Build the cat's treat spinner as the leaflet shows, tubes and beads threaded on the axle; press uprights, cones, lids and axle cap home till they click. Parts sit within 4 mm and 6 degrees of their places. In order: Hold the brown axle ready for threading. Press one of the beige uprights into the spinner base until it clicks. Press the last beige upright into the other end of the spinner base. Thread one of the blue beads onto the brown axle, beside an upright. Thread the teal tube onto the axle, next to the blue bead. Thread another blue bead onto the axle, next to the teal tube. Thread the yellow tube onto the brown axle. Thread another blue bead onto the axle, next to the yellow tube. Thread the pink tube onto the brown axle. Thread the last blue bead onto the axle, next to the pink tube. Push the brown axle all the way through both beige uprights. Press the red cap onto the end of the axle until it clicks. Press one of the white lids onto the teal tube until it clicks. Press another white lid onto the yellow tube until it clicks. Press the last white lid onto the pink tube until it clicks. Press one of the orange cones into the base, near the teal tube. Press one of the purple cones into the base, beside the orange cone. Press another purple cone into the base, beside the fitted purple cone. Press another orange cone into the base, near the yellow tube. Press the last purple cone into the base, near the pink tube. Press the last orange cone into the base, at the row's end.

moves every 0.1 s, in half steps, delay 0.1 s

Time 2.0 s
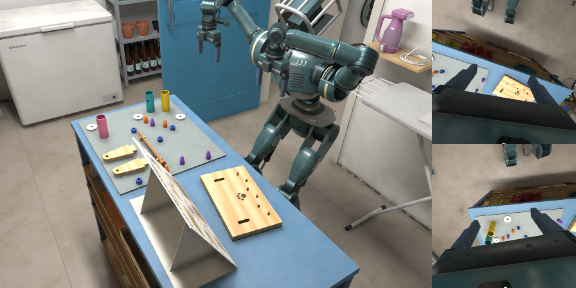C537 R499672636499600500563500422110e519624708 L559671555501600500564500423110e629629534

hold
B502498501
B507493503
B515486505
B522480508
B528475510
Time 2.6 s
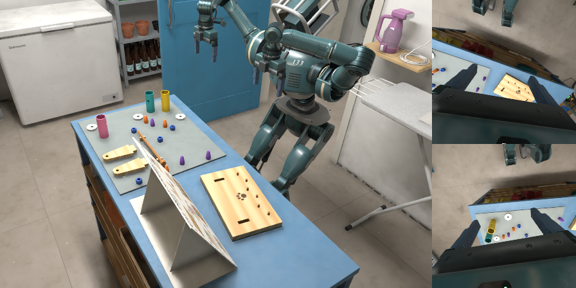C537 R493672635499600499564500423110e514624708 L554671555500600500565500424110e626629534

B531471511
B534468513
B535467513
B534468512
B532471512
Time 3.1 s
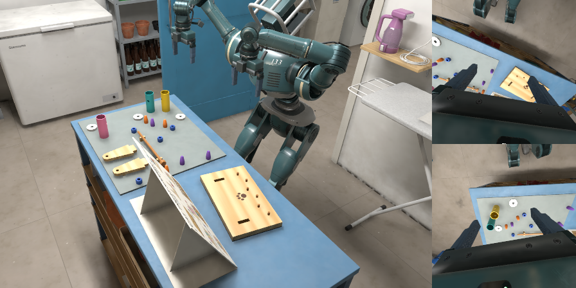C537 R469672631499600500567500426110e488624704 L533671554501600500568500427110e607629536

B528474511
B523478509
B516485506
B509492503
hold
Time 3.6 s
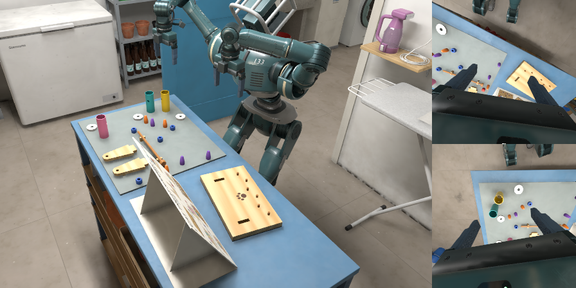C537 R451672627500600499570500428110e466624701 L518671552501600500571500429110e591629537

hold
hold
hold
hold
L491506500513490507460
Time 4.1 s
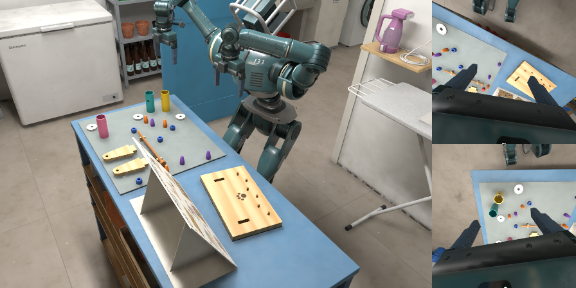C537 R452672627499600499570500428110e465624700 L518671552501600500571500429110e591629537

L483512502527480513460
L477516499539474518460
L472516499545468522460
L470516498548464523460e533546472
L468516499550464522460e534546474
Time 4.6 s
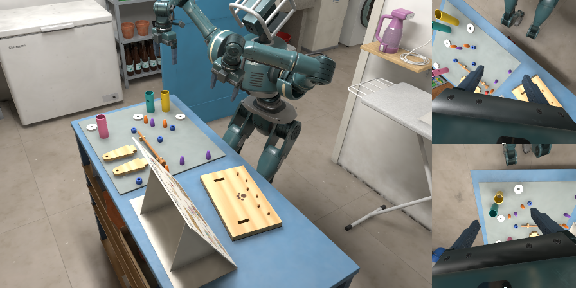C537 R452672627499600499570500428110e465624700 L513674552483594529582530452079e595637531

L467516497551462521466e535550475
L468516494550462519500
L468516494549462515500
L467514492548462514500
L468514490548460511500
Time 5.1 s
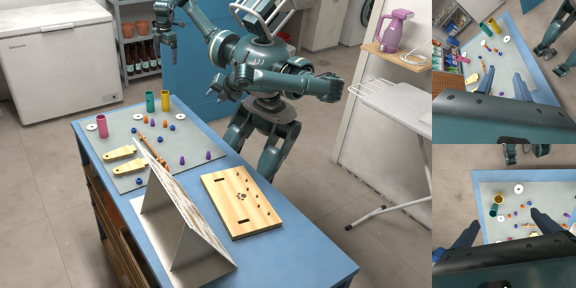C537 R452672627499600499570500428110e465624700 L503679551452567556583555505040e603650524

L468514487549458508500
L468514487550460505500
L468516487551460503500
L468516485550458501500e514528497
L469516484548460502500e512524498
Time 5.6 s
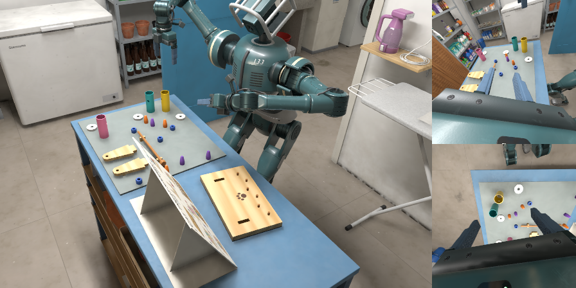C537 R452672627499600499570500428110e465624700 L494683548426536557568542560040e610663522

L468518483549460499500
L469522480550458497500
L469522480549460495500
L468522478550460492500
L467524479549460490500
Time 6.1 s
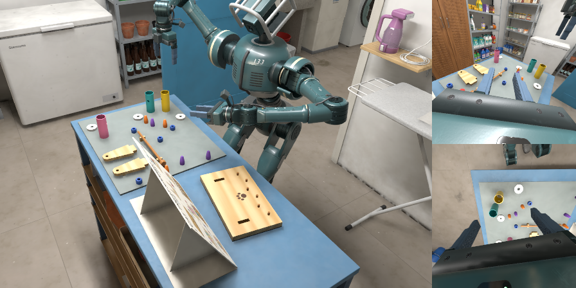C537 R452672627499600499570500428110e465624700 L486689543408517536537503593040e611670521

L468526478549460490500
L468528478548460489500
L470530477547458487500
L470532477546458485500
L470534477548458484500
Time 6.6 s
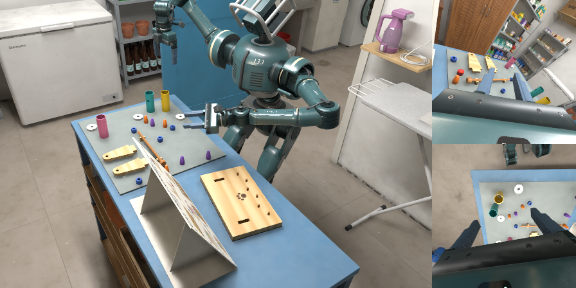C537 R452672627499600499570500428110e465624700 L477697537402519506497457590040e605673520

L470534477547458482500
L470536477544460481500e444492500
L471536479543458478500e440490502
L472536481542458476500e439484505
L473534483542458476500
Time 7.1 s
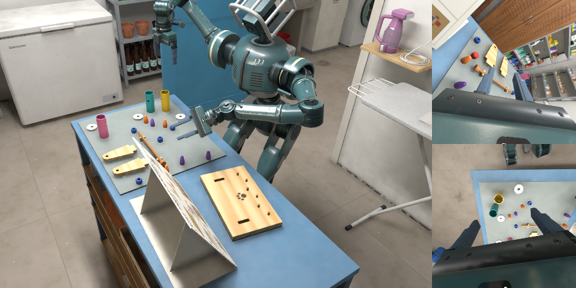C537 R452672627499600500570500428110e465624700 L469707531411541480455429555040e590672519

L477536482542458476500
L478534484541458474500
L478536484540458473500
L480534488540458473500
L484532490540458473500
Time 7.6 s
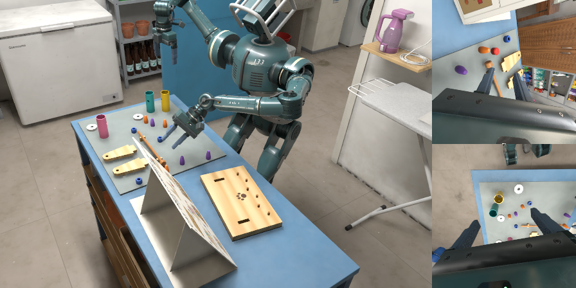C537 R452672627499600499570500428110e465624700 L462717526436570469426433502040e572668523

L484530490540458473500
L485530492538458473500
L488522495532468479500
L492516497524476485500
L496508497510488493500
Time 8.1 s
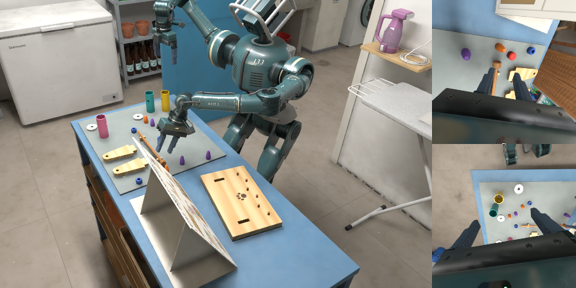C537 R451672627499600499570500428110e465624700 L459724524465591479420460455040e554670532

hold
L500500500500500500500
hold
L499504498
L501520497
L501538497
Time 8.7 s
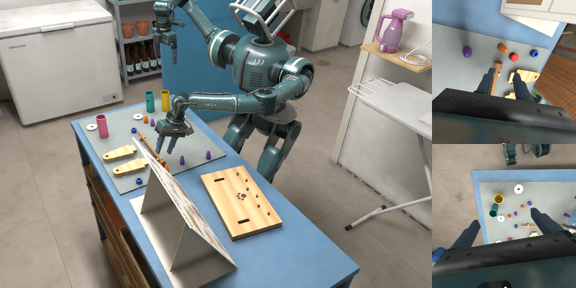C537 R452672627499600499570500428110e465624700 L458725524468593480421463451040e551671534

L497550495e498520501
L493550495e491520505
L494540497e491520505
L496530497e493514504
L497516499
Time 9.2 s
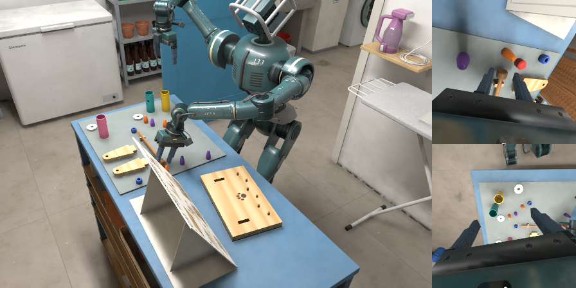C537 R452672627499600499570500428110e465623700 L457737523468593480421463451040e550676534

hold
hold
L500500500500500500460
hold
hold
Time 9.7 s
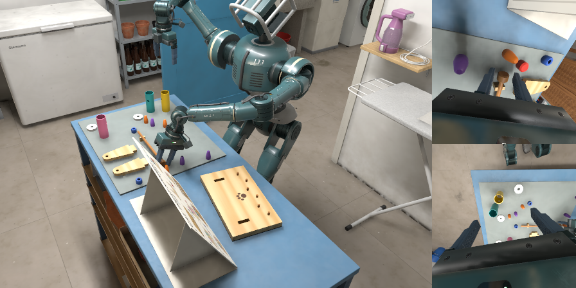C537 R452672627499600499570500428110e465624700 L457739523468593480421463451034e549677534

hold
hold
hold
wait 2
L502468499499500503500
L508434503498504505500
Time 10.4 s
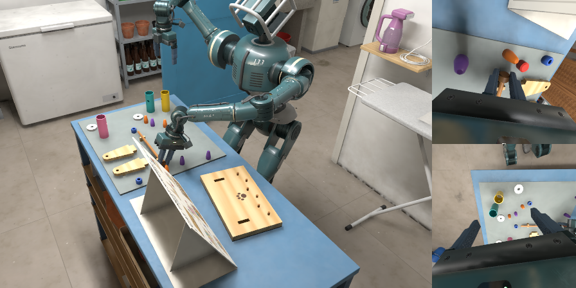C537 R452672627499600499570500428110e465624700 L457738523468593480421463451023e549677534

L531420508497516515500
L553424515495526525500
L571422519493534535500e633476444
L581420526491540539500
L587418529492542540500
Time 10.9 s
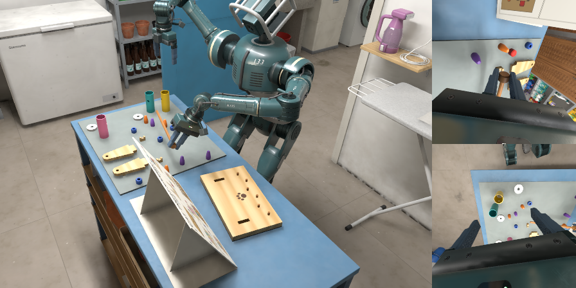C537 R452672627499600499570500428110e465624700 L470717526445582485423443471023e570669524

L588420531493542542500
L585422530492540540500
L585424530490540541500
L571438524492534533500
L551454516494524523500
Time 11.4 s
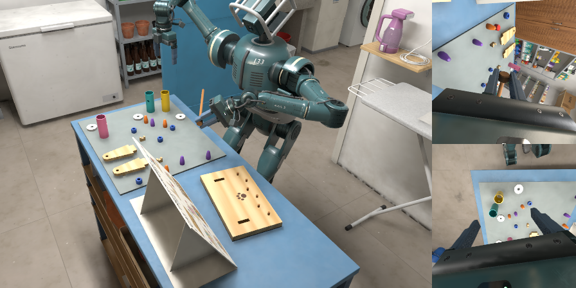C537 R452672627499600499570500428110e465623700 L493695534416554507446416501023e611673520

L528474510497514515500
L509492504
hold
hold
hold
B500502506
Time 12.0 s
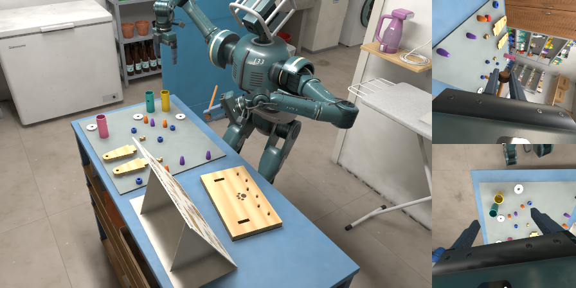C537 R452672627499600499570500428110e465623700 L498690536412546513454411507023e621675523

B501507521
B503512539
B504515553
B504517559
B504518560
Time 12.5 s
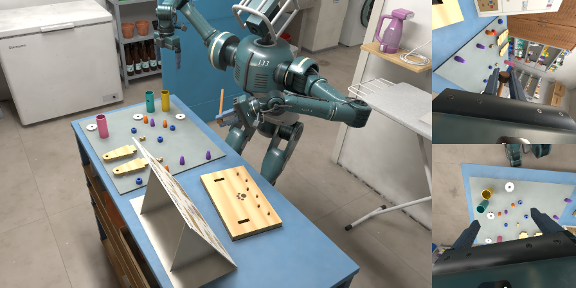C537 R457672611499600499577500436110e462623686 L513690526412547504453412502023e636675526

B504516553
B503512541
B502506523
B501502511
B503502515
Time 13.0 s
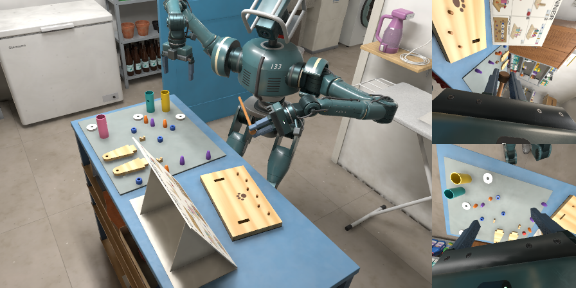C537 R469672586499600500587500451110e461623661 L539690512412546488454411494023e660675534

B508505532
B512509548
B515511559
L502500499 B515511561
B514511559
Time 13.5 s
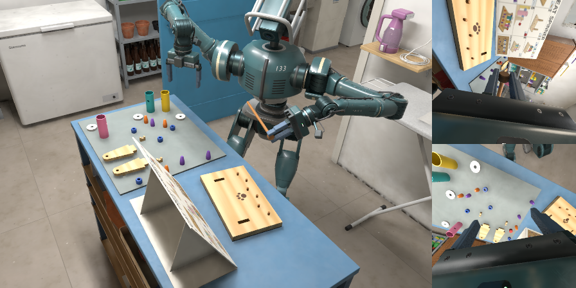C537 R477672567500600499593500463110e460623640 L557690503415547476455412488023e674675541

B511509549
B508506534
B504502515
hold
hold
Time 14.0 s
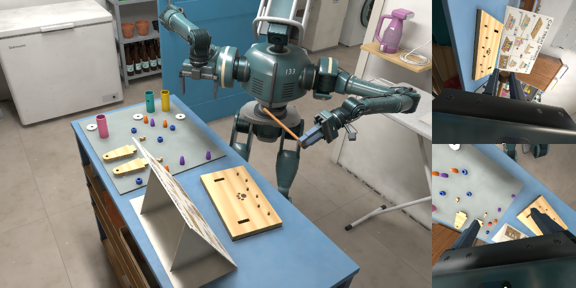C537 R491672546499600499598500478110e462623615 L580690496419546463458411481023e689675552

hold
hold
hold
hold
R500482500
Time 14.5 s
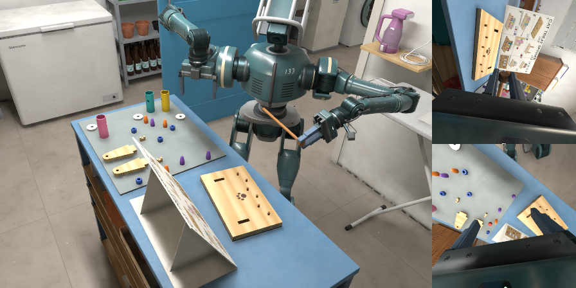C537 R490672546500600499598500478110e462623616 L579690496419547463457411481023e689675552

R500462500
R502448499
R500442500
R500452500e508494494
R500468500e496504488
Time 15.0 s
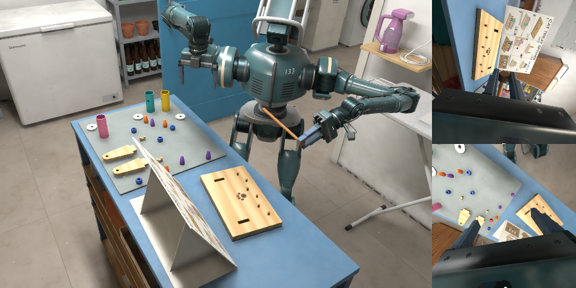C537 R490660546500600499598500478110e464621616 L579690496419547463457411481023e689675552

R499484498e495506491
hold
R500500500
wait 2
R500500500499502498500
R500500500497504495500
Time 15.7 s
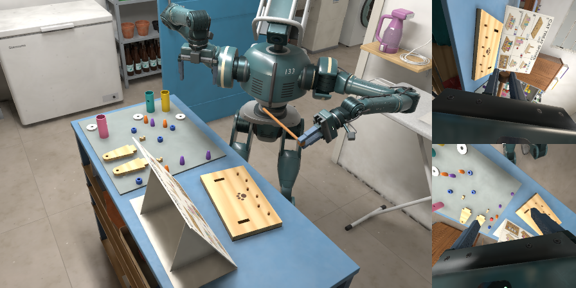C537 R490657546500600499598500478110e464621614 L579690496419547463457411481023e689675552

R501500497494508492500
R500498496491512487500e494502519
R500494496490516480500
R501492493487522475500e489508531
R499490489484526470500e488510538
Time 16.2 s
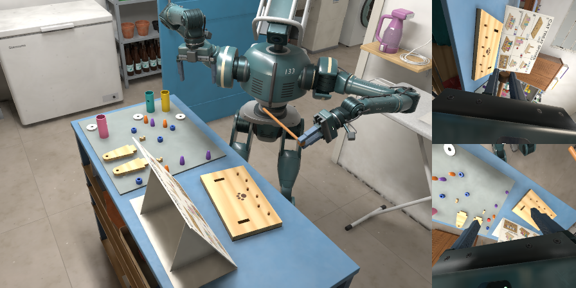C537 R490656545510599492594488469110e462623618 L579690496419546463458411481023e689675552

R500482487482528465500e483516541
R498476483479532459500e480522544
R494470480478538453500e477526548
R491462478478540444500e476532549
R485452476478542437500e476538549
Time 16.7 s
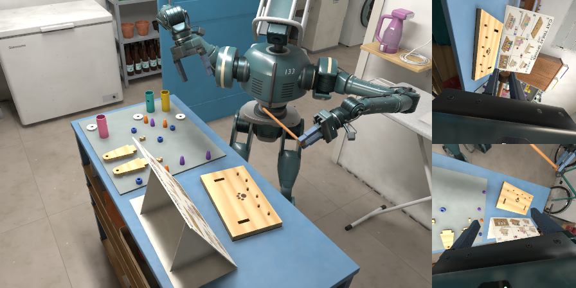C537 R490651541539586467570449450110e457628629 L579690496419546463458411481023e689675552

R475444474479544430500e475546547
R465436471480544422500e473554543
R451432471482544417500e471560540
R436432472484544409500e471566535
R424436474489542400500e474570527
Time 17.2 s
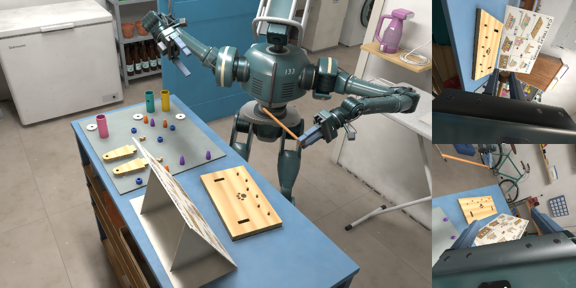C537 R481635534562538431497414449110e450641642 L579690496419546463458411481023e689675552

R409446473492538394500e475574517
R399462471496532392500e476574506
R394482465503528388500e476576492
R395508458508524385500
R406536450513518385500
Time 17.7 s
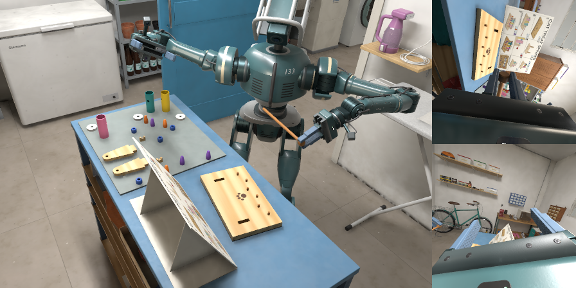C537 R455622527539476411411464470110e443661645 L579690496419547463457411481023e689675552

R419564436519514384500
R439590426524512390500
R456612419532512400500
R466630421539516414500
R469642428547520435500e495528439
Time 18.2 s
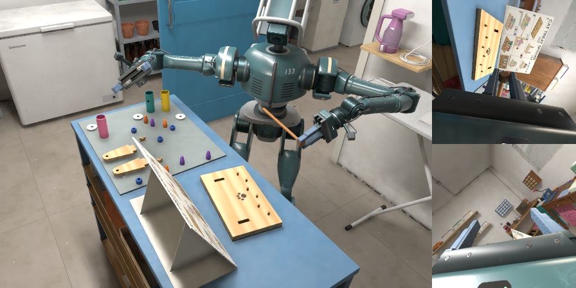C537 R435642509496475403425565487110e439679634 L579690496419547463457412481023e689675552

R463652442556522455500
R456652462560524473500e499496451
R448658482567522486500e499482460
R441646504568516496500e500478462
R445636524568508501500e502484465
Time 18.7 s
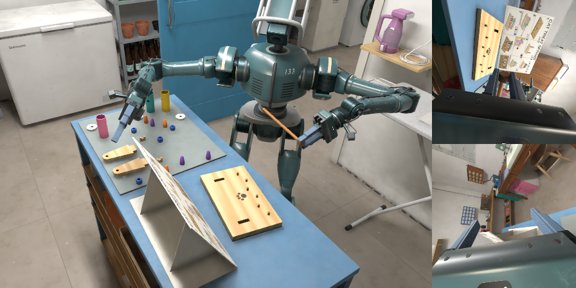C537 R424683495474532409460582540110e438682619 L579690496419547463457412481023e689675552

R451622539568504501500e503484467
R459602551565500500500e504480469 Le498496501
R467582558562494497500e505478470 Le498500501
R473560561555492494500e505478475 Le498502501
R479544563550490492500e507476474
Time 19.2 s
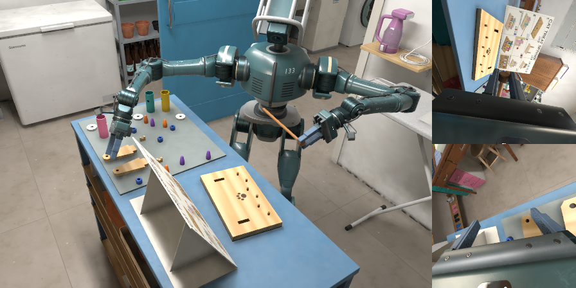C537 R412715506473580446462543582110e439677610 L579690496419547463457412481023e689674552

R483528563546488492500e507474478
R486514559538490491500e506474481
R490504555533490490500e506476486
R493496551528490488500e505478488
R494490546525490487500e507480487
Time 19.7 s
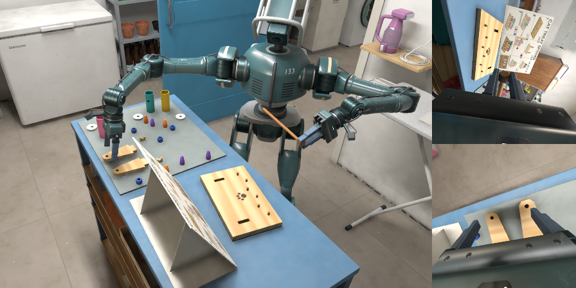C537 R407722523485597480455512589110e441670605 L579690496419547463458411481023e689675552

R494488541521492489500e507484492
R497486533516492492500e505482493
R497484529512494492500e503484494
R499486523510496493500e504486495
R499490516508496494500
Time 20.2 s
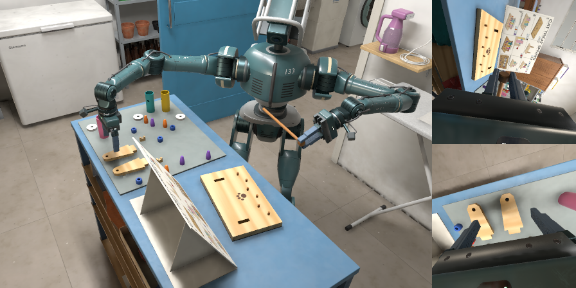C537 R406718534497600496449502586110e442665603 L579690496419547463457411481023e689675552

R499492512
R499496507502498499500
R499498503502500499500
hold
R502500499500500500500
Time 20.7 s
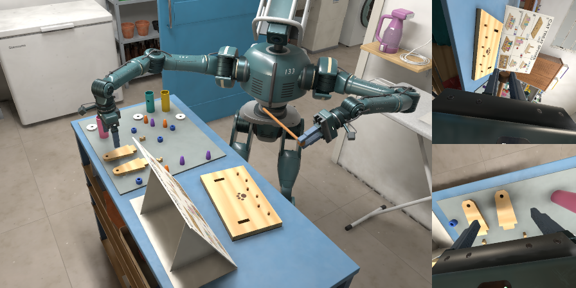C537 R406716537500600500447500585110e443664602 L579690496419547463457411481023e689675552

R500500500
R500506500500500500460
R500524500500500500460
R500540500500500500460
R498542501
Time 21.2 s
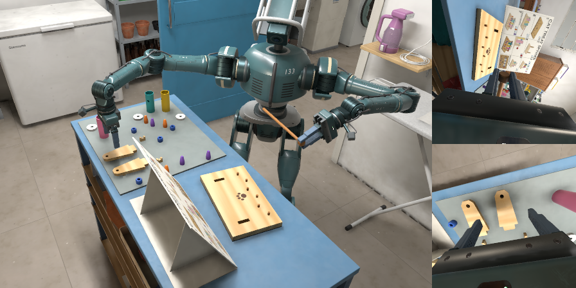C537 R406718537500600500447500585095e443665602 L579690496419547463457411481023e689675552

R500530500
R500516500
R500504500
hold
hold
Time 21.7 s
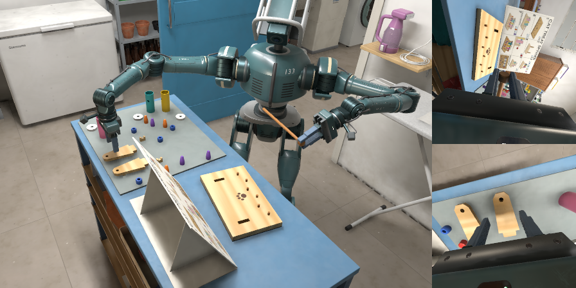C537 R406725537500600500447500585064e442667602 L579690496419547463457411481023e689675552

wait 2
R500520500
R500540500
R498548501e500512500
R500548500e500510496
R500540500e501510497
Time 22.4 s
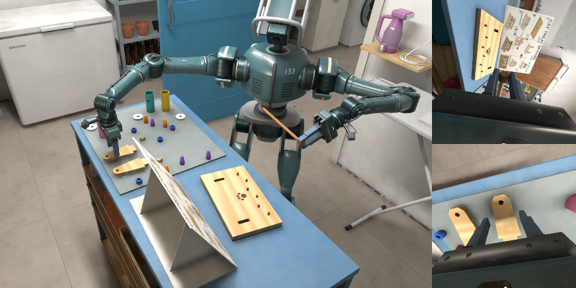C537 R406732537500600500447500585064e442669602 L579690496419547463457411481023e689675552

R500530500e501508497
R500514500
R500504500
hold
R500500500497500499460
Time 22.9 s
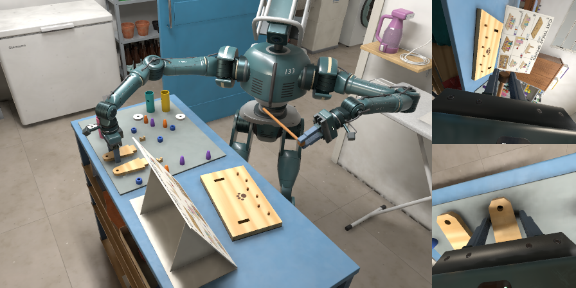C537 R406739537500600500447500585064e442671601 L579690496419547463457411481023e689675552

R500500500499500498460
R500500500500500500460
R500500500500500500460
R500500500500500500490
R500500500500500500490
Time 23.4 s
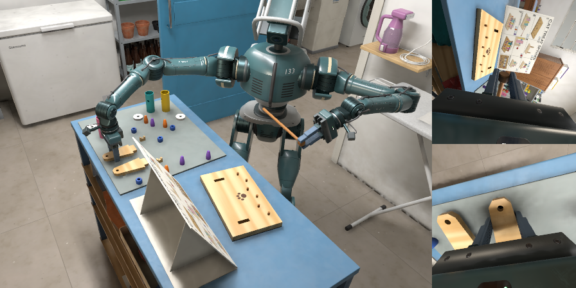C537 R406739537500600499447501585048e442671602 L579690496419547463457411481023e689675552

R500500500500500500490
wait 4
R504466498496500502500
R512430496490498507500
R527414491476494515500
R542414485464492521500
R559416479455490526500
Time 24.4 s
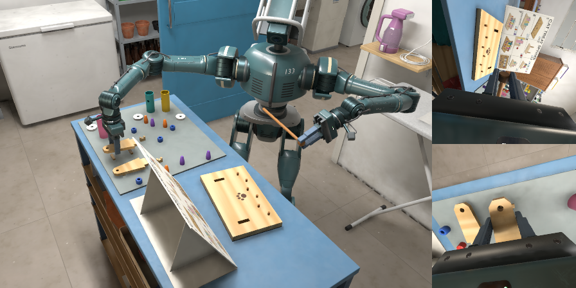C537 R409727536494599490445505583048e440668611 L579690496419547463458411481023e689675552

R577418474450486530500
R594434474450486530500
R608452473455486530500
R615470474459490526500
R620480476460496519500
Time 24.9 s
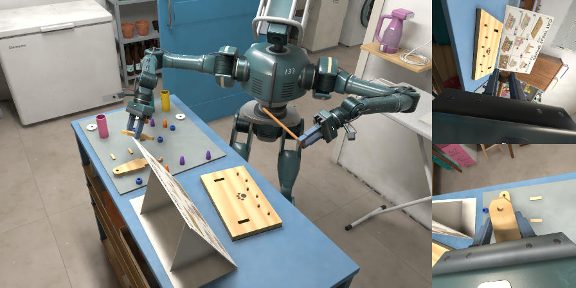C537 R431707529471580447432521570048e439674631 L579690496419547463457411481023e689675552

R619486474461500511500
R620490471461502507500e500474453
R617494464463500508500e502462422
R614492454467492510500e511456400
R613494439472480515500e519466389
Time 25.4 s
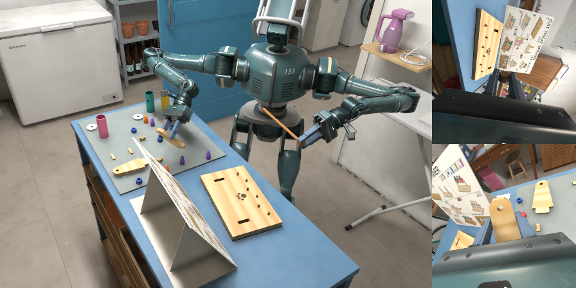C537 R464703520462550423428536559048e439670622 L579690496419547463457412481023e689675552

R608492426476468519500e523478398
R601494416480456522500e525488417
R589494411484448522500
R584494405484446522500
R582494401482450521500
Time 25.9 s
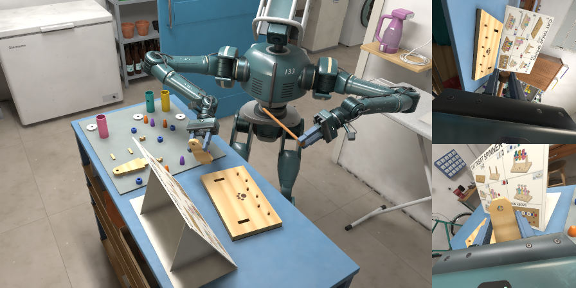C537 R493701499485527405408530523048e445664596 L579690496419547463457412481023e689675552

R581496399478456518500
R579496400476464515500
R579498400477470512500e553532420
R575504402480474513500
R574512403481476515500
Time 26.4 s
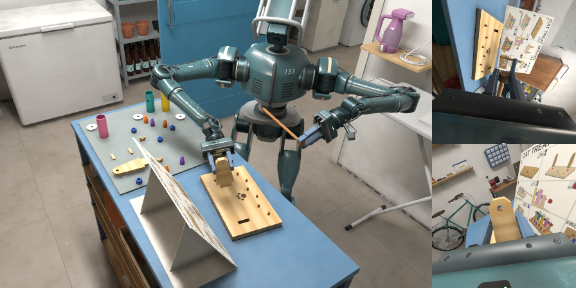C537 R516701471520508402403514482048e456670576 L579690496419547463457412481023e689675552

R568524406483478515500
R552538426489484513500
R525550453
R503536476498498501500
R494514489
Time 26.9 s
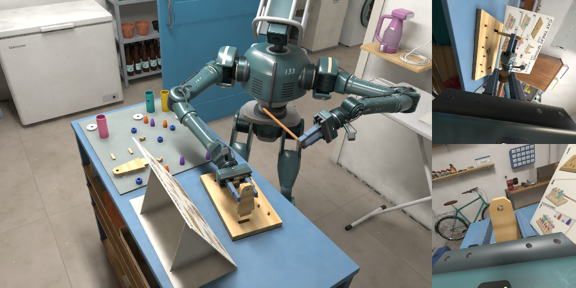C537 R533709450536500407407500464048e472687561 L579690496419547463457412481023e689675552

R495502498
hold
hold
hold
R497498499
R497496499
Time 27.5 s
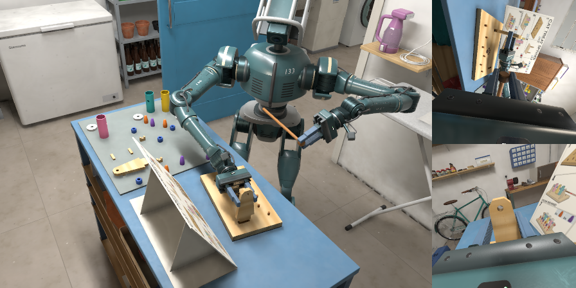C537 R532711449537500407407500463048e473689560 L579690496419547463457411481023e689675552

hold
hold
R500504500499506503500
R500508500500512504500
R502508499502508504500
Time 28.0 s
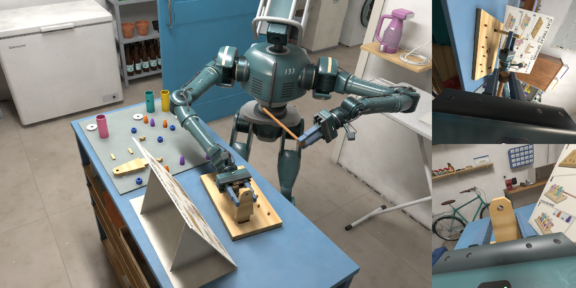C537 R532711449534500406406499466048e473688560 L579690496419547463457412481023e689675552

R499508498
R497510499
R500514500
hold
hold
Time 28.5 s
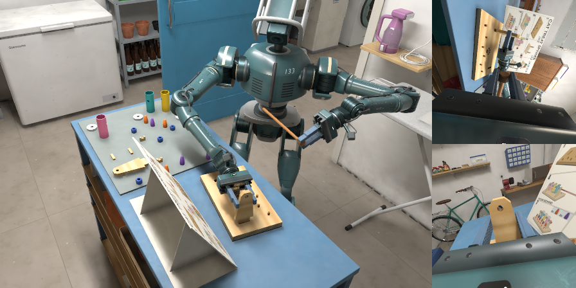C537 R532713449532501405405498468048e474688559 L579690496419546463457411481023e689675552

hold
R501498502
R501488502e497480499
R500486500
R500492500
hold
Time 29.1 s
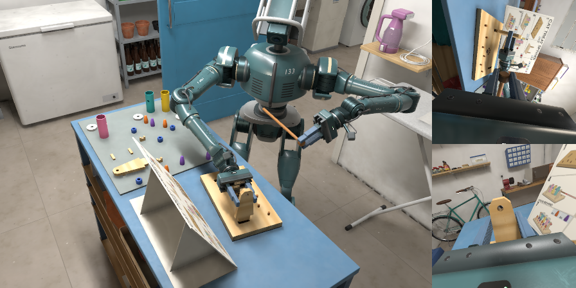C537 R532711449532501405405498468048e474686559 L579690496419547463457411481023e689675552

hold
R502498499497494499500
R503500496497490499500
R501504497
R500504500
R501510502
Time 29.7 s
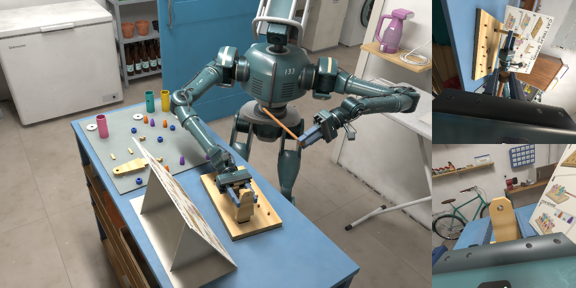C537 R532712448536500407407498464048e474688560 L579690496419547463457412481023e689675552

R498514501
R500510500
hold
R500500500500498500500
R500500500
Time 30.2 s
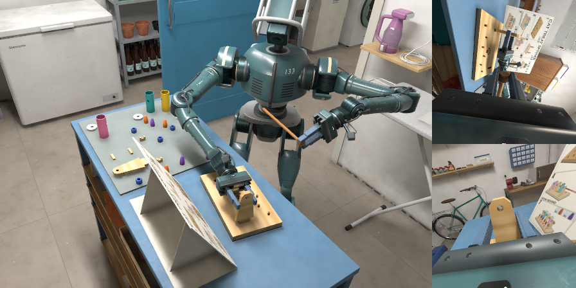C537 R532714449536500407407498464048e474690560 L579690496419547463457411481023e689675552

hold
hold
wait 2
R503500501
hold
hold
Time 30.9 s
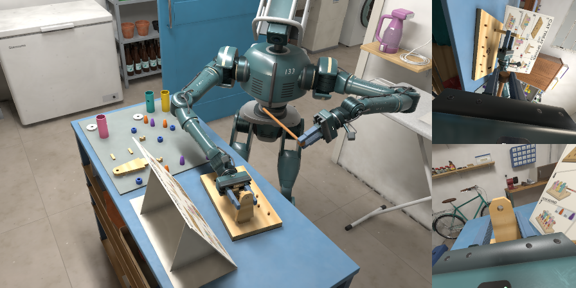C537 R532714449537500407407498463048e474690560 L579690496419547463457411481023e689675552

R501508502
R501520502
R500540500
R502552499
R501542502
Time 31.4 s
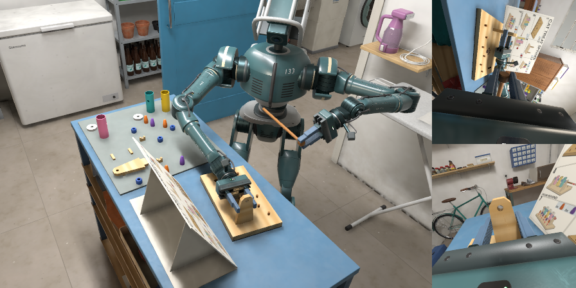C537 R532718449536498407407498464048e475694560 L579690496419547463457411481023e689675552

R503538501
R503522501
R503506501
R503502501
R503500501
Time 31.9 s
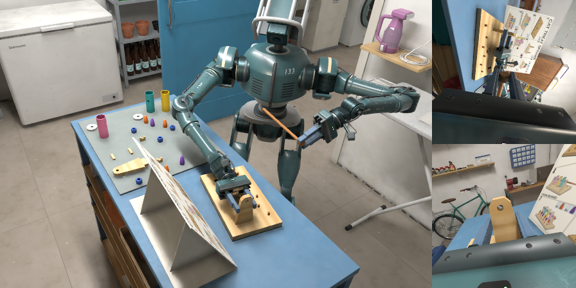C537 R532718449536499407407498464048e475695560 L579690496419547463457412481023e689675552

hold
hold
R503500501500500500514
hold
hold
hold
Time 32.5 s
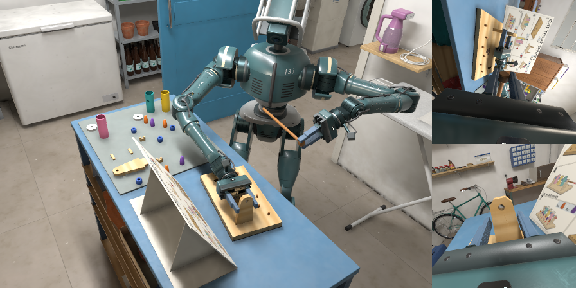C537 R533718449536500407407498464060e475694560 L579690496419547463457411481023e689675552

R496496505
R488486524
R476474549501502497500
R455468570501506488500e432466547
R440468585501512481500
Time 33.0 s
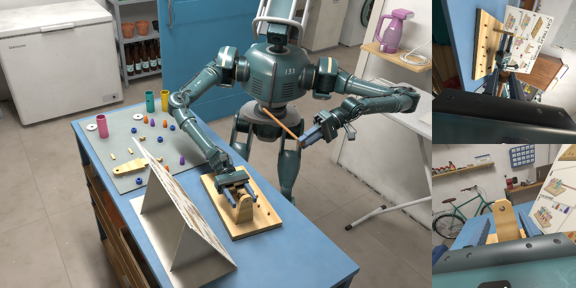C537 R530715454536500407407499464062e469691563 L579690496419547464458411481023e689675552

R430474591505520475500
R422480592508526471500
R416490591512532476500
R417498588517538485500e456476563
R418504585521546498500
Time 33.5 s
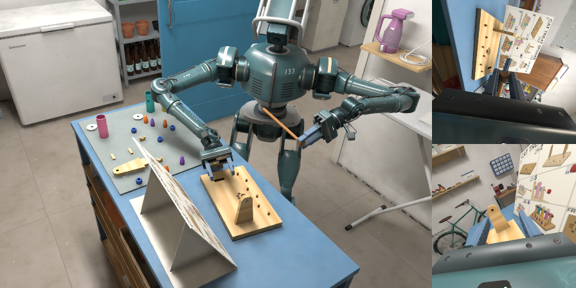C537 R511709479516499401404521485062e451686583 L579690496419546464458411481023e689675552

R422508579527550509500
R428510574530552514500
R432508569530552518500
R436508563532550522500
R436508563536550522500e511476478 Le500502500
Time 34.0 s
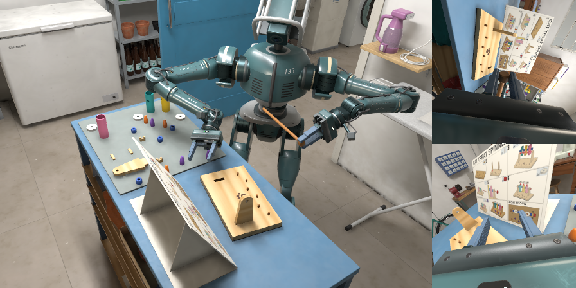C537 R491710501470521407407513534062e446679591 L579690496419547463457411481023e689675552

R435504561537548519500
R433504557539548518500
R422504550541546515500
R407504537542542507500
R394506517538532496500
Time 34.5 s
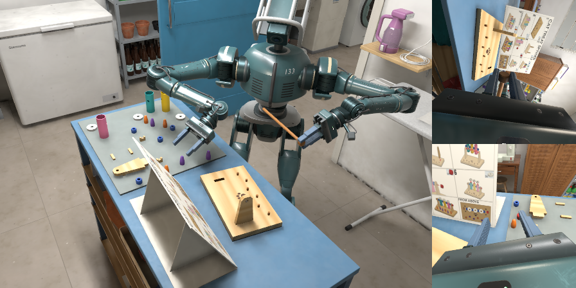C537 R472712517430541441430480569062e448674587 L579690496419547463457411481023e689675552

R388508497534520482500
R389510486527506466500
R396512482522498455500
R409516486520502447500
R426524489518510443500
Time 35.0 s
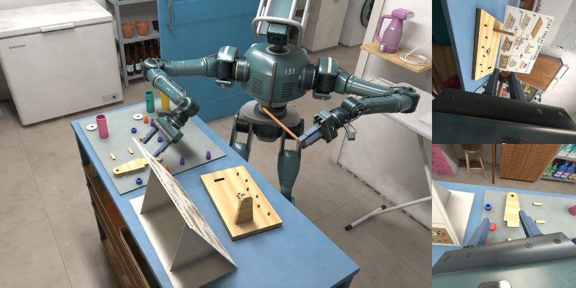C537 R443715518436570469435472571062e442673601 L579690496419546463458411481023e689675552

R441528490516516444500e504494487
R450528495518520448500
R455526496519524450500
R462526497521526453500
R469520496516522462500
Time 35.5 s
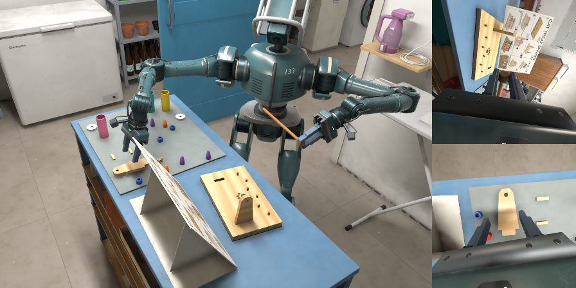C537 R426722516478597490438494578062e444673596 L579690496419547463457411481023e689675552

R478514498510516472500
R488508499506510486500
R496504500
R498500501500500500500
hold
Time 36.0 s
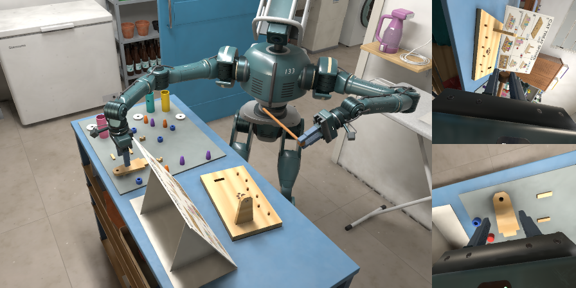C537 R421725515500600500448500585062e449674585 L579690496419547463457412481023e689675552

hold
R500520500
R500540500
R499550498
R499548498
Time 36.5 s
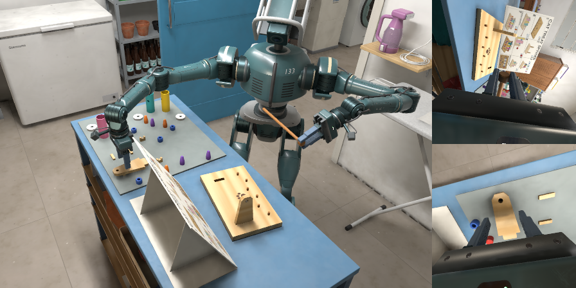C537 R421730516500600500448500585062e449676585 L579690496419547463457411481023e689675552

R500540500498498501500
R501530502
R500514500500500500500
R500504500
hold
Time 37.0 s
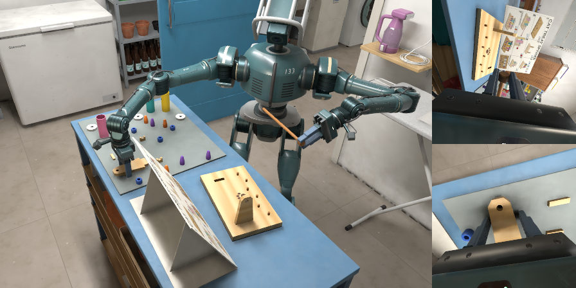C537 R421739516500600500447500585062e449680585 L579690496419547463457411481023e689675552

R500500500500500500460
R500500500500500500460
R500500500500500500460
R500500500500500500460
R500500500500500500490
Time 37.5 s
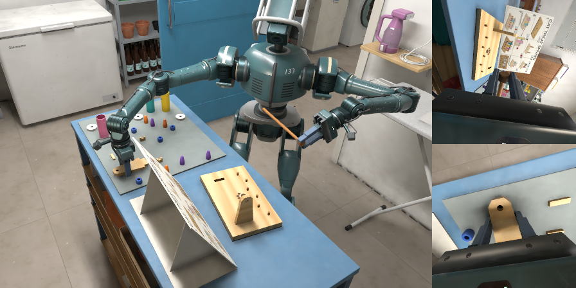C537 R421739516500600500447500585049e449680585 L579690496419547463457411481023e689675552

R500500500500500500490
R500500500500500500490
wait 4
R502466499497498506500
R505432497493494513500e483466529 Le498500501
R513426495484484526500e476462544
R521436493477478539500
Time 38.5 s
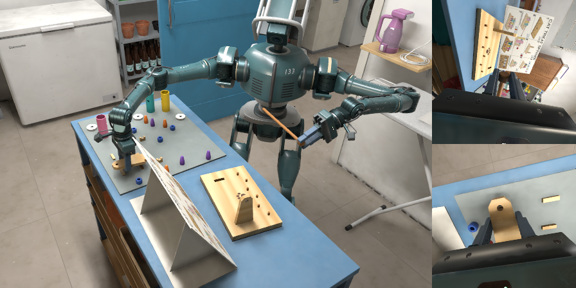C537 R422730515492600496444499583049e447677588 L579690496419547463457411481023e689675552

R527438491472476546500
R530440489469476548500
R537436485463478546500
R542434485459480542500
R554440483455478539500
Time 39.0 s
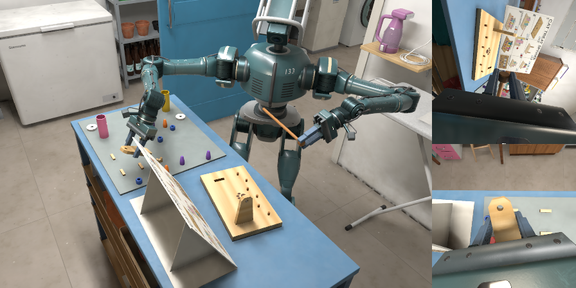C537 R430712512455581462429493570049e441672605 L579690496419547463457411481023e689675552

R572454483453474536500
R590470483454470528500
R605480481453464522500
R617488482453458513500
R625490485454454508500e498516505
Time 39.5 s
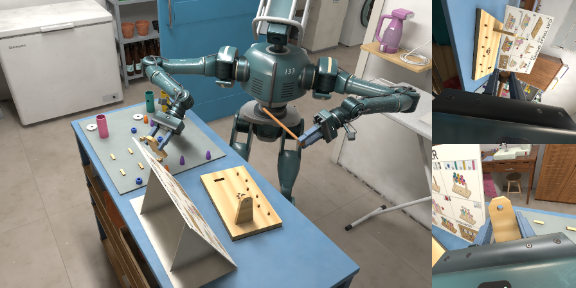C537 R454702507454541421413498549049e439676613 L579690496419547463457412481023e689675552

R626490486459452503500e500512496
R630490486463448499500
R629494487470444498500
R630500491473440500500
R626512491479440504500
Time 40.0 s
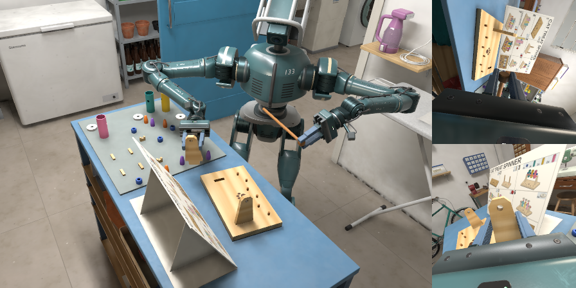C537 R490701503500508400400507501049e439681612 L579690496419547463457411481023e689675552

R616526489484444508500
R584542488490460507500
R545552483496478505500
R515538485
hold
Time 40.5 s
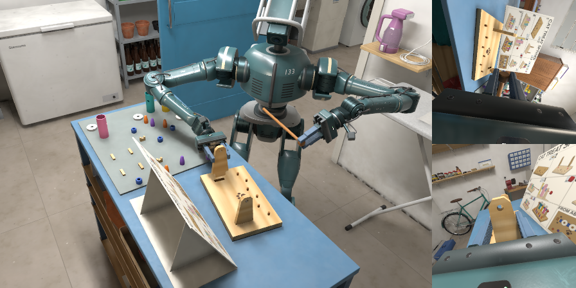C537 R513710499536499407407500464049e442690603 L579690496419547463457412481023e689675552

R499500498
hold
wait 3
R499498498
hold
hold
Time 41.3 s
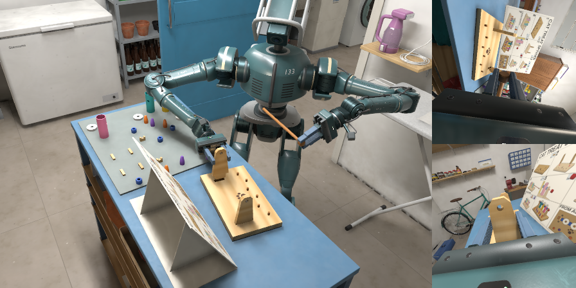C537 R513711499536500407407500464049e442691602 L579690496419547463457411481023e689675552

R498506501501500502500
R497512499500500504500
R499512498500500504500
R500508500
R500510500
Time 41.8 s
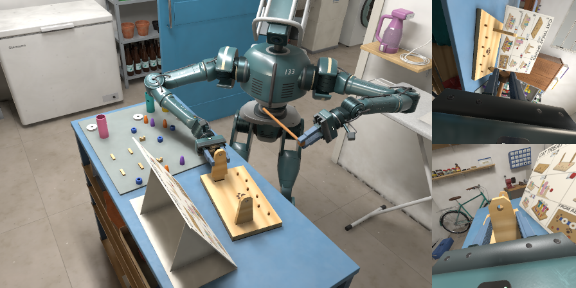C537 R513713499536500407407498464049e443691602 L579690496419547463457412481023e689675552

R500512500e501500497
R500508500
hold
hold
hold
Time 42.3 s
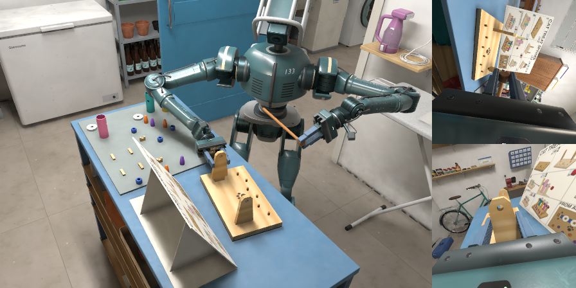C537 R513715499536500407407498464049e443691601 L579690496419547463457411481023e689675552

R498510501
R498520501
R497538499
R499542498
R498534501
R498532501
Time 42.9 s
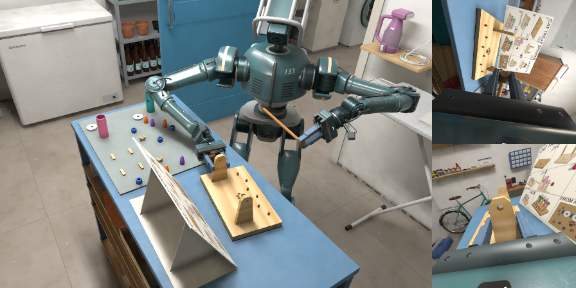C537 R513718499536498407407498464049e444695601 L579690496419546463458411481023e689675552

R497518499
R497504499
R498502501
hold
R498500501
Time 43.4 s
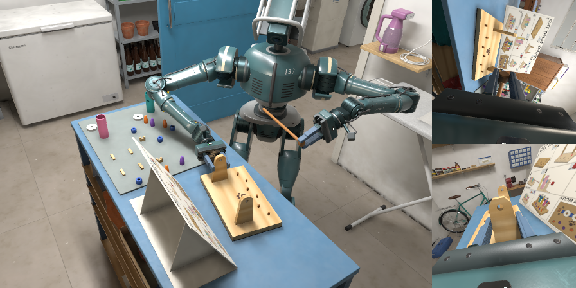C537 R513719499536500407407498464049e443694601 L579690496419547463458411481023e689675552

hold
R498500501502500499514
hold
R498500501
hold
R499498503
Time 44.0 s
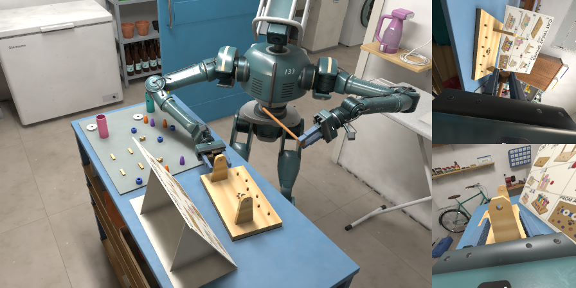C537 R512719499536501407407498464063e443694601 L579690496419547463457411481023e689675552

R492488520
R485474537
R484450538
R487426527
R497410504
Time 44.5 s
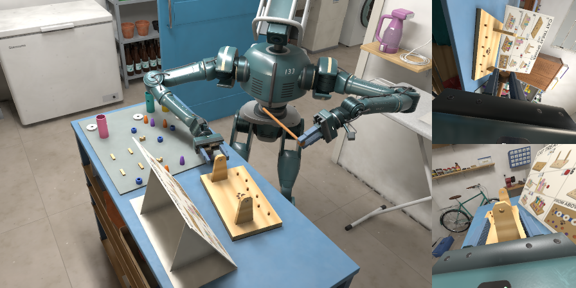C537 R510713505536501407407498464063e441690608 L579690496419547463457411481023e689675552

R506406481e497454490
R508408464e501450472
R511422456
R512456453
R511492456
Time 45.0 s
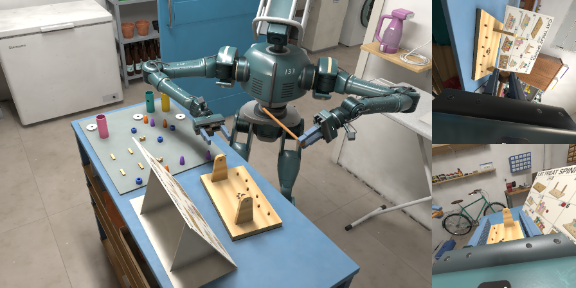C537 R511688500536501407407498464063e440678606 L579690496419547463457411481023e689675552

R507504474500500500500
hold
hold
hold
B500500499
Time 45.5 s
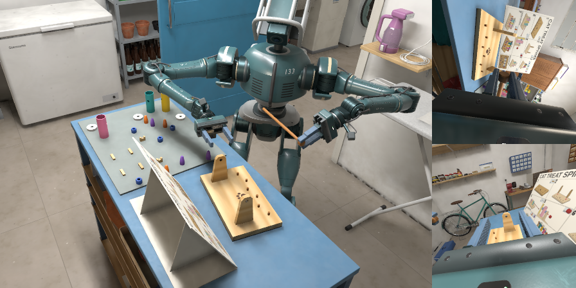C537 R512687494536501407407498464063e442677600 L579690496419547463457411481023e689675552

B502503495
B505508486
B509515476
B513520467
B516525459
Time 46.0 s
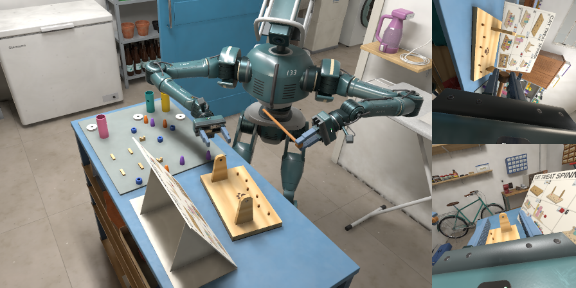C537 R509687494531501405405498469063e444677603 L576690492418547468456412483023e689675544

B518528454
B521531448
B522533446
B522534444
B522533445
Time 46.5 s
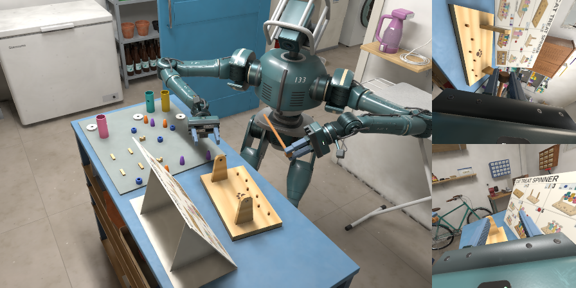C537 R499687493512501401401498488063e455677613 L564690479413547484454412492023e685675511

B521531447
B519528451
B517525457
B514522465
B510516473
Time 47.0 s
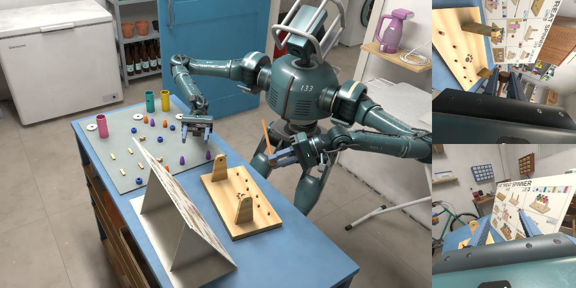C537 R488687495493501400400498507063e468677621 L550690469412547501453412501023e673675476

B507511482
B503505492
hold
hold
hold
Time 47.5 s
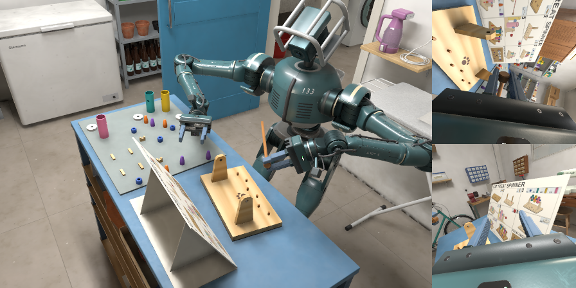C537 R486687496489501401401498511063e472677623 L546690467412547505454411503023e669675466

hold
R477518503507498501479 L505492466499496503500
R449538506515498499500 L511484431498490505500
R428554508521496498500 L516484404499488507500
R417564509524494499500 L517486385498484510500
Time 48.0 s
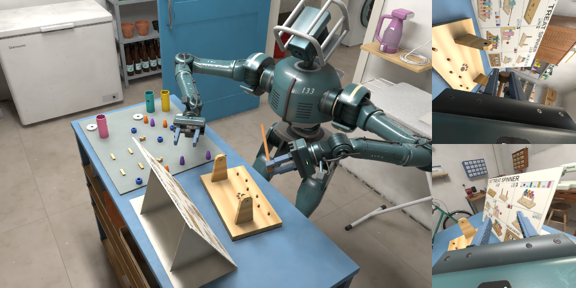C537 R478693497490509401400498510049e473677625 L548688457410544500456410501023e670675467

R412566512526494498500 L519488380498484510500
R408568514528492497500 L520492377498484510500
R412566512526492498500 L520496377498482510500e490508494
R410570513526492498500 L520500374499482512500e484506490
R412568512526494498500 L521510379498482513500
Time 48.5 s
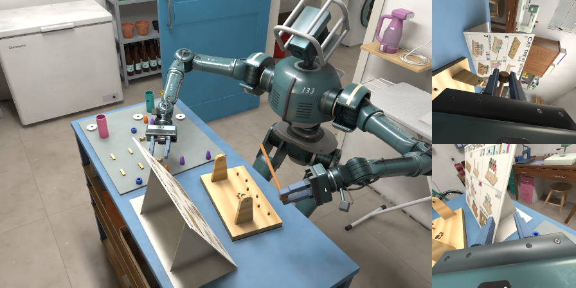C537 R454711501498533405400499502042e473672624 L552686423408536486465407496023e669678466

R414564513525494501500 L520526382497482511500
R431550511521494501500 L517544390499482512500
R450538508515496499500 L514562400499482512500
R475520504509500500500 L512580415497482511500
R494506501 L508588433498486510500e460572501
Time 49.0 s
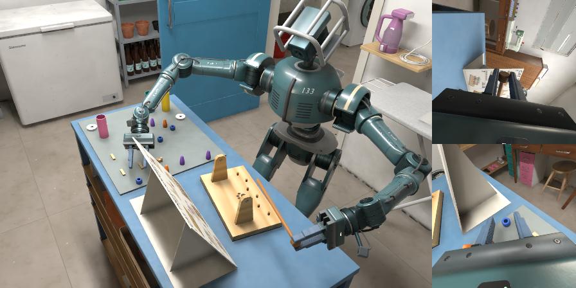C537 R435725504503550413400500496042e472672612 L557697393408525471476403493023e660687463

L497580463499490507500e464568505
L486562491499494503500
L488532502
R500500500
hold
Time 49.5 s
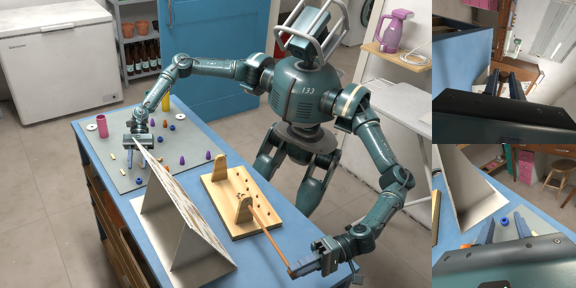C537 R435725504503550414400500497042e472672611 L555713387409521465480402493023e653701464

hold
hold
R505518493
R508534485
R506542481
R503540480
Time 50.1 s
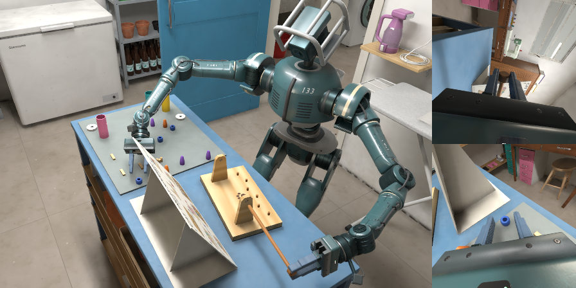C537 R436730502503550414400500497042e471674610 L555713387409521465480402493023e653700464

R504534482
R500524487
R501514493
R501504497
hold
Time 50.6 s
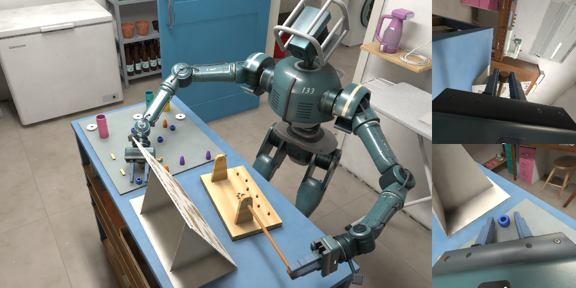C537 R437737498503550414400500497042e472680605 L555713387409521465480402493023e653700464

R500500500500500500460
R500500500500500500460
R498500501500500500460
hold
hold
hold
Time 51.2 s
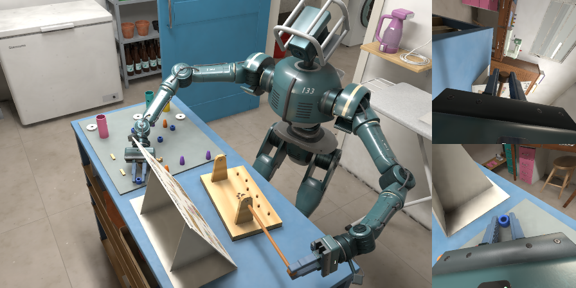C537 R437737498503550414400500497023e472680605 L555713387409521465480402493023e653700464

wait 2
R503466501496502497500
R508432503493506490500
R517412507484516477500
R525406509474524466500
R530406514470530459500
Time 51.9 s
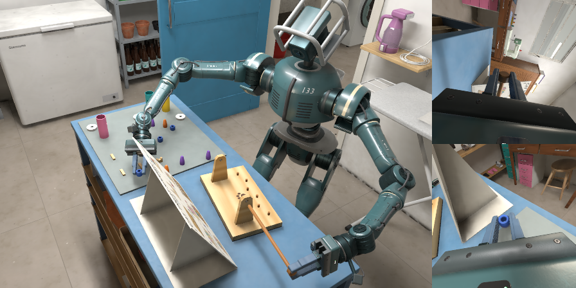C537 R439725499501544410400509503023e471675610 L555713387409521465480402493023e653700464

R531412516468530456500
R533416516472530454500
R537418519475528452500
R546424523479526450500
R554436530484526447500e513502552
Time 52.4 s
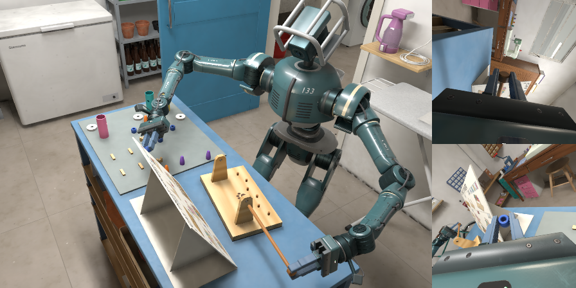C537 R448700503487520403417552522023e473675628 L555713387409521465480402493023e653700464

R569458537490524446500e514504549
R583482538496520445500
R592494529501516441500 L500500500
R595504514505514441500
R595506487508514442500
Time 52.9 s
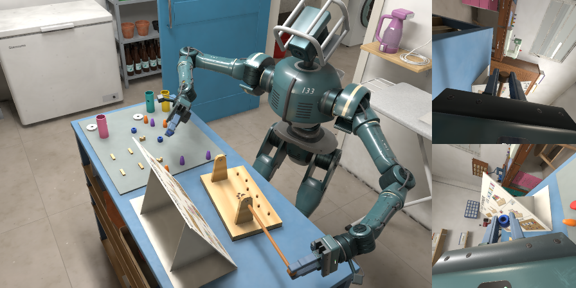C537 R468690512476522405462588530023e477675639 L555713387409521465480402493023e653701464

R593506465511512443500
R586508449513512442500
R580506438513512442500e484472396
R576506429515512443500e492468389
R571506429518514443500
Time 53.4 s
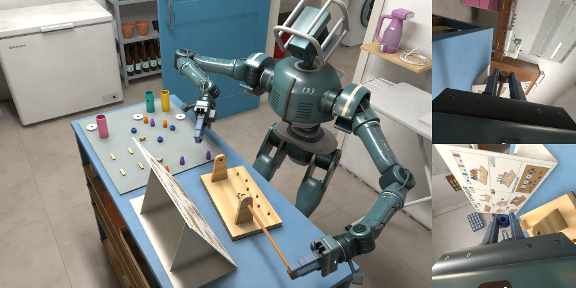C537 R493692502483542411519590539023e472670620 L555713387409521465480402493023e653701464

R569506433521516444500
R564506437522516446500
R562506441525516449500
R558508447531516450500
R556510451533516451500
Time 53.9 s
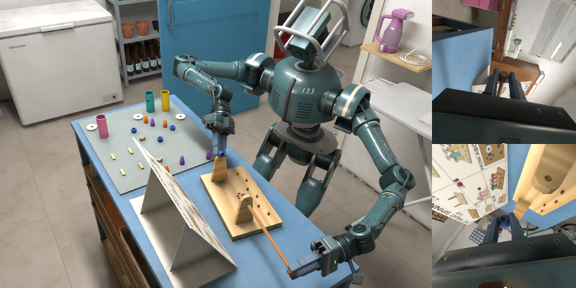C537 R511694483499564423566558547023e475665591 L555713387409521465480402493023e653701464

R551512455534516453500e535496423
R549512459535516455500e537498429
R546512463538516456500
R547516464538518456500
R546520463535516459500
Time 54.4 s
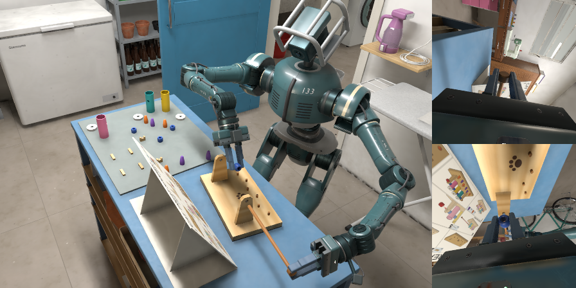C537 R525697471522582447589505546023e485665568 L555713387409521465480402493023e653701464

R535532468525510471500
R521538476514506484500
R509528486507504492500
R503508496501502497500
R500500500
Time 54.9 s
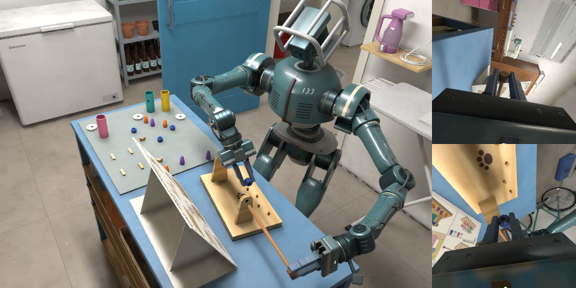C537 R533705463539584462590474535023e494671556 L555713387409521465480402493023e653701464

hold
R497502499
R491512491 L497502506
R486524482 L492504515501502502500
R484532479500502500500 L492504515
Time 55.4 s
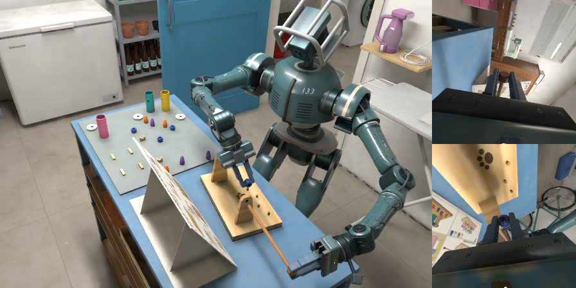C537 R533706462539584461590474535023e494672556 L555713388409521465480402493023e653701464

R484532477 L495502512502502499500
R489520479 L497502508
R498510483
R502504486 L498500505
R503502489 L497498511
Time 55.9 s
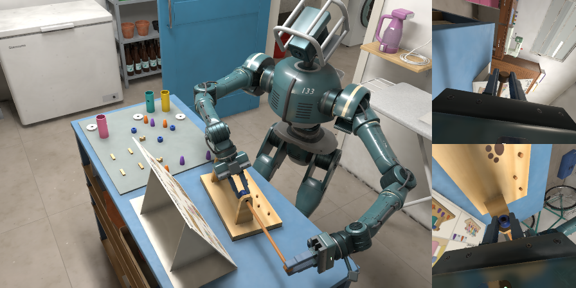C537 R529712457539584461590474534023e498676552 L554714391408521467480402492023e654701465

R503500494 L496500513
L494500514
hold
hold
L500500500
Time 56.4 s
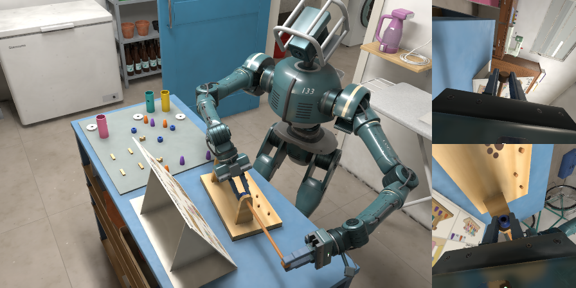C537 R530713455538584461590474534023e499676551 L552714394408521466480402492023e656701465

hold
hold
L497500508
L494500514
L493500517
L495500516
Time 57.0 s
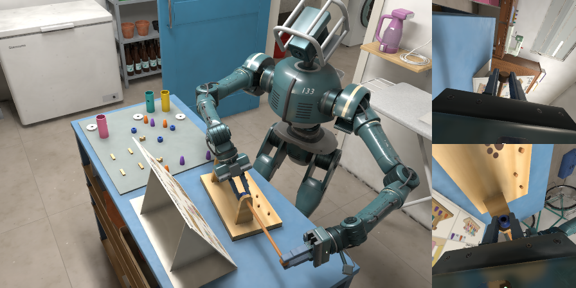C537 R530712455538584461590474534023e499676551 L552714396408521466480402492023e657700465

L494500514
L492500515
hold
L499500503
hold
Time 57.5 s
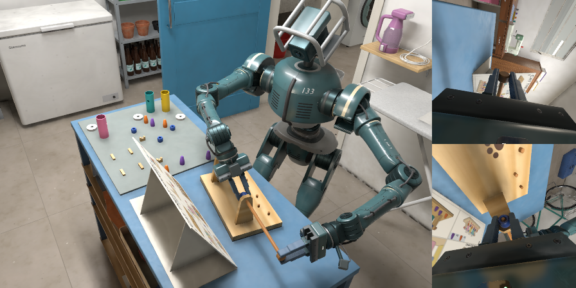C537 R530712455538584461590474534023e499676551 L550714399408521466480402492023e658700465

hold
R500500500500500500513
hold
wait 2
R496484505
R488454511e489470514
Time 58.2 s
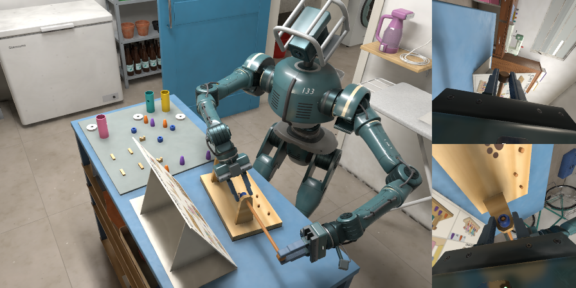C537 R530712455538584461590474534036e499676551 L550714399408521466480402492023e658700465

R474440536498502501524
R455448570497504504500
R441466594497506504500
R437480605497506504500e426490604
R438490607497504504500e435494613
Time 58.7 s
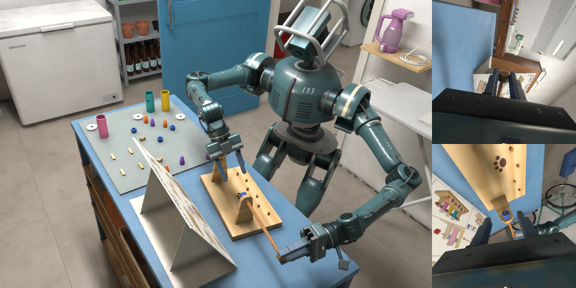C537 R521700469535584458592477531060e487669565 L550714399408521467480402492023e658700465

R439494608497504504500
R437498609497506504500
R437502609497506504500
R435502610497506504500
R435502610497506504500e488510621
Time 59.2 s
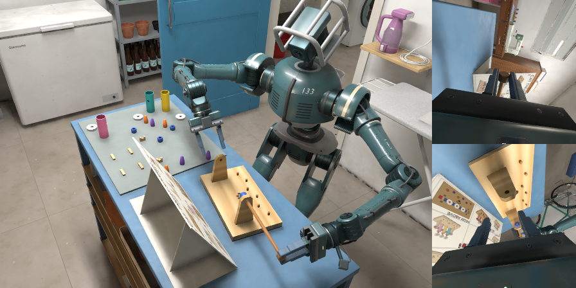C537 R504698499530583453595482527060e473671597 L550714399408521467480402492023e658700465

R437500609497504504500e499508620
R437500609497504504500e510508623
R435500610497506504500
R435500610497506504500
R435502610497506504500
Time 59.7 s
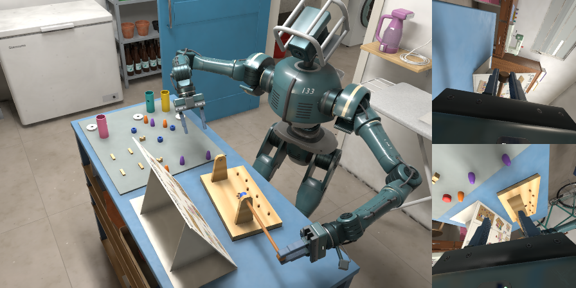C537 R487698530524582448597486522060e474674631 L550714399408521467480402492023e658700465

R436500607497506504500
R435500610497506504500
R436500607497506504500
R435500608497506504500
R438500607496504505500
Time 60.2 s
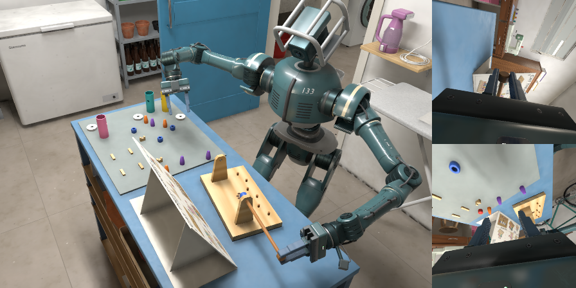C537 R470698560517581444598490516060e487677657 L550714399408521467480402492023e658700465

R438500607496506505500
R436500607497506504500e539510541
R436500607497506504500e534510532
R435500606497506504500e528506524
R436504607497506504500e522504516
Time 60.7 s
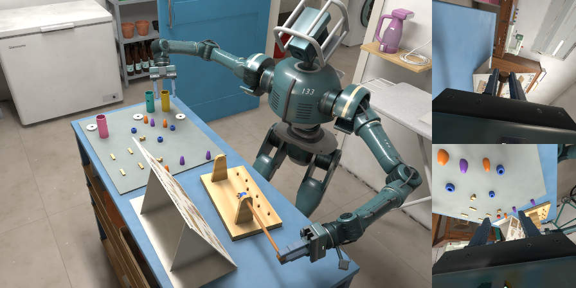C537 R453698591511579440599494511060e500679671 L550714399408521467480402492023e659700465

R436508607498506505500e516504510
R435512606497506506500e507502505
R435518606496508505500e500500500
R444524592497506504500e492502493
R455524570499504503500
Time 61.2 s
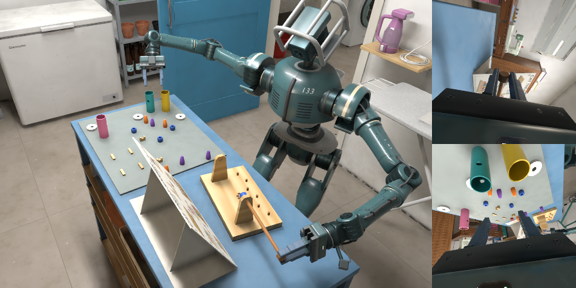C537 R436701621504577436600499506060e503679673 L550714399408521466480402492023e658700465

R471518544499504503500
hold
hold
R499500498
hold
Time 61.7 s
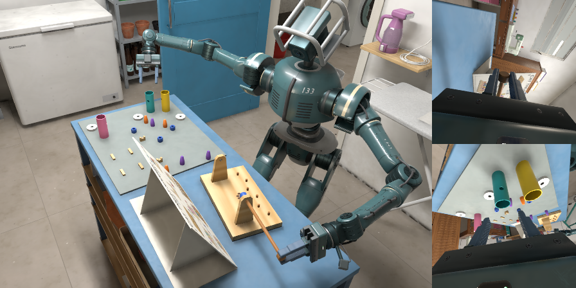C537 R430705632502576435600501503060e502680672 L550714399408521466480402492023e658700465

hold
R502520490
R502540483502500499500
R502548483
R501546484
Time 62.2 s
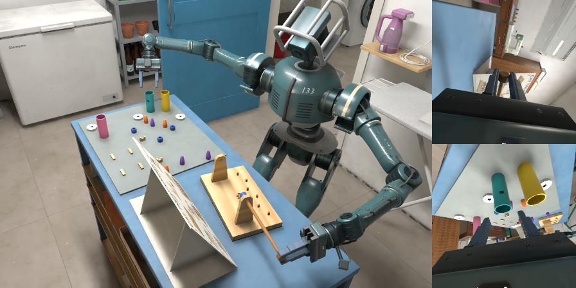C537 R430710630502577436600500503060e502680672 L550714399408521466480402492023e658700465

R500540487
R501528488
R502516495
hold
hold
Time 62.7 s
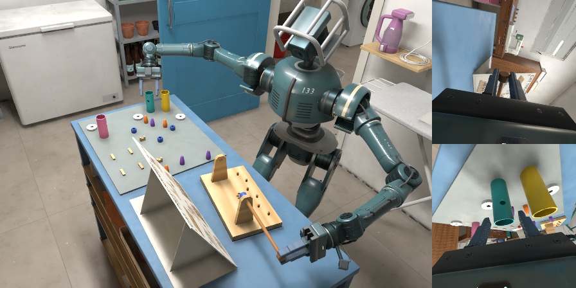C537 R430718627502577436600500503060e503680673 L550714399408521466480402492023e658700465

R500498500500500500460
R500498500500500500460
R500500500500500500460
R499500498500500500460
R499500498500500500490
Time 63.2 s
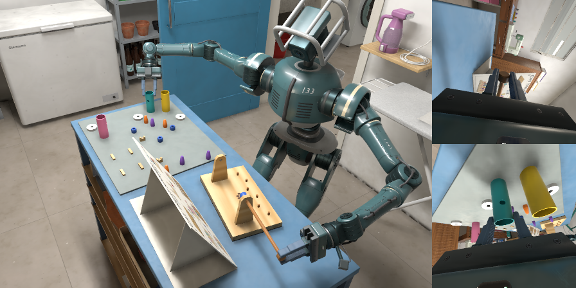C537 R430718627502577436600500503039e503680673 L550714399408521466480402492023e658700465

R500500500500500500490
R500500500500500500490
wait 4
R502468499
R505434493500498500500
R514410479500494500500
R522398464500492500500
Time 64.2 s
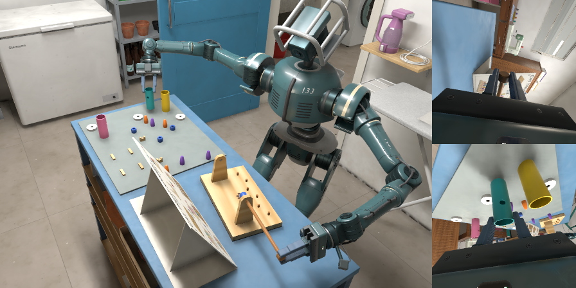C537 R430711626502577436600500503039e503680673 L550714399408521466480402492023e658700465

R529396456502492499500
R534402448502490499500
R542414433500488500500
R549432421500488500500
R557450410500490500500
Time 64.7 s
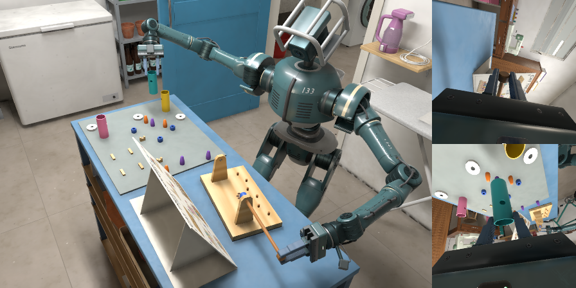C537 R439684613507578438599500512039e497677668 L550714399408521466480402492023e658700465

R561466405499490498500
R562480402499490498500
R563492400499490498500
R565498399497490499500
R565498399498490501500
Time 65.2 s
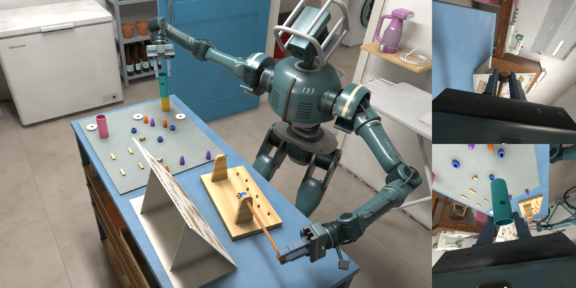C537 R455675586513578439598500521039e491676662 L550714399408521466480402492023e658699465

R563500400500490500500
R563502400499490498500
R563500400499490498500e468490442
R563500400498490501500e465486437
R561500401498490501500e468482429
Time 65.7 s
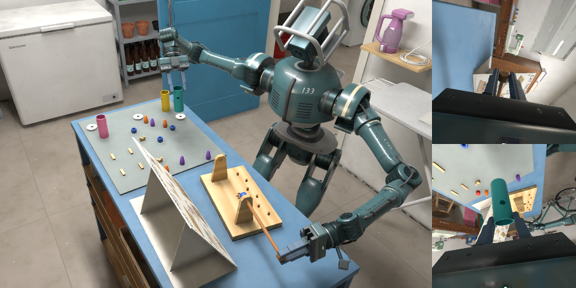C537 R472675557520578440595499531039e482674649 L550714399408521466480402492023e658700465

R563502400499490498500e468486422
R561498401500492500500e472486415
R563500400500492500500e477484408
R563500400497490499500e484482405
R561500401497490499500
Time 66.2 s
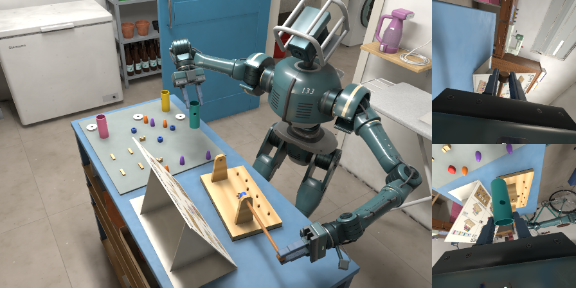C537 R490675529525578442592500539039e473669626 L550714399408521466480402492023e658700465

R561498401500492500500
R565500399500492500500
R563504400498490501500
R561508401498490501500e523486400
R561514401499492498500e530488401
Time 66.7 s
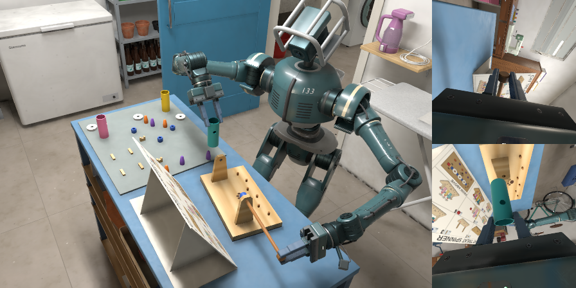C537 R507676501530578445588500548039e474665597 L550714399408521466480402492023e658700465

R561522401497492499500e534496406
R558538407497490499500e536508414
R551556412498490501500
R542572424498492501500
R532584436497492499500
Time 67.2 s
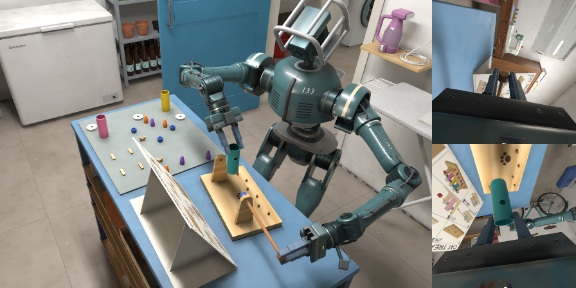C537 R523684474536577448583500556039e483666571 L550714399408521466480402492023e658699465

R513576455
R495562473
R490534489
hold
hold
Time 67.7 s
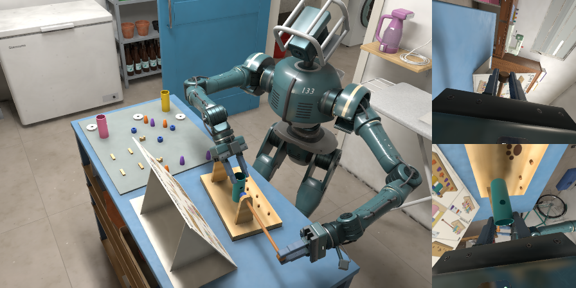C537 R527702463538577448581500559039e487675563 L550714399408521466480402492023e658700465

R500500500
R500502500
R502512495501498502500
R503522489
R507518487
R505508488e507494492
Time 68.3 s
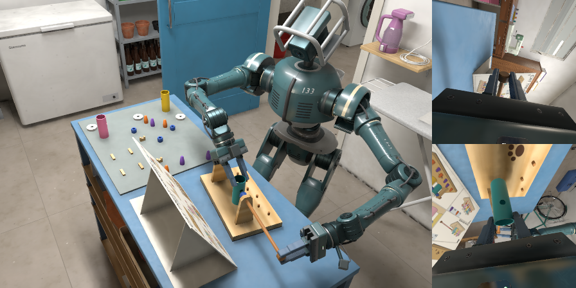C537 R527704462538577449580500559039e488676562 L550714399408521466480402492023e658700465

Re505494493 L498498505
R501500497 L495500512
L492500520
R500498500500498500500 L491498525
L491498527e511480499
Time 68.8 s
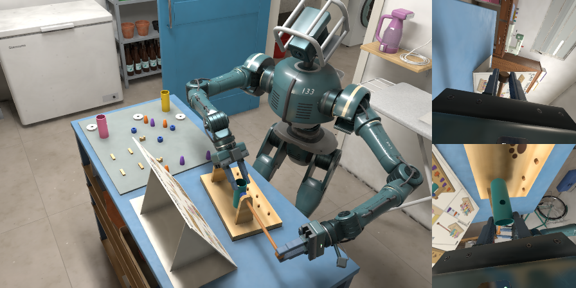C537 R528705460537577449580500559039e489676560 L549714401408521466480402492023e659699465

L490500528
L490500528
L491500525500500500500
L495498516
hold
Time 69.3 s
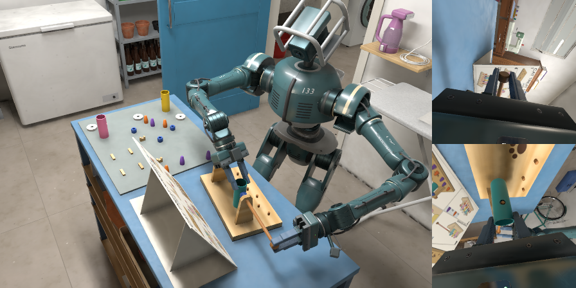C537 R528705460538577449580500560039e490676560 L547714409408521466480402492023e662694465

hold
hold
R500500500500500500510
hold
hold
hold
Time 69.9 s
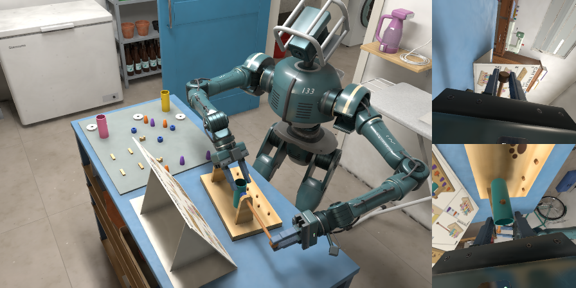C537 R528705460538577449580500560049e490676560 L547714409408521466480402492023e662693465

R496486505
R489460513501500502500
R470456534498496514493
R444478561495490534500
R420502580495486547500e453472574
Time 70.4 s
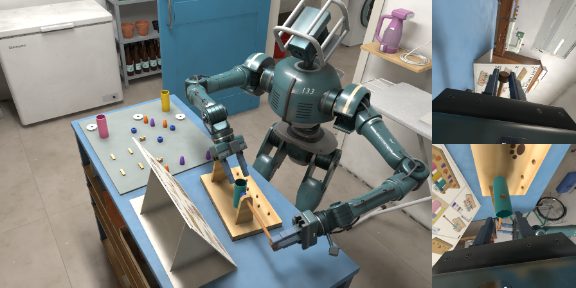C537 R525699464535579449579504561043e488673563 L547714409408521466480402492023e662693465

R415518587497484551500e456476579
R415526587502486551500e464480577
R415530587507488548500e471484574 L500502500
R413528588512490545500
R414526590514492545500
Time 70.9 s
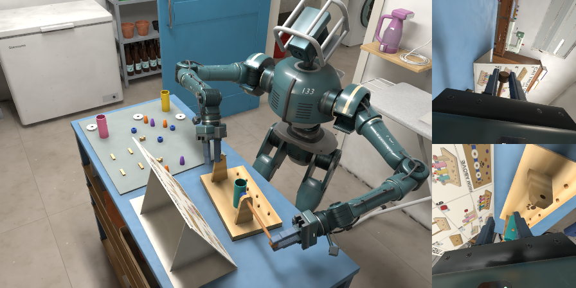C537 R502703488502587452560538570042e477667584 L547714410408521466480402492023e662693465

R415526589517494541500
R415526589519496537500
R414526590518498535500e490496568
R415524592519500533500
R416524591523502531500
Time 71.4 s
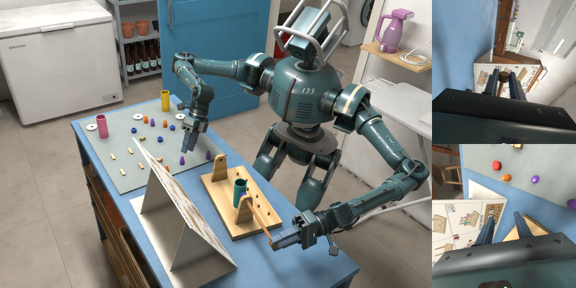C537 R479710513470589465540545580042e473666604 L547714410408521466480402492023e662693465

R415524592524506528500
R416522591525508526500
R417524593526508525500e503506550
R417524593528510524500e504506547
R418522594530512523500e504510543
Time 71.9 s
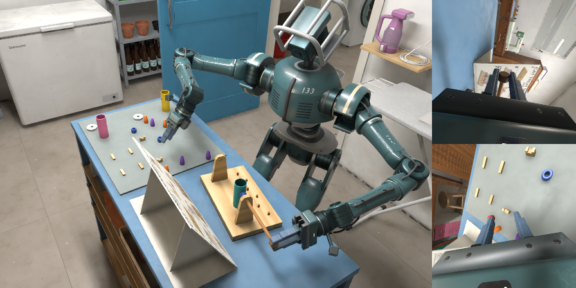C537 R456717539447584487534535587042e473668620 L547714410408521466480402492023e662693465

R418520594532514522500e504512534
R420520593533514521500e504512525
R422522592535514520500e503514519
R421520595537516519500e502512512
R431516583533514516500e501510506
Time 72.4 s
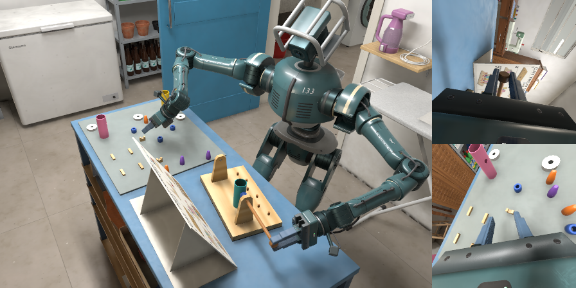C537 R434723565431570519540515591042e474672629 L547714410408521466480402492023e662693465

R447512563527510513500e500506500
R467508540518508509500
R488502515
hold
hold
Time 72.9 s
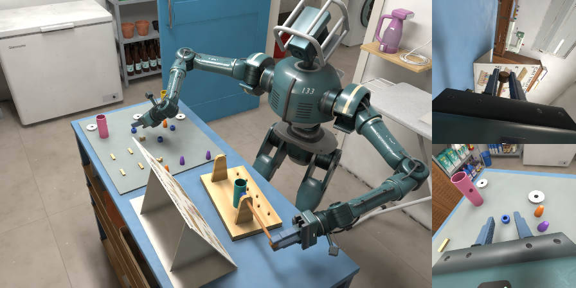C537 R421726581428557539547500588042e474673630 L547714410408521466480402492023e662693465

hold
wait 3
R501500497
hold
R500500500
hold
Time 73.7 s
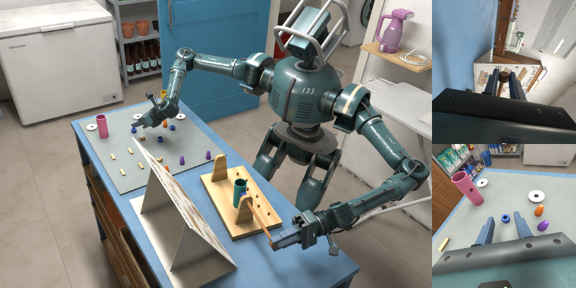C537 R422726580428557539547500588042e474673630 L547714410408521466480402492023e662693465

R498504501
R491518505
R482532509
R479540511
R480540508
R486534507
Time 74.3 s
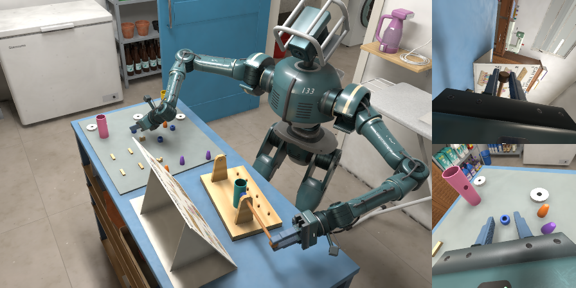C537 R419732582428557539548500588042e474675630 L547714410408521466480402492023e662693465

R490526507
R493512504
hold
hold
R502500499500500500460
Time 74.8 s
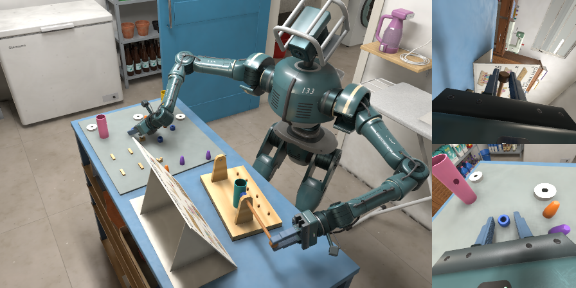C537 R416737583428557539547500588042e474677629 L547714410408521466480402492023e662693465

R500500500500500500460
R500500500500500500460
hold
hold
hold
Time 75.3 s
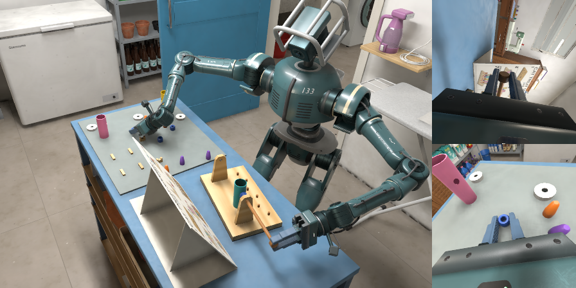C537 R416737583428557539547500588023e474677629 L547714410408521466480402492023e662693465

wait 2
R503468496497500499500
R505434493495500498500
R518412482487502493500
R531402468477504487500e507468519
R540398459471504483500
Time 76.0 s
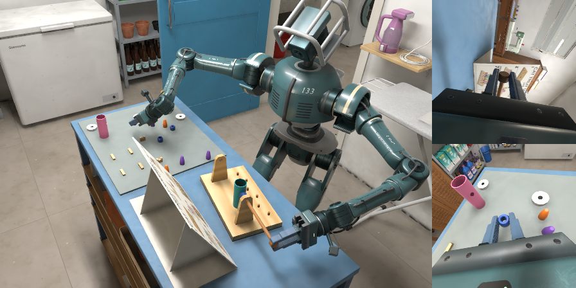C537 R419722580430563535548505587023e475674632 L547714410408521466480402492023e662693465

R546404454468506483500
R555420442469508480500
R569434428468508478500
R578454421470510477500
R583468416471512475500e496470453
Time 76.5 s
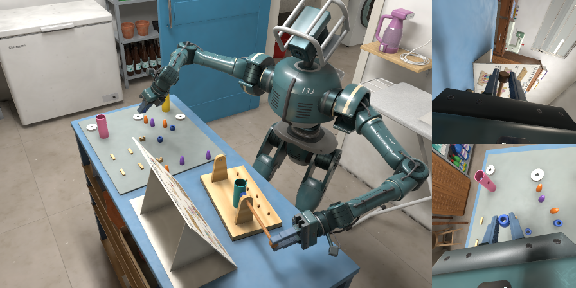C537 R434700564445582516556522580023e475666630 L547714410408521466480402492023e662693465

R588482414473512474500
R590492413474510475500
R589500411475510474500
R589504411475512474500e500488444
R591504410475512474500
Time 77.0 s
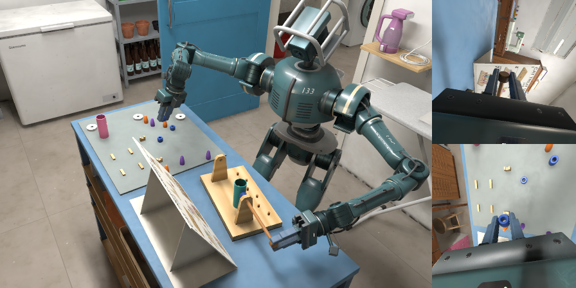C537 R459696539467594498569525567023e474661615 L547714410408521466480402492023e662693465

R591502410475510474500
R588504409475510474500
R588502409475510474500e506500447
R589500411475510474500
R589500411475510474500
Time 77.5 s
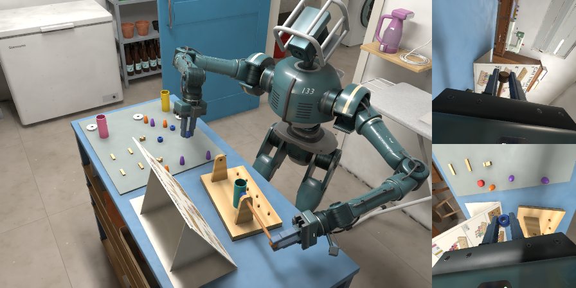C537 R483696514489597478581521554023e474660599 L547714410408521466480402492023e662693465

R586502410475510474500
R588502409475512474500e514508445
R590502408475512474500
R588506409477510474500
R587516412479508473500
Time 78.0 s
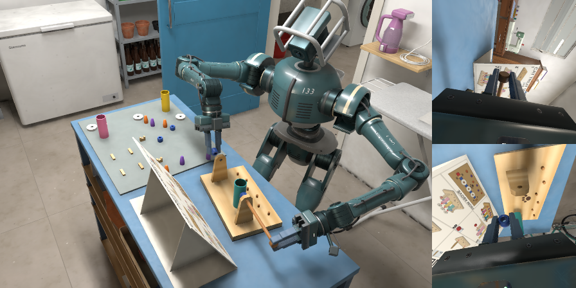C537 R508697489508590457590511541023e478662584 L547714410408521466480402492023e662693465

R579524418482508473500
R556536439488506481500e517528459
R528542463494502492500e510522477
R509528482496500497500e505514488
hold
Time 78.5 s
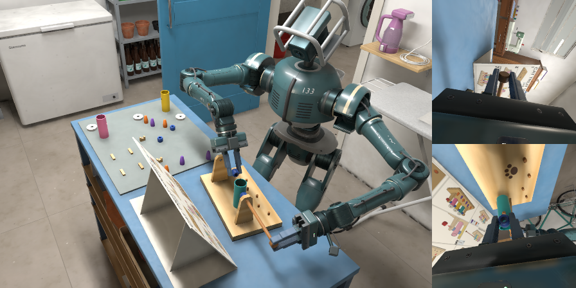C537 R523705472521582447593500536023e483669571 L547714410408521466480402492023e662693465

hold
R498500501
hold
hold
hold
R498500501
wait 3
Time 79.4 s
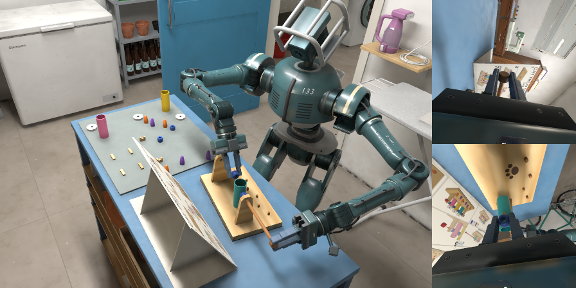C537 R523705472521582447593500536023e483670570 L547714410408521466480402492023e662693465

R501520497
R502538495497502499500
R504536491
R505524488
R506514486
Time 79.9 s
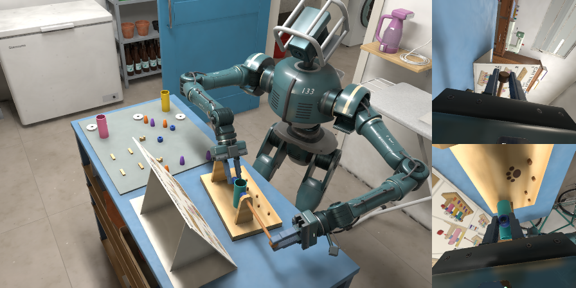C537 R523712471521581446593500536023e483673570 L547714410408521466480402492023e662693465

R504504487
R503500492 L498500505
L495500512
L492500515
R500500500 L490502516
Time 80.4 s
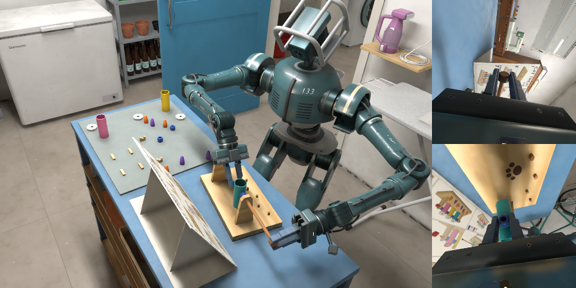C537 R524713468521581446593500536023e484674568 L546714411408521466480402492023e662692465

L494500510
L498500505
hold
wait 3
L499500503
hold
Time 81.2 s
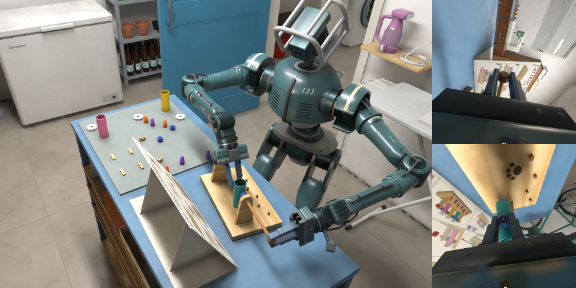C537 R524713468521581446593500536023e484674568 L545714413408521466480402492023e662689464

L499500503
hold
hold
R500500500500500500513
hold
hold
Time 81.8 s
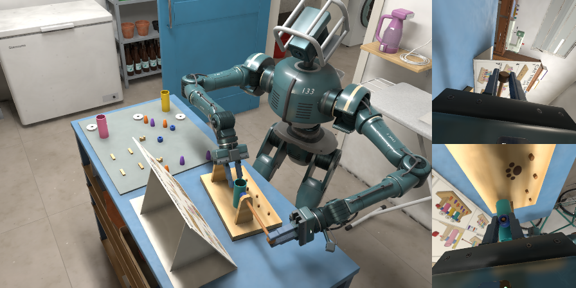C537 R524713468521581446593500536027e484674568 L545714413408521466480402492023e662689464

hold
R498484505
R494458514
R482442539500502500524
R467446571500506500500e466470565
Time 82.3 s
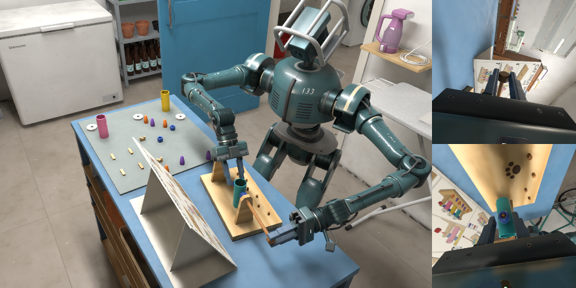C537 R524708470521581446593500536036e484673569 L545714413408521466480402492023e662689464

R455462596500510500500e458476592
R451480605500510500500e458494605
R448490608500510500500e464502613
R448496608500512500500e474508615
R447498611500512500500e483508624
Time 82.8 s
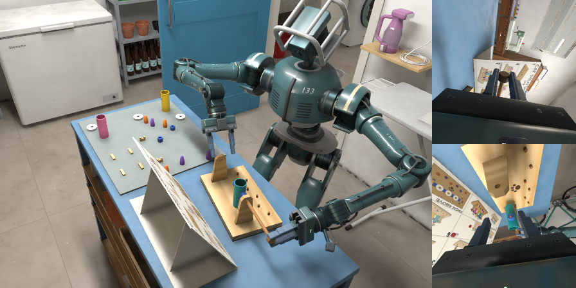C537 R512699495516581443596501528060e474668594 L545714413408521466480402492023e662689464

R447500611500510500500
R449502610500510500500
R449502610500512500500
R449502610499512498500
R449502610499512498500
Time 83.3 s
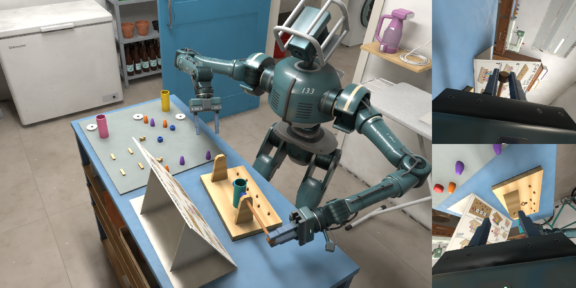C537 R498699526509580441599501517060e474672629 L545714413408521466480402492023e662689464

R447500611500512500500
R448500608500510500500
R448502608502510499500
R448500608500512500500e577518593
R446500609500512500500e582524579
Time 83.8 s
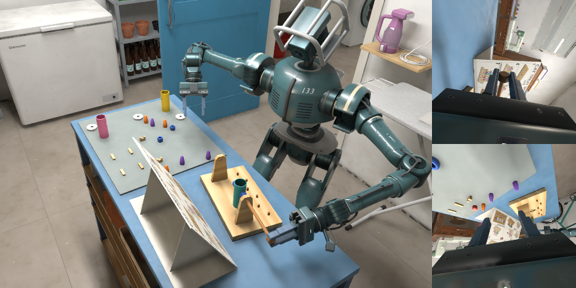C537 R485699556503579439600501506060e490677661 L545714413408521466480402492023e662689464

R446500609500512500500e579526565
R447500606500510500500e572522553
R444500610500512500500e570518543
R447502611499512498500e562520533
R448502608497512499500
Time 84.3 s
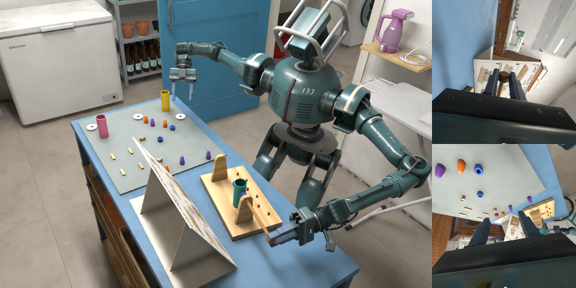C537 R470699587496578438600501494060e512684678 L545714413408521466480402492023e662689464

R448506608500512500500
R447508606500512500500
R447512606498512501500
R447518606498512501500e522512507
R454522594500510500500e510512502
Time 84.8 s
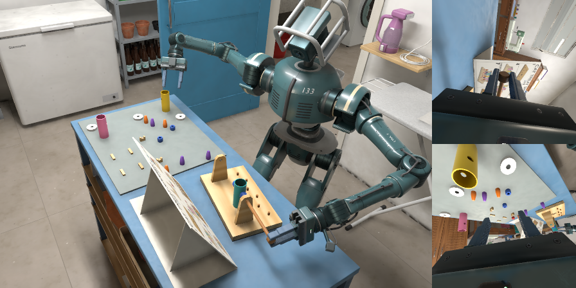C537 R456700617489577437599500483060e524687683 L545714413408521466480402492023e662689464

R465522572500508500500
R477516546
R490508519
hold
hold
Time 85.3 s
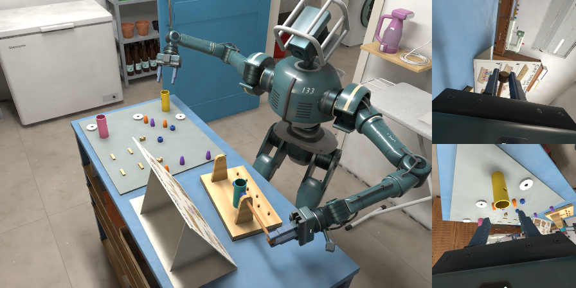C537 R449705635486576437598500478060e526688684 L545714413408521466480402492023e662689464

R499500498500502500500
hold
R500500500
R498510496
R497528490
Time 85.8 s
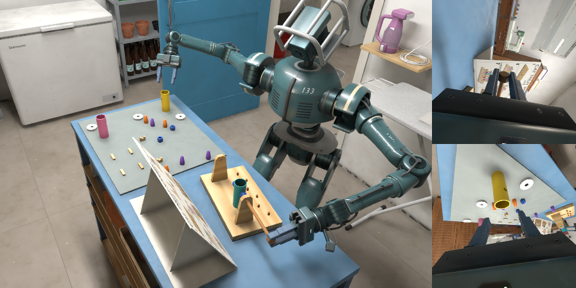C537 R449705634485576437597500477060e526688684 L545714413408521466480402492023e662689464

R496542484
R497546481
R497542486
R496534488
R498520492
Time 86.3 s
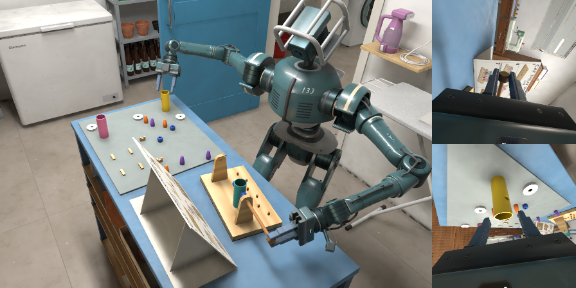C537 R448716631485577437597500477060e527690684 L545714413408521466480402492023e662689464

R500508496
hold
hold
R501500502500500500460
R501500502500500500460
R500500500500500500460
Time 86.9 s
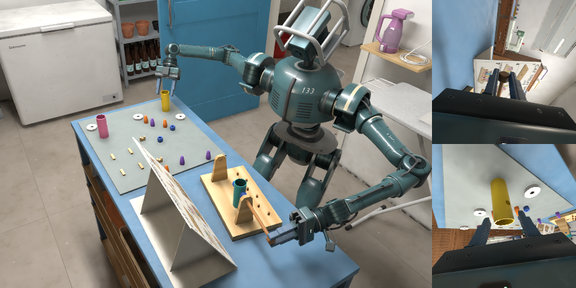C537 R447718629485576437597500477059e527690684 L545714413408521466480402492023e662689464

R500500500500500500460
R500500500500500500460
hold
hold
hold
R501466497502498499500
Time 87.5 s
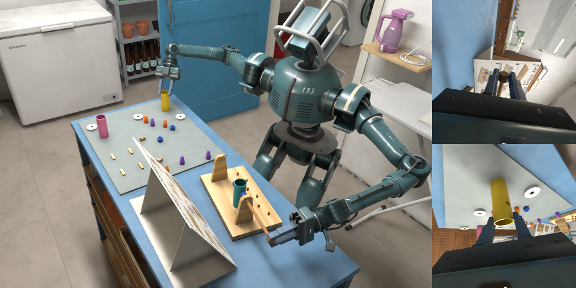C537 R447718630485576437597500477039e527690684 L545714413408521466480402492023e662689464

R503430494503496501500
R510404481504490500500e469482492
R517392468504482500500
R521388462505478502500
R524390456507476501500
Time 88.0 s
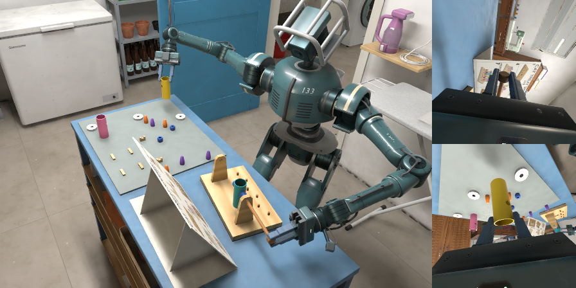C537 R450695625491579439599501487039e520686682 L545714413408521466480402492023e662689464

R530398446507474501500
R535406432504472500500
R542426420504472500500
R550442406503472501500
R555462397502472499500
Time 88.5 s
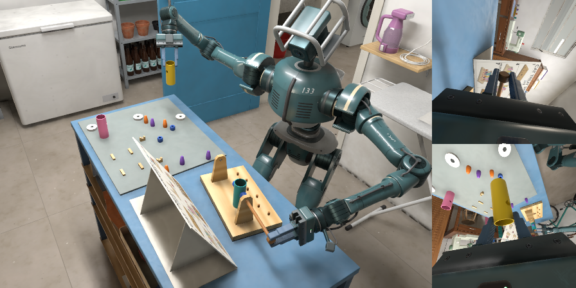C537 R460670606505582443599502512039e501678672 L545714413408521466480402492023e662689464

R556478394501474497500
R556490390499474498500
R556496392499474498500
R556498392499476498500
R556500392499478498500e460482426
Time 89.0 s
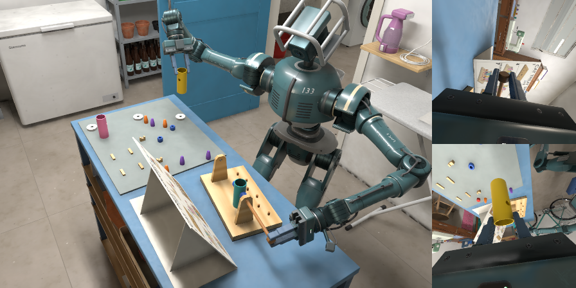C537 R475666576520583447593501537039e486674655 L545714413408521466480402492023e662689464

R556500392499476498500e461482421
R555498393497476499500
R555502393499476498500
R555500393499476498500
R556500392499476498500
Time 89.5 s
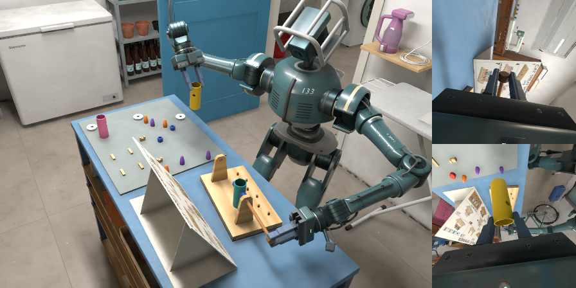C537 R490666546533582454582500557039e475670631 L545714413408521466480402492023e662689464

R556500392499476498500
R555500393499478498500e502482391
R555502393499476498500e512482392
R555508393497476499500e520488391
R555516393496476497500e527496396
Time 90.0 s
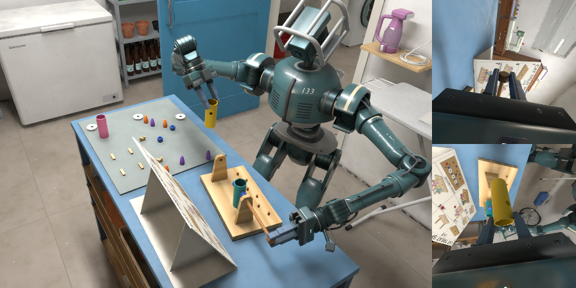C537 R506666515544582463566498575039e473665600 L545714413408521466480402492023e662689464

R553528398496474497500
R550544404496474497500
R542566415495476496500
R536586427495476494500
R528598441495478494500e525548453
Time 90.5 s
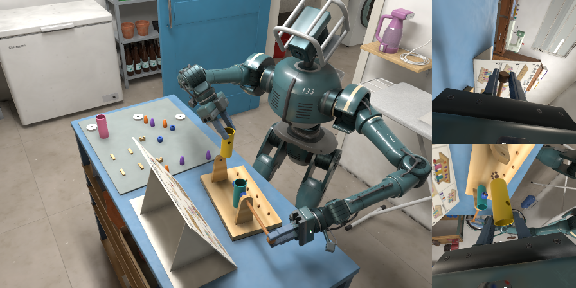C537 R519679489555579473545498589039e482668572 L545714413408521466480402492023e662689464

R519600450495480496500e524544463
R506586463496488497500
R494564476497496499500
R493536490
R496512497
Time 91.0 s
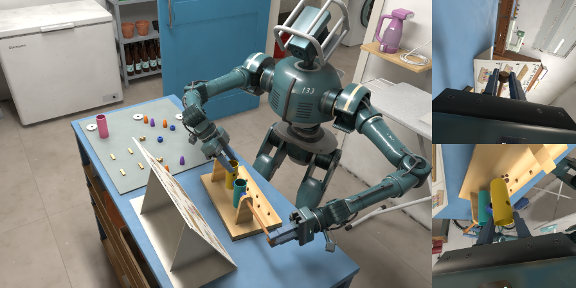C537 R522701478560577479534500594039e488680562 L545714413408521466480402492023e662689464

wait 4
R500498500
hold
R500498500
hold
hold
R503514494
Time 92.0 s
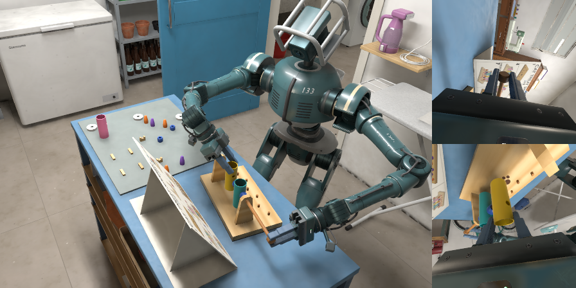C537 R522701478560577478534500594039e488680562 L545714413408521466480402492023e662689464

R506526490
R507522487
R507508487
L498500505
L495500512
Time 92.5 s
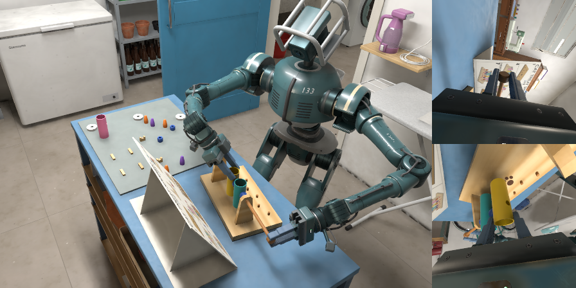C537 R524706475560577479534500594039e490682560 L545714413408521466480402492023e662689464

R500500500498500501500 L490500521
R500500500 L489500526
L490500528
L490500528
L489500526
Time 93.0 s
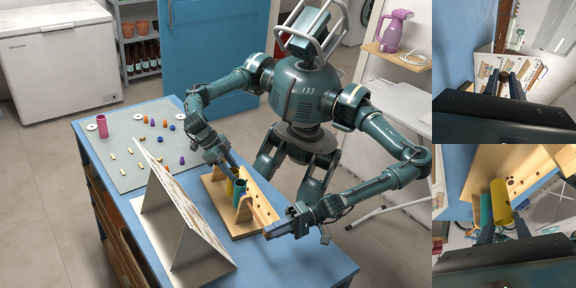C537 R524706475560577478534501594039e490682560 L543714419408521466480402492023e660679463

L490500523
L493500517
hold
hold
L500500500
hold
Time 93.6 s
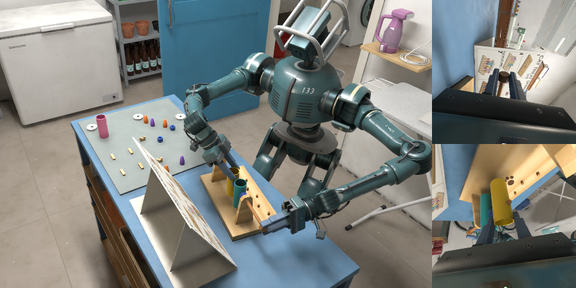C537 R524706475560577478534501594039e490682560 L541714423408521466480402492023e658674462

R500500500500500500510
hold
hold
hold
R498496501
R488474504
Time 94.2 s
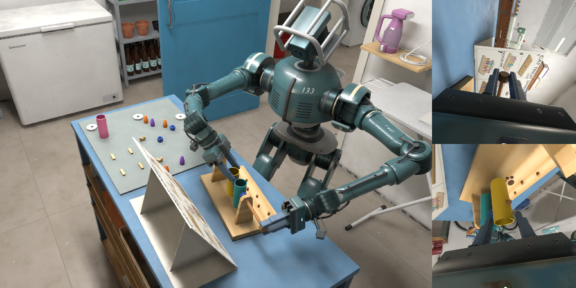C537 R524706475560577478534501594049e490682560 L541714423408521466480402492023e658674462

R477450512500500504493
R458446540499498516500
R439456570500496527500e460462557
R429474589500494534500e452464572
R428490596501492538500e456472575
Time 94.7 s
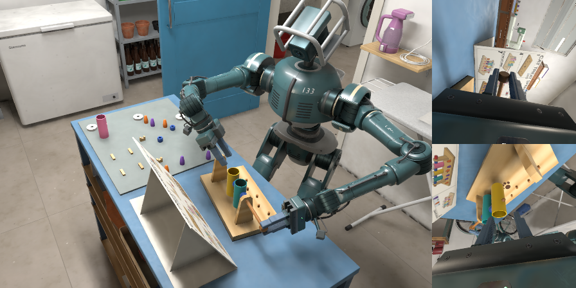C537 R515695484551583478533505594042e485675566 L541714423408521466480402492023e659674462

R426498597502492539500e461478581
R424502600503492541500
R424502600505492540500
R423502599505492540500
R425502598505492540500
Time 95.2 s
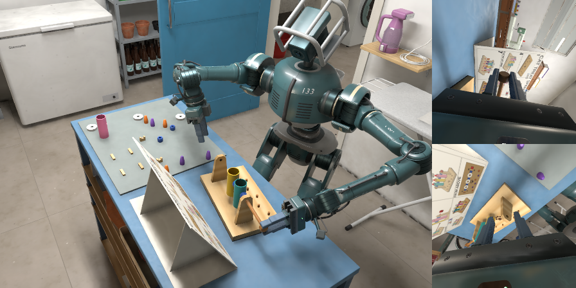C537 R494693511518597483523513596042e475669589 L541714423408521466480402492023e659674462

R425504598508492541500e487492588
R425512598508492541500e492494590
R425520595506492542500
R426532592507492544500
R430546591511494546500
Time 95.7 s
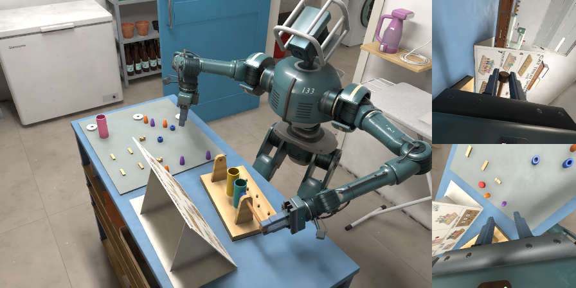C537 R474696538481597488510515598042e472669614 L541714423408521466480402492023e659674462

R437560582512494545500
R445570572511492544500
R449582563510494542500
R457584552510494537500
R468570539509496531500
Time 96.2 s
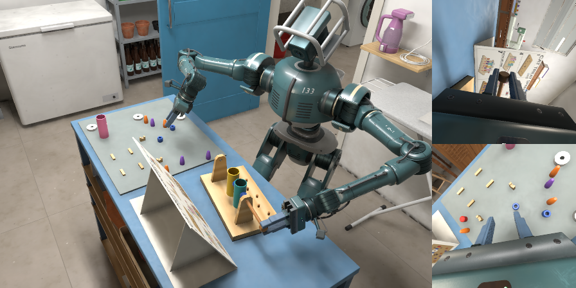C537 R457713560442582495500506600042e476677637 L541714423408521466480402492023e659674462

R480550526507498521500
R489526514504498512500
hold
R500500500
hold
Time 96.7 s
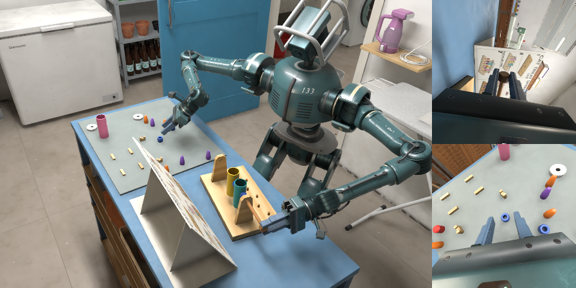C537 R452725567429571498496500600042e478680642 L541714423408521466480402492023e659674462

R499502498
R492518497
R486536498500502500500
R482544500
R484544499
R486536498
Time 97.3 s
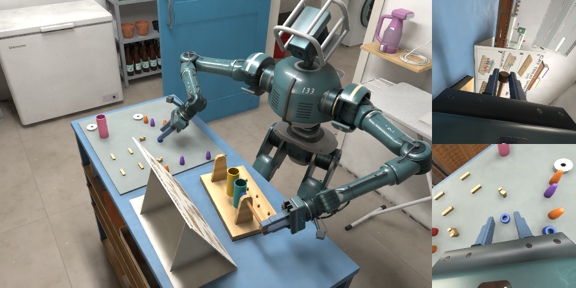C537 R449732566429571498497500600042e478682641 L541714423408521466480402492023e659674462

R488526499
R496514500
hold
R500500500
R500500500499500498460
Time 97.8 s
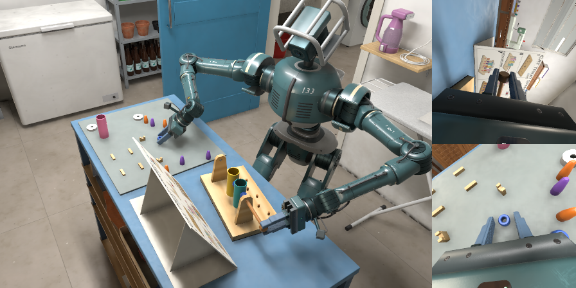C537 R447738566429571498497500600042e478683640 L541714423408521466480402492023e659674462

R500500500499500498460
R498498501500500500463
hold
R500500500
hold
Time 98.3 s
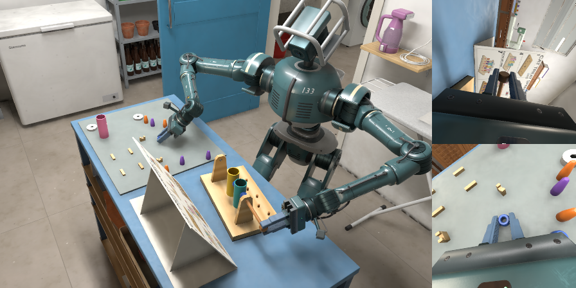C537 R447737566430571498497500600023e478683641 L541714423408521466480402492023e659674462

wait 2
R503466496497500499500
R507430492491502496500
R520406478479508486500e500474504
R533396460466514477500e496472497
R545394447457516473500e497476486
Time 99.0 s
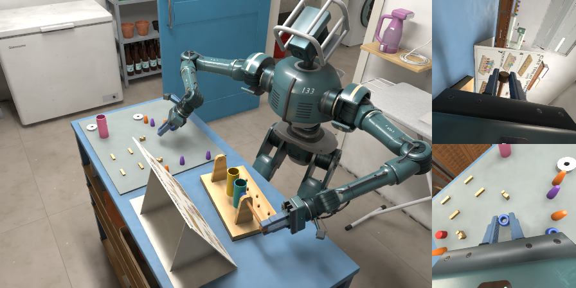C537 R449725564433574494500508600022e478680642 L541714423408521466480402492023e658674462

R553404441455518469500e492474477
R564420428457520464500
R574438417457520461500
R583460407460520458500
R587474403462522457500
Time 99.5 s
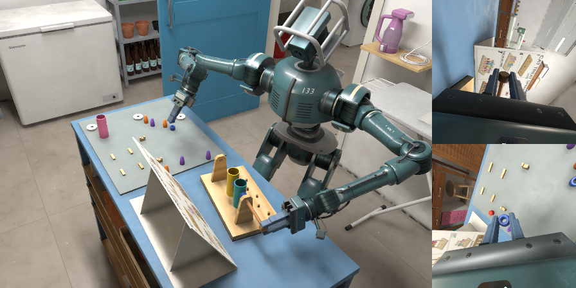C537 R465700545454584470526545586022e475673633 L541714423408521466480402492023e659674462

R591486401464520458500
R589494402466520457500
R589500402468520456500e495504430
R589500402471518457500
R591502401471518457500
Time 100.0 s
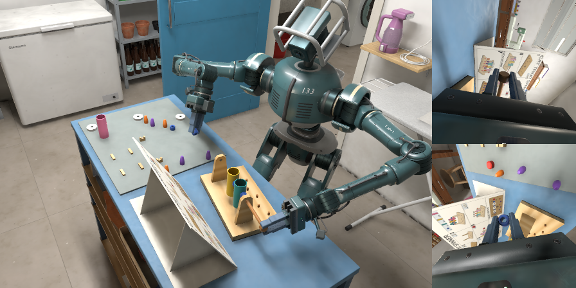C537 R489696518481583448561552560022e472673613 L541714423408521466480402492023e659674462

R589504402472518454500
R587512403473516453500
R581522408479514455500
R557536432486510469500e514536450
R531544459492504484500
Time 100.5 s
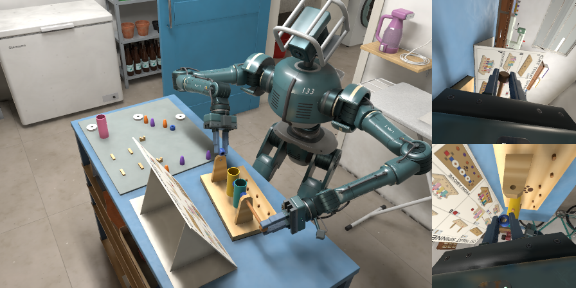C537 R514699491505571430587531538022e474681591 L541714423408521466480402492023e659674462

R511530483
hold
hold
hold
R499520498500500500500
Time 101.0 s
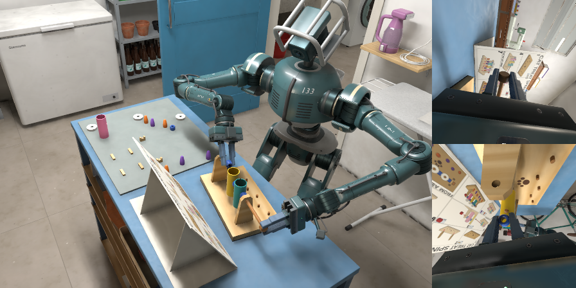C537 R518705486509568427590526535022e475685588 L541714423408521466480402492023e659674462

R501536493499500498500
R502536490497500499500
R503524489497498499500
R505512488
R507504487
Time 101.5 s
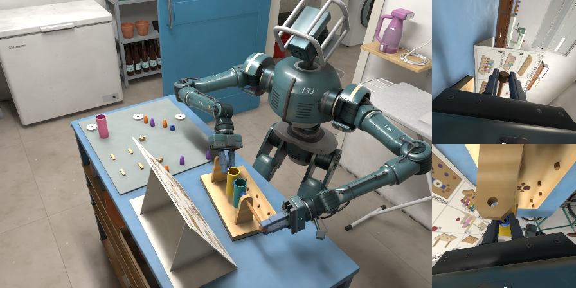C537 R518712483510567426590525535022e476690588 L541714423408521466480402492023e659674462

R504500491 L498500505
L497500511
L494500514500500500500
R497500499 L495500512
L497500508
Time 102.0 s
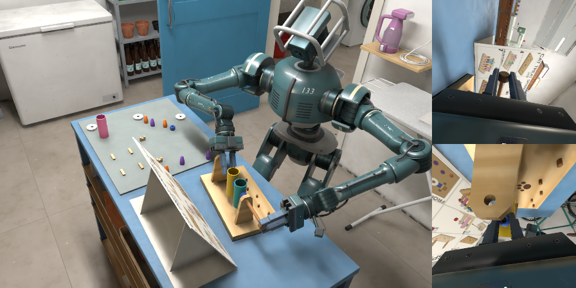C537 R519712482510567426590526536022e476690586 L541714425408521466480402492023e658673462

hold
hold
hold
R500500500500500500513
hold
hold
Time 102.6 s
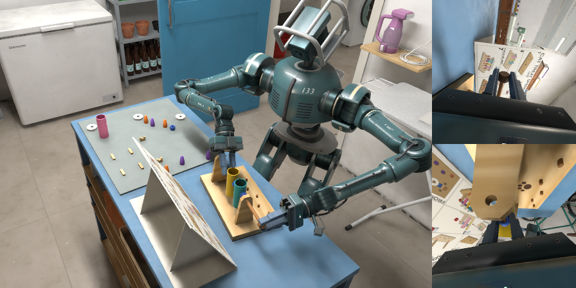C537 R519712482510567426590526536028e476690586 L540714426409521466480402492023e657672462

hold
R499496503
R498472513
R489446526500500504524
R465434541504498516500
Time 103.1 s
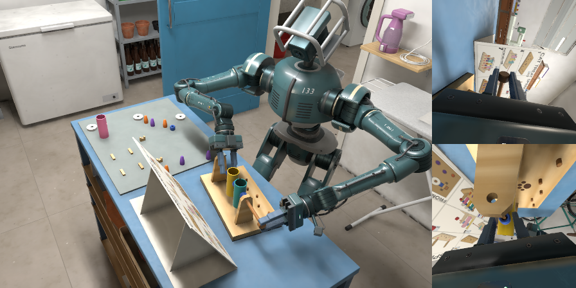C537 R518709483510567426590526535035e476689587 L540714426408521466480402492023e658672462

R436432551509496529500
R414444560513492538500e486444555 Le500500500
R404462566515490542500e488456563
R395478568517490541500e491472565
R394488569519490540500e495482564
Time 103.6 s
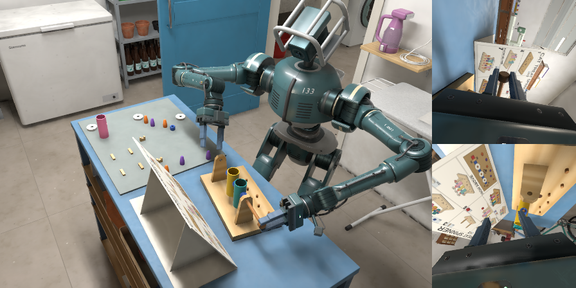C537 R500694498494573432578546543059e472676600 L540714426408521466480402492023e657672462

R394496569520490539500e497486564
R394500569521490541500e500492561
R394500569520490539500e503494562
R392500570522490538500
R393500571524490537500
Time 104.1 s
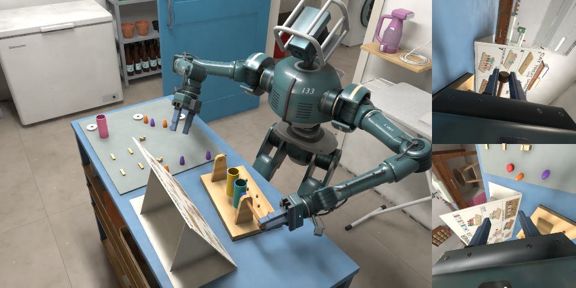C537 R471692518471579445552561560059e472673618 L540714426408521466480402492023e658672462

R393500571526490536500
R395500568526490534500
R395498570528492533500
R396498570530492532500
R395498570530490532500e509496531
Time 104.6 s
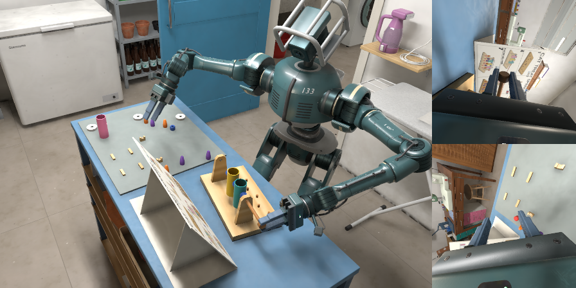C537 R442692538449577462526556579059e474674630 L540714426408521466480402492023e658672462

R393502571532490531500
R395506570534492530500
R396516570535492529500
R398524569538492530500
R402536567537492528500
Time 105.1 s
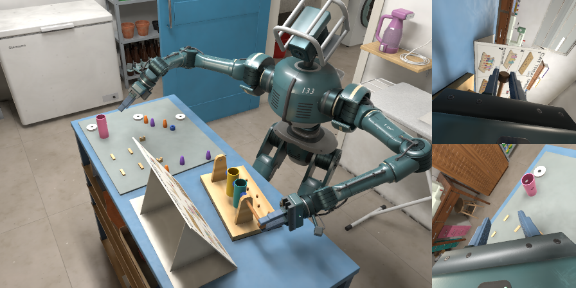C537 R413694558431570480506532594059e476674637 L540714426408521466480402492023e657672462

R409546563536494526500
R430546548531496520500
R453538531523496515500
R476522515
hold
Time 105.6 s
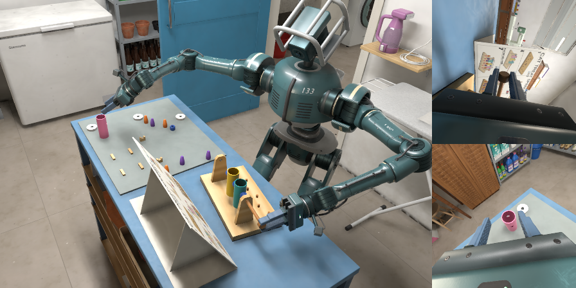C537 R391704574419558497497501600059e477678638 L540714426408521466480402492023e658672462

hold
hold
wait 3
R501502497
hold
hold
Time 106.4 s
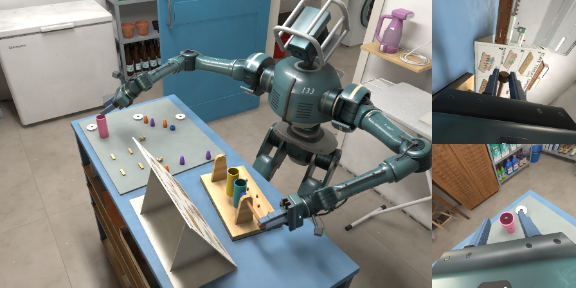C537 R391705574418557497497501600059e477678638 L540714426408521466480402492023e657672462

hold
R492516502
R483534502501500502500
R479542502
R479542499
R484534499e494500489
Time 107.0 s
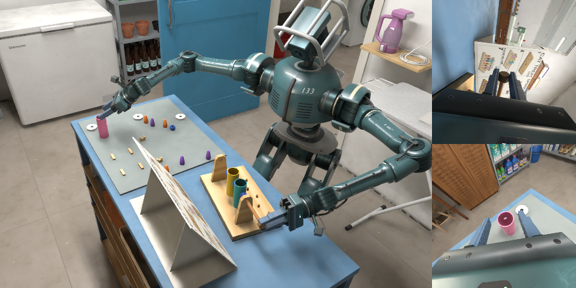C537 R388711574418557497497500600059e476679637 L540714426408521466480402492023e658672462

R488526499
R494510501
R498504501
hold
R500500500500500500460
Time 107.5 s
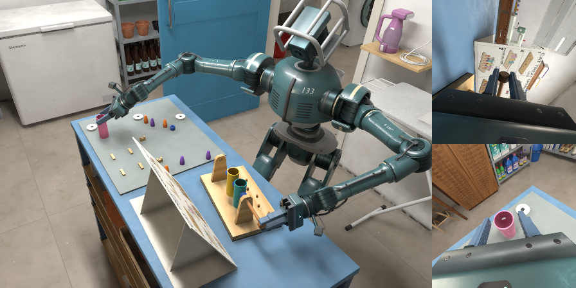C537 R385717574418557497497500600059e475680635 L540714426408521466480402492023e658672462

R500500500500500500460
R500500500500500500460
R500500500500500500460
R500500500500500500490
R500500500502500499490
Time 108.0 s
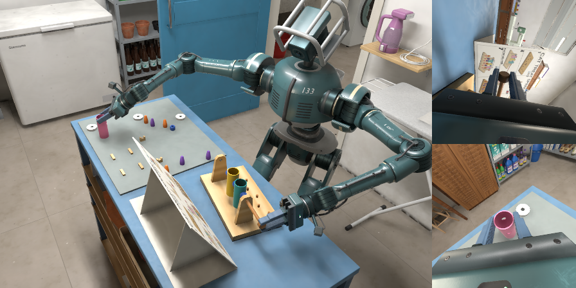C537 R385717574418557497497500600039e475680635 L540714426408521466480402492023e657672462

R500500500502500499490
hold
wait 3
R502466499
R506430495499496498500
R517402489500488496500
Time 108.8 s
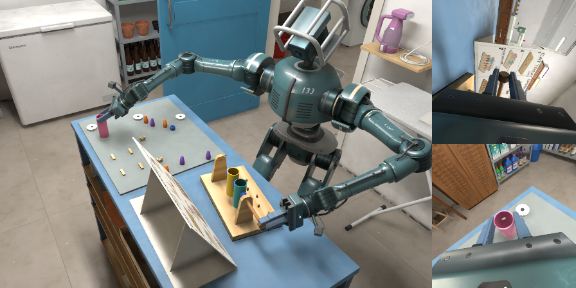C537 R385714574418557498497499600039e475679635 L540714426408521466480402492023e658672462

R527390483503480494500
R533386481505476493500
R535384477504474491500
R543388473504474491500
R551392469504472491500
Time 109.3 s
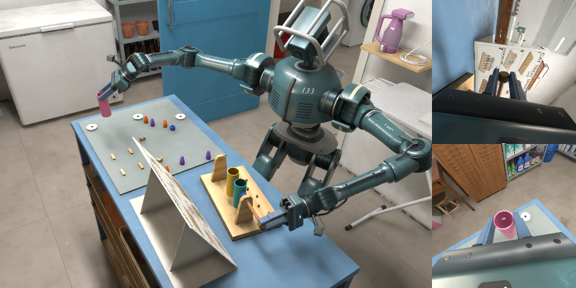C537 R392685570423562485478498598039e476673636 L540714426408521466480402492023e657672462

R564406462503470494500e500468487
R579416457502468495500e502466490
R591436450502468495500
R602456445502468495500
R607474442500470496500
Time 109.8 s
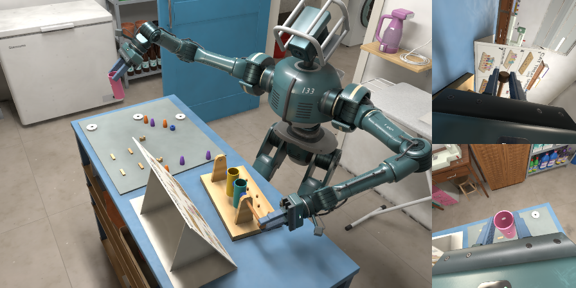C537 R412660558435568465451497587039e476665633 L540714426408521466480402492023e657672462

R610488443498470496500
R614496441499472498500
R612502442499474498500e499492489
R615504440498472496500e499486485
R615502440498472496500
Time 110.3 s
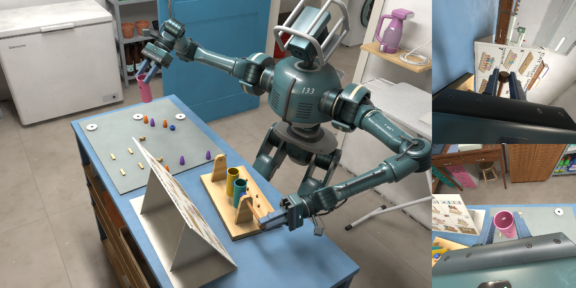C537 R442656542448568449429498570039e476663630 L540714426408521466480402492023e657672462

R615500440498472496500
R614502441498472496500
R612500442497472499500
R615502443497472499500e501478454
R616504442498472496500e503476449
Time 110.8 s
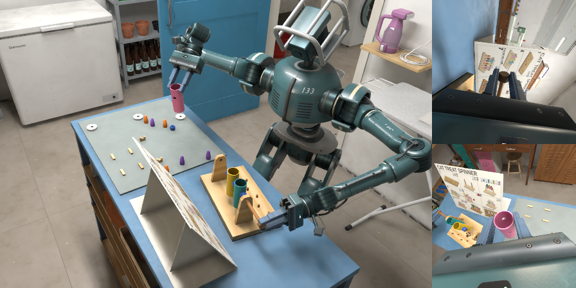C537 R474656525464568436413501549039e474659621 L540714426408521466480402492023e657672462

R615506443496472497500e504480442
R611516445497470499500e502490443
R612528446496468500500e504498442
R603546451493468499500e503510449
R595566453493468499500
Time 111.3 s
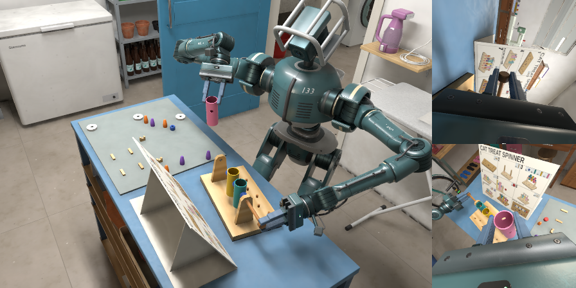C537 R505660509484567427403502523039e475655605 L540714426408521466480402492023e657672462

R579584461491470500500
R565598469492472502500
R555606476489472501500
R543608478489474501500
R506600472492480502500
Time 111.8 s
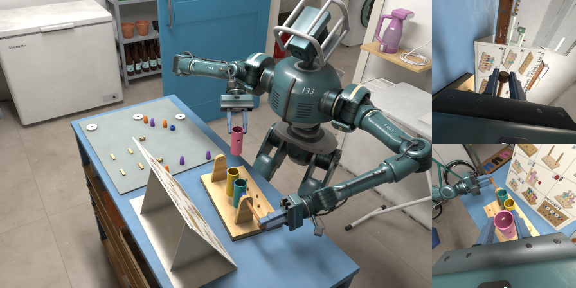C537 R527683498505561421400501495039e474666596 L540714426408521466480402492023e657672462

R472584467494486501500
R453558470496492500500
R452534477
R469514489
R489504497
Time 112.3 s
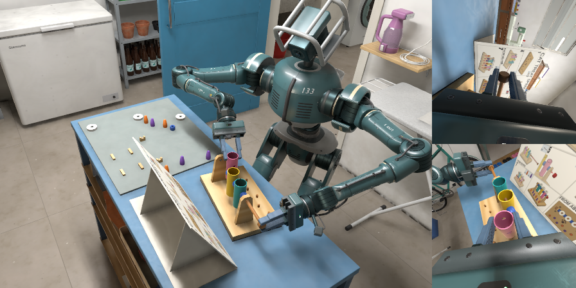C537 R521703491514557419401500483039e472680598 L540714426408521466480402492023e658672462

hold
hold
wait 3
R501498502
hold
hold
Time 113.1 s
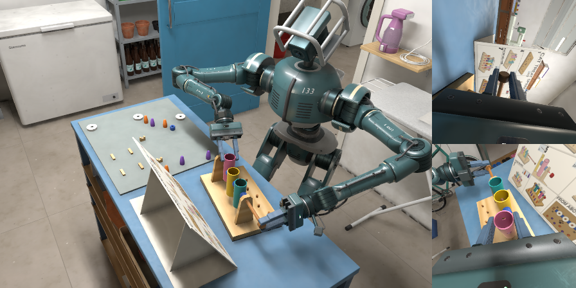C537 R519703491514557419401500483039e472680599 L540714426408521466480402492023e658672462

hold
R489506492
R479510486
R487508484
R498504488
R501502493 L498500505
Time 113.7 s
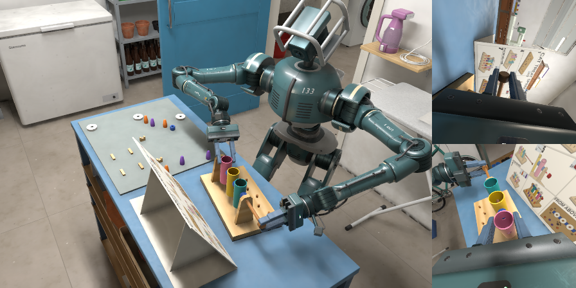C537 R517705488514557419401500483039e472680598 L540714426408521466480402492023e658672462

L495500512
L490500521
R499498498 L489500526
L489500526
L489500526
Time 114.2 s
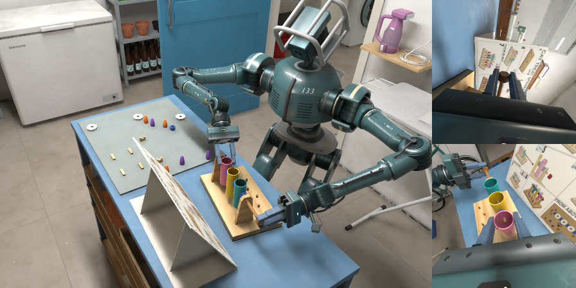C537 R517705487514557419401500483039e472680597 L539714430409521466480402492023e656670462

L489500526
R500500500 L490500523
L494500514
hold
hold
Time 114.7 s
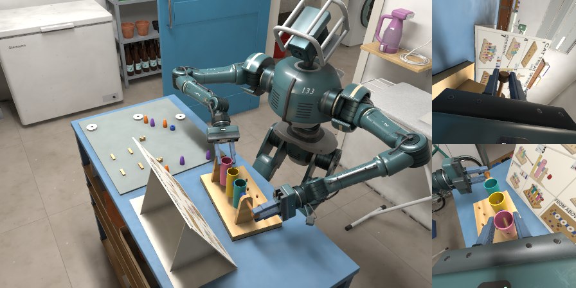C537 R517705487514557419401500483039e472680597 L537714436409521465481402492023e653667462

R500500500500500500510
hold
hold
hold
R497486508
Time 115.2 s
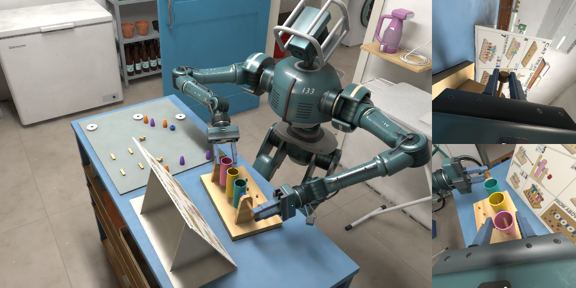C537 R517705487514557419401500483049e472680597 L537714436408521466480402492023e653667462

R494460523502502499500e498470522 Le500498500
R481458546507514496493
R463486571516536492500
R449510585521552489500
R446524587523556488500
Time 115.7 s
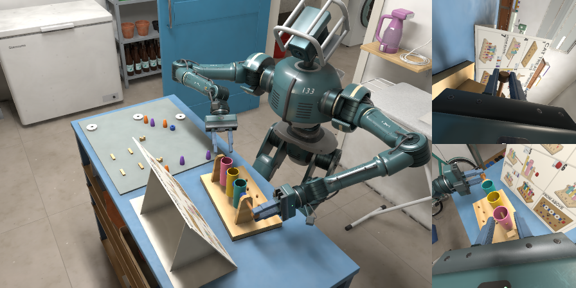C537 R512699498505561421400504497042e472675605 L537714436408521466480402492023e653666462

R448530586525558487500
R448532586525558487500
R447532588524560490500
R446532591520560492500
R447530593517562493500
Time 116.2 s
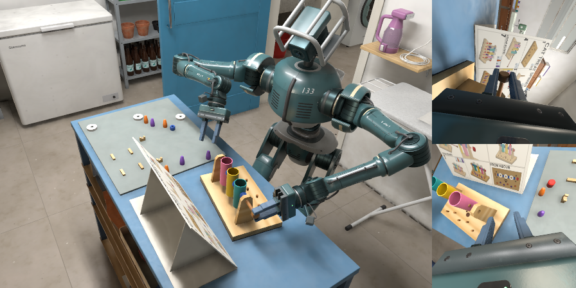C537 R498706522475577442414511551042e472673617 L537714436408521466480402492023e653666462

R446532596516564496500e506498533
R447530593514564502500e503500532
R447528593512564505500e503508532
R447528593508564507500e506508533 Le504506500
R450528594507564510500
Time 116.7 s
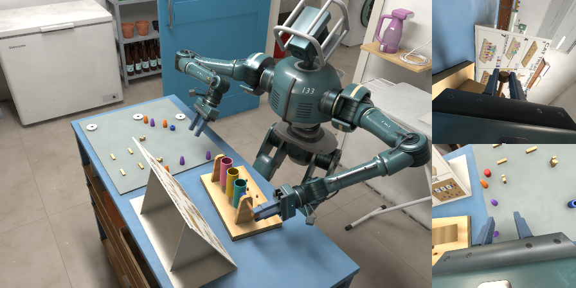C537 R484714548452584474458504591042e473674627 L537714436408521466480402492023e653666462

R451526593505562513500
R451524593504562516500
R452524590505562518500
R455522587504560516500
R462520578503554514500e508492523 Le500502500
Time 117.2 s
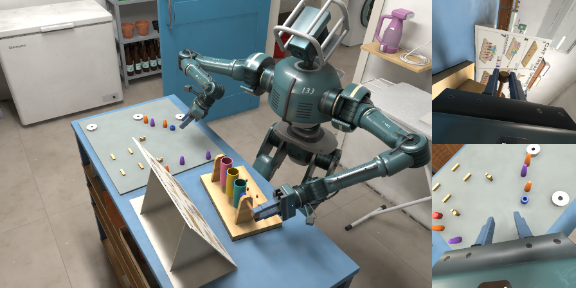C537 R471721573437577511516499599042e476678636 L537714436408521466480402492023e653667462

R472516559504540512500e507478514
R484508538502526508500e504482507 Le500502500
R493504517502512504500
hold
hold
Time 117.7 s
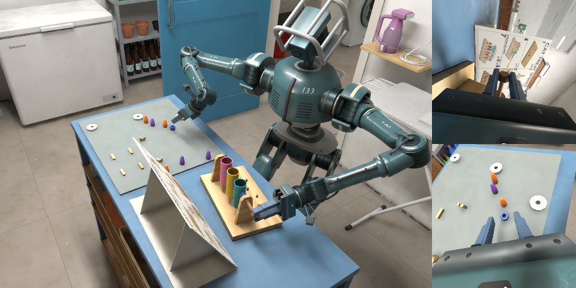C537 R464724587438571533547500588042e478675641 L537714436408521466480402492023e653667462

R500500500
hold
R496510500
R489528501
R484542504
R483546507
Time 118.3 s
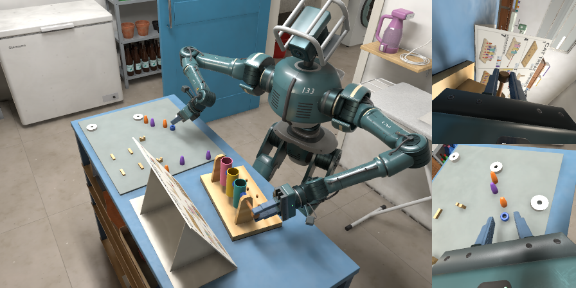C537 R463727588438571533547500588042e478676641 L537714436408521466480402492023e653667462

R484544508
R488534506
R493522504
R496510502
hold
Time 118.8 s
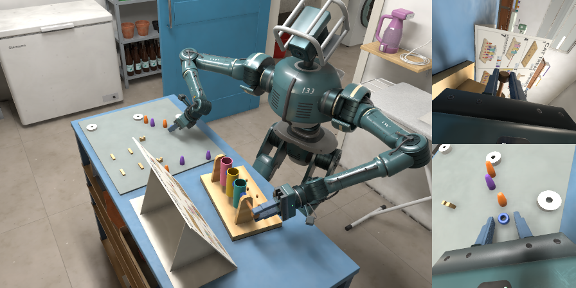C537 R459737589438571533547500588042e478678641 L537714436408521466480402492023e653667462

hold
R501500497500500500460
R501500497500500500460
R500500500500500500462
hold
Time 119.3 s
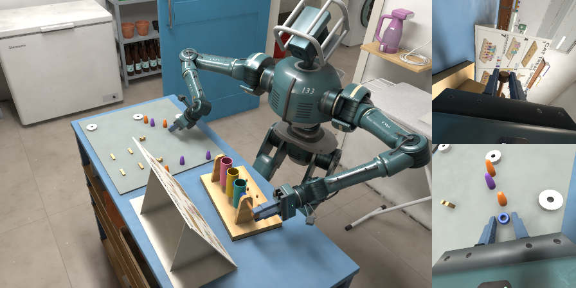C537 R459738589438571533547500588029e478678641 L537714436408521466480402492023e653667462

hold
hold
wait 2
R504470495496500497500
R513442486492500493500
R539438462483502480500
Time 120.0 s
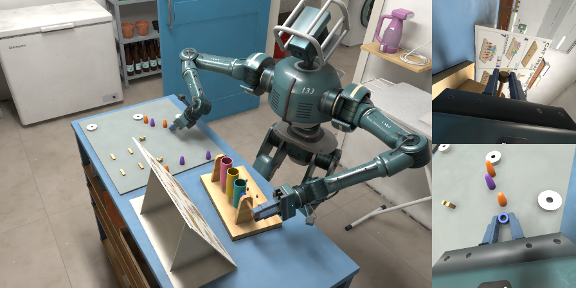C537 R459735589438571532547501588023e478678642 L537714436408521466480402492023e653667462

R564446437472504467500
R581464422465506459500e491472469
R588480414464506453500
R593490409463506451500
R595496410465508450500
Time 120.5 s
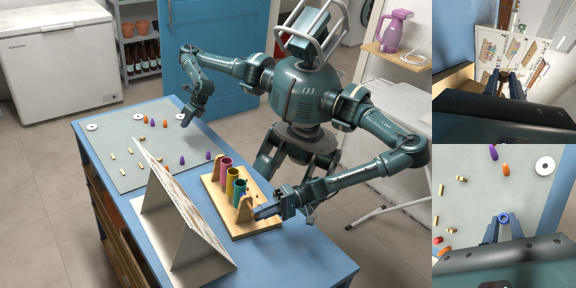C537 R477723571464593512552509585023e476672637 L537714436408521466480402492023e653667462

R597498409465508450500
R594500408466508452500e491500466
R594502408466508452500e492502468
R594502408467508450500e492510468
R597502409466506448500e493520465
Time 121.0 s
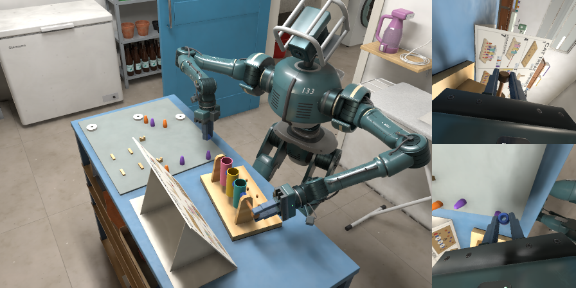C537 R502722546507598481562511578023e474671627 L537714436408521466480402492023e653668462

R593502411467506450500e493524465
R592510412470506450500
R583520421476506454500
R558534443483504468500
R534540466491502482500
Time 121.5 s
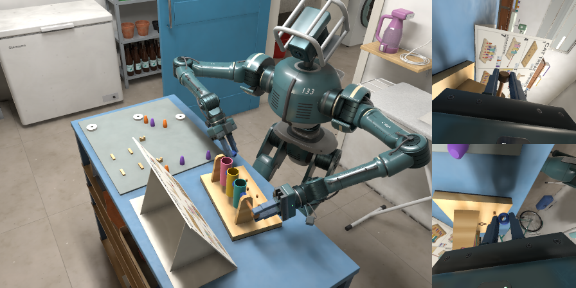C537 R527724522546576455569502573023e472679616 L537714436408521466480402492023e653668462

R515528485496502493500
hold
hold
hold
hold
hold
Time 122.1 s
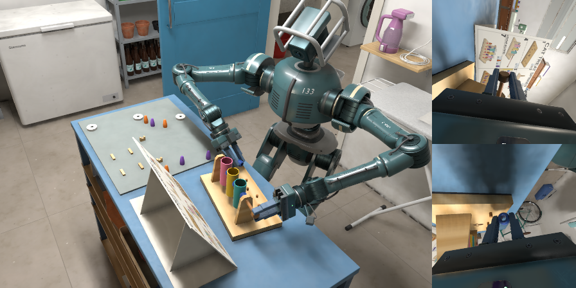C537 R532730517551571451569500572023e472683612 L537714436408521466480402492023e653668462

R500502500
hold
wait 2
R501510497
R501518497
R501518497
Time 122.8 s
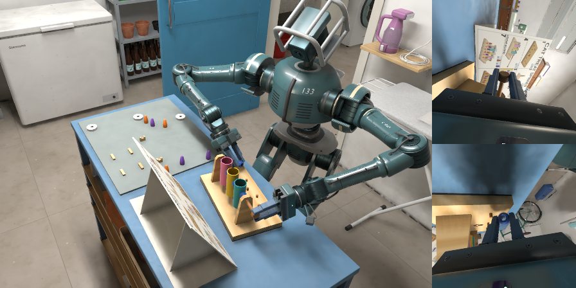C537 R532731517551571451569500572023e472684612 L537714436408521466480402492023e653668462

R501514497
R500508500
R501502502500500500510
R501502502500500500508
R500500500
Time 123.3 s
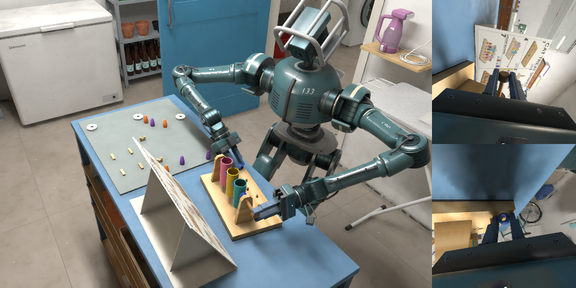C537 R532734517551571451569500572028e472685611 L537714436408521466480402492023e653668462

hold
R500500500505500504500
R502502499519500519500
R502504499535500536500e502448418
R499506498543500548500
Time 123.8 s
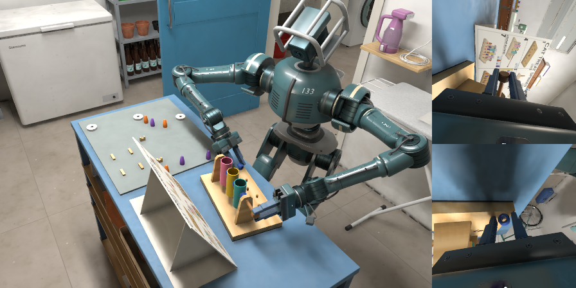C537 R532734517547576456569499572031e472683607 L537714436408521466480402492023e653668462

R496506500547500552500
R496504502550500553500
R499502503545500548469e558440382
R499500503528500533500
hold
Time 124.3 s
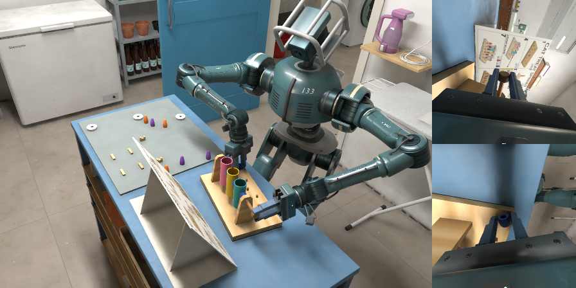C537 R532735517505600496570500571031e481666575 L537714436408521466480402492023e653667462

R498500501
hold
hold
hold
hold
R499474498
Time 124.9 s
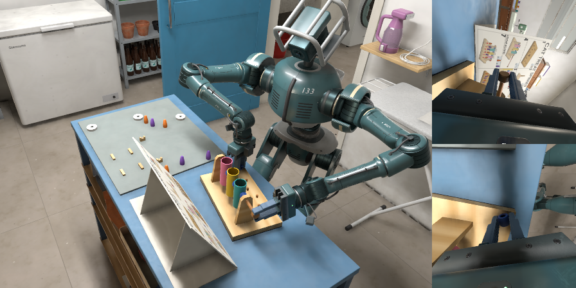C537 R532735517500600500570500571022e483665572 L537714436408521466480402492023e653668462

R498444496500502500500
R490420489500510500500
R482408482502518499500
R478400475502524499500
R476402472501526502500e515452503
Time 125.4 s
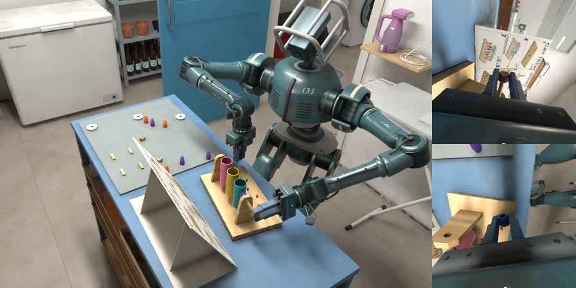C537 R529719515500600500575500566022e483658574 L537714436408521466480402492023e653668462

R471408466501528502500e520454499
R463418459500530500500e520464492
R452456446500530500500
R446498440498526501500
R457528452498516501500
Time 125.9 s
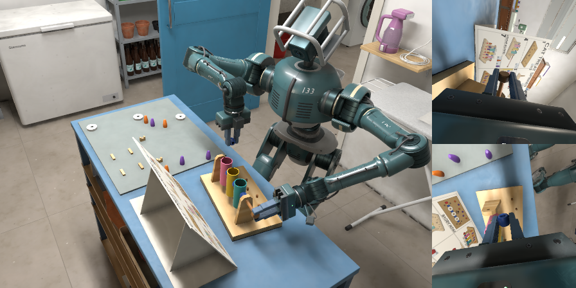C537 R520696505500600500590499543022e488648572 L537714436408521466480402492023e653667462

R474538471498506501500
R486526487
hold
hold
hold
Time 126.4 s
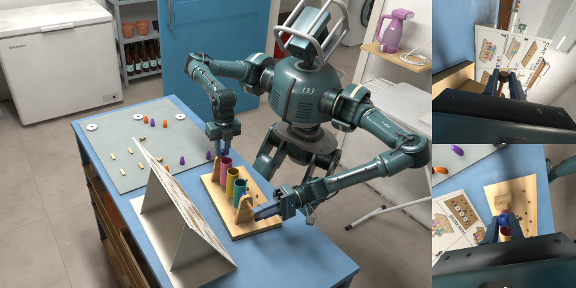C537 R513702497500600499593500536022e489652569 L537714436408521466480402492023e653667462

R504506498500502500500
R505510497
R505516497
R502524499
R500530500e496508502
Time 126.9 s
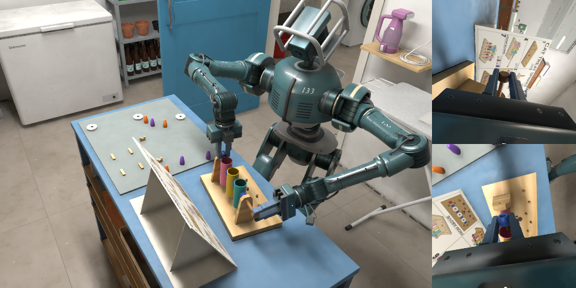C537 R514705497500600499593500536022e489653568 L537714436408521466480402492023e653667462

R500532500e496508502
R500530500
R500524500
R500514500
R500506500
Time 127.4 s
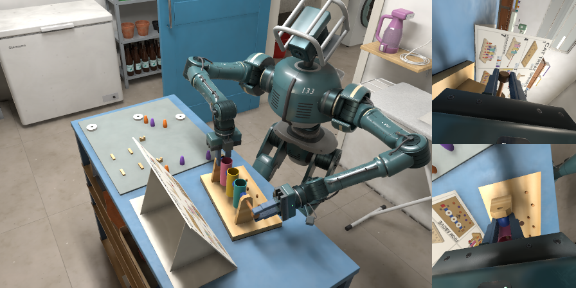C537 R514713497500600500593500536022e488656568 L537714436408521466480402492023e653667462

L498500505
L498500510
R499500498 L496500513
L494500514
R499500498 L494502514
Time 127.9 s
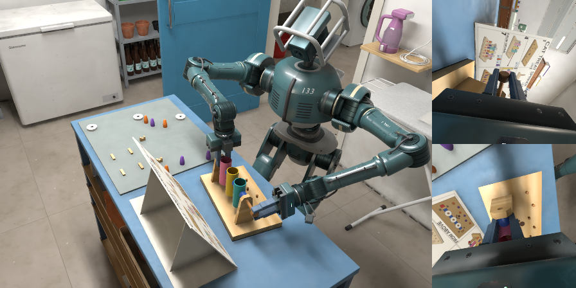C537 R514713497500600500593500536022e488657568 L536714438409521465480402492023e653667462

R499500498 L496502513
L495502516
L492500520500500500500
L493500517
L495502512
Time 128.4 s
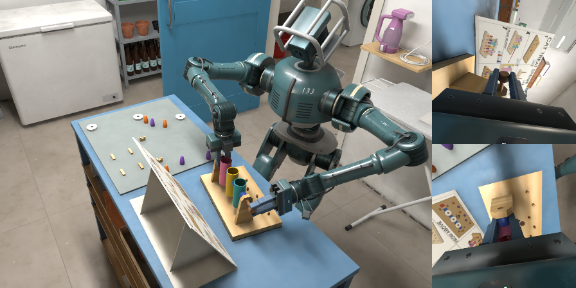C537 R513713497500600500593500536022e488657567 L535714442409521465480402493023e651665462

L496502509
L497500511
R500500500
L497500508
hold
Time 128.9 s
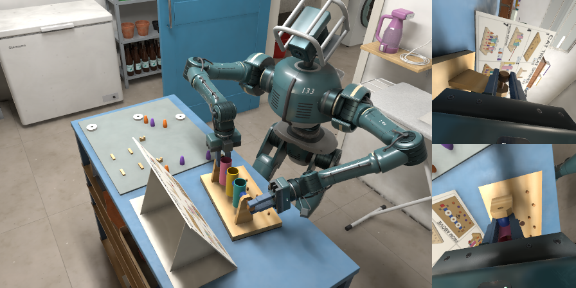C537 R513713497500600499593500536022e488657567 L534714443409521465481402492023e649665461

hold
L496500509
L493500517
L492502520
L492502520
hold
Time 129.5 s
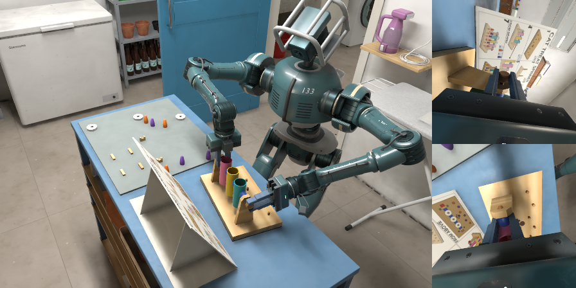C537 R514713497500600500593500536022e488657567 L533714446409520465481402492023e648664461

hold
R499500503
R497500504
R497500504
hold
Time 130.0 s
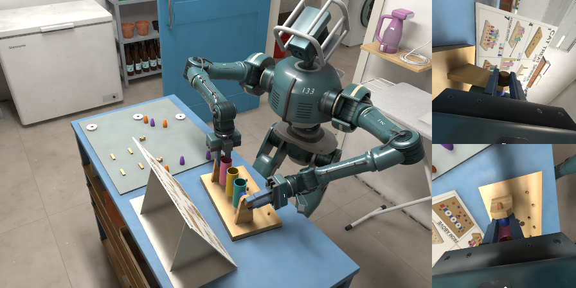C537 R513713497500600499593500536022e488657568 L532714447409520465481402492023e647664461

hold
R500500500500502500510
R500500500500502500509
hold
hold
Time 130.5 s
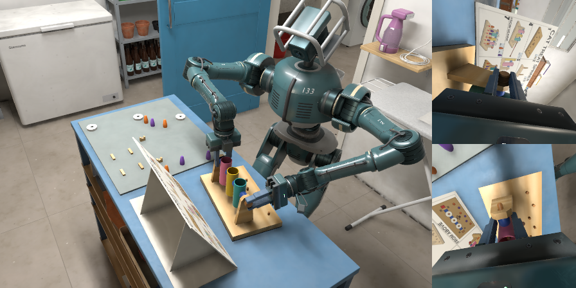C537 R513713497500600499594500535031e487657568 L532714447409520465481402492023e647664461

R500496500
R498472501
R492448502500498500510
R462442509500492500500
R427450515500488500500e485484532
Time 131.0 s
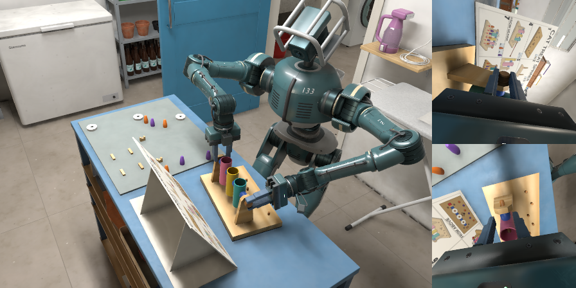C537 R512705498500600499593500536041e488655569 L532714447409520465481402492023e647664461

R403466521500484500500e480490540
R395484523500482500500 L499502503502500499500
R391494525500482500500
R391500525500482500500
R393514524500482500500
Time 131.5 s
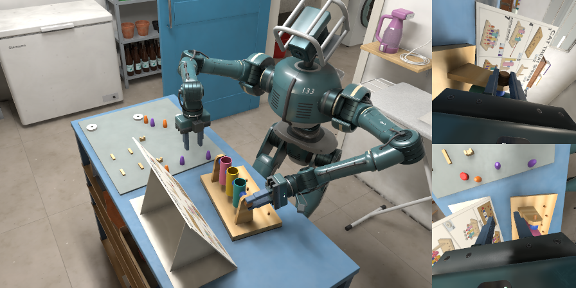C537 R484699504500600499586500551041e483654578 L532714447409521465481402492023e647663461

R397532524501480502500e485520519
R406552522501480502500e487524514
R415568519500480500500e487534509
R427580515500480500500e489538506
R436584515501482502500
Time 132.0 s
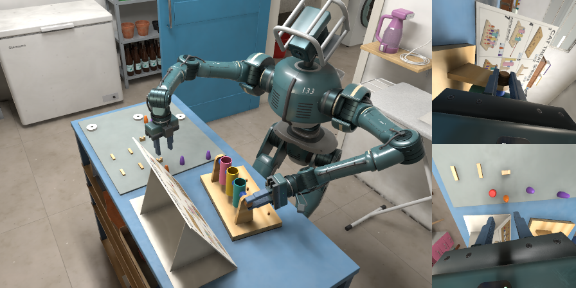C537 R458712511501600500575499566041e478661583 L532714448409521465481402492023e647663461

R454570511499486503500
R470550507498490501500
R484526504
R496508500
hold
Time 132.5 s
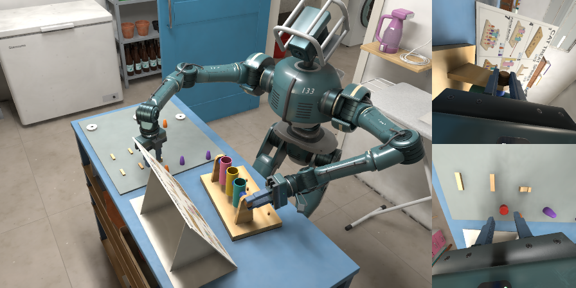C537 R449726513500600500569500573041e477670583 L532714448409521465481402492023e647663461

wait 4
R499498498
hold
hold
hold
R501520502
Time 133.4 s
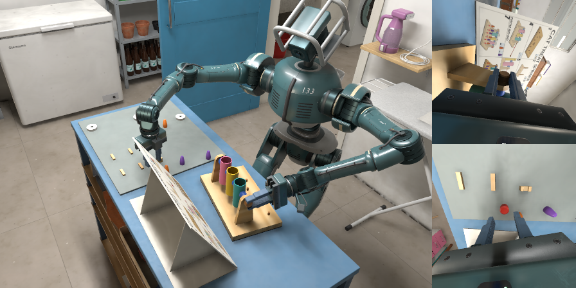C537 R449726513500600500569500573041e477670583 L532714448409521465481402492023e647663461

R501540502
R501548502
R501546502
R501540502
R500530500
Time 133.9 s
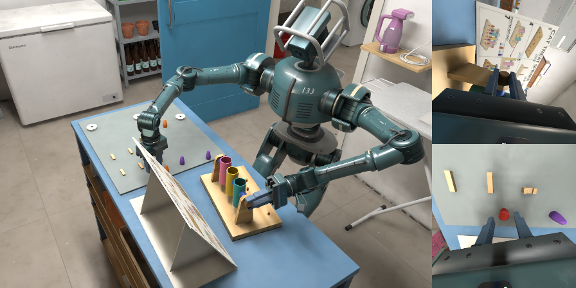C537 R449735513500600500569500573041e476674583 L532714448409521465481402492023e647663461

R500514500
hold
hold
R500500500500500500460
hold
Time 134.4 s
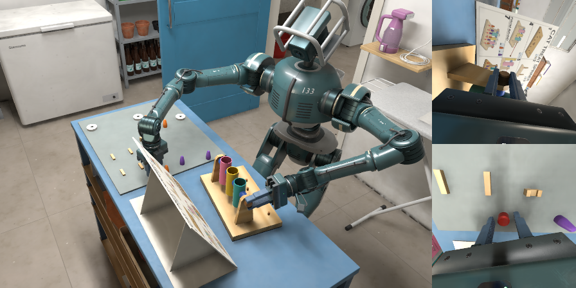C537 R449739513500600500569500573041e476676583 L532714448409521465481402492023e647663461

hold
hold
hold
hold
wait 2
R502466499495496503500
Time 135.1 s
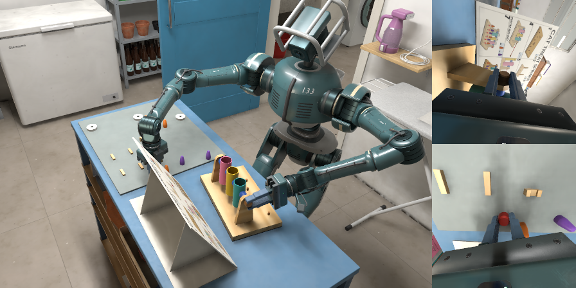C537 R449739513500600500569500573023e476676583 L532714448409521465481402492023e647663461

R505434497488492506500e491462534
R515430494471484513500
R525440492456476519500
R532440492448472520500
R536442491447474519500
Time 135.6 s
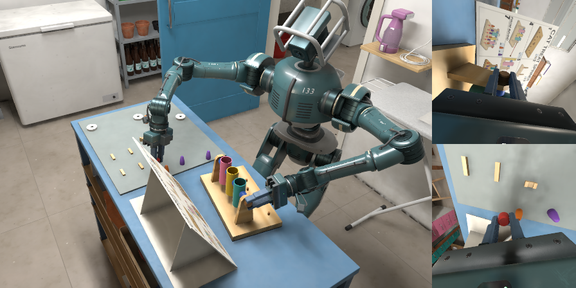C537 R453723512489596473556528578023e473670597 L532714448409521465481402492023e647664461

R543442491444478518500
R551442494442480514500
R565448495442478510500e508518588
R580460497443476507500e511522578
R595474500444474500500e514526570
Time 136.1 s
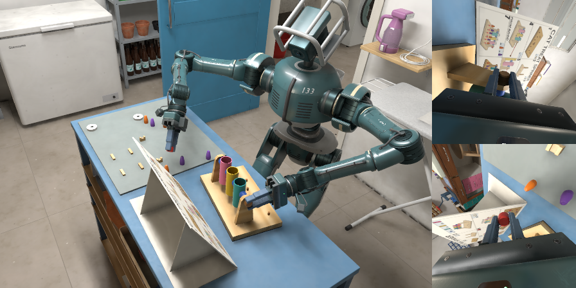C537 R468708510487565426532574559023e473673624 L532714448409521465481402492023e647663461

R607484506445470495500
R612490507448468491500
R610492508453468488500
R602498510460466485500
R590504509467468484500
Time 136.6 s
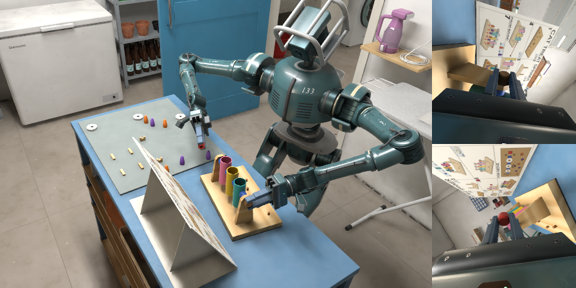C537 R497704511515523404525593526023e476682638 L532714448409521465481402492023e647663461

R577508505471472483500
R538518491479480486500
R502524478486486491500
R493518483
hold
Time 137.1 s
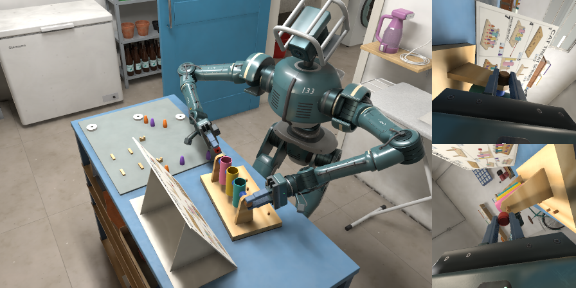C537 R509708510536500407532594512023e476692634 L532714448409521465481402492023e647663461

hold
hold
hold
R500510496500498500500
R501518493
R501514493
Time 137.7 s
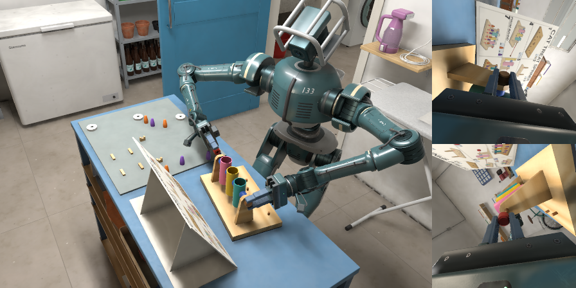C537 R509709509536500407532594513023e476693633 L532714448409521465481402492023e647663461

R502506495
R503500489
R506500486
R506500486
R504500487
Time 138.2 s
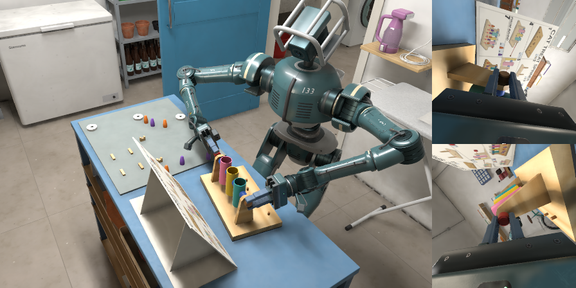C537 R510711506537500407532594513023e476695630 L532714448409521465481402492023e647663461

R504500487 L497502508
R505500488 L493502517
R504500491 L492502520
L494502519
R501500497 L497502511
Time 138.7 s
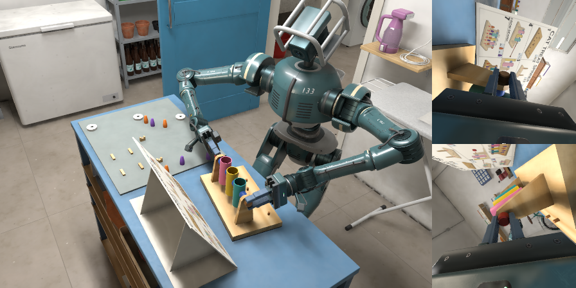C537 R511711504536500407532594513023e476696628 L532714448409521463481402492023e646663461

R501500502 L501502502
L502502499
hold
R499500503
hold
L500500500
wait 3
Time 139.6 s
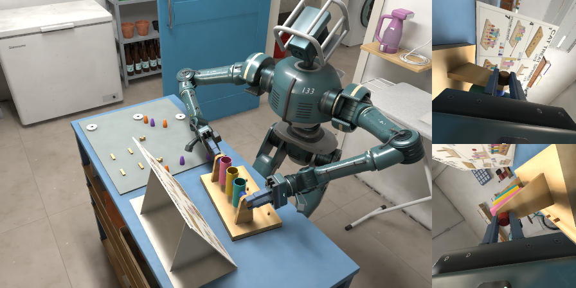C537 R511711504536500407532594513023e476697628 L532714448409521465481402492023e647663461

L500500500
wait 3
R499500503500500500517 L500500500500500500521
hold
hold
R500500500
hold
R493500517501500502500 L517496507
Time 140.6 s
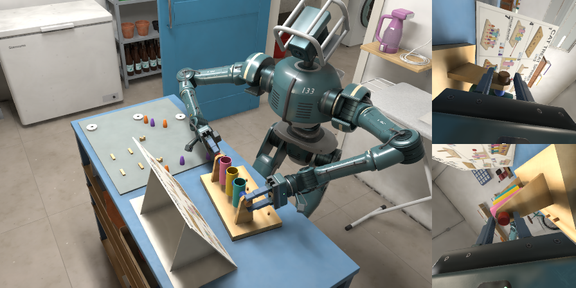C537 R511711504536500407532594513040e476696628 L532714448409521465481402492043e647663461

R481498546501500502523 L547488516499502498500
R470492576498500514500 L568466510498514488500
R461488599495498534500 L575438493499532476500
R458488605494496546500 L569424482498544470500
R459492600494494548500 L562426477497546468500e566472540
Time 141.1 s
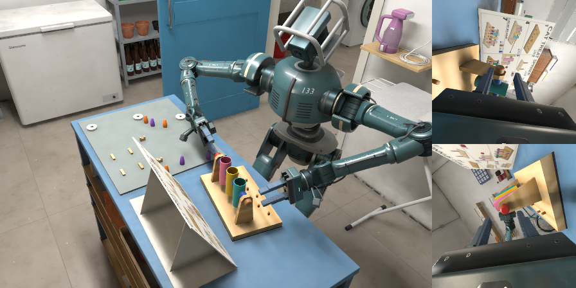C537 R505710520536504407519597512060e479686643 L545706449408529475471404496044e663658467

R461496595494492548500 L559430474499544467500e538498521
R463500594496490549500 L563432470499542467500e519512506
R462500596495488550500 L565430469499542467500e494510492
R458502601494488553500 L567428468498544465500e466498482
R452504608494486557500 L569424469497546463500e445488477
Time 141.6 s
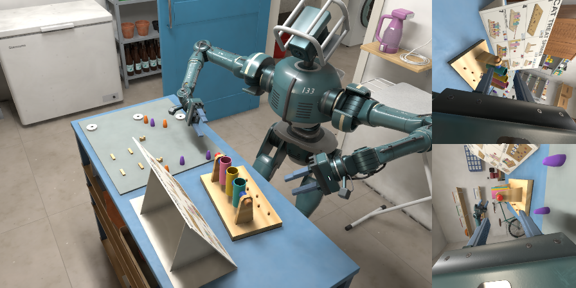C537 R494708547538517409473596507063e495676666 L562687441418556512446417515044e673656472

R453504613495484559500 L560434476498540470500e439484478
R452504615495486559500 L543452482500530478500e443486482
R452508615493484560500 L522474491500516487500
R450512616493482560500
R451518613495482559500
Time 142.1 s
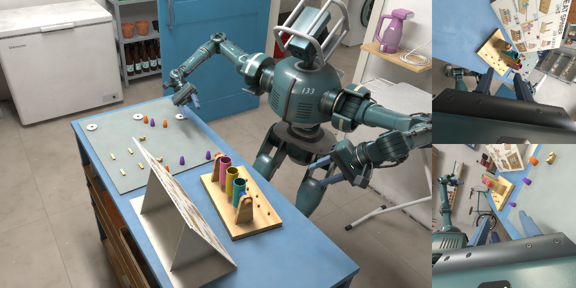C537 R482710579535534413426567496063e513672679 L576672435440573533436432535044e660653467

R450526612496482561500e536514517
R452538608496480561500e527524513
R455548604496478558500
R461548586498480548500
R471544562499482537500
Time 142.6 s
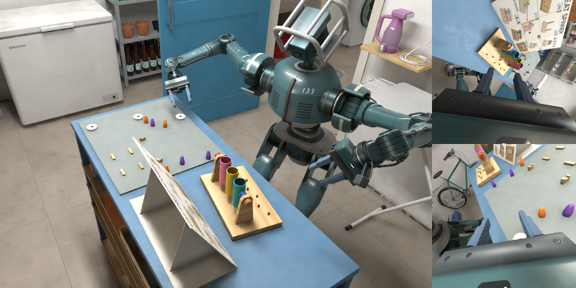C537 R470718609527548417404517479063e523676683 L576672435441574533435432535044e660653467

R485528532500488522500 L502500499
R494512510
R498502501
hold
hold
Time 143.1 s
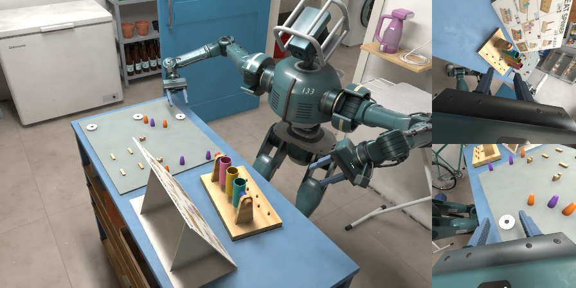C537 R466725618525553419404500471063e522678683 L576672435441574533435432535044e660653467

hold
L499500498
hold
hold
L500500500
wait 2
R502520495
R504540487
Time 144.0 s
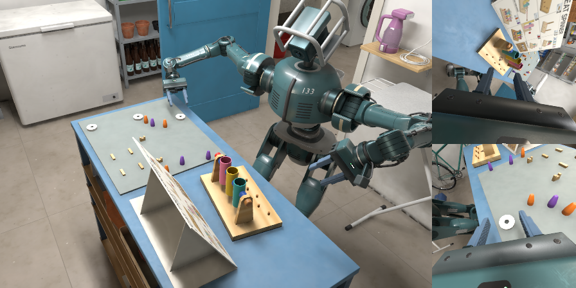C537 R466725618525553419404500471063e522678683 L576672435441574533435432535044e660653467

R506546481500502500500
R508544480
R507536483
R504526487
R503514492
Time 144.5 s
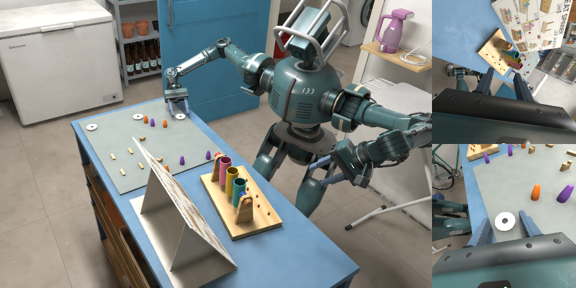C537 R467736613524553419404500471063e520679682 L576672435441574533435432535044e660653467

R501504497
hold
R500500500500500500460
R500500500500500500460
R500500500500500500460
R500500500500500500460
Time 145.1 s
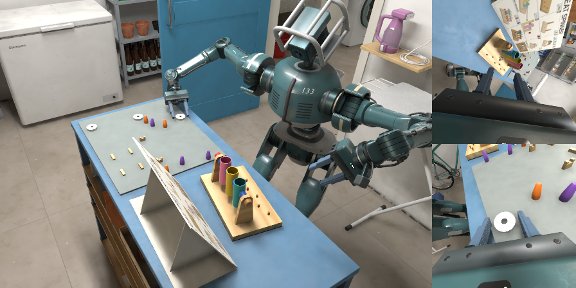C537 R468738612524553419404500471053e519680682 L576672435441574533435432535044e660653467

R500500500500500500460
R500500500500500500490
R500500500500500500490
R500500500500500500490
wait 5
R501468497
R503432494500498500500e515490508
R509408482e518490509
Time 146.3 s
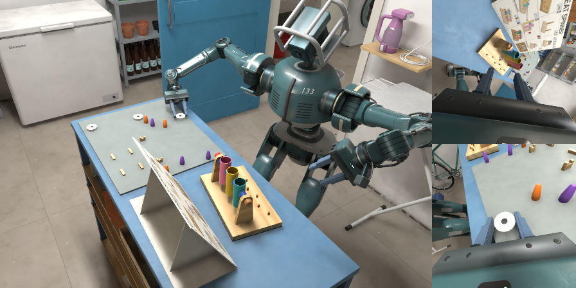C537 R467735612524553419404500471044e520679682 L576672435441574533435432535044e660653467

R512394467500496500500
R517390459500494500500
R521394453500494500500
R525402440499494498500
R529412426499494498500
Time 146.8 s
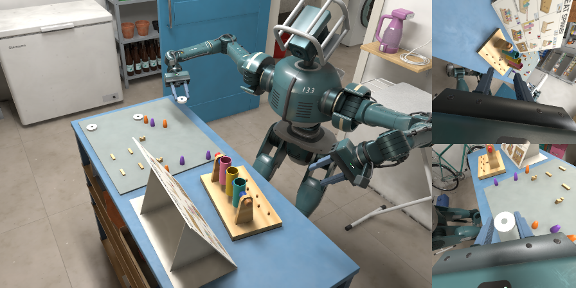C537 R471707603527554420405500468044e522675683 L576672435441574533435432535044e660652467

R534430414497494499500
R540448403498494501500e455502478
R542466395500494500500e445504472
R544480389499494498500e436504463
R544490389497496499500e430506453
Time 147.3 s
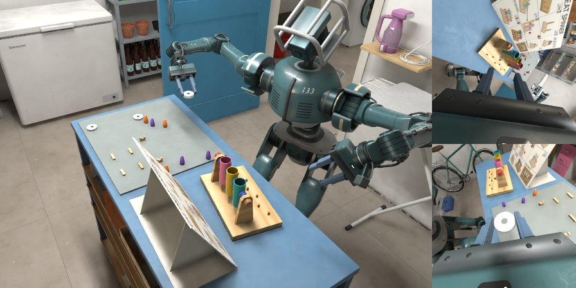C537 R481689579532554422407500462044e511673678 L576672435441574533435432535044e660653467

R544498389498496501500
R544500389500496500500
R544502389500496500500
R543502388498496501500
R543500388498496501500
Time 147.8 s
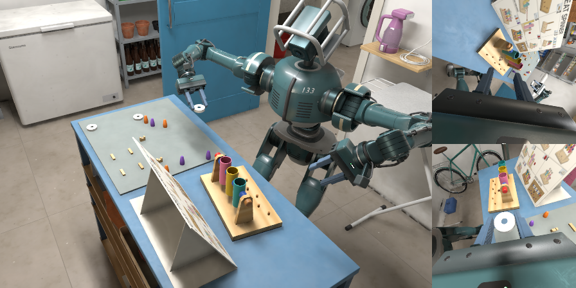C537 R493688548536554424409500458044e490676661 L576672435441574533435432535044e660652467

R543500388500496500500
R541500388500496500500
R544502389498496501500
R543504388498496501500
R541502388500496500500
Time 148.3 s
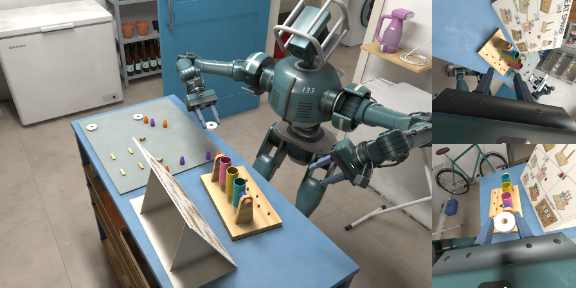C537 R505688517539553425411500454044e474680629 L576672435441574533435432535044e660652467

R541504388500496500500e495494377
R541506388498496501500e504490383
R541510388498496501500
R540518391498496501500
R539528397
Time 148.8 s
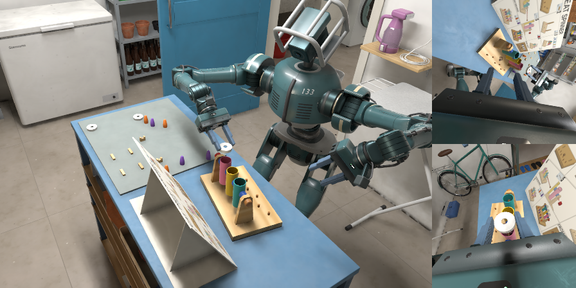C537 R517689486543553427414501449044e473680596 L576672435441574533435432535044e659653467

R529538422501498502500
R518540452
R506528477
L500500500
hold
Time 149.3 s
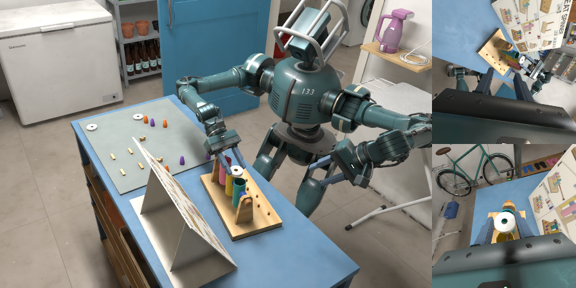C537 R524696468545553428415500447044e478683578 L576672435441574533435432535044e659653467

hold
hold
hold
R510504484497500499500
R517510468
R517512471
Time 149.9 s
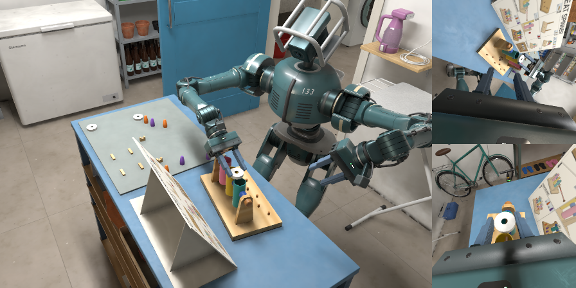C537 R525697465545552428415500447044e479683577 L576672435441574533435432535044e659653467

R510508481
R504506491
R503506496
R500510500
R500516500
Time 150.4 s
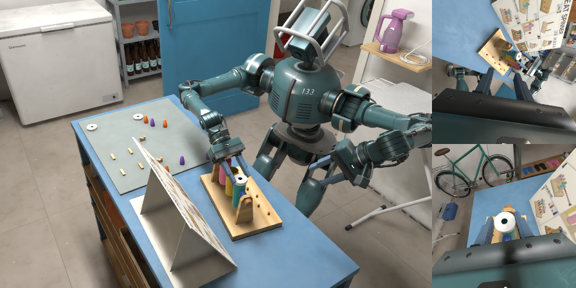C537 R527700462545552427415500447044e481684572 L576672435441574533435432535044e659653467

R498526501
R500532500
R500526500
R500522500
R498512501
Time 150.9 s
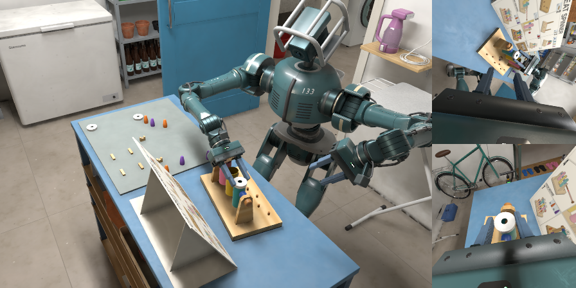C537 R527702462545550426415499447044e481687573 L576671435441574533436432535044e659653467

R498502501
R500500500
hold
hold
hold
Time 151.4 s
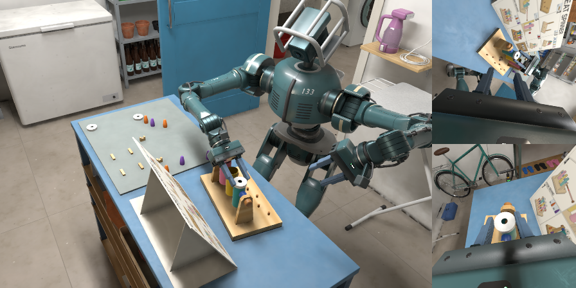C537 R527702462545552427415500447044e481686573 L576672435441574533435432535044e659653467

R501500497
R502500495
R502500495
hold
hold
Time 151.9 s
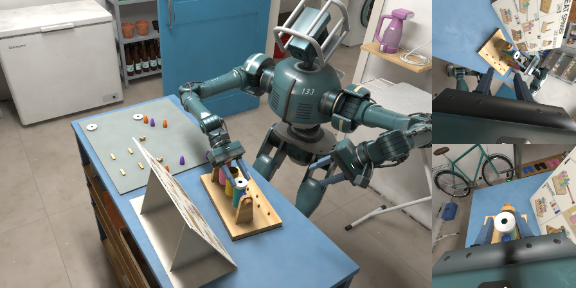C537 R527702461545552428415500447044e482686572 L576672435441574533435432535044e659653467

R500500500500500500511
hold
hold
hold
R499496503500500500508
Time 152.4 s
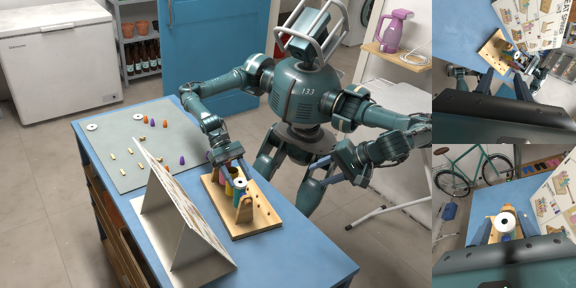C537 R527702461545552428415500447055e482686572 L576672435441574533435432535044e659653467

R489476517
R475454535500502500500
R455454562502504499500
R439468586503506501500
R429482598503508501500
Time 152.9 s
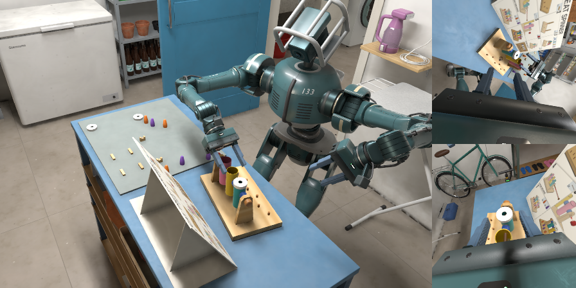C537 R520694471543553427414500449063e478683580 L576672435441573533435432535044e659653467

R425490600504508500500e471490610
R427496599504508500500
R429498598503508501500
R426502601504508503500
R425502602503508501500
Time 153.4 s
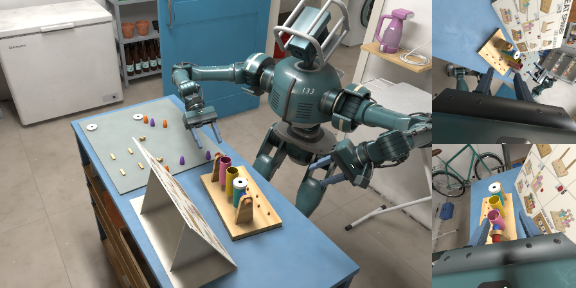C537 R500692499536555425410501457063e471681609 L576672435441573533435432535044e660653467

R427502599504508500500
R425502600504508500500
R427502599503508501500
R427502599503508501500
R427502599503508501500
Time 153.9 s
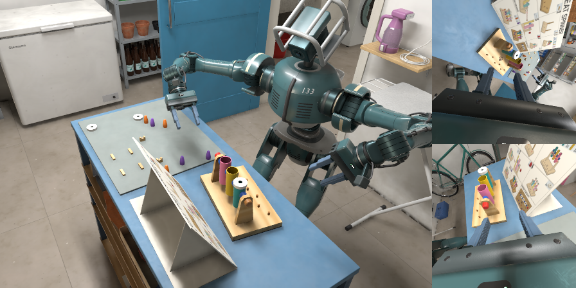C537 R480692527529557423406501465063e477681638 L576672435441573533435432535044e660653467

R425502600503510501500
R425502600504510500500
R425500600505508502500
R425502600504508503500
R427502599503508501500
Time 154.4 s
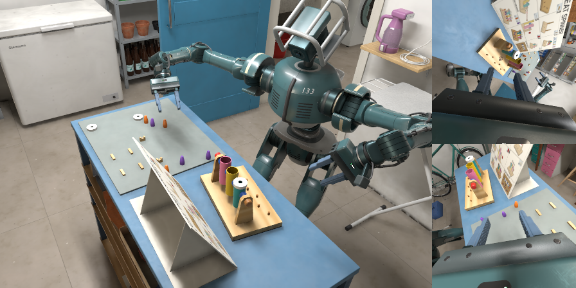C537 R460692555522560423404501473063e488677658 L576672435441573533435432535044e660653467

R426502597503508501500
R425502598503510501500e518500522
R427508599503510501500
R427516599503510501500
R427530594504510500500
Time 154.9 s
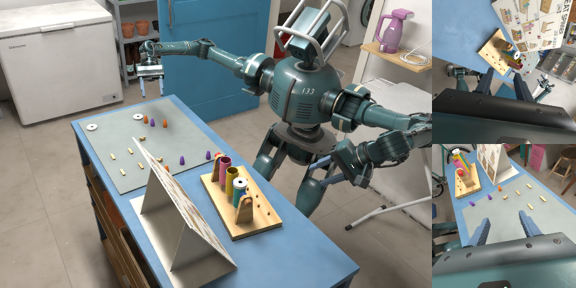C537 R440693583515561422402501482063e494675665 L576672435441573533435432535044e660653467

R430544591505510502500
R438562584504510503500
R443576577503512501500
R447590568503512501500
R455596557503510501500
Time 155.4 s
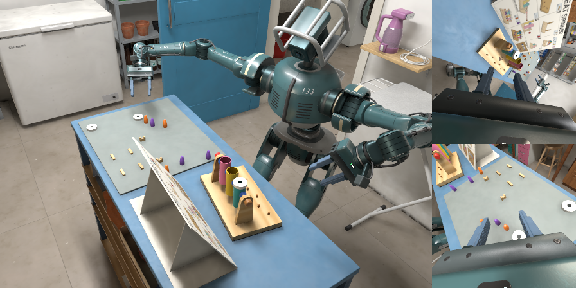C537 R423709607507563423400501492063e494675665 L576672435441573533435432535044e660653467

R468582542503508501500
R478560527503506501500
R489534514
hold
hold
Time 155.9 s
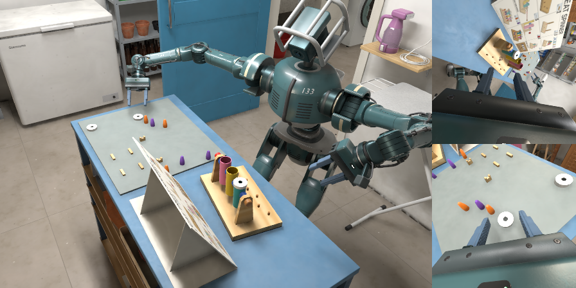C537 R417725616503564423400500497063e490678660 L576672435441574533435432535044e660653467

hold
R503518492
R502536483
R502544478
R503542480
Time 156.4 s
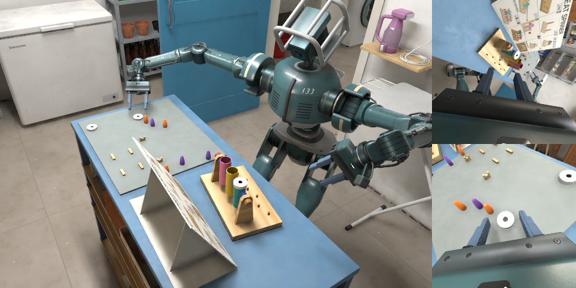C537 R417730614502564423400500497063e489678660 L576672435441574533435432535044e660653467

R502536483
R501526488
R500514496
hold
hold
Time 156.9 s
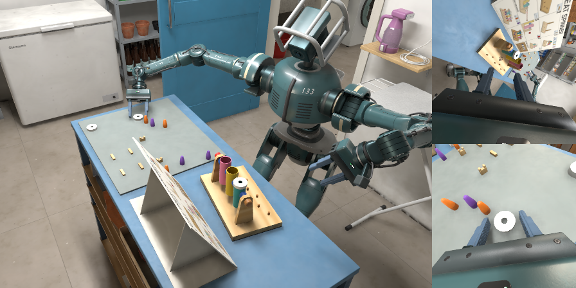C537 R418738610502564423400500497063e488680658 L576672435441574533435432535044e660653467

R500500500500500500460
R500500500500500500460
R500500500500500500460
R500500500500500500460
R500500500500500500460
R500500500500500500490
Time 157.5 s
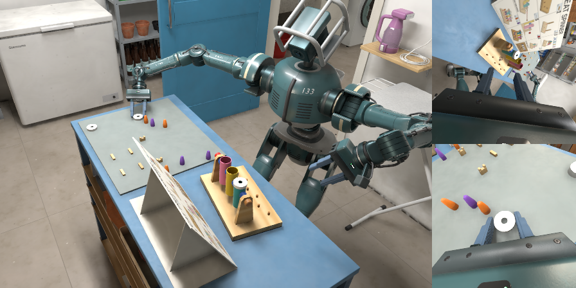C537 R418738610502564423400500497044e488680658 L576672435441574533435432535044e660653467

R500500500500500500490
R500500500500500500490
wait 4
R501464497
R505428493
R516402483
R525390469
R531386464e523488526
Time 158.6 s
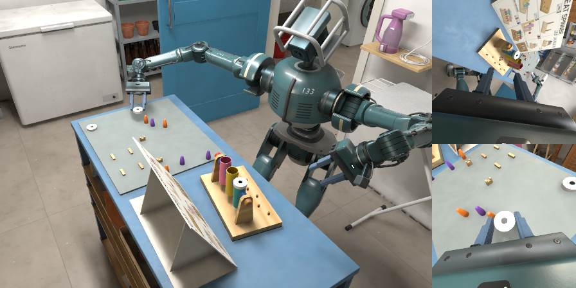C537 R419724608502564424400500497044e491676662 L576672435441574533435432535044e660653467

R537388458e519494519
R545400447e515498515
R556414435
R567434420
R574454412
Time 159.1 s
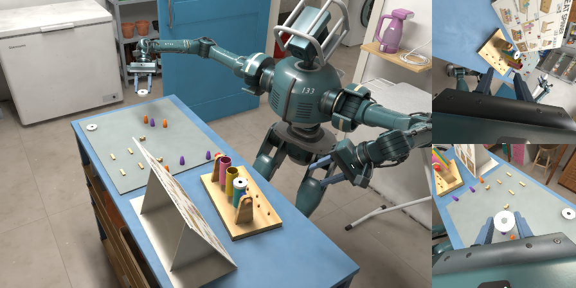C537 R431696595502565424400500497044e497674667 L576672435441574533435432535044e660653467

R577472410
R579486409
R580496407
R580500407
R582500406
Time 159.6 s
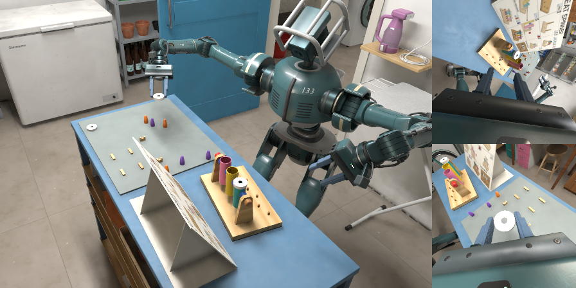C537 R452688569502564424400500497044e496673667 L576672435441574533435432535044e660653467

R582500406
R580500407
R581500404500500500500
R580500407
R580500407e448518408
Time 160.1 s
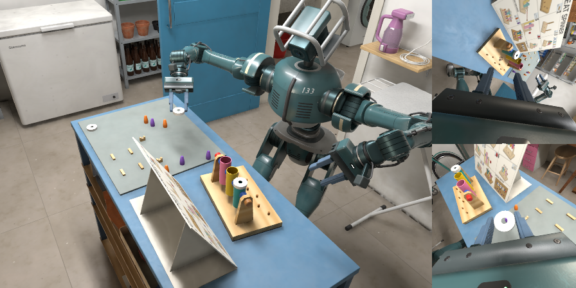C537 R474688542502564424400500497044e485677654 L576672435441574533435432535044e660653467

R582500406e452512394
R580500407e461508381
R582502406e469506372
R581502404e480500371
R578504408
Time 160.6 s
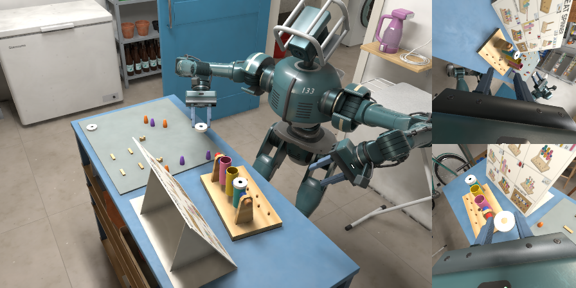C537 R496688515502565424400500497044e473681624 L576672435441574533435432535044e660653467

R578506408
R576514408
R572524413
R550534431
R523538454
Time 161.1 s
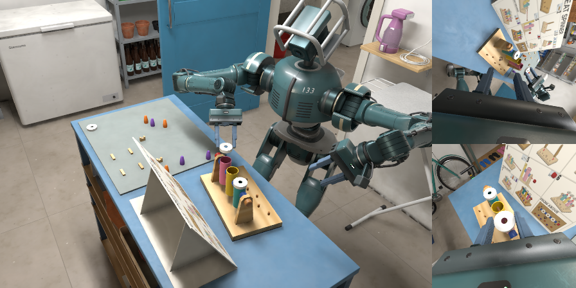C537 R517691489502564424400500497044e474681589 L576672435441574533435432535044e660652467

R507526478
R501510493
hold
hold
hold
hold
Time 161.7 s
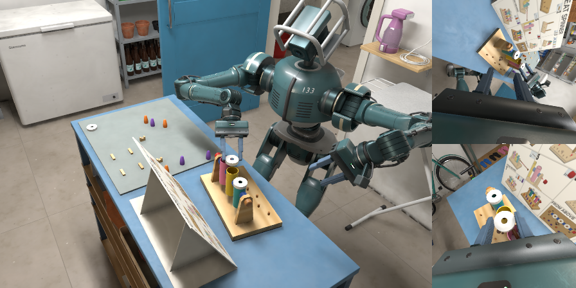C537 R520697483502564423400500497044e477684583 L576672435441574533435432535044e660652467

R501506481
R501510463
R501512463499500498500e510500477
R501508475
R501504488
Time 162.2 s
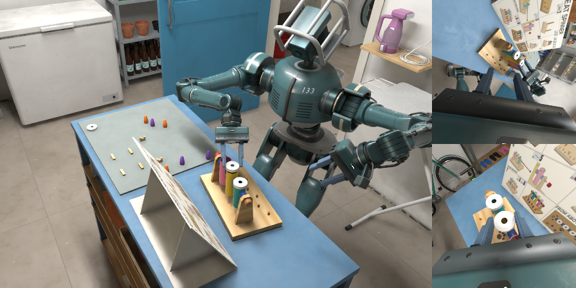C537 R521699476502564423400500497044e478685579 L576672434441574533435432535044e660653467

R501504497
R500510500
R500516500
R500526500
R498532501
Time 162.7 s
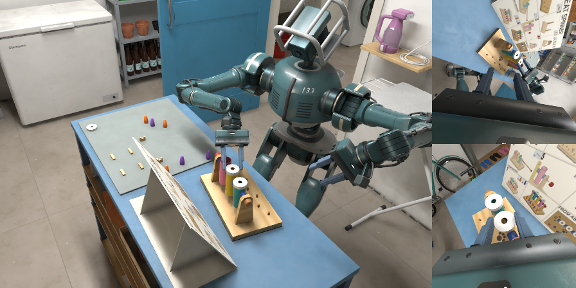C537 R521702475502564423400501497044e479686578 L576672435441574533435432535044e660653467

R500522500
R500520500
R498512501
R498502501
R497500499
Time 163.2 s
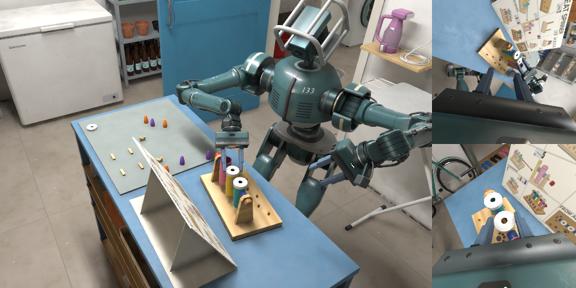C537 R521703475502563422400500497044e479687579 L576672435441573533435432535044e660653467

hold
hold
hold
hold
R502500499
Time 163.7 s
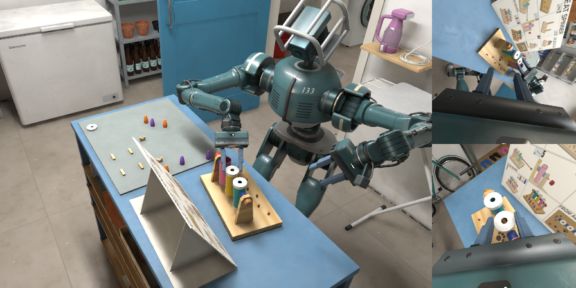C537 R521702475502564423400501497044e479687578 L576672435441574533435432535044e660653467

R503500496
hold
hold
hold
R500502500500500500511
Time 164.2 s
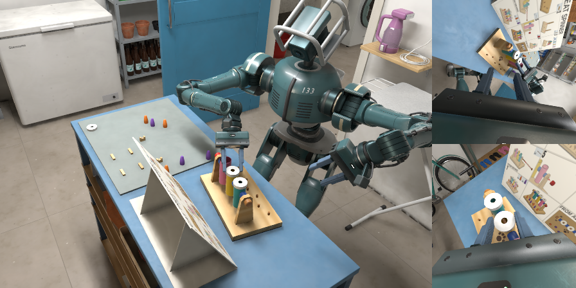C537 R521702475502564423400500497044e479687578 L576672435441574533435432535044e660653467

hold
hold
hold
R498498501500500500509
R495478512
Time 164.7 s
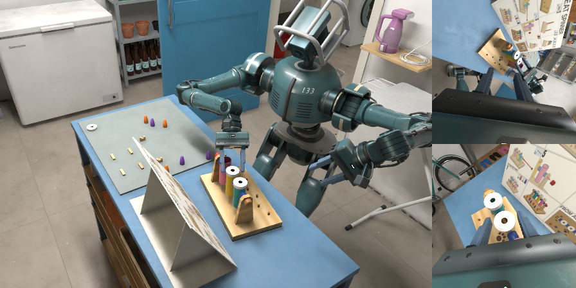C537 R521703475502564423400500497059e479687578 L576672435441574533435432535044e660653467

R487454527500502500500
R459454546503510501500
R424464562504518500500
R407478569503520501500e473482582
R402488571501522502500
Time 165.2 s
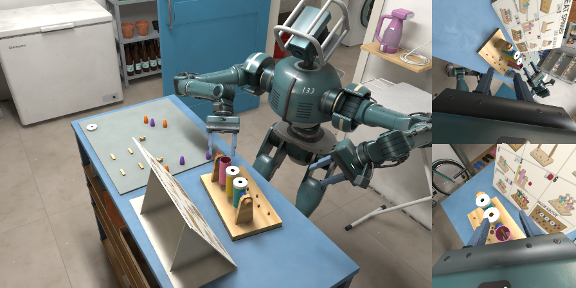C537 R509693487495565424400500507064e475682586 L576672435441573533435432535044e660653467

R402496571501522502500
R400498572501522502500
R399498570501524502500
R401500570500524500500
R401500570498522501500e508494584
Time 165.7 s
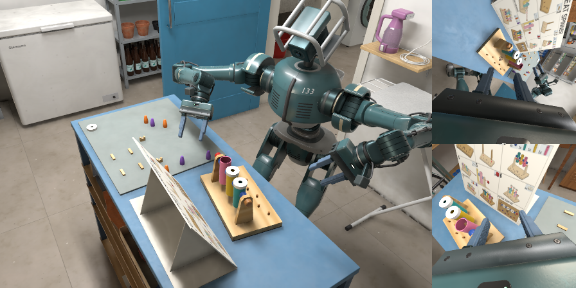C537 R482692507478565427404499528064e471681612 L576672435441573533435432535044e660653467

R402500571499522503500e512492579
R402500571501524502500e514494579
R400500572499524503500
R400498572499522503500
R400500572499522503500
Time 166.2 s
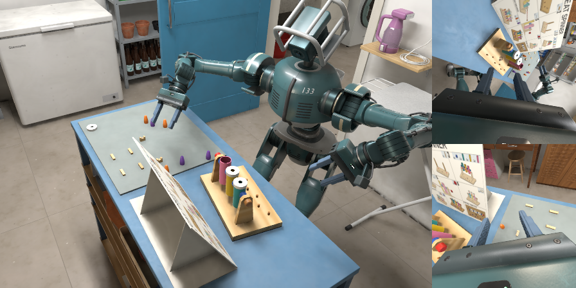C537 R454692528461564433413498548064e475680634 L576672435441573533435432535044e660653467

R402500571498524501500
R402500571498524501500
R402500571501522502500
R401500574501522502500
R403500573499524503500
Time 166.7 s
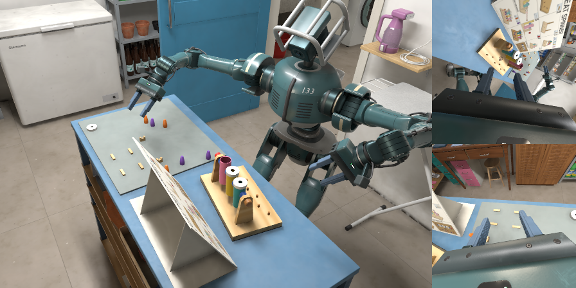C537 R427692548448563442425497566064e480679647 L576672435441573533435432535044e660653467

R401500574499524503500
R402508571499524503500
R401518574497526504500
R406532571497526504500
R412544566496526505500
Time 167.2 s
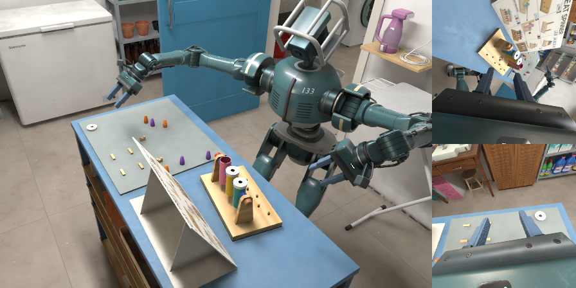C537 R400694569434561455442497581064e482679650 L576672435441574533435432535044e660653467

R419562560496526505500
R426576557497524506500
R435588549495524507500
R445594542494524505500
R459582530496518505500e491514482
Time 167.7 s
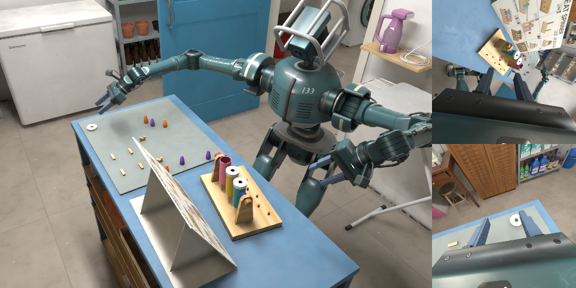C537 R380714586423556470463499593064e482682649 L576672435441574533435432535044e660653467

R472564519496512505500e491512482
R485534510497508504500e494506489
hold
hold
R502500499
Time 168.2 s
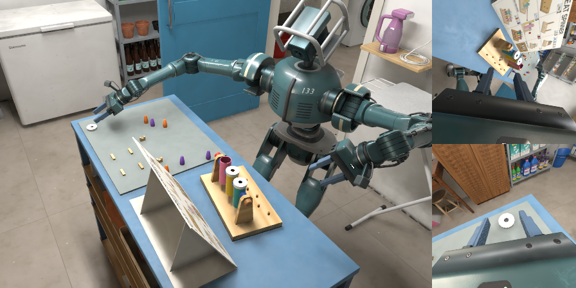C537 R374725590419553475471500596064e480684646 L576672435441574533435432535044e660653467

R500502500
R492514497
R482530496
R478542493
R478544493
R481536494
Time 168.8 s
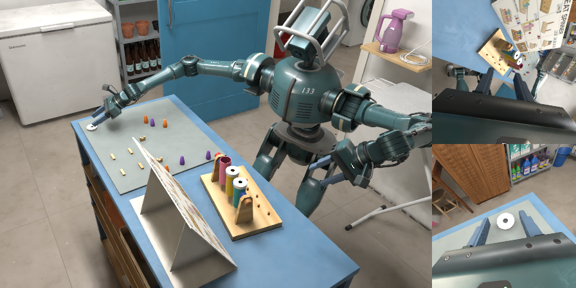C537 R371731589419553475471500596064e478687642 L576672435441574533435432535044e660653467

R487524496
R492514497
hold
hold
R502500499500500500460
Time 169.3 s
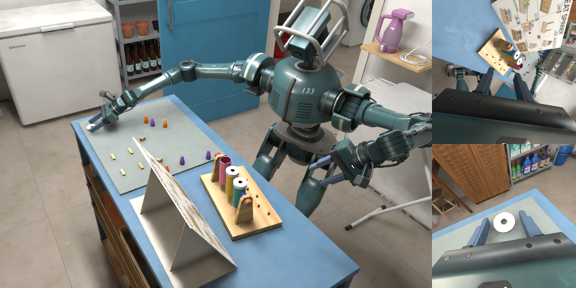C537 R368737588419553475471500596064e477690637 L576672435441574533435432535044e660653467

R501500502500500500460
R500500500500500500460
R500500500500500500460
R500500500500500500460
R500500500500500500490
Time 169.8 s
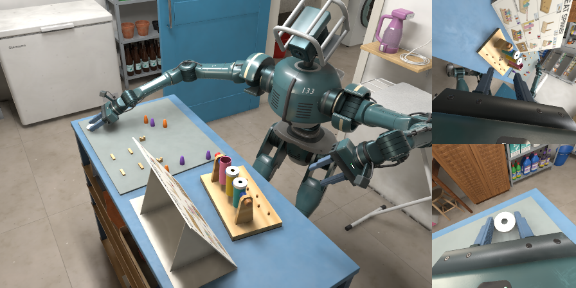C537 R368737588419553475471500596044e477690637 L576672435441574533435432535044e660653467

R500500500500500500490
R500500500500500500490
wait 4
R508470494500498500500
R522442486501494497500
R553440468503484496500
R585456447503472496500
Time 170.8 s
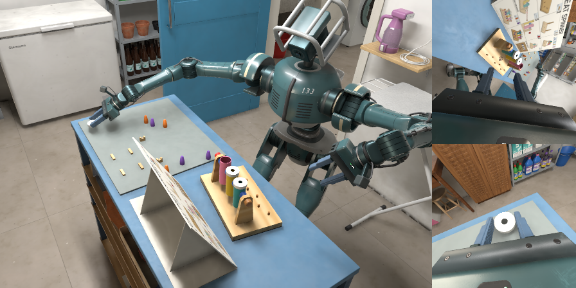C537 R372729586420554473468499595044e478688640 L576672435441574533435432535044e660653467

R602468436503468494500
R605474434505466493500
R606476431503466494500
R609476432503466494500
R607476433503466494500
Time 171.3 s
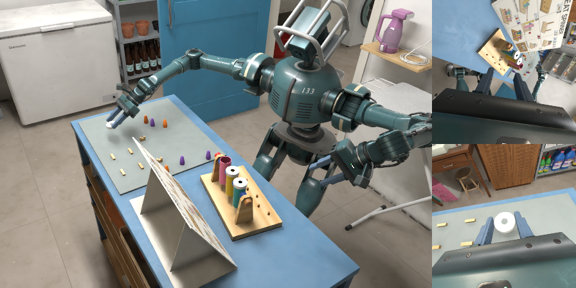C537 R399721568434559453441498581044e483682651 L576672435441574533435432535044e660653467

R605474434503466494500
R610476434503464494500
R610474434504464495500
R608474435503466496500
R608474435500466496500
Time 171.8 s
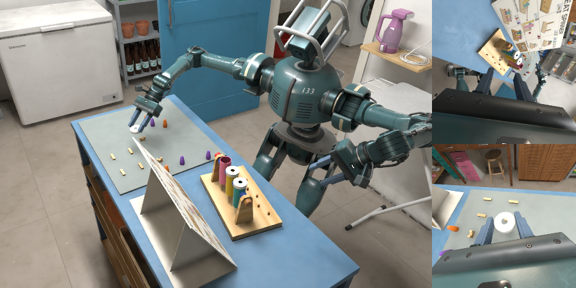C537 R429713550455564437418499558044e484680653 L576672435441574533435432535044e660653467

R608474435498466496500
R608474435496466497500
R608474435496466497500e482502469
R606472438496468500500e482500465
R606472438494468501500e481504463
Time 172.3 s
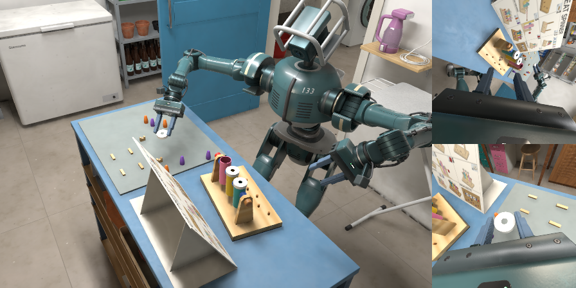C537 R458706531478563425404501529044e481681647 L576672435441574533435432535044e660653467

R607474438493466499500
R607472438493466499500
R608472439493466499500
R606472440493466499500
R605472441491468500500e484502422
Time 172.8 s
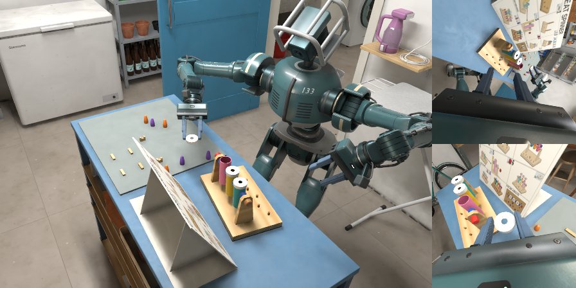C537 R488698513503558419400502497044e475683633 L576672435441574533435432535044e660653467

R605474441491468500500
R598480442494470501500
R572502451496478500500
R541520463497488499500
R518518482497496499500
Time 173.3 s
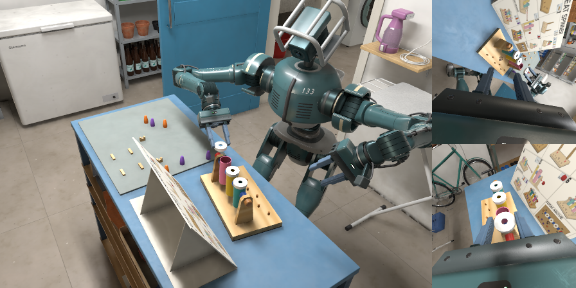C537 R512695498524554419404500472044e472685611 L576672434441574533435432535044e660653467

R504506495
hold
hold
R505506479
R510510463
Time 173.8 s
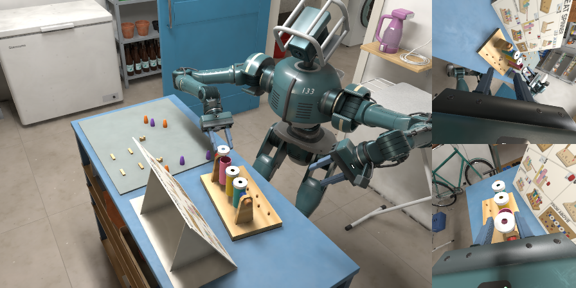C537 R514697496525553419404500471044e472687608 L576672435441574533435432535044e660653467

R511510465
R508508476
R502504487
R501504497
R500510500
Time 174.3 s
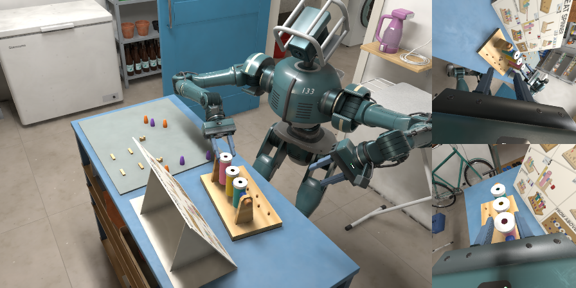C537 R516699489525553419404500471044e473688600 L576672435441574533435432535044e660653467

R500516500
R498524501
R499530503
R501524502
R500520500
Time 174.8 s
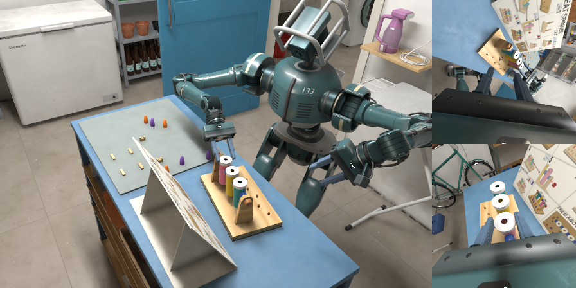C537 R516702489525551418404499471044e473690601 L576671435441573533436432535044e660653467

R498512501
R498502501e497486499
Re500488496
hold
R500500500
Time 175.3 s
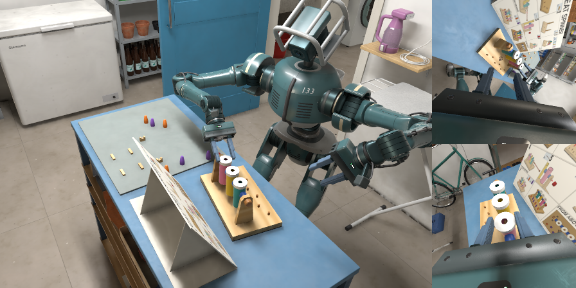C537 R516702489525553419404500471044e473689601 L576672435441573533435432535044e660653467

hold
hold
hold
hold
hold
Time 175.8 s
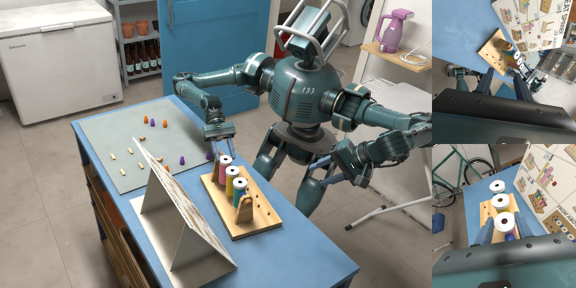C537 R516702489525553419404500471044e473689601 L576672435441574533435432535044e660653467

hold
R500500500500500500511
hold
hold
hold
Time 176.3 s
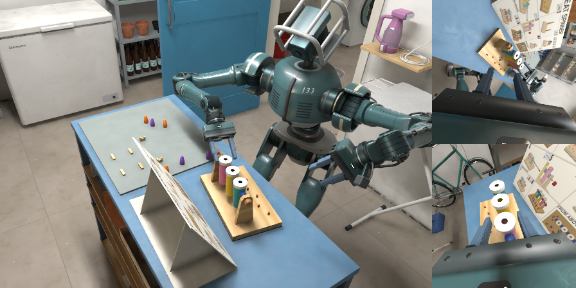C537 R516702489525553419404500471055e473689601 L576672435441574533435432535044e660653467

R497496504500500500483
R488474515503500501500
R473454530504502500500
R440456540510506502500
R409470547515508503500
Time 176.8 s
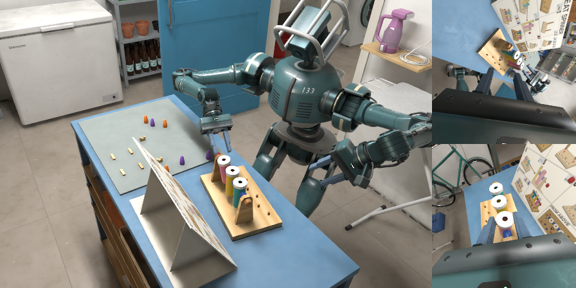C537 R511696494523555420404501472038e472686604 L576672435441573533435432535044e660653467

R394484548517510502500
R390498548517510502500
R392516547518512504500
R397536545520512503500
R410564540520514503500
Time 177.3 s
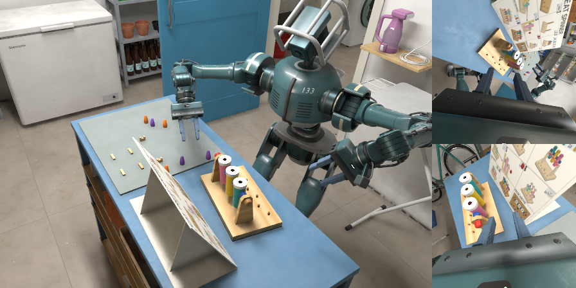C537 R482695508514568428402502482038e472682618 L576672435441573533435432535044e660653467

R422586536521514505500
R432600531521514505500e503510519
R445598524518512504500
R460582519513510504500
R475556513508506503500
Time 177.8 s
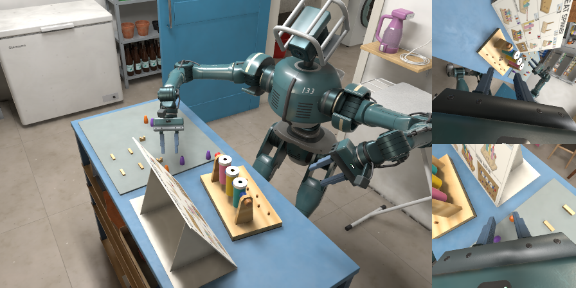C537 R463719517504580441400501495038e473685623 L576672435441574533435432535044e660653467

R488528506
R496508502503502501500
hold
hold
R498518492
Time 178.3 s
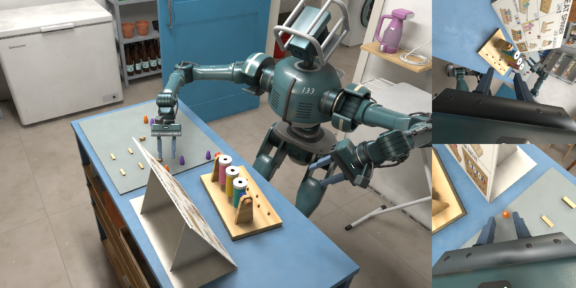C537 R461725518502582443400500497038e473686623 L576672435441574533435432535044e660653467

R497538486498500501500
R498548483
R499546485
R501538488
R500528491
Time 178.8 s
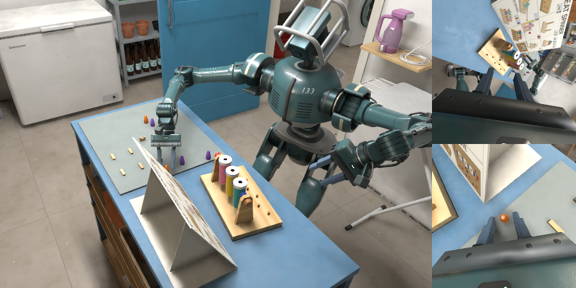C537 R461735514502582443400500497038e473690620 L576672435441574533435432535044e660653467

R500514496
hold
R502500499
R500500500500500500462
hold
hold
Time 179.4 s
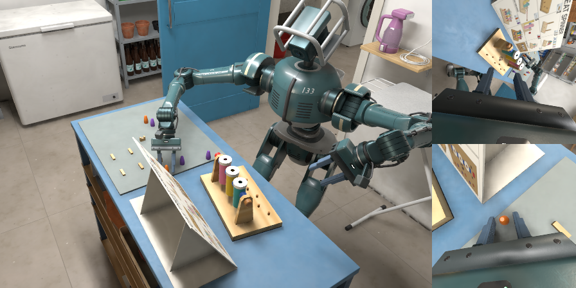C537 R461738513502582443400500497035e473691619 L576672435441574533435432535044e660653467

hold
hold
hold
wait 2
R503468501
R508434503
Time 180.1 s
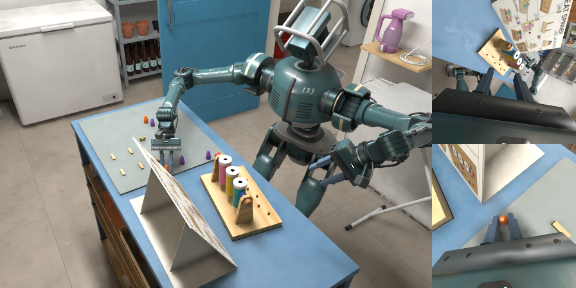C537 R461738513502582443400500497019e473691619 L576672435441574533435432535044e660653467

R523412510
R541400517
R549398520
R556400516e497460504
R567410503
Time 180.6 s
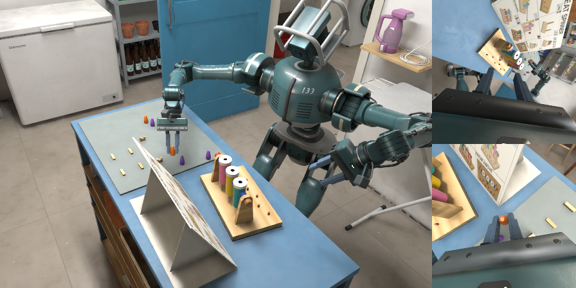C537 R469714517501582442400499497019e472684622 L576672435441574533435432535044e660653467

R579422486
R588440466
R593458449
R596474437
R594486429
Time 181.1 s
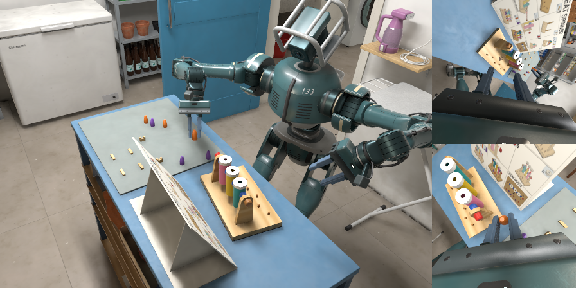C537 R491695510501582443400500497019e471676610 L576672435441574533435432535044e659653467

R590496426
R589498424
R589500424
R589504424e542482404
R587510425e548486410
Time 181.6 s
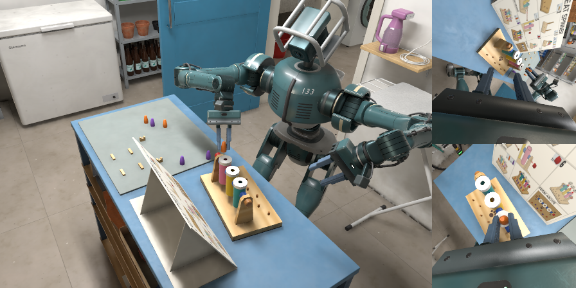C537 R516693489501582443400500497019e477671581 L576672435441574533435432535044e659653467

R587518425e554492413
R583532430
R580548433
R571568441
R559584449
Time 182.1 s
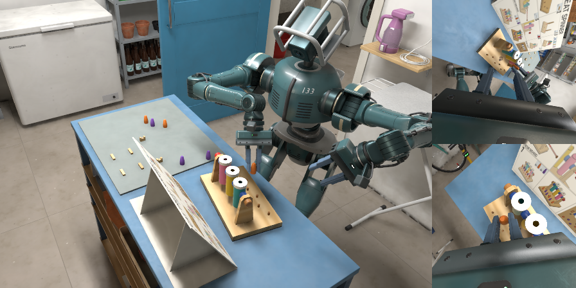C537 R540700469501582443400500497019e492670558 L576672435441574533435432535044e660653467

R548596457
R539598466
R526586480
R511564490
R501536497
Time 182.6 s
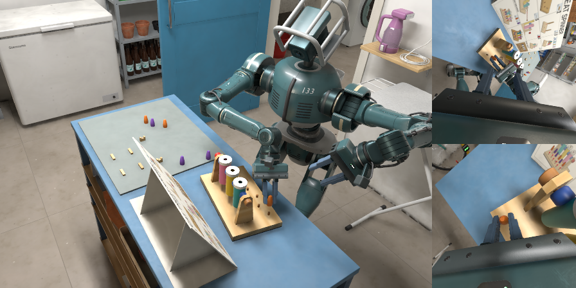C537 R552724458501582442400499497019e503682548 L576672435441574533435432535044e660653467

hold
hold
hold
hold
R500506500
R503512501501500502500
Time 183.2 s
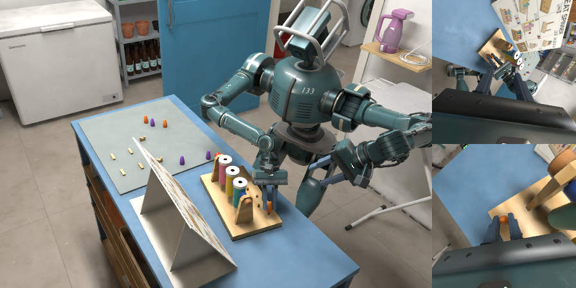C537 R552729458501582442400500497019e504685548 L576672435441574533435432535044e660653467

R503520501
R500526500
R498530501
R500530500
R498526501
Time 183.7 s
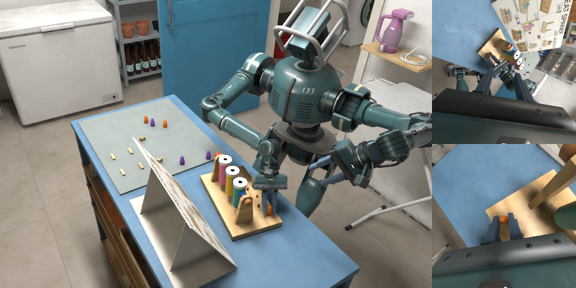C537 R553734458501581442400499497019e504687548 L576672435441574533435432535044e660653467

R498524501
R500512500
R500502500
R500500500
hold
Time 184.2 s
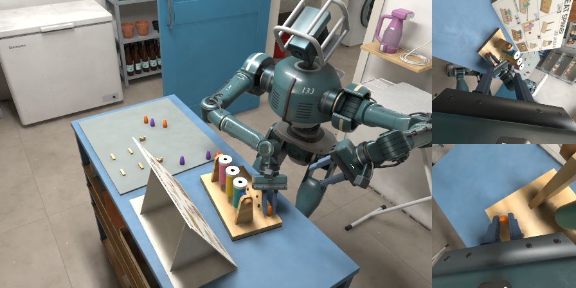C537 R552734458501582442400499497019e504688548 L576672435441574533435432535044e660653467

hold
hold
R500500500500500500513
hold
hold
hold
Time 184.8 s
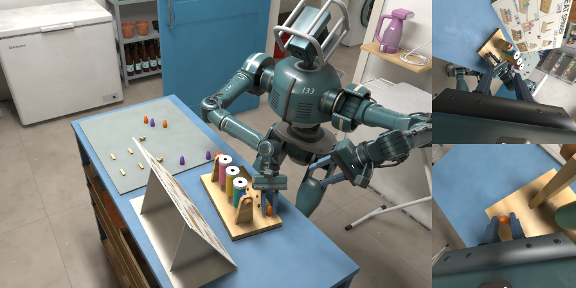C537 R552734458501582442400499497029e504688548 L576672435441574533435432535044e660653467

R499494503
R498470510
R496442518500500500506
R488416524500502500500
R477398530500504500500
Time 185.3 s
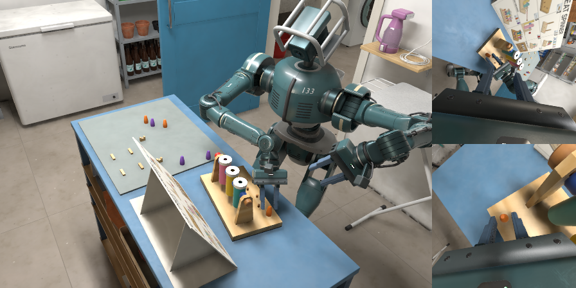C537 R552727460501582442400499497037e502684549 L576672435441574533435432535044e660653467

R470392529500504500500
R464390530502504499500
R458396536503506501500
R451406544501506502500e470446538
R438420555500506500500e458458553
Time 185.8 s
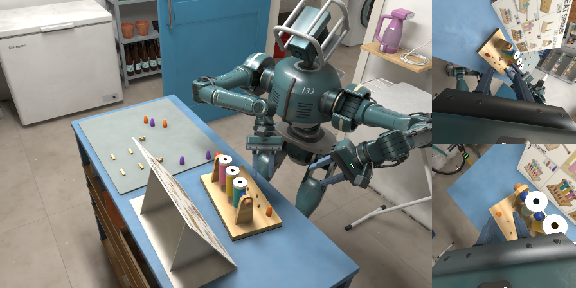C537 R544698469498582443400499501038e495670555 L576672435441573533435432535044e660653467

R426436566500506500500
R418456572502506499500
R414472574502506499500
R411484576500506500500
R410496578500506500500
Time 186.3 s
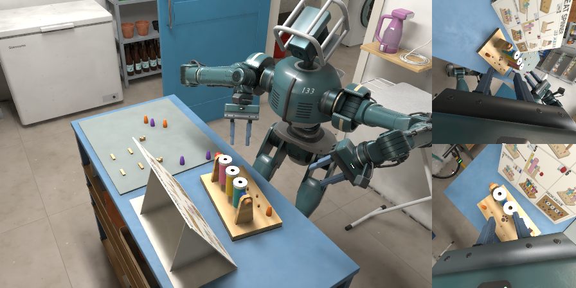C537 R524682488496582443400500507038e482664574 L576672435441573533435432535044e660653467

R411506580502506499500
R412514577502506499500
R413526575502508499500
R417540575502508499500
R425558568501506502500
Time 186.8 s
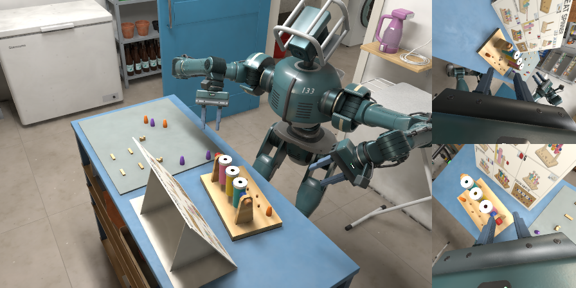C537 R499684510493582443401500513038e472670602 L576672435441573533435432535044e660653467

R432572560500506500500e503530597
R441586551500506500500
R449596545500506500500
R459600537502506499500
R466598531500506500500
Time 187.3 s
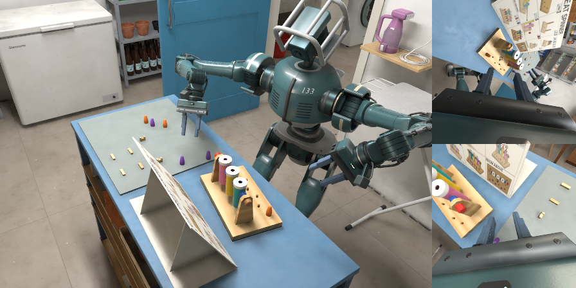C537 R481706526489582443402500519038e474680629 L576672435441573533435432535044e660653467

R474584525500504500500
R482558518500504500500
R490530507
hold
hold
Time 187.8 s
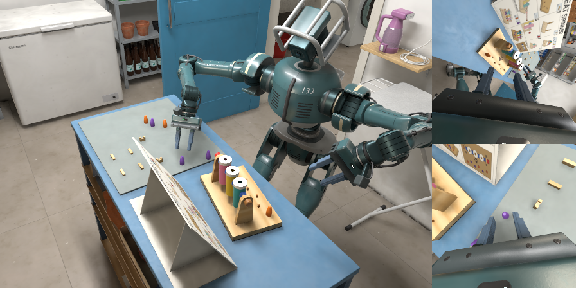C537 R475725532487582444403500523038e477684638 L576672435441574533435432535044e660653467

hold
R499518494
R498538488
R497546486
R495544487
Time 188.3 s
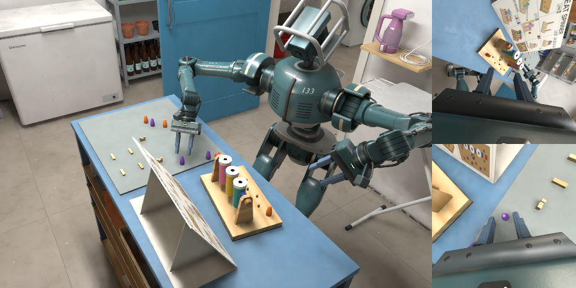C537 R475730530487582444403500523038e476685636 L576672435441574533435432535044e660653467

R498538488
R498528492
R498514496
hold
hold
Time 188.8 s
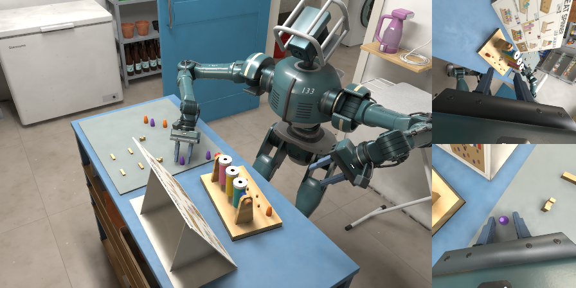C537 R474738528487582444403500523038e476689633 L576672435441574533435432535044e660653467

R500500500500500500462
R500500500
hold
hold
hold
hold
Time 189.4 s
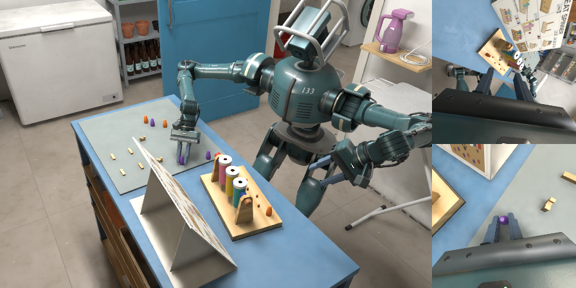C537 R474738528487582444403500523019e476689633 L576672435441574533435432535044e660653467

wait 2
R502468499e498486501
R504434495e495476496
R512408489
R521394480
R528390476
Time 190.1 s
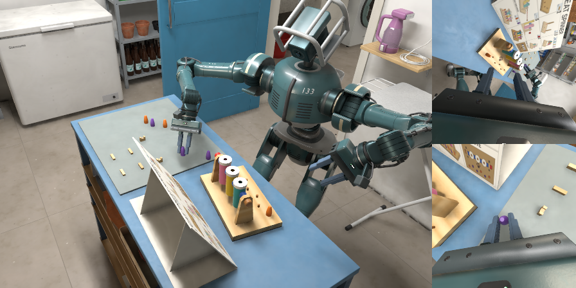C537 R476722526487582444403500523019e475685632 L576672435441574533435432535044e660653467

R530392475
R534392469
R541396463e493456429
R553412454
R562424445
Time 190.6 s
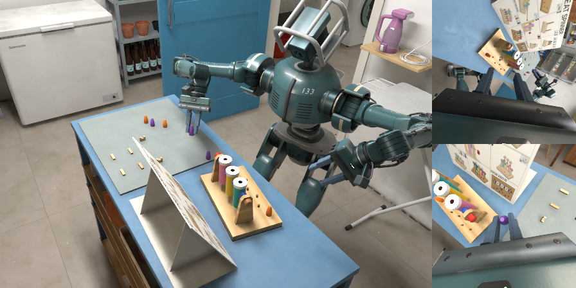C537 R486692517487582444403500523019e472676617 L576672435441574533435432535044e660653467

R572442435
R581460431
R585476429
R587490425
R589504424
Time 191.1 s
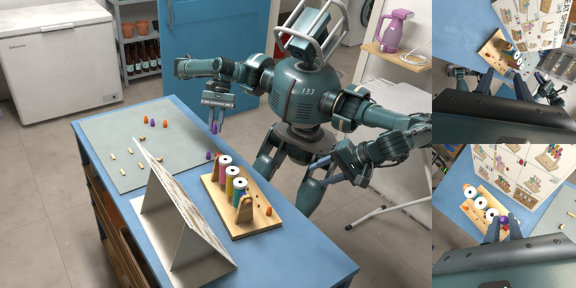C537 R508680499487582444403500523019e475665590 L576672435441574533435432535044e659653467

R587516425
R587532428
R580548433
R569568442
R557586450
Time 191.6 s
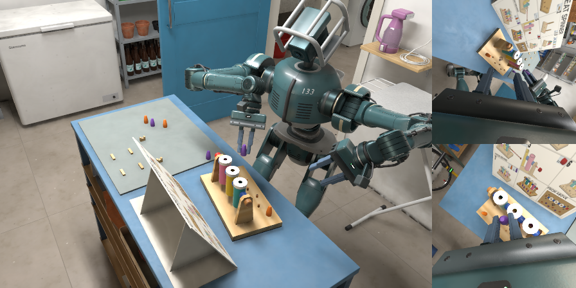C537 R531689478487582444403500523019e488664564 L576672435441574533435432535044e659653467

R547598460
R538606469
R534610474e519550476
R528604476e520544478
R519586485e514540488
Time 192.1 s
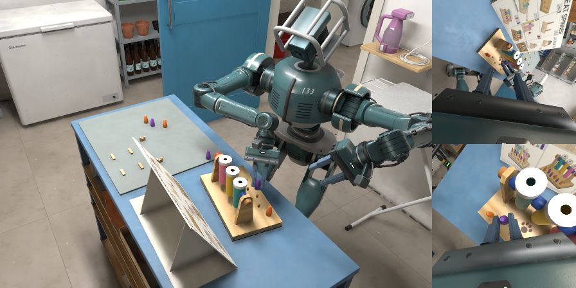C537 R543717468487582444403500523019e497676553 L576672435441574533435432535044e660653467

R509566495e510536493
R502532499
R500510500
R500502500502500499500
hold
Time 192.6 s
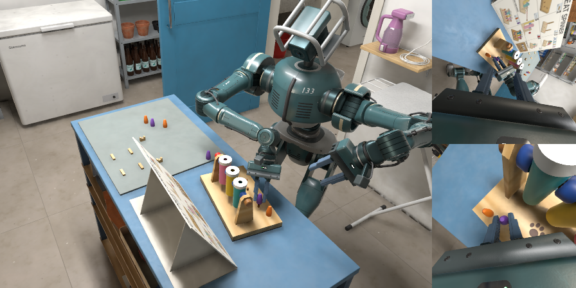C537 R545728467487582444403500523019e499683551 L576672435441574533435432535044e660653467

hold
R500504500
R500510500499500503500
R501520502
R501526502
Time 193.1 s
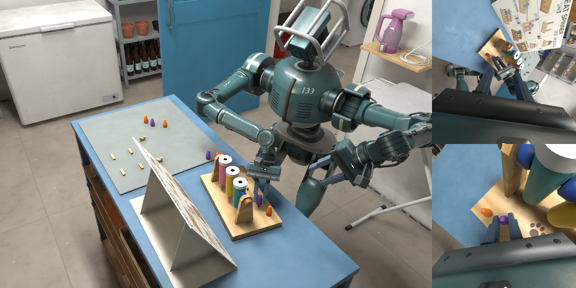C537 R544730467486582444403499523019e499683551 L576672435441574533435432535044e660653467

R500530500
R500530500
R501524502
R499522503
R500510500
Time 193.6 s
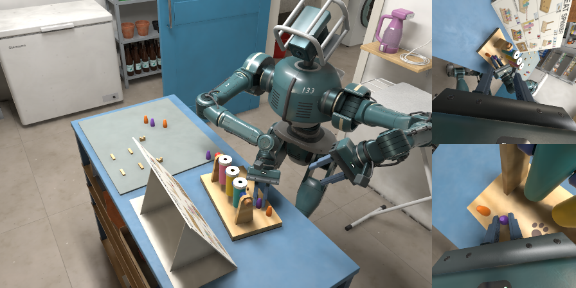C537 R544734467486581442403499523019e499686551 L576672435441574533435432535044e660653467

R500500500
R500498500504500498500
hold
hold
hold
R500498500500500500513
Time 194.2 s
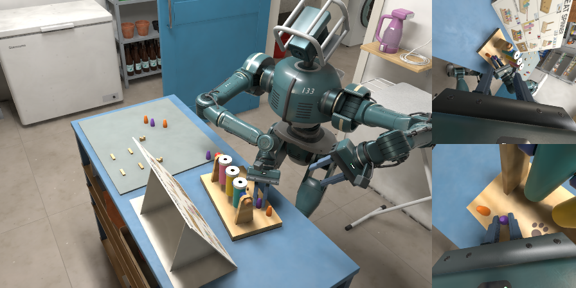C537 R544734467486582444403499523019e499686551 L576672435441574533435432535044e660653467

hold
hold
hold
R501496502
R500472509
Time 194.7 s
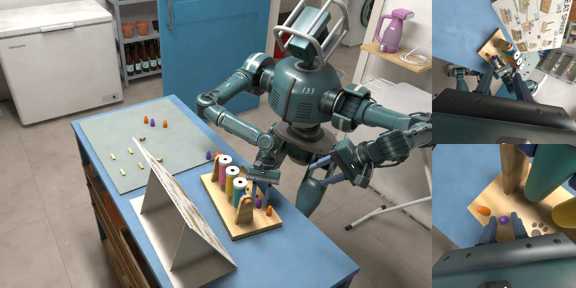C537 R544734467486582444403499523032e499686551 L576672435441574533435432535044e660653467

R500442518500498500506
R492418531504492500500
R479404542508486503500
R469400550508482503500
R463404555510478502500
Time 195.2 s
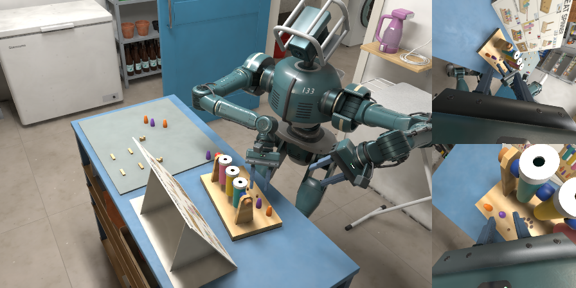C537 R543717473489583446401498517038e494677555 L576672435441573533435432535044e660653467

R455418566513476502500
R447434580513476502500
R439454590511474503500
R434472595510474502500
R433490596512476501500
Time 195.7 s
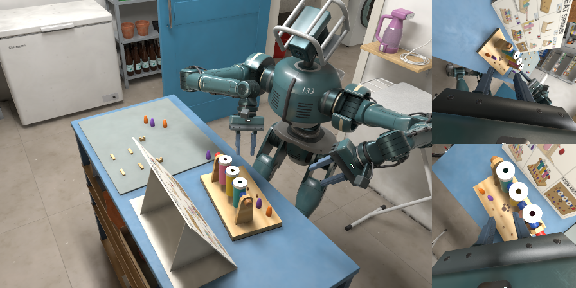C537 R530696493499588452400495494038e482668573 L576672435441573533435432535044e660653467

R432506599512476501500
R434524598509474500500e466522617
R436540594509474500500e474532619
R441558587509474500500e486540611
R447574580509474500500e497538603
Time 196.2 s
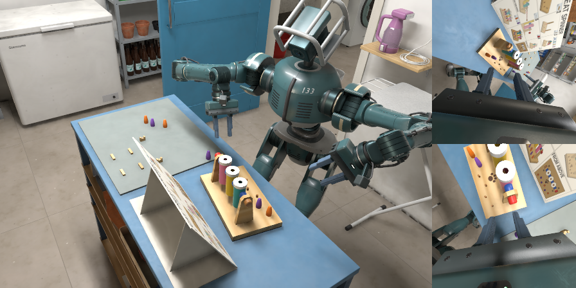C537 R512699520508591460404496471038e472673603 L576672435441573533435432535044e660653467

R455584569508474498500
R462590561508476498500
R471576544506482499500
R482556530504486500500
R491530514
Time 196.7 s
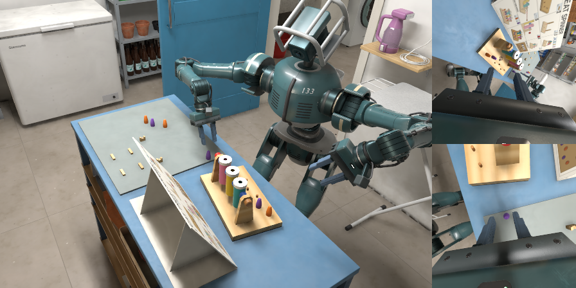C537 R501721538518594470414500450038e473683626 L576672435441574533435432535044e660653467

hold
hold
hold
R501520497
R503540494
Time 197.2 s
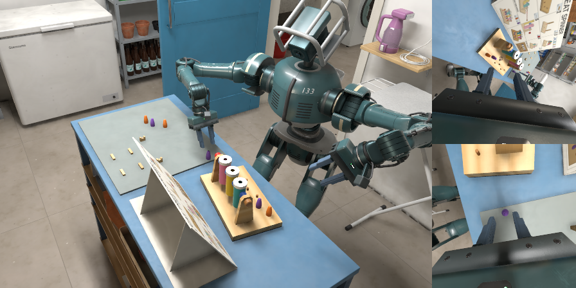C537 R500725540518594471415500447038e474684628 L576672435441574533435432535044e660653467

R504548491
R505546493
R503540494
R503530496
R502516499
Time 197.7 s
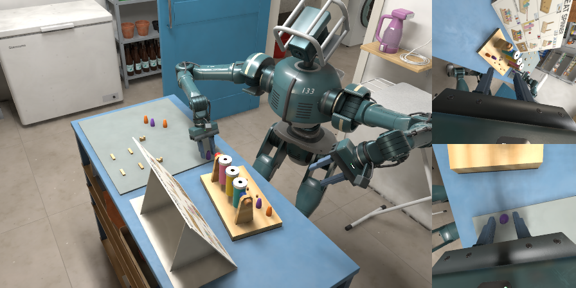C537 R501737538518594471415500447038e474688627 L576672435441574533435432535044e660653467

hold
hold
R500498500500500500462
hold
hold
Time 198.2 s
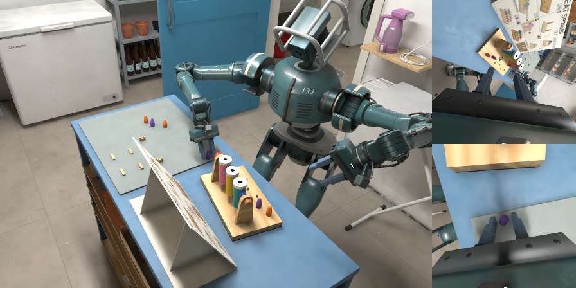C537 R501738538518594471415500447028e474688627 L576672435441574533435432535044e660653467

hold
hold
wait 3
R503470496500502500500
R506436490500504500500
R515412477501512502500e491470462
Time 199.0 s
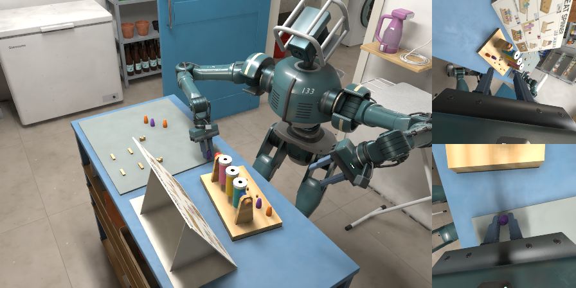C537 R501736537518594471415500448019e474688626 L576672435441574533435432535044e660653467

R527404461503520501500e488464438
R537406449503524501500
R546414440503528501500
R555430428501530502500
R562450420500530500500
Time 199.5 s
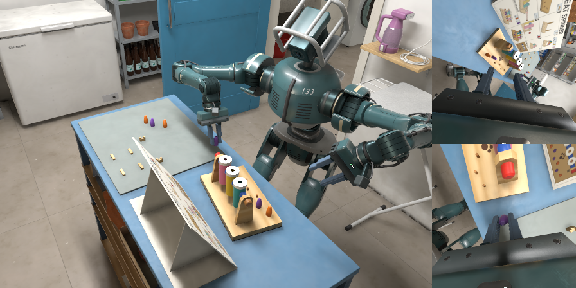C537 R509711526512595470406500465019e471678608 L576672435441574533435432535044e659653467

R566472414500530500500
R568490410500530500500
R569506408498528501500
R569520408498528501500
R564538415497530499500
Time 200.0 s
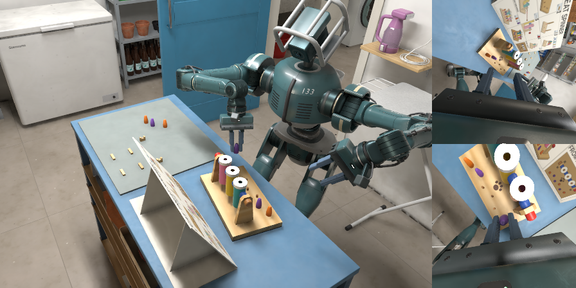C537 R527704502502595469400500493019e480671575 L576672435441574533435432535044e659653467

R559558422496530500500
R553576432496528500500
R543584444496524500500
R526578464497516499500
R511562483497508499500
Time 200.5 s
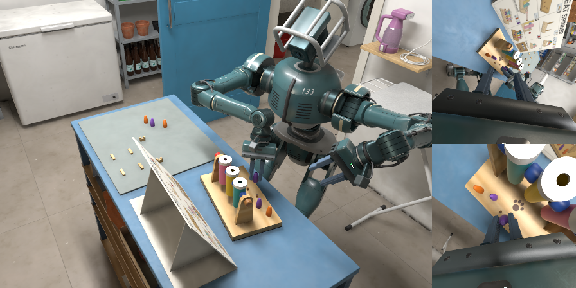C537 R543720481493594467402499519019e496676554 L576672435441574533435432535044e659653467

R502536495
R500514500
hold
R500500500
R500500500
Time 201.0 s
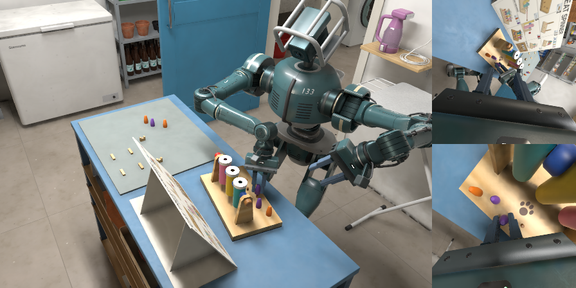C537 R544729479492594466403500523019e497680552 L576672435441574533435432535044e659653467

R500504500
R501510502
R500520500499500498500
R500528500
R500530500
R500526500
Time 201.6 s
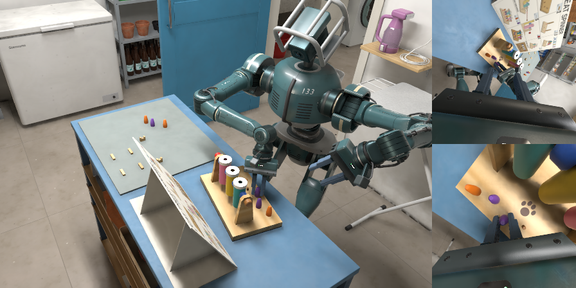C537 R544733479493594466403501523019e497683553 L576672435441574533435432535044e659653467

R500522500
R500520500
R500510500
R500502500
R500500500
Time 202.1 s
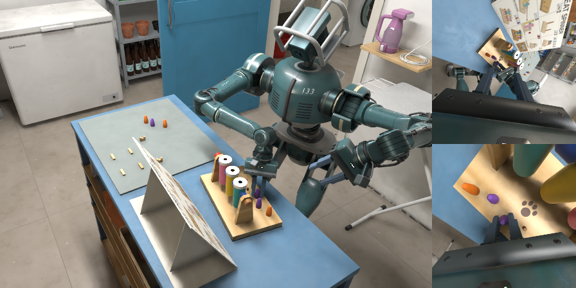C537 R544734479492593465403501523019e497684553 L576672435441574533435432535044e660653467

hold
hold
hold
R500500500500500500513
hold
hold
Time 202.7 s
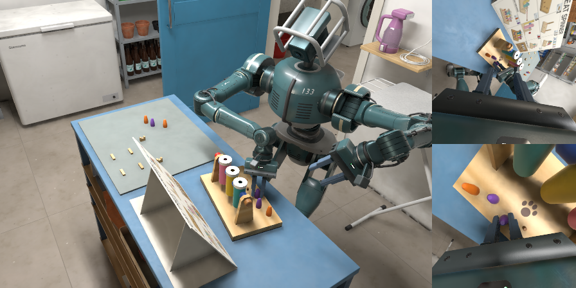C537 R544734479493594466403501523019e497683553 L576672435441574533435432535044e659653467

hold
R499494503
R499470507
R498442513500498500506
R483420529503496501500e479450520
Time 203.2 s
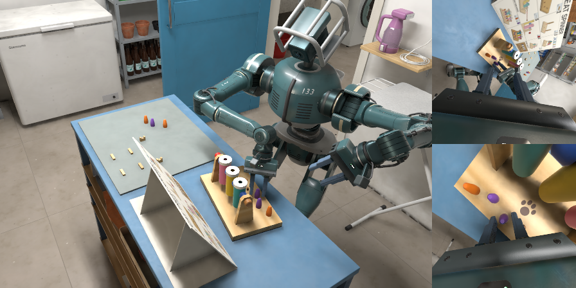C537 R544731480493594466403501523032e497682553 L576672435441574533435432535044e659653467

R467410544503494501500
R453414561500490500500
R442430571500488500500
R431450581502488499500
R425468586502488499500
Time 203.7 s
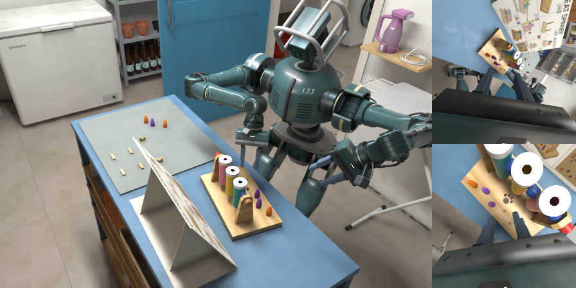C537 R535709493495594466401500516038e486671565 L576672435441573533435432535044e660653467

R423482590503490501500
R425490591503490501500
R424496592502488499500
R422500592502488499500
R422502592500490500500
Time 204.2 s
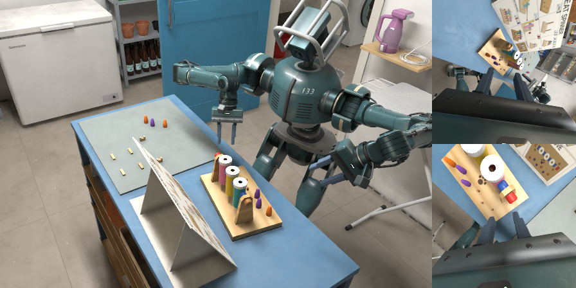C537 R514704518499594466400500505038e473672596 L576672435441573533435432535044e660653467

R421502591501490502500
R423502590503490501500e511506625
R424502592502490499500
R423500590500490500500
R423500590501490502500
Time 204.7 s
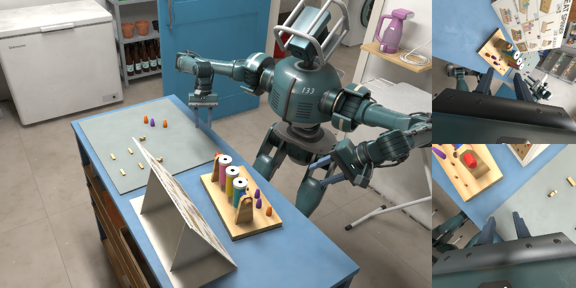C537 R493704544502594466400500495038e474676632 L576672435441573533435432535044e660653467

R423502590503488501500
R423504590502488499500
R424512589500490500500
R424520589501490502500
R427530585501488502500
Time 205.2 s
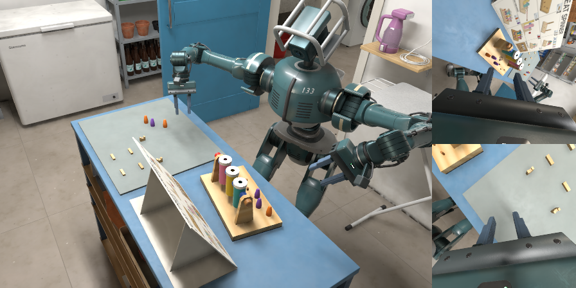C537 R472705569506594466401500485038e487676657 L576672435441573533435432535044e660653467

R428542583500488500500e533502542
R434558577500488500500
R441566569501488502500
R455562553501492502500
R471548535500494500500
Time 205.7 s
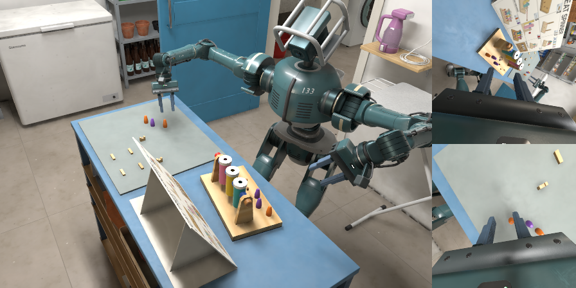C537 R454718591509594467404500474038e496676667 L576672435441574533435432535044e660653467

R485526519
R496508505
hold
hold
R503520496
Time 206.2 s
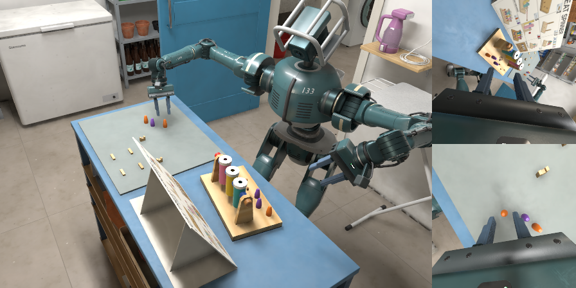C537 R450725596510594467404501471038e497676668 L576672435441574533435432535044e660653467

R504540495
R504546495
R503546494
R502538495
R502528495
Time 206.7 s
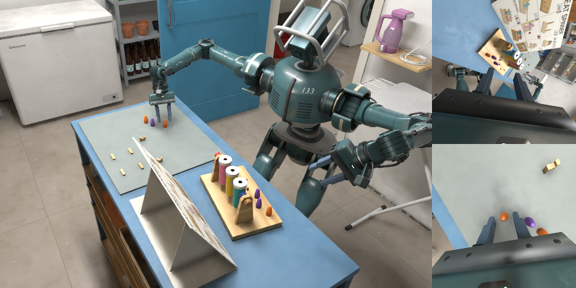C537 R451734595510594468404501471038e496675667 L576672435441574533435432535044e660653467

R501514497
hold
R500500500
R500500500498500501462
hold
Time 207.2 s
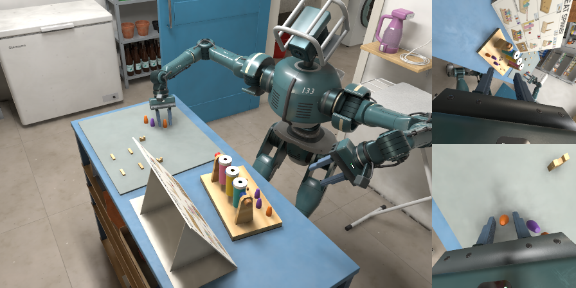C537 R451738594510594467404500471038e496676667 L576672435441574533435432535044e660653467

hold
hold
hold
hold
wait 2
R501466497503502501500
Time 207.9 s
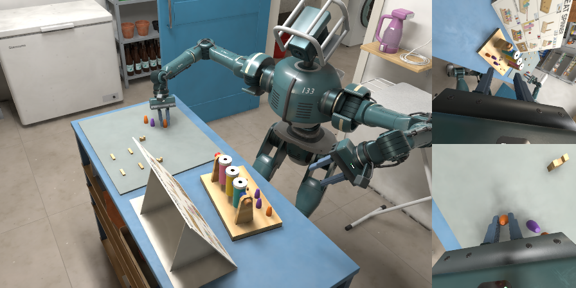C537 R451738595510594467404500471019e496675667 L576672435441574533435432535044e660653467

R505428493503504501500
R517402480502510499500
R525390467502516499500e489508492
R534388457502518499500
R538396451502520499500
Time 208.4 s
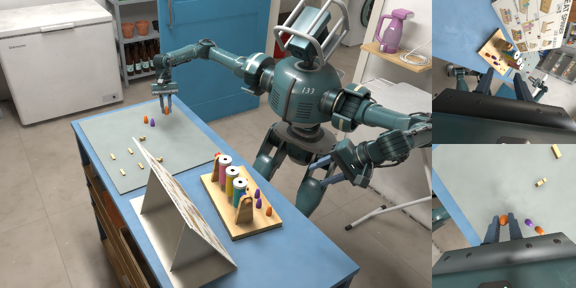C537 R455715589506594468402500480019e496676667 L576672435441574533435432535044e660653467

R549412438503524501500
R561428426503524501500
R568448415502524499500
R575466409501524497500
R577482406500522500500
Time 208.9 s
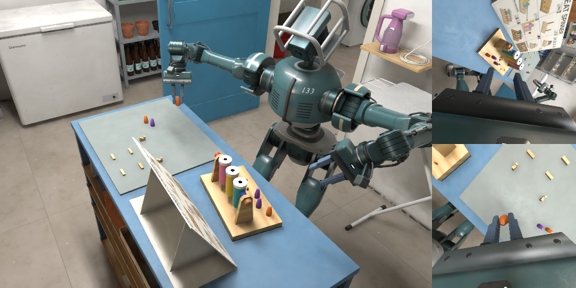C537 R471695569499595469400500503019e485676655 L576672435441574533435432535044e660653467

R579492405500522500500e456490406
R579498405499522498500e463482398
R581500404500522500500
R579500405498522501500
R579500405498522501500
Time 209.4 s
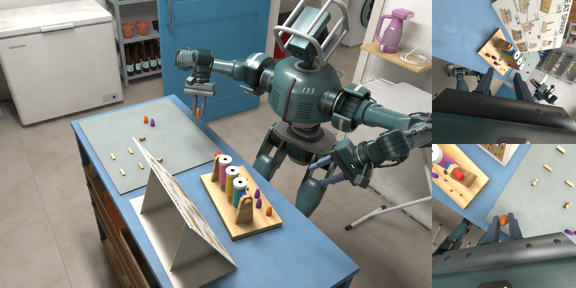C537 R492693542492595470403499523019e473672626 L576672435441574533435432535044e660653467

R579500405499522498500
R579502405499522498500
R579506405498522501500
R577514406498522501500e541476380
R576528408498522501500
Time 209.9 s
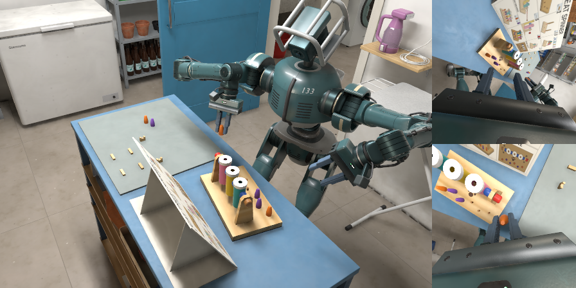C537 R514694516486595472410499543019e475666589 L576672435441574533435432535044e660653467

R572542413498524501500
R565564421497524499500
R554582431496522500500
R545600443496522500500
R535604455497520499500
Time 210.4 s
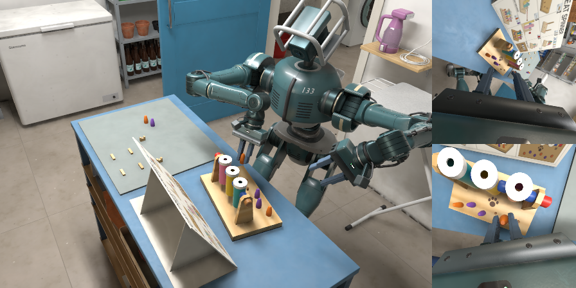C537 R532710494479594475421499562019e489668562 L576672435441574533435432535044e660653467

R523592470497512499500
R511570486498506501500
R501540497
R500514500
hold
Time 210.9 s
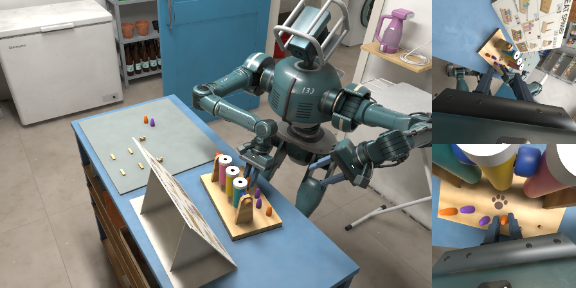C537 R536729488476594475427499568019e496678554 L576672435441574533435432535044e660653467

hold
R500506500
R501512502498500501500
R501520502
R500524500
R500528500
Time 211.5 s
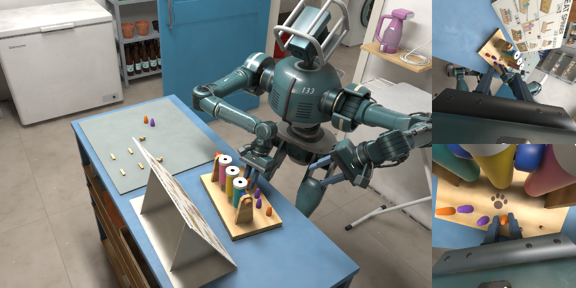C537 R536731488476594475427500568019e495679554 L576672435441574533435432535044e660653467

R500530500
R500520500
hold
R498508501
R498500501
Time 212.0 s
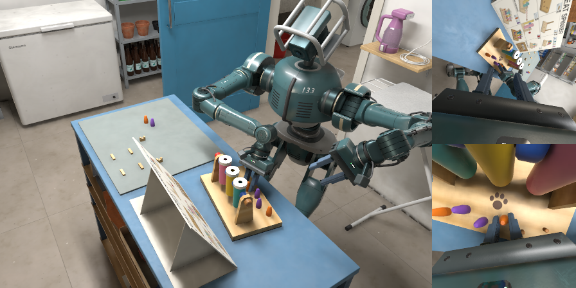C537 R536734488475593474427500568019e496681554 L576672435441574533435432535044e660653467

hold
R500498500
hold
hold
R500498500500500500513
hold
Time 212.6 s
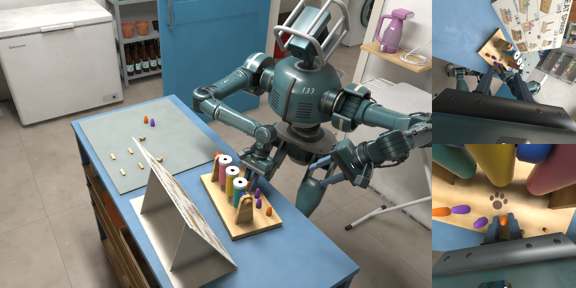C537 R536734488476594474427500568019e495681554 L576672435441574533435432535044e660653467

hold
hold
R501496502
R503470505
R501440511500498500506
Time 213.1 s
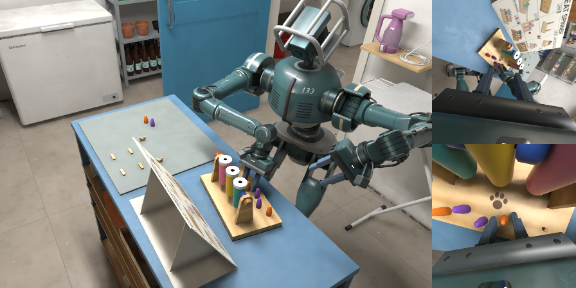C537 R537733488476594475427500568032e495681554 L576672435441574533435432535044e660653467

R490416521502492499500
R476402533504484498500
R463396542504480498500
R455404548504476498500
R443420559504474500500
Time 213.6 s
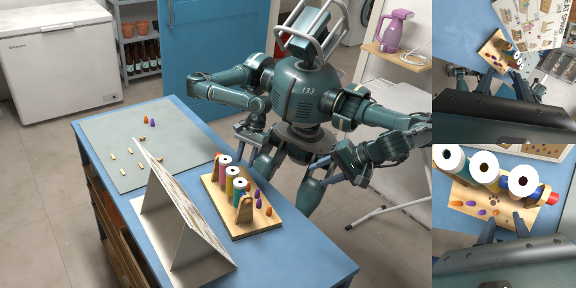C537 R531708497480594473419500558038e489670561 L576672435441573533435432535044e660653467

R432440569504472500500
R422456576502472499500
R420472580502474499500
R419486583502474499500
R415494584502474499500
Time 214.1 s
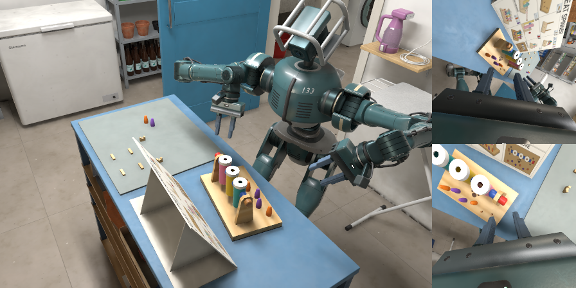C537 R512694517488595471407499536038e476667586 L576672435441573533435432535044e660653467

R416498586502476499500
R418502585502476499500
R415502584502476499500e504516624
R415502584502476499500
R417498584500476500500
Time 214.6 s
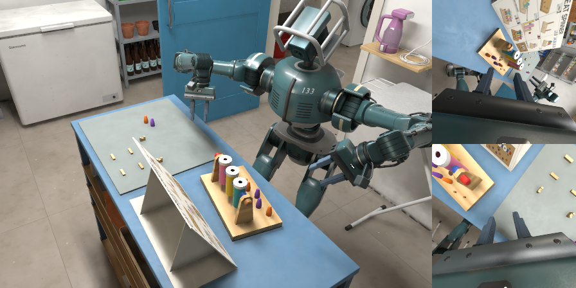C537 R489694541496595469401500513038e472673621 L576672435441573533435432535044e660653467

R419500583500476500500
R419502583503476501500
R417502584503476501500
R417506584500474500500
R418512585500474500500
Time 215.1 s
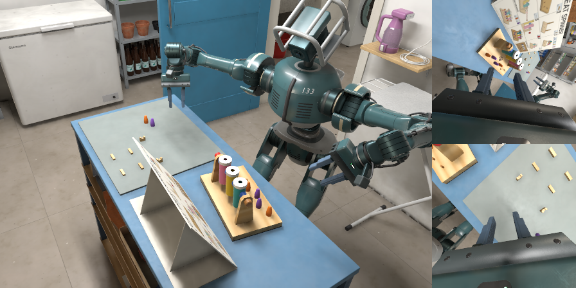C537 R466694565504595470401501489038e480676645 L576672435441573533435432535044e660653467

R419526583500474500500
R423540578498472501500
R428556574498472501500
R434568568498472501500
R443582559498474501500
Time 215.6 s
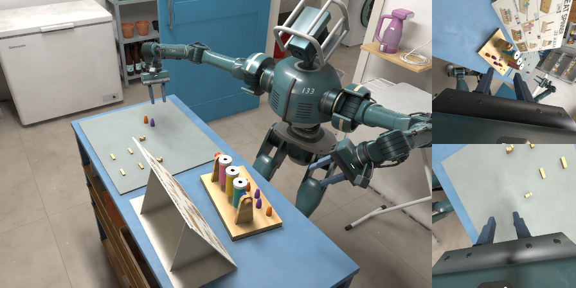C537 R445705587512595470407501464038e486677656 L576672435441573533435432535044e660653467

R452588550497476499500
R464578539497480499500
R476558524498486501500
R488530511499492503500
R497508504
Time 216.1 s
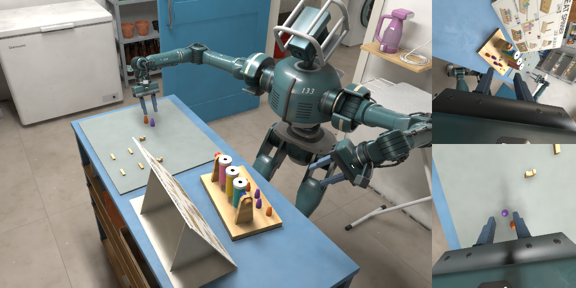C537 R435725598518594471415500448038e487678657 L576672435441574533435432535044e660653467

hold
R500500500
R499504498
R503520496
R507536492
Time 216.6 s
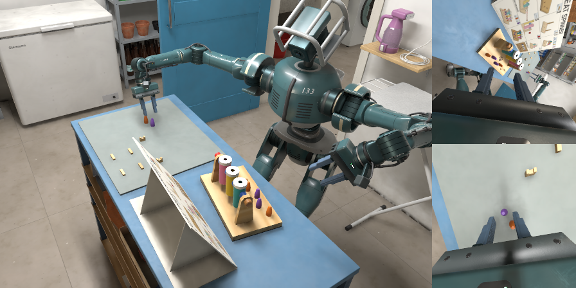C537 R435726598518594471415500447038e487678657 L576672435441574533435432535044e660653467

R507544492
R505546493
R503540494
R504530495
R504516498
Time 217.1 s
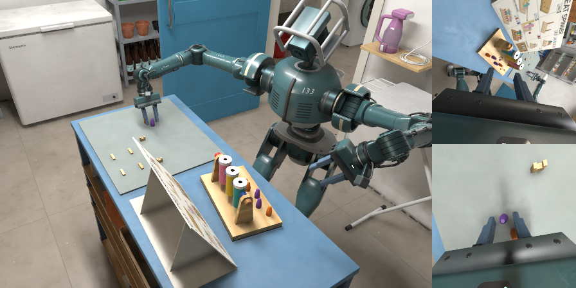C537 R437737596518594471415500447038e487678657 L576672435441574533435432535044e660653467

R500504500
hold
R500500500500500500462
hold
hold
hold
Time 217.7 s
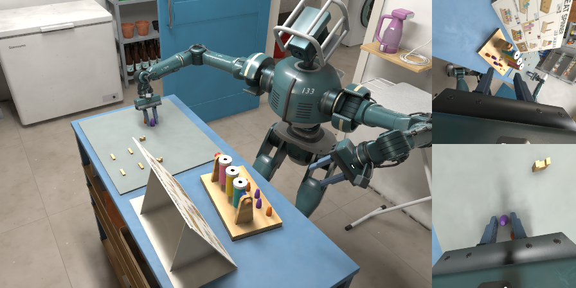C537 R437738596518594471415500447024e487679657 L576672435441574533435432535044e660653467

hold
hold
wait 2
R507470492500502500500
R519444481500504500500
R547450455500510500500
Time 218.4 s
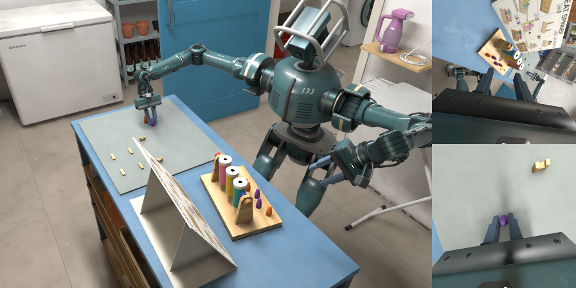C537 R437736595518594471415500448019e487678657 L576672435441574533435432535044e660653467

R572474431499516498500
R586488419501520497500
R588494418499520498500
R588494418500518500500
R590494417500520500500
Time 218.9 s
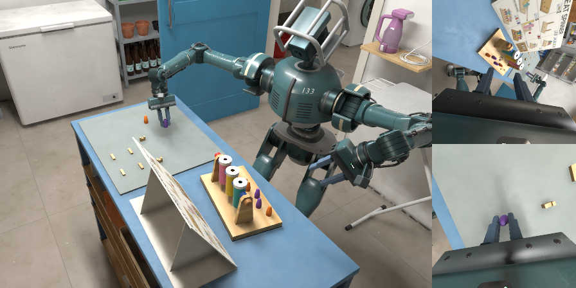C537 R456728577513594469408500461019e488677658 L576672435441574533435432535044e660653467

R588494418499520498500
R587494416499520498500e471508452 Le500498500
R586494419499520498500
R586492419500520500500
R588496418500520500500
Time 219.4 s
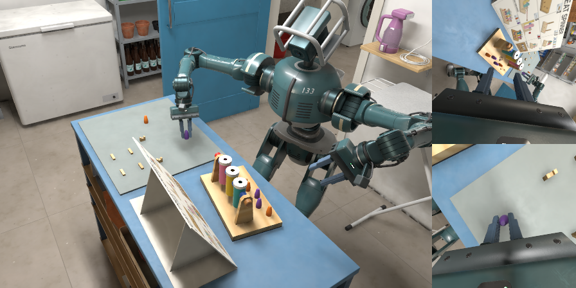C537 R480726554507594467402500479019e481680647 L576672435441574533435432535044e660653467

R588496418500520500500
R586494419499520498500
R586494419499520498500e483504371
R586494419500520500500e492498367
R586494419500520500500
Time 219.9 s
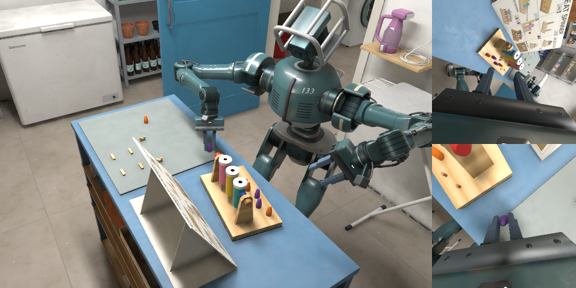C537 R504725531501594466400500497019e472683617 L576672435441574533435432535044e660653467

R588494418500520500500
R586494419500520500500
R586496419500520500500
R582502424499518498500
R558520447497512499500
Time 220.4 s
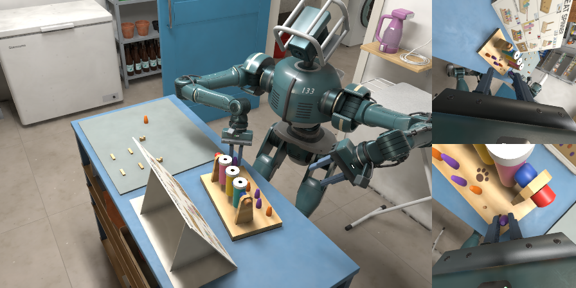C537 R528724508494594467401500517019e478683578 L576672435441574533435432535044e660653467

R532534470498506501500
R512526489
R504510498499502498500
hold
hold
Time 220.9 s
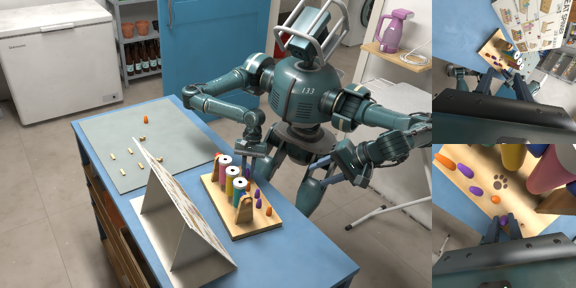C537 R537729499492594467403500523019e485686567 L576672435441574533435432535044e660653467

R498504501501500502500
R497512499
R499520498
R500526500498500501500
R501528502
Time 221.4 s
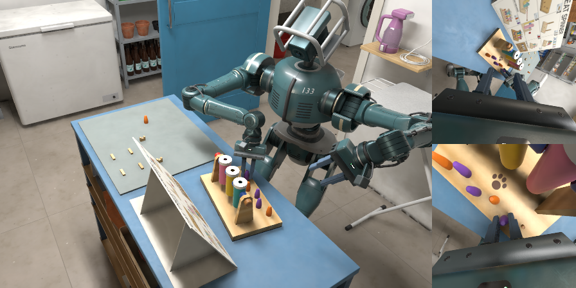C537 R536731499492594467403500523019e485687567 L576672435441574533435432535044e660653467

R501534502
R500520500
R501516502
R500508500
R500502500
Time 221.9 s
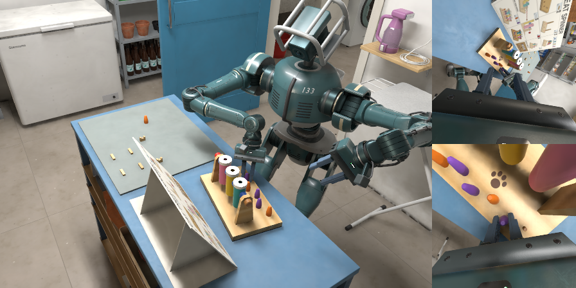C537 R536734499491593465403499524019e485689568 L576672435441574533435432535044e660653467

R500500500
hold
hold
hold
R500500500502500499513
hold
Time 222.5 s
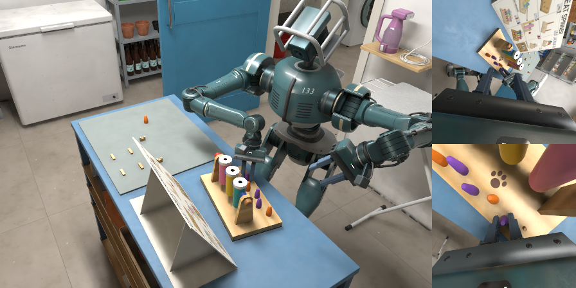C537 R536734499491594466403499523019e485689567 L576672435441574533435432535044e660653467

hold
hold
R500482504e496486502
R498454510e493466504
R483432524500496500506e483458520
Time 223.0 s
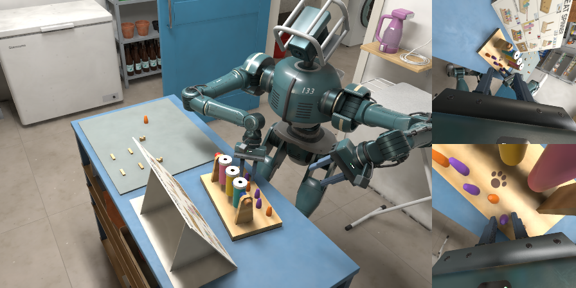C537 R536732500492594467403500523032e485687567 L576672435441574533435432535044e660653467

R459424546501490502500e466462552
R436432563503484501500
R421452573502482499500
R413472579502482499500
R410486583502482499500
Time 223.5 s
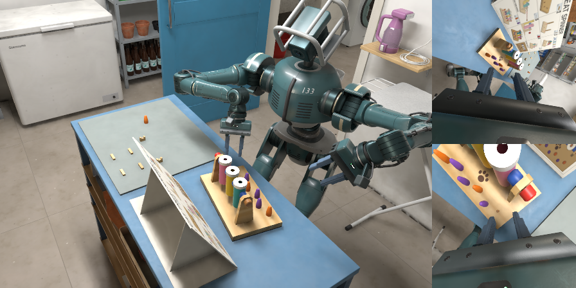C537 R521715515495594466401499512038e476679585 L576672435441573533435432535044e660653467

R410492583502482499500
R409496581500482500500
R409500581500482500500
R410500583500482500500
R410500583503482501500
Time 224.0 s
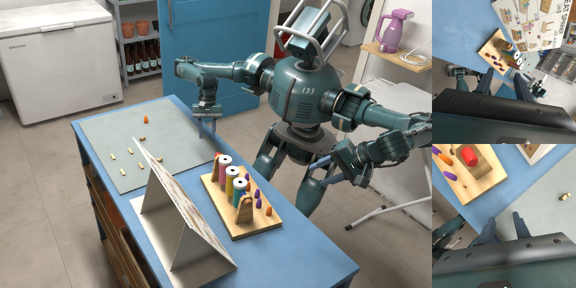C537 R497713539502594466400500494038e472680623 L576672435441573533435432535044e660653467

R409500581503482501500
R410502578500482500500
R407500582500482500500
R409500581501482502500
R411502580501482502500
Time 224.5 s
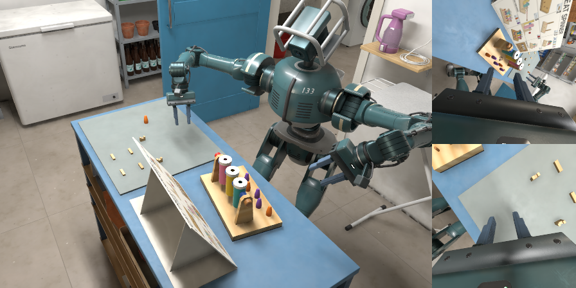C537 R472713562507594467403500477038e482678650 L576672435441573533435432535044e660653467

R409502581500482500500
R410504583500482500500
R409510581501482502500
R409516581501482502500
R413526579500482500500
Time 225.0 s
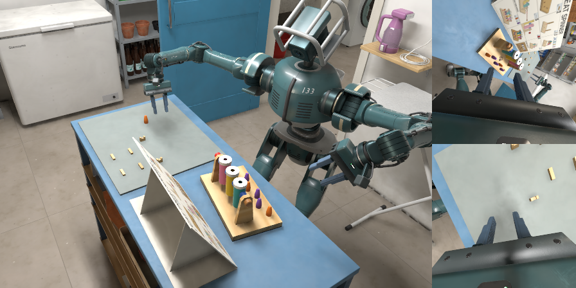C537 R447714586513594469408500461038e488677658 L576672435441573533435432535044e660653467

R415536576500482500500
R426542566501482502500
R444540549501486502500
R466530529501492502500
R485514510
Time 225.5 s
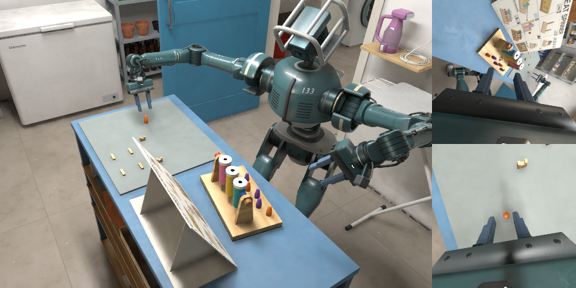C537 R428724604518594470415500448038e485678654 L576672435441574533435432535044e660653467

hold
hold
R503520496500500500500
R506540495
R507548492
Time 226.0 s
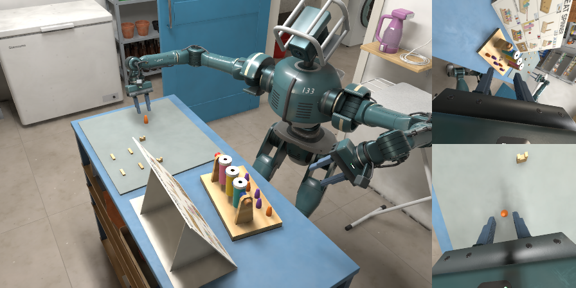C537 R427728604518594471415500447038e484679653 L576672435441574533435432535044e660653467

R505548493
R503540494
R503528496
R501516497
hold
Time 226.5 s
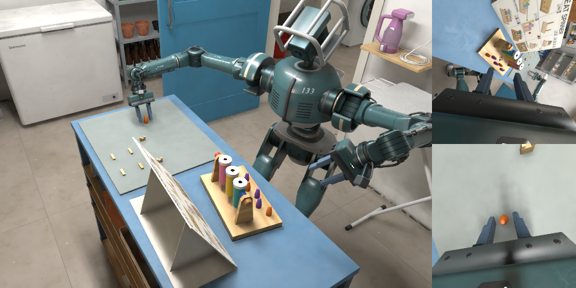C537 R428738602518594471415500447038e485680654 L576672435441574533435432535044e660653467

R500500500
R500498500500500500462
hold
hold
hold
hold
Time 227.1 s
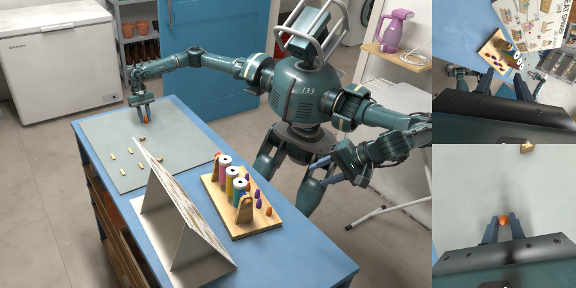C537 R428738602518594471415500447020e485680654 L576672435441574533435432535044e660653467

hold
hold
hold
R508470494500502500500
R520444483500504500500
R549452459502510499500
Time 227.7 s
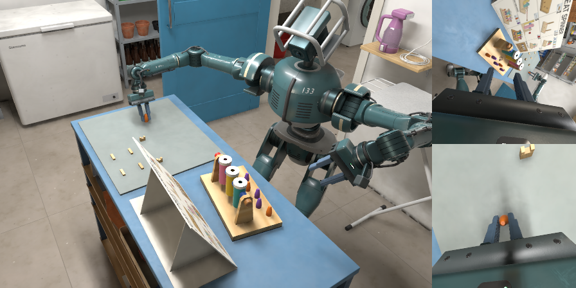C537 R429734601517594471414500448019e485680654 L576672435441574533435432535044e660653467

R573474433500516500500
R587488421499518498500
R589492420499520498500
R591496419499520498500
R589496420499520498500
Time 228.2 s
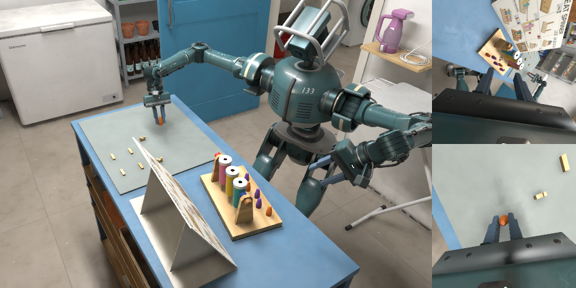C537 R450728582512594469407500462019e488677659 L576672435441574533435432535044e660653467

R589496420499520498500
R587494421500520500500
R589494420500520500500
R589494420499520498500
R589494420499520498500e463522433
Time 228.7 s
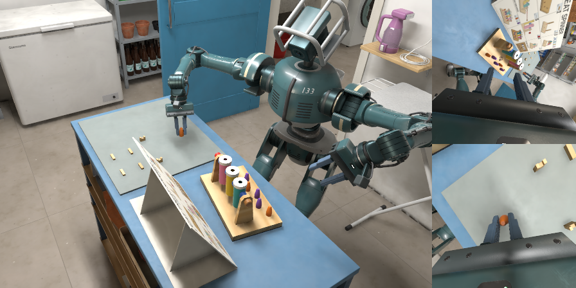C537 R474727559506594467402500481019e484680653 L576672435441574533435432535044e660653467

R587494421500518500500e462522418
R587494421500520500500e464522399
R587496421499520498500
R586494422500520500500
R587494421500520500500
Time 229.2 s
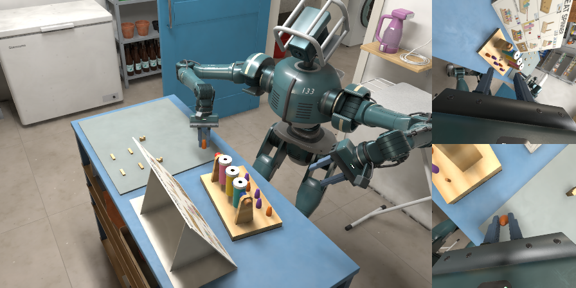C537 R498725536500594466400500499019e474686628 L576672435441574533435432535044e660653467

R587494421500520500500
R586496422499520498500
R586498422499520498500
R581502426500518500500
R559518449500512500500
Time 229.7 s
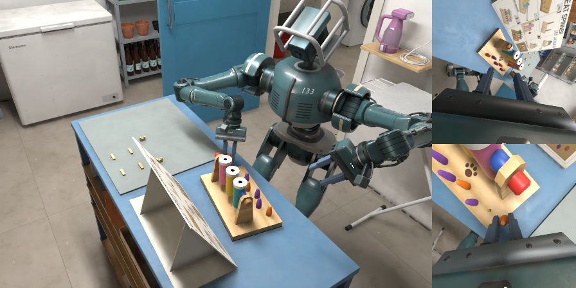C537 R522724514494594467402500518019e475690590 L576672435441574533435432535044e660653467

R533534472498508501500
R511526490
R504510498499500498500
hold
hold
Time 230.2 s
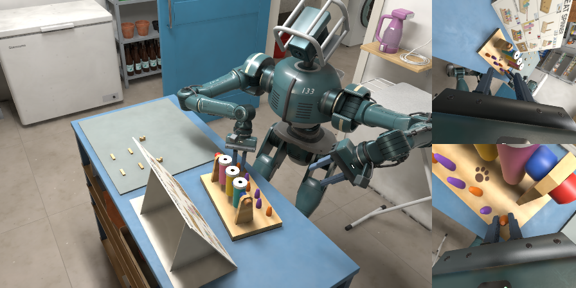C537 R529729508492594467403500523019e480693578 L576672435441574533435432535044e660653467

R498504501
R498508501499500503500
R500518500
R502526499
R500528500
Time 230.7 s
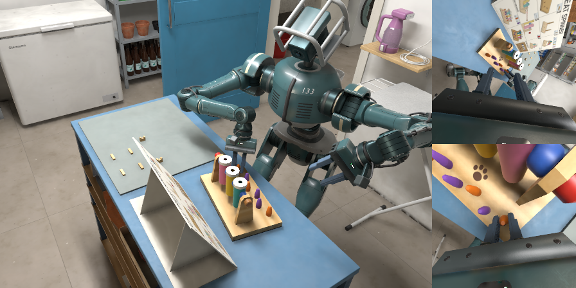C537 R529732508491594466403499523019e480694578 L576672435441574533435432535044e660653467

R498526501
R498520501
R498518501
R498508501
R498500501
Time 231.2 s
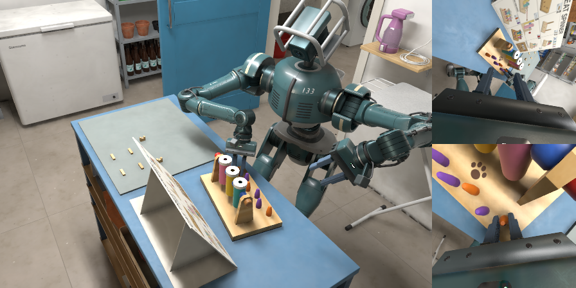C537 R529735508491593465403499523019e480696579 L576672435441574533435432535044e660653467

R498498501
hold
hold
hold
R500498500500500500513
hold
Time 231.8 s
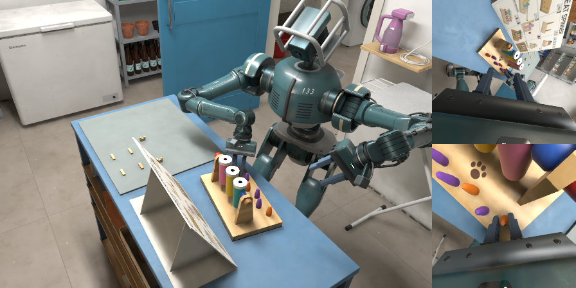C537 R529735508492594466403499523019e480696579 L576672435441573533435432535044e660653467

hold
hold
R500494500
R498470505
R498442514
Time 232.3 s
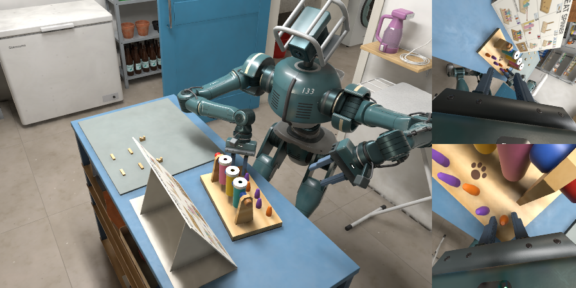C537 R529733508492594466403499523032e480696579 L576672435441574533435432535044e660653467

R489422531
R479414542e479446529
R476428540e481454532
R480450531
R490478516
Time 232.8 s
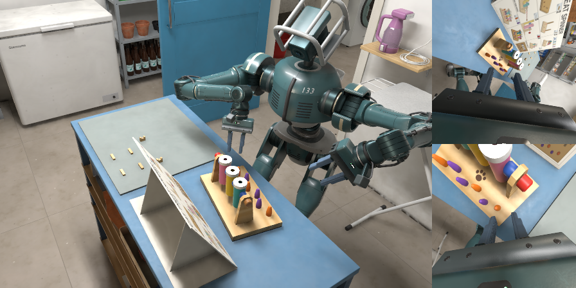C537 R525713517492594466403500523032e476685584 L576672435441573533435432535044e660652467

R497494504
hold
hold
R495482521
R487462545
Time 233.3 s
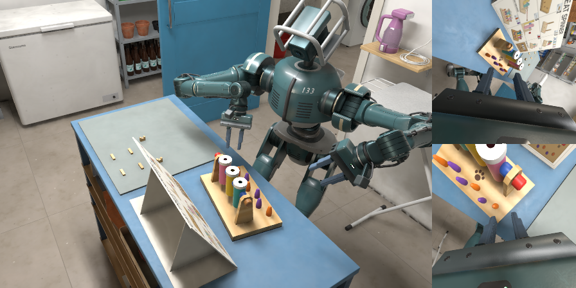C537 R524711519492594466403500522032e476684585 L576672435441574533435432535044e660652467

R481444564e483460554
R481438571e484446569
R484446560e491458556
R490464541503500501500e495478534
R495482521
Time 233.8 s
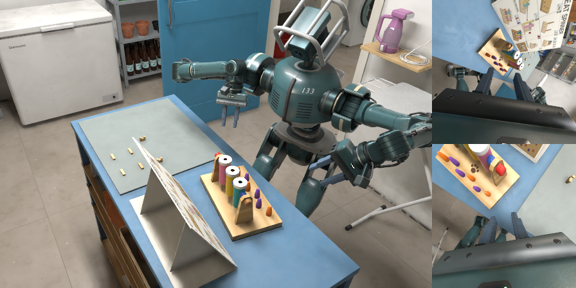C537 R520696535492593465403500523032e472674600 L576672435441573533435432535044e660653467

hold
hold
hold
hold
hold
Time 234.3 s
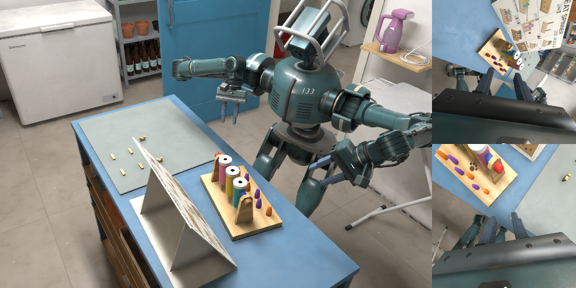C537 R519695537491594467403499523032e472672601 L576672435441574533435432535044e660653467

hold
hold
hold
hold
hold
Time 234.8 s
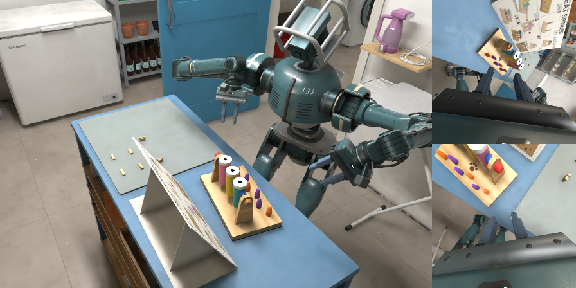C537 R519695537491594467403499523032e472673601 L576672435441574533435432535044e660653467

done
